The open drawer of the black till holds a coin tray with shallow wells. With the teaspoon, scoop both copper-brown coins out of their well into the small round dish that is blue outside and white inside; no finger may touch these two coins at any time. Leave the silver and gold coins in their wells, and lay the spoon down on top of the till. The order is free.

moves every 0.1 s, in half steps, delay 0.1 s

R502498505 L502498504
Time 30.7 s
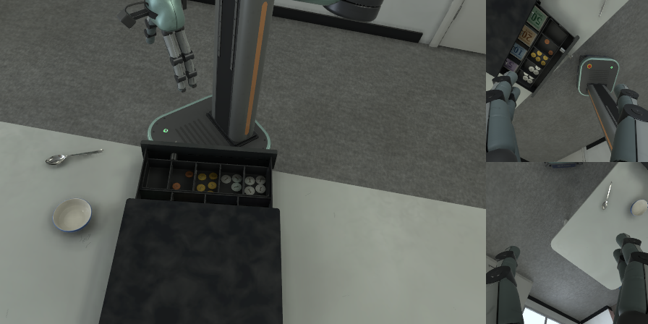C554 R365607443500600500557500418126t500425646i512574647m488574647e405570509 L473636411500600500444500583126t500575645i512426647m488426647e552587407

hold
R502500505
hold
hold
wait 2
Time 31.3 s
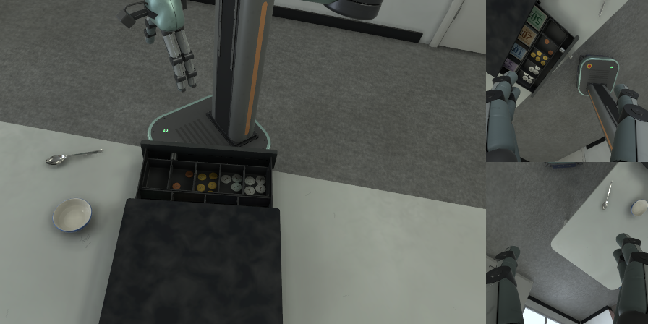C554 R365607443500600500557500417126t500425646i512574647m488574647e405572509 L473636411500600500443500583126t500575645i512426647m488426647e552586407

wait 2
Lt500499500i500501500m500501500
Lt500491500i500509500m500509500
Lt500488500i500512500m500512500
Lt500489500i500511500m500511500
Lt500491500i500511500m500511500
Lt500493500i500511500m500511500
Lt500494500i500511500m500511500
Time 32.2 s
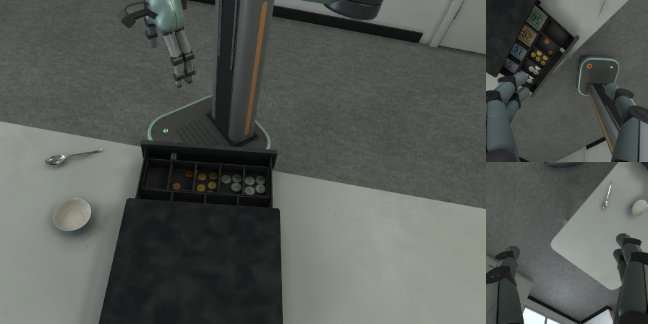C554 R365607443500600500557500418126t500425646i512574647m488574647e405572509 L473636411500600500443500583102t500561646i512441647m488441647e552586407

Lt500494500i500511500m500511500
Lt500494499i500511497m500511497
Lt500493499i500511493m500511493
Lt500492500i500512488m500512488
Lt500491497i500512486m500512486
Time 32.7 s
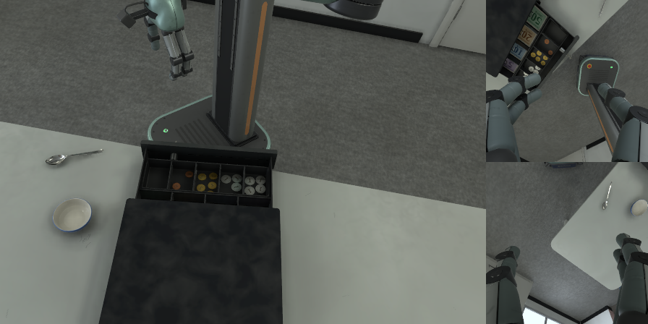C554 R365607443500600500557500418126t500425646i512574647m488574647e405572509 L473636411500600500443500583075t500551645i512459643m488459643e552586407

Lt500491495i500511490m500511490
Lt500491491i500511495m500511495
Lt500490488i500510498m500510498
Lt500489489i500505500m500505500
Lt500491493i500504500m500504500
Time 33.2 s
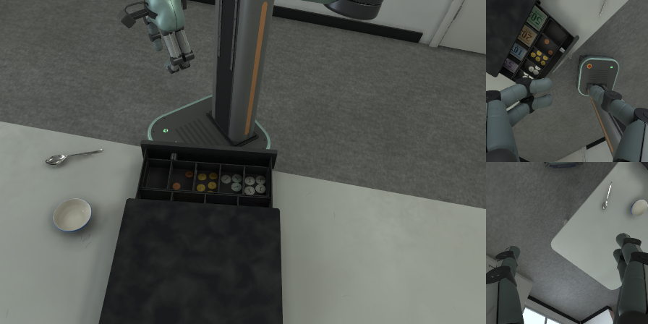C554 R365607443500600500557500418126t500425646i512574647m488574647e405572509 L473636411500600500443500583043t500536635i512476631m488476631e552586407

Lt500493497i500502500m500502500
Lt500494499
Lt500494500
Lt500496500
Lt500495499i500503499m500503499
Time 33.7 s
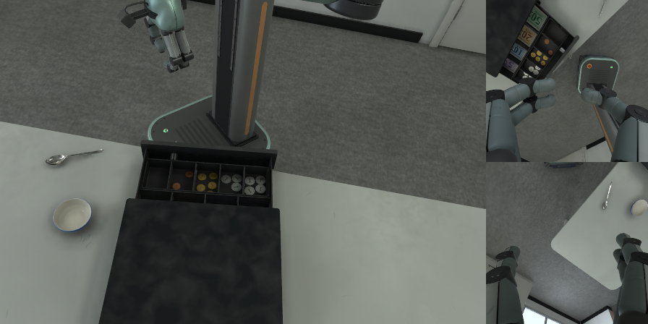C554 R365607443500600500557500418126t500425646i512574647m488574647e405572509 L473636411500600500443500583030t500525630i512478631m488478631e552586407

Lt500498500i500501500m500501500
Lt500498499i500503499m500503499
Lt500500501i500499500m500499500
hold
hold
hold
L504496505t500500499e498520495
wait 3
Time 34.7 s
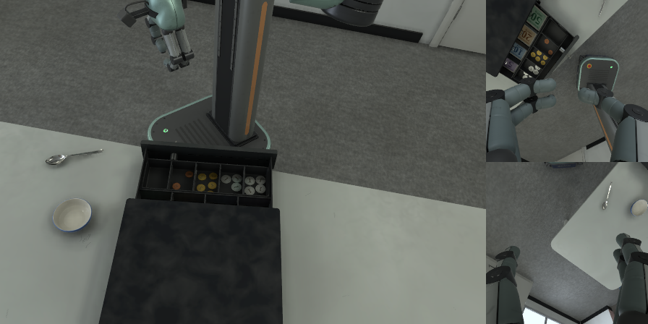C554 R365607443500600500557500418126t500425646i512574647m488574647e405572509 L473636411500600500443500583026t500522629i512479630m488479630e552589407

hold
hold
R503494507e503484503 L502492504e500498500
R503484507e503474503 L502482504e500488500
R502470505e501468502 L502470504e500474500
R501460506e497466499 L502460504e500460500
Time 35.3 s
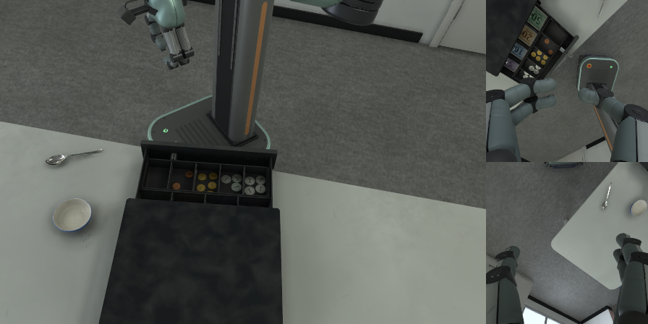C554 R365605443500600500557500418126t500425646i512574647m488574647e405569509 L473633411500600500443500582026t500522629i512479630m488479630e552588407

R501452506e497462497 L502452504e501448502
R501446506e494470496 L502444504e503428507
R502440505e494470496 L502438504e505414511
R503442507e497464497 L502442504e503424507
R502450505e500456500 L502450504e501450502
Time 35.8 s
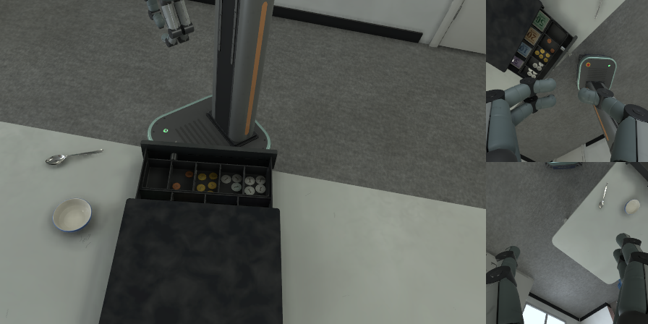C554 R365592443500600500557500418126t500425646i512574647m488574647e405559508 L473620411500600500443500582026t500522629i512479630m488479630e552572408

R502450505e500454500 L501448502e501450502
R502452505e500454500 L501450502e500452500
R502452505e500454500 L503452503e500454500
R502454505e500452500 L502452504e499458498
R502450505e500454500 L502450504e501450502
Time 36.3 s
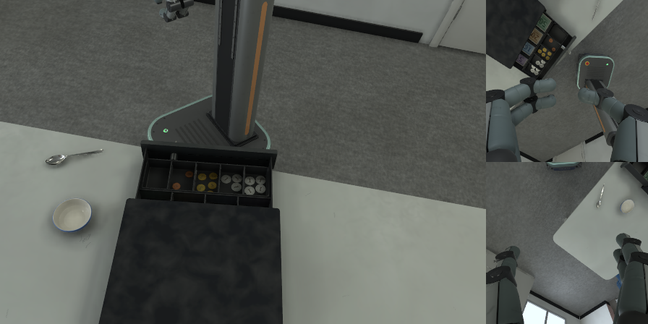C554 R365579443500600500557500418126t500425646i512574647m488574647e404547508 L473607411500600500443500582026t500522629i512479630m488479630e553559408

R502452505e500454500 L502452504e500452500
R501452506e500456500 L502450504e500452500
R501452506e500454500 L502450504e500454500
R502450505e500456500 L502450504e501450502
R502450505e500452500 L502450504e500452500
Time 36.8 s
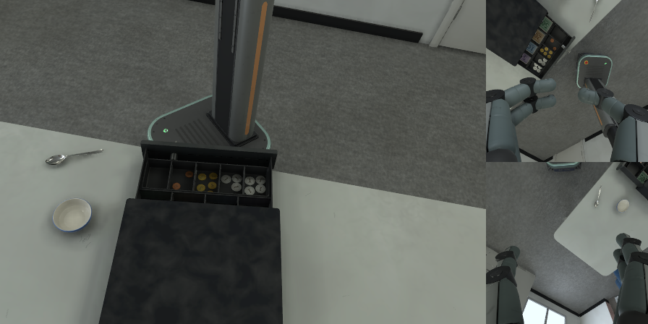C554 R365567443500600500557500418126t500425646i512574647m488574647e404535508 L473595411500600500443500583026t500522629i512479630m488479630e553547408

R502452505e500454500 L502450504e500452500
R503456507e500452500 L502456504e498464496
R502462505e503442503 L503462503e495488489
R502474505e506450504 L503472503e495498489
R502486505e503474501 Le498498495
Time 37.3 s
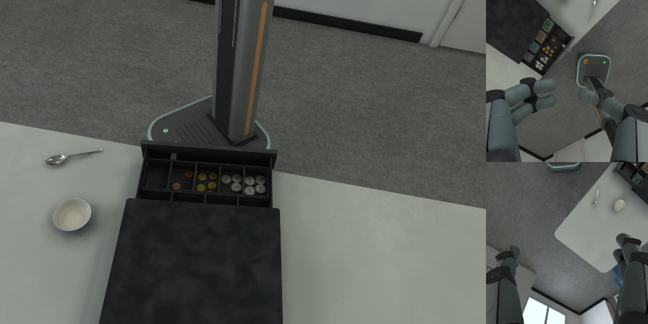C554 R365556443500600500557500417126t500425646i512574647m488574647e405521509 L473584411500600500444500583026t500522629i512479630m488479630e552537407

Re500498500 L503494503
Le500498500
L502496504
hold
hold
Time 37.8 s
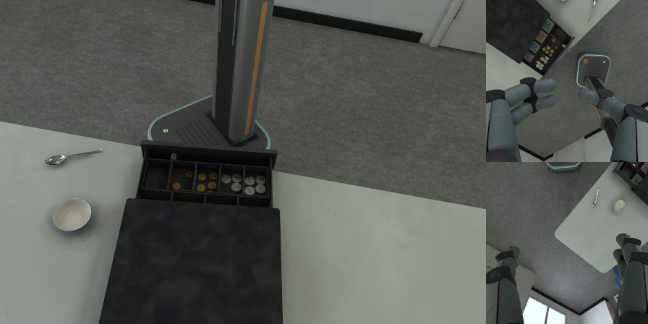C554 R365555443500600500557500418126t500425646i512574647m488574647e405518509 L473583411500600500443500582026t500522629i512479630m488479630e552537407

hold
L501500506501502502500
L494504511506502504500e499502498
L488508518510504507500e497504499
Re503494501 L484512523515504509500e497512497
Re503492503 L476516530520506511500e495526493
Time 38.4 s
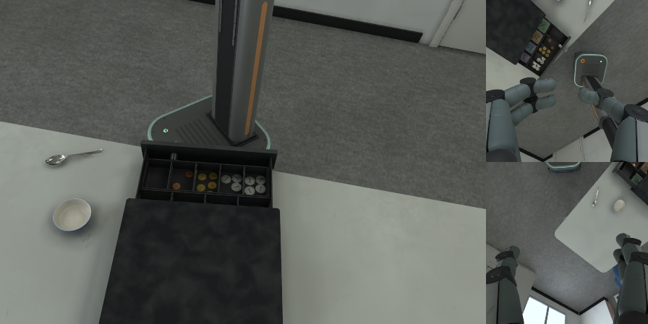C554 R365555443500600500557500418126t500425646i512574647m488574647e405519509 L472584412498600504445496583026t500522629i512479630m488479630e551538406

L472518534524508514500e495530493
L468520541527508516500e492538492
L461520546530508519500e493546494
L455520551535508524500e491552495
L452516554538506527500e492558497
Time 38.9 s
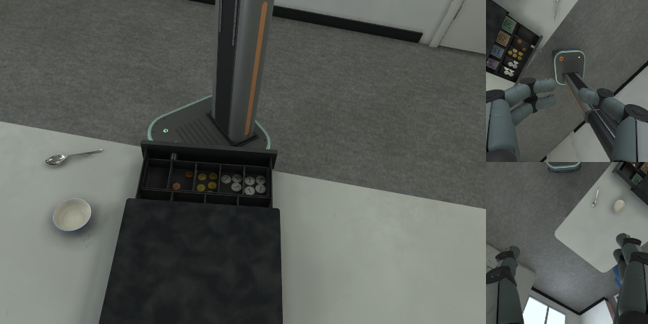C554 R365555443500600500557500417126t500425646i512574647m488574647e405518509 L463589421486596526452471583026t500522629i512479630m488479630e550547405

Re502500504 L449512558541504528500e492564501
L445508559544500531500
L444502556548498534500
L441498550549492537500
L440492542552488538500
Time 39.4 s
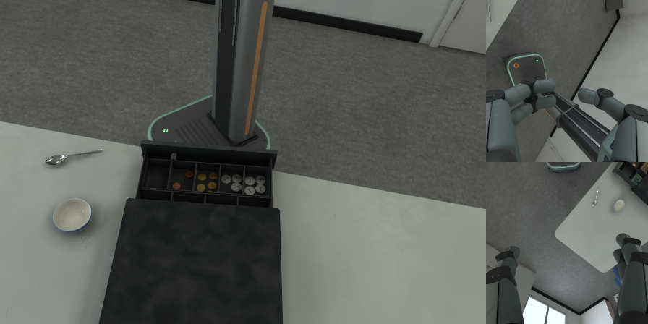C554 R365555443500600500557500418126t500425646i512574647m488574647e405518509 L449592436465573559467432565026t500522629i512479630m488479630e547564405

L439490531551480536500
L438488519551474536500
L442492502552468534500
L446496487554462533500
L448500471554454528500
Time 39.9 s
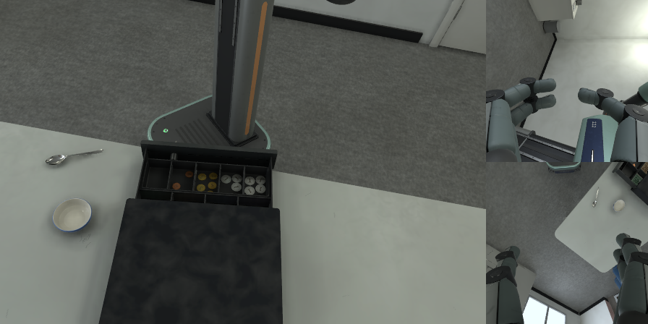C554 R365555443500600500557500418126t500425646i512574647m488574647e405518509 L432589442436525572487403522026t500522629i512479630m488479630e548584413

L451506454554446524500
L457512438556442517500
L465522426558438512500
L473534420562438506500
L485554417564438500500
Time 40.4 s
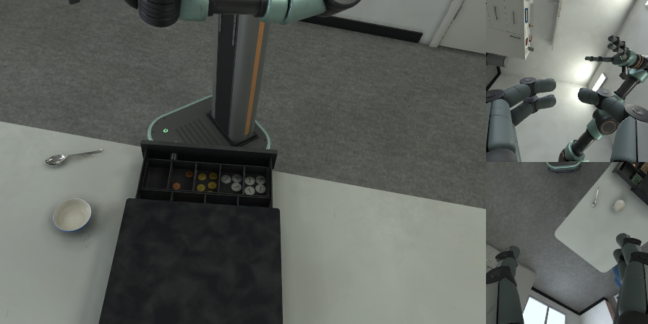C554 R365555443500600500557500418126t500425646i512574647m488574647e405518509 L419591427408482535509404472026t500522629i512479630m488479630e549604432

L498578416566438495500
L511600427568440490500
L522624440570442484500
L531646456571444477500
L531652467567450474500
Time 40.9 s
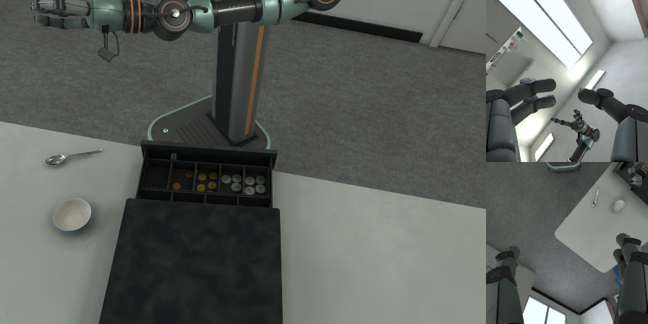C554 R365555443500600500557500418126t500425646i512574647m488574647e405518509 L419614405405486471531433432026t500522629i512479630m488479630e546618457

L526650471561456471500
L516642471555462467500
L505626472548468466500
L498612475544472467500
L495598483541478469500
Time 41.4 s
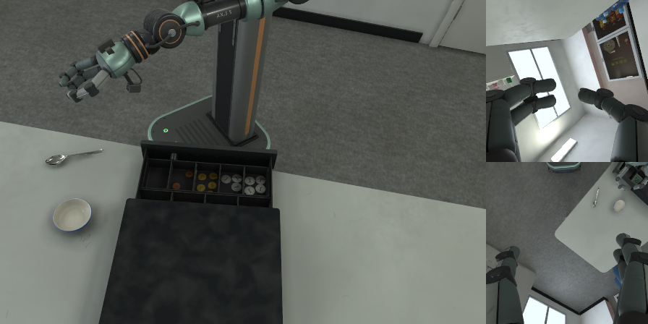C554 R365555443500600500557500418126t500425646i512574647m488574647e405518509 L424653396425533442547463420026t500522629i512479630m488479630e535624472

L490588493540482467500
L488578503540486467500
L489566514539488470500
L489558520537492470500
L488546527534496472500
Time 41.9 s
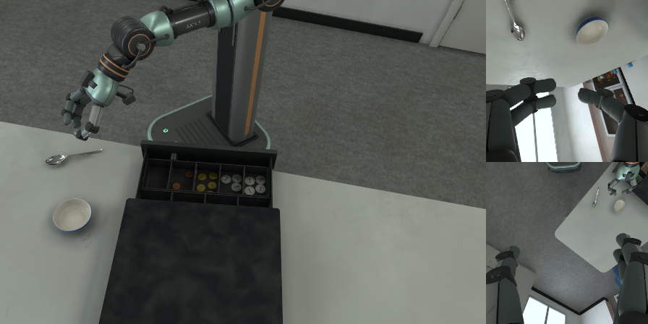C554 R365555443500600500557500418126t500425646i512574647m488574647e405518509 L423676394448570450551479417026t500522629i512479630m488479630e519627468

L489534529531500471500
L490524531527502473500
L491516530525504473500
L493510529523506477500
L494502527519508478500
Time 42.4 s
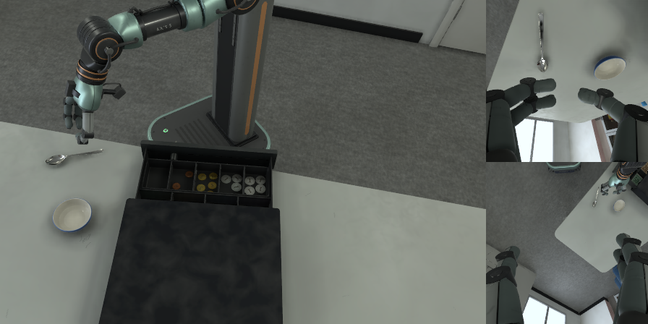C554 R365555443500600500557500418126t500425646i512574647m488574647e405518509 L420686402469591472548490413026t500522629i512479630m488479630e504627464

L496498526517508479500
L497494523516508482500
L498492521514508483500
L497490519513508485500
L498490516512506488500
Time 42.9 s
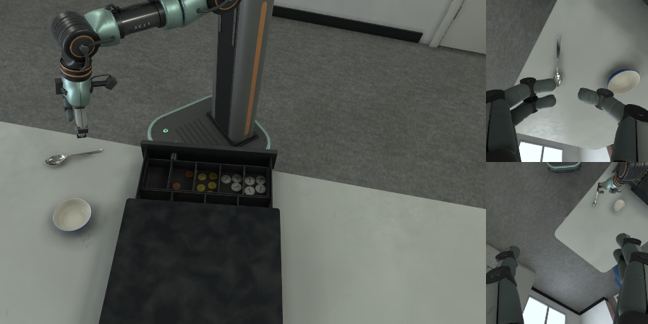C554 R365555443500600500557500418126t500425646i512574647m488574647e405518509 L419687408483598488540496409026t500522629i512479630m488479630e494625461

L499490513509506490500
L500490511508506492500
L500492511505504496500
L501496506503502497500
hold
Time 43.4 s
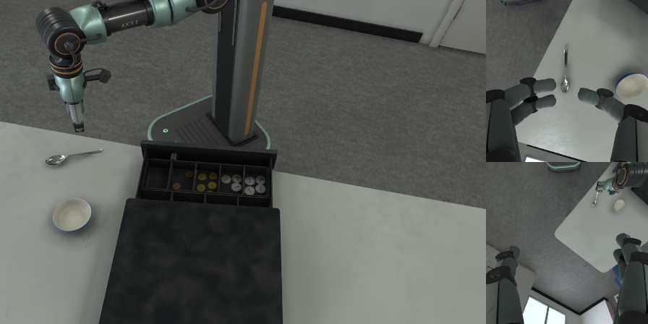C554 R365555443500600500557500418126t500425646i512574647m488574647e405518509 L419685411491600497535500406026t500522629i512479630m488479630e490624459

L501496502
hold
hold
L501520502
L501542502
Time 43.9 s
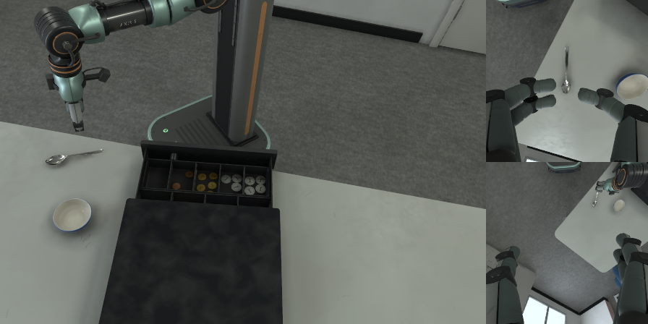C554 R365555443500600500557500418126t500425646i512574647m488574647e405518509 L419685411492600497535500406026t500522629i512479630m488479630e489623459

L501552502
L501552502
L501546502
L503536501
L501518502
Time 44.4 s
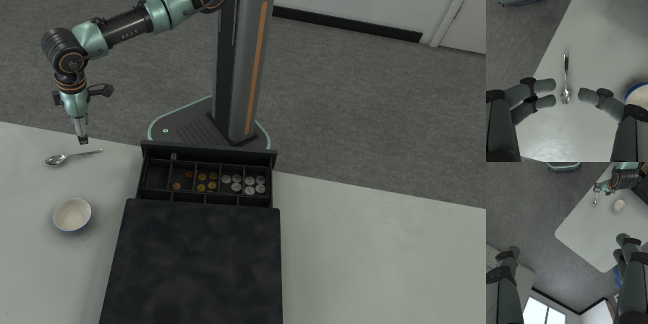C554 R365555443500600500557500418126t500425646i512574647m488574647e405518509 L419697411492600497535500406026t500522629i512479630m488479630e488623458

L501506502
L501498502
hold
hold
hold
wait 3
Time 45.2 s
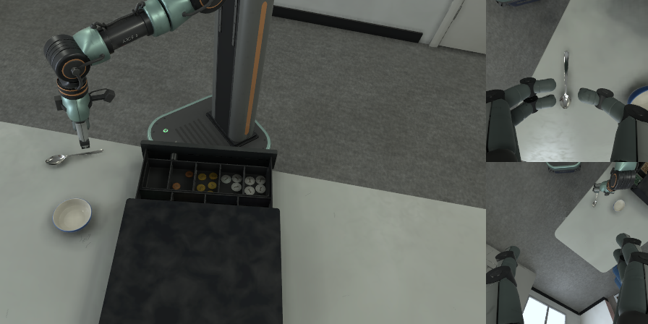C554 R365555443500600500557500418126t500425646i512574647m488574647e405518509 L419700411492600497535500406026t500522629i512479630m488479630e487623457

L498526501500498500500
L496554502500496500500
L497566503
L497562503498498501500
L500550504
L502538504
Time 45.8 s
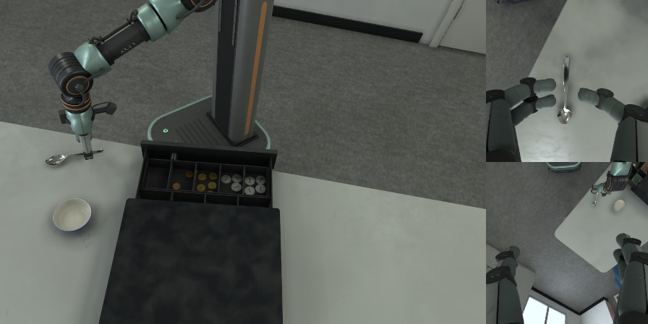C554 R365555443500600500557500418126t500425646i512574647m488574647e405518509 L418712411492600497537500407026t500522629i512479630m488479630e482620454

L501518502
hold
hold
hold
L502498504
L502500504
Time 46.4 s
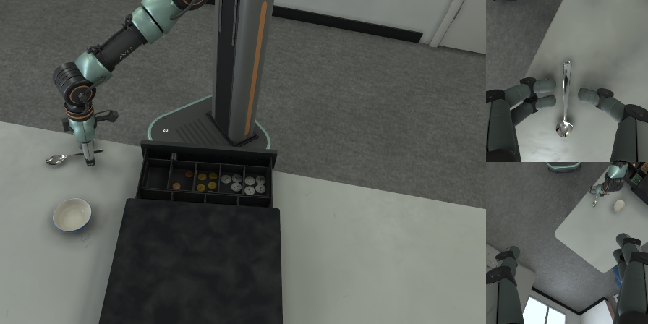C554 R365555443500600500557500418126t500425646i512574647m488574647e405518509 L418718411492600496537500407026t500522629i512479630m488479630e479618452

L501502502
L501502502
L501502502
L503502503
L501500502
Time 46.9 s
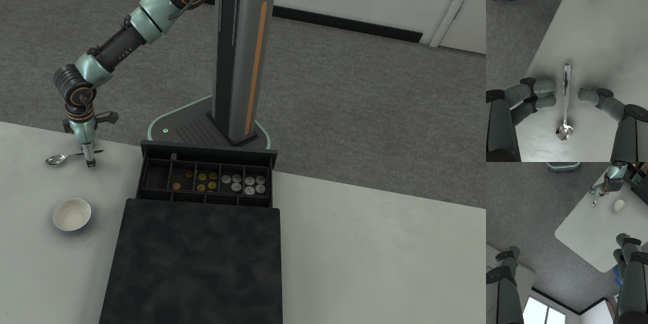C554 R365555443500600500557500418126t500425646i512574647m488574647e405518509 L418719411492600497537500407026t500522629i512479630m488479630e478617452

L503502501
L501496502
Li500499501
Li500499501
Li500500501
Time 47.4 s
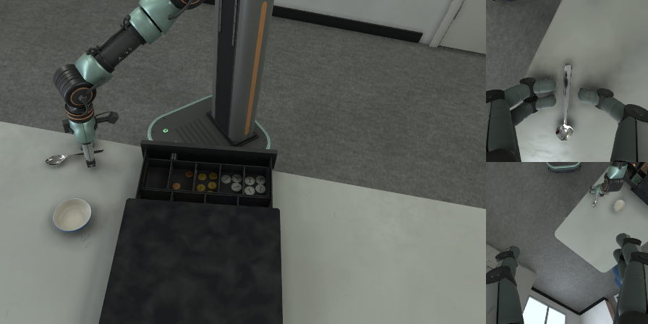C554 R365555443500600500557500418126t500425646i512574647m488574647e405518509 L418719411492600497537500407026t500522629i512479630m488479630e478617452

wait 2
Lt500495500i500504500m500505500
Li500505500
L503498501
Lt500497500i500505500m500505500
Li500504500m500505500
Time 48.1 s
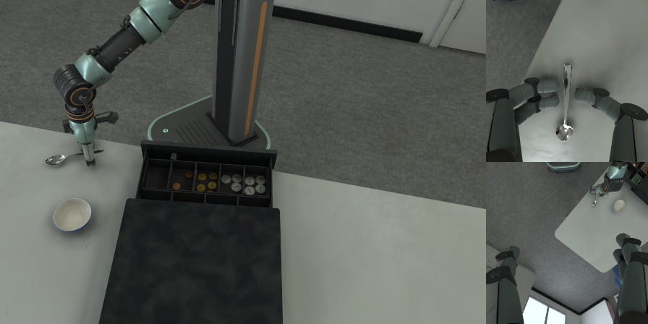C554 R365555443500600500557500418126t500425646i512574647m488574647e405518509 L418719411492600497537500407017t500517629i512484630m488484630e478617452

Lt500498500i500504500
Lt500497500i500504500m500505500
Lt500496500i500504500m500505500
Lt500496500i500504500m500505500
Lt500496500i500504500m500505500
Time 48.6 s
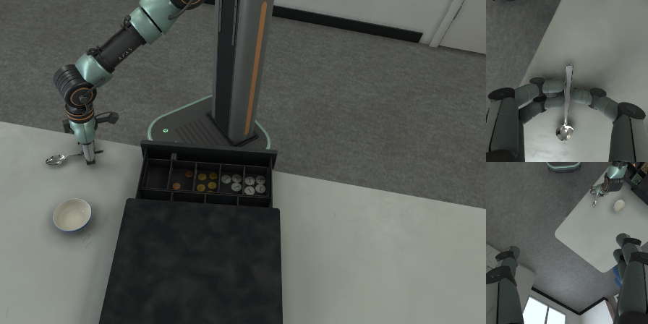C554 R365555443500600500557500418126t500425646i512574647m488574647e405518509 L418719411492600496537500407007t500514629i512489630m488490630e478617452

Lt500496500i500504501m500505500
Lt500500499i500500501m500501500
Lt500499498i500501499m500501498
Lt500498498i500501498m500502498
Lt500496498i500503498m500503498
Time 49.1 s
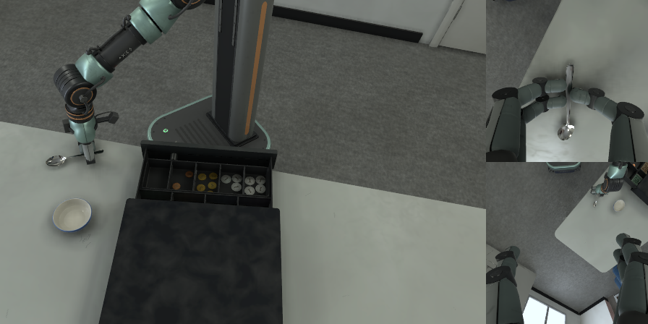C554 R365555443500600500557500418126t500425646i512574647m488574647e405518509 L418719411492600496537500407003t500512629i512491630m488492631e478617452

Lt500497499
hold
hold
L502492504
L502486504
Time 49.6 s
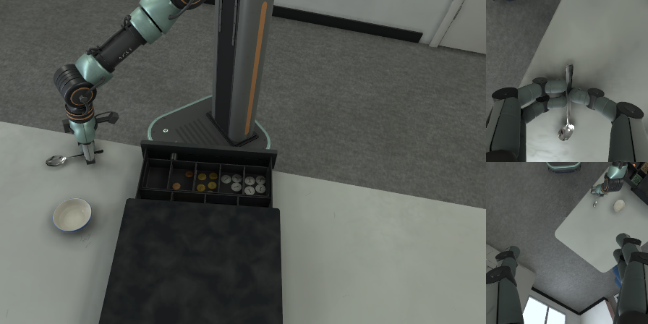C554 R365555443500600500557500418126t500425646i512574647m488574647e405518509 L418719411492600496537500407002t500512629i512492630m488493630e478617452

L501478502
L501474502
L501466502
L503458503
L502450504
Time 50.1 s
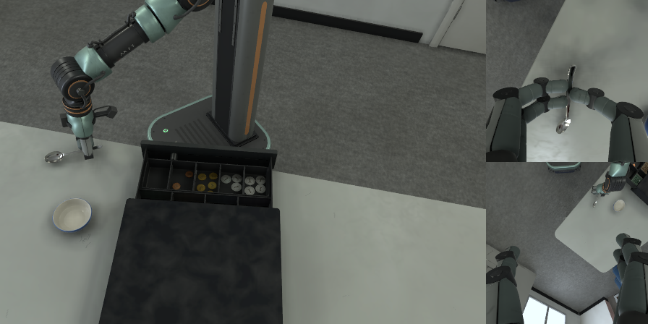C554 R365555443500600500557500418126t500425646i512574647m488574647e405518509 L418713411492600496537500407002t500512630i512493629m488494630e481620454

L502450504
L501468502
L501486502
hold
hold
Lt500496498i500501501m500501500
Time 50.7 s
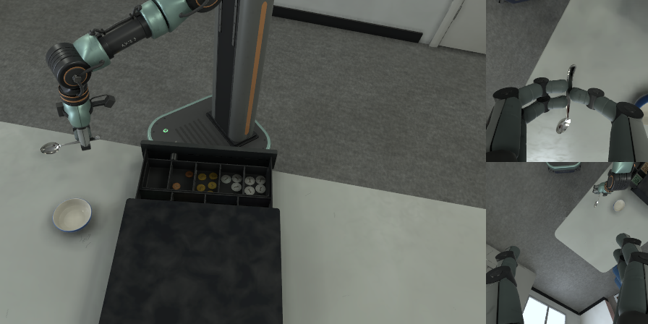C554 R365555443500600500557500418126t500425646i512574647m488574647e405518509 L418705411492600497537500407002t500512630i512493629m488494630e485622457

L501502502
L501520502496500502500
L501540502490500502500
L502548504488500503500
L502546504488500503500
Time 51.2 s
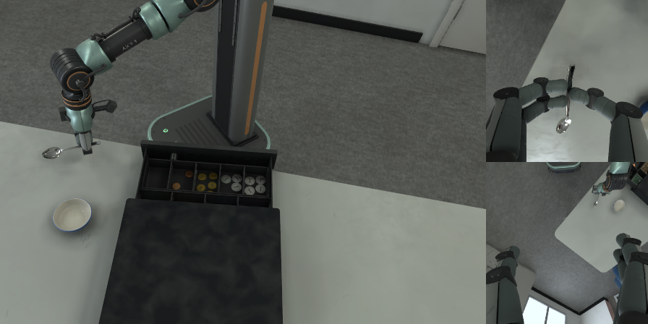C554 R365555443500600500557500418126t500425646i512574647m488574647e405518509 L418711411491599493537496407002t500512630i512493630m488494630e484621457

L503536501490500502500
L503526501493500503500
L501512502496500502500
L501504502
hold
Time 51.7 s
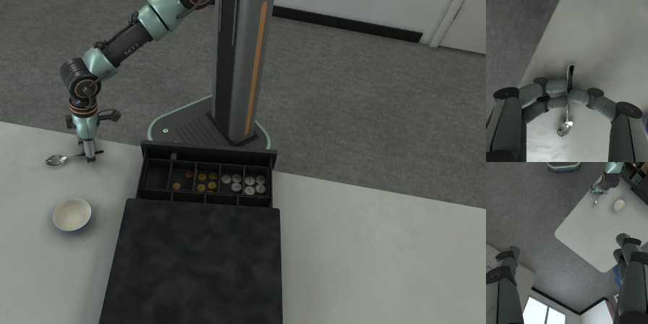C554 R365555443500600500557500418126t500425646i512574647m488574647e405518509 L418719411489599487537491408002t500512630i512492631m488494630e482621457

hold
Lt500497498
Lt500499499i500501500m500501500
Lt500501500i500499500m500499500
Lt500502500i500498500m500498500
Lt500504500i500496500m500496500
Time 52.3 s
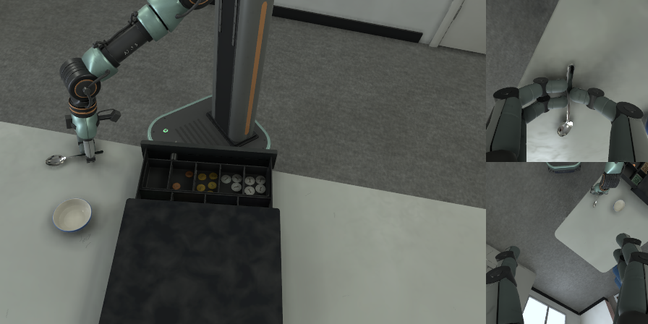C554 R365555443500600500557500418126t500425646i512574647m488574647e405518509 L418719411489599487537491408002t500512630i512492630m488494630e482620457

Lt500505500i500494500m500495500
Lt500509500i500486500m500488500
Lt500506500i500485501
Li500487501m500492501
Li500491502
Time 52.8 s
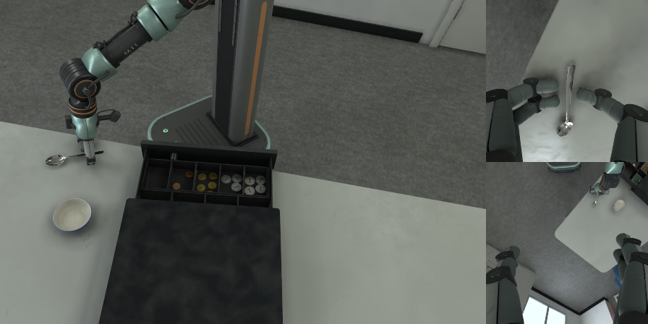C554 R365555443500600500557500418126t500425646i512574647m488574647e405518509 L418719411489599487537491408022t500521630i512481629m488483630e482620457

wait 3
Li500498502
hold
Li500499503
hold
L502500504500500500500i500500503
L503498501506500499500
L504498498512502497500i500500502
L505496498514502496500
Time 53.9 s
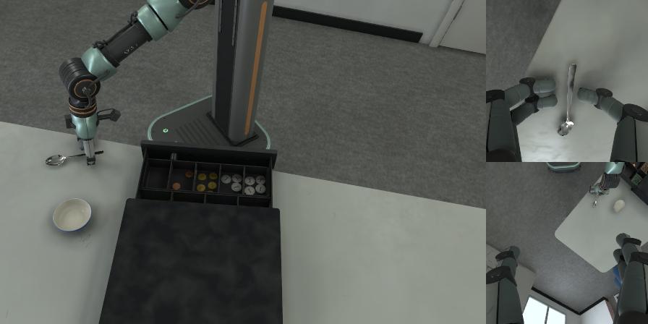C554 R365555443500600500557500418126t500425646i512574647m488574647e405518509 L418718411490599489537493407025t500521630i512479631m488481631e481620456

L504494498512502497500
Li500501500
Li500502499
hold
hold
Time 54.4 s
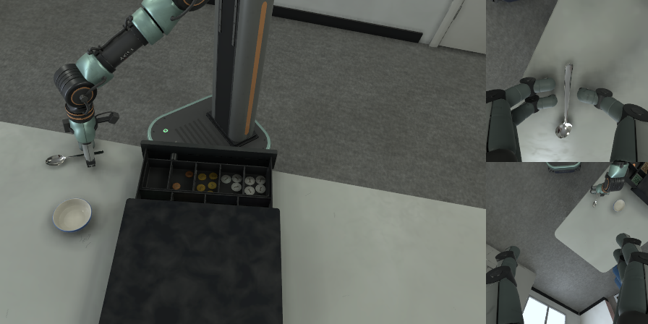C554 R365555443500600500557500418126t500425646i512574647m488574647e405518509 L418718411492600497536500407025t500521630i512478632m488481631e479618452

Li500501499
L502500504
L500502504
L502502504
L501500502
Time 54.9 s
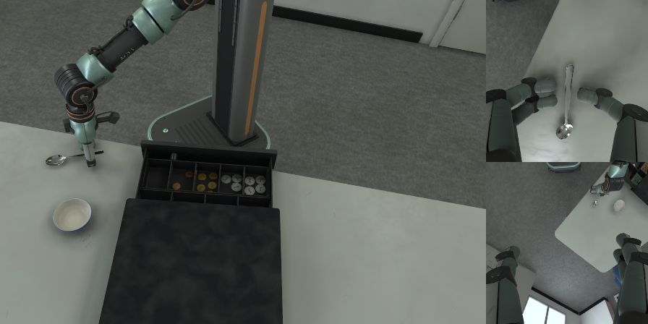C554 R365555443500600500557500418126t500425646i512574647m488574647e405518509 L418719411492600496536500407024t500521630i512480631m488481631e479618452

L501502502
L501502502
L501496502
Li500499501
hold
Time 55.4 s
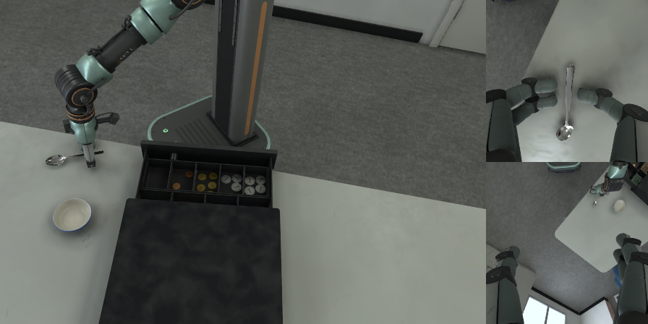C554 R365555443500600500557500418126t500425646i512574647m488574647e405518509 L418719411492600496536500407024t500521630i512481630m488481631e478617452

hold
L503498503
hold
Lt500499500i500500501m500501500
Lt500495499i500505500m500505500
hold
Lt500495500i500505500m500505500
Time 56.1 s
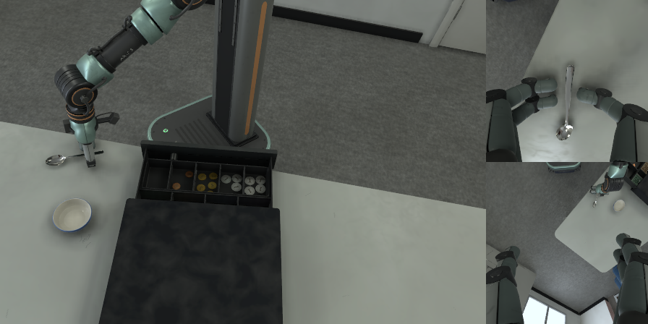C554 R365555443500600500557500418126t500425646i512574647m488574647e405518509 L418719411492600496536500407022t500520630i512481630m488482631e478618452

Lt500497500i500505500m500505500
Lt500497500i500504500m500505500
Lt500497500i500504501m500505500
Lt500497500i500504501m500505500
Lt500496500i500504500m500505500
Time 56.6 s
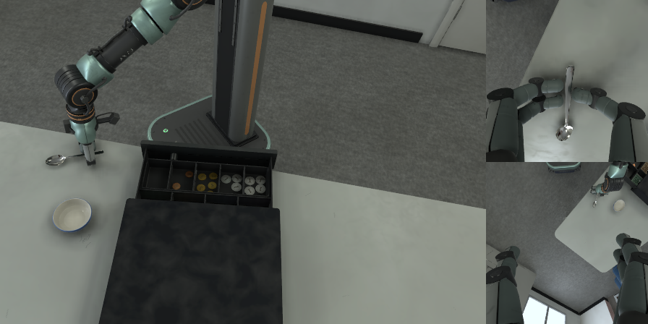C554 R365555443500600500557500418126t500425646i512574647m488574647e405518509 L418719411492600496536500407009t500514630i512488630m488489631e478618452

Lt500496500i500505500m500505500
Lt500501500i500505500m500501500
Lt500499499i500501500m500501499
Lt500497498i500501499m500503498
L501498502502500499500t500496497
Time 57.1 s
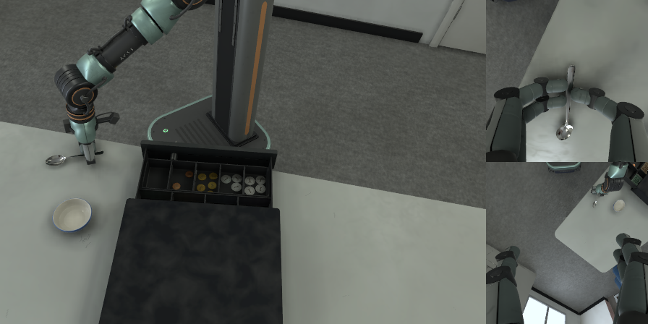C554 R365555443500600500557500418126t500425646i512574647m488574647e405518509 L418719411492600496536500407003t500513630i512493631m488492631e479618452

Lt500496498i500502499
hold
hold
L502492504
L502486504
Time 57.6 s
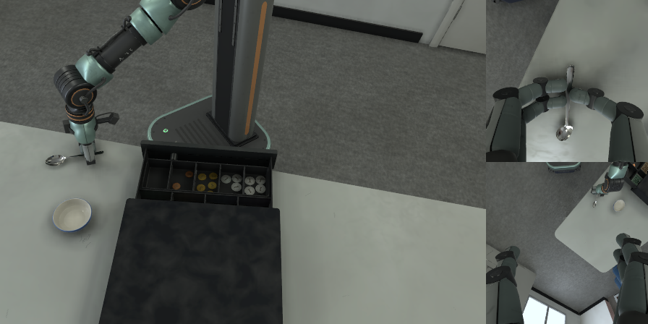C554 R365555443500600500557500418126t500425646i512574647m488574647e405518509 L418719411492600497536500407002t500512629i512492631m488493631e478617451

L501478502
L501474502
L501464502
L503456503
L503450501
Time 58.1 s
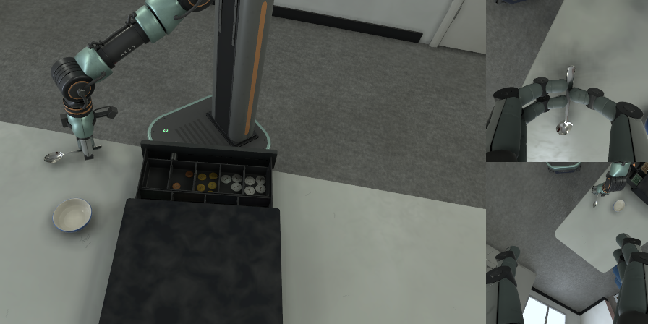C554 R365555443500600500557500418126t500425646i512574647m488574647e405518509 L418713411492600497536500407002t500512630i512492631m488493630e482620454

L501452502
L499466503
hold
hold
hold
hold
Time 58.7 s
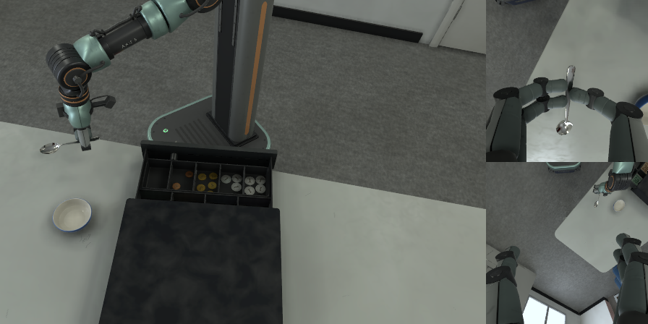C554 R365555443500600500557500418126t500425646i512574647m488574647e405518509 L418705411492600497536500407002t500512630i512493631m488493630e485622456

L523484492501508493500
L547470483503520483500i500503498
L567458474504528474500
L577452472505534467500
L585448469503538462500
L587446468500542461500
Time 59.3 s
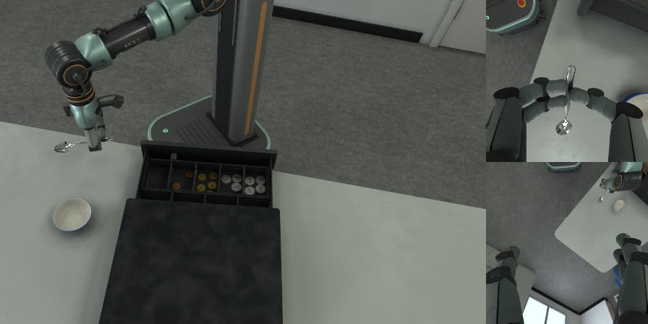C554 R365555443500600500557500418126t500425646i512574647m488574647e405518509 L431698406508600500519499402002t500512630i512493630m488493630e489622453

L587448470497542458500
L586452473494544457500
L581454475489544457500
L576458475485546456500
L575460478483546457500
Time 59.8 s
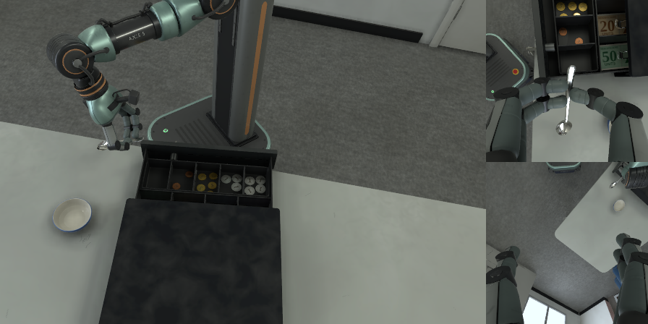C554 R365555443500600500557500418126t500425646i512574647m488574647e405518509 L453685398541590487479495402002t500512630i512493630m488493630e493623453

L572464479480548459500
L565470480474546461500
L562474481471546465500
L554478485470544467500
L551480486470542472500
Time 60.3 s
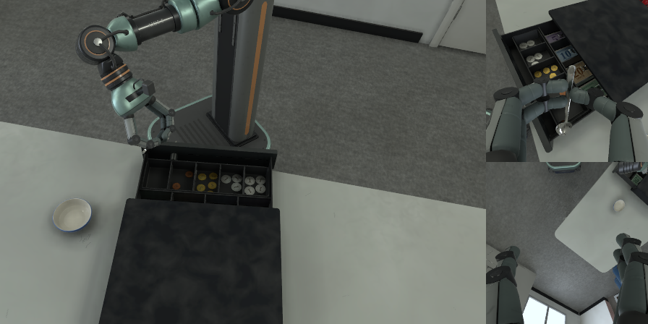C554 R365555443500600500557500418126t500425646i512574647m488574647e405518509 L471677391556567451440493420002t500512630i512493630m488493630e503627465

L552484484475534478500
L552486479481524487500
L550492475488514492500
L542498477
L525502487
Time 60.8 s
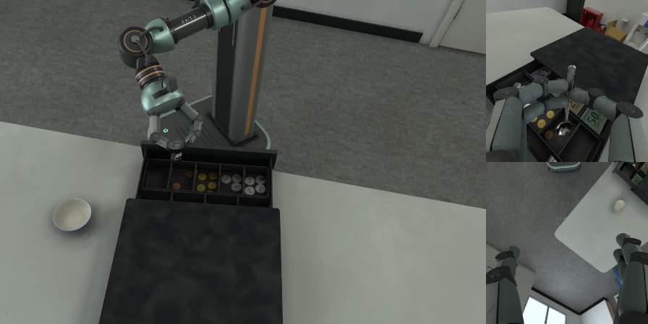C554 R365555443500600500557500418126t500425646i512574647m488574647e405518509 L484673385550545426420491441002t500512630i512493630m488493630e519628473

L509500496
hold
hold
hold
hold
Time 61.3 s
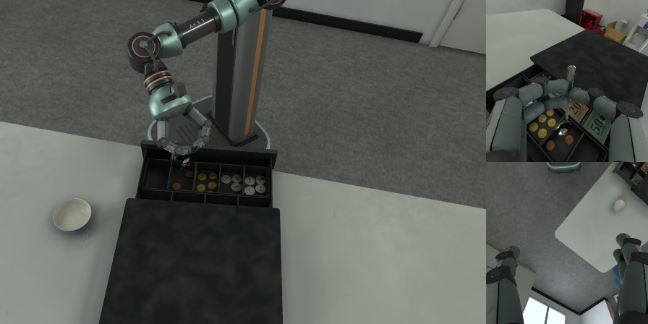C554 R365555443500600500557500418126t500425646i512574647m488574647e405518509 L487673383550545426420491441002t500512630i512493630m488493630e522627471

L498510516490498491500t500496498i500501500
L492522527478498481500
L488530538473500475500
L486528537472502477500
L489534533476502480500
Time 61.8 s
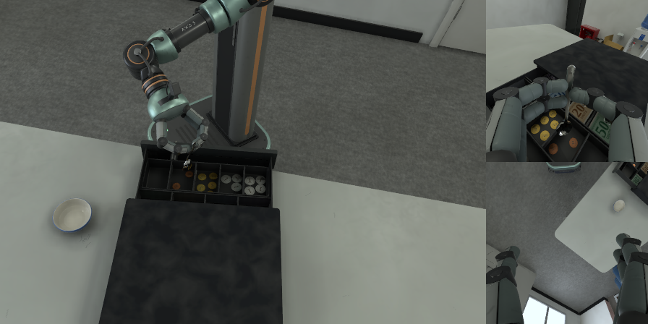C554 R365555443500600500557500418126t500425646i512574647m488574647e405518509 L486677387555530422419493441001t500511630i512493630m488493631e515628475

L493540525479500483500
L498538516485500487500
L502530510492500492500
L502516505497500497500
L502504504
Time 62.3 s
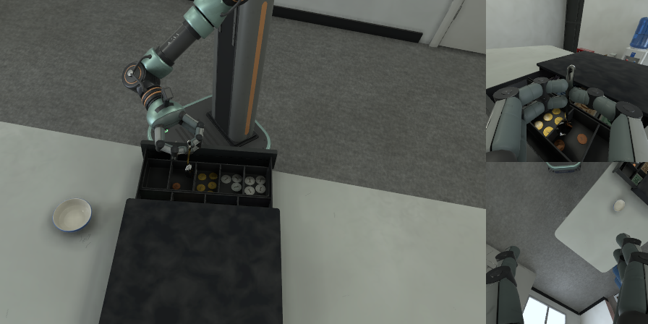C554 R365555443500600500557500418126t500425646i512574647m488574647e405518509 L485686392557510418418495443001t500511630i512493630m488493631e502628473

hold
hold
hold
L501500502
hold
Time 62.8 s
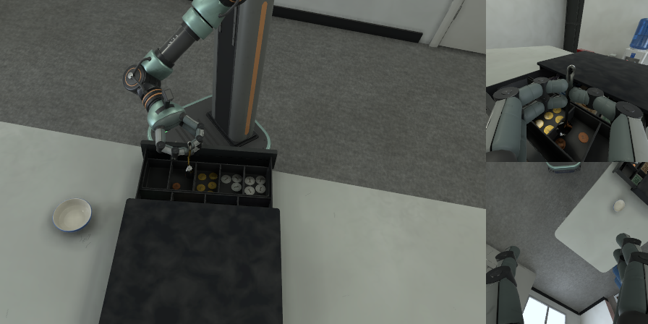C554 R365555443500600500557500418126t500425646i512574647m488574647e405518509 L485687393557509418418495443001t500511630i512493630m488493631e501627472

L501500502
L501500502
L501500502
L501500502
L501500502
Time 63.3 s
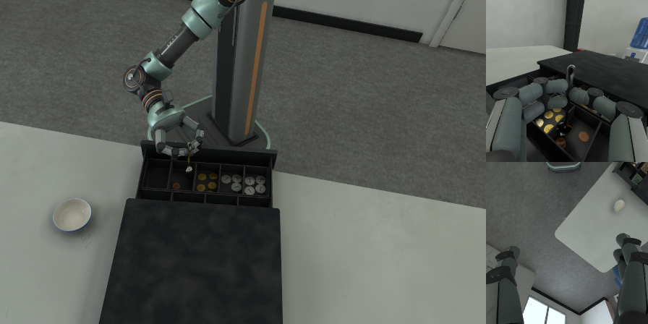C554 R365555443500600500557500418126t500425646i512574647m488574647e405518509 L485687393557509418418495443001t500511630i512493630m488493631e501627472

L501500502
L501500502
L501500502
L501500502
L501498502
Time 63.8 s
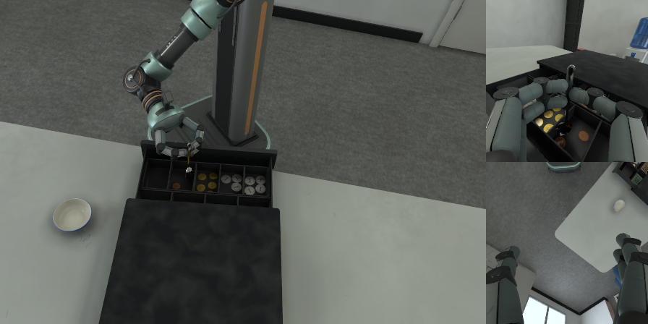C554 R365555443500600500557500418126t500425646i512574647m488574647e405518509 L485688393557509418418495443001t500511630i512493630m488493631e500627471

hold
hold
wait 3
L500496511
L501496517499500498500
L500496520
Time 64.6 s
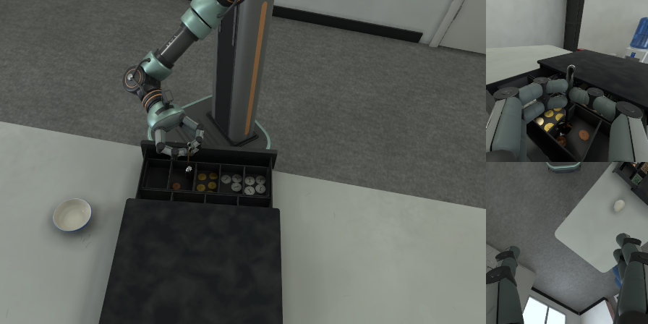C554 R365555443500600500557500418126t500425646i512574647m488574647e405518509 L485688394557509418418495443001t500511630i512493630m488493631e500627472

L499498518t500496497i500502499m500502500
L492498512
L484496507
L477496503
L477498503
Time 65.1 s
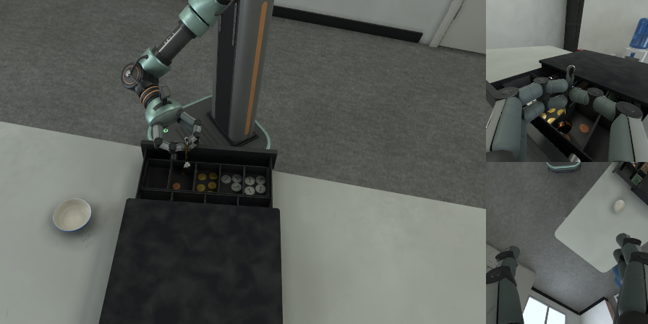C554 R365555443500600500557500418126t500425646i512574647m488574647e405518509 L482688396557509418418496443001t500511630i512493630m488493631e499627474

L479498503
L479496503
L485496500500504500500
L491498500500508500500
L498498501
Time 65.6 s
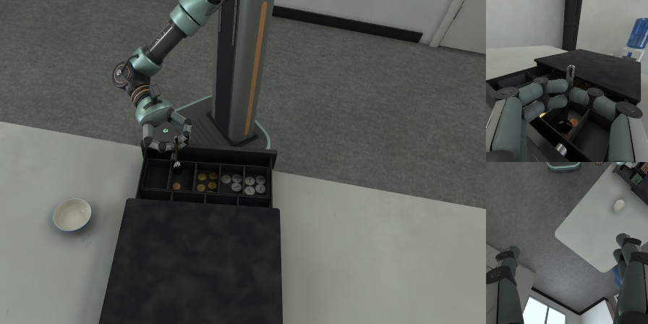C554 R365555443500600500557500418126t500425646i512574647m488574647e405518509 L477687396555508417417496444001t500511630i512493630m488493631e494626472

L501498502500504500500
hold
L501498502
hold
L499498503
L498498505
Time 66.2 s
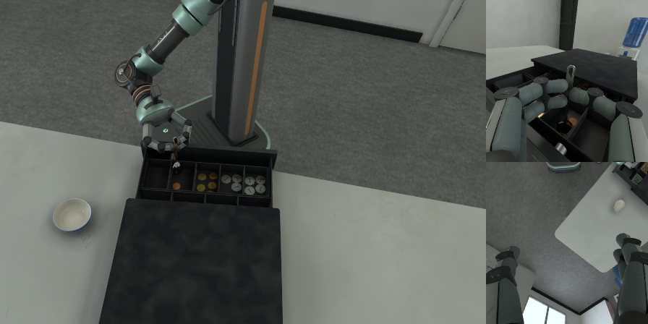C554 R365555443500600500557500418126t500425646i512574647m488574647e405518509 L477688396553508416416496446001t500511630i512493630m488493631e495627473

hold
L497496508
L497496508
L500498509
L501498508
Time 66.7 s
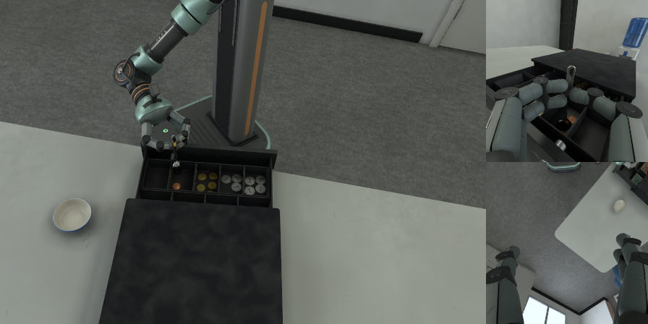C554 R365555443500600500557500418126t500425646i512574647m488574647e405518509 L476688397553508416416496446002t500511630i512493630m488493632e495626473

L500498511
L500496511
L500498511
L501498508
L500498509
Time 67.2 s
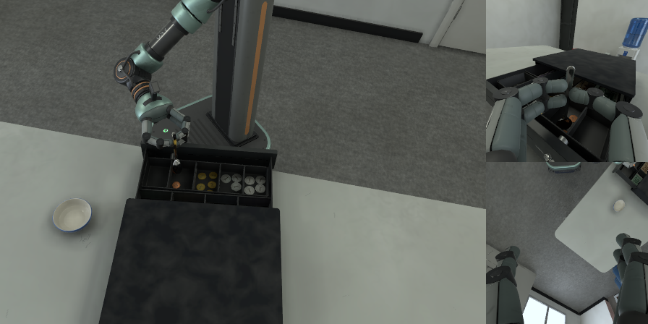C554 R365555443500600500557500418126t500425646i512574647m488574647e405518509 L476688399553508416416496446002t500511630i512492630m488493632e495626475

L500498509
L500498511i500502500m500504498
L502498510
L500496509
L500496509
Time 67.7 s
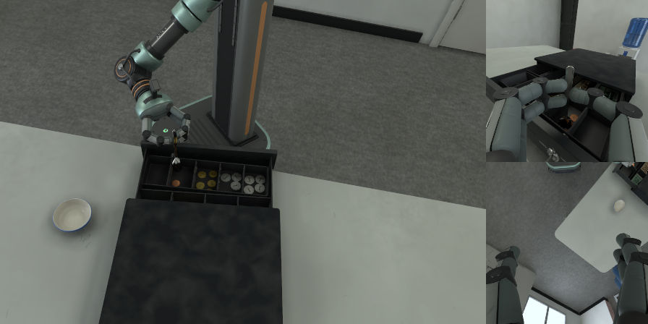C554 R365555443500600500557500418126t500425646i512574647m488574647e405518509 L476688401553508416416496446002t500511630i512492631m488493632e495627476

L500498509
hold
hold
hold
L518496486513500510500
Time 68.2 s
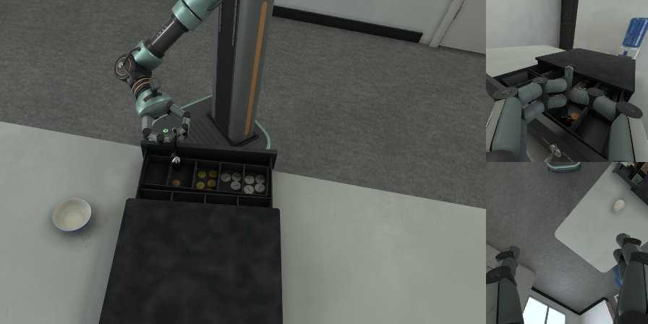C554 R365555443500600500557500418126t500425646i512574647m488574647e405518509 L475688402553508416416496446002t500511630i512492631m488492633e495627477

L533494470524498520500i500503498m500504496
L537494466528500525500
L531498467528500525500
L527502468530500524500
L524504470529500522500
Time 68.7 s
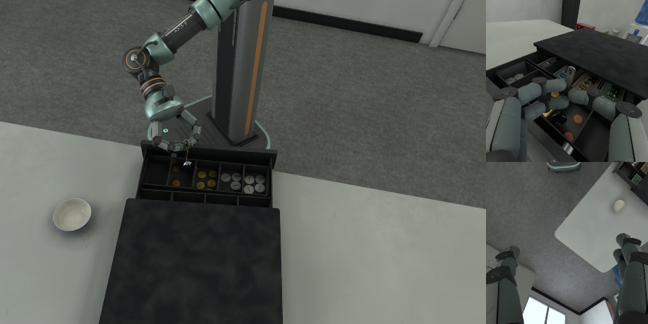C554 R365555443500600500557500418126t500425646i512574647m488574647e405518509 L482688395550535421417493445000t500510629i512491632m488496629e509628480

L514502483520502515500
L507502495t500498499i500505497m500501500
hold
hold
L499496503
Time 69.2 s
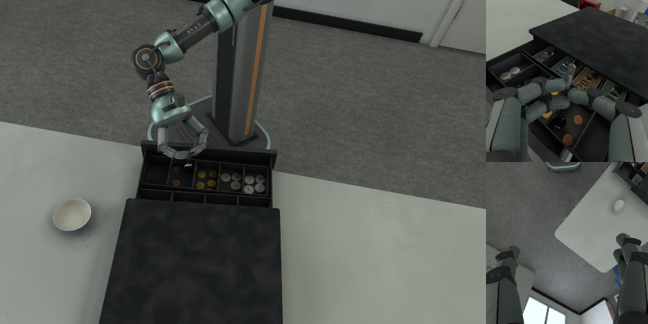C554 R365555443500600500557500418126t500425646i512574647m488574647e405518509 L485689391545548425417492445000t500510629i512491632m488497629e518628477

hold
L499494503
L497490503
L495480502
L495470502t500498500i500506496
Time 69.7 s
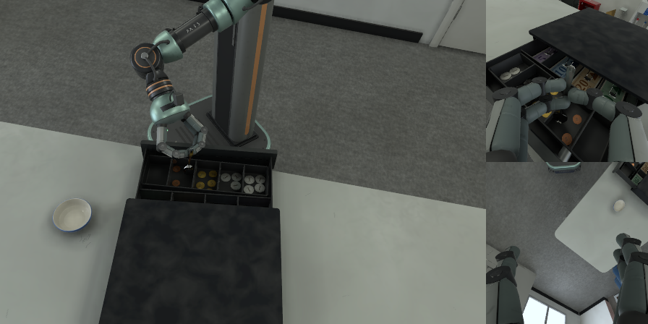C554 R365555443500600500557500418126t500425646i512574647m488574647e405518509 L484688391546548425417492444000t500510629i512491632m488497629e518628477

L495464504
L497462503
L496460502
L496458502
L496460502
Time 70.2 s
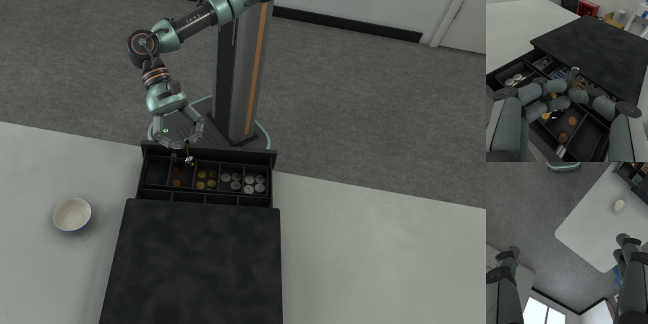C554 R365555443500600500557500418126t500425646i512574647m488574647e405518509 L483679391545548425417492445000t500511630i512492631m488497629e519628478

L496462502
L496468502
L497472503
L499478503
hold
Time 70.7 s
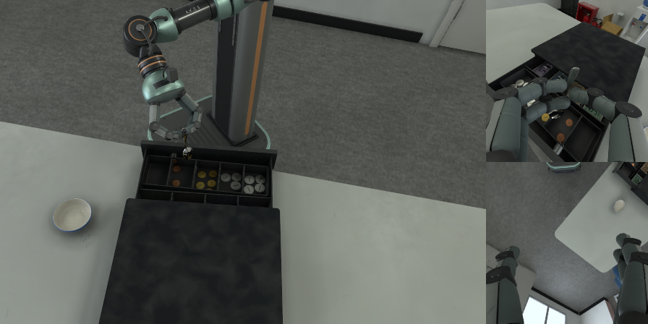C554 R365555443500600500557500418126t500425646i512574647m488574647e405518509 L482671392546548425417492444000t500511630i512492631m488497629e520627480

hold
hold
L512496501498498501500
L525496502496496502500
L541494504495496502500
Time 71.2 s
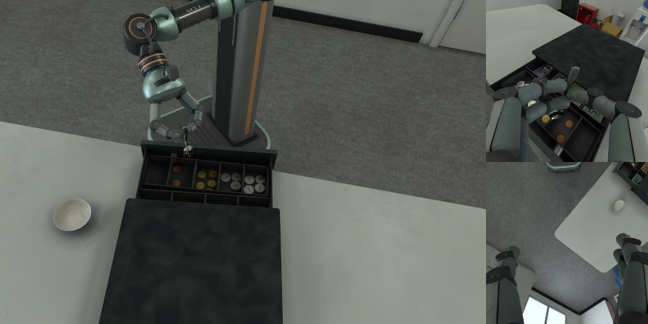C554 R365555443500600500557500418126t500425646i512574647m488574647e405518509 L483670391546548425418492444000t500511630i512492631m488497629e520627480

L552494503495494502500
L567492503493492505500
L572492501492490506500
L577492496489490505500
L578494489489490505500
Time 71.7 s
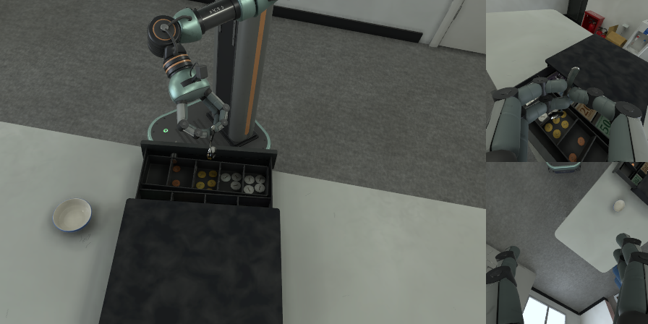C554 R365555443500600500557500418126t500425646i512574647m488574647e405518509 L499669391549545426422485439000t500511630i512492631m488497629e533625478

L578496483492490506500
L577498477492490506500
L575498476491490504500
L575498476491490504500
L574498474491492504500
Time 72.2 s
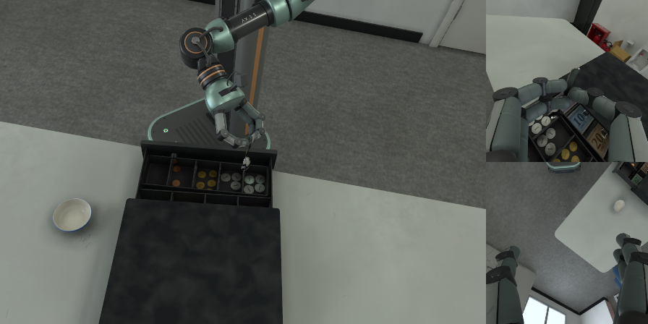C554 R365555443500600500557500418126t500425646i512574647m488574647e405518509 L518669386553541426428476435000t500511630i512492630m488497629e550618469

L573500472492492506500
L570506467492492506500
L563510459493492503500
L562514453493492503500
L556518453493492503500
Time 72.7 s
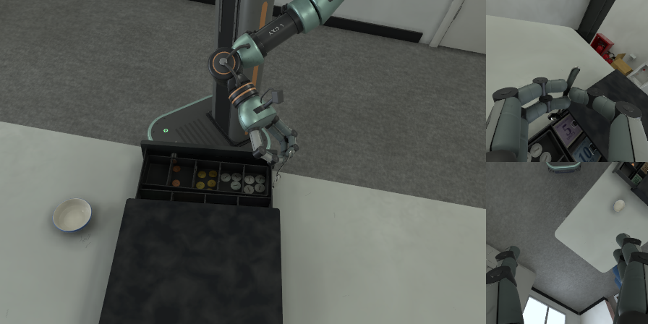C554 R365555443500600500557500418126t500425646i512574647m488574647e405518509 L536671376557538427434469432000t500511630i512492630m488497629e561608457

L544532461495494504500
L527546466495496504500
L512552473495496502500
L502550479496496502500t500496497i500504498
L498548486
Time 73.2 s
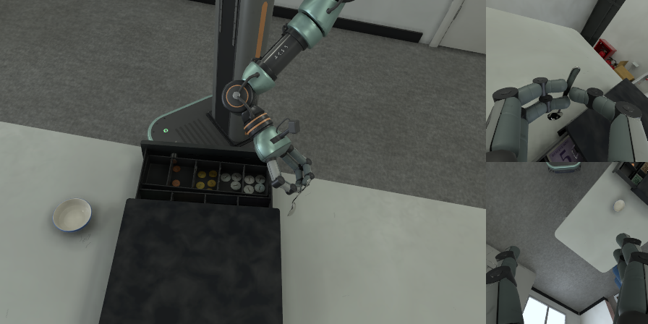C554 R365555443500600500557500418126t500425646i512574647m488574647e405518509 L545681366560536428438463430000t500511630i512492630m488497629e556610452

L496542491
L498534495
L498528495
L510518489498500501500
L520510485499498503500
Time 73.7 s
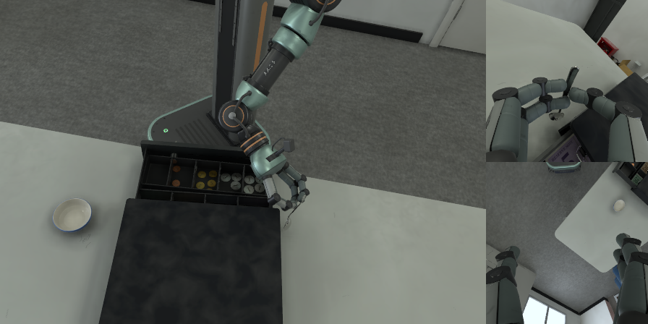C554 R365555443500600500557500418126t500425646i512574647m488574647e405518509 L544691363560536429439463430000t500511630i512491631m488497629e546616452

L528506479504494505500
L531504475511486510500
L533502476515482513500
L530500478515478515500
L528500485514478518500
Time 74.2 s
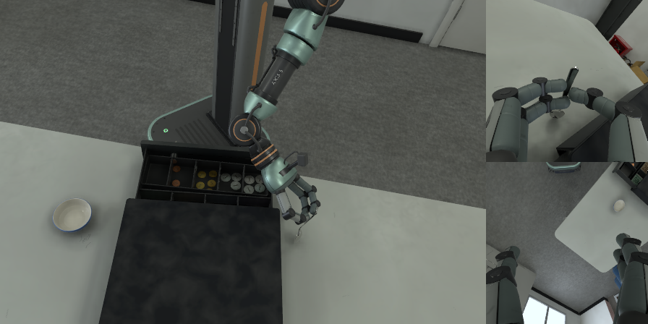C554 R365555443500600500557500418126t500425646i512574647m488574647e405518509 L552694357564546438449464422000t500511630i512491631m488497629e545614446

L526500489513476520500
L527500492513476520500
L525500493513478518500
L526500495513478518500
L523502498511476519500
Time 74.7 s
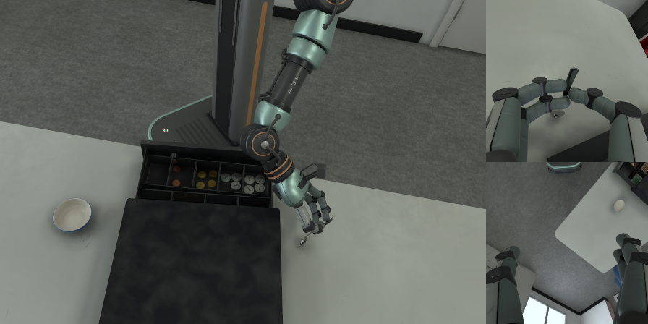C554 R365555443500600500557500418126t500425646i512574647m488574647e405518509 L559695355565563457472468410000t500511630i512491631m488497629e547608436

L522502501509476520500
L524504505509476520500
L523504507507476521500
L523504507507476521500
L523504507507476521500
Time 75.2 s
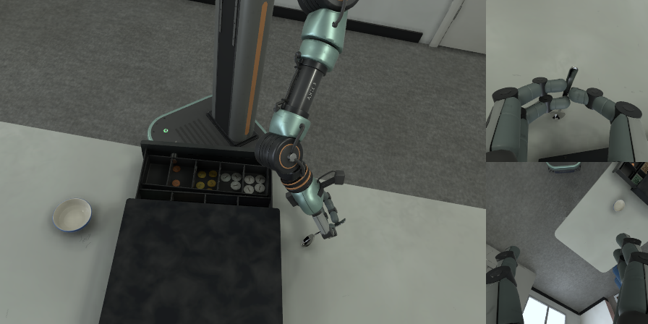C554 R365555443500600500557500418126t500425646i512574647m488574647e405518509 L564697355560577476498472404000t500511630i512491631m488497629e547603430

L523506507507476521500
L520508511503476523500
L518508516502476523500
L517510519502476523500
L519510518501476522500
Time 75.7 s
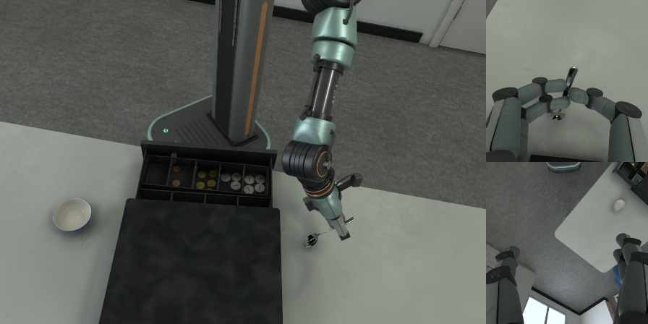C554 R365555443500600500557500418126t500425646i512574647m488574647e405518509 L569700358547588491524478405000t500511630i512491631m488497629e548600426

L517510519501478522500
L515510520499478522500
L512510521497476523500
L508512523495476522500
L506512524494476520500
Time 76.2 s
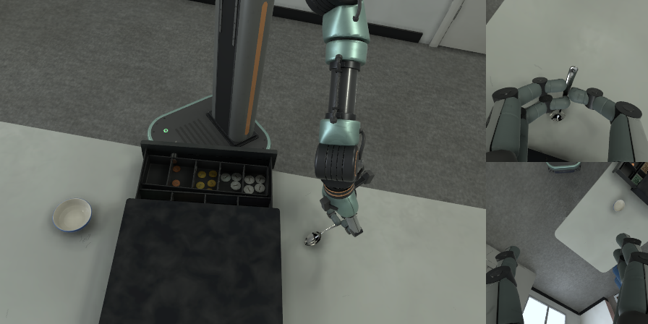C554 R365555443500600500557500418126t500425646i512574647m488574647e405518509 L572704362529596498546484413000t500511630i512491631m488497629e549598425

L505514526491476519500
L505512526491476519500
L504512524492476521500
L502514523492476521500
L498516525489478520500
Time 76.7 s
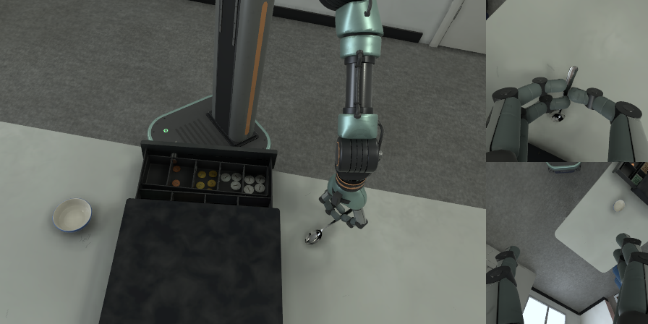C554 R365555443500600500557500418126t500425646i512574647m488574647e405518509 L573709368512599496567489426000t500511630i512491631m488497629e553597428

L495514524487478519500
L495514522486478517500
L498508516490486511500t500497499i500506497
hold
hold
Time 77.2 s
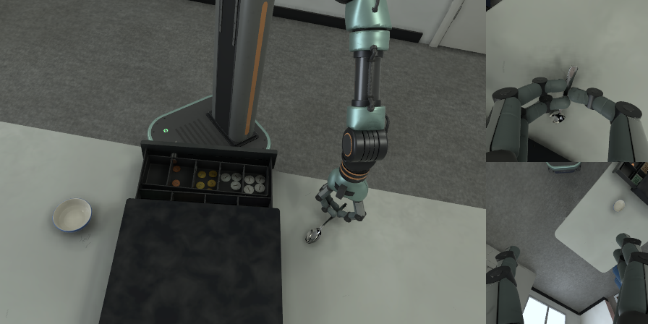C554 R365555443500600500557500418126t500425646i512574647m488574647e405518509 L572712372501599487579492439000t500511630i512491631m488497629e558597433

hold
hold
hold
L500496504
hold
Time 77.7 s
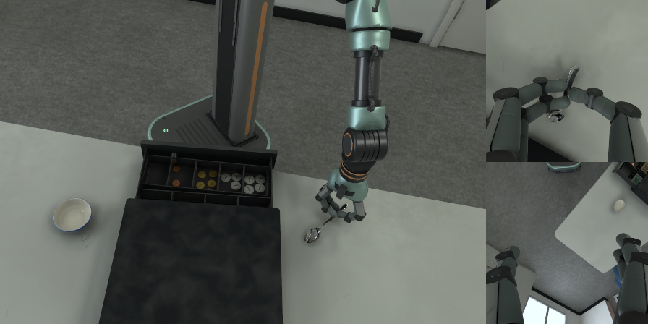C554 R365555443500600500557500418126t500425646i512574647m488574647e405518509 L572712372500599487579492439000t500511631i512492631m488497629e559597433

hold
hold
L496504511494492507500
L493512518489482514500
L494514520487480515500
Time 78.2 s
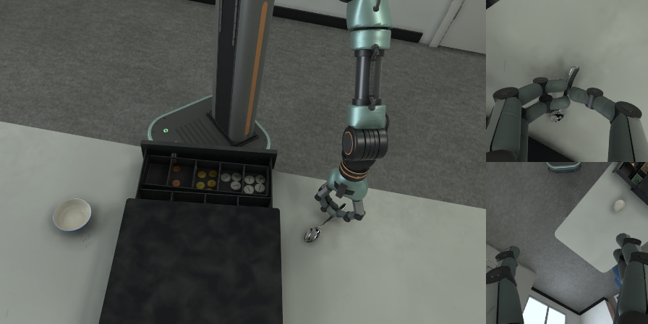C554 R365555443500600500557500418126t500425646i512574647m488574647e405518509 L571713373498599485581493442000t500511631i512492631m488497629e559597434

L494510516488484512500
L492508512491488510500
L496508511492490508500
L498502505495494504500
hold
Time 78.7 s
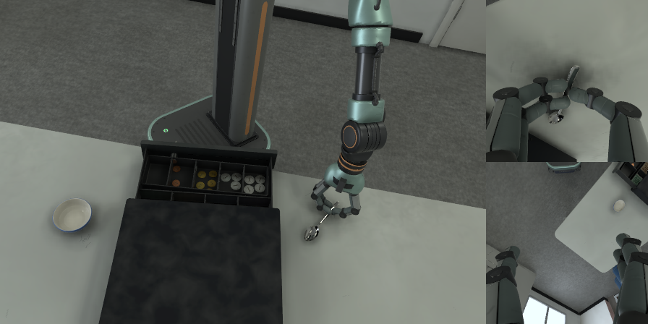C554 R365555443500600500557500418126t500425646i512574647m488574647e405518509 L570716375491597476588496453000t500511631i512492631m488497629e561598438

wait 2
Lt500498499i500502499
Lt500501500i500501500
L499498503t500502500i500498500m500498500
Lt500503500i500497500m500497500
Lt500506500i500493500m500491501
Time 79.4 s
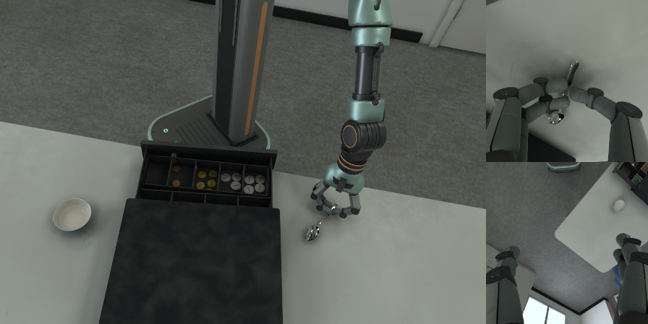C554 R365555443500600500557500418126t500425646i512574647m488574647e405518509 L570717375491597476588496453001t500512631i512492631m488496629e562598439

Lt500509500i500489500m500485501
hold
Lt500505499m500491501
Lt500501499
Lt500500499m500498501
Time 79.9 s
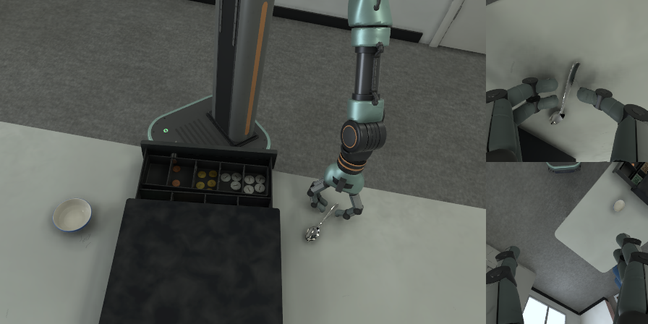C554 R365555443500600500557500418126t500425646i512574647m488574647e405518509 L569717375491597476588496453023t500521630i512481631m488482630e562598439

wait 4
L508488503
L515482504
L526484504
L530492504
L526498504
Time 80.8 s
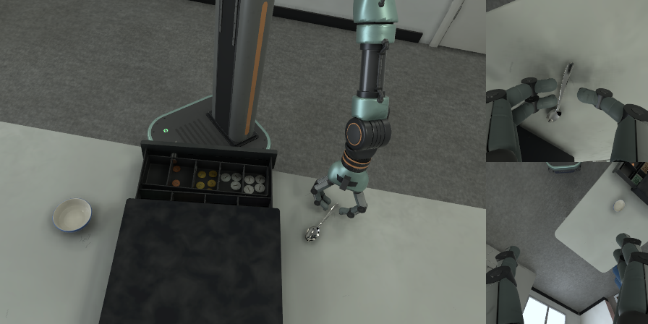C554 R365555443500600500557500418126t500425646i512574647m488574647e405518509 L572715376491597476588496453024t500521630i512480631m488480631e563596439

L518500505
hold
hold
hold
L501498502
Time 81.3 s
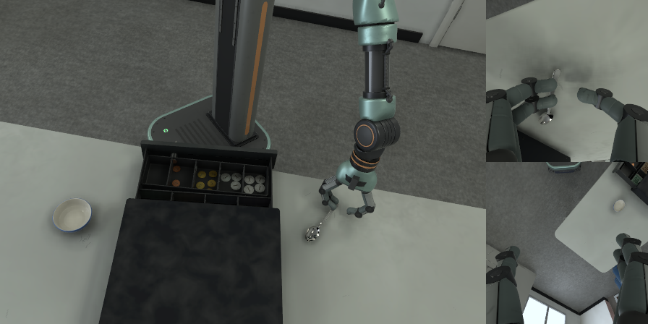C554 R365555443500600500557500418126t500425646i512574647m488574647e405518509 L576715376491597476588496453024t500521630i512480631m488480631e562597438

L501500502
L501502502
L501502502
hold
L500500504
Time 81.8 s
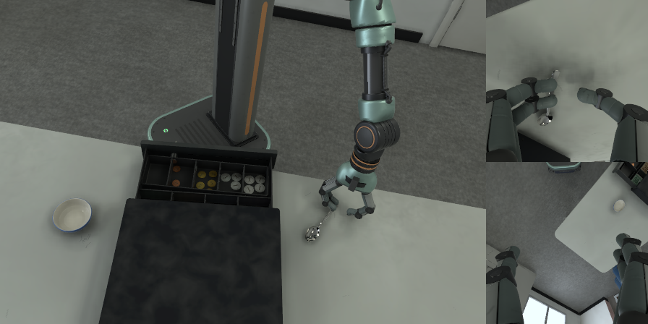C554 R365555443500600500557500418126t500425646i512574647m488574647e405518509 L576716376491597476588496453024t500521630i512480631m488480631e561599438

L500502504
hold
L501502502
L501502502
hold
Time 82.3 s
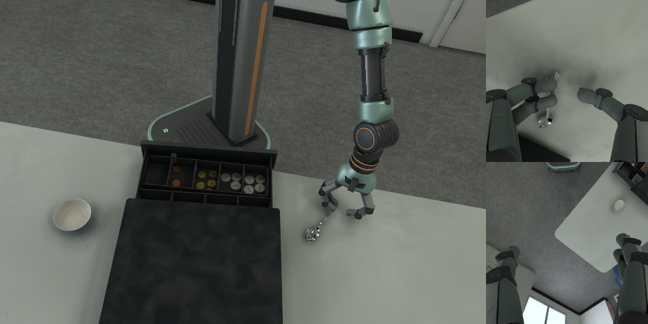C554 R365555443500600500557500418126t500425646i512574647m488574647e405518509 L577717376491597476588496453024t500521630i512480631m488480631e559600438

L499500503
hold
hold
hold
L503474501
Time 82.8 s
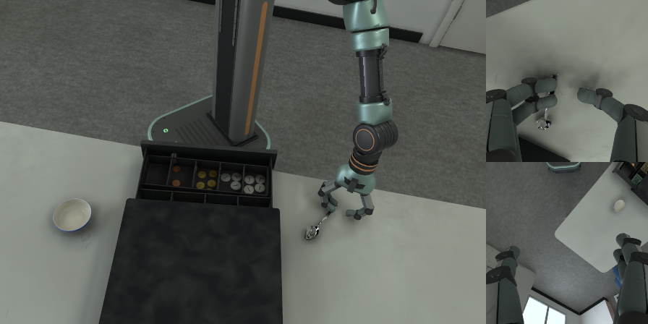C554 R365555443500600500557500418126t500425646i512574647m488574647e405518509 L576717376491597476588496453024t500521630i512480631m488480631e558601438

L503450501
L495436502
L476432506498496501500
L463432510498492501500
L454452514499492503500
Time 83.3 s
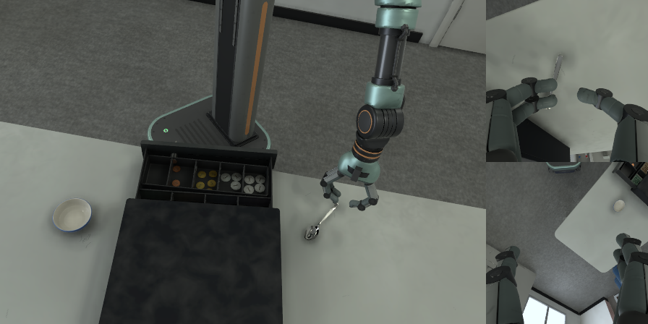C554 R365555443500600500557500418126t500425646i512574647m488574647e405518509 L574704376492596475589495455024t500521630i512480631m488480631e571585437

L449472514499492503500
L450484511499492503500
L452486510499492503500
L455486511499490503500
L453488512499490503500
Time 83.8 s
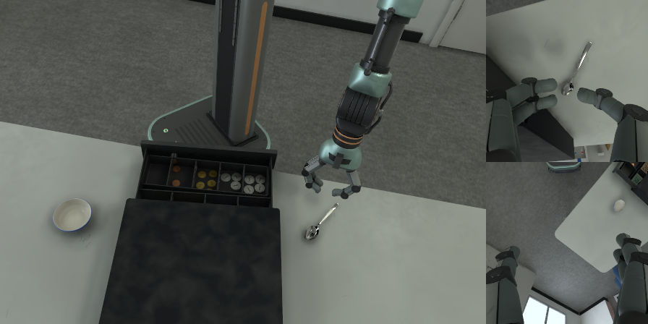C554 R365555443500600500557500417126t500425646i512574647m488574647e405518509 L562698378492596474592497461024t500521630i512480631m488480631e573572431

L451488513498492501500
L449488514498492501500
L450486511498490501500
L438488514499488503500
L414486518497484503500
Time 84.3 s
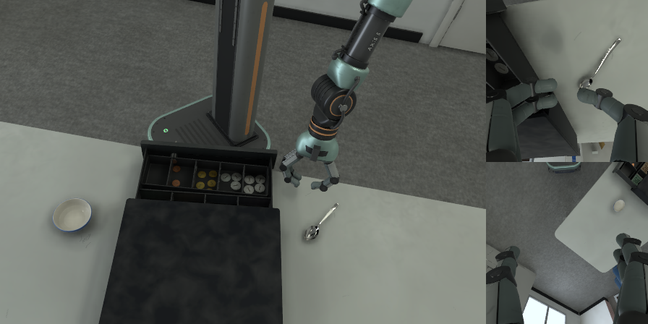C554 R365555443500600500557500418126t500425646i512574647m488574647e405518509 L549696381494596472595497468024t500521630i512480631m488480631e572569427

L396488522495480504500
L388490523495480502500
L386496524496480502500
L392500522497482503500
L400504520497482503500
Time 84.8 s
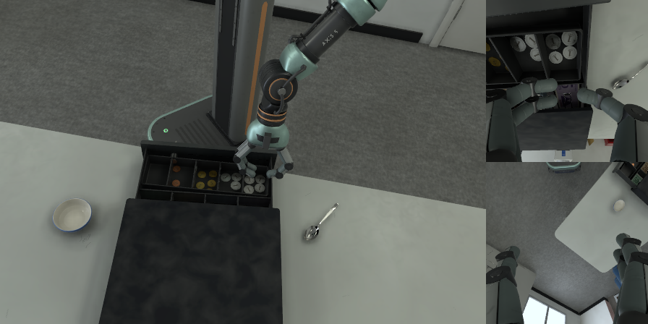C554 R365555443500600500557500418126t500425646i512574647m488574647e405518509 L522695385496595468599499485024t500521630i512480631m488480631e571579432

L412506519496486502500
L422508517498490501500
L437508515
L458506510
L481502506
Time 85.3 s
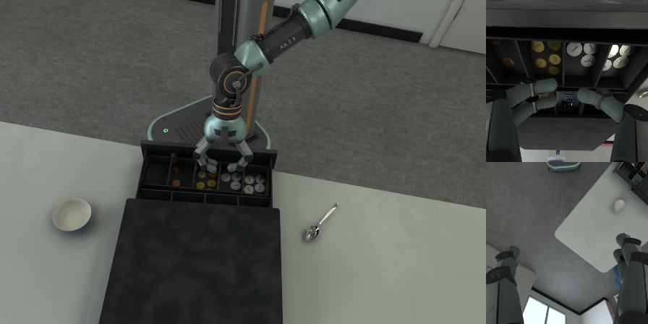C554 R365555443500600500557500417126t500425646i512574647m488574647e405518509 L502697389498594467600500494024t500521630i512480631m488480631e562601445

hold
hold
hold
hold
hold
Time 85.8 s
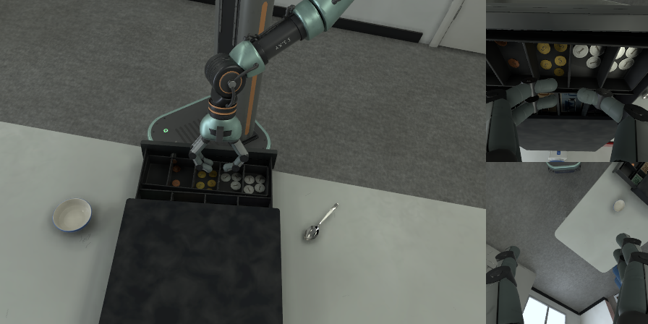C554 R365555443500600500557500418126t500425646i512574647m488574647e405518509 L500697389498594467600500494024t500521630i512480631m488480631e560604446

L503498501
hold
hold
hold
L501518497
L501540493
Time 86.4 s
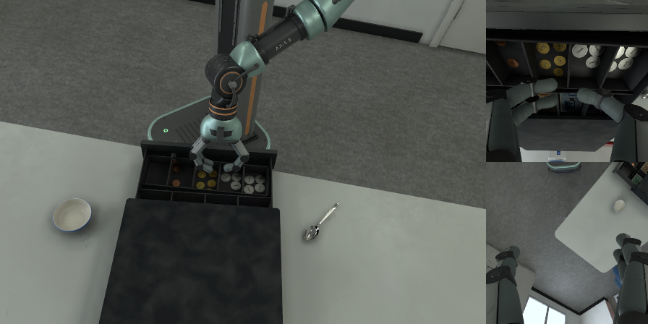C554 R365555443500600500557500418126t500425646i512574647m488574647e405518509 L501698389498594466600500494024t500521630i512480631m488480631e561604446

L499550492
L497542493
L495530493
L492520492
hold
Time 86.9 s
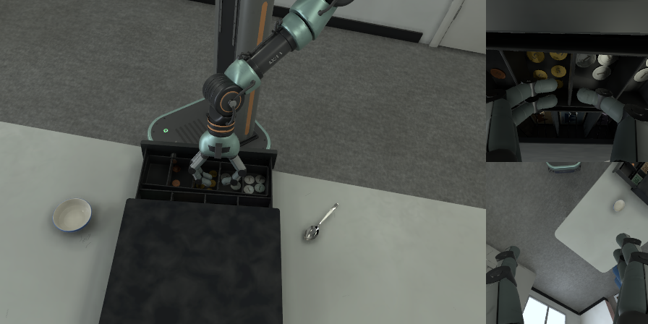C554 R365555443500600500557500418126t500425646i512574647m488574647e405518509 L500709386498594467600500494024t500521630i512480631m488480631e553611450

hold
L498498501
Li500498501
Li500497501
L497498499
L496498495
L494498492i500496501
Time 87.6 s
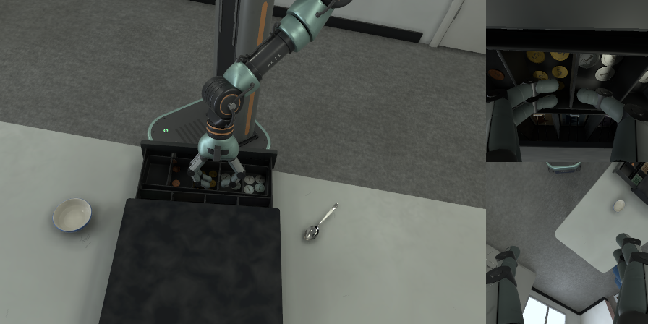C554 R365555443500600500557500418126t500425646i512574647m488574647e405518509 L499709385498594467600500493023t500521630i512482630m488480631e552612450

L491498491
L491498491i500495501
L500498504
L500498509i500493502
hold
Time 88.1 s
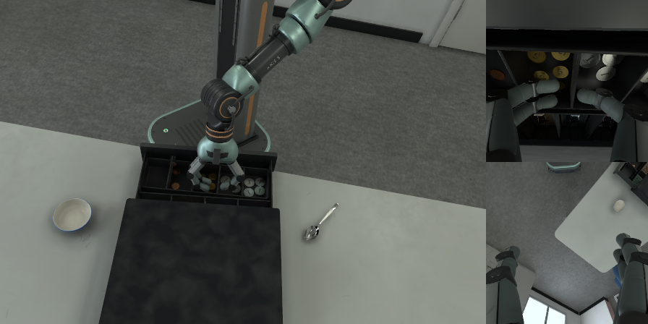C554 R365555443500600500557500418126t500425646i512574647m488574647e405518509 L499709384498594467600500493023t500521630i512482630m488480631e551612449

hold
hold
Li500495502
L498488505
L500464511498498501500i500495502
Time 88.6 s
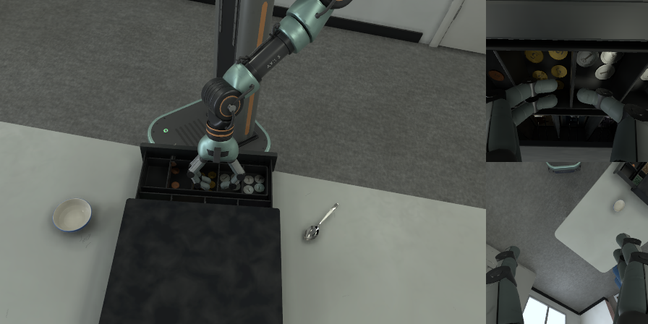C554 R365555443500600500556500417126t500425646i512574647m488574647e405518509 L499709384498594467600500493024t500521630i512480630m488480631e551612449

L504446514
L509444516497498499500i500501500
L508456514i500503499
L504476509
L502490504i500503499
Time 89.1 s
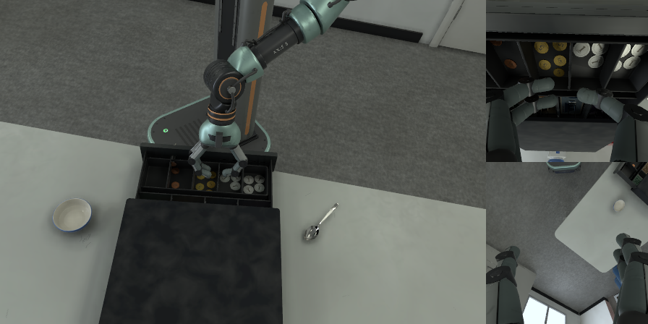C554 R365555443500600500557500418126t500425646i512574647m488574647e405518509 L500699387498594465600500495025t500521630i512477632m488480631e559605447

hold
hold
L499518498
L498536496
L498544495
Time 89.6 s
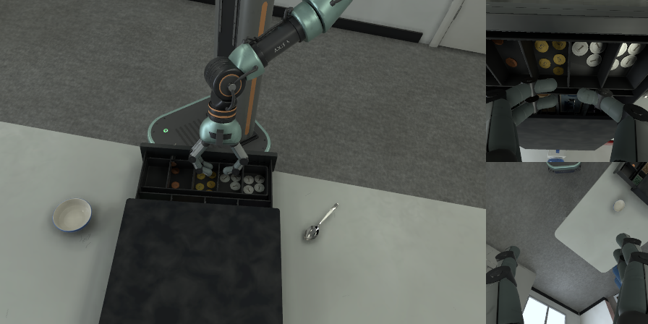C554 R365555443500600500557500418126t500425646i512574647m488574647e405518509 L500699387498594465600500495024t500521630i512480631m488480631e559605447

L498538495500500500500
L499528494
L499520494
hold
L500502500
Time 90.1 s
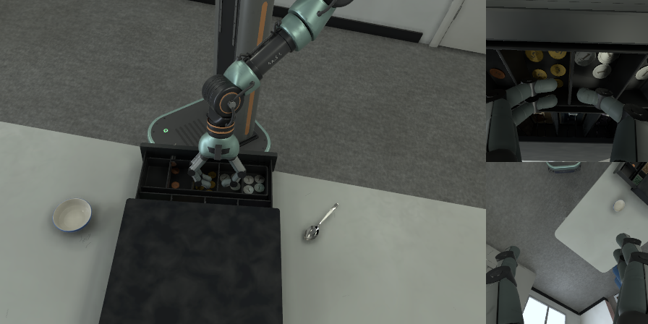C554 R365555443500600500557500418126t500425646i512574647m488574647e405518509 L500709385498594466600500495024t500521630i512480631m488480631e552612450

hold
hold
hold
L501496497
L501496493
L500498491
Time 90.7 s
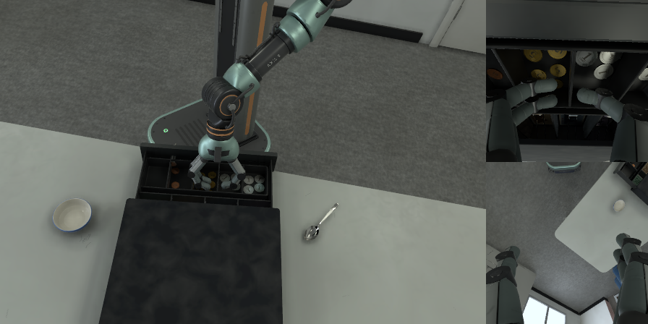C554 R365555443500600500557500418126t500425646i512574647m488574647e405518509 L500709384498594465600500495024t500521630i512480631m488480631e552612449

L500498491
L500498491
L500498491
L499498494m500499500
hold
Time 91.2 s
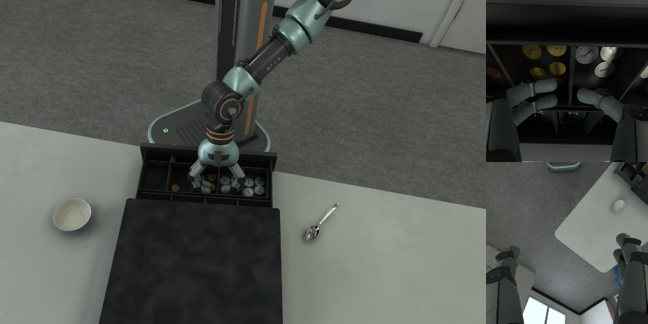C554 R365555443500600500557500418126t500425646i512574647m488574647e405518509 L500709381498594465600500495024t500521630i512480631m488480631e551612448

hold
hold
L502474510
L502452519
L502442519
L502448514
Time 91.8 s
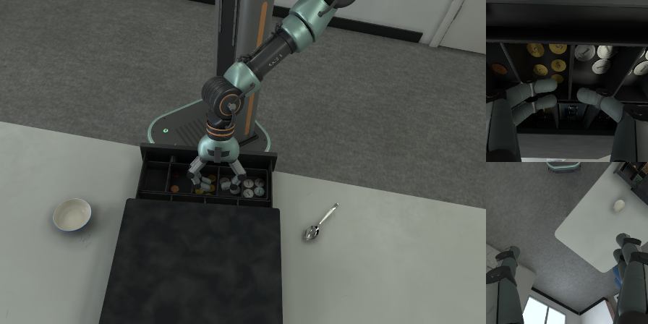C554 R365555443500600500557500418126t500425646i512574647m488574647e405518509 L500705382498594465600500495024t500521630i512480631m488480631e554609447

L501466508
hold
hold
hold
L522484499502506499500t500501500i500499500
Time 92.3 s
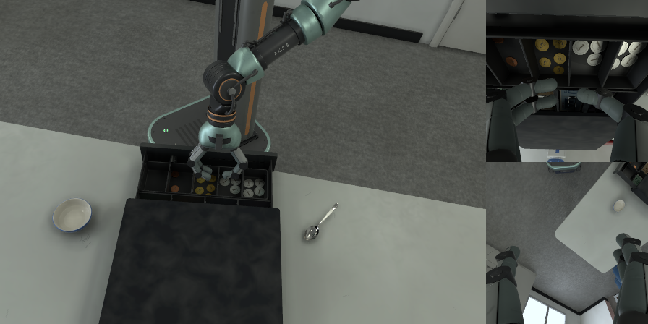C554 R365555443500600500557500418126t500425646i512574647m488574647e405518509 L500698384498594465600500495024t500521630i512480631m488480631e558605444

L544472496504512500500
L571478493508520499500
L591492488511524500500
L604500487513528499500
L604500487512528497500
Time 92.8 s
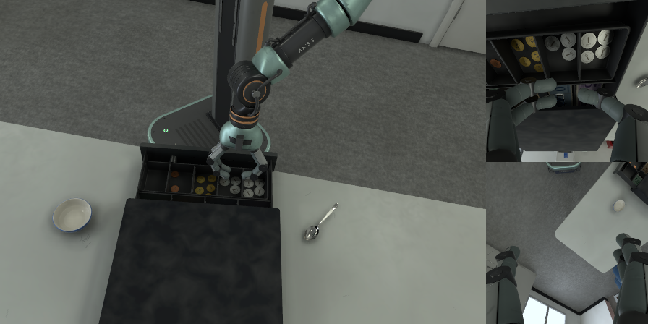C554 R365555443500600500557500418126t500425646i512574647m488574647e405518509 L513695382495596471598500482026t500522630i512479631m488480631e567588435

L604500489511530495500
L602498488511530495500
L599498487511528495500
L595498486509526496500
L592500490509524496500
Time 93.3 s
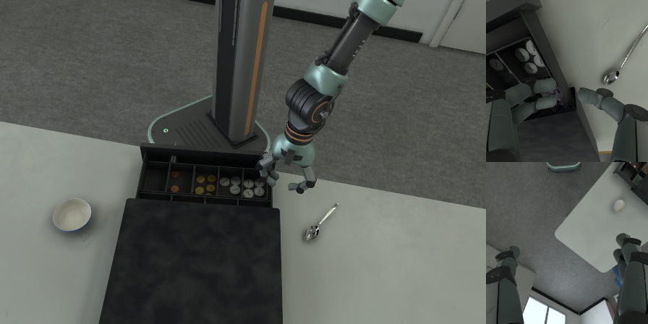C554 R365555443500600500557500418126t500425646i512574647m488574647e405518509 L540696379492598483590500457026t500522630i512479631m488480631e569571425

L588500492508524494500
L584500493508524494500
L576500493507520495500
L564500496505514498500
L555500495
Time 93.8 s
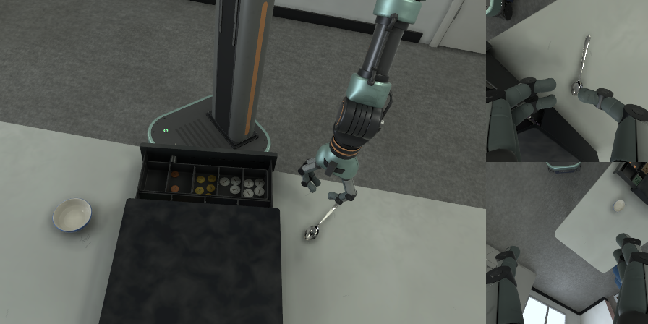C554 R365555443500600500557500418126t500425646i512574647m488574647e405518509 L562696376494599491580500440026t500522630i512479631m488480631e570572426

L534498498
L516498502499502498500
L503496503
hold
hold
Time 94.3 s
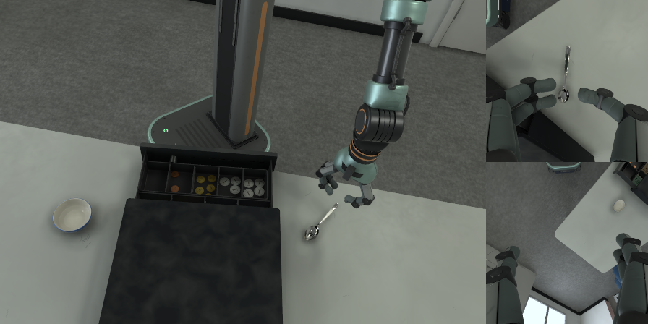C554 R365555443500600500557500418126t500425646i512574647m488574647e405518509 L570697375494600493578500437026t500522630i512479631m488480631e570575428

hold
R502500505 L501498502
R502510505e500514500 L501508502e498514501
R503526507e500530500 L500524504e500530500
R503540507e502542499 L500538504e500542500
R502538505e500544500 L501536502e499542498
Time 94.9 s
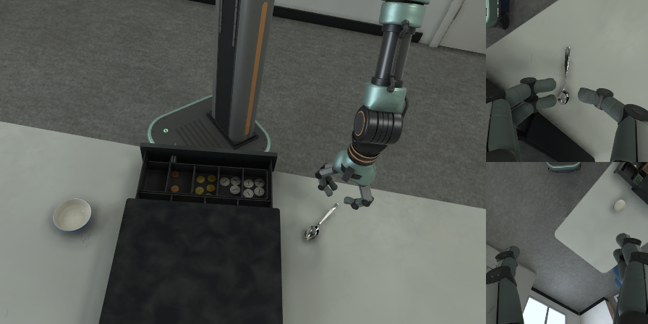C554 R365558443500600500556500417126t500425646i512574647m488574647e405521509 L570699375495600493578500437026t500522630i512479631m488480631e570578428

R502530505e500534500 L500528500e499534498
hold
L500500504
hold
hold
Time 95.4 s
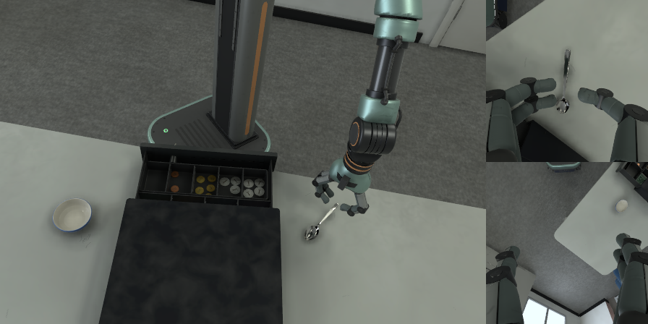C554 R365563443500600500557500418126t500425646i512574647m488574647e405527509 L570705374495600493578500437026t500522630i512479631m488480631e570584428

hold
L501518502500502500500
L500538504500504500500
L499546507500506500500
L499540507
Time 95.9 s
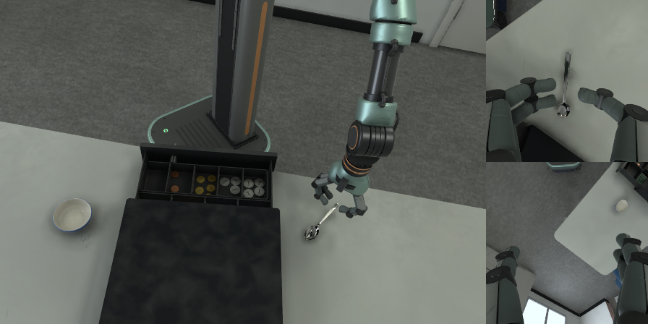C554 R365564443500600500557500418126t500425646i512574647m488574647e405527509 L570710375494600493577500436026t500522630i512479631m488480631e569590430

L500534504
L499526503500502500500
L499514503
hold
hold
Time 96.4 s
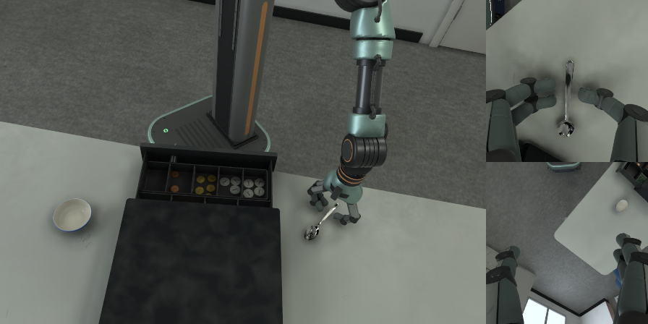C554 R365564443500600500557500418126t500425646i512574647m488574647e405527509 L569718375494600494575500434026t500522630i512479631m488480631e563602433

hold
L501498502
L501500502
L501502502
L501502502
L501502502
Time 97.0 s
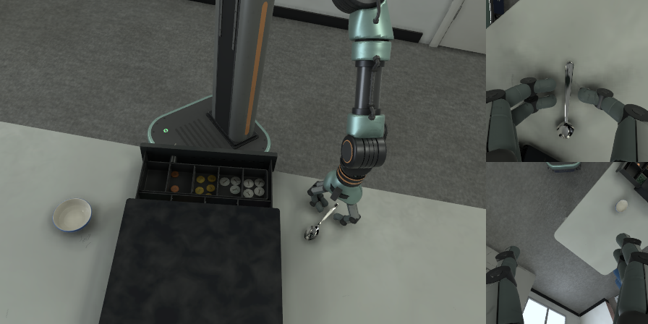C554 R365564443500600500557500418126t500425646i512574647m488574647e405527509 L570719375494600494575500434026t500522630i512479631m488480631e562602433

L502502504
L501496502
L501496502
hold
hold
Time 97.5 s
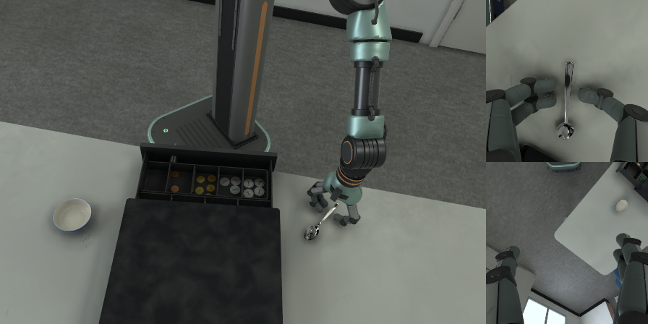C554 R365564443500600500557500418126t500425646i512574647m488574647e405527509 L570719375494600494575500434026t500522630i512479631m488480631e561603433

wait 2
Lt500496500i500503500m500503500
Lt500494500i500505500m500505500
Li500505500m500505500
Li500505500m500505500
Lt500497500i500505500m500505500
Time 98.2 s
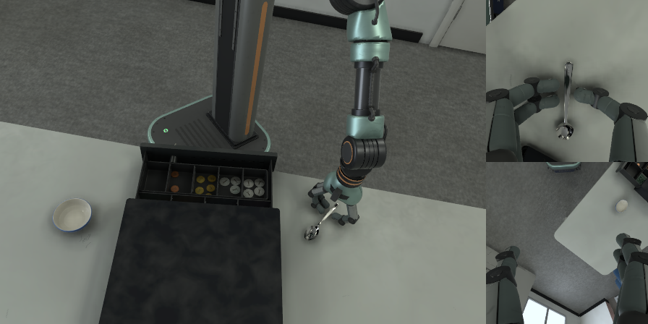C554 R365564443500600500557500418126t500425646i512574647m488574647e405527509 L570719375494600494575500434016t500517630i512484631m488484631e561603433

L500496504i500505500m500505500
Lt500497500i500505500m500505500
Lt500496500i500505500m500505500
Lt500496500i500505500m500505500
Lt500496500i500505500m500505500
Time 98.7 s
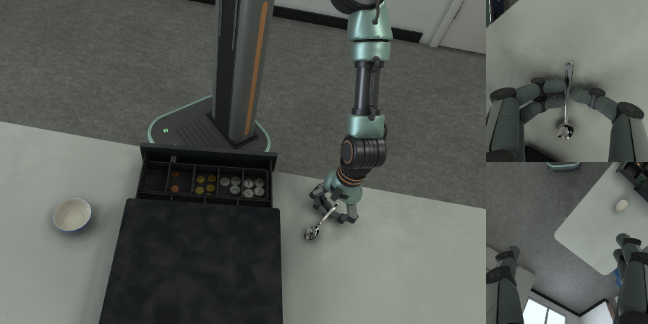C554 R365564443500600500557500418126t500425646i512574647m488574647e405527509 L570719375494600494575500434005t500513630i512490631m488491631e562603433

Lt500500499i500501500m500501500
L501498502t500498498i500501499m500501499
Lt500497497i500502498m500502498
hold
Lt500497499i500503499m500503499
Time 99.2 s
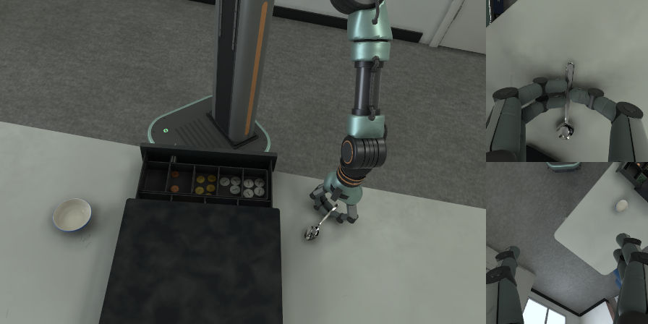C554 R365564443500600500557500417126t500425646i512574647m488574647e405527509 L570719375494600494575500434002t500511629i512492631m488492631e561603433

Lm500503499
hold
hold
L501494502
L501488502
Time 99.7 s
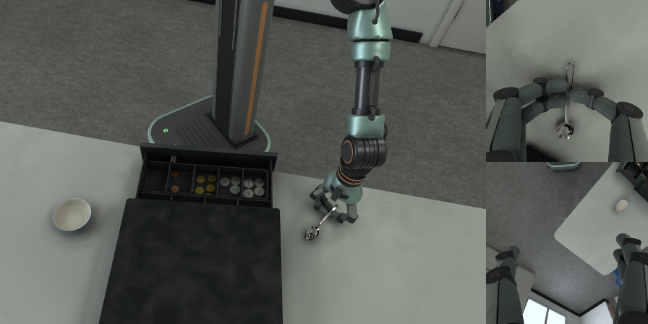C554 R365564443500600500557500418126t500425646i512574647m488574647e405527509 L570719375494600493575500434002t500511629i512492631m488493631e562603433

L501480502
L499472503
L499464503
L502458504
L501450502
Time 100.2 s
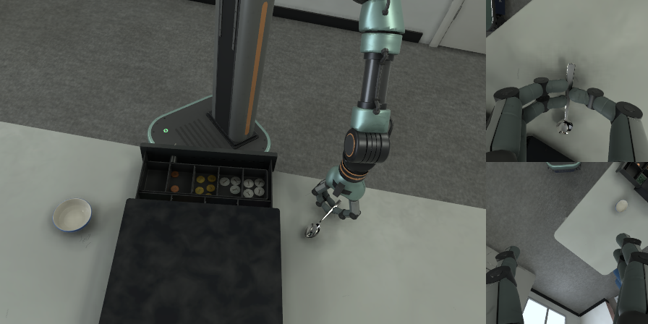C554 R365564443500600500557500418126t500425646i512574647m488574647e405527509 L570713375494600493575500434001t500511630i512493631m488493631e566596432

L499450503
L497466503
L500484504
hold
hold
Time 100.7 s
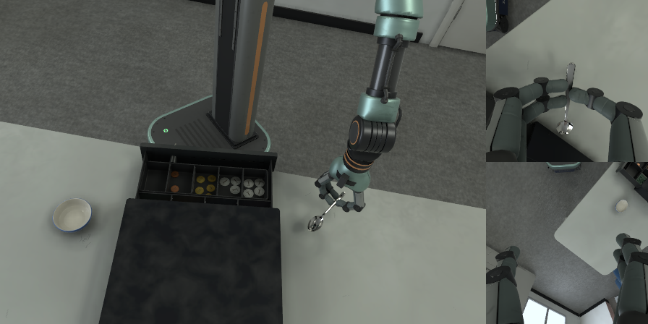C554 R365564443500600500557500418126t500425646i512574647m488574647e405527509 L570705375494600494575500434001t500511630i512493631m488493631e570583428

L492500521507516497500
L485502540514534492500
L479500555518550487500
L480498564520558487500
L484498562520564485500
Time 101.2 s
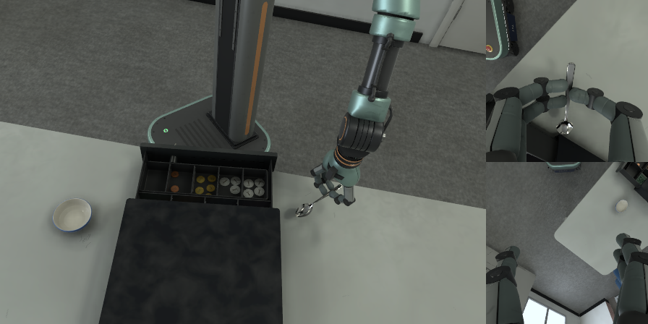C554 R365564443500600500557500418126t500425646i512574647m488574647e405527509 L566706384500600504556503417002t500511630i512493631m488493631e570582427

L489496559520566485500
L494494551519564483500
L498492545516564482500
L498490536513564481500
L500486529511566480500
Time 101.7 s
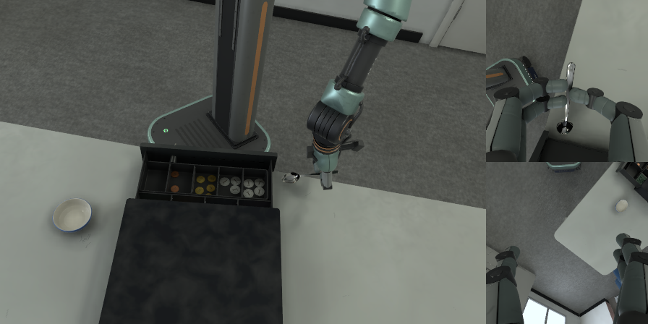C554 R365564443500600500557500418126t500425646i512574647m488574647e405527509 L565705397521597514503514401002t500511630i512493631m488493631e570581426

L498484514508564479500
L497482503504566479500
L492480488499564478500
L488476477494564476500
L479472463487562475500
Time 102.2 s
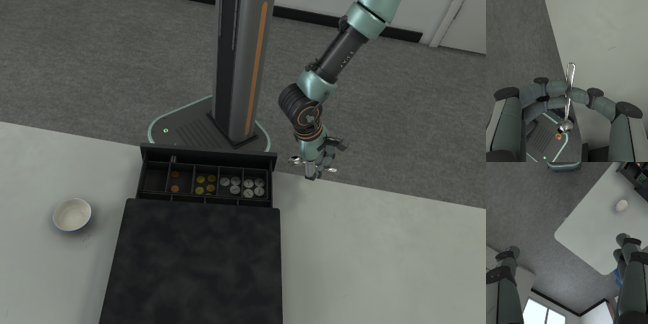C554 R365564443500600500557500418126t500425646i512574647m488574647e405527509 L564701397544590499451523416002t500511630i512493631m488493631e571582428

L470464452480560474500
L459454442472556471500
L451446434466550472500
L445436435459542472500
L445430439457532473500
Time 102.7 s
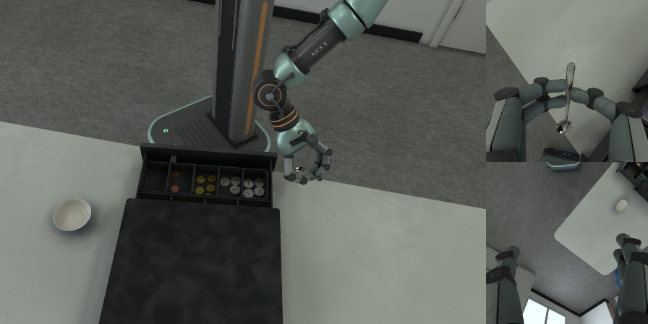C554 R365564443500600500557500418126t500425646i512574647m488574647e405527509 L555690381554572456421524443002t500511630i512493631m488493631e571590434

L444424448454522475500
L443416455452516475500
L442410469448508477500
L441406480446500478500
L440408498447490480500i500503498m500503498
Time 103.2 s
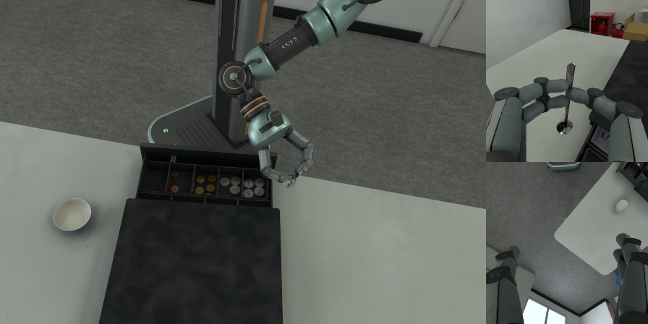C554 R365564443500600500557500418126t500425646i512574647m488574647e405527509 L540669369558534426418519446002t500511630i512493631m488493631e567605444

L435420516451484484500
L423466530470480500500
L413518536491480519500
L405544538504482529500
L406548535511486530500
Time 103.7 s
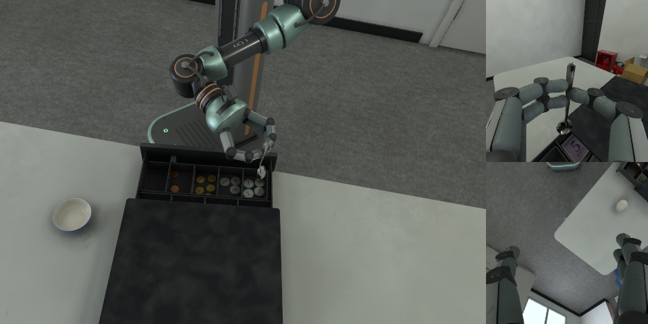C554 R365564443500600500557500418126t500425646i512574647m488574647e405527509 L520660374570516430429504430002t500511630i512493630m488493631e546626456

L407544532513490529500
L407538532512492527500
L414528529510494522500
L422520526511496519500
L437514521509498516500
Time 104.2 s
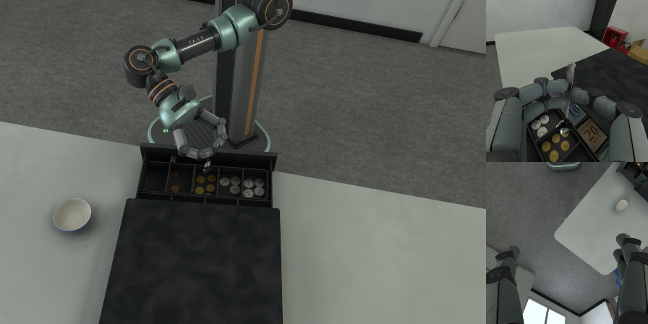C554 R365564443500600500557500418126t500425646i512574647m488574647e405527509 L497670381569538439435496424002t500511630i512493630m488493631e523635462

L449512518506500513500
L474506511
L492500506
L502498504501500502500
hold
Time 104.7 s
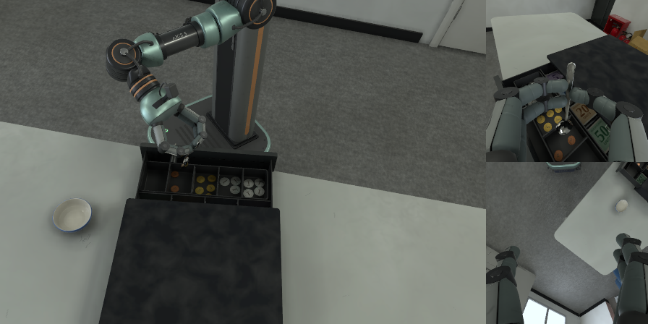C554 R365564443500600500557500418126t500425646i512574647m488574647e405527509 L488673384566545440436494424002t500511630i512493630m488493631e514636464

L501496502500500500500
L500500504498500496500
L488510516492496488500
L475524528486494478500
L465530535481496471500
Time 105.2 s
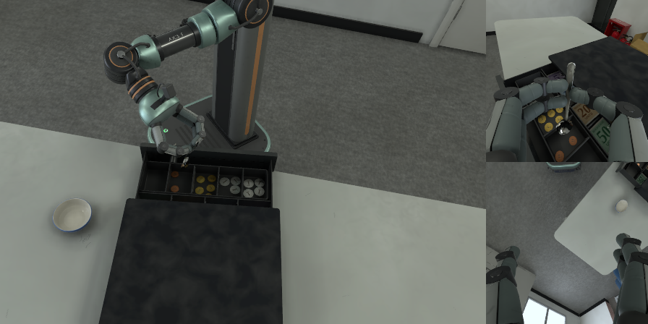C554 R365563443500600500557500418126t500425646i512574647m488574647e405527509 L487674386570540441437495423002t500511630i512493630m488493631e512636465

L462532539480496470500
L468536532483496472500
L476540524486498478500
L485540515490500483500
L493532510493500490500
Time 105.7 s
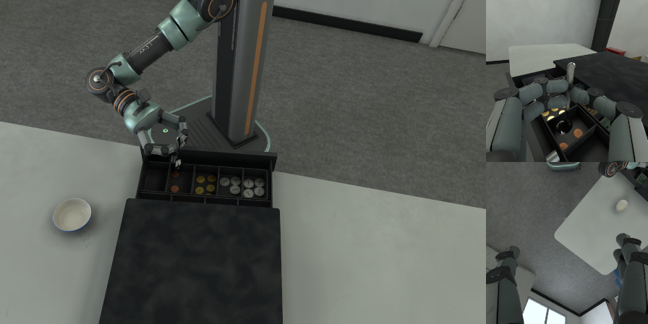C554 R365564443500600500557500418126t500425646i512574647m488574647e405527509 L478684393578513438438498421002t500511630i512493630m488493631e492634466

L500516504
L502504504
hold
hold
hold
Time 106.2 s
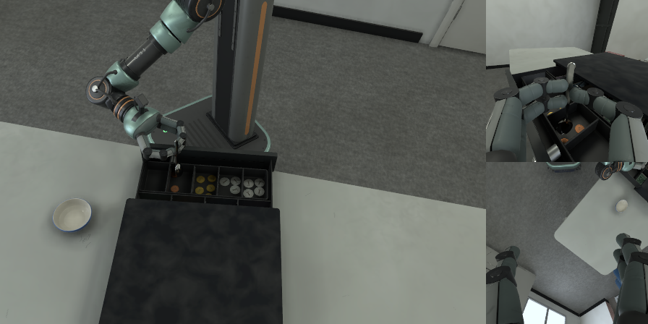C554 R365563443500600500557500418126t500425646i512574647m488574647e405527509 L478687394578509438438498421002t500511630i512493630m488493631e485632462

hold
L501500502
hold
L502500504
L502500504
L501500502
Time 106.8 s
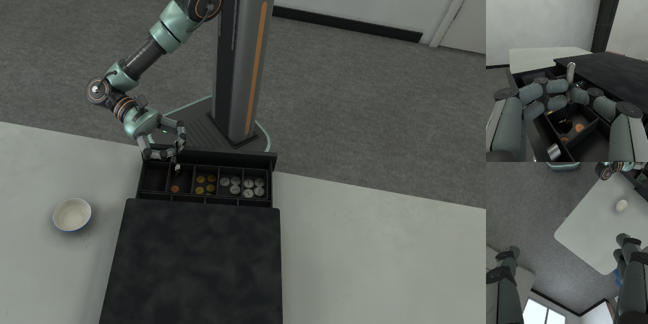C554 R365564443500600500557500418126t500425646i512574647m488574647e405527509 L478688394578509438438498421002t500511630i512493630m488493631e485632462

L501500502
L501500502
hold
L501500502
hold
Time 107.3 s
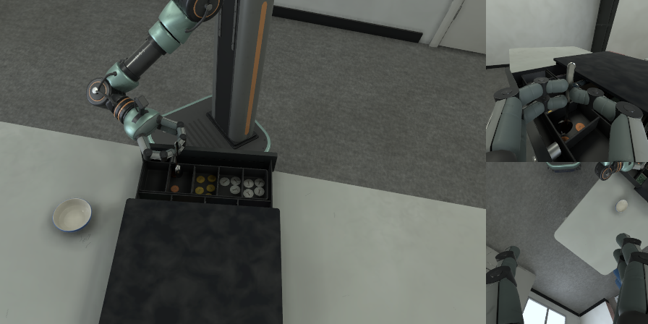C554 R365564443500600500557500418126t500425646i512574647m488574647e405527509 L478688394578509438438498421002t500511630i512493630m488493631e484631462

hold
hold
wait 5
L496496506500498500500
L494496507499496498500
L502496499
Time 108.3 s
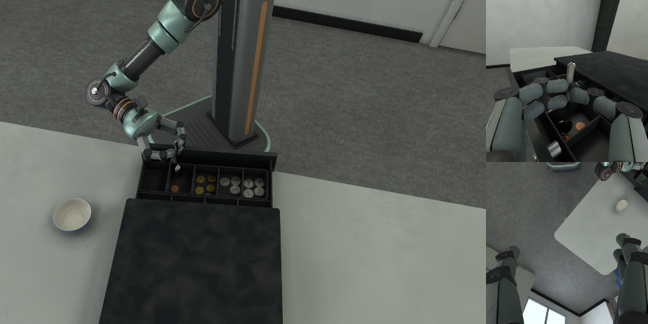C554 R365563443500600500557500418126t500425646i512574647m488574647e405527509 L477689394579510439439499421002t500511630i512493630m488493631e484631461

L516496491500498500500
L518498492
L508498499
L490498511
L478498519
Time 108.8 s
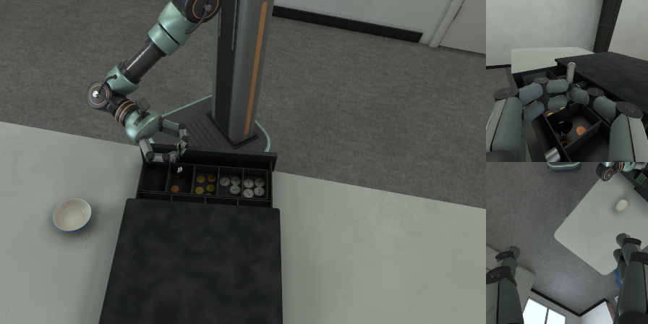C554 R365563443500600500557500418126t500425646i512574647m488574647e405527509 L479689393580509440440499420002t500511630i512493630m488493630e484631460

L485498511504500509500
L505496498510500517500t500496498i500502500
L523496492514500522500
L526496490515500524500
L526498489515500524500
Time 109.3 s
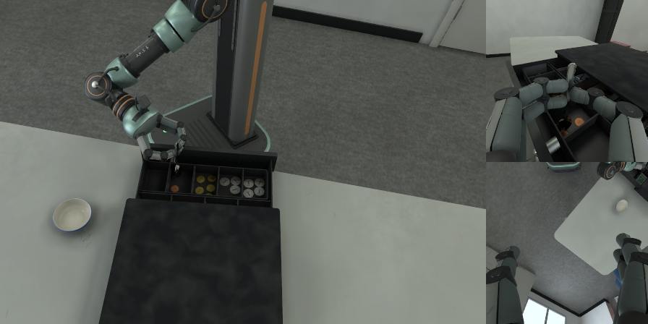C554 R365564443500600500557500418126t500425646i512574647m488574647e405527509 L479689393578523441440497420002t500512630i512493630m488493631e489633464

L522500486515500524500
L522502486516500526500
L525504487517500528500
L525506487517500529500
L524506489517500528500
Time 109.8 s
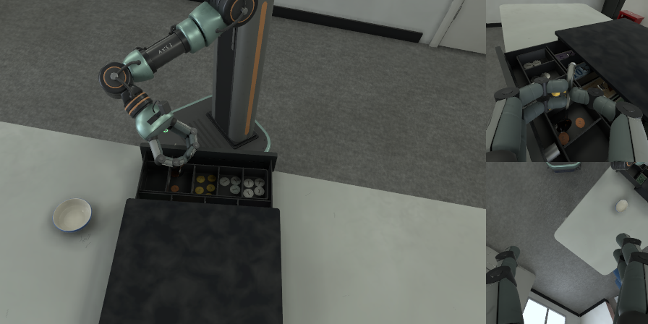C554 R365564443500600500557500418126t500425646i512574647m488574647e405527509 L484690389569548447441495419002t500512630i512493630m488493631e504636465

L515504494510500517500
hold
hold
hold
hold
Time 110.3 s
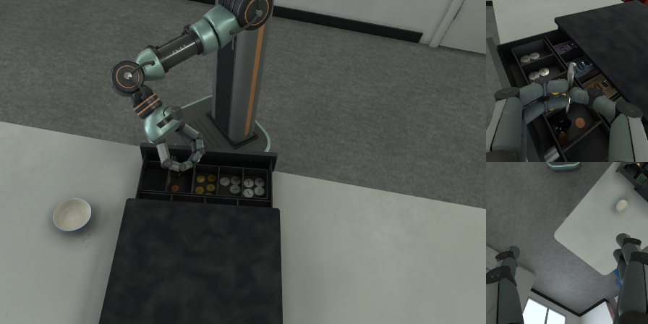C554 R365564443500600500557500418126t500425646i512574647m488574647e405527509 L487692388564558450442494419001t500512631i512493630m488493631e511636463

hold
L500498504
hold
hold
hold
L495492509490508491500
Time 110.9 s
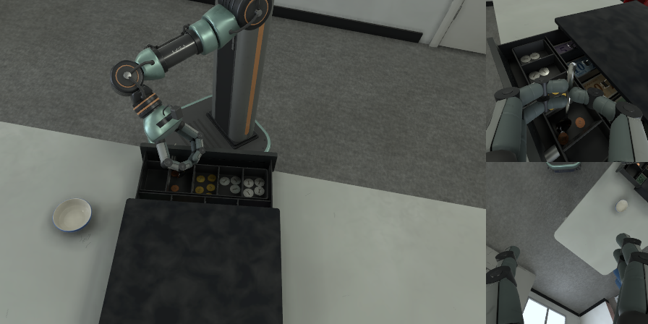C554 R365563443500600500557500418126t500425646i512574647m488574647e405527509 L487692388564558450442494419001t500512630i512493630m488493631e511636463

L491486515479516483500
L486486517477512473500
L480488515477504469500
L477490512478500466500
L477494512478500466500
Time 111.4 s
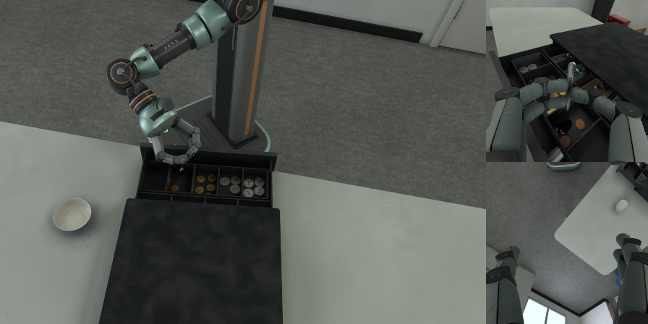C554 R365563443500600500557500418126t500425646i512574647m488574647e405527509 L484689390568539438435493424001t500511630i512493630m488493630e505637469

L478498514479500468500
L480500515481500471500
L489500514487502482500
L497500508
L490500511499500498500
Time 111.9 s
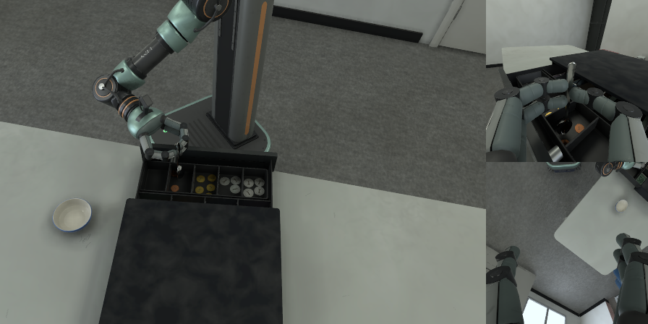C554 R365564443500600500557500418126t500425646i512574647m488574647e405527509 L478688393574510434434498425001t500511630i512493630m488493630e489633465

L479498516503498501500
L487498510506500508500
L506498499510500517500t500495496i500501500
L520496491514500522500
L524496489515500524500
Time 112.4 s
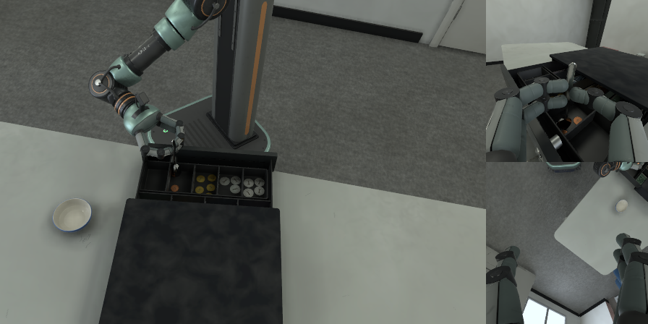C554 R365564443500600500557500418126t500425646i512574647m488574647e405527509 L476689395574516434434497425001t500511631i512493630m488493631e490634467

L526498489515500524500
L525500487515500524500
L524502485516500526500
L525502487517500528500
L525504487517500529500
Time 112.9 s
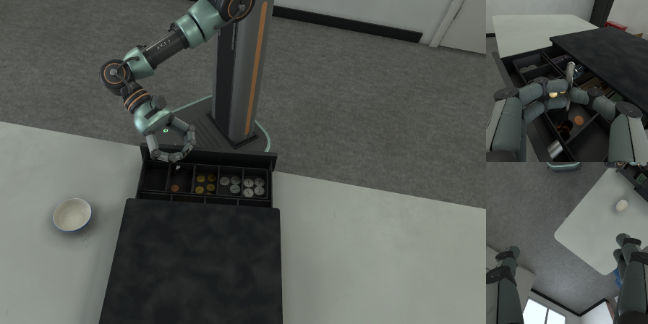C554 R365564443500600500557500418126t500425646i512574647m488574647e405527509 L482690391568540438435493424001t500511630i512493631m488493631e504637470

L523506488517500528500
L515504494510500517500
L506500499
hold
L499496503500500500500
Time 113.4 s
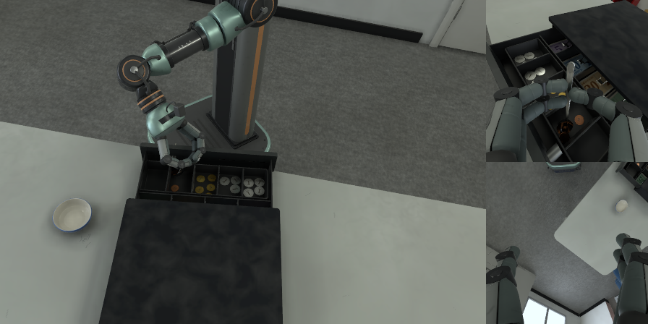C554 R365563443500600500557500418126t500425646i512574647m488574647e405527509 L486692389558558443436490424001t500511630i512493631m488493631e515636467

hold
hold
hold
hold
L502502499508498503500
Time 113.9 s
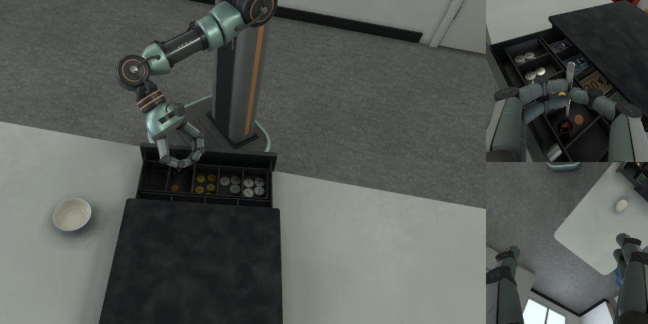C554 R365564443500600500557500418126t500425646i512574647m488574647e405527509 L486691389558558444436490424001t500511630i512493631m488493631e515636467

L505504496514498507500
L503504492514504511500
L504506494512508512500
L507506495511508515500
L509506496512504517500
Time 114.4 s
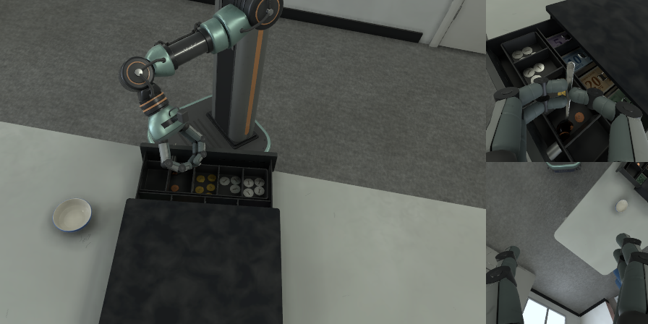C554 R365564443500600500557500418126t500425646i512574647m488574647e405527509 L487693387553567448435493424001t500511630i512493631m488493630e519636463

L509508496512502517500
L509508496514502516500
L509508496514502516500
L509508496513502518500
L509510496513502518500
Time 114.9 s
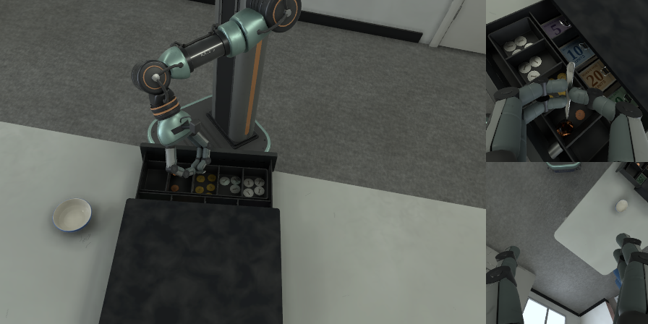C554 R365564443500600500557500418126t500425646i512574647m488574647e405527509 L489696386542579455435492425001t500511630i512493631m488493631e528633457

L509510496514502518500
L510514493518502521500
L511518491520502526500
L511518491520504526500
L510516493520504526500
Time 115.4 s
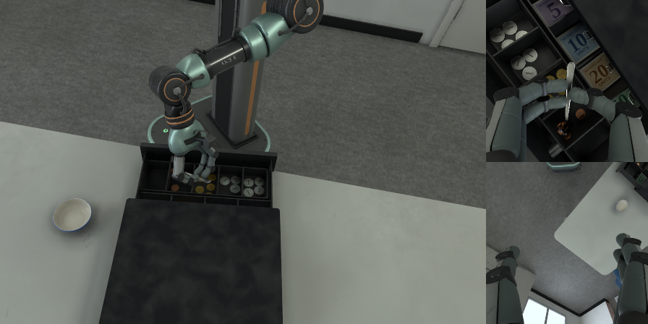C554 R365564443500600500557500418126t500425646i512574647m488574647e405527509 L490700384525591466435490425001t500511630i512493631m488493631e539627449

L508508494519502524500
L507502497518498521500
L508498499517498519500
L507494501514496518500
L509486505512492517500
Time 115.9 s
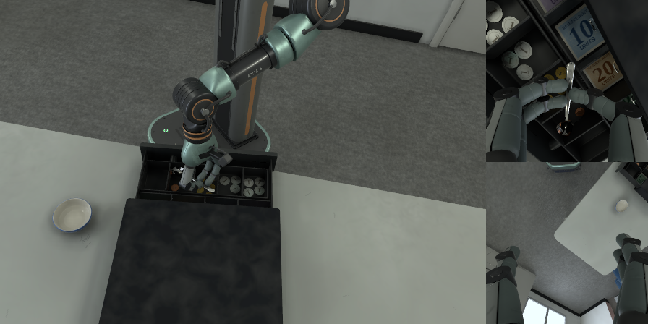C554 R365564443500600500557500418126t500425646i512574647m488574647e405527509 L492703382506598482436490423001t500511630i512493631m488493631e548618439

L512480508511488515500
L515472509508484512500
L516466506506484508500
L516460506505484507500
L516462506504486505500
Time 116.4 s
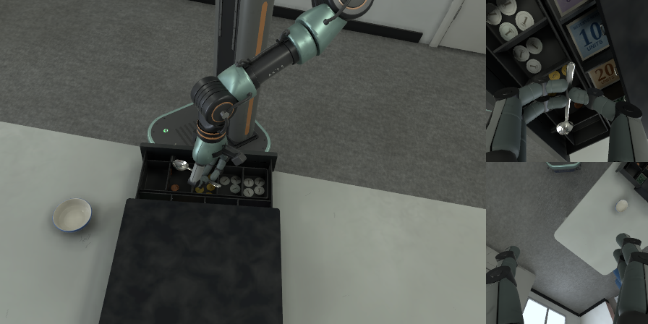C554 R365564443500600500557500418126t500425646i512574647m488574647e405527509 L495698383496599490446489416001t500511630i512493631m488493631e556607432

L511474504502490504500
hold
hold
hold
L501490506495496489500
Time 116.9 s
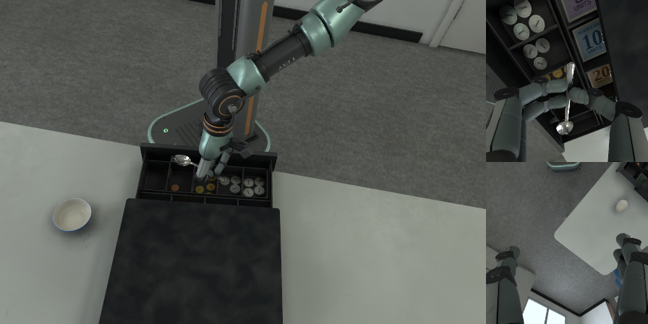C554 R365564443500600500557500418126t500425646i512574647m488574647e405527509 L497694384494599491453490412001t500511630i512493631m488493631e560599428

L500482511490490478500
L499476512488488473500
L499476512489486470500i500503499m500503499
L496478511488488468500
L491480510487488466500
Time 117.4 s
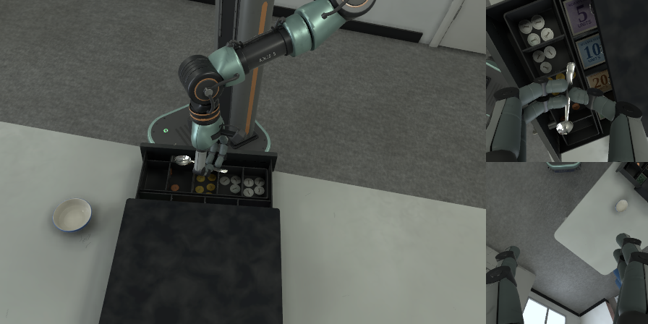C554 R365563443500600500557500418126t500425646i512574647m488574647e405527509 L497689385515598484459492409001t500511630i512493631m488493631e556607432

L490482511487490466500
L488486512487492466500
L488488512487492466500
L488486512488492468500
L487486510489494470500
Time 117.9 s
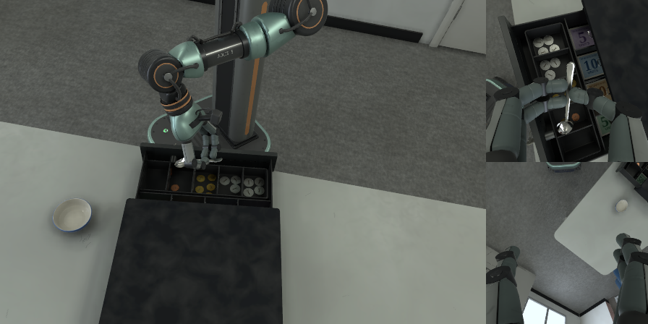C554 R365564443500600500557500418126t500425646i512574647m488574647e405527509 L495686387544587477464493407001t500511630i512493631m488493631e538625443

L489488509490494472500
L491490509489496476500
L494492507492496482500
hold
L501496502498500496500
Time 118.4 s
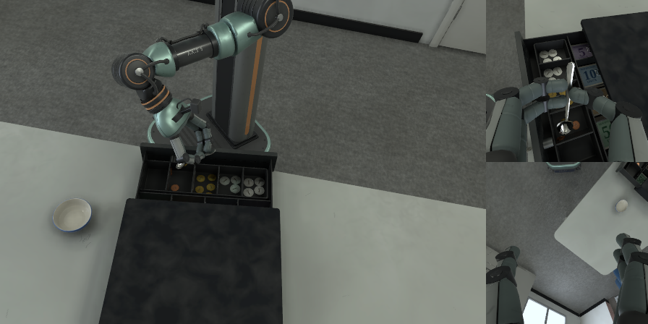C554 R365564443500600500557500418126t500425646i512574647m488574647e405527509 L493683389562574473467493406001t500511630i512493631m488493631e522632451

L501498502
hold
hold
L492504508497504499500
L485512511496508500500
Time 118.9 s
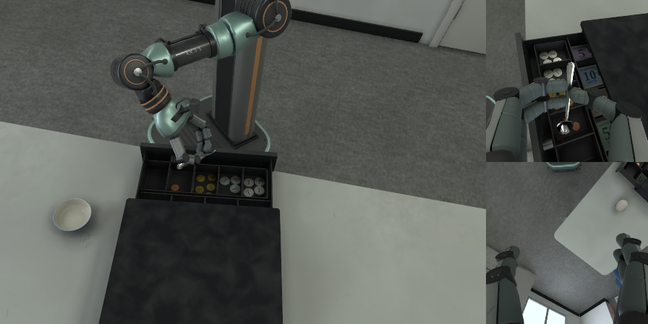C554 R365563443500600500557500418126t500425646i512574647m488574647e405527509 L493683389562573472467493406001t500511630i512493631m488493631e521633451

L483516512
L486516508498504501500
L490514507
L493512503
L495510504
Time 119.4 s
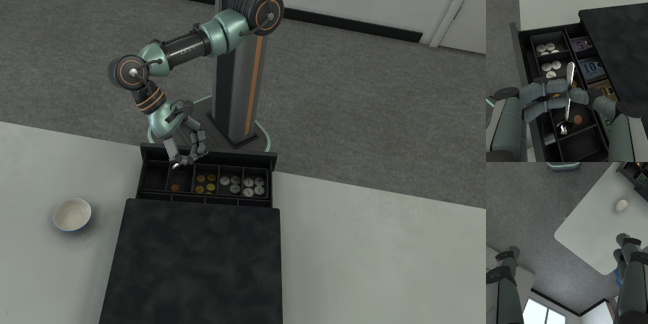C554 R365564443500600500557500417126t500425646i512574647m488574647e405527509 L489688391561573469463491408001t500511630i512493631m488493631e517634455

L497508503
L499506503
L501504502
L501502502
L501502502
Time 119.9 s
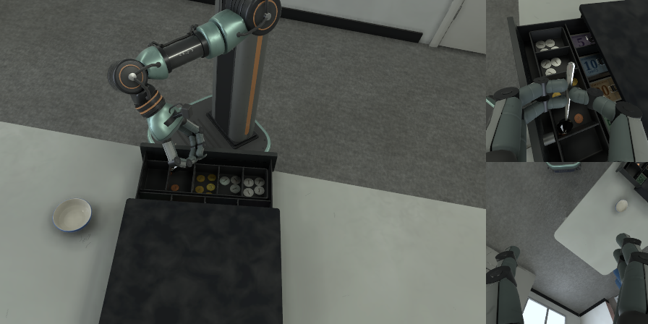C554 R365564443500600500557500418126t500425646i512574647m488574647e405527509 L488690391561573469463491408001t500511630i512493631m488493631e516635456

L503500503
L505498502
L508498503
L510498502
L514496502
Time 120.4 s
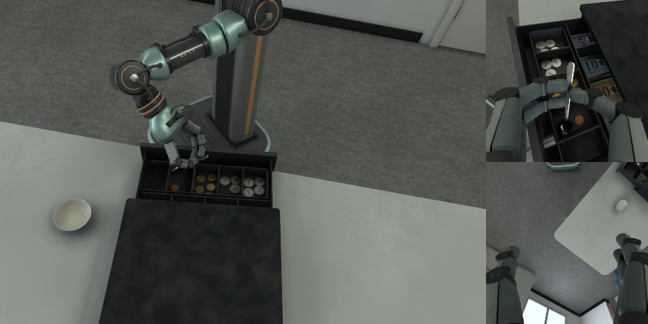C554 R365564443500600500557500418126t500425646i512574647m488574647e405527509 L489691391561573469463491408001t500511630i512493631m488493631e517634456

L516494502
L517490499
L517484495
L515480494
L511482495
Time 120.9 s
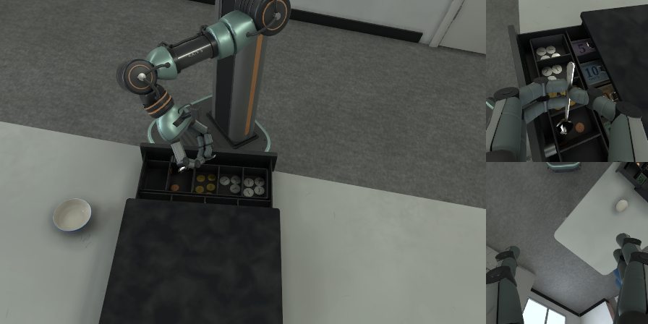C554 R365563443500600500557500418126t500425646i512574647m488574647e405527509 L493689390561573469463491408001t500511630i512493631m488493631e521634455

L507486497
hold
hold
L499498503
L500498504501498502500
L498502510502490510500
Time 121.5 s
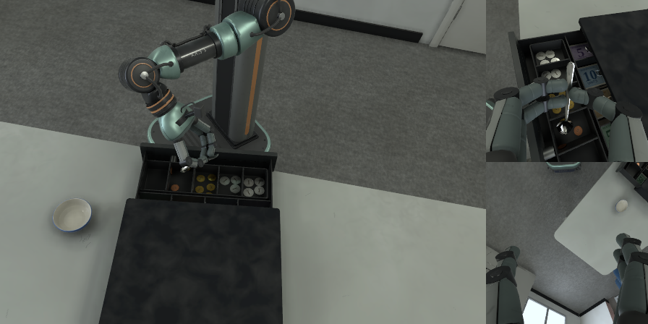C554 R365564443500600500557500418126t500425646i512574647m488574647e405527509 L494687389561573469463491408001t500511630i512493631m488493631e523633453

L499508518504480518500
L497516523505474522500
L496520526505474522500
L493516518502484514500
L491510509501494506500
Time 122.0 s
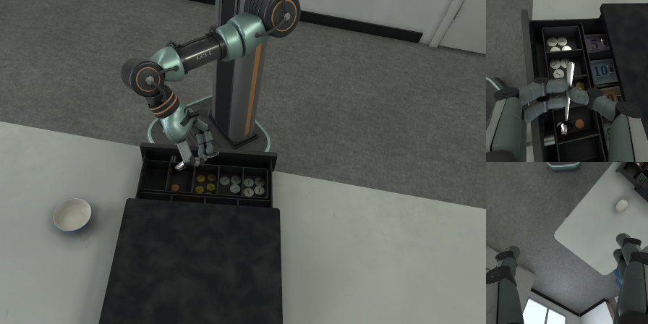C554 R365564443500600500557500418126t500425646i512574647m488574647e405527509 L493691393554582481480491403001t500511630i512493631m488493631e526632450

L491504504
L495502502
L497500503
hold
hold
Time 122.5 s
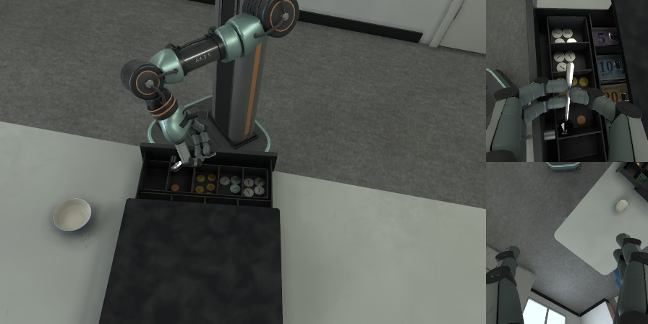C554 R365564443500600500557500418126t500425646i512574647m488574647e405527509 L492693394553583483483490402001t500511630i512493631m488493631e525632451

hold
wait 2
L501498502
L501500502
hold
L499500503
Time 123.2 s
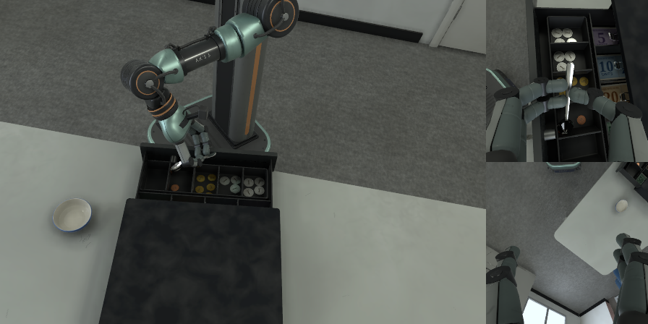C554 R365564443500600500557500418126t500425646i512574647m488574647e405527509 L492693394553583483483490402001t500511630i512493631m488493631e525632451

hold
L499500503t500496498m500504498
L501498502
hold
hold
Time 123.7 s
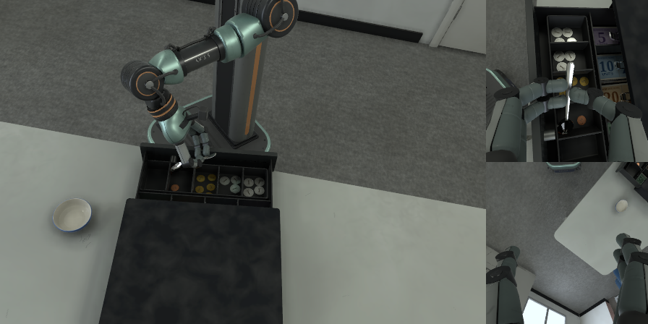C554 R365563443500600500557500418126t500425646i512574647m488574647e405527509 L492693394553583483483490402001t500511630i512493631m488493631e524632451

hold
hold
hold
L500498504499500503500
hold
L500500504
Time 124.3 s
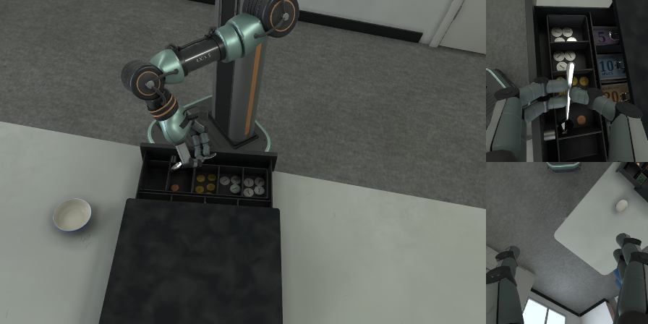C554 R365564443500600500557500418126t500425646i512574647m488574647e405527509 L492693394552584482483490402001t500511630i512493631m488493631e525632451

L499500503500498500500
L499500503
L501500502
L502500504
L503500503
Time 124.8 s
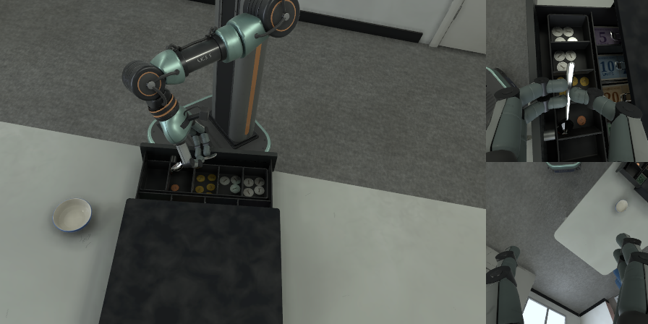C554 R365564443500600500557500418126t500425646i512574647m488574647e405527509 L492694394552584483484490402001t500511630i512493631m488494631e525632451

L505498502
L507498501
L508498503
L510498502
L512496501
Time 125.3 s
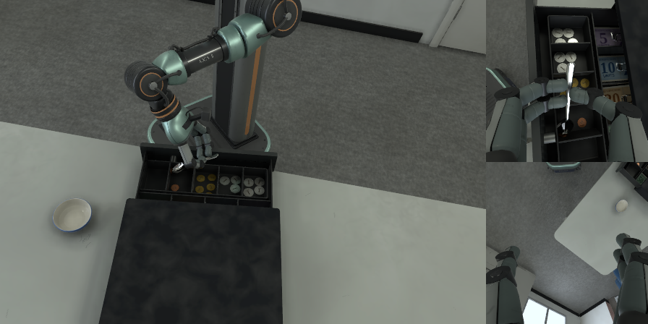C554 R365564443500600500556500417126t500425646i512574647m488574647e405527509 L493694394552584483483490402001t500511630i512493631m488494631e526632451

L513494499499502498500
L509484491498512490500
L503474483496522482500
L497472484496524482500
L494476487496520486500
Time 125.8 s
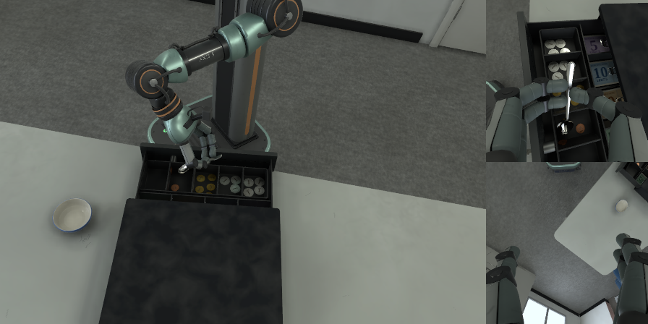C554 R365563443500600500557500418126t500425646i512574647m488574647e405527509 L495691391556579476473490404001t500511630i512493631m488494631e527632451

L495480489497518488500
L496482491495516489500
L500488496497510493500
hold
L501498502
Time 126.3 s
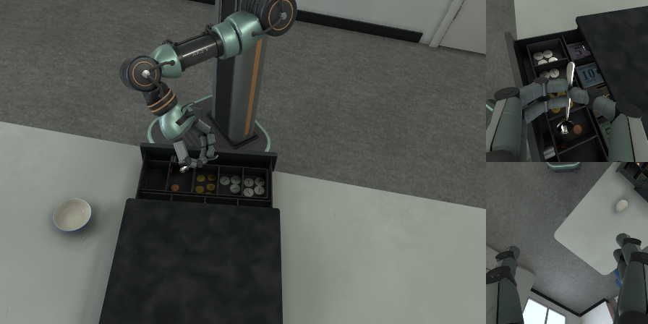C554 R365564443500600500557500418126t500425646i512574647m488574647e405527509 L494687388559573467460491409001t500511630i512493631m488494631e524633453

hold
L497498503499498498500
L483494512497492488500
L468490521495486478500
L457490526494484472500
L457492526492484473500
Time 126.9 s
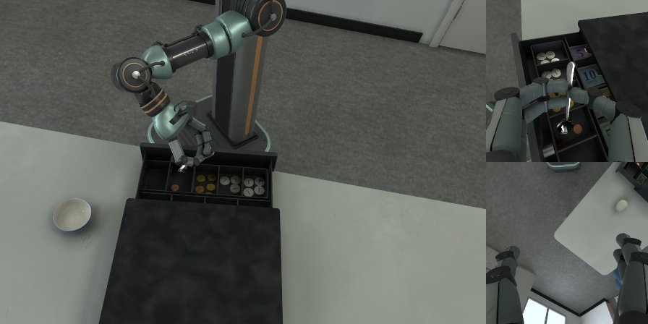C554 R365563443500600500557500418126t500425646i512574647m488574647e405527509 L491686390567568469464493407001t500511630i512493631m488494631e516634455

L465496520495486478500
L478498514496490486500
L490500507
L495502504
hold
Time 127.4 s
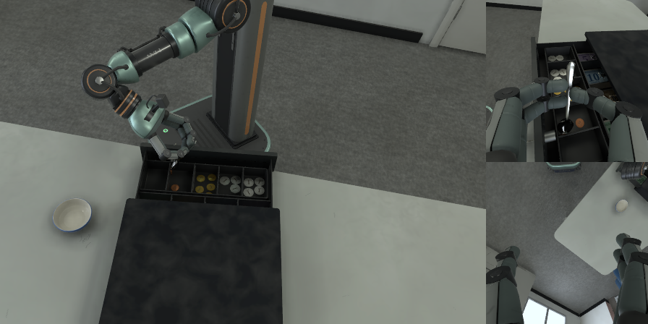C554 R365564443500600500557500418126t500425646i512574647m488574647e405527509 L484685394580555474473494404001t500511630i512493631m488494631e499634456

hold
hold
hold
hold
L502500504
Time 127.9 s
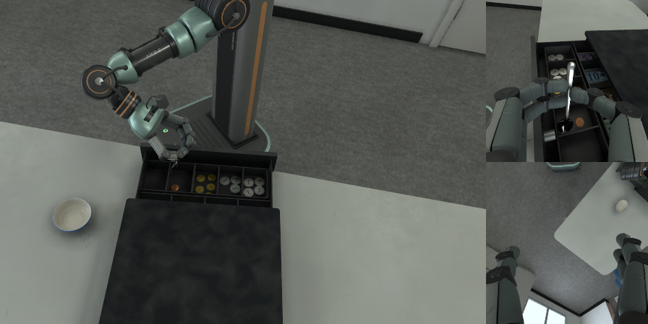C554 R365564443500600500557500418126t500425646i512574647m488574647e405527509 L484686394580555474473494404001t500511630i512493631m488494631e499634456

hold
hold
L499500503
hold
L501500502
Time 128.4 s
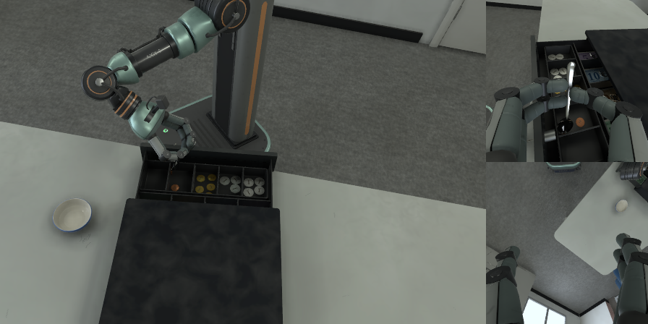C554 R365564443500600500557500418126t500425646i512574647m488574647e405527509 L484686394580555474473494404001t500511630i512493631m488494631e499634456

L501500502
hold
L499500503
hold
L501498502
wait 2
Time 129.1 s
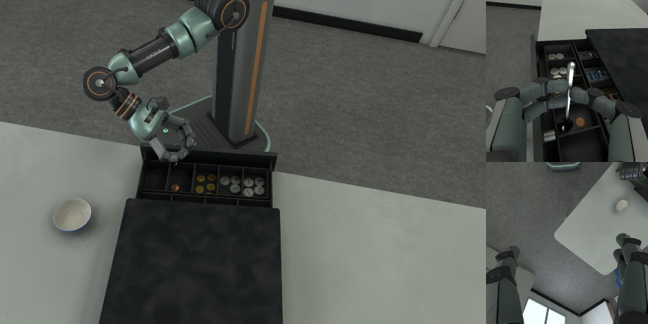C554 R365563443500600500557500418126t500425646i512574647m488574647e405527509 L484687394579555474473494404001t500511630i512493631m488494631e498634456

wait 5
L502498504
L503498503
L505498502
hold
L505498502499498498500
L506498504
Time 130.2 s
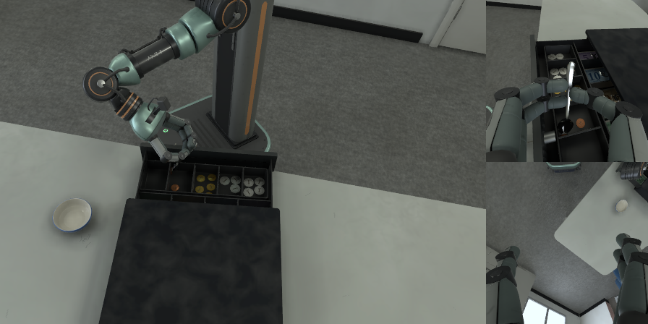C554 R365564443500600500557500418126t500425646i512574647m488574647e405527509 L484687394579555474473494404001t500511630i512493631m488494631e499634456

L506498504
L505498502
L507498501
L509496500
hold
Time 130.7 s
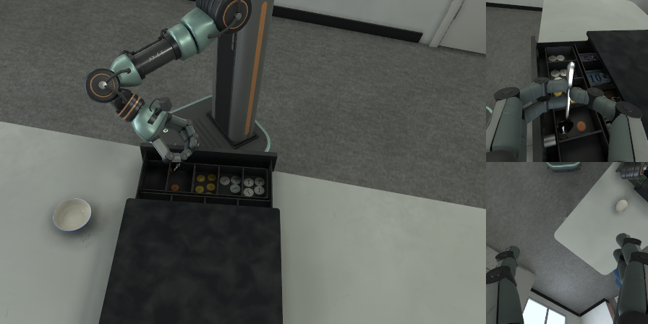C554 R365564443500600500557500418126t500425646i512574647m488574647e405527509 L486687394580554475474494404001t500511630i512493631m488494631e500634455

hold
L500498504
hold
L503498503501500502500
L512500501504496514500
L518500501505492526500
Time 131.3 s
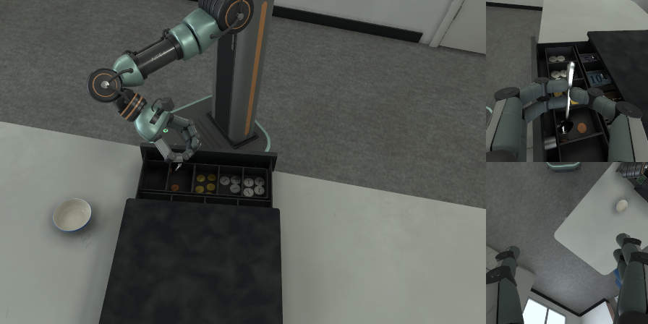C554 R365564443500600500557500418126t500425646i512574647m488574647e405527509 L487687394579556475474495404001t500511630i512493631m488494631e501634456

L521502502504490533500
L519506504504488533500i500502500m500504497
L516512506503486531500
L510514509504486529500
L503510507502490519500
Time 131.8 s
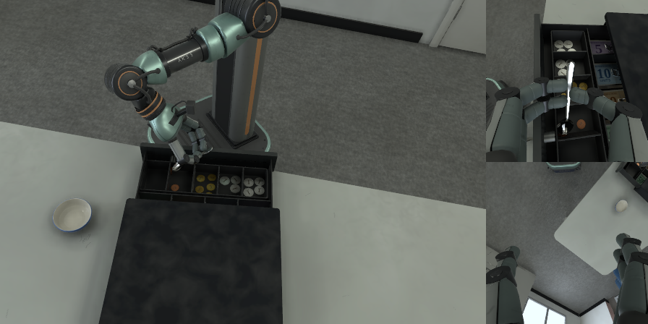C554 R365563443500600500557500418126t500425646i512574647m488574647e405527509 L491690394563576485486492401001t500511630i512493631m488494631e515633452

L500504504
hold
hold
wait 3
L499498503
L499500503
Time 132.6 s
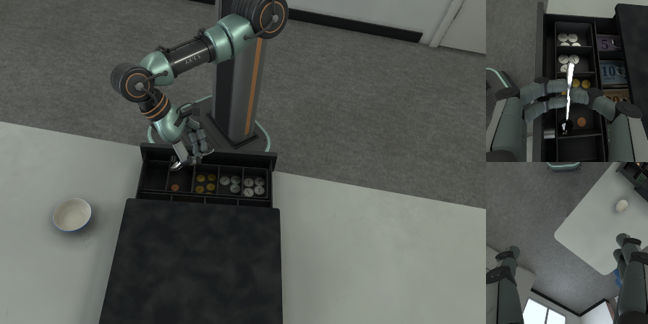C554 R365564443500600500557500417126t500425646i512574647m488574647e405527509 L491691395559580487489492401001t500511630i512493631m488494631e519633450

hold
hold
L500500504
hold
L501496502
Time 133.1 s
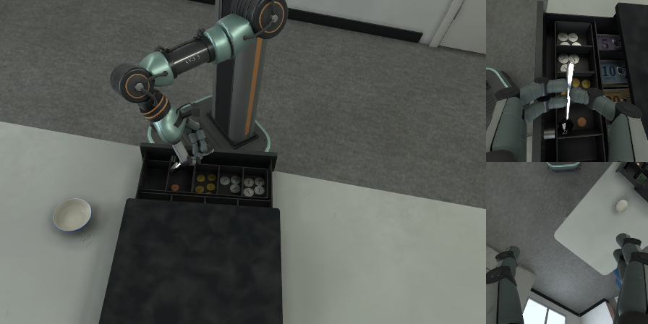C554 R365564443500600500557500418126t500425646i512574647m488574647e405527509 L491692395559580487489492401001t500511630i512493631m488494631e519633450

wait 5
L502498504
hold
hold
L503498503
hold
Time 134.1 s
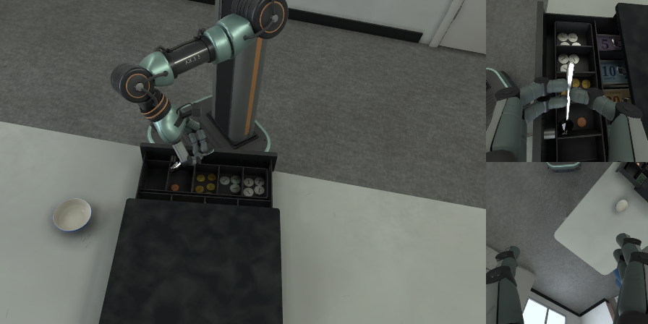C554 R365564443500600500557500418126t500425646i512574647m488574647e405527509 L491692395559580487489492401001t500511630i512493631m488494631e519633450

L503498503
L503498503
hold
L503498501
hold
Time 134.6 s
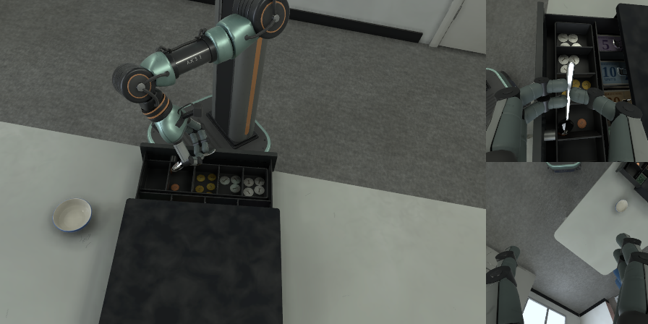C554 R365564443500600500557500418126t500425646i512574647m488574647e405527509 L491692395559580487489492401001t500511630i512493631m488494631e520633450

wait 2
L502496499501504502500
L503496497499508503500
L501496497499506503500
L499498498
L497498499
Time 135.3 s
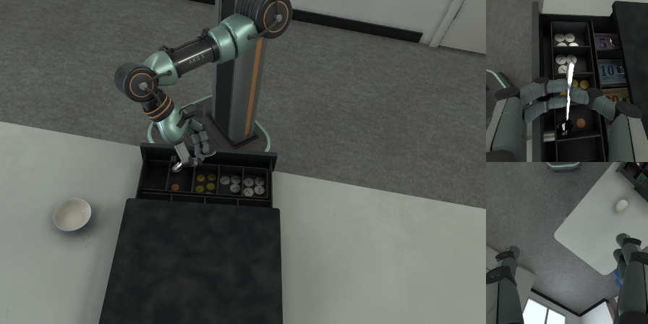C554 R365564443500600500557500418126t500425646i512574647m488574647e405527509 L492692394557580485486492401001t500511630i512493631m488494631e521632450

L496500502
L497500503
L499502503
hold
L501502502
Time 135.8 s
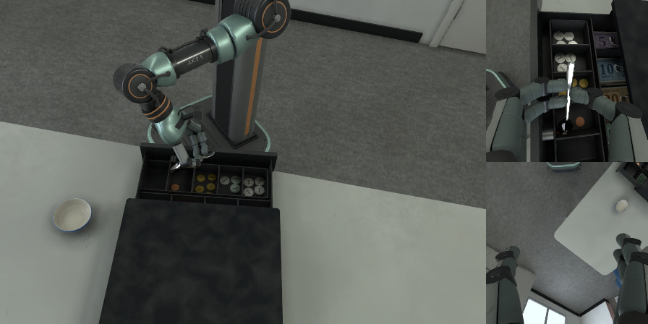C554 R365564443500600500557500418126t500425646i512574647m488574647e405527509 L491692394557581485486492401001t500511630i512493631m488494631e520632450

hold
L499500503
L499500503
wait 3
L502500504
hold
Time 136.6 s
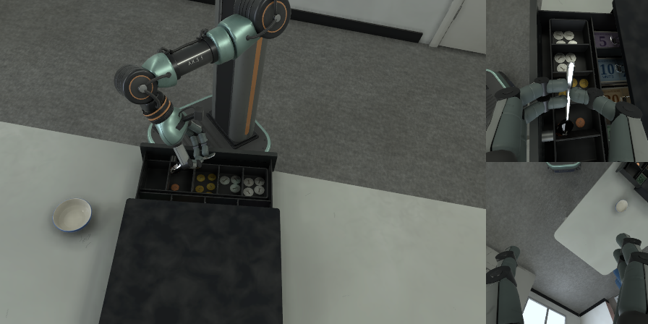C554 R365564443500600500557500418126t500425646i512574647m488574647e405527509 L491693394557581485486492401001t500511630i512493631m488494631e520632450

L503500503
hold
L503498503
L503498503t500495497i500502499m500503498
L505498502
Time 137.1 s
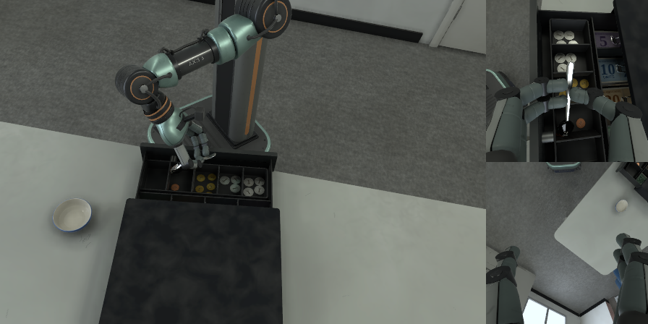C554 R365564443500600500556500417126t500425646i512574647m488574647e405527509 L492693394557581485486492401001t500511630i512493631m488494631e521632450

hold
hold
hold
L497492499499504494500
L493488494496510486500
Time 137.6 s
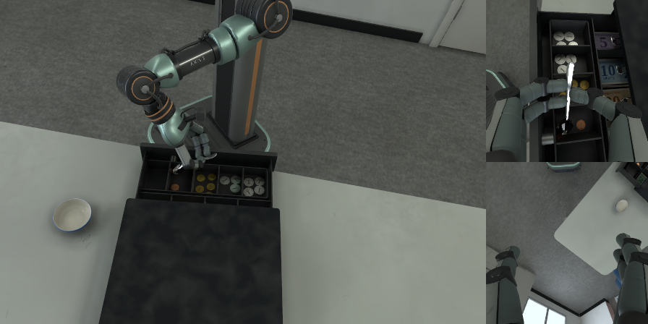C554 R365563443500600500557500418126t500425646i512574647m488574647e405527509 L492693394558580485486492401001t500511630i512493631m488494631e521632450

L490488491495512483500
L490488491496512482500
L490488491496510482500
L490490493496508482500
L490492491496508480500
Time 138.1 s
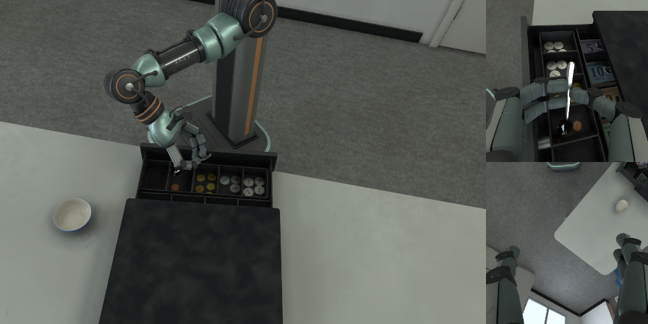C554 R365564443500600500557500418126t500425646i512574647m488574647e405527509 L490691391567570477475492403001t500511630i512493631m488494631e514634452

L490492491496508480500
L487492490493510475500
L484492488492512473500
L486494493495508478500
L497496497
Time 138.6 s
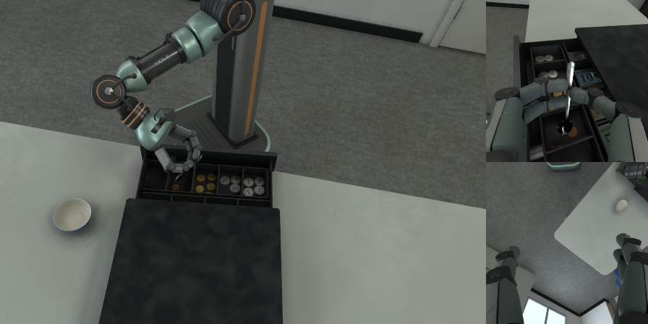C554 R365564443500600500557500418126t500425646i512574647m488574647e405527509 L487689387578554468466494406001t500511630i512493631m488494631e502634454

L528496499498502496500
L553496496
L546498499
hold
L492494501500506500500
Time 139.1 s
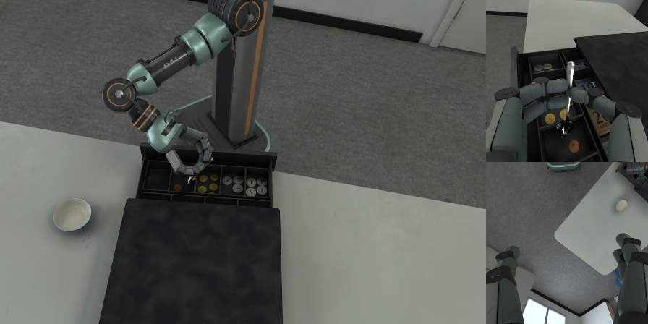C554 R365563443500600500557500418126t500425646i512574647m488574647e405527509 L494689386579551466464494407001t500511630i512493631m488494631e506634454

L478486501500514500500
L478480501500524500500
L487476499500526500500
L496482502499518498500
hold
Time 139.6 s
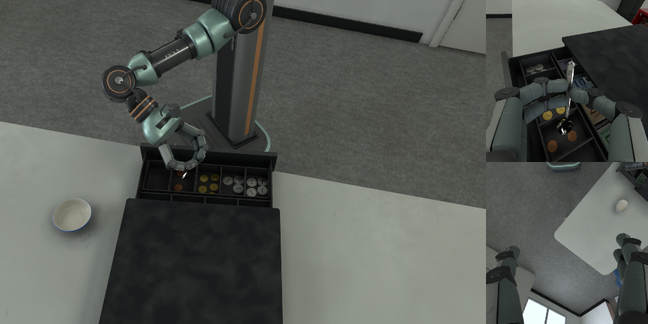C554 R365564443500600500557500417126t500425646i512574647m488574647e405527509 L490685385573551455450494413001t500511630i512493631m488493631e508635458

hold
L498498501
hold
hold
L505504491499514498500
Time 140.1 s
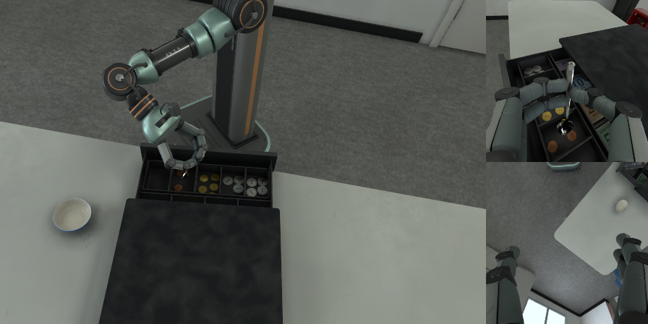C554 R365564443500600500557500418126t500425646i512574647m488574647e405527509 L489685385573551454449494414001t500511630i512493631m488493631e509635459

L509510476498526496500
L508512468498528496500
L502508471497522499500
L499504478
L499498487
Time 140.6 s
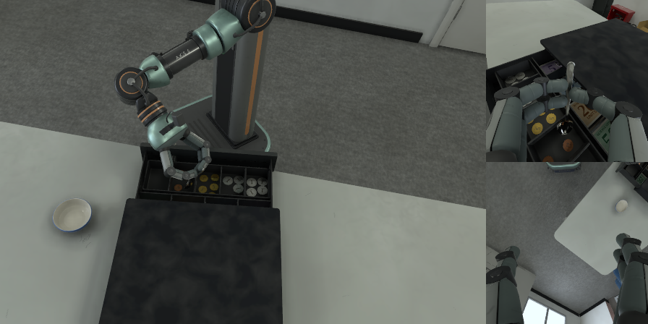C554 R365563443500600500557500418126t500425646i512574647m488574647e405527509 L490688378564549441434495425001t500511630i512493631m488493631e513635460

L499496492
L500496496
L500496496
L501498497
L502498499
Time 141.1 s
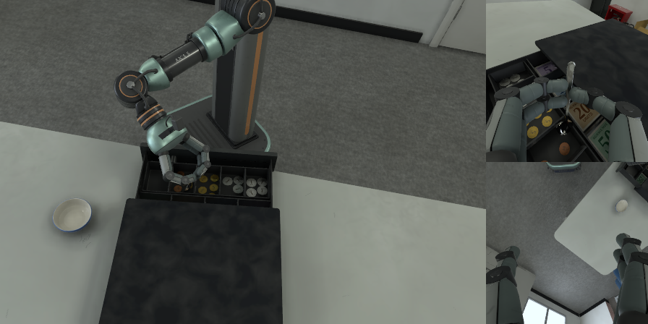C554 R365564443500600500557500418126t500425646i512574647m488574647e405527509 L490687376564549440434495425001t500511630i512493631m488493631e513635458

L502498504500498500500
L498498516502488505500
L497500532507474510500
L491502539508466512500
L487504539506466513500
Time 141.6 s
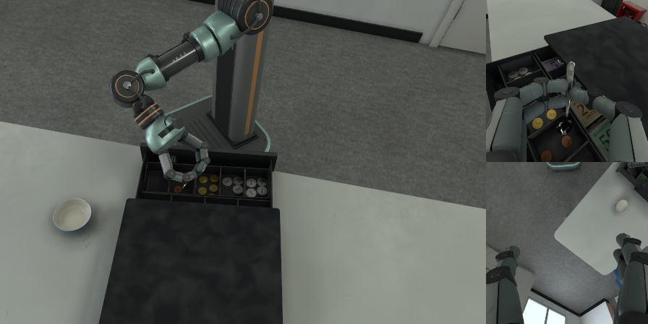C554 R365564443500600500557500418126t500425646i512574647m488574647e405527509 L490688380568553450444494418001t500511630i512493631m488493631e511635457

L485506531505470511500
L488504523504474509500
L490500513502484505500
L493498505
L493498503
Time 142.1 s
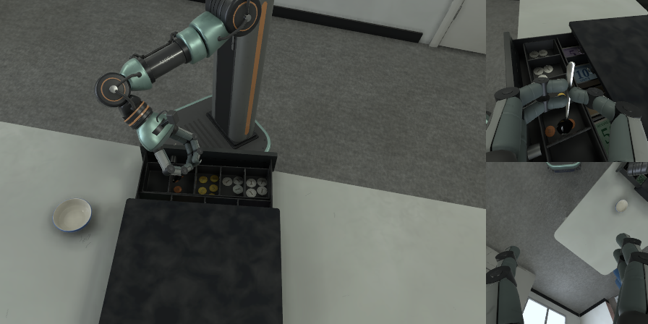C554 R365564443500600500557500418126t500425646i512574647m488574647e405527509 L487690385573560466462493408001t500511630i512493631m488493631e505634453

L495498502
L495496502
hold
L497498503
L499498503500502500500
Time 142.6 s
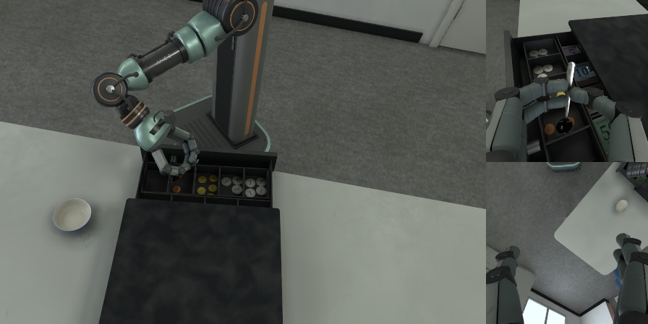C554 R365564443500600500557500418126t500425646i512574647m488574647e405527509 L485690385573560466462494408001t500511630i512493631m488493631e503634453

L504490500498512496500
L511484500496522491500
L513478501494528485500
L512474503491528484500
L511472506491526484500
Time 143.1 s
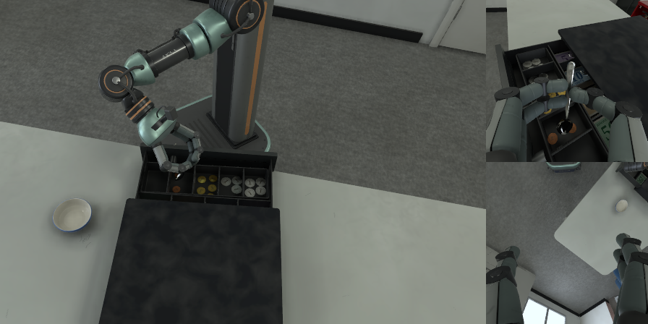C554 R365564443500600500557500418126t500425646i512574647m488574647e405527509 L487687385570554453448494415001t500511630i512493631m488493631e507635458

L510476509492520486500
L507484506494512492500
hold
hold
hold
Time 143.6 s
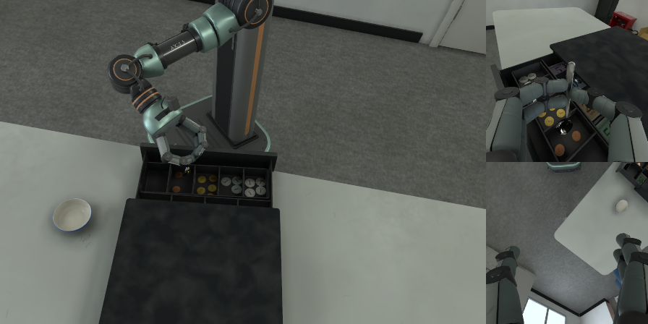C554 R365564443500600500557500418126t500425646i512574647m488574647e405527509 L488683385568546443438495422001t500511630i512493631m488493631e511636464

hold
L491496515492500488500
L479494527483500477500
L471494533478502470500
L470494531478502470500
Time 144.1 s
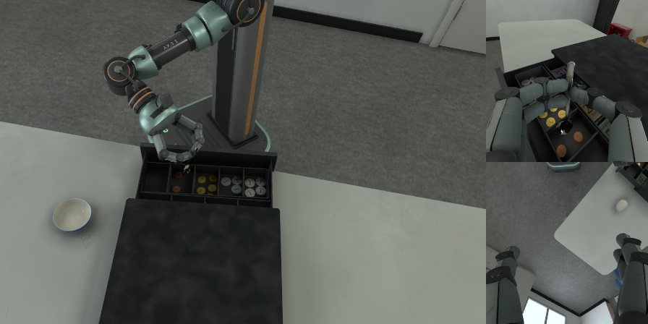C554 R365563443500600500557500418126t500425646i512574647m488574647e405527509 L486682388572534440437496422001t500511630i512493631m488493631e507636467

L473508527480502474500
L479522522484500479500
L487528515489500485500
L492526508493500490500
L498516505
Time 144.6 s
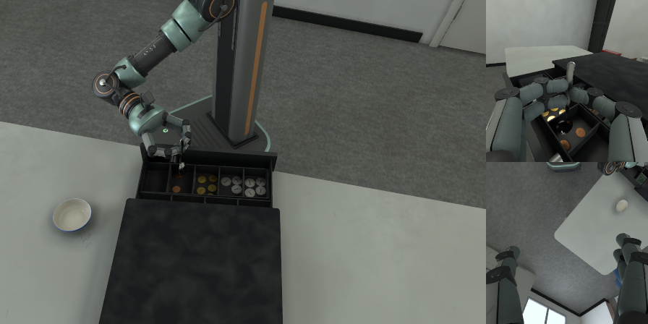C554 R365564443500600500557500418126t500425646i512574647m488574647e405527509 L480686393576511436436497424001t500511630i512493631m488493631e492634466

hold
L502500504
hold
hold
hold
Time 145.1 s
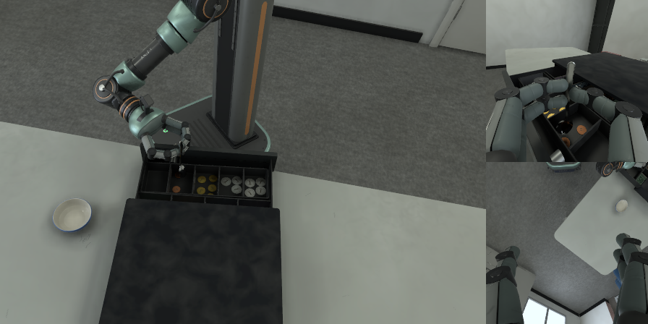C554 R365564443500600500557500418126t500425646i512574647m488574647e405527509 L480688393576509436436498423001t500511630i512493631m488493631e489633464

hold
hold
L503496501
L503496501
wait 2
L501498502
hold
L501500502
hold
L501500502
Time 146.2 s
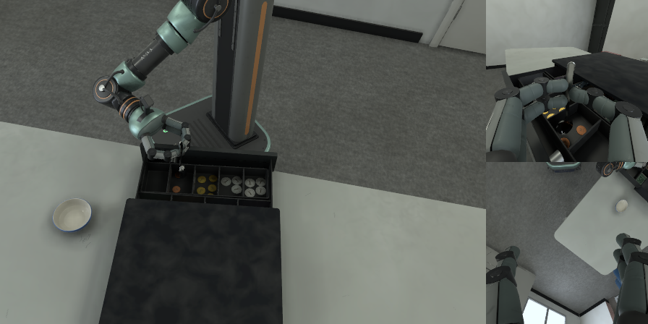C554 R365564443500600500557500418126t500425646i512574647m488574647e405527509 L480688393576509436436498423001t500511630i512493631m488493631e489633464

hold
L501500502
Lt500495496m500502499
L501500502
hold
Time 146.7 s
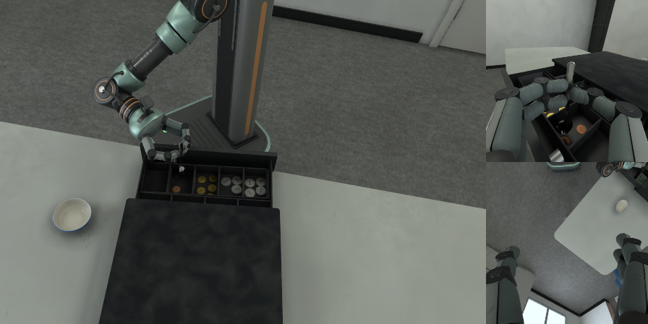C554 R365564443500600500557500418126t500425646i512574647m488574647e405527509 L480688393576509436436498423001t500511630i512493631m488493631e488633464

L502500504
L502500504
L501498502
hold
hold
hold
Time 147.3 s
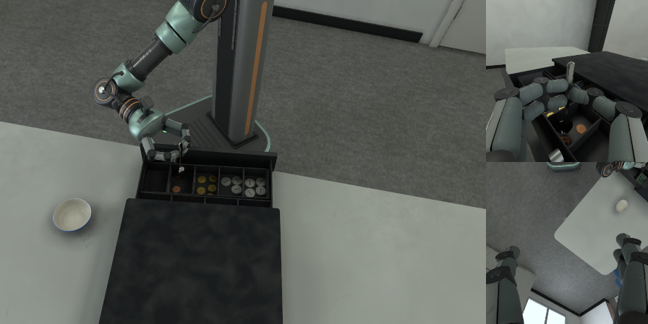C554 R365564443500600500557500418126t500425646i512574647m488574647e405527509 L480689393576509436436498423001t500511630i512493631m488493631e488633463

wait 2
L499496507
L493496510
L486496508
L484496503
L497496497
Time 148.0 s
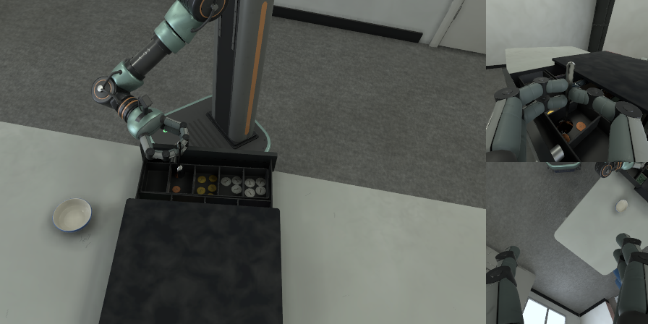C554 R365564443500600500557500418126t500425646i512574647m488574647e405527509 L478689394576509436436498424001t500511630i512493631m488493631e487633464

L510496493
L515498495
L508500499
L491500509
L477498517
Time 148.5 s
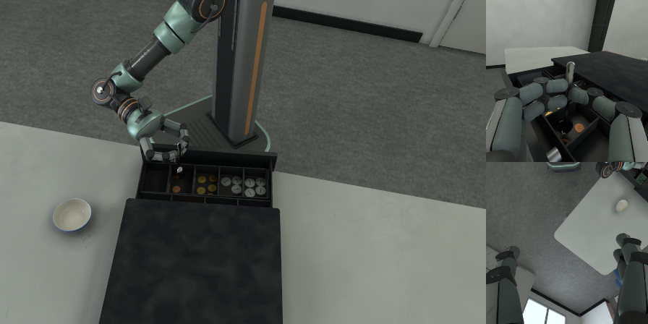C554 R365563443500600500557500418126t500425646i512574647m488574647e405527509 L479689393576509436436498423001t500511630i512493631m488493631e487633463

L485498511506500508500
L506496499512500517500
L521496493514500522500m500504497
L525496491515500524500
L524498489513500525500
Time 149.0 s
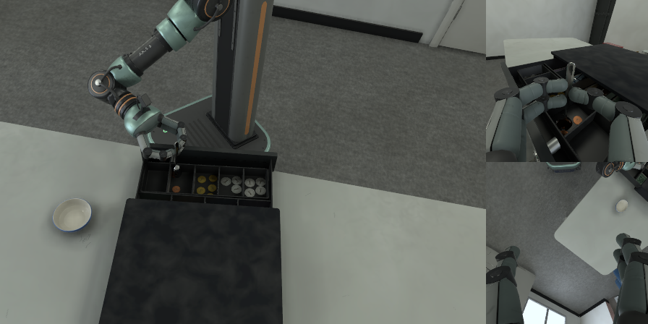C554 R365564443500600500557500418126t500425646i512574647m488574647e405527509 L478689393575520437436497423002t500511630i512493631m488493632e492634467

L523500488513500525500
L523502488516500526500
L525504487517502528500
L527506486517500529500
L524506489515500528500
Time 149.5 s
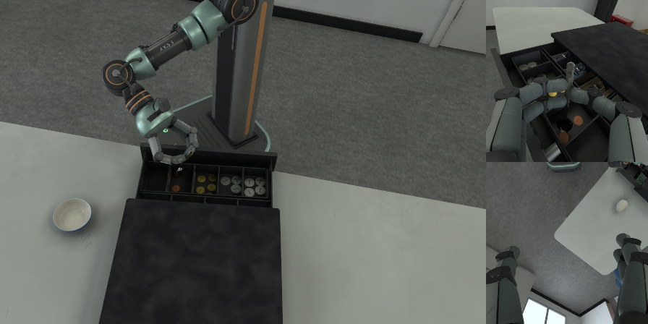C554 R365564443500600500557500418126t500425646i512574647m488574647e405527509 L484690390567545441437492423002t500511630i512492631m488492631e506637468

L515502494510500517500
hold
L501498502
hold
hold
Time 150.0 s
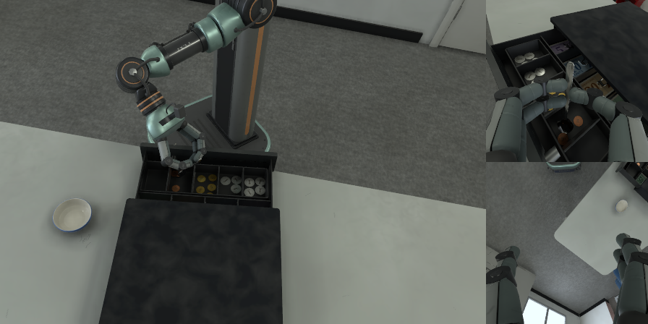C554 R365564443500600500557500418126t500425646i512574647m488574647e405527509 L487692388560558445438490422001t500511630i512492632m488492631e514636465

hold
hold
Lt500496498i500504498
L500498504
hold
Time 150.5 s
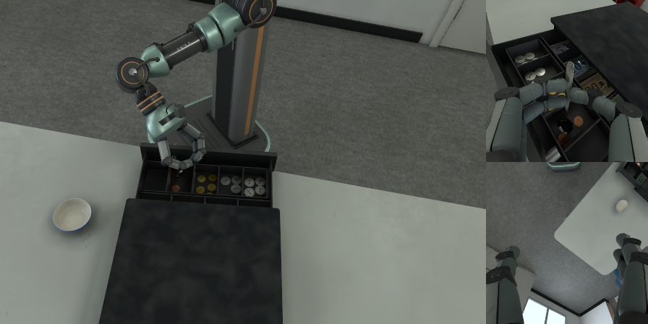C554 R365564443500600500557500418126t500425646i512574647m488574647e405527509 L487692388560558445438490422001t500511630i512492632m488492631e514636466

hold
hold
L497494508493502490500
L491488515486502478500
L485486515482502469500
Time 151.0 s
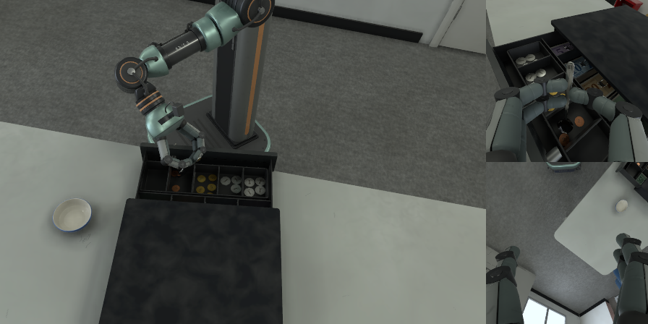C554 R365564443500600500557500418126t500425646i512574647m488574647e405527509 L487691389562554443437491423001t500511630i512493632m488492631e513637467

L480488515479500468500
L479490516478500466500
L479494516479500468500
L480496515483500471500
L483498512485502476500
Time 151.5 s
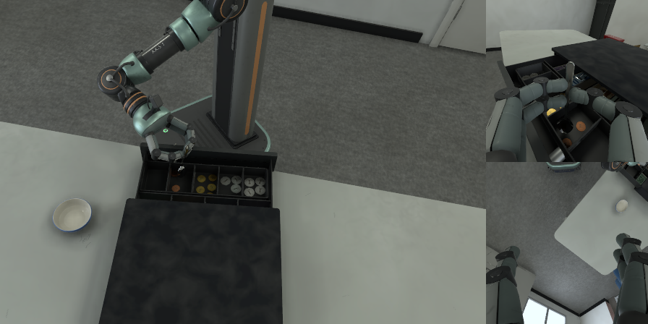C554 R365564443500600500557500418126t500425646i512574647m488574647e405527509 L482688392573523436435496424001t500511630i512493632m488492631e498636468

L491498509491502484500
hold
hold
hold
L501492502
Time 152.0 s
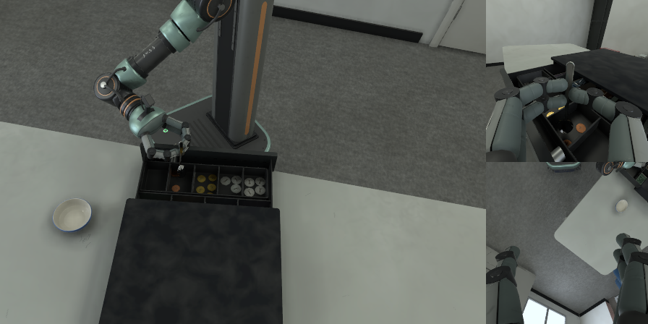C554 R365564443500600500557500418126t500425646i512574647m488574647e405527509 L480688393575512435434498425001t500511630i512493632m488492631e491634466

L501486502
hold
Lt500497499i500504497
hold
hold
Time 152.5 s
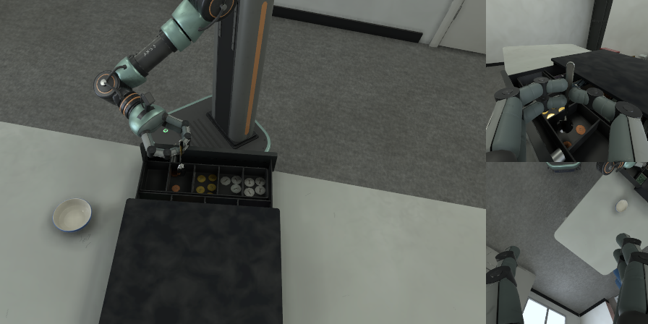C554 R365564443500600500557500418126t500425646i512574647m488574647e405527509 L480687393575513435434498425002t500511630i512493631m488493631e492634467

R502502505e498508501 L501496502
R502510505e497514499 Le503512501
R503520507e498524501 L501496502e510524507
R503526507e498532501 Le513532510
R503528507e498534501 Le513534510
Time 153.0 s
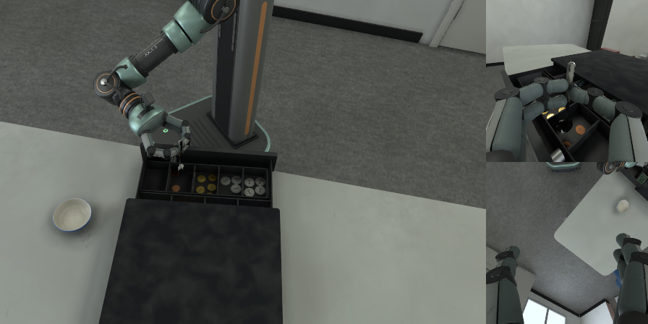C554 R365567443500600500557500418126t500425646i512574647m488574647e405529509 L480687393575513435434498425002t500511631i512493631m488493631e493637468

R503524507e498530501 Le510530507
R503516507e498522501 L501498502
Re497512499
R504500505
hold
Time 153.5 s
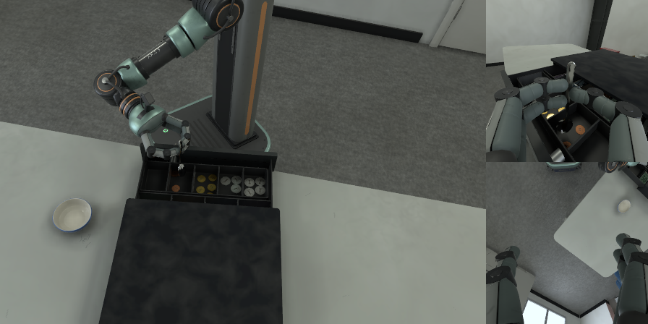C554 R365571443500600500557500418126t500425646i512574647m488574647e405535509 L480687393575513435434498425002t500511631i512493631m488493631e496643470

hold
hold
L499500503499488498500
L498502501498476496500
L495502498498470496500
L497504497498472496500
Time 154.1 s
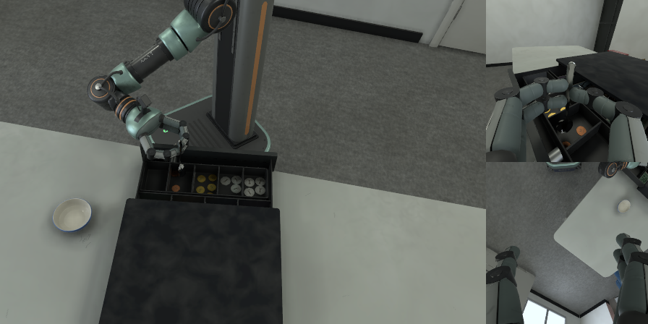C554 R365571443500600500557500418126t500425646i512574647m488574647e405535509 L479687393581511443443499418002t500511631i512493631m488493631e492642466

L497502499499476498500
R503498507 L499500503497480499500
hold
L502496504500496500500
hold
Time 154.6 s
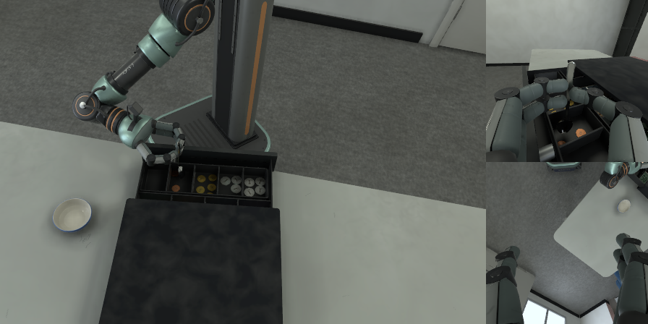C554 R365571443500600500557500418126t500425646i512574647m488574647e405535508 L479688393590508457457498410001t500511631i512493631m488493631e480636455

hold
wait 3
L503498501
Lt500496497m500503499
L502500504
hold
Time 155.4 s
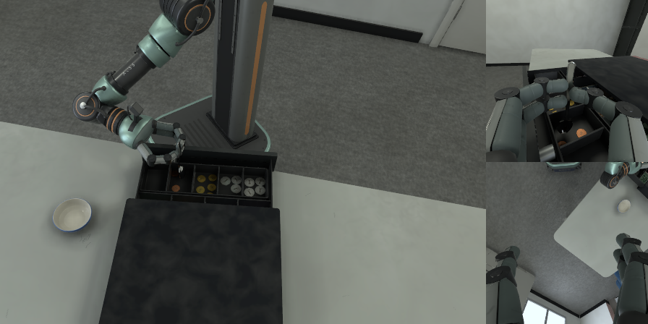C554 R365571443500600500557500418126t500425646i512574647m488574647e405535508 L479688393590509457457499410001t500511631i512493631m488493631e480636454

L501500502
L501500502
L501496502
L502496504
hold
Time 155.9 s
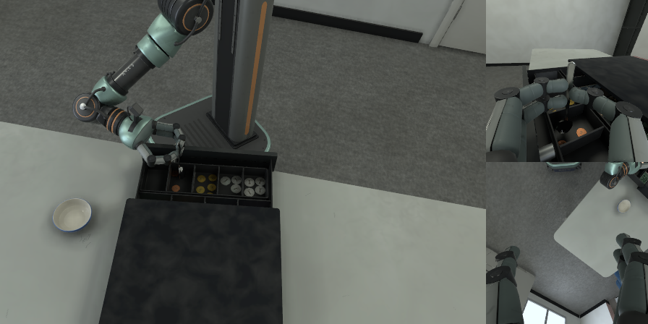C554 R365571443500600500557500418126t500425646i512574647m488574647e405535508 L479689393590509457457498410001t500511630i512493631m488493631e479635454

hold
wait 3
L502498505
L501498506
L488498512
L477498517501500502500
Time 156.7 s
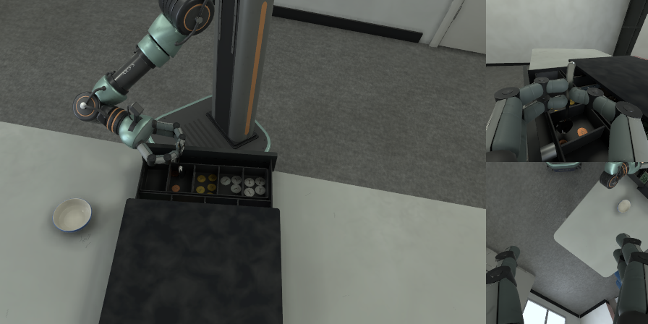C554 R365571443500600500557500418126t500425646i512574647m488574647e405536508 L479689394590509457457498410001t500511630i512493631m488493631e479635455

L485498511505500511500
L506496499510500517500
L524496494512500523500
L527496492511500526500
L526498490512500527500
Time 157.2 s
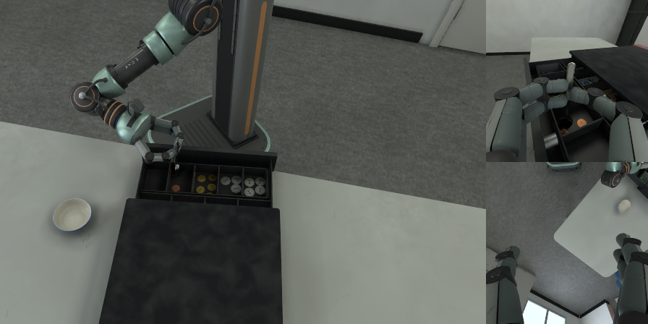C554 R365571443500600500557500418126t500425646i512574647m488574647e405536508 L478689394588523458457499410002t500512630i512493631m488493631e484638458

L524500489514500527500
L526500489514500527500
L526502489513500529500
L527506488514500531500
L525506491513500529500
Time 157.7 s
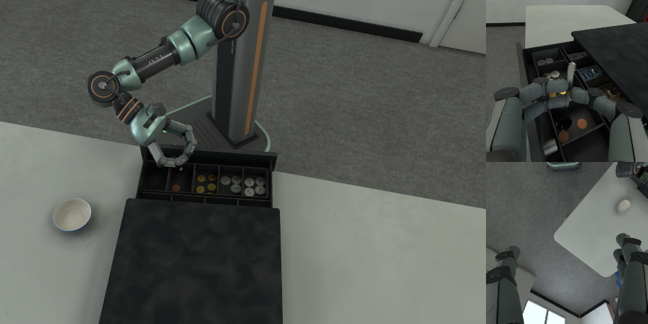C554 R365571443500600500557500418126t500425646i512574647m488574647e405536508 L484690391579549462457499409002t500512630i512493630m488493631e499642460

L515504495508500518500
hold
hold
L499496503500500500500
Lt500495497i500502499
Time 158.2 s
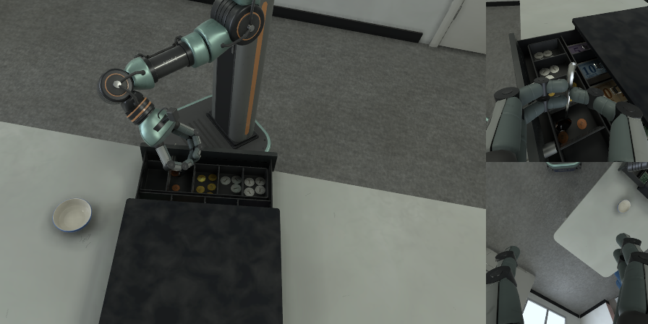C554 R365571443500600500557500418126t500425646i512574647m488574647e405536508 L487692390573559465458499409002t500512630i512493630m488493631e507643457

L502498504
L502498504499500498500
L498492505496500491500
L493488505489502481500
L488486508485502472500
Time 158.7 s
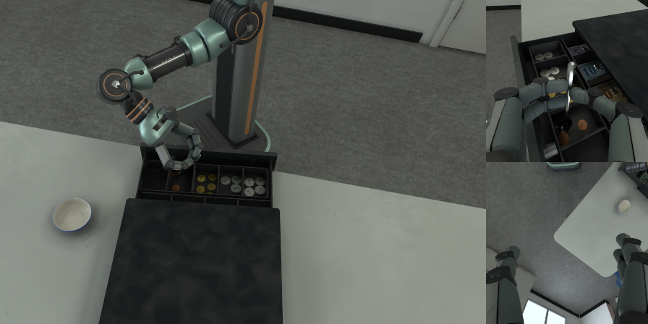C554 R365571443500600500557500418126t500425646i512574647m488574647e405536508 L487691390575556464457499410001t500511630i512493630m488493631e507643458

L483486512484502468500
L480488513483500466500
L478492514482500464500
L478496514483500466500
L478498514484500470500
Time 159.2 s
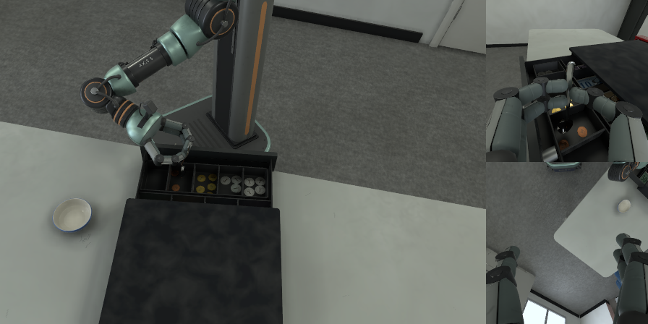C554 R365571443500600500557500418126t500425646i512574647m488574647e405536508 L482688392587525457456499410001t500511630i512493630m488494631e493641460

L486498508489500481500
hold
hold
hold
L503496503
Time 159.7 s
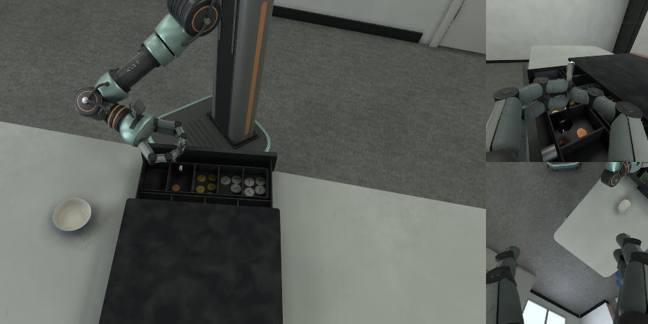C554 R365571443500600500557500418126t500425646i512574647m488574647e405536508 L480688394589512456456498410001t500511630i512493630m488494631e484638457

hold
L503494501502506504500
L506488499503516507500
L513480499503526512500
L517470495505526517500
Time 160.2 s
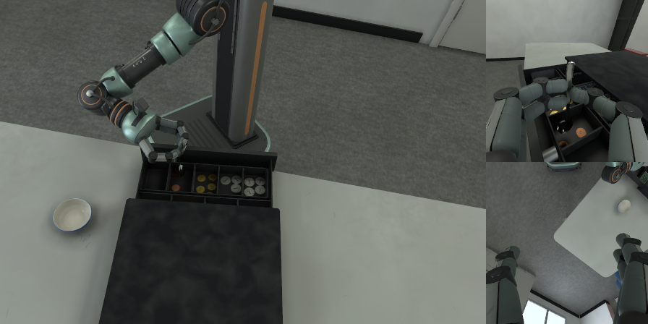C554 R365571443500600500557500418126t500425646i512574647m488574647e405536508 L480687393585516450450498414001t500511630i512493630m488494631e488640461

L520460491508524523500
L518454487511522526500t500495496i500502500
L508460488514518531500
L481474491522506540500
L455490498530494548500
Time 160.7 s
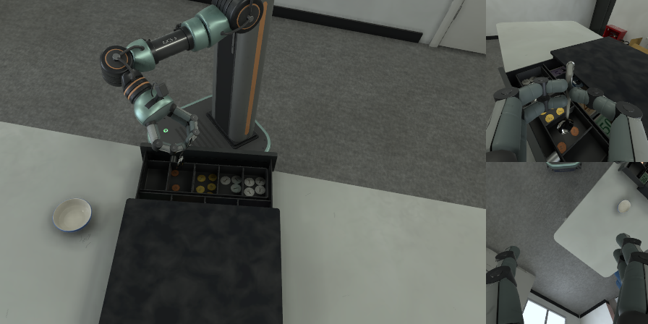C554 R365571443500600500557500418126t500425646i512574647m488574647e405536508 L483678390568540438435492424002t500511630i512492631m488494631e508644471

L437504502536488552500
L432512504537484554500
L434518505533484555500
L435522507532484558500
L438526508529484560500
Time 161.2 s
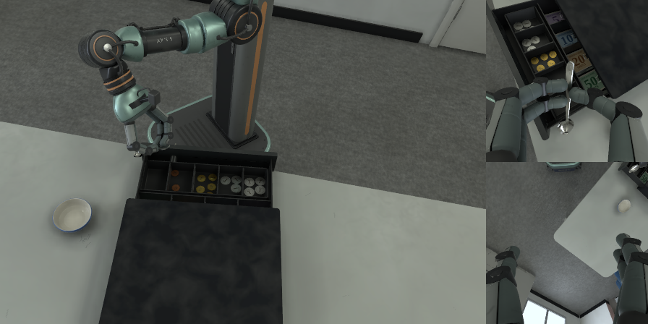C554 R365571443500600500557500418126t500425646i512574647m488574647e405536508 L467682390544582463449489415002t500511630i512492631m488493631e507643458

L436528509527484560500
L436532509525484561500
L435536507523484562500
L433542508519484562500
L430550509514486555500
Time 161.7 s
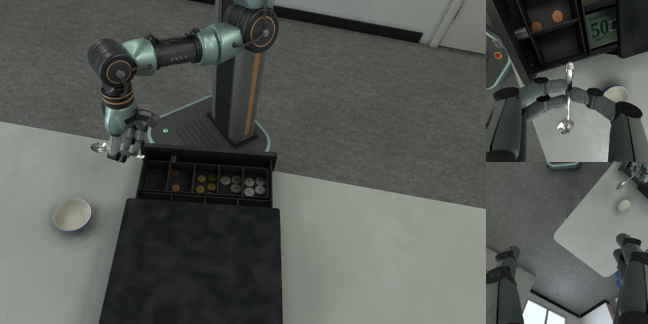C554 R365571443500600500557500418126t500425646i512574647m488574647e405536508 L449691392498599486468486406002t500511630i512492631m488493631e515639446

L420558512509492535500
L415564511503496516500
L416564513
L435560511
L460556509
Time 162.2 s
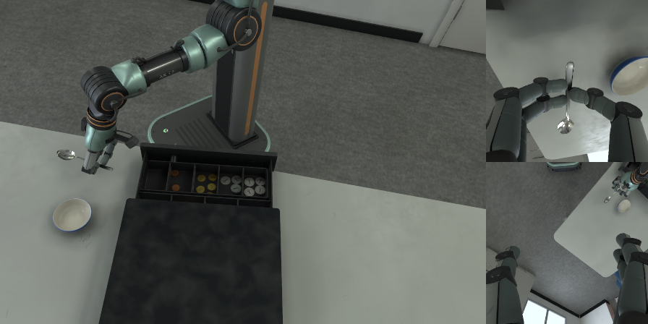C554 R365571443500600500557500418126t500425646i512574647m488574647e405536508 L428706394478597491477486404002t500511630i512492631m488493631e505640448

L483554505
L497542503
L501530502
hold
L501502502
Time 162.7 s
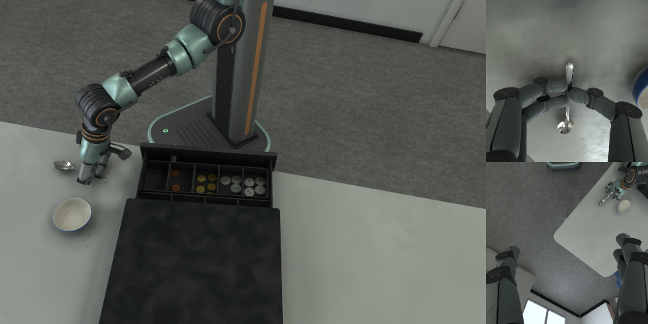C554 R365571443500600500557500418126t500425646i512574647m488574647e405536508 L424718395478597491476485404002t500511630i512492631m488493631e497639449

hold
hold
Lt500497498i500502500m500502499
Lt500499500i500501500m500501500
Lt500501500i500499500m500499500
Lt500503500i500497500m500497500
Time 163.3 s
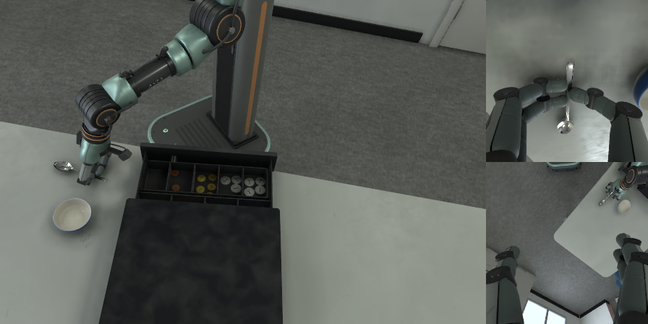C554 R365571443500600500557500418126t500425646i512574647m488574647e405536508 L424718395478597491476485404002t500512630i512493631m488493631e497639449

Lt500504500i500495500m500495500
Lt500507499i500492500m500491499
Lt500508500i500487500m500488500
Li500486500m500491500
Lt500503499i500488500
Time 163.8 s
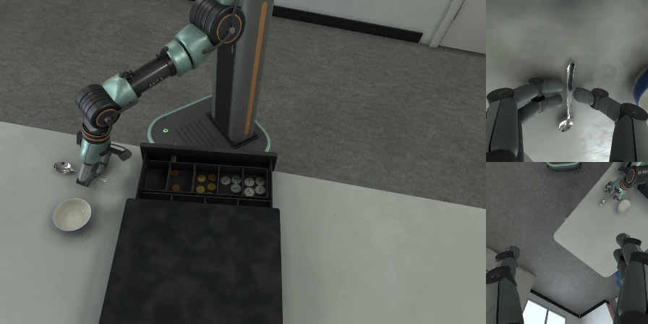C554 R365571443500600500557500418126t500425646i512574647m488574647e405536508 L424718395477597491477485404015t500518630i512486630m488486631e497639449

Li500491501
hold
Li500497501
Li500499502
hold
L501498502500500500500i500500502
Li500501502
L501500502i500501502
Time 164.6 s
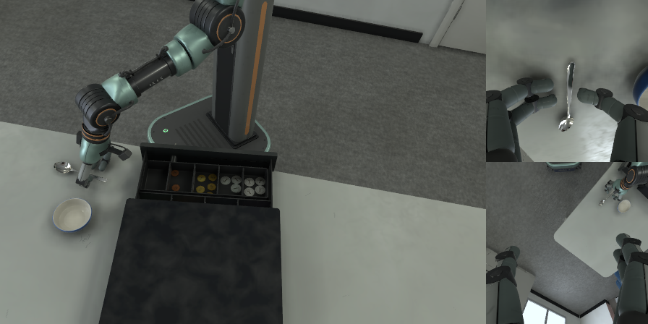C554 R365571443500600500557500418126t500425646i512574647m488574647e405536508 L424718395478597491476486404026t500521629i512476630m488480631e496639449

L501500502501500497500i500502501
L500498500509502490500i500502501
L498496496514502483500i500502501
L498496496516502482500
L500498500512502484500i500502499
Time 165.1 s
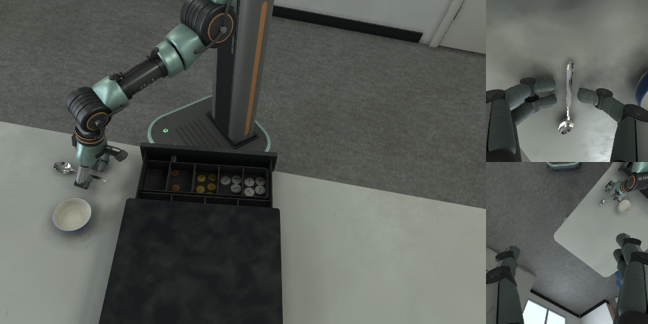C554 R365571443500600500557500418126t500425646i512574647m488574647e405536508 L424718394486599498475495403025t500521629i512479632m488480631e492637446

Li500501499
hold
hold
L501496502
hold
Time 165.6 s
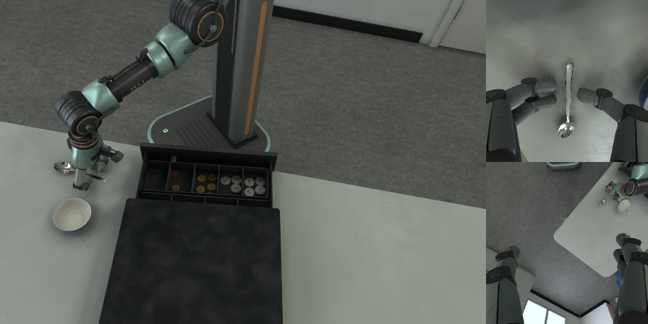C554 R365571443500600500557500418126t500425646i512574647m488574647e405536508 L424718394491600502474500403024t500521629i512480631m488480631e487634443

hold
L498496501
hold
hold
hold
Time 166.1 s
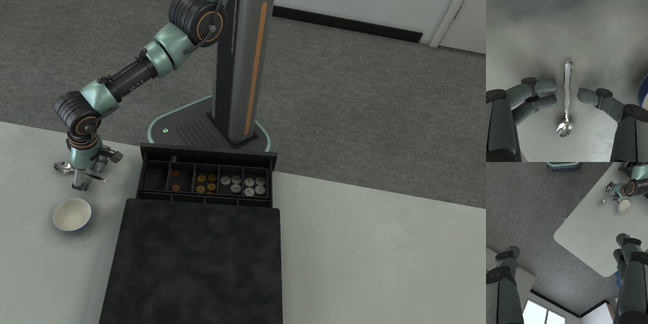C554 R365571443500600500557500418126t500425646i512574647m488574647e405536508 L424718394491600502474500403024t500521629i512480631m488480631e486634443

hold
L502500504
L502502504
L502502504
L501500502
L501502502
L502502504
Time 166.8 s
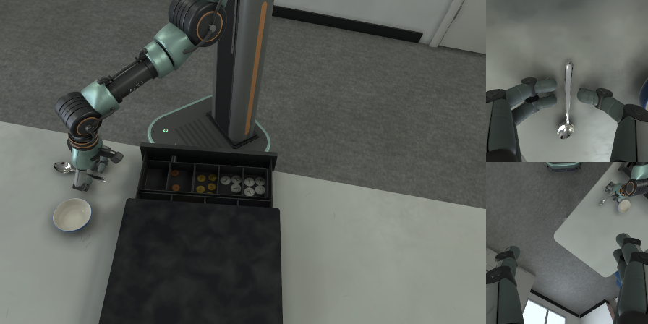C554 R365571443500600500557500418126t500425646i512574647m488574647e405536508 L424719394491600502474500403024t500521629i512480631m488480631e486634443

L502502504
L501496502
hold
hold
hold
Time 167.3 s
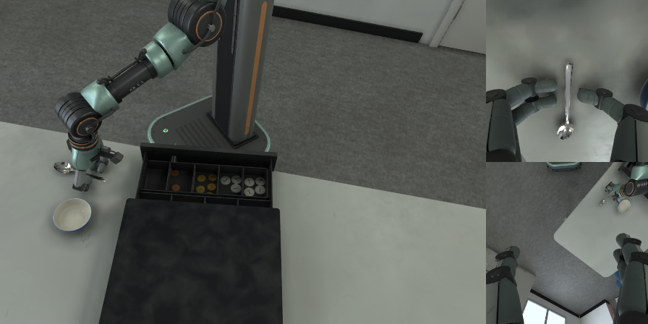C554 R365571443500600500557500418126t500425646i512574647m488574647e405536508 L424719394491600502474500403024t500521629i512480630m488480631e486633442

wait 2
L502498505t500496500i500505500m500506499
hold
Lt500496500i500505500
Lt500497500i500505500m500505500
Lt500497500i500505500m500505500
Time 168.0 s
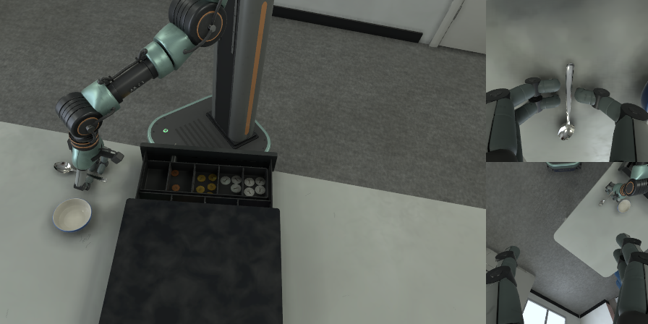C554 R365571443500600500557500418126t500425646i512574647m488574647e405536508 L424719394491600502474500403016t500518629i512485630m488485630e486634443

Lt500497500i500505500
Lt500496500i500505500m500505500
Lt500496500i500505500m500505500
Lt500496500i500505500m500505500
Lt500501500i500500501m500502500
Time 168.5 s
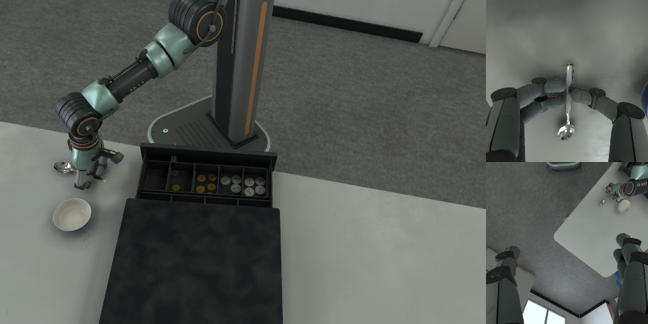C554 R365571443500600500557500418126t500425646i512574647m488574647e405536508 L424719394491600502474500403005t500513629i512491630m488492631e486634443

L502498504t500499499i500501499m500500499
L502498504t500498498i500502498m500501498
Lt500497498
Lt500496498i500503499m500502499
Lt500497499
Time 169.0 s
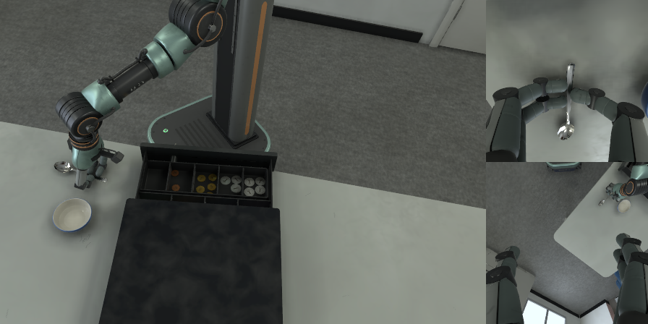C554 R365571443500600500557500418126t500425646i512574647m488574647e405536508 L424719395491600502474500403003t500512629i512492630m488493630e486634443

Lm500502500
L502496504
L502494504
L501492502t500496499
L501490502
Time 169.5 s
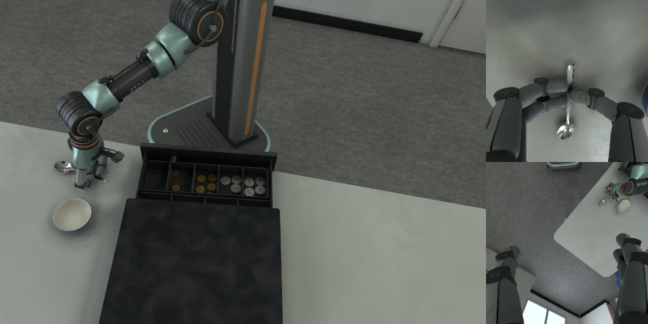C554 R365571443500600500557500418126t500425646i512574647m488574647e405536508 L424719395491600502474500403002t500512629i512493630m488493630e487634443

L501486502
L501484502
L501486502
hold
hold
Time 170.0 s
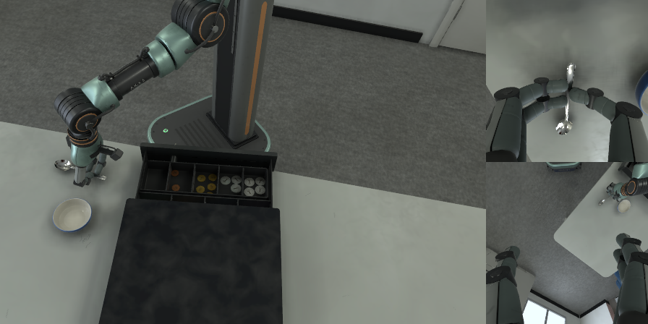C554 R365571443500600500557500418126t500425646i512574647m488574647e405536508 L424716395491600502474500403001t500511630i512493630m488493631e488634443

L501496502
hold
Lt500497497m500502499
hold
hold
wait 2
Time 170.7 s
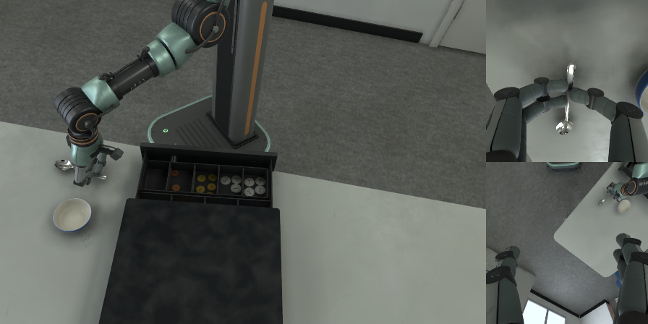C554 R365571443500600500557500418126t500425646i512574647m488574647e405536508 L424716395491600502474500403001t500512629i512493630m488493630e488634443

hold
L501494502
L501490502
L502484504
L502482504
L502480504
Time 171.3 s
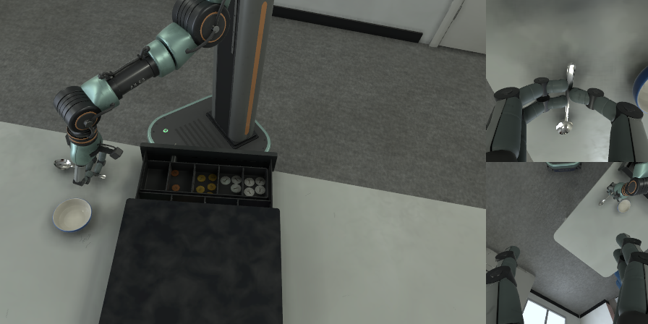C554 R365571443500600500557500418126t500425646i512574647m488574647e405536508 L424715395491600502474500403001t500512629i512493630m488493630e488635443

L501478502
L501478502
L501482502
L501488502
hold
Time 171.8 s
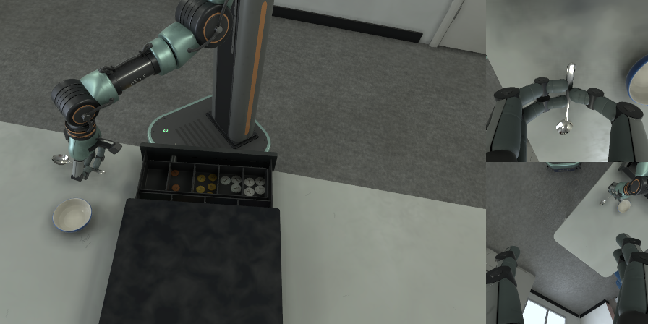C554 R365571443500600500557500418126t500425646i512574647m488574647e405536508 L424710395491600502474500403001t500512629i512493630m488493630e490635444

hold
hold
L501468502
L503440501499500498500
L511422495496502486500
L522424490492504473500
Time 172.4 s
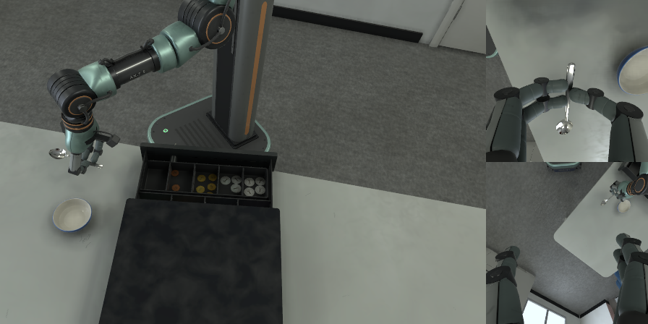C554 R365571443500600500557500418126t500425646i512574647m488574647e405536508 L425702394493600502474500403001t500512629i512493630m488493631e491636444

L529428487488506464500
L536438486487508460500
L538446487484508459500
L538452487484508459500
L542456490484506459500
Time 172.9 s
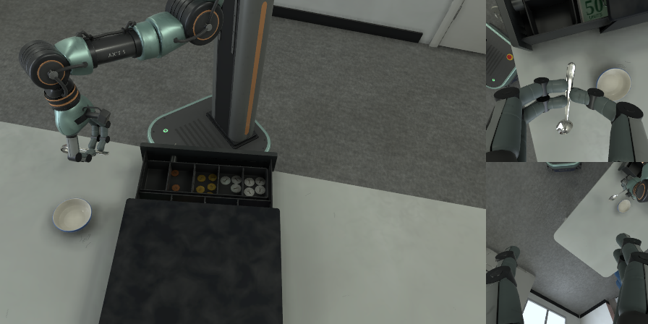C554 R365571443500600500557500418126t500425646i512574647m488574647e405536508 L434686390524596490468498405001t500512629i512493630m488493631e484634444

L544458491483506462500
L547464492483508462500
L550468493482508460500
L550472495480508461500
L553474496480508461500
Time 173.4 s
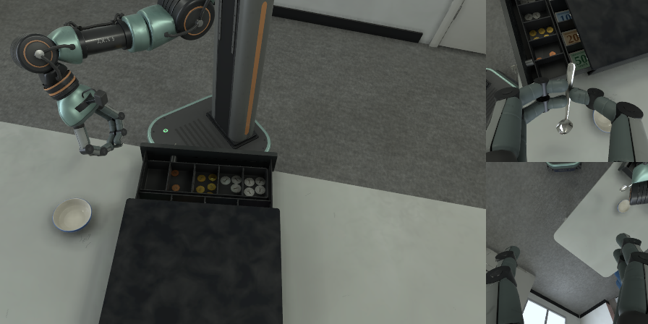C554 R365571443500600500557500418126t500425646i512574647m488574647e405536508 L447677387555580474461497408001t500512629i512493630m488493631e480633448

L556478497480506461500
L561482499479506461500
L566486501479508463500
L577488501481508467500
L586490501487504480500
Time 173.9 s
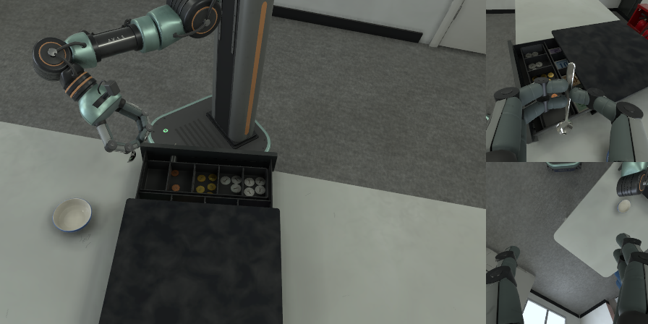C554 R365571443500600500557500418126t500425646i512574647m488574647e405536508 L462672386575552459454496411001t500512629i512493630m488493630e483637455

L595494502
L591500503
L579504505
L564506507
L551504506
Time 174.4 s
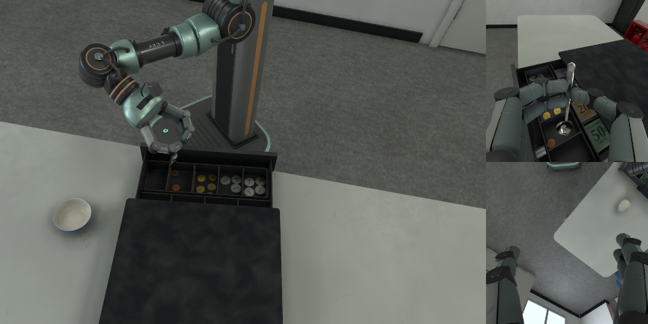C554 R365571443500600500557500418126t500425646i512574647m488574647e405536508 L484672386577546455452495412001t500512629i512493630m488493630e503642458

L530502504
hold
L502498504
hold
L498500505499500498500
L489512514494502487500
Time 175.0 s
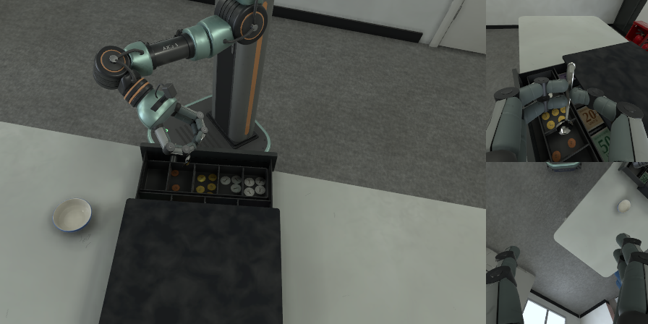C554 R365571443500600500557500418126t500425646i512574647m488574647e405536508 L489673386577546456453495412001t500512629i512493630m488493630e510643458

L477524523489504476500
L471532528486506469500
L469534529484506470500
L472538526485508472500
L476540519488508477500
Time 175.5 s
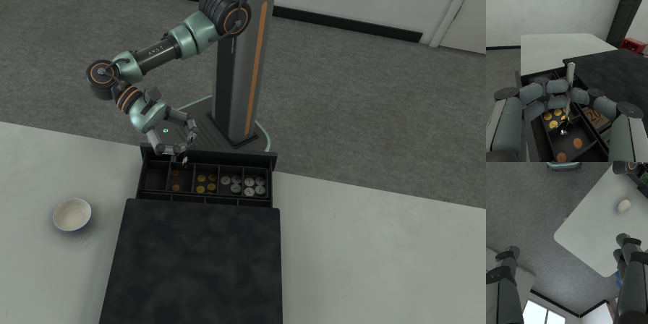C554 R365571443500600500557500418126t500425646i512574647m488574647e405536508 L484679391583525450449497414001t500512629i512493630m488493630e499643465

L482538514492506482500
L489528509494504487500
L496516506
L500504504499502498500
hold
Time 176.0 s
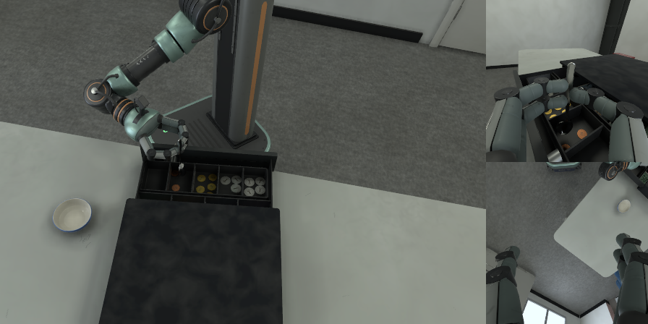C554 R365571443500600500557500418126t500425646i512574647m488574647e405536508 L480687394583509445445499417001t500512629i512493630m488493630e489641464

hold
hold
hold
L501500502
hold
L501500502
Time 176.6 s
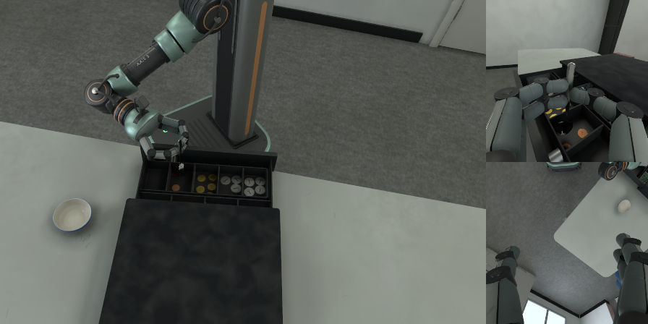C554 R365571443500600500557500418126t500425646i512574647m488574647e405536508 L480687394583509444444499417001t500512629i512493630m488493630e489641464

L501500502
L501500502
L501500502
L501500502
L501500502
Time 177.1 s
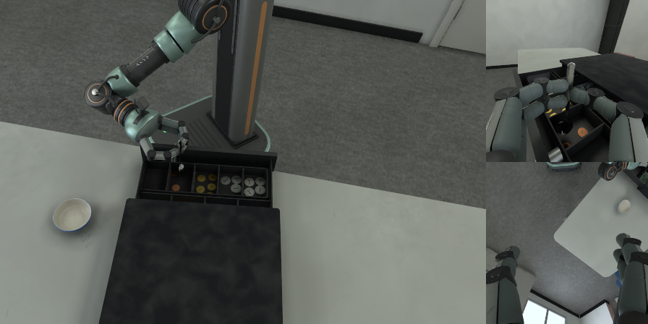C554 R365571443500600500557500418126t500425646i512574647m488574647e405536508 L480688394583509444444499417001t500512629i512493630m488493630e489641463

L501500502
hold
L502500504
hold
L501500502
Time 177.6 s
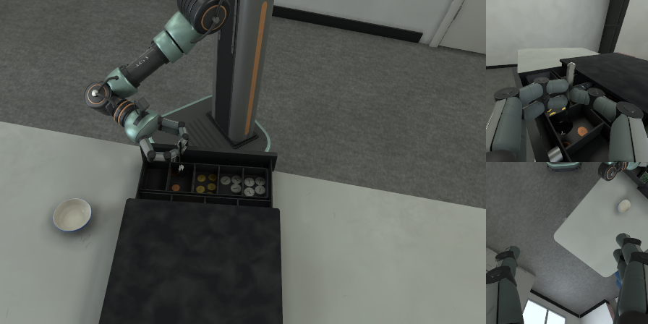C554 R365571443500600500557500418126t500425646i512574647m488574647e405536508 L480688394583509444444499417001t500512629i512493630m488493630e488640463

L501500502
L501498502
hold
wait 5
L503496501
L503494501
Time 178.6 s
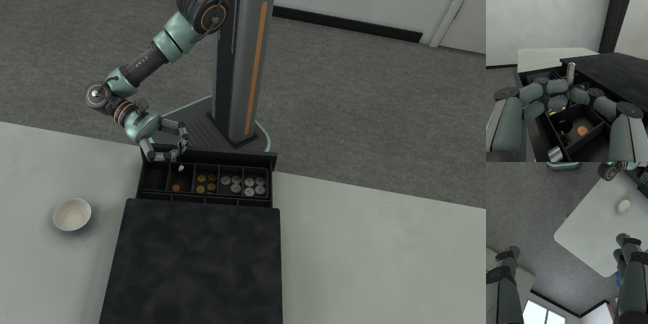C554 R365571443500600500557500418126t500425646i512574647m488574647e405536508 L480689394583509444444499417001t500512629i512493630m488493631e488640463

L500494500498498501500
L500496500496498502500
L500498500496498502500
L501502502
L501500502
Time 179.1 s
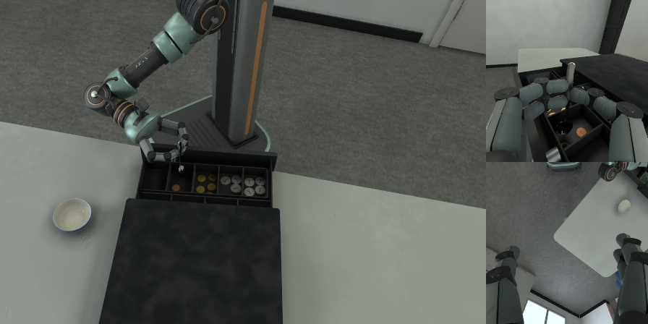C554 R365571443500600500557500418126t500425646i512574647m488574647e405536508 L480688394583509445445498416001t500512629i512493630m488493631e488640462

hold
hold
L486498508
L474498516501500502500
L483498512504500509500
L506498499510500517500
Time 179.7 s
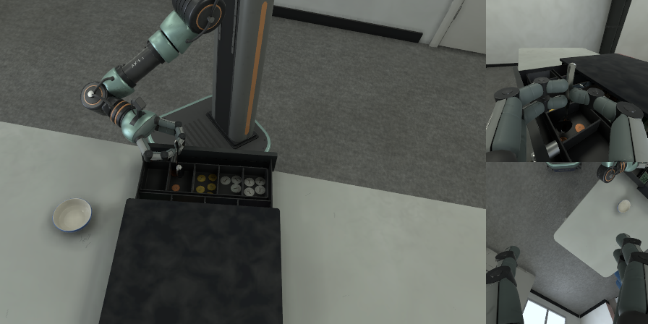C554 R365571443500600500557500418126t500425646i512574647m488574647e405536508 L477689395583509445445497416001t500512629i512493630m488493631e485639462

L523496492512500523500t500495497m500504498
L526498490514500527500
L526498490514500527500
L524500489514500527500t500494496i500504499m500505497
L524502489512500527500
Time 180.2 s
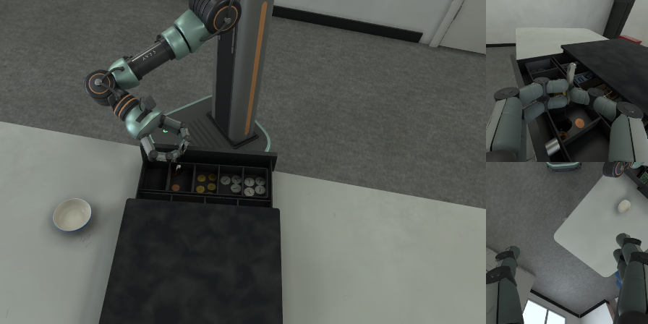C554 R365571443500600500557500418126t500425646i512574647m488574647e405536508 L481689393579531448446495416002t500512629i512493630m488493631e496643466

L526504489513500529500
L526506489515500528500
L525506491515500528500
L515504495509500520500
hold
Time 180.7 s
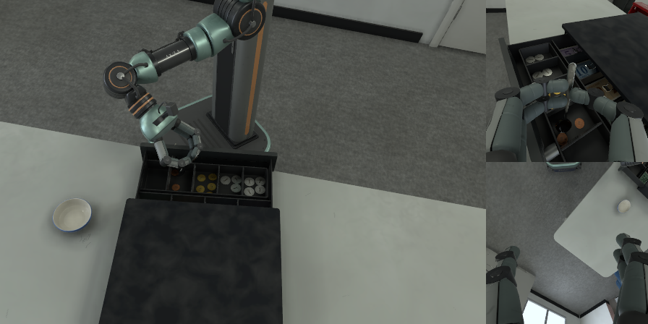C554 R365571443500600500557500418126t500425646i512574647m488574647e405536508 L487691390568556453448492415001t500512629i512493631m488493631e510644463

Lt500495497i500502499m500504497
Lt500497498i500501500m500503498
hold
hold
L495492504496502486500t500495497i500502499m500504497
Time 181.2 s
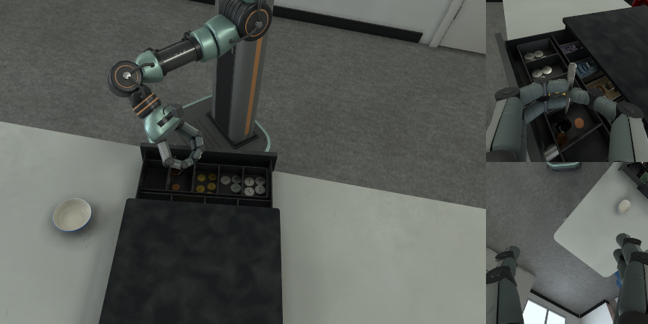C554 R365571443500600500557500418126t500425646i512574647m488574647e405536508 L487692390566559454448492415001t500512629i512494631m488493631e512644463

L489484505491504475500i500503499m500505497
L485484506488504473500
L487486506487506475500
L488490508486506478500
L489490505487506480500
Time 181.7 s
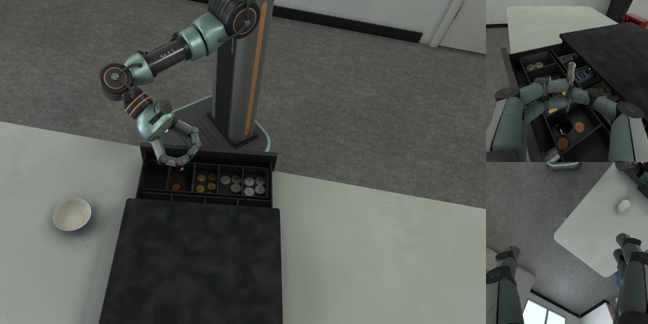C554 R365571443500600500557500418126t500425646i512574647m488574647e405536508 L485689390574543448444495417001t500512629i512493631m488493631e505644465

L490492502487508480500
L490494498487512482500
L490496498485516480500
L492496497486516482500
L497498493490516487500
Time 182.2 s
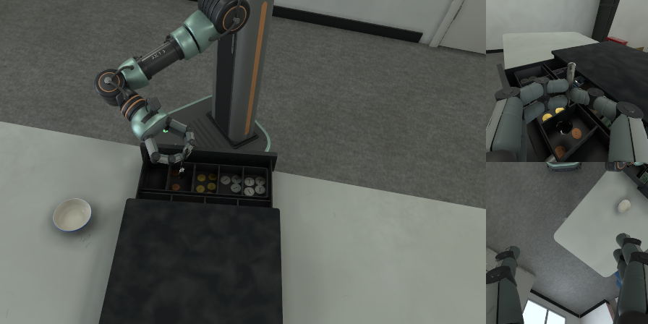C554 R365571443500600500557500418126t500425646i512574647m488574647e405536508 L482687390575522437436496423001t500512630i512493631m488493631e499643468

L501498488491518491500
L504498485493520494500
L503498483496518495500
L502498479497512497500
L500498476
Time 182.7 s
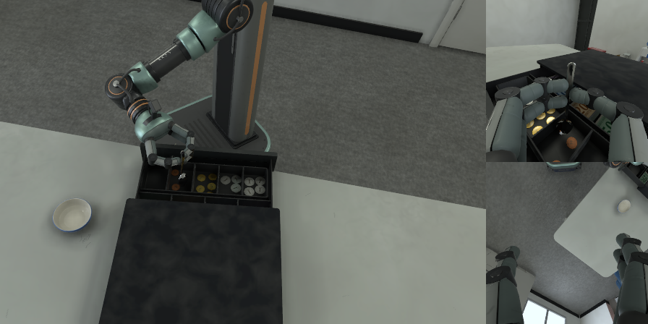C554 R365571443500600500557500418126t500425646i512574647m488574647e405536508 L482687386565512425425497434001t500512630i512493631m488493631e502644470

L497496479
L498498486
L499498492
L498496495
L498496495
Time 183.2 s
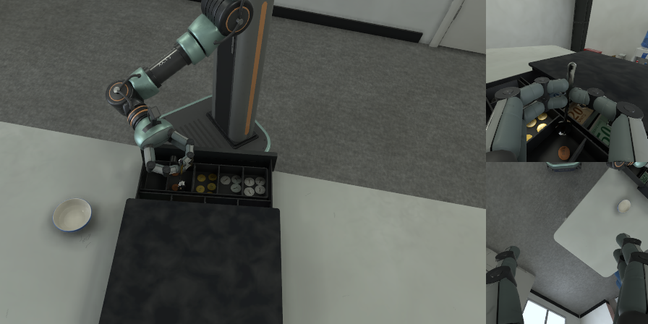C554 R365571443500600500557500418126t500425646i512574647m488574647e405536508 L481687381564510424423497436001t500512630i512494631m488493631e502644466

L498498495
hold
L501498502t500496498i500502499m500504498
L503498512500496500500
L504496520500492500500
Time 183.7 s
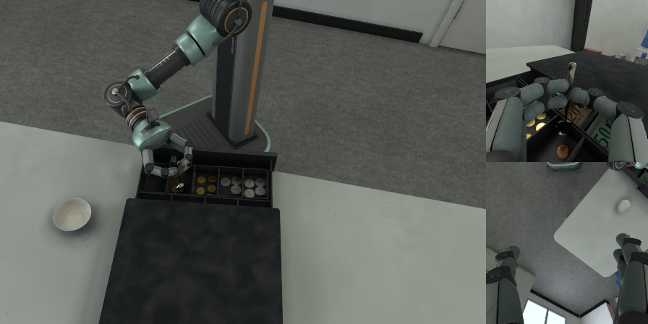C554 R365571443500600500557500418126t500425646i512574647m488574647e405536508 L481687379564511424423497436001t500512630i512494631m488493631e501643465

L502496525501484502500
L502496525501478502500
L500498524501476502500
L500498524501476502500
L500496524501476502500
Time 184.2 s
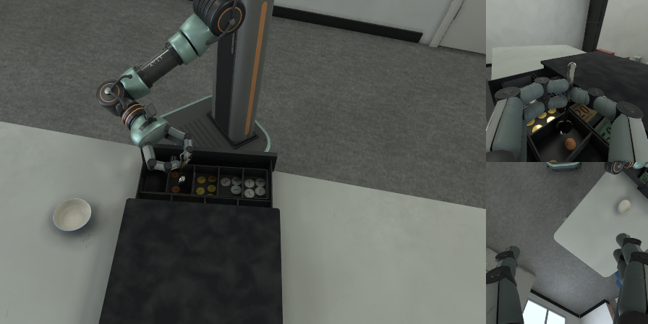C554 R365571443500600500557500418126t500425646i512574647m488574647e405536508 L481687385574512433433497426001t500512630i512494631m488493631e496643464

L500496524501474502500
L501498526501474502500
L498498525502476504500
L499498522502482504500
L499498518502486504500
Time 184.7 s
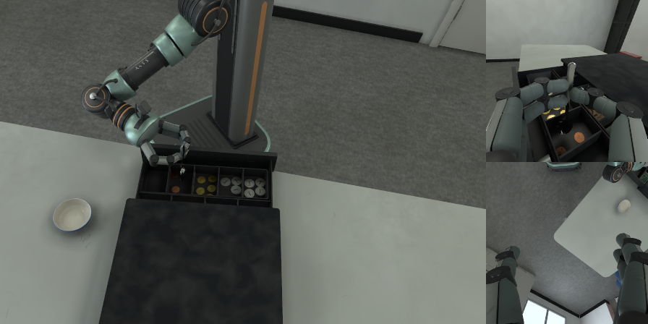C554 R365571443500600500557500418126t500425646i512574647m488574647e405536508 L481687391586514451451496413001t500512630i512494631m488494631e488640460

hold
L502498505501498502500
hold
L501496502
L498498501499500498500
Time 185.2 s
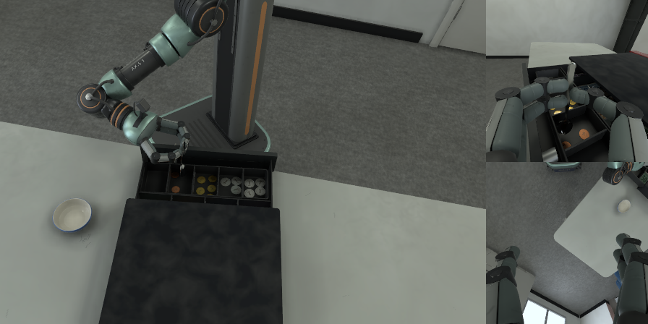C554 R365571443500600500557500418126t500425646i512574647m488574647e405536508 L481687393589516456456497410001t500512630i512494631m488494631e487639459

L490504502497500493500
L482508504494498487500
L480504504
L485498505498500496500
L491498509
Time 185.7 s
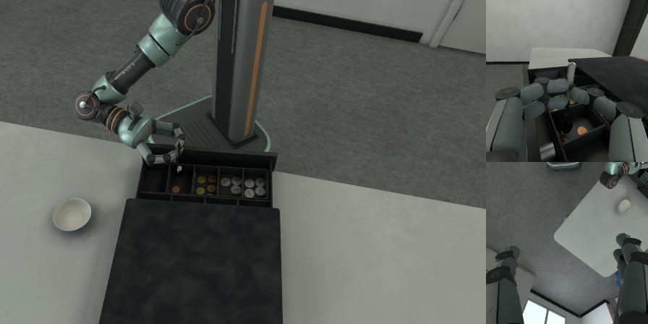C554 R365571443500600500557500418126t500425646i512574647m488574647e405536508 L478688393590509457457497410001t500512630i512494631m488494631e479635454

L494496507
L505494502
L514494496
L519496494
L515496495
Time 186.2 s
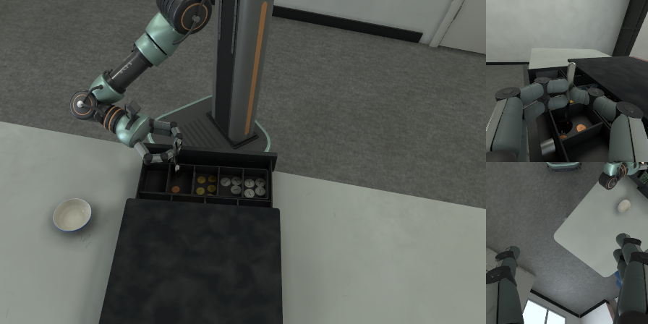C554 R365571443500600500557500418126t500425646i512574647m488574647e405536508 L478688394590509457457497410001t500512630i512494631m488494631e479635455

L511498500
L505500502
L501500502
hold
hold
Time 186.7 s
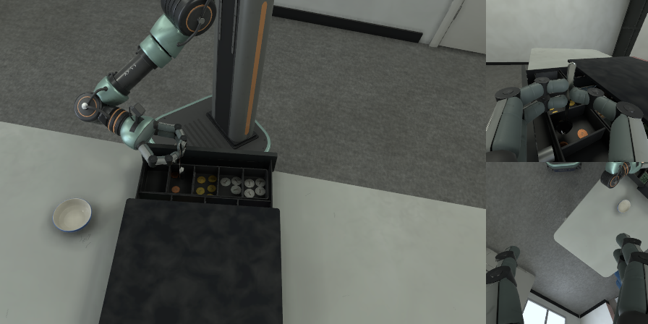C554 R365571443500600500557500418126t500425646i512574647m488574647e405536508 L480689393590509457457497410001t500512630i512494631m488493631e480636454

hold
L503496501
L502496499
hold
L499498503
L484498509
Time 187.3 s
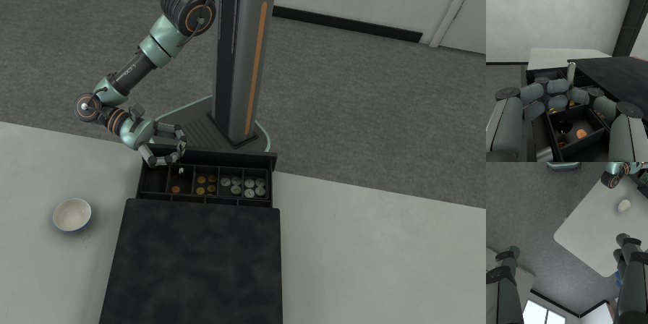C554 R365571443500600500557500418126t500425646i512574647m488574647e405536508 L480689392590509457457497410001t500512630i512494631m488494631e480636454

L472498515501500502500
L481498511504500509500
L503496503507500516500
L522496495508500523500
L527496492510502526500t500495497i500503499m500505496
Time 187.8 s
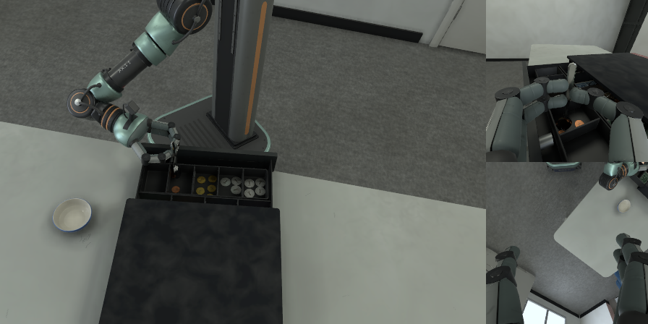C554 R365571443500600500557500418126t500425646i512574647m488574647e405536508 L476689394589515457457497410002t500512630i512494631m488493632e480636456

L527498492510502526500
L525498493511502526500t500494496i500504498m500506496
L526500490512504527500
L526502489513504529500
L528504490512504532500
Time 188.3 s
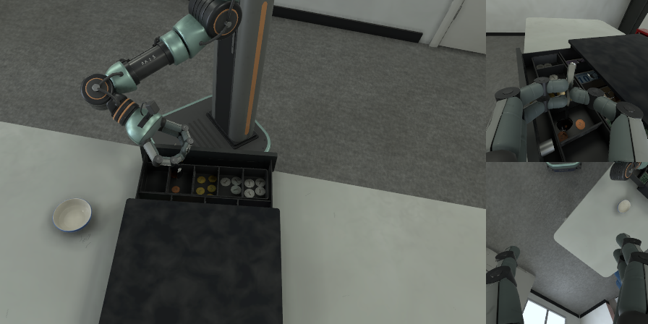C554 R365571443500600500557500418126t500425646i512574647m488574647e405536508 L483689391582539458456495410002t500512630i512493631m488493631e497642460

L526506490511504530500
L519504494509504520500
L506500499504502509500
L501498502
Lt500493495
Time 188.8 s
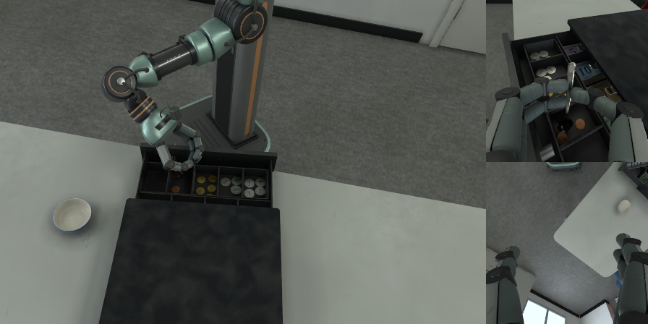C554 R365571443500600500557500418126t500425646i512574647m488574647e405536508 L487691389570559460454494411002t500512630i512494631m488493631e510643459

L499496503499500498500
L493494505496502491500
L484492509491504480500
L479492512489506474500
L475492513486506473500
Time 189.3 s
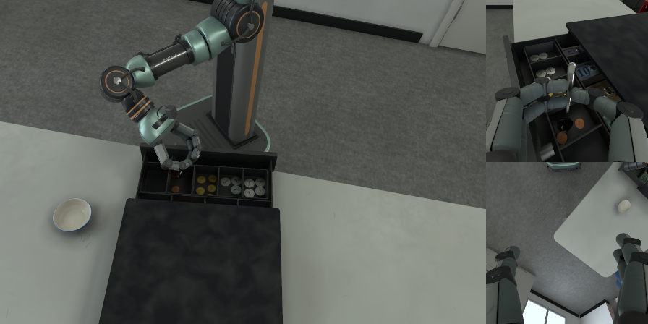C554 R365571443500600500557500418126t500425646i512574647m488574647e405536508 L486691389573553457453494412002t500512630i512494631m488493631e506643461

L475492513486506473500
L475494513485506472500
L477498512487506471500
L478498514488506473500
L483500512492504482500
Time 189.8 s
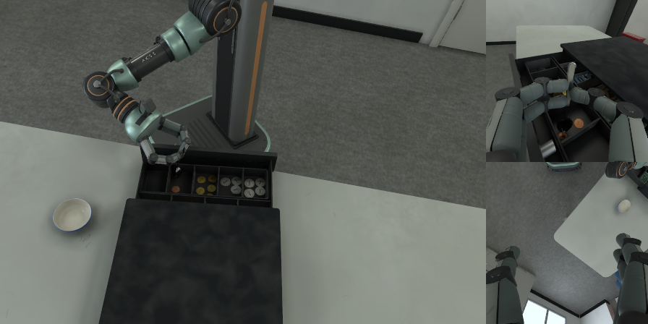C554 R365571443500600500557500418126t500425646i512574647m488574647e405536508 L480689392581528448447497415002t500512630i512494631m488493631e493642464

hold
hold
hold
L503498501
L502498499503500501500
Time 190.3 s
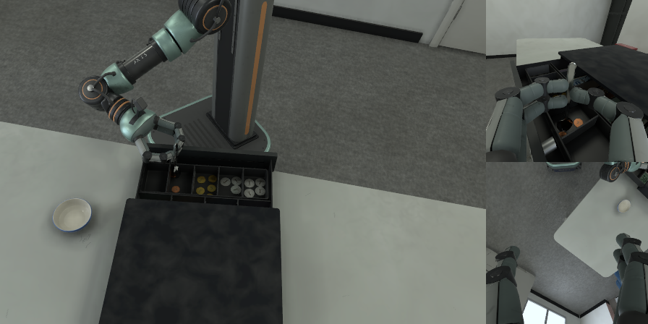C554 R365571443500600500557500418126t500425646i512574647m488574647e405536508 L477688393582519446445498416002t500512630i512494631m488494631e489641463

L499498492511500495500
L495498483522500490500
L490500478527500486500
L488500479527502486500
L492500488518512492500
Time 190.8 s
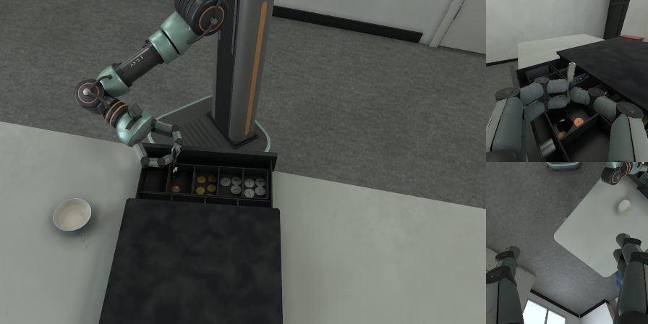C554 R365571443500600500557500418126t500425646i512574647m488574647e405536508 L476689390583521448445512417002t500512630i512494631m488494631e486639459

L495498498507522497500
L497498508500528500500
L498496510498530501500i500503499m500504498
L498496510498530501500t500495497i500501500m500503499
L497498508500528500500
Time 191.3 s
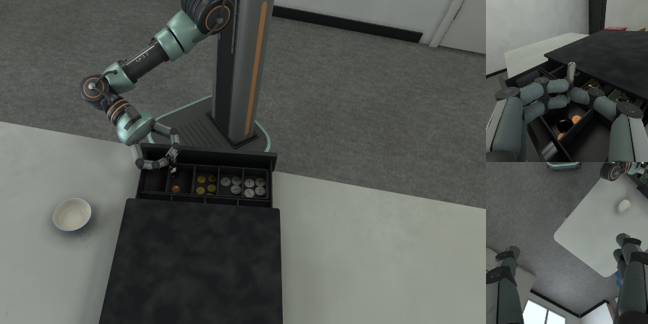C554 R365571443500600500557500418126t500425646i512574647m488574647e405536508 L474689388573522436432520429001t500512630i512494631m488494631e492642465

L497498503500518500500
hold
hold
hold
L513496505497496512500
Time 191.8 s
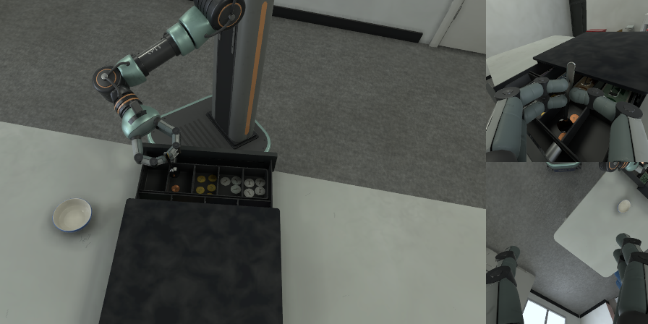C554 R365571443500600500557500418126t500425646i512574647m488574647e405536508 L473689388564522426423520439002t500511630i512493631m488493632e497643471

L523496507496494526500
L526496504499494527500
L522498501502496523500
L519498498503496521500
L519500498505496522500
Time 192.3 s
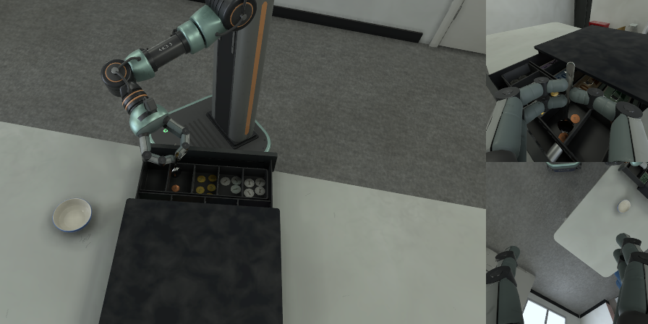C554 R365571443500600500557500418126t500425646i512574647m488574647e405536508 L478689389562533429423505436001t500511630i512493632m488493632e504644473

L524502494511496524500i500503498m500504497
L526504490515496528500
L527506488519494529500
L525508487521492528500
L520508485522492525500
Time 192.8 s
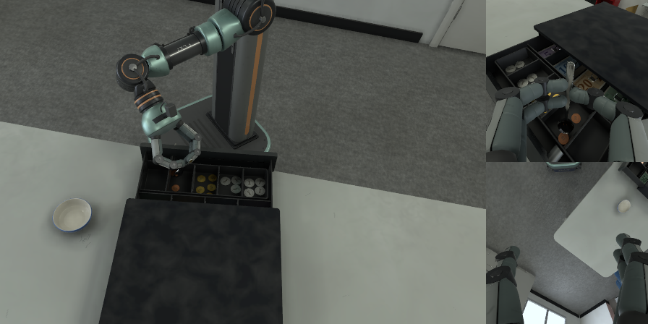C554 R365571443500600500557500418126t500425646i512574647m488574647e405536508 L484691386555555437426496433002t500511630i512493631m488493631e515644470

L517508488522492519500
L510504493514494511500
hold
hold
hold
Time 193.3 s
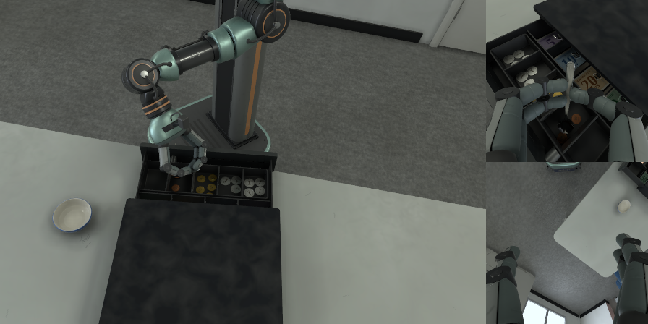C554 R365571443500600500557500418126t500425646i512574647m488574647e405536508 L487693384550568447430495428002t500511630i512493631m488493631e522642461

L499492507494494492500
L499488512486490482500
L493486518481486476500
L491486524480484474500
L487484525478484475500
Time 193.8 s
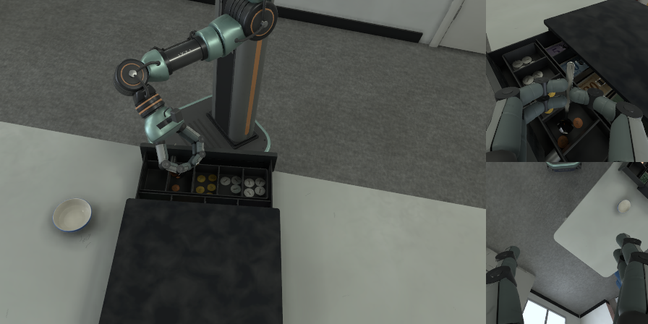C554 R365571443500600500557500418126t500425646i512574647m488574647e405536508 L486691386562556445435497424001t500511630i512493631m488493631e516644464

L489486525478484475500
L488490523480484474500
L483494521481484471500
L477498517483484471500
L474498516485484472500
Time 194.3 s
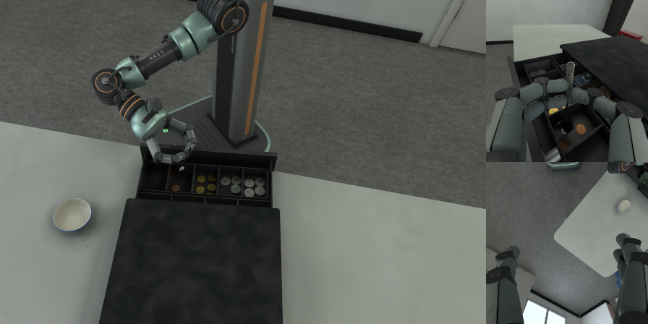C554 R365571443500600500557500418126t500425646i512574647m488574647e405536508 L483688392580528448446497416001t500511630i512493631m488493631e499643466

L478498514487486475500
L483498512488488479500
L492498508494492487500
hold
hold
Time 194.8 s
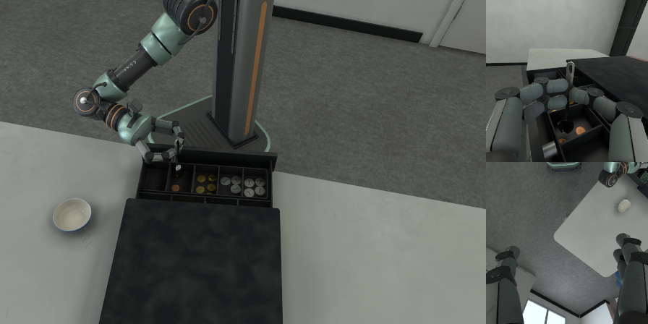C554 R365571443500600500557500418126t500425646i512574647m488574647e405536508 L478688394589509454454498411001t500511630i512493631m488493631e481637457

hold
hold
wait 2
L501498502
L502500504
L502500504
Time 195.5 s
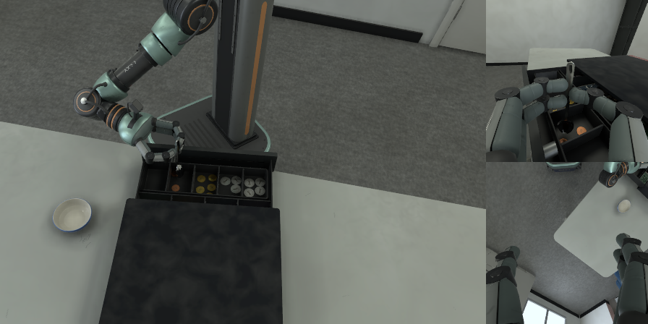C554 R365571443500600500557500418126t500425646i512574647m488574647e405536508 L478688394589509455455498411001t500511630i512493631m488493631e481637457

L502500504
L501500502
hold
L501500502
hold
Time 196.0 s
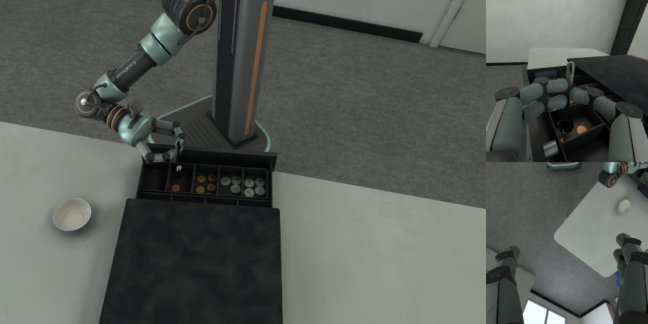C554 R365571443500600500557500418126t500425646i512574647m488574647e405536508 L478689394589509455454498411001t500511630i512493631m488493631e481636457

L501496502
hold
hold
L503498503t500497498i500504497
hold
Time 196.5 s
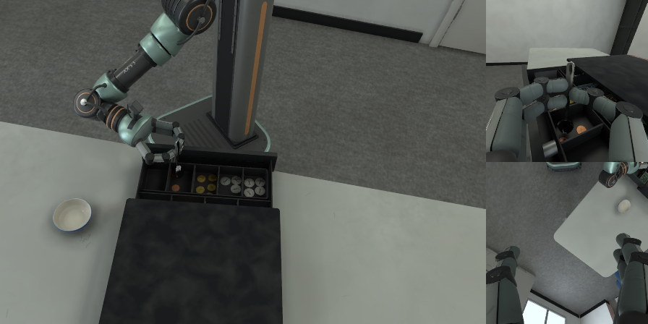C554 R365571443500600500557500418126t500425646i512574647m488574647e405536508 L478689394589509455455498411001t500511630i512493631m488493631e481636456

hold
L502498504
L501498502
L499498498
L498498495
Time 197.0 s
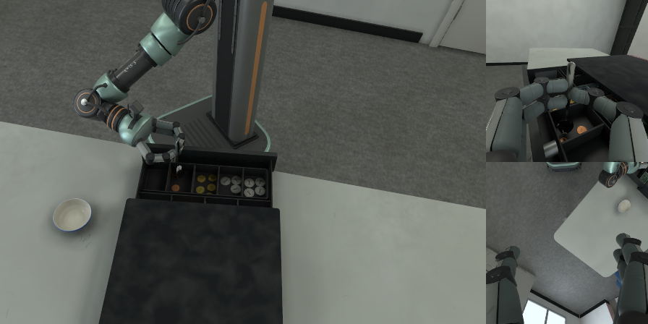C554 R365571443500600500557500418126t500425646i512574647m488574647e405536508 L478689394589509455454498411002t500512630i512493631m488493631e481636456

L498496496
L500494500
L504494505498506501500
L507494510497512499500
L507496510497510499500
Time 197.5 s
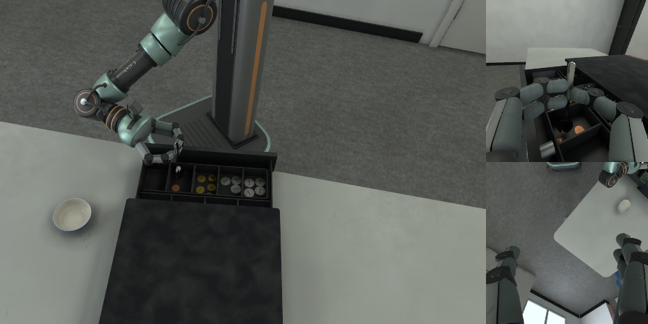C554 R365571443500600500557500418126t500425646i512574647m488574647e405536508 L478688393587509452452497412002t500512630i512493631m488493631e481637457

L503498507
L499500503500502500500
L499502503
L501500502
hold
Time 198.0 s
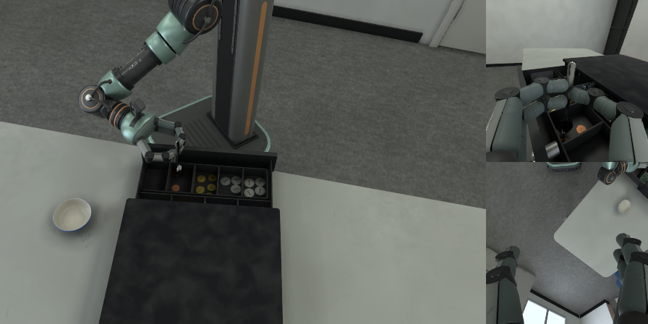C554 R365571443500600500557500418126t500425646i512574647m488574647e405536508 L478689394586509449449497414002t500512630i512493631m488493631e484638460

hold
hold
L500500500500490500500
L498500501500482500500
L486500504500484500500
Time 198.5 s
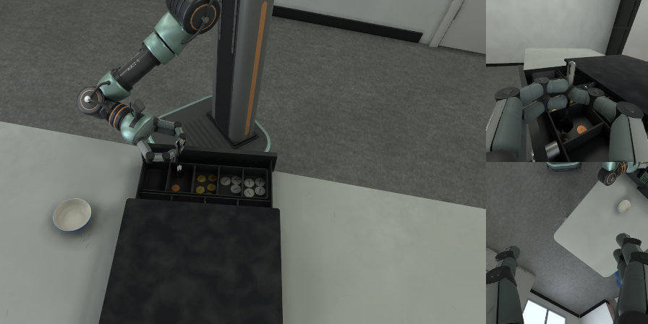C554 R365571443500600500557500418126t500425646i512574647m488574647e405536508 L478689394588509452452497412002t500512630i512493631m488493631e483638459

L480500509
L484498509
hold
L502496504t500494497i500503499m500504498
hold
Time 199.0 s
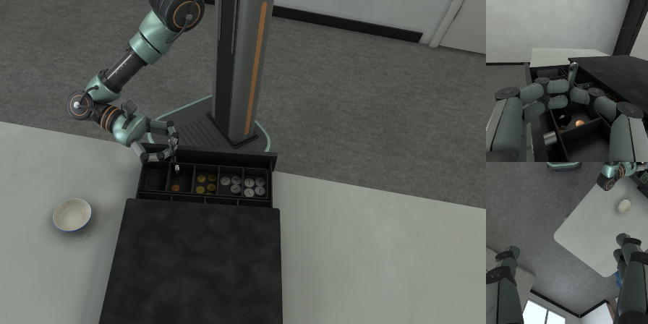C554 R365571443500600500557500418126t500425646i512574647m488574647e405536508 L475689395590508457457497410001t500512630i512494630m488494630e474633453

Lt500493496i500504499m500505498
hold
L505496502
L512496501
L516496502
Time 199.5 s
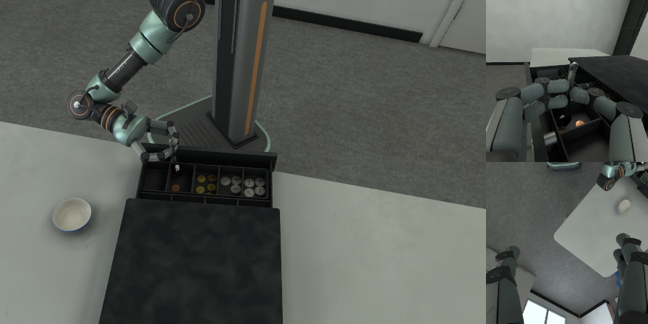C554 R365571443500600500557500418126t500425646i512574647m488574647e405536508 L475689395590509457457497410001t500512631i512494630m488494631e475633453

L516496502
L513496501
L513496499
L509494500t500492494
L505490502t500494496i500502499m500502498
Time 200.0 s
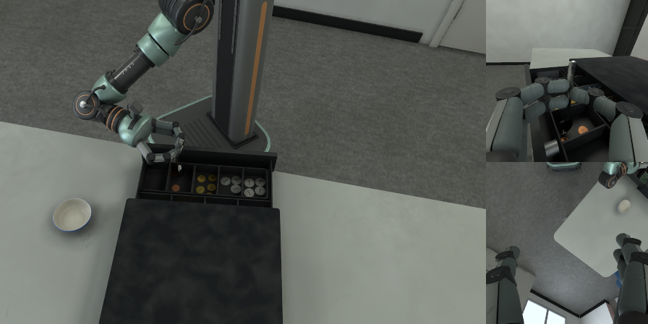C554 R365571443500600500557500418126t500425646i512574647m488574647e405536508 L479689395590509457457497410000t500512631i512494630m488495631e479635455

hold
L503494501
hold
hold
L505490498501506508500
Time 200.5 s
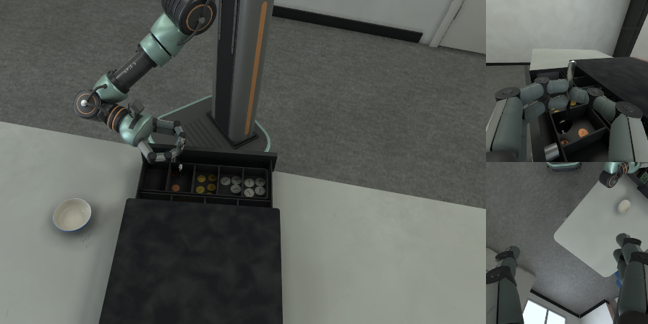C554 R365571443500600500557500418126t500425646i512574647m488574647e405536508 L479688395590509457457497410001t500512631i512494630m488494631e481636456

L512480492502514514500
L519472494503518516500
L521462493505516522500
L520456491506512528500
L517454490507510532500
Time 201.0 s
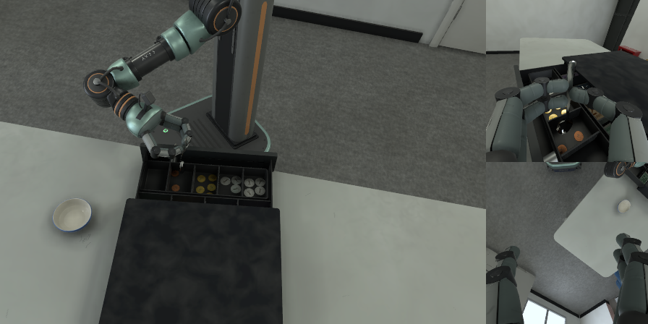C554 R365571443500600500557500418126t500425646i512574647m488574647e405536508 L482682392582524448448493415001t500512631i512494630m488494631e495642465

L497466493513504538500
L471484498519498544500
L451498502524496549500
L441508504525494550500
L442512506525494550500t500495496i500502500m500502500
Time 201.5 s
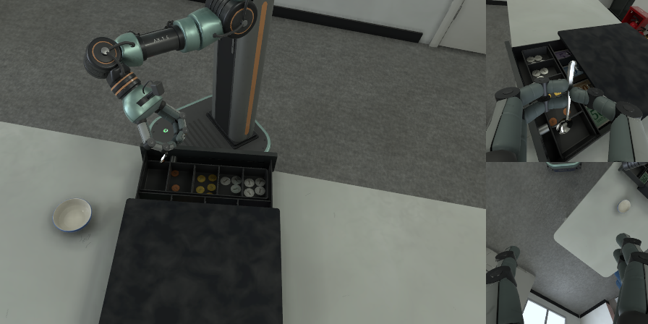C554 R365571443500600500557500418126t500425646i512574647m488574647e405536508 L476679391565560453451486414001t500512631i512494630m488494631e504644465

L443514505525494550500
L445518505523494551500
L443522504521492552500
L443524505520494555500
L444526507520494555500
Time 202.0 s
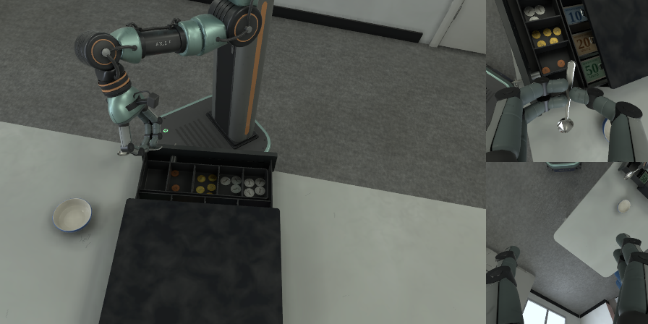C554 R365571443500600500557500418126t500425646i512574647m488574647e405536508 L460685392533590471463484408001t500511630i512493631m488494632e506642455

L444530507518494555500
L443532505518494555500
L440538507515494553500
L433544508511494545500
L423552510507496532500
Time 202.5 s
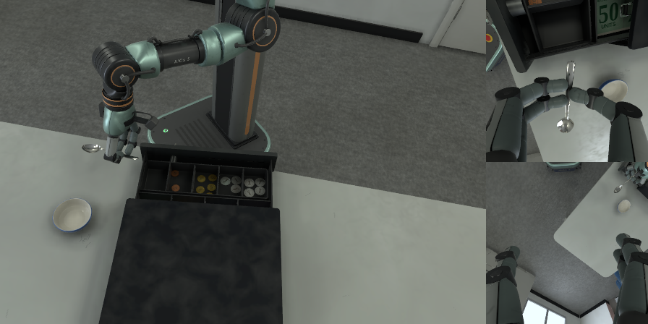C554 R365571443500600500557500418126t500425646i512574647m488574647e405536508 L444694393489598486476483404001t500511630i512493631m488493632e516639447

L419556510
L423558510
L436554509
L459550507
L480550504m500503497
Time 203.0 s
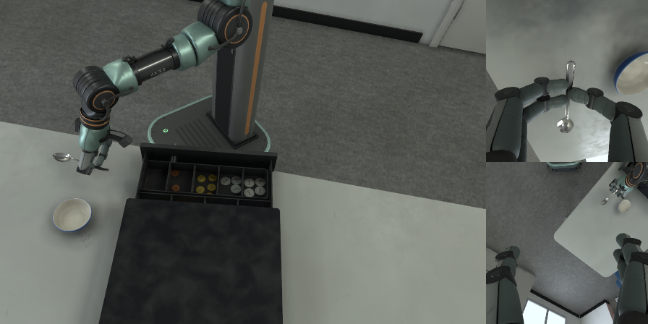C554 R364571443500600500557500417126t500425646i512574647m488574647e405536508 L425709395480597488478484404001t500511630i512493631m488493632e501640450

L495544504
L501534502
L501518502
hold
hold
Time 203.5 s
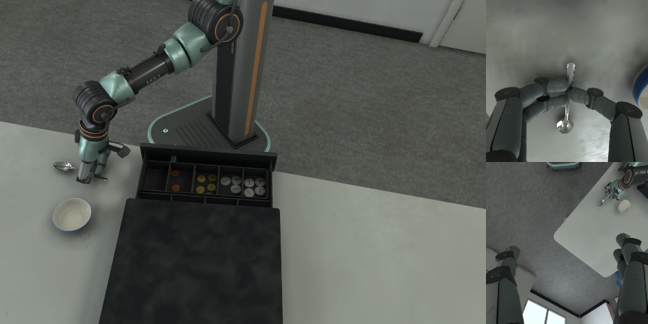C554 R365571443500600500557500418126t500425646i512574647m488574647e405536508 L424718395480597488478483404001t500511630i512493631m488493631e495639450

hold
Lt500496497m500503498
Lt500498499i500501500m500501500
Lt500501500i500499500m500499500
Lt500502500i500498500m500498500
Lt500504500i500496500m500496500
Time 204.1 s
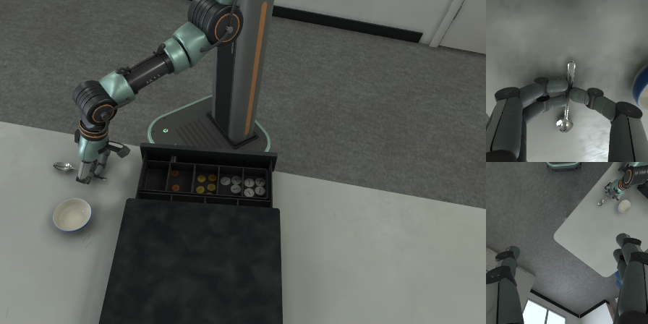C554 R365571443500600500557500418126t500425646i512574647m488574647e405536508 L424718395480597488478483404002t500512630i512493632m488493632e495639451

Lt500505500i500495500m500495500
Lt500510500i500488500m500488500
Lt500507500i500490499m500490499
hold
Lt500501499
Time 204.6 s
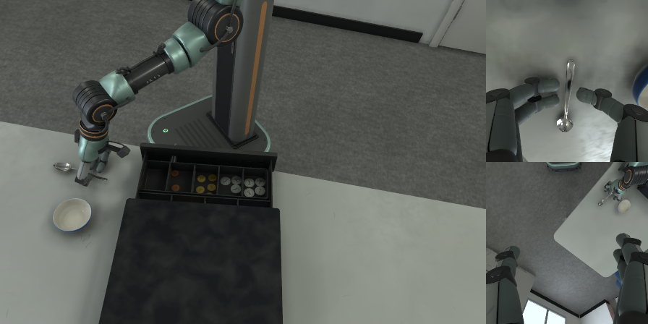C554 R365571443500600500557500418126t500425646i512574647m488574647e405536508 L424718395480597488478483404022t500521630i512482631m488482631e495639450

hold
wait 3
L503496501508502492500
L504496498518504486500
L501496497521504482500
L502500499519504483500
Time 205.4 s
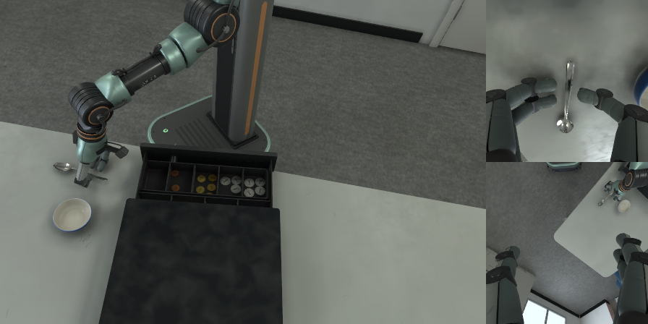C554 R365571443500600500557500418126t500425646i512574647m488574647e405536508 L424718395484599493476490403024t500521629i512480630m488480631e492637448

hold
hold
L502496505500500500500
hold
hold
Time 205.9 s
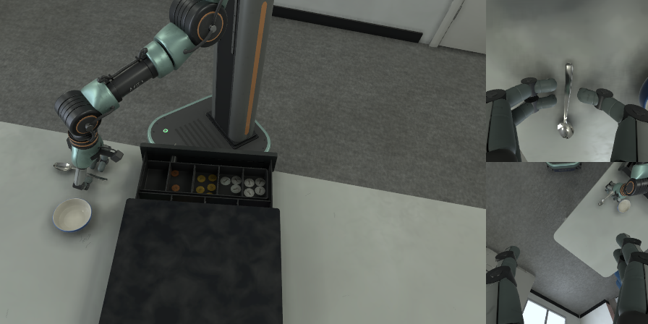C554 R365571443500600500557500418126t500425646i512574647m488574647e405536508 L424718395492600502474500403024t500521629i512480630m488480631e487634443

L501500502
hold
L501502502
L501502502
L501502502
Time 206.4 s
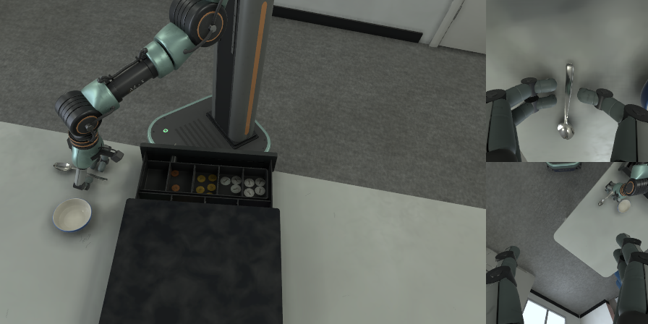C554 R365571443500600500557500418126t500425646i512574647m488574647e405536508 L424719395492600502474500403024t500521629i512480630m488480631e486634443

L499500503
L501502502
L502504504
L501496502
L501496502
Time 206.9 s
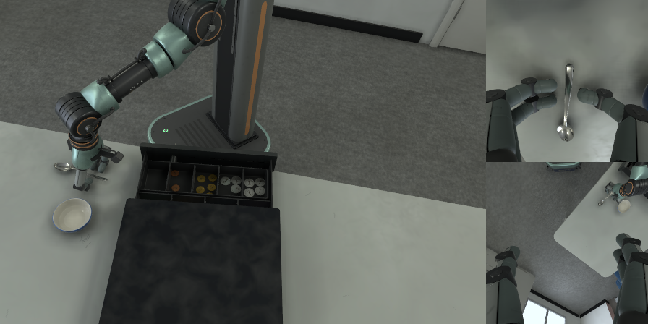C554 R365571443500600500557500418126t500425646i512574647m488574647e405536508 L424719395492600502474500403024t500521629i512480629m488480631e486633443

hold
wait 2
Li500500501
Lt500495501i500503501m500503500
L502498504t500494500i500504500m500505500
L500498504t500495500i500505500m500505500
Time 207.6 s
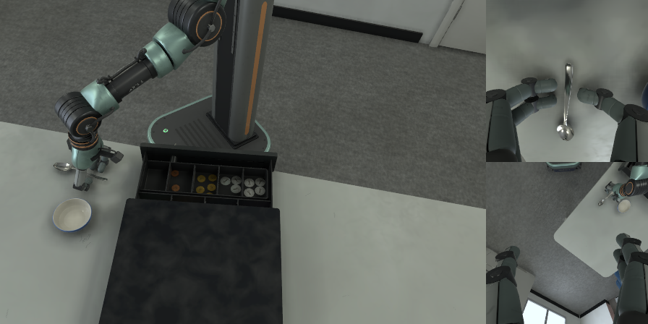C554 R365571443500600500557500418126t500425646i512574647m488574647e405536508 L424719395492600502474500403023t500521629i512481630m488480631e486634443

Lt500497500i500505500m500505500
Lt500498500i500505500m500505500
Lt500497500i500504501m500505500
Lt500497500i500504501m500505500
Lt500496500i500504501m500505500
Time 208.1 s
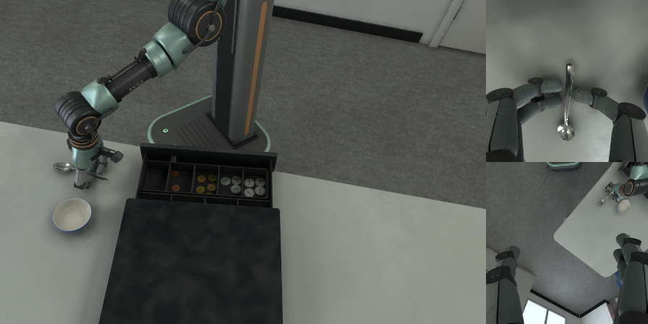C554 R365571443500600500557500418126t500425646i512574647m488574647e405536508 L424719395492600502474500403010t500515630i512488630m488488631e486634443

L501498502t500496500i500505500m500505500
Lt500496500i500505500m500505500
Lt500500499i500501500m500501500
Lt500498498i500501499m500502498
Lt500497497i500502498
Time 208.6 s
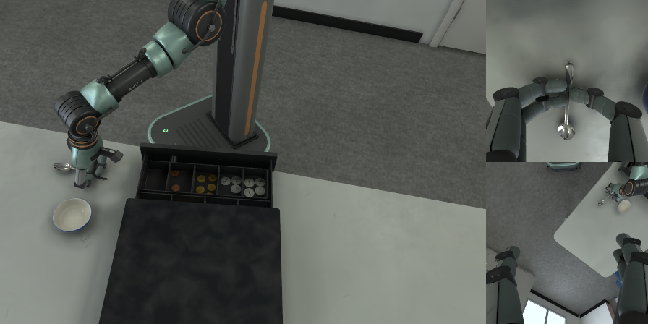C554 R365571443500600500557500418126t500425646i512574647m488574647e405536508 L424719395492600502474500403003t500512630i512492631m488492632e486634443

hold
Li500503499m500503499
Lt500497499
hold
L501496502
L501494502
L501492502
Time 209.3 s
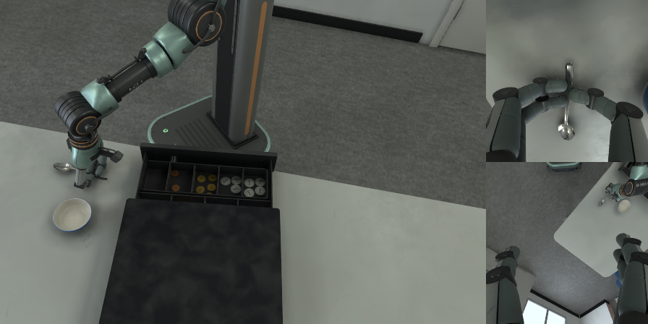C554 R365571443500600500557500418126t500425646i512574647m488574647e405536508 L424719395492600502474500403002t500511629i512492631m488492631e486634443

L501490502
L501484502
L501478502
L502470504
L501464502
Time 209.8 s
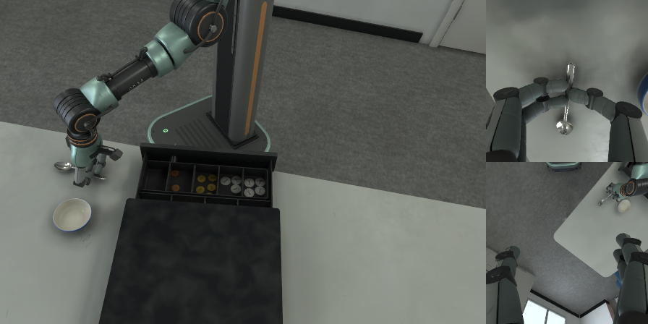C554 R365571443500600500557500418126t500425646i512574647m488574647e405536508 L424716395492600502474500403001t500511629i512493631m488493631e487634443

L501472502
hold
hold
hold
L501470502i500503498m500503498
L503440501499502498500
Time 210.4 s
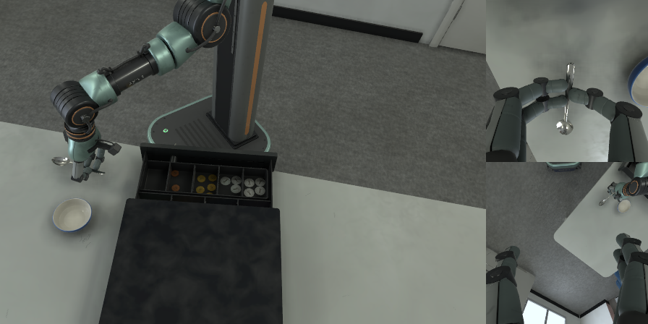C554 R365571443500600500557500418126t500425646i512574647m488574647e405536508 L424712395492600502474500403001t500511629i512493631m488493631e488635444

L512422497496504486500
L522424490491506471500
L527430486487506462500
L531438486488508457500
L536446488487508456500
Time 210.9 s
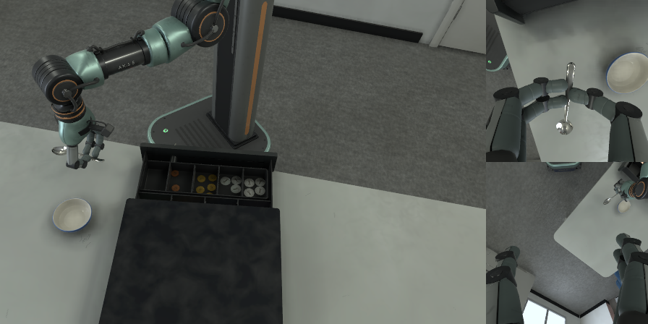C554 R365571443500600500557500418126t500425646i512574647m488574647e405536508 L428695392508600497471499404001t500511629i512493630m488493631e486634444

L538450487485510456500
L539456489484510459500
L544458491483510457500
L547462492481508458500
L548466494481508458500
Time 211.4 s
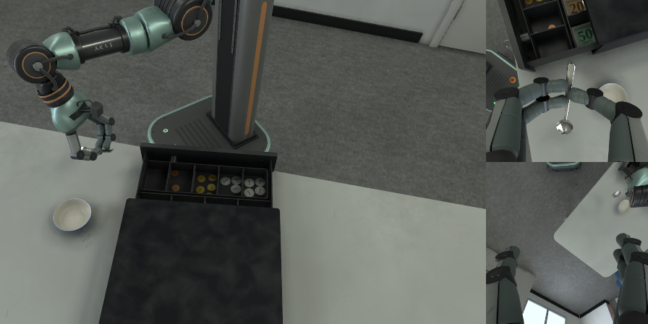C554 R365571443500600500557500418126t500425646i512574647m488574647e405536508 L439683388543588483463500407001t500511629i512493630m488493631e478632446

L550472495481508458500
L551476497480510459500
L554478498480510459500
L558480498478508460500
L565484499479508461500
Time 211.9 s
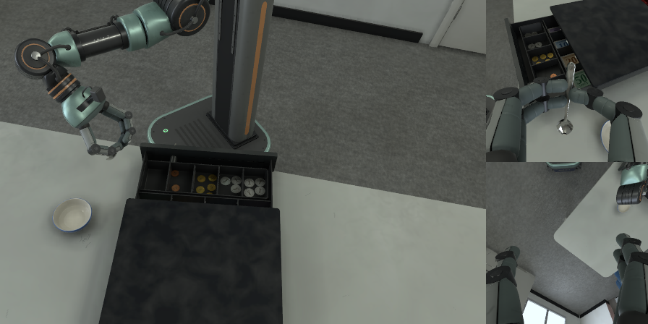C554 R365571443500600500557500418126t500425646i512574647m488574647e405536508 L452676386569563465455500410001t500511629i512493630m488493631e478634452

L574488500480508465500
L583492500488506477500
L593494503
L589498504
L577502505
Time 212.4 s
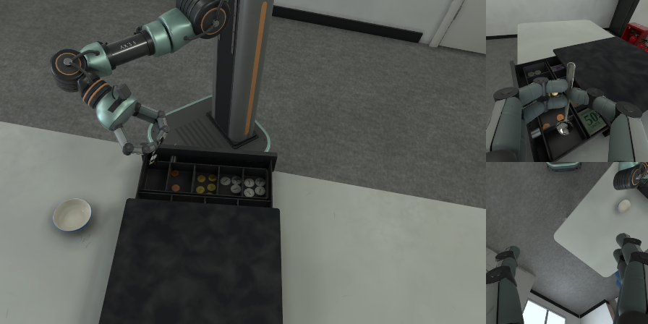C554 R365571443500600500557500418126t500425646i512574647m488574647e405536508 L472673386580540454450500413001t500511629i512493630m488493631e491640458

L564506507
L549504507
L528502505
hold
hold
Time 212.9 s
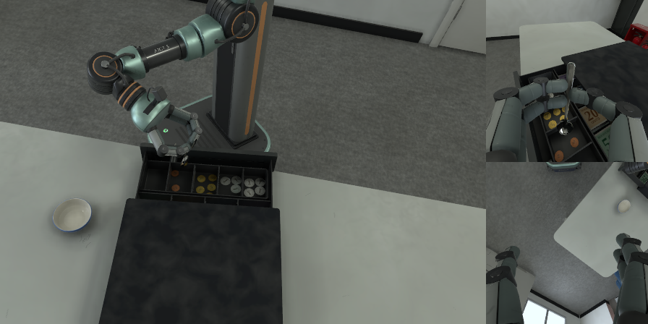C554 R365571443500600500557500418126t500425646i512574647m488574647e405536508 L487674387580540454450500413001t500511629i512493630m488493631e505643460

hold
L492514512494496492500
L482530523490494483500
L475538528488494477500
L473540527489494474500
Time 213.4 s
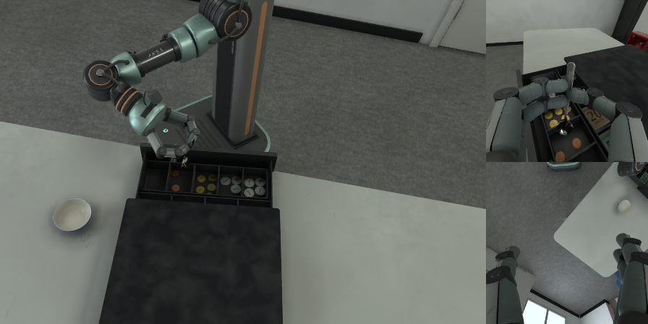C554 R365571443500600500557500418126t500425646i512574647m488574647e405536508 L485678389584531455453500412001t500511629i512493630m488493631e501643461

L475538522488494477500
L477534517489496481500
L483528512492496486500
L490522511493496490500t500498500m500504497
L495510509497498493500
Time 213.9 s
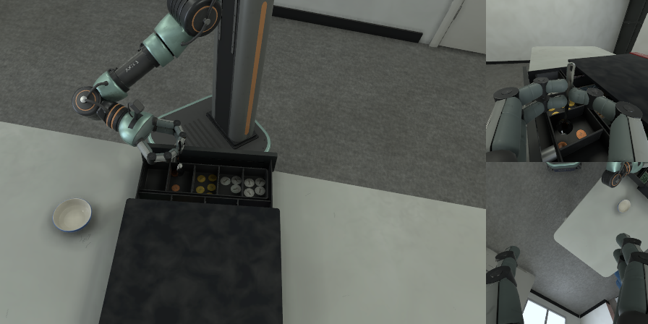C554 R365571443500600500557500418126t500425646i512574647m488574647e405536508 L479687393590511457457499410001t500511629i512493630m488493631e484638457

L500502504499500498500
hold
L503496503
hold
hold
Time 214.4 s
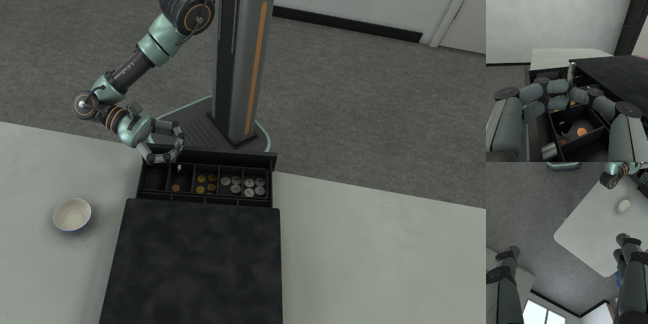C554 R365571443500600500557500418126t500425646i512574647m488574647e405536508 L479688394590509458457499410000t500511630i512494630m488494630e480636455

hold
L501498502
Li500502500m500502499
L501500502
hold
hold
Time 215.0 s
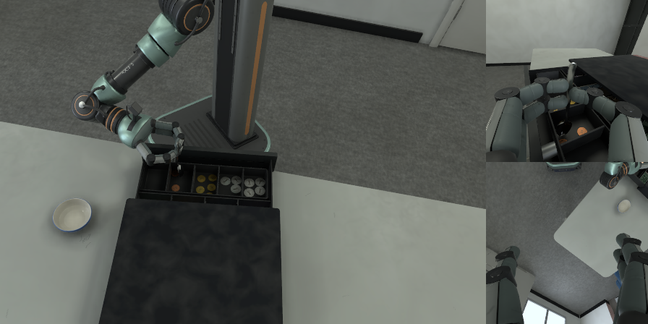C554 R365571443500600500557500418126t500425646i512574647m488574647e405536508 L478688394590509457457499410000t500511630i512494630m488494630e479635455

L502498504
L502500504
L502496504
hold
hold
hold
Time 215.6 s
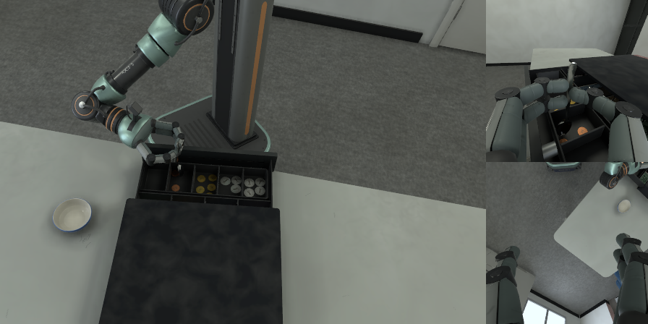C554 R365571443500600500557500418126t500425646i512574647m488574647e405536508 L478688394590509458457499410000t500511630i512494630m488494630e479635455

hold
Lt500497497m500502499
hold
L503498503496508502500
L506496504495520502500
L507496506495530502500
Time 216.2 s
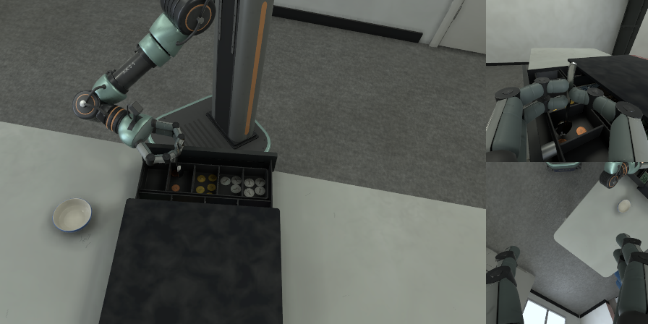C554 R365571443500600500557500418126t500425646i512574647m488574647e405536508 L479689394588509454454498411000t500511630i512494630m488494630e480636455

L504496505496532502500
L498496505498524501500
L493498505
L493498503499504498500
hold
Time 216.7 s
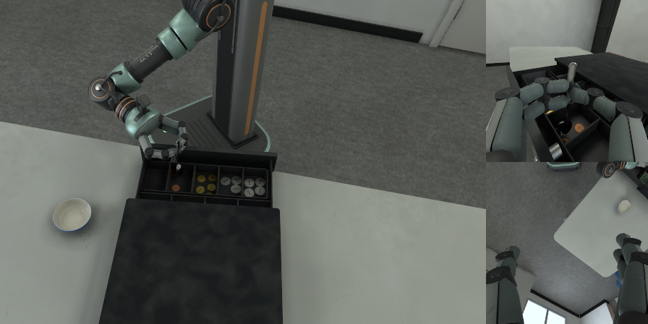C554 R365571443500600500557500418126t500425646i512574647m488574647e405536508 L478688394578509438439496421000t500511630i512494630m488494630e490642466

hold
Lm500501500
hold
hold
L502498504
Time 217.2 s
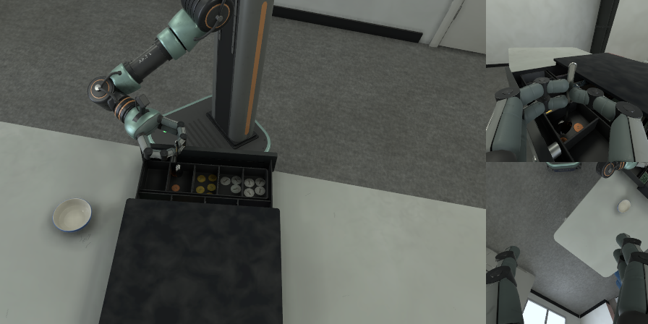C554 R365571443500600500557500417126t500425646i512574647m488574647e405536508 L478688394578509438438496422000t500511630i512494630m488494630e490641467

L500500504
L494498507
L490498507
hold
hold
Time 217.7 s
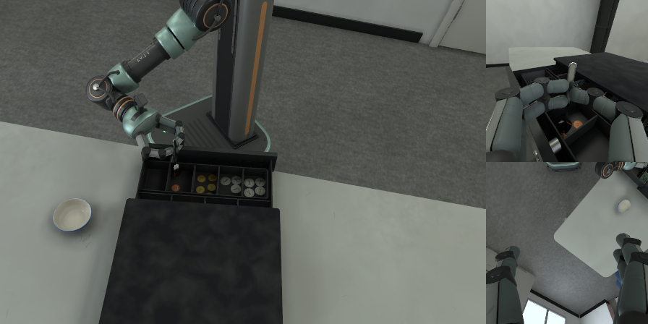C554 R365571443500600500557500418126t500425646i512574647m488574647e405536508 L476689395578509438438496422000t500511630i512494630m488494631e489641467

L502496504
hold
hold
L501498502
L501500502
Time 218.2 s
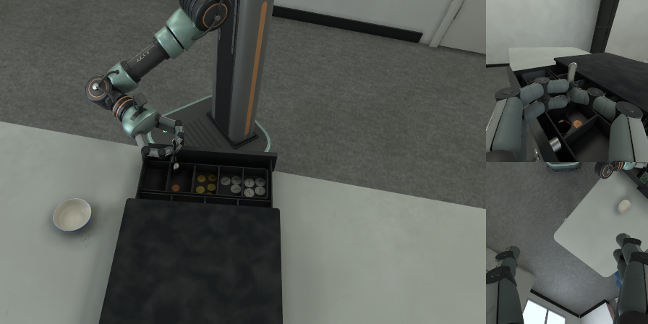C554 R365571443500600500557500418126t500425646i512574647m488574647e405536508 L476688395578509438438496422000t500511630i512494630m488494631e489641467

hold
L501500502
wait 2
L506498499504500509500
L512498497510500517500
L519500494512500523500
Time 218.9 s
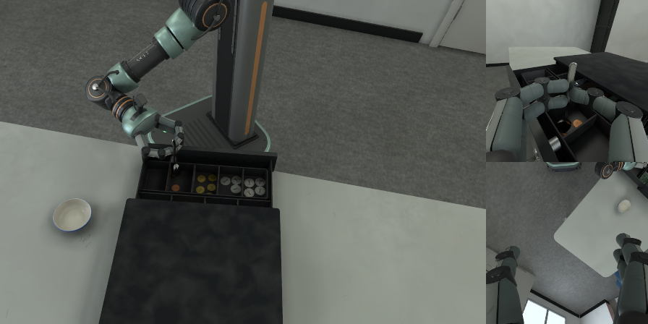C554 R365571443500600500557500418126t500425646i512574647m488574647e405536508 L477689395578511438438495421000t500511630i512494630m488494631e490641467

L523500492513500525500
L526502490514500527500
L526502489515500528500
L526504489517500529500
L526506489518500531500
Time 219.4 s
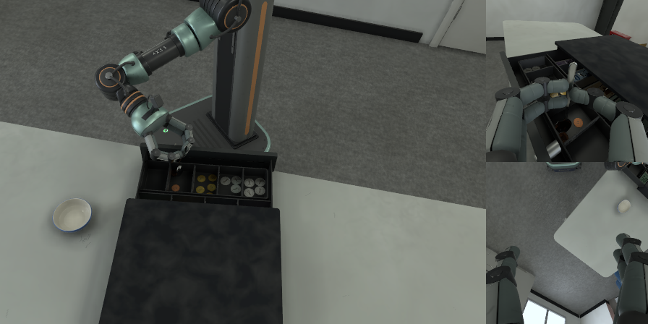C554 R365571443500600500557500418126t500425646i512574647m488574647e405536508 L482689392573535441440491420001t500511630i512494630m488494631e502644470

L526508489516500530500
L524508489515500528500
L515504494508500518500
hold
L499498503500500500500
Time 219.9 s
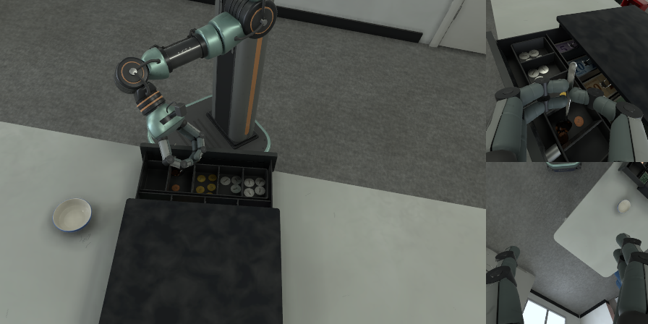C554 R365571443500600500557500418126t500425646i512574647m488574647e405536508 L487692389561559447443487419001t500511630i512494630m488494631e516644466

hold
L501498502503502501500
L507502490510508509500
L511506480519516513500
L510508478518518516500
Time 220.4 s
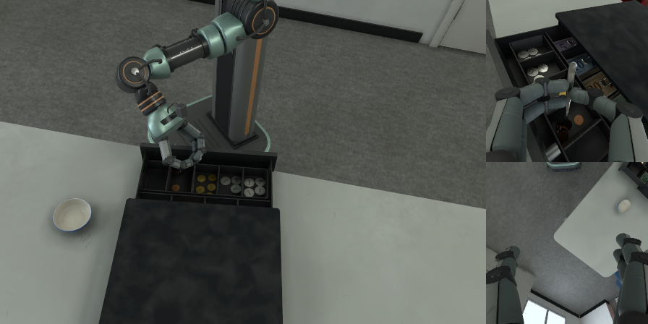C554 R365571443500600500557500418126t500425646i512574647m488574647e405536508 L487693389559562448441488420001t500511630i512494630m488494631e518644465

L507506486514514516500
L506506489511512515500
L504506489510514513500
L504506489512514512500
L502506490512512512500
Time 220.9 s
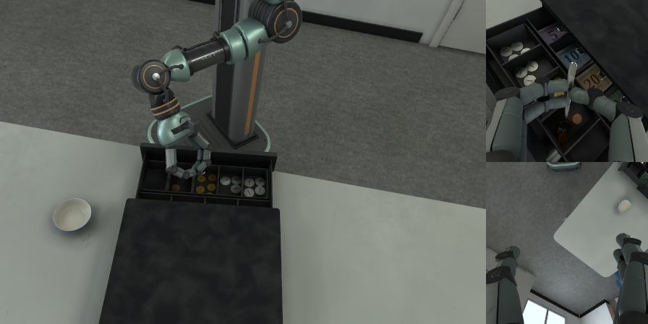C554 R365571443500600500557500418126t500425646i512574647m488574647e405536508 L489695384542575450432490427001t500511630i512494630m488494631e530640457

L502508490512512512500
L502508490512512512500
L504508494513506514500
L505510498515500515500
L503506501511498510500
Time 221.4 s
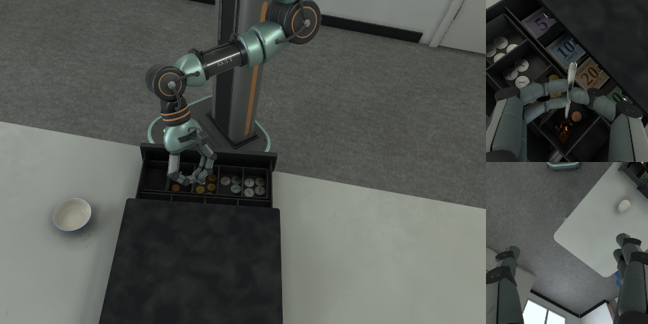C554 R365571443500600500557500418126t500425646i512574647m488574647e405536508 L489698381529585455426490433001t500511630i512494630m488494631e539635450

hold
hold
hold
L503502501504500505500
L504508498509500511500
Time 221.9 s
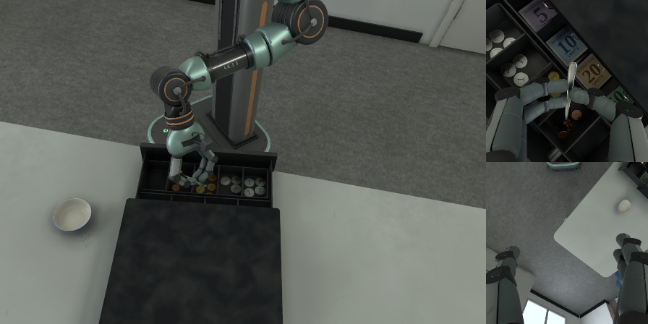C554 R365571443500600500557500418126t500425646i512574647m488574647e405536508 L489699381525588460427490432001t500511630i512494630m488494631e541633447

hold
hold
Lt500496498i500502498m500501500
L500498504500500500500
hold
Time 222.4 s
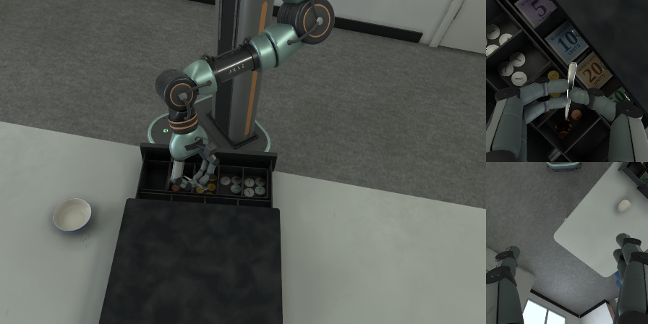C554 R365571443500600500557500418126t500425646i512574647m488574647e405536508 L490701381521591464428489431001t500511630i512494630m488494631e543631445

L502502504504498505500
L503504503508496508500
hold
hold
L502498504
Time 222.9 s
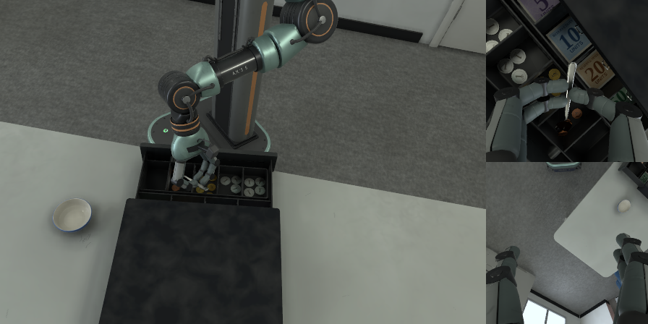C554 R365571443500600500557500417126t500425646i512574647m488574647e405536508 L490702381518593467430489430000t500511630i512493630m488494631e544630443

L502498504500500500500
hold
hold
L504502500505498507500
L507506497511496510500
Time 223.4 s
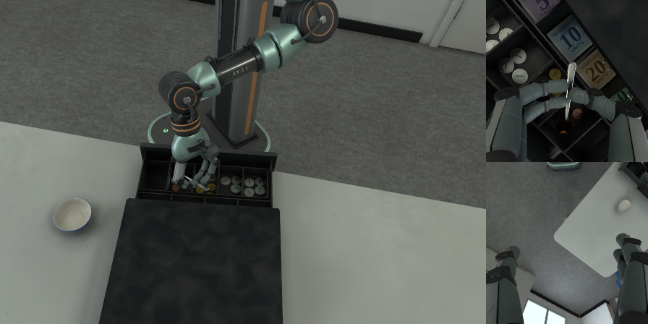C554 R365571443500600500557500418126t500425646i512574647m488574647e405536508 L490702381518593468430489430000t500511630i512493630m488494631e545630443

L511508495515498515500
L507508497515498515500
L506504499509500511500
L501500502
L501498502501500502500
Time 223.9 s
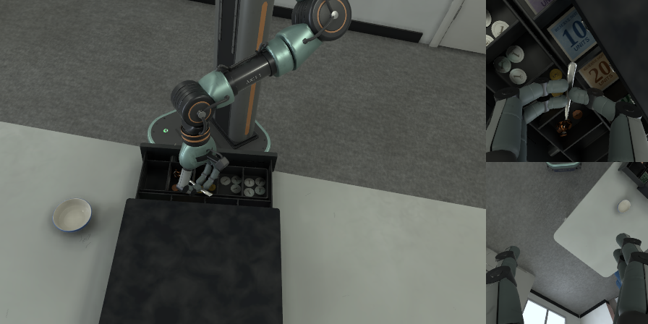C554 R365571443500600500557500418126t500425646i512574647m488574647e405536508 L491704380508597478432489427001t500511630i512493630m488493631e549624437

L500498504
hold
hold
L499494503493500494500
L498488505488502488500
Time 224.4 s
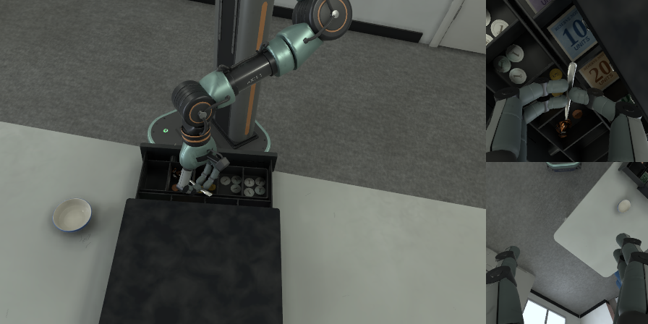C554 R365571443500600500557500417126t500425646i512574647m488574647e405536508 L491704380508597478432489427001t500511630i512493630m488493631e549623437

L492484508483502481500
L491482509480504480500
L491486509485502485500
L494492507
L497496503497500499500
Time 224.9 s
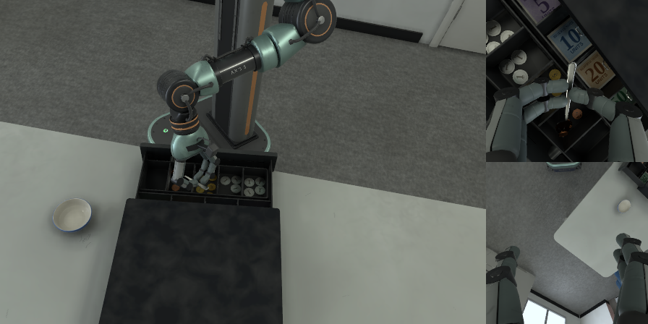C554 R365571443500600500557500418126t500425646i512574647m488574647e405536508 L490701382520592466429489430001t500511630i512493630m488494631e544630444

hold
hold
hold
hold
L504504500508498508500
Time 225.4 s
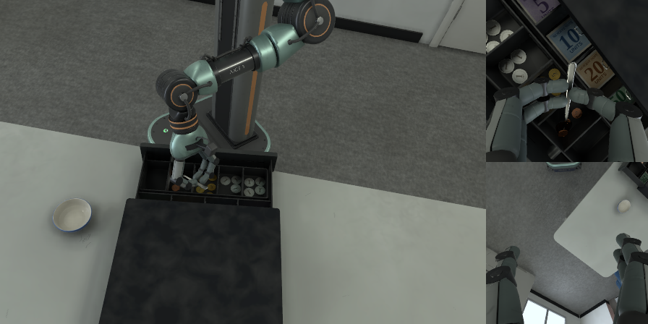C554 R365571443500600500557500418126t500425646i512574647m488574647e405536508 L489701382520592465429489430001t500511630i512493630m488494631e543631444

L508510499516496517500
L512510497520496520500
L511506500520496520500
L510500502517494519500
L506496504514494518500
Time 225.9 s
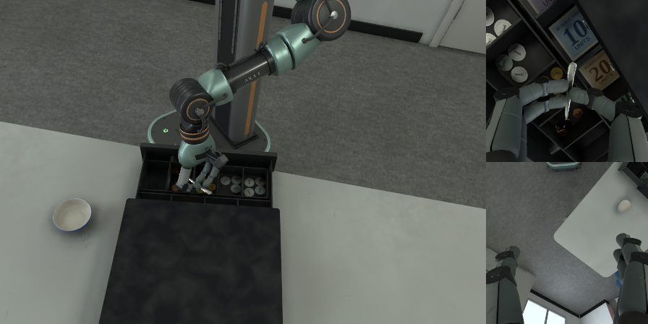C554 R365571443500600500557500418126t500425646i512574647m488574647e405536508 L491704381508597479433490426001t500511630i512493630m488493631e549624437

L503494503509498511500
L503496501504500505500
hold
hold
L508488508505490507500
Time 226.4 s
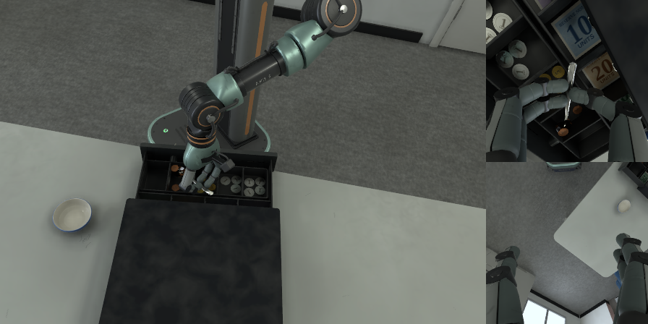C554 R365571443500600500557500418126t500425646i512574647m488574647e405536508 L492704381502599485435489424001t500511630i512493630m488493631e552619433

L514478511509480511500
L518470512508478512500
L518464512507480510500
L519460509505480507500
L516460506504482505500
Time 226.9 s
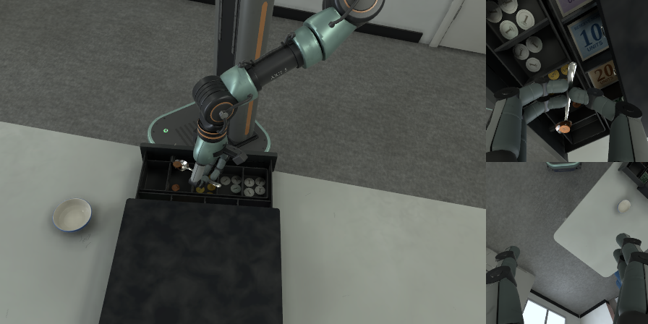C554 R365571443500600500557500418126t500425646i512574647m488574647e405536508 L495698383496599490449489415001t500511630i512493630m488493631e559607427

L510474507
L504490505501496502500
L502496504500498500500
hold
hold
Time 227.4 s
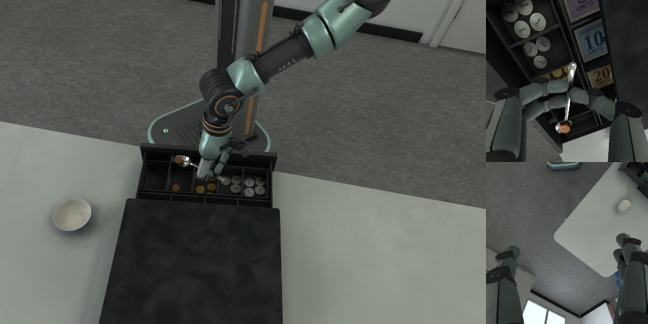C554 R365571443500600500557500418126t500425646i512574647m488574647e405536508 L497694384495599491455490411001t500511630i512493630m488493631e561595421

L496494502500494504500
L490490502497488508500
L483486505497480512500
L477484508496474515500
L471484504497468517500
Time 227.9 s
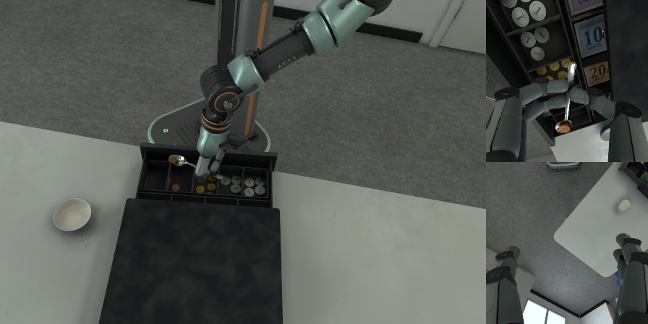C554 R365571443500600500557500418126t500425646i512574647m488574647e405536508 L494692384490599489465486407001t500511630i512493630m488493631e562593420

L464486503496466515500
L453488497498464510500
L446492496500464504500
L438496494500462500500
L441498495500464500500
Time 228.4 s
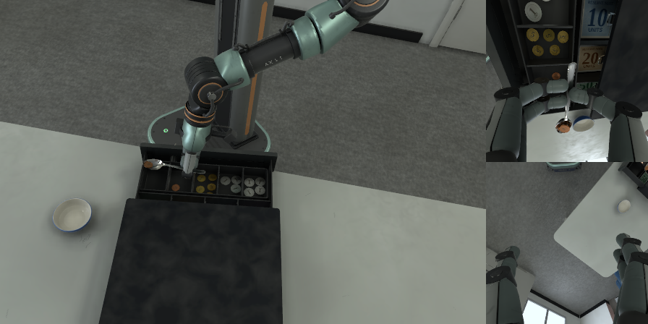C554 R365571443500600500557500418126t500425646i512574647m488574647e405536508 L482690383486597483497482402001t500511630i512493630m488493631e560603424

L441498495500464500500
L442498497500462500500
L444498497500462500500
L445498498500462500500
L446500498498462501500
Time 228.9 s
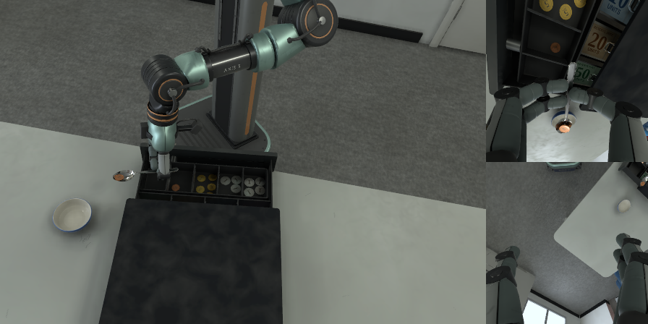C554 R365571443500600500557500418126t500425646i512574647m488574647e405536508 L467690381492598480530483406001t500511630i512493630m488493631e542626434

L447502499498462501500
L449504499500462500500
L450504500500462500500
L451504502500462500500
L451504502499462503500
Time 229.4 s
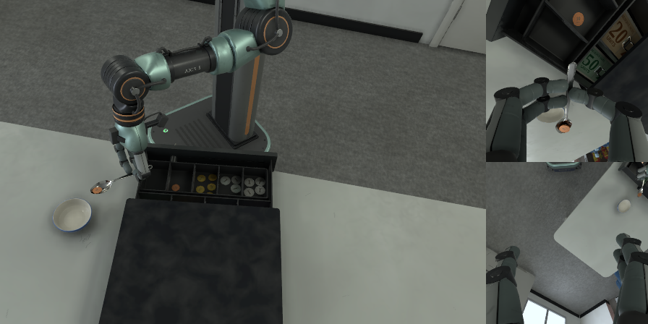C554 R365571443500600500557500418126t500425646i512574647m488574647e405536508 L454692380499598479560483422001t500511630i512493630m488493631e521635439

L452504501499464503500
L452506501498462501500
L456506504500462500500
L456508504500462500500
L456508504500462500500
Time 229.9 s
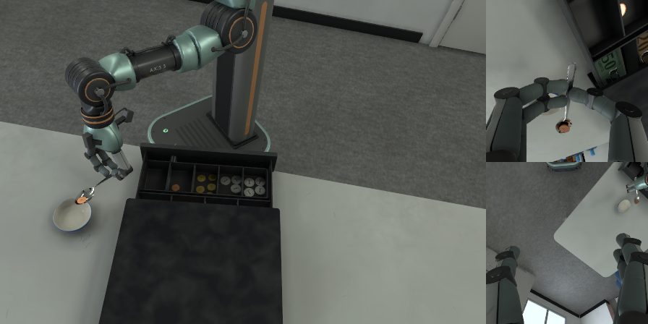C554 R365571443500600500557500418126t500425646i512574647m488574647e405536508 L442694380506598480583484446001t500511630i512493630m488493631e503637442

L457510506498464501500
L459510507499464503500
L460512509499462503500
L462512508498462501500
L464512507500464500500
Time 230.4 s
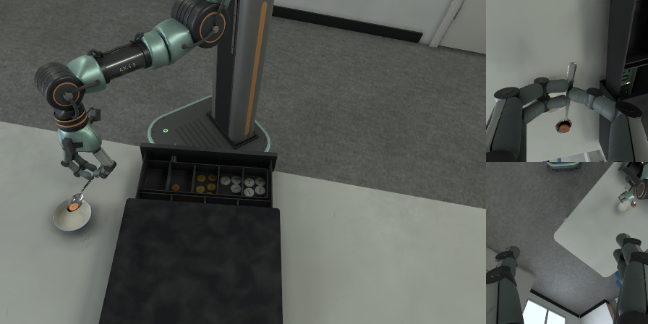C554 R365571443500600500557500418126t500425646i512574647m488574647e405536508 L431697381511598482596484476001t500511630i512493630m488493631e488634442

L468512507500466500500
L470510507499470503500
L470512511499472503500t500496496i500502499
L470514511498478501500
L470516511500484500500
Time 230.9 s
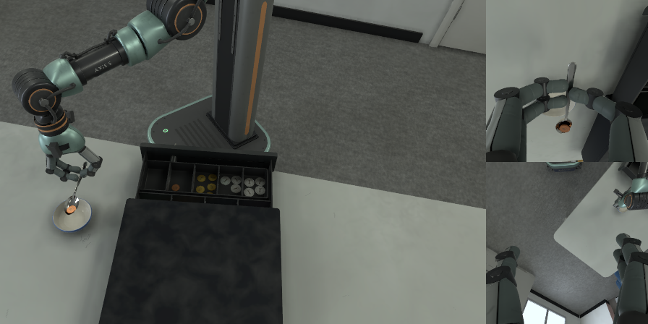C554 R365571443500600500557500418126t500425646i512574647m488574647e405536508 L422701383515598486599485504001t500511630i512493630m488493631e476628440

L473516512500492500500
L482508508
hold
hold
hold
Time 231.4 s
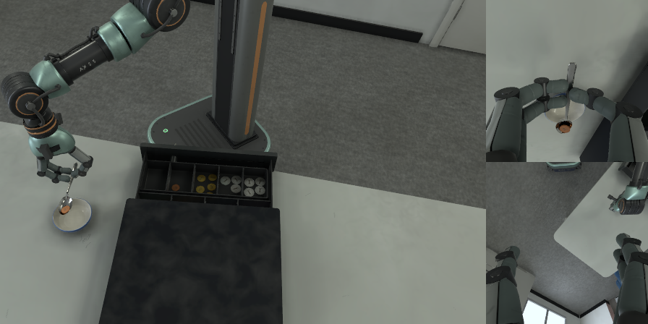C554 R365571443500600500557500418126t500425646i512574647m488574647e405536508 L417704384516598487598485509001t500511630i512493630m488493631e468622439

hold
L505514507507498510500
L507530510513498518500
L508522508515496524500
L503500503517496528500
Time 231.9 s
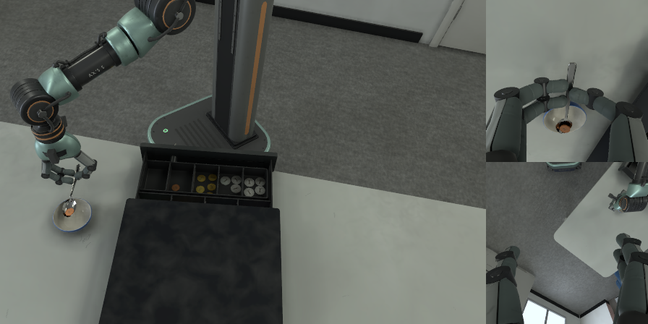C554 R365571443500600500557500418126t500425646i512574647m488574647e405536508 L418709385508599493599492509001t500511630i512493630m488493631e471623438

L504490498517496528500
L502490499518496525500
L502488499518496525500
L502488499518496525500
L502490499518494525500
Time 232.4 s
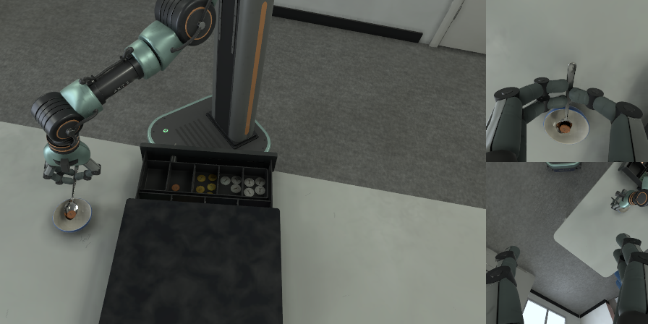C554 R365571443500600500557500418126t500425646i512574647m488574647e405536508 L418707385485599508598514514001t500511630i512493630m488493631e481627434

L502488499518492525500
L504488498518492525500
L503486497519490524500
L503488497519490522500
L501488497516490521500
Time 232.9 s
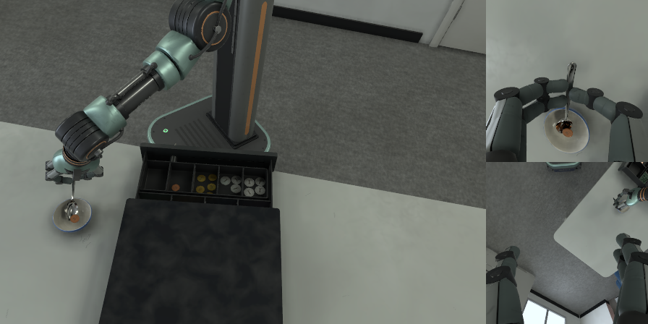C554 R365571443500600500557500418126t500425646i512574647m488574647e405536508 L417705384463591521592531525001t500511630i512493630m488493631e488627430

L502490499515492520500
L502492499511494515500
L502492499506498508500
hold
hold
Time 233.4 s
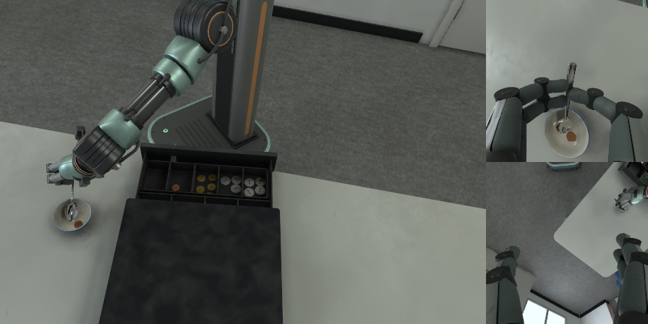C554 R365571443500600500557500418126t500425646i512574647m488574647e405536508 L417703383451583528586540533001t500511630i512493630m488493631e491625426

hold
L502468504
L504442505496504500500
L518450505483518497500
L529476507473532494500
L534492507468540492500
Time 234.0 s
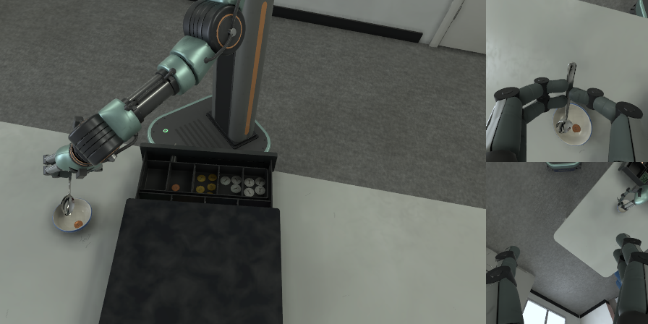C554 R365571443500600500557500418126t500425646i512574647m488574647e405536508 L419695383453585526588540526001t500511630i512493630m488493631e496628427

L533498505465542491500
L535498504465542491500
L537498503467542490500
L538496503468542488500
L537494503470542487500
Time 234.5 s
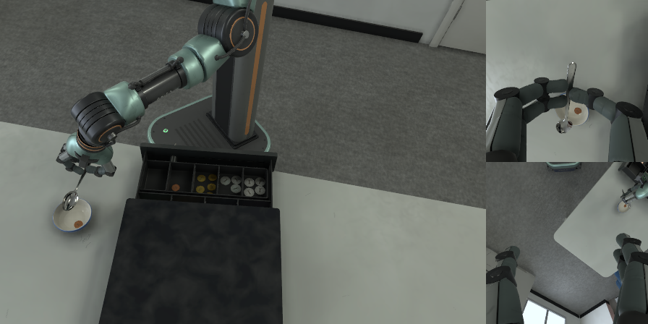C554 R365571443500600500557500418126t500425646i512574647m488574647e405536508 L428695383468594514592534481001t500511630i512493630m488493631e503631431

L536492502469540485500
L538490501469542483500
L539488500470542483500
L540486497471542480500
L540484497473540479500
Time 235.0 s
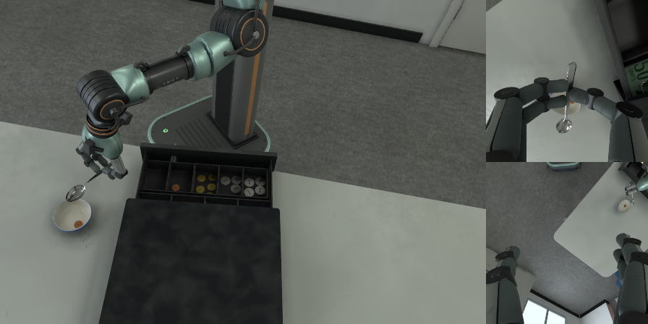C554 R365571443500600500557500418126t500425646i512574647m488574647e405536508 L438694383483599497580512442001t500511630i512493630m488493631e509635436

L540482497472540477500
L542482497473540475500
L543480494476538471500
L544478496478538470500
L546476495479538468500
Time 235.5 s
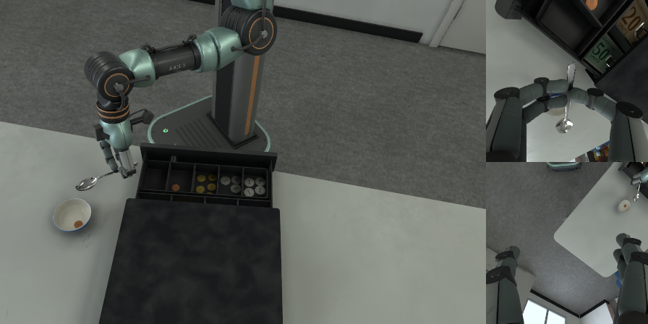C554 R365571443500600500557500418126t500425646i512574647m488574647e405536508 L449690381500597477554481418001t500511630i512493630m488493631e514637441

L548476494480536465500
L548474494481532462500
L549472496484532459500
L548474499488530457500
L548474500491528456500
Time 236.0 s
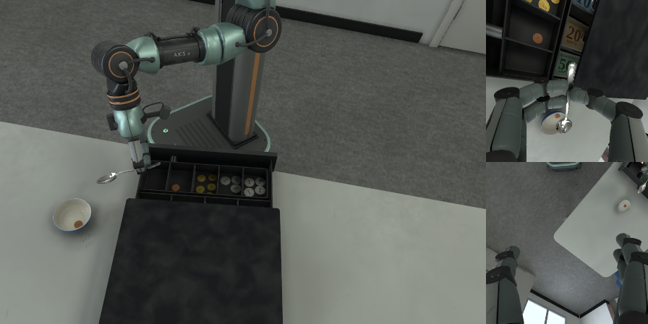C554 R365571443500600500557500418126t500425646i512574647m488574647e405536508 L462684378520589459516455412001t500511630i512493630m488493631e516639447

L550474500492526453500
L549474502496522451500
L548476505500520450500
L543478509503516448500
L540480511506514449500
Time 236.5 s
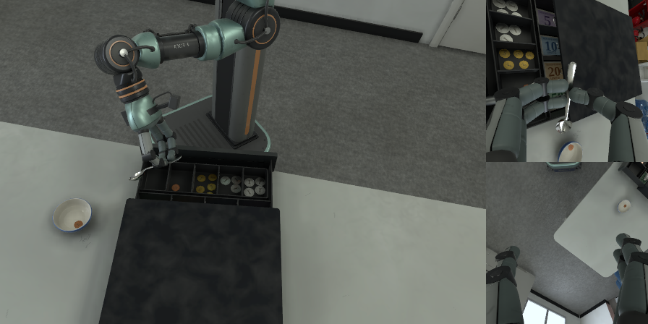C554 R365571443500600500557500418126t500425646i512574647m488574647e405536508 L475677378543574448476454415001t500511630i512493630m488493631e516641452

L536478512508512448500
L533480516510510449500
L526484519513510450500
L520490520512510449500
L505504515502518455500
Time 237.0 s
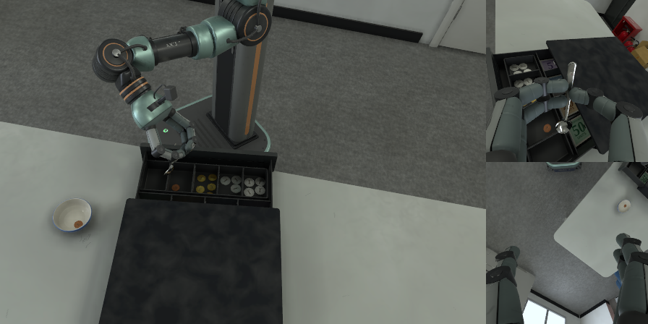C554 R365571443500600500557500418126t500425646i512574647m488574647e405536508 L484672381566553447451478416001t500511630i512493630m488493631e511643457

L489520509489526465500
L484528507483530472500
L483528505485530476500
L486522504487526482500
L487516501489520485500
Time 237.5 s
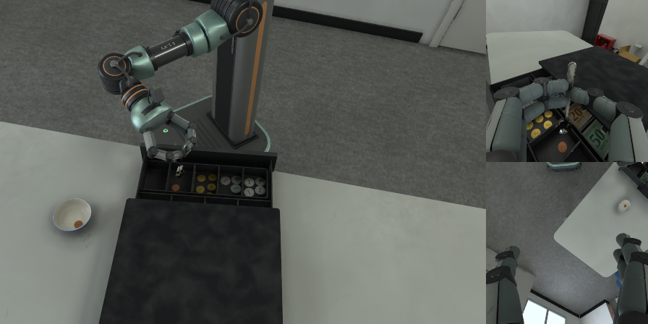C554 R365571443500600500557500418126t500425646i512574647m488574647e405536508 L482677383567527431430493429001t500511630i512493630m488493631e507644468

L492510501
hold
hold
hold
L497520503492502492500
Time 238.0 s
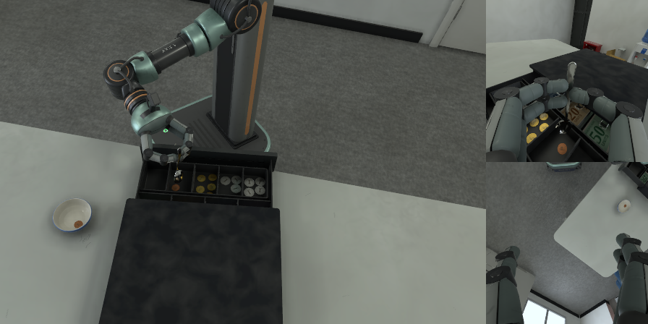C554 R365571443500600500557500418126t500425646i512574647m488574647e405536508 L480679382562519424423495436001t500511630i512493630m488493631e507644470

L492540506488502488500
L490542507490502487500
L493530505495500493500
L498518505497500497500t500496498
hold
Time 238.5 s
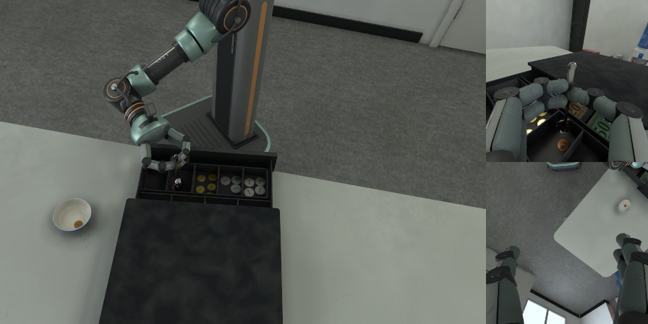C554 R365571443500600500557500418126t500425646i512574647m488574647e405536508 L479687383563509422422497437001t500511630i512493630m488493631e500644468

hold
hold
L501498502
L501500502
hold
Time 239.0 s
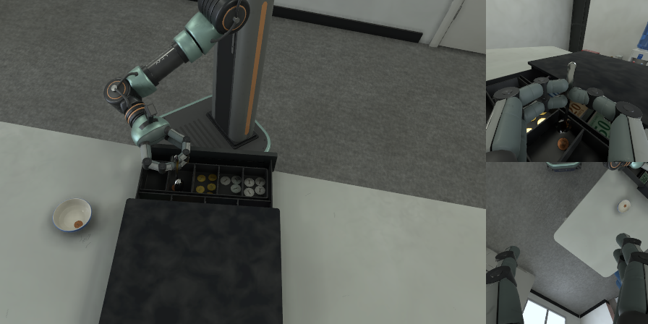C554 R365571443500600500557500418126t500425646i512574647m488574647e405536508 L479688383562509422422496437001t500511630i512493630m488493631e500643468

L501500502
L501500502
L501500502
L501500502
L501500502
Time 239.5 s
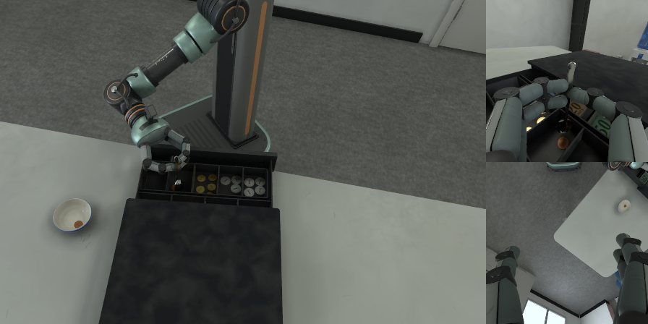C554 R365571443500600500557500418126t500425646i512574647m488574647e405536508 L479688383562509422422496437001t500511630i512493630m488493631e499643468

L501500502
L501500502
hold
L501498502
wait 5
L499496507
L496496511
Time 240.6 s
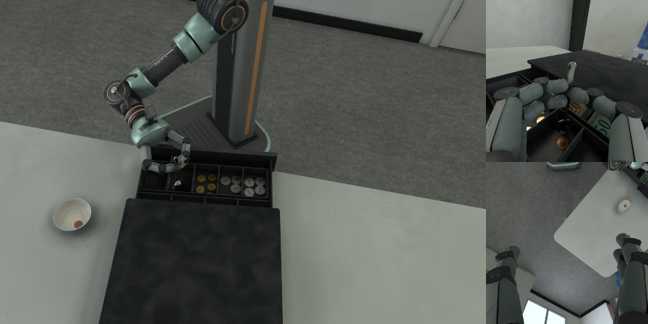C554 R365571443500600500557500418126t500425646i512574647m488574647e405536508 L478689383562509422422496437001t500511630i512493630m488493631e499643467

L490496517
L486496522500500500500
L487496525
L496496526
L502498525
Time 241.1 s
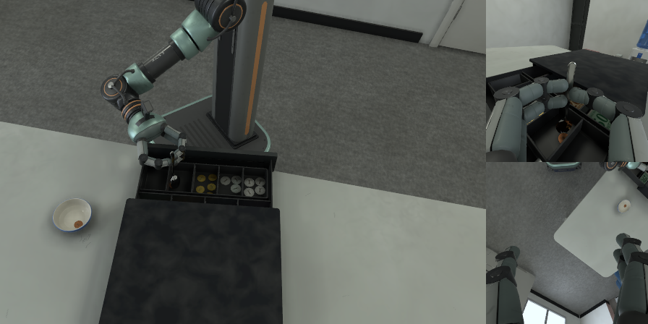C554 R365571443500600500557500418126t500425646i512574647m488574647e405536508 L476689387562509422422496437001t500511630i512493630m488493631e498643470

L502498525
L501498526
L502498523
L503498521
L501498517500498500500
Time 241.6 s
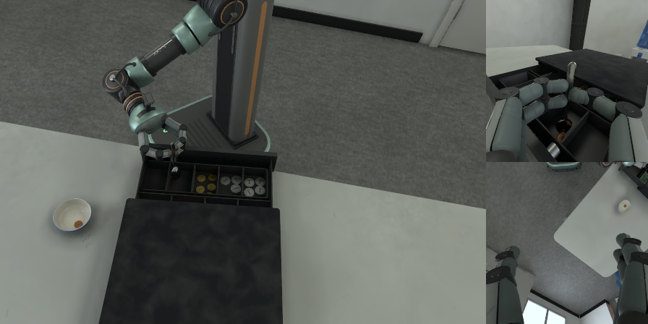C554 R365571443500600500557500418126t500425646i512574647m488574647e405536508 L476689393562509422422496437001t500511630i512493630m488493631e499644475

L500498511500490500500
L502496505500482500500
L503496501500476500500
L504498500500474500500
L502498499500470500500
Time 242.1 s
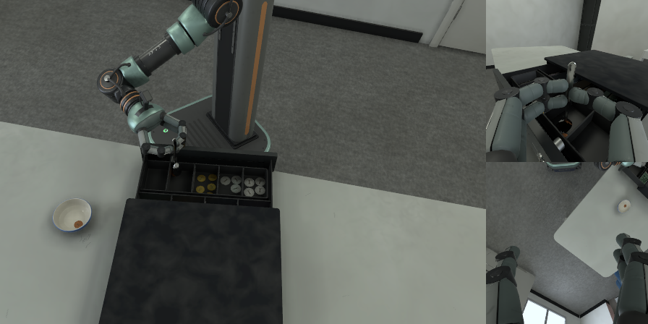C554 R365571443500600500557500418126t500425646i512574647m488574647e405536508 L477688395570509429429497429001t500511630i512493630m488493631e494643472

L500498500500466500500
L499496503500476500500
hold
hold
hold
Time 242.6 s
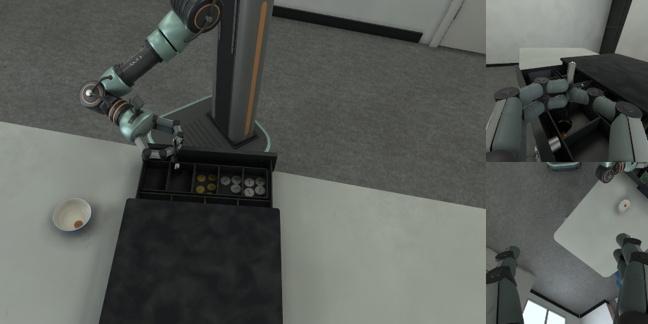C554 R365571443500600500557500418126t500425646i512574647m488574647e405536508 L477689395583509446446497416001t500511630i512493630m488493631e485639462

L499496503
L496498502
L495498502
L495498504
L495496504
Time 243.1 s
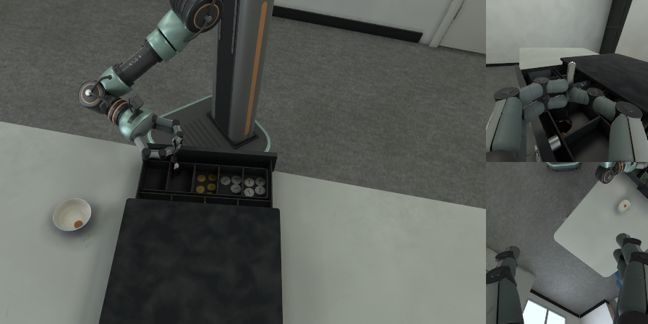C554 R365571443500600500557500418126t500425646i512574647m488574647e405536508 L476689395583509446446497416001t500511630i512493630m488493631e484639462

hold
hold
L502500504
hold
L499500503501500502500
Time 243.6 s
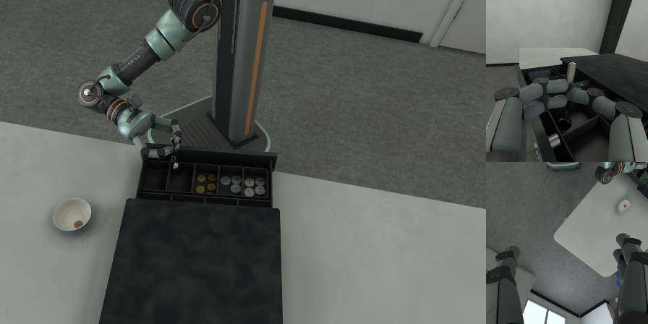C554 R365571443500600500557500418126t500425646i512574647m488574647e405536508 L476689396583509446446497416001t500511630i512493630m488493631e483639462

hold
hold
hold
hold
L508498499503500507500
L515498495509500516500
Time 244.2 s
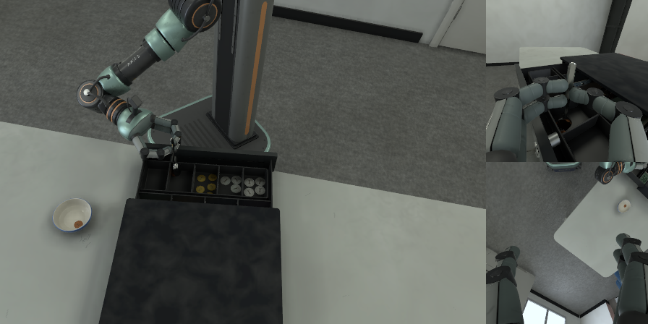C554 R365571443500600500557500418126t500425646i512574647m488574647e405536508 L475689396583509446446497416001t500511630i512493630m488493632e483639462

L521498493512500523500
L523500492514500527500
L526500490515500528500
L527502488516500530500
L526504489516500530500
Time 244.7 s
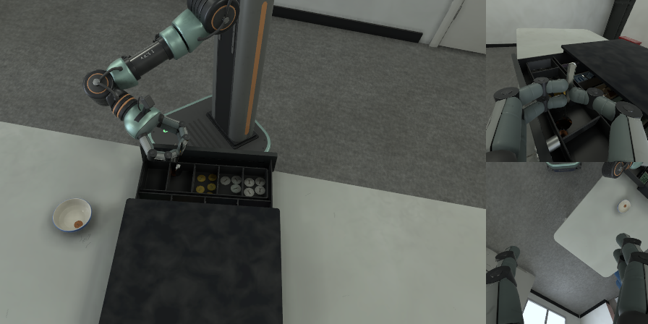C554 R365571443500600500557500418126t500425646i512574647m488574647e405536508 L480689394580530448447495416001t500511630i512493630m488493632e495643466

L526506489516500530500
L526508489516500530500
L524508489515500528500
L515506494511502519500
hold
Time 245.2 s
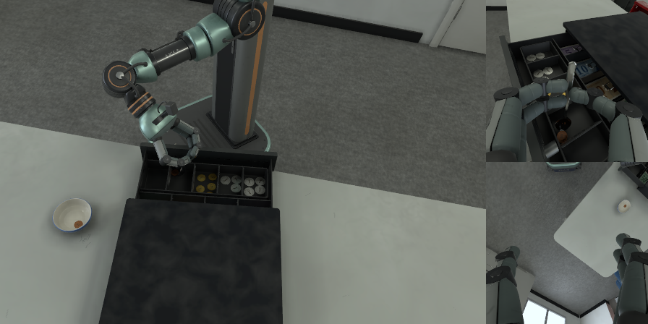C554 R365571443500600500557500418126t500425646i512574647m488574647e405536508 L486691390568556454448492415001t500511630i512493630m488493632e510644463

hold
hold
hold
Li500503498m500503498
hold
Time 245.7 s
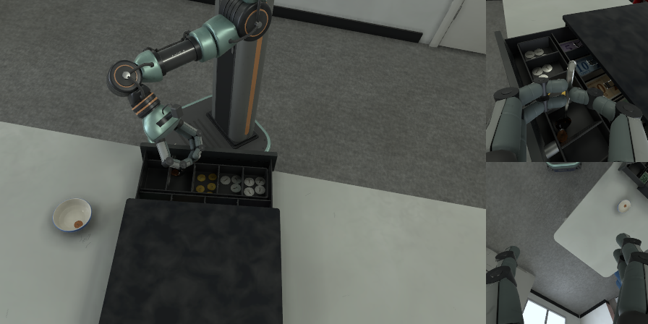C554 R365571443500600500557500418126t500425646i512574647m488574647e405536508 L487692390566560454448492415002t500511630i512493630m488493632e512644463

hold
L503498501
L504500500
L504500500
L504498500497500499500
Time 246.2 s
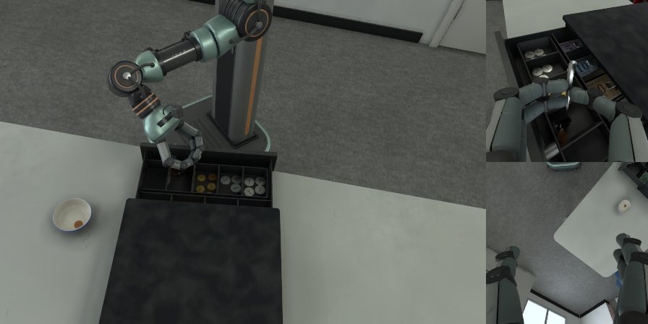C554 R365571443500600500557500418126t500425646i512574647m488574647e405536508 L487692390566560454448492415001t500511630i512493630m488493631e513644462

L502492504492502492500
L497488503485506487500
L492486501483512481500
L488486497483518477500
L487488495484520474500
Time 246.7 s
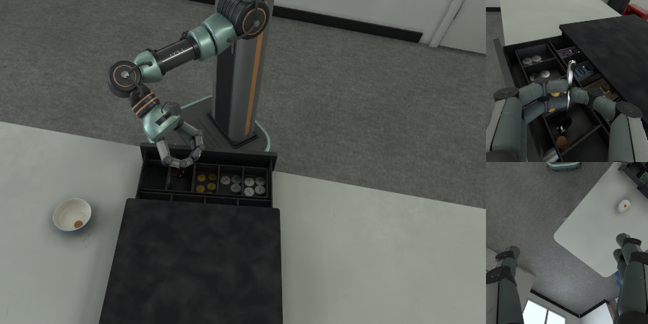C554 R365571443500600500557500418126t500425646i512574647m488574647e405536508 L487691389568550447444490418001t500511630i512493630m488494631e510644466

L487490495484520474500
L486492493482522475500
L486494489481524478500
L488496488481524478500
L491498489482524479500
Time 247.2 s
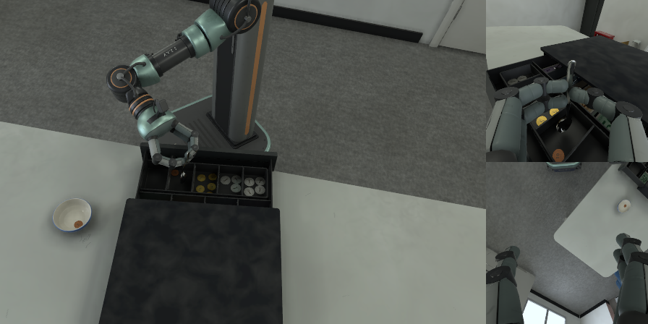C554 R365571443500600500557500418126t500425646i512574647m488574647e405536508 L483688386565526429428493431001t500511630i512493630m488494631e506644471

L495498489487518486500
L500498489492512492500
L501498493497506499500
L501500497500504500500i500502500m500501500
hold
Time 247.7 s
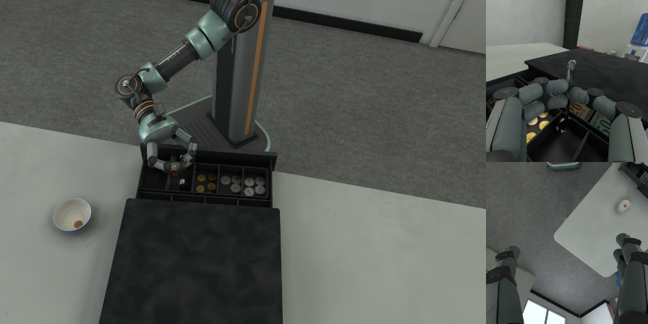C554 R365571443500600500557500418126t500425646i512574647m488574647e405536508 L481688383556512418418496443001t500511631i512493630m488494631e507644471

L501496502
hold
L501496497
L499498494
L499498492
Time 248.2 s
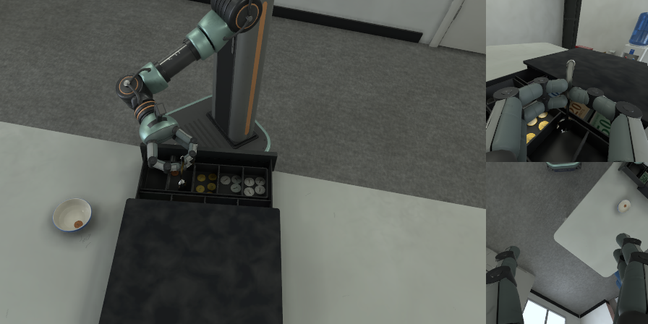C554 R365571443500600500557500418126t500425646i512574647m488574647e405536508 L481688383556512418418496443001t500511630i512493631m488493631e507644471

L498498495
L498496496
L498496496
L499498494
L498498496498498501500
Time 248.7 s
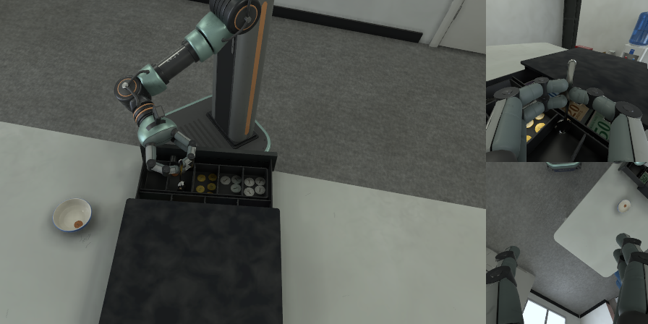C554 R365571443500600500557500418126t500425646i512574647m488574647e405536508 L481688381556512418418496443001t500511630i512493631m488493631e506644470

L499498507501494502500
L500496520502488504500
L503496527505480507500
L504496529509476509500
L504498529509474511500
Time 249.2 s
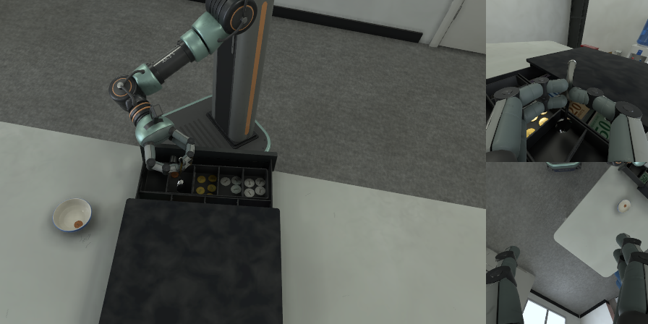C554 R365571443500600500557500418126t500425646i512574647m488574647e405536508 L481688383562515423423495437001t500511630i512493631m488493631e504644469

L506498528508474512500
L506498524507476510500
L505498517506478508500
L506498515506480508500
L506500515503482507500
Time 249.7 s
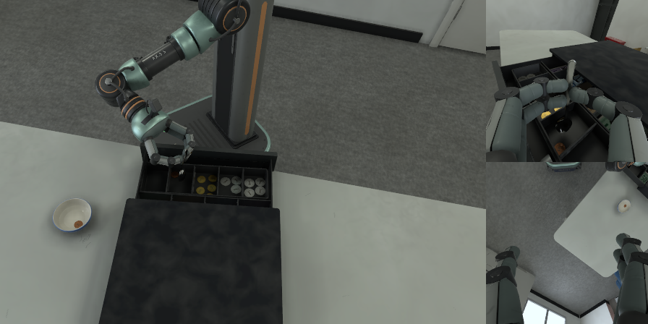C554 R365571443500600500557500418126t500425646i512574647m488574647e405536508 L482688389575526439439493421001t500511630i512493631m488493631e500643467

L504498509502488505500
hold
hold
L491498509495496489500
L478500514490494478500
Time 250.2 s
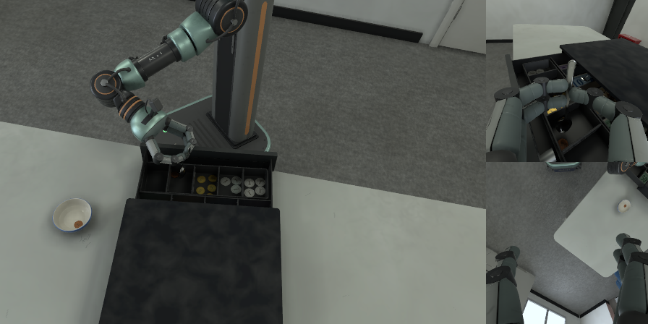C554 R365571443500600500557500418126t500425646i512574647m488574647e405536508 L483688391579531447446493416001t500511630i512493631m488493631e498643465

L469502518488496473500
L470500516487500475500
L482498513
L494498507498500496500i500503498
hold
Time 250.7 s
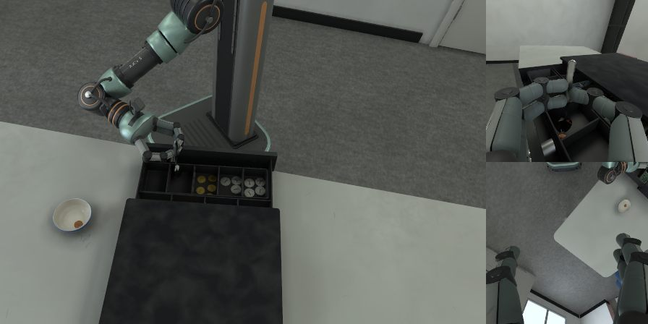C554 R365571443500600500557500418126t500425646i512574647m488574647e405536508 L477689394584511447447496415001t500511630i512493631m488493631e485639461

hold
hold
hold
hold
L501498502
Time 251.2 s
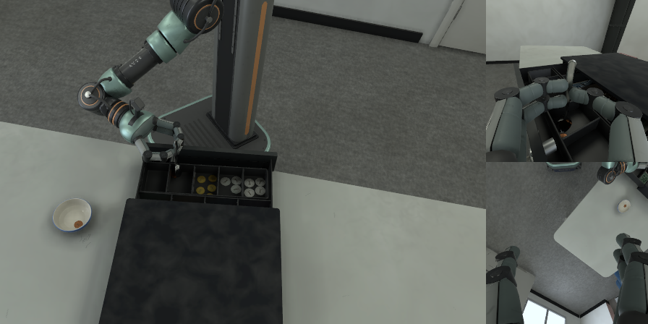C554 R365571443500600500557500418126t500425646i512574647m488574647e405536508 L477689394584511447447496415001t500511630i512493631m488493631e484639461

hold
L503500503
L501500502
L501500502
L501500502
hold
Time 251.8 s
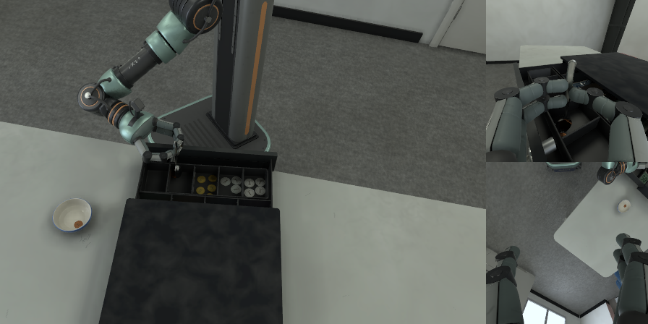C554 R365571443500600500557500418126t500425646i512574647m488574647e405536508 L477689394584511447447496415001t500511630i512493631m488493631e484639461

L501496502
hold
hold
L502498504
hold
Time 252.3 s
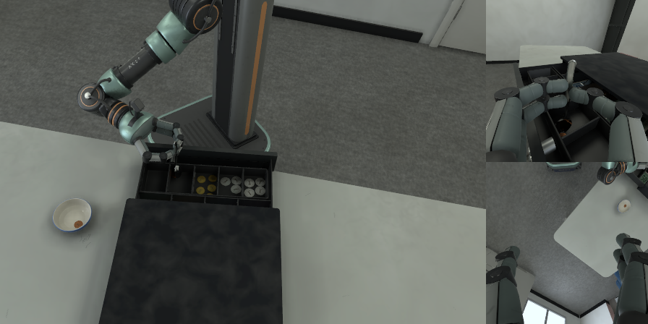C554 R365571443500600500557500418126t500425646i512574647m488574647e405536508 L477689394584511447447496415001t500511630i512493631m488493631e484639461

hold
hold
L499496503
L497496503
L493496505
hold
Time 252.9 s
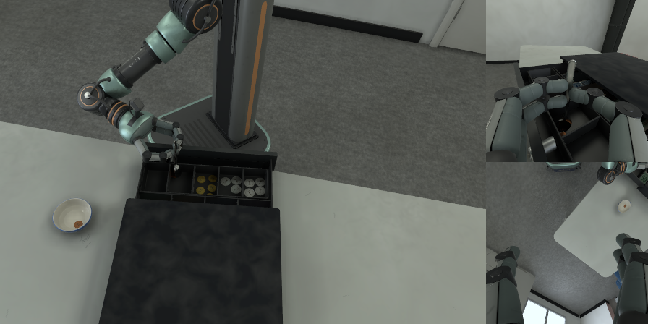C554 R365571443500600500557500418126t500425646i512574647m488574647e405536508 L477689394584511447447496415001t500511630i512493631m488493631e484639461

hold
L501498502
L501500502
L501500502
L501500502
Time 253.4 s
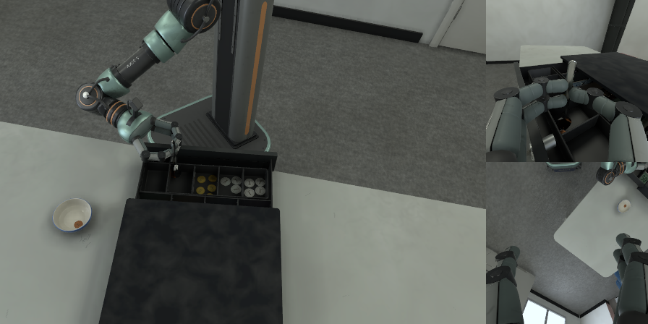C554 R365571443500600500557500418126t500425646i512574647m488574647e405536508 L476689394584511447447496415001t500511630i512493630m488493632e483638460

hold
hold
L506500499503500507500
L514498496506500515500
L519498494509500520500
L523498492511500526500
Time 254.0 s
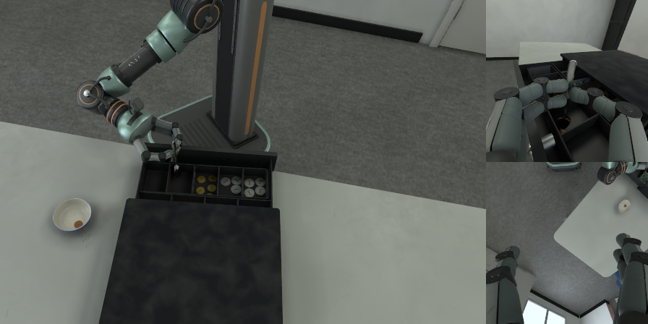C554 R365571443500600500557500418126t500425646i512574647m488574647e405536508 L477689394584516448448495415002t500511630i512493630m488493632e486639462

L525500493513500529500
L527502492513500529500
L526504490514500531500
L526506490514500531500
L526506490514500531500
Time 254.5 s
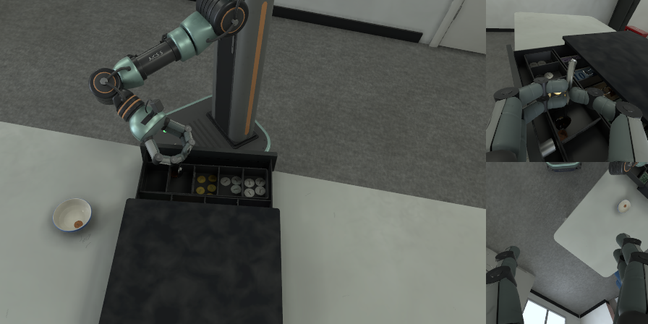C554 R365571443500600500557500418126t500425646i512574647m488574647e405536508 L483690391577541451449491414002t500511630i512493630m488493632e500643464

L525506491513500529500
L514504496508500518500
L506500499
hold
hold
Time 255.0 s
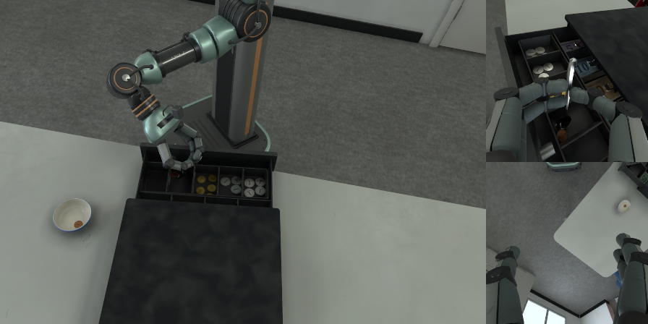C554 R365571443500600500557500418126t500425646i512574647m488574647e405536508 L487693389566560455451489413002t500511630i512493630m488493631e512643462

L507502497505506511500
L516506491510512522500
L521510488511514526500
L517510488511512524500t500495497i500502500m500502499
L510506493507508516500
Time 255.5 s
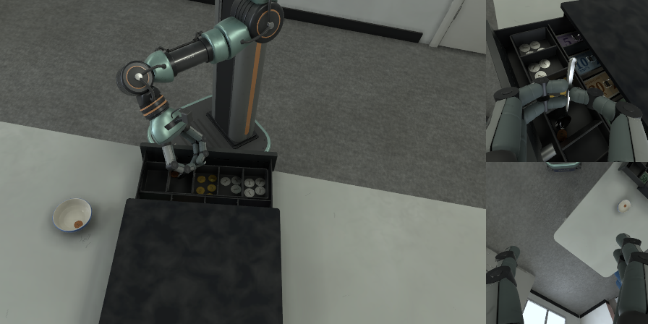C554 R365571443500600500557500418126t500425646i512574647m488574647e405536508 L489694388556569455447488416001t500511630i512493630m488493631e521642460

hold
hold
hold
L506476499
L512454497
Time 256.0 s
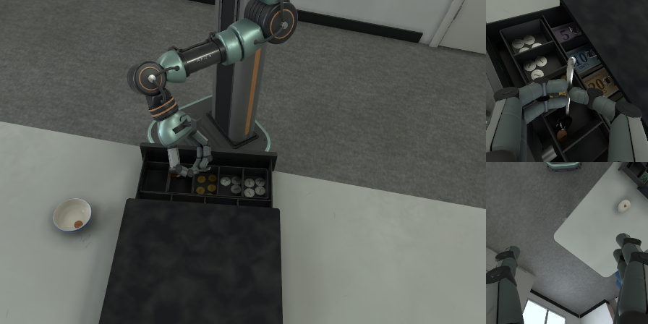C554 R365571443500600500557500418126t500425646i512574647m488574647e405536508 L490695387549574455445487418001t500511631i512493631m488493631e526641458

L508426499
L494412501501498502500
L463430486509496509500
L437460467517492519500
L420492457522490525500
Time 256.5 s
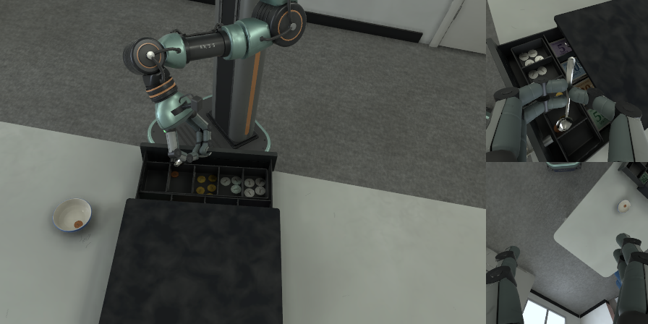C554 R365571443500600500557500418126t500425646i512574647m488574647e405536508 L488679385547577457446487417001t500511631i512493631m488493631e529638450

L414510459522490530500
L415522472522490530500
L416524483523488531500
L415528496521488532500
L415532505519490533500
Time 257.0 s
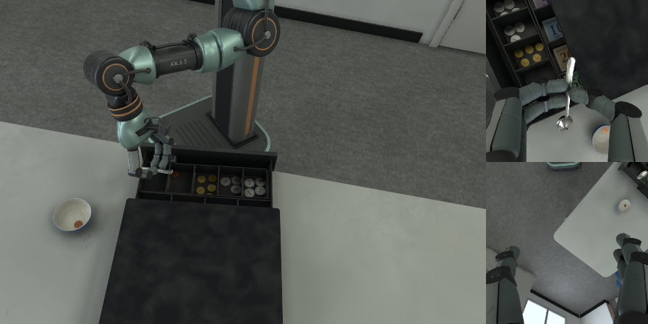C554 R365571443500600500557500418126t500425646i512574647m488574647e405536508 L467683376530593478457492410001t500511631i512493631m488493631e513635437

L413538517519490533500
L413540526519490533500
L414544538517490534500
L414548549515490535500
L420548555513490529500
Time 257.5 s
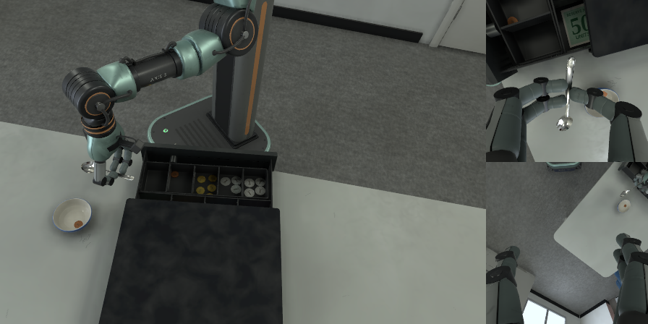C554 R365571443500600500557500418126t500425646i512574647m488574647e405536508 L443693381503600496467497405001t500511631i512493631m488493631e502634435

L426548559511492524500
L440550553506496515500t500495496i500504498
L457554541503498507500
L476556526
L494554511
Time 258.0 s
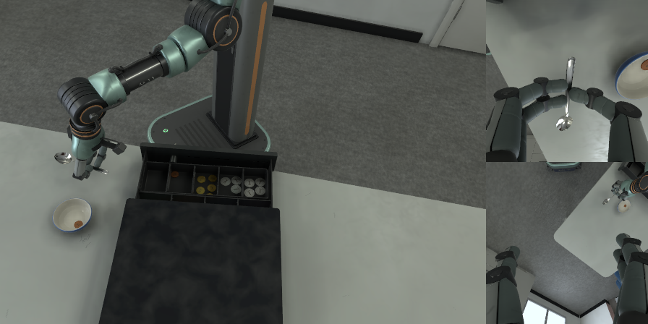C554 R365571443500600500557500418126t500425646i512574647m488574647e405536508 L425707393486599504473500404001t500511630i512493631m488493631e494636442

L501544502
L503530501
L502514504
L502502504
hold
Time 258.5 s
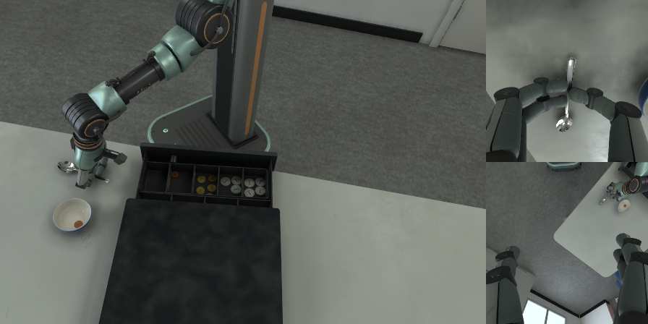C554 R365571443500600500557500418126t500425646i512574647m488574647e405536508 L424718395486599504473500404001t500511630i512493631m488493631e490635443

hold
Lt500496497i500502499m500501500
Lt500499499i500501500
Lt500501500i500499500m500499500
Lt500502500i500498500m500498500
Lt500504500i500496500m500496500
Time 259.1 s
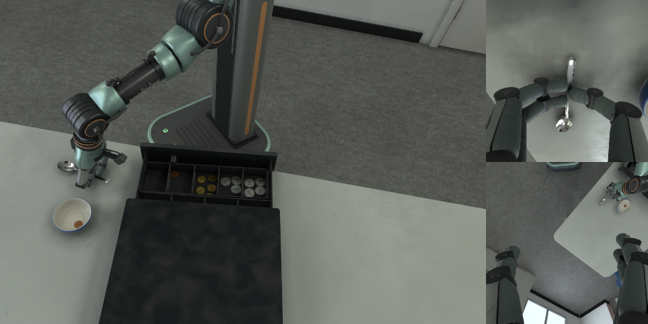C554 R365571443500600500557500418126t500425646i512574647m488574647e405536508 L424718395485599504473500404001t500511630i512493631m488493631e490635443

Lt500505500i500494500m500494500
Lt500510500i500489500m500488500
Lt500507500
Lt500505499i500493500
Lt500501499
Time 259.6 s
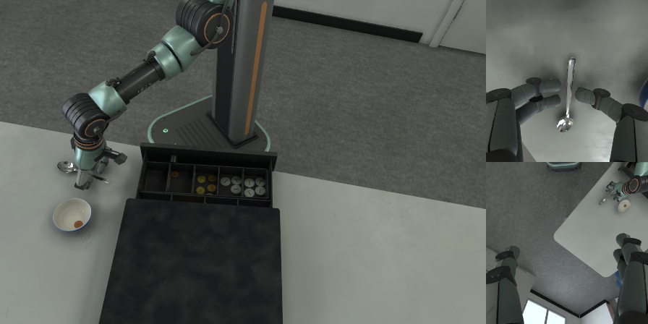C554 R365571443500600500557500418126t500425646i512574647m488574647e405536508 L425718395486599504473500404020t500520630i512483631m488483631e490635443

hold
hold
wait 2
L504498500497500493500
L509498496494502487500
L507496497495502489500
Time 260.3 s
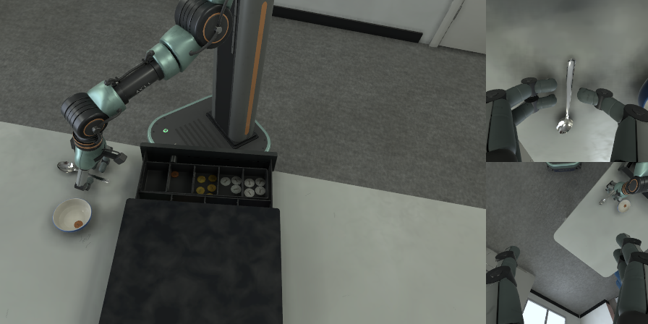C554 R365571443500600500557500418126t500425646i512574647m488574647e405536508 L425718394488599503473500404024t500521629i512480631m488480631e489635443

hold
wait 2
L501498502
L501500502
L501502502
L501502502
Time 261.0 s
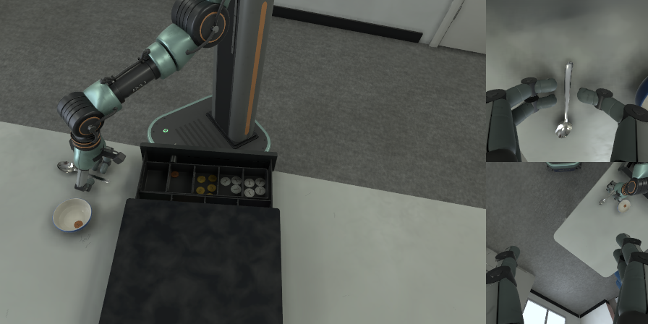C554 R365571443500600500557500418126t500425646i512574647m488574647e405536508 L426718394492600502473499404024t500521629i512480631m488480631e488634443

L501502502
L501502502
L502502504
L501496502
L501496502
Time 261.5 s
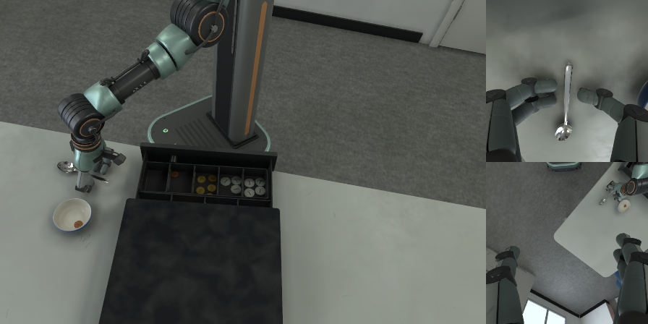C554 R365571443500600500557500418126t500425646i512574647m488574647e405536508 L426719394492600502473500404024t500521629i512481630m488480631e487634442

hold
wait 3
Lt500495500i500503500m500504499
Lt500494500i500505500m500506499
Lt500494500
Li500505500m500505500
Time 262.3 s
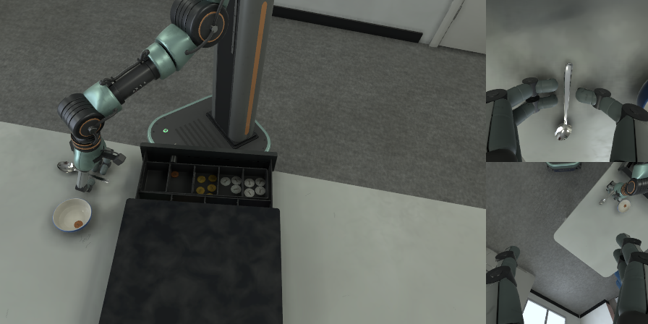C554 R365571443500600500557500418126t500425646i512574647m488574647e405536508 L426719393492600502473500404019t500518629i512482630m488482631e487634442

Lt500498500i500505500m500505500
Lt500498500i500505500m500505500
Lt500497500i500505500m500505500
Lt500496500i500505500m500505500
Lt500496500i500505500m500505500
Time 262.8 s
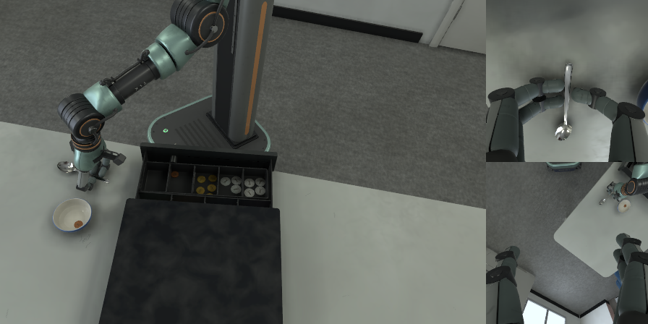C554 R365571443500600500557500418126t500425646i512574647m488574647e405536508 L426719393492600502473500404007t500514630i512489630m488490630e487634442

Lt500499500i500505500m500505500
Lt500499499i500500499m500501499
Lt500497497i500501498m500502498
Lm500501498
Lt500496498i500503499m500502499
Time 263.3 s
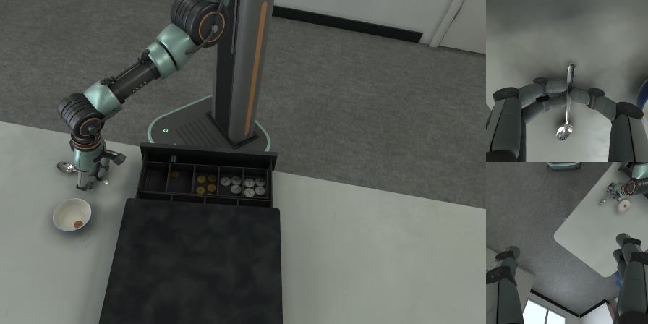C554 R365571443500600500557500418126t500425646i512574647m488574647e405536508 L426719393492600502473499404003t500512630i512492630m488492631e487634442

hold
hold
L502492504m500503499
L502486504
L501478502
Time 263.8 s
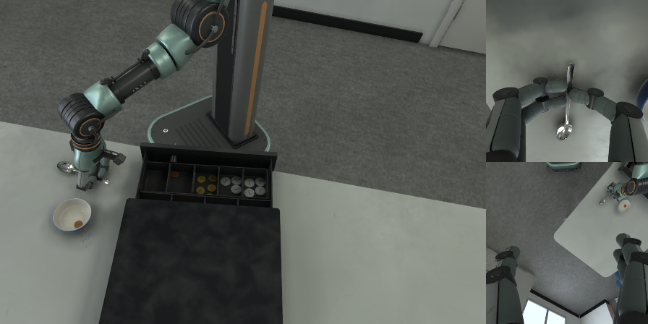C554 R365571443500600500557500418126t500425646i512574647m488574647e405536508 L426719394492600502473500404002t500511629i512492630m488493630e487634443

L501474502
L502466504
L502458504
L501450502
L501452502
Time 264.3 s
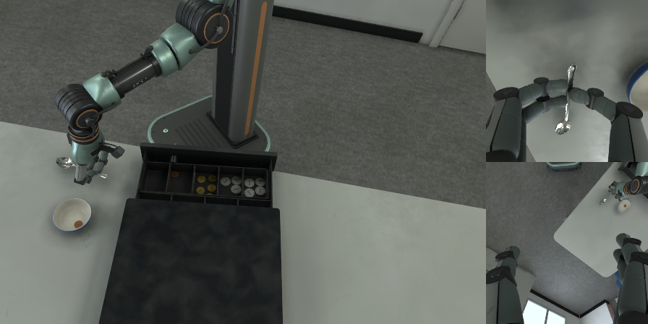C554 R365571443500600500557500418126t500425646i512574647m488574647e405536508 L426712394492600502473499404001t500511630i512493630m488493630e490635443

L501468502
L499486503
hold
hold
L509484491492504497500
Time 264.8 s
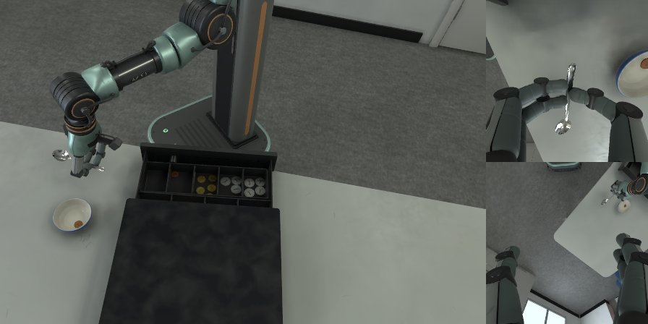C554 R365571443500600500557500418126t500425646i512574647m488574647e405536508 L426705393492600502473499404001t500511630i512493630m488493630e492636443

L522470480482508493500
L535456469472512486500
L542448466466514482500
L550442465464514479500
L559442470465512476500
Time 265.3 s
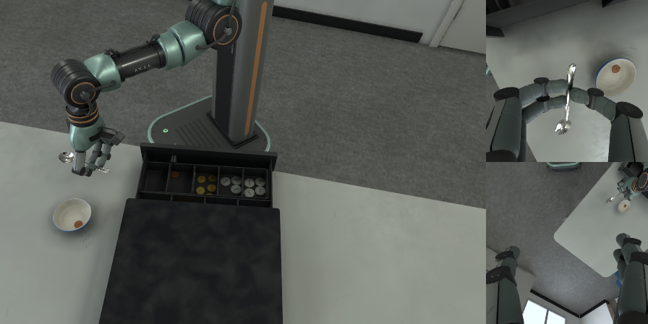C554 R365571443500600500557500418126t500425646i512574647m488574647e405536508 L432697387500599485465485408001t500511630i512493630m488493630e495637445

L567442474466510472500
L574444480467506469500
L579448487469502465500
L583452494473500464500
L586458501476498460500
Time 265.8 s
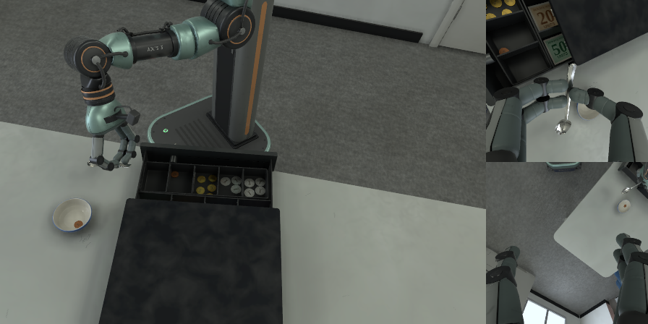C554 R365571443500600500557500418126t500425646i512574647m488574647e405536508 L450683380521587456452470417001t500511630i512493630m488493630e503641451

L586462506478494460500
L586468512481492456500
L582472518485490456500
L581478525489490457500
L574484528489490457500
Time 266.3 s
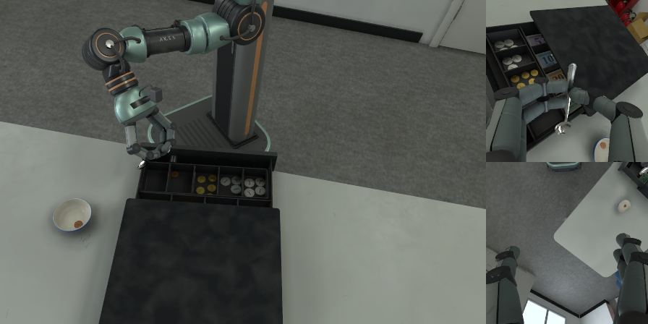C554 R365571443500600500557500418126t500425646i512574647m488574647e405536508 L473674381552565444445475420001t500511630i512493630m488493630e509643458

L553496531489490457500
L531508530490492458500
L504524529487496462500
L485534524486500464500
L476538524486502469500
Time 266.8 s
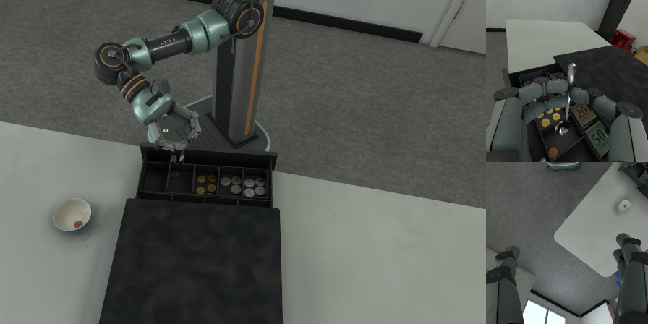C554 R365571443500600500557500418126t500425646i512574647m488574647e405536508 L485674388575536444444488418001t500511630i512493630m488493630e506644466

L477538521489504474500
L480538520490504478500
L484536518493504484500
L488534516495502489500
L491526510497502493500
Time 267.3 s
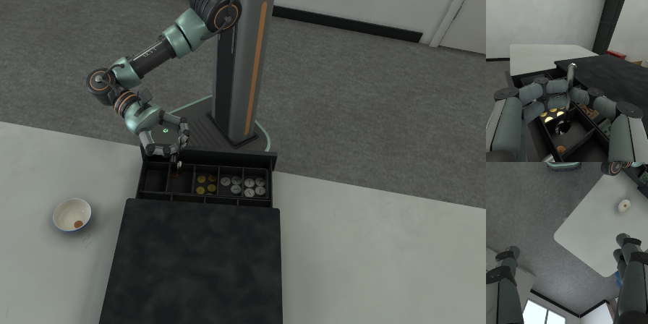C554 R365571443500600500557500418126t500425646i512574647m488574647e405536508 L479683393579513440440494420001t500511630i512493630m488493630e494642468

L496514506498500496500
hold
hold
hold
L499498503
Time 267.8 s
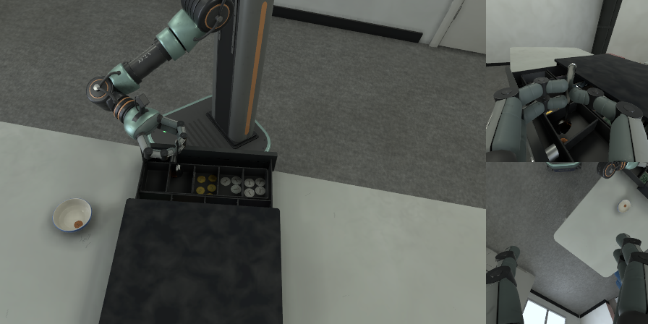C554 R365571443500600500557500418126t500425646i512574647m488574647e405536508 L478687394579509439439495421001t500511630i512493630m488493630e490641466

L495500504
L493500505
hold
hold
Lt500496497i500501500m500501500
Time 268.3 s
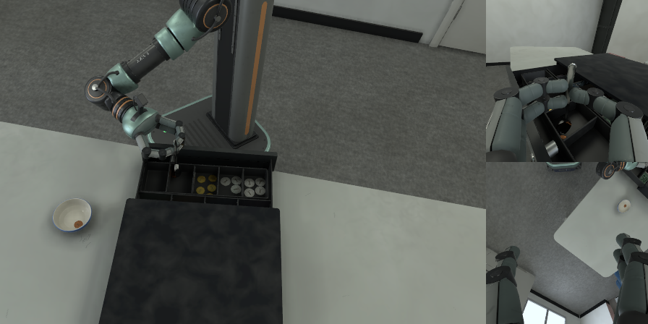C554 R365571443500600500557500418126t500425646i512574647m488574647e405536508 L477688394579509439439495421001t500511630i512493630m488493630e489641466

hold
hold
L501500502
hold
L501500502
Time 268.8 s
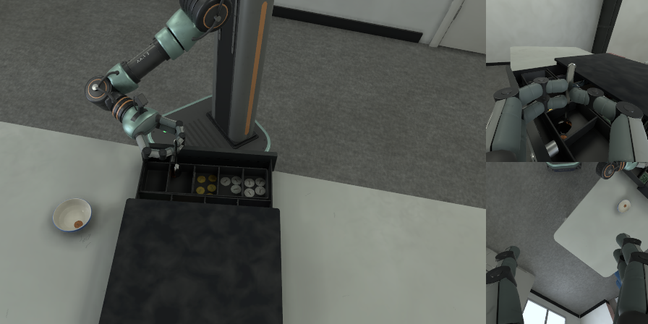C554 R365571443500600500557500418126t500425646i512574647m488574647e405536508 L477688394579509439439495421002t500511630i512493630m488493631e489641466

hold
L503500501
hold
L501500502
L501498502
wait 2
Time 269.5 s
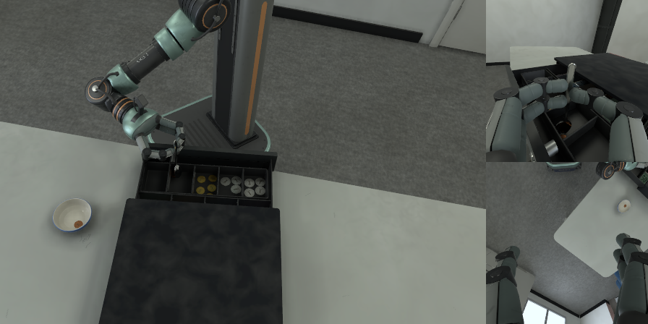C554 R365571443500600500557500418126t500425646i512574647m488574647e405536508 L477688394579509439439495421002t500511630i512493630m488493631e489641465

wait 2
L502498504
hold
L500496504
hold
L495496504
L495496504
hold
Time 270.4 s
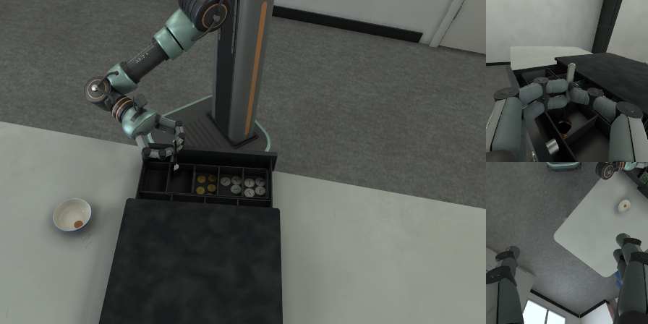C554 R365571443500600500557500418126t500425646i512574647m488574647e405536508 L476688395579509439439495421002t500511630i512493630m488493631e489641466

L500496504
hold
hold
L501498502
hold
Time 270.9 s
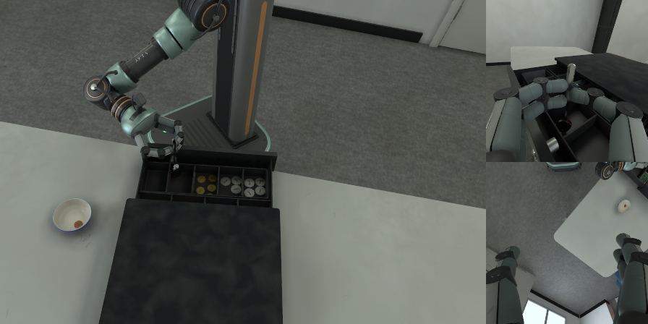C554 R365571443500600500557500418126t500425646i512574647m488574647e405536508 L476688395579509439440495421002t500511629i512493631m488493631e488641466

hold
hold
L501498502
L501500502
hold
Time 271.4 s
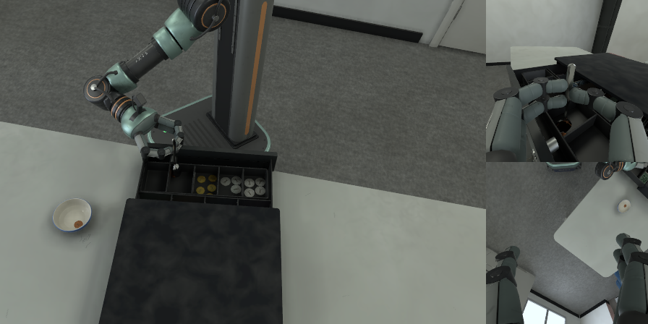C554 R365571443500600500557500418126t500425646i512574647m488574647e405536508 L476688395579509439439495421002t500511629i512493631m488493631e488641466

L498500501
hold
L501500502
Lt500497498m500503498
hold
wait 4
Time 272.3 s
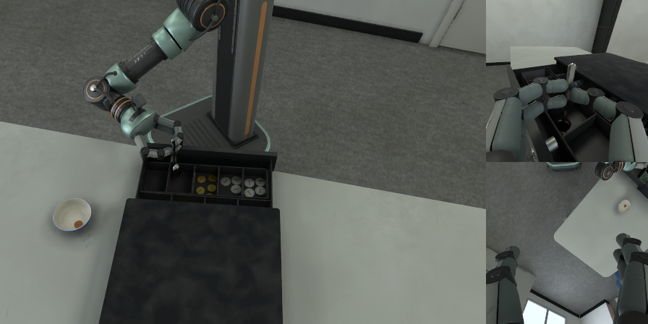C554 R365571443500600500557500418126t500425646i512574647m488574647e405536508 L476688395579509439440495421002t500511629i512493630m488493631e488641465

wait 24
Lt500497499m500504497
hold
hold
hold
hold
hold
hold
L506498499506500508500
L513496494511500515500
L520496491514500522500
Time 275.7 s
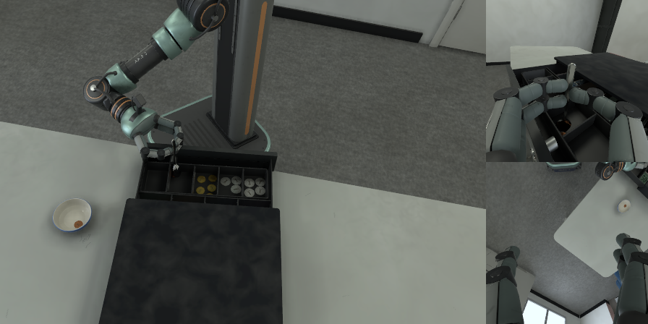C554 R365571443500600500557500418126t500425646i512574647m488574647e405536508 L476688394579511439440495421002t500511630i512493630m488493631e489641466

L523498488516500526500
L527498486517500528500
L527498486517500528500
L527500486518500527500
L525504487519500529500
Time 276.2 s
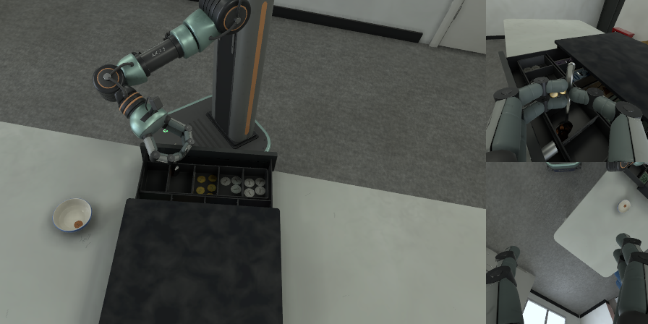C554 R365571443500600500557500418126t500425646i512574647m488574647e405536508 L482689391573537443441493420001t500511630i512493630m488493630e502644468

L526506484517500529500
L525506487517500529500
L516504493513500518500
hold
hold
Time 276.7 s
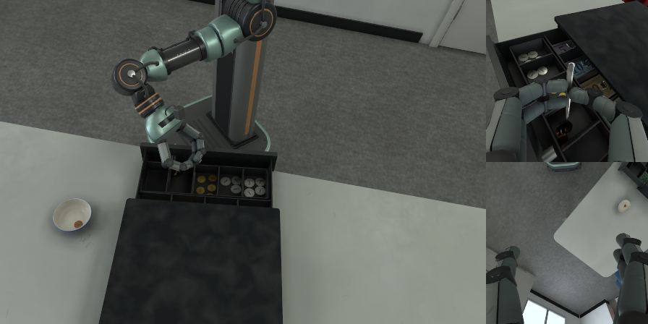C554 R365571443500600500557500418126t500425646i512574647m488574647e405536508 L487691387562561450443491419001t500511630i512493630m488493630e516643462

hold
L499496503
hold
hold
L507502501500506509500
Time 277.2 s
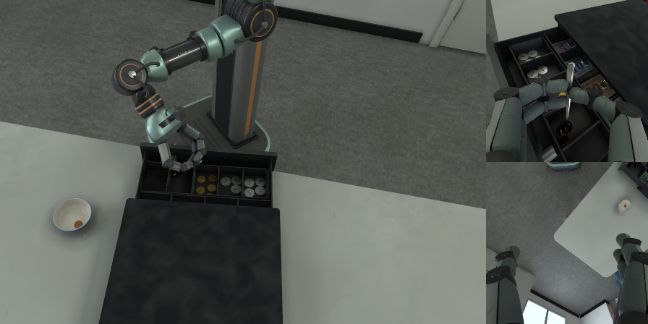C554 R365571443500600500557500417126t500425646i512574647m488574647e405536508 L487692387562561451443492418001t500511630i512493630m488493630e516643462

L511506500498512516500
L512508497502514519500
L509508491507514516500
L509508490509516516500
L506508489508516514500
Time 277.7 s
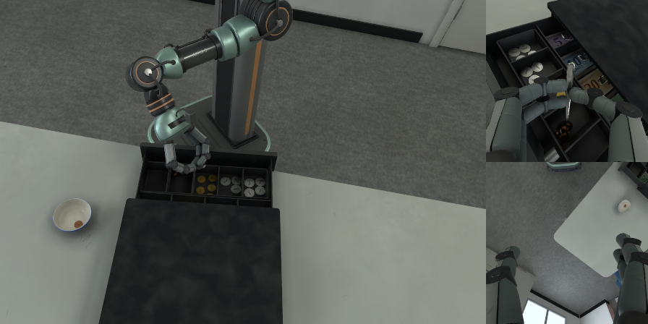C554 R365571443500600500557500418126t500425646i512574647m488574647e405536508 L489694386549569447437486424001t500511630i512493630m488493630e525642462

L505508491510514513500
L504508489511514515500
L505510487514516518500
L505512487516518521500t500496498i500502499m500503499
L504514489518514521500
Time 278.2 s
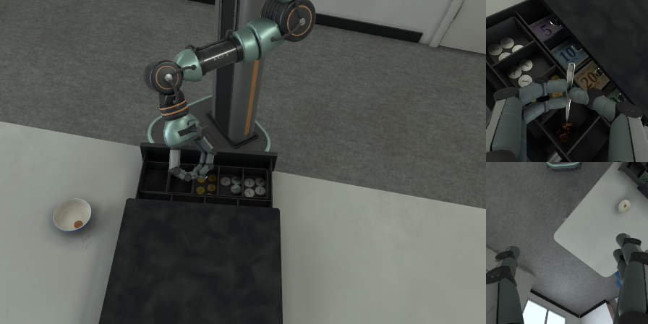C554 R365571443500600500557500418126t500425646i512574647m488574647e405536508 L490697383532579448429484431001t500511630i512493630m488493630e537637455

L504512494517508519500
L502510499515504515500
L501508502512502512500
hold
hold
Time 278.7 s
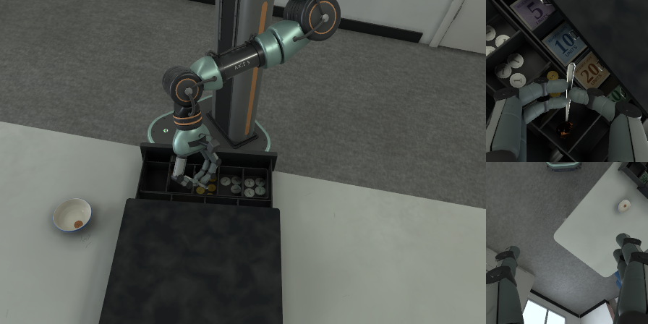C554 R365571443500600500557500418126t500425646i512574647m488574647e405536508 L490701381516589458427483434001t500511630i512493630m488493630e547630446

hold
L501500502502500504500
L498502501505500507500
hold
hold
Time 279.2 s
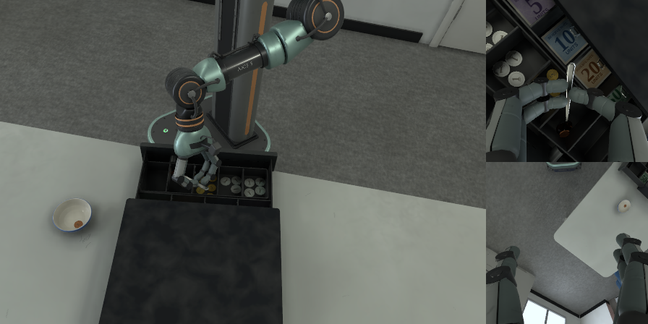C554 R365571443500600500557500417126t500425646i512574647m488574647e405536508 L490702381513591460427482434001t500511630i512493630m488493630e548629445

hold
hold
L505504502508498508500
L509510500515496515500
L513510499518494521500
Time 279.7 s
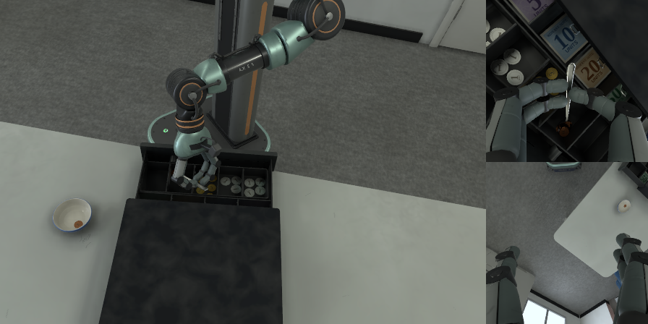C554 R365571443500600500557500418126t500425646i512574647m488574647e405536508 L490702381511592463428482433001t500511630i512493630m488493631e549628443

L511504500518494521500
L509496500517496519500
L510492502517496519500
L510486507514490516500
L514480511510482513500
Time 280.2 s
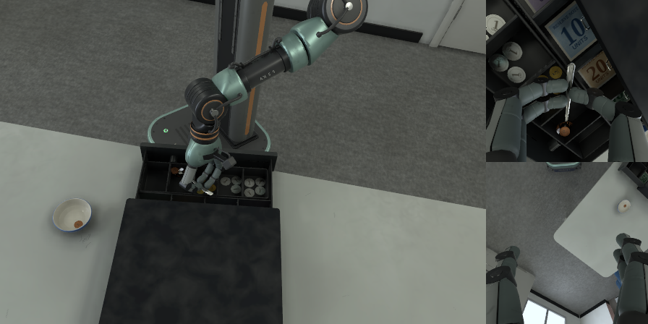C554 R365571443500600500557500418126t500425646i512574647m488574647e405536508 L492704381496597478434481427001t500511630i512493630m488493631e556617434

L516470512508480512500
L519464509506480508500
L519460509505478507500
L517462510504478505500
L510476509
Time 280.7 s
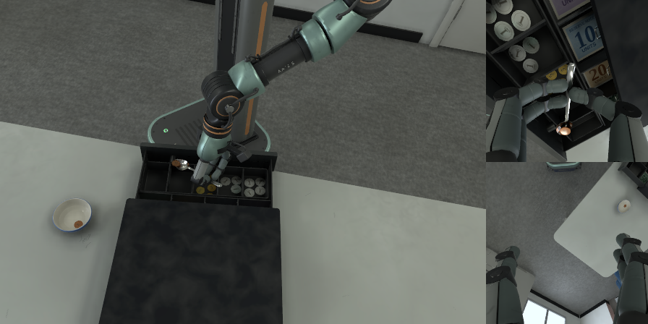C554 R365571443500600500557500418126t500425646i512574647m488574647e405536508 L496697383491598483450481416001t500511630i512493630m488493631e563599424

L504488505
hold
hold
L495494504502492504500
L489490505501486508500
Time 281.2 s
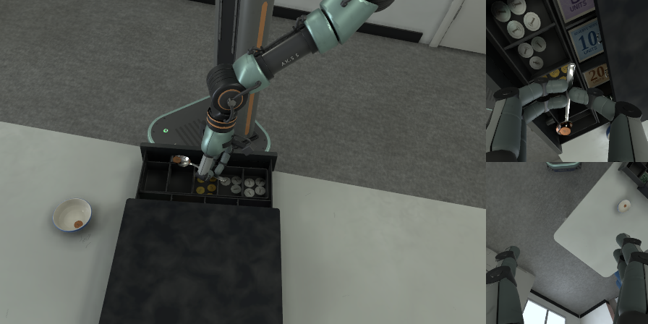C554 R365571443500600500557500418126t500425646i512574647m488574647e405536508 L497694384491598484455481413001t500511630i512493630m488493631e563591420

L482486504500478511500
L478484505503474512500
L469482505504470514500t500496496i500502500m500502499
L461484502503466512500
L452488500501462506500
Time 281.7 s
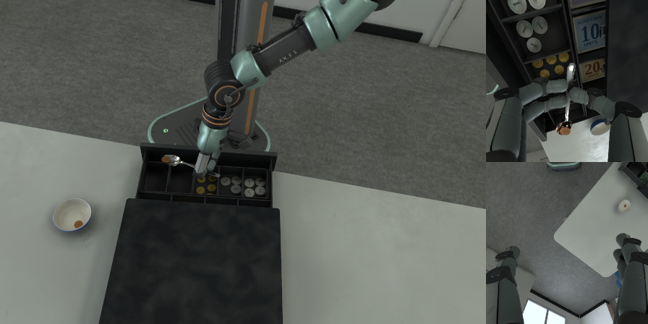C554 R365571443500600500557500418126t500425646i512574647m488574647e405536508 L492691384485597483474480406001t500511630i512493630m488493631e562590419

L444494497499462503500
L439496496499462503500
L439498496500462500500
L441498495500464500500
L442498497500462500500
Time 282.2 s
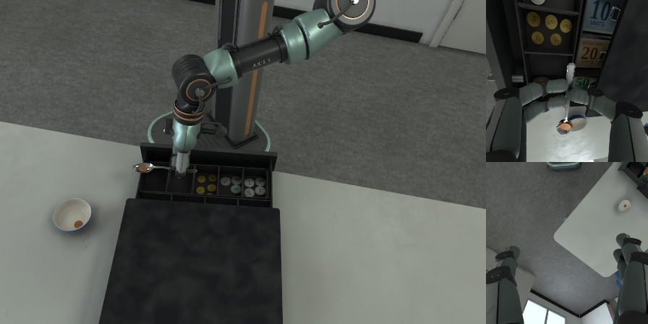C554 R365571443500600500557500418126t500425646i512574647m488574647e405536508 L478690383488597479508480402001t500511630i512493631m488493631e554614430

L445500498500462500500
L445500498500462500500
L447500499500464500500
L447502499498464501500
L448504501498464501500
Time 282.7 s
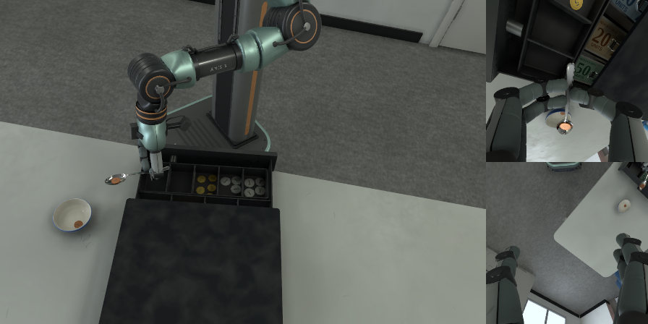C554 R365571443500600500557500418126t500425646i512574647m488574647e405536508 L463691381495597477540481410002t500511630i512493631m488493631e533632438

L448504501500462500500
L451504502501462502500
L452504501501462502500
L453506503498464501500
L451506504498464501500
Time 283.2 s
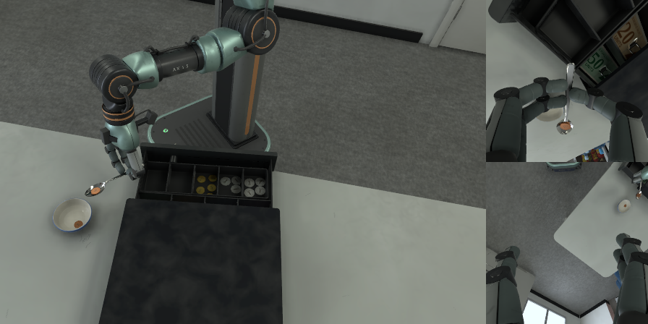C554 R365571443500600500557500418126t500425646i512574647m488574647e405536508 L450693381502597478567482428002t500511630i512493631m488493631e513637442

L454508505500464500500
L456508504500462500500
L457508506498462501500
L459510507498464501500
L459510507499464503500
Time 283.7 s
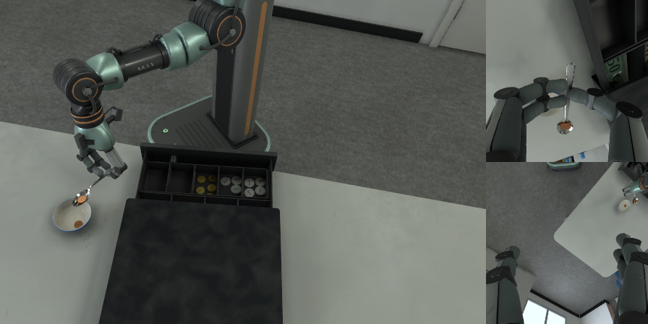C554 R365571443500600500557500418126t500425646i512574647m488574647e405536508 L438695381510597479587482454002t500511630i512493631m488493631e495636443

L460512509499462503500
L463512510500464500500
L463514510500464500500
L466512508498466501500
L471512509499470503500
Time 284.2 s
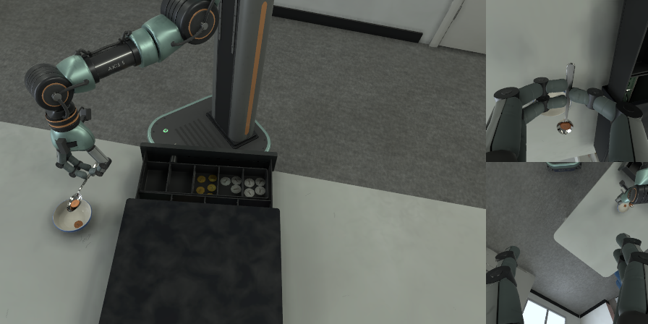C554 R365571443500600500557500418126t500425646i512574647m488574647e405536508 L428699383515597483597482485002t500511630i512493631m488493631e481631442

L471512509499474503500
L470514511500478500500
L469516514500486500500
L473514512498492501500
L484508507
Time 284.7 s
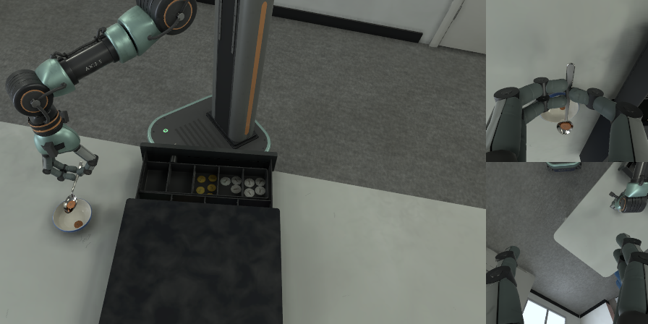C554 R365571443500600500557500418126t500425646i512574647m488574647e405536508 L420704385518597487598482506002t500511630i512493631m488493631e470624440

hold
hold
hold
hold
hold
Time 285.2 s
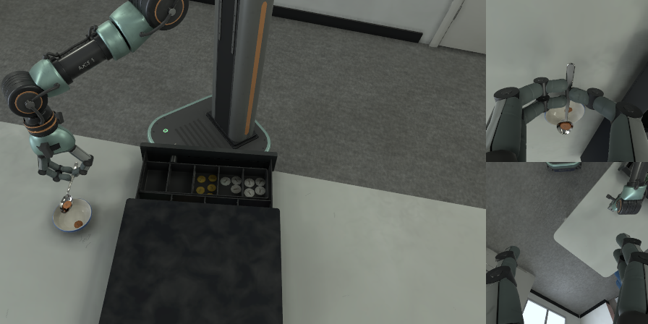C554 R365571443500600500557500418126t500425646i512574647m488574647e405536508 L417705385518597486598483508002t500511630i512493631m488493631e467622440

hold
hold
L504504505505500511500
L506510504509500525500
L508514503509502531500t500496498i500503499m500503498
L504510500509502531500
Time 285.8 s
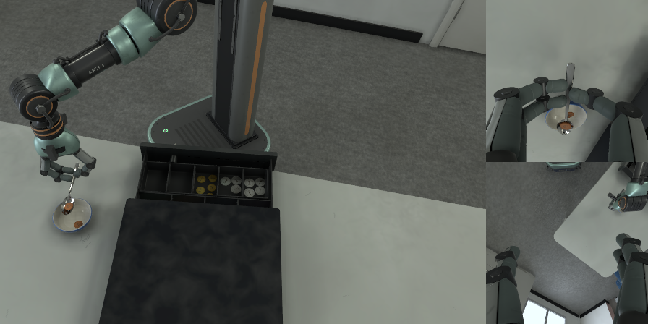C554 R365571443500600500557500418126t500425646i512574647m488574647e405536508 L418707386508599490599493507002t500511630i512493631m488493631e471625440

L503502501511498530500
L500494500513496529500
L502492499515494528500
L502490499517494528500
L503490501517494528500
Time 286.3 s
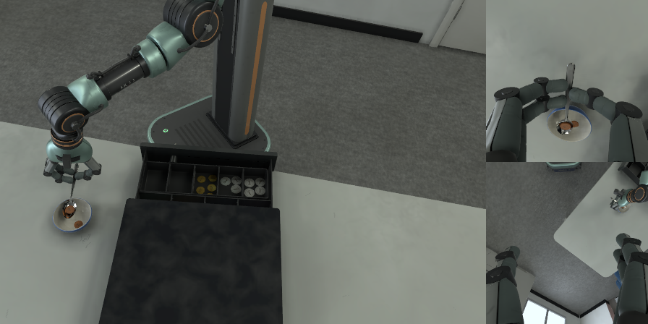C554 R365571443500600500557500418126t500425646i512574647m488574647e405536508 L417708385482598501598518511001t500511630i512493631m488493631e484631438

L502490499515496528500
L502492499516494526500
L501490497517494528500
L502488499516492526500
L504488498518490525500
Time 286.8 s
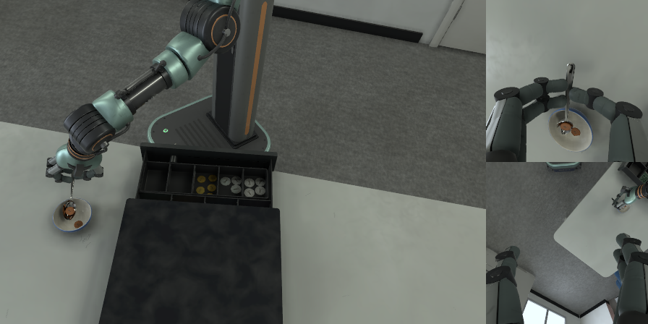C554 R365571443500600500557500418126t500425646i512574647m488574647e405536508 L417706385459590513590538519001t500511630i512493631m488493631e493631434

L501488497518488525500
L502488495517488523500
L503490497517490523500
L503488497517490523500
L502490499515492520500
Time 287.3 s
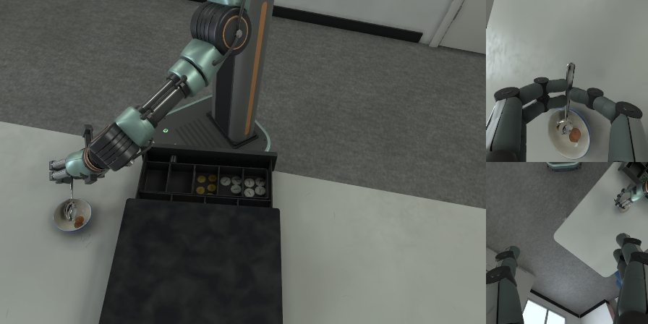C554 R365571443500600500557500418126t500425646i512574647m488574647e405536508 L417703383439577521578552535001t500511630i512493631m488493631e499630430

L502492499511494515500
L500494500506496508500
hold
hold
hold
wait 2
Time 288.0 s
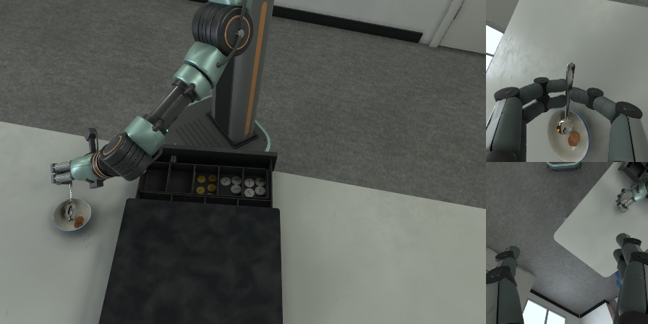C554 R365571443500600500557500418126t500425646i512574647m488574647e405536508 L417702383432569523571556542001t500511630i512493631m488493631e500629428

L500496504
hold
L500496504
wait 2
L501466502
L506438499499500498500
L529430483494498487500
L552440464489496476500
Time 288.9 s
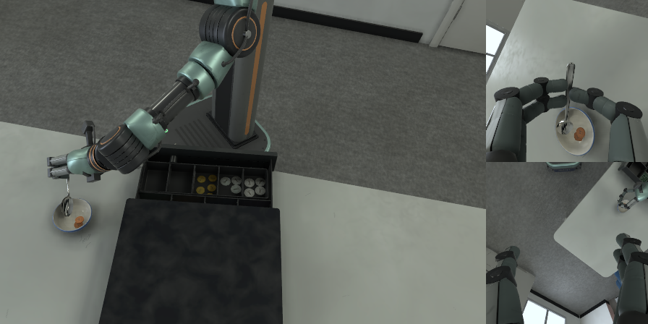C554 R365571443500600500557500418126t500425646i512574647m488574647e405536508 L417694382433570523572555542001t500511630i512493631m488493631e503630429

L564454452486494469500
L569466448485494465500
L570474445485494465500
L568478446485494465500
L567482448485494465500
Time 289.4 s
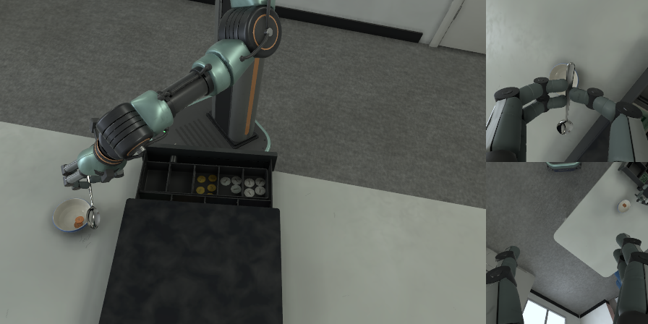C554 R365571443500600500557500418126t500425646i512574647m488574647e405536508 L435685369455589510584538540001t500511630i512493631m488493631e513626424

L569484448483494466500
L571490449483494466500
L571494447483494466500
L567498448483494466500
L567502448483494466500
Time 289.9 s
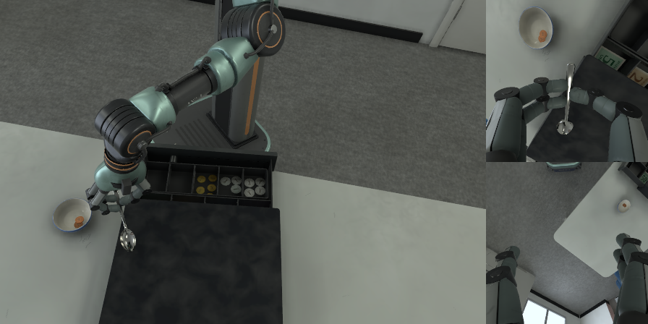C554 R365571443500600500557500418126t500425646i512574647m488574647e405536508 L453684354483598495590517541001t500511630i512493631m488493631e514622419

L566508451485494472500
L563512455488496477500
L549526467492498486500
L530538480
L512540492
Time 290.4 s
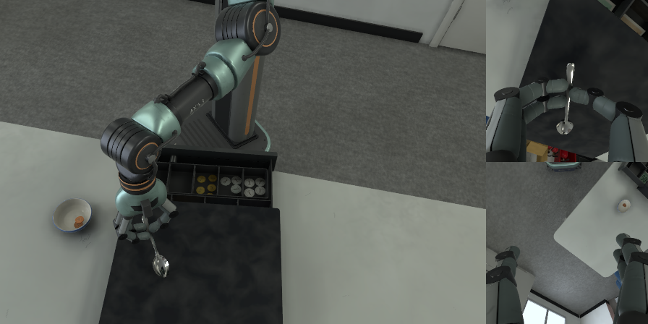C554 R365571443500600500557500418126t500425646i512574647m488574647e405536508 L468689342503599485590503543001t500511630i512493631m488493631e511620417

L503532501
L500516504
L500504504
hold
hold
hold
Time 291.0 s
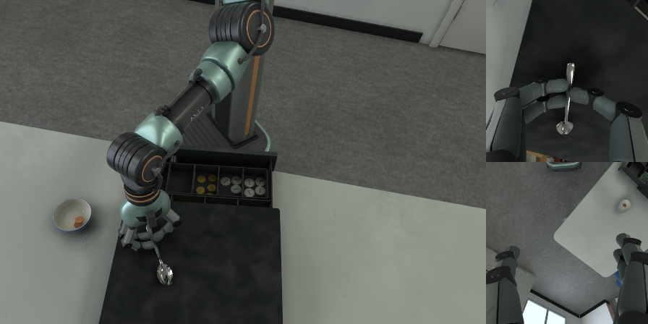C554 R365571443500600500557500417126t500425646i512574647m488574647e405536508 L469695342503599485590504543001t500511630i512493631m488493631e509620417

L501500502
L501504502
L502504504
L502502504
Li500503498
hold
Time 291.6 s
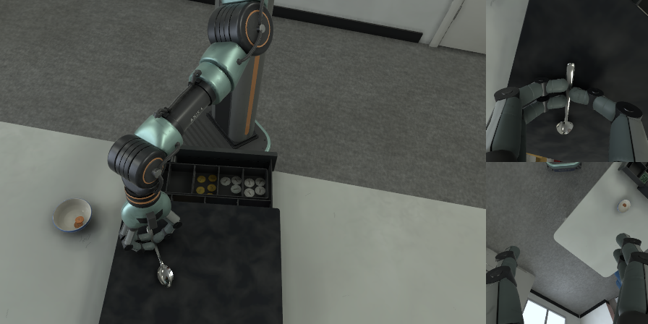C554 R365571443500600500557500418126t500425646i512574647m488574647e405536508 L469696341503599485590504543001t500511630i512493631m488493631e508620417

hold
Lt500498499i500502499m500501499
Lt500499500i500500501m500500501
Lt500502500i500498500m500498500
Lt500503500i500497500m500497500
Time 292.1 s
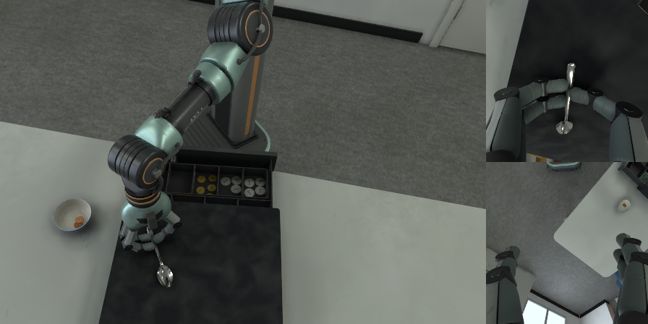C554 R365571443500600500557500418126t500425646i512574647m488574647e405536508 L469696341503599485590504543002t500511630i512493631m488493631e508620417

Lt500505500i500495500m500495500
Lt500508500i500491500m500491500
Lt500508500i500490500m500489500
hold
hold
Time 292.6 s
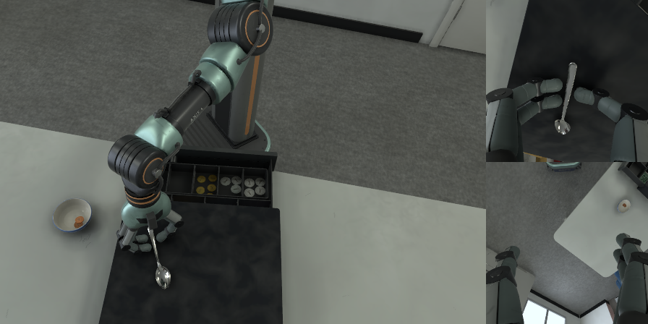C554 R365571443500600500557500418126t500425646i512574647m488574647e405536508 L469696341503599485590504543017t500519630i512485631m488485631e508620417

Lt500500499
hold
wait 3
L501468506t500508500i500492499m500493499
L500442511497500499500t500514503i500483505m500484505
L500434530493500499500t500517510i500478514m500479514
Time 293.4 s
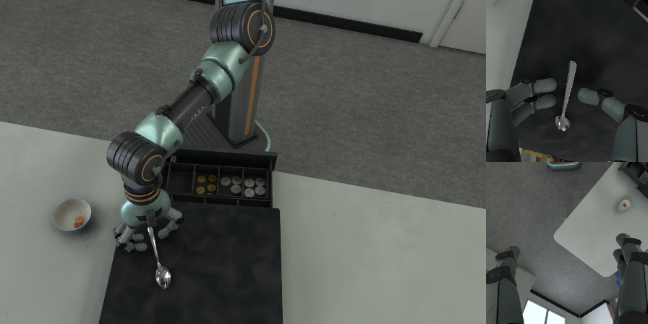C554 R365571443500600500557500418126t500425646i512574647m488574647e405536508 L469692342503599484590504543030t500524629i512477631m488477631e509620417

L500440555489500500500t500517514
L500444570485500500500
L498440580482500499500t500506506m500497503
L497436587482500499500
L497440582482500499500
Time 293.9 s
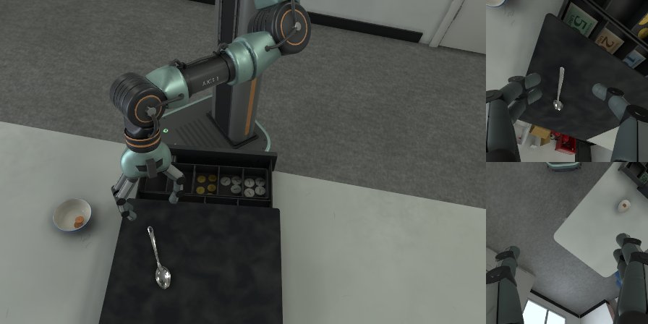C554 R365571443500600500557500418126t500425646i512574647m488574647e405536508 L469677356504596472590508542070t500544645i512457645m488457645e527623422

L498446573485500500500
L496454561487500499500
L498466545491500500500
L500482524
hold
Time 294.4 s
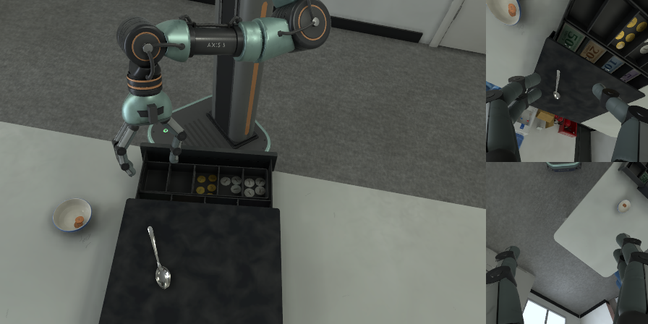C554 R365571443500600500557500418126t500425646i512574647m488574647e405536508 L468666372504592461590513541070t500544644i512457645m488457645e537623427

hold
hold
hold
L500496504
hold
hold
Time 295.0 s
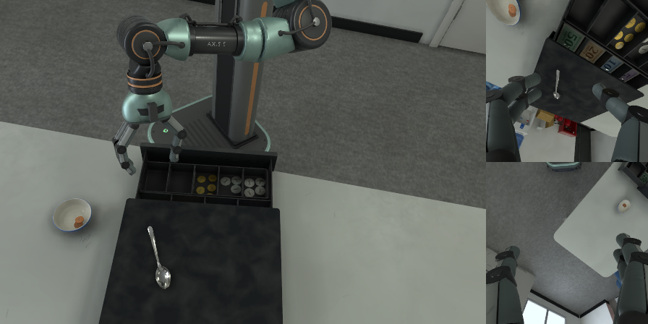C554 R365571443500600500557500418126t500425646i512574647m488574647e405536508 L468666372504592461590513541070t500544644i512457645m488457645e537623427

hold
hold
hold
hold
hold
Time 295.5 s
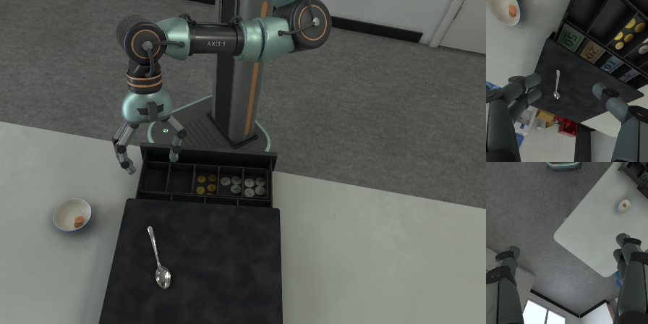C554 R365571443500600500557500418126t500425646i512574647m488574647e405536508 L468666372504592461590513541070t500544644i512457645m488457645e537623427

hold
hold
hold
hold
hold
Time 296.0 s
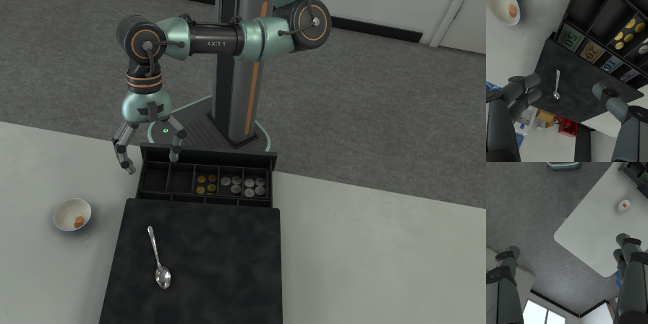C554 R365571443500600500557500418126t500425646i512574647m488574647e405536508 L468666372504592461590513541070t500544644i512457645m488457645e537623427

done
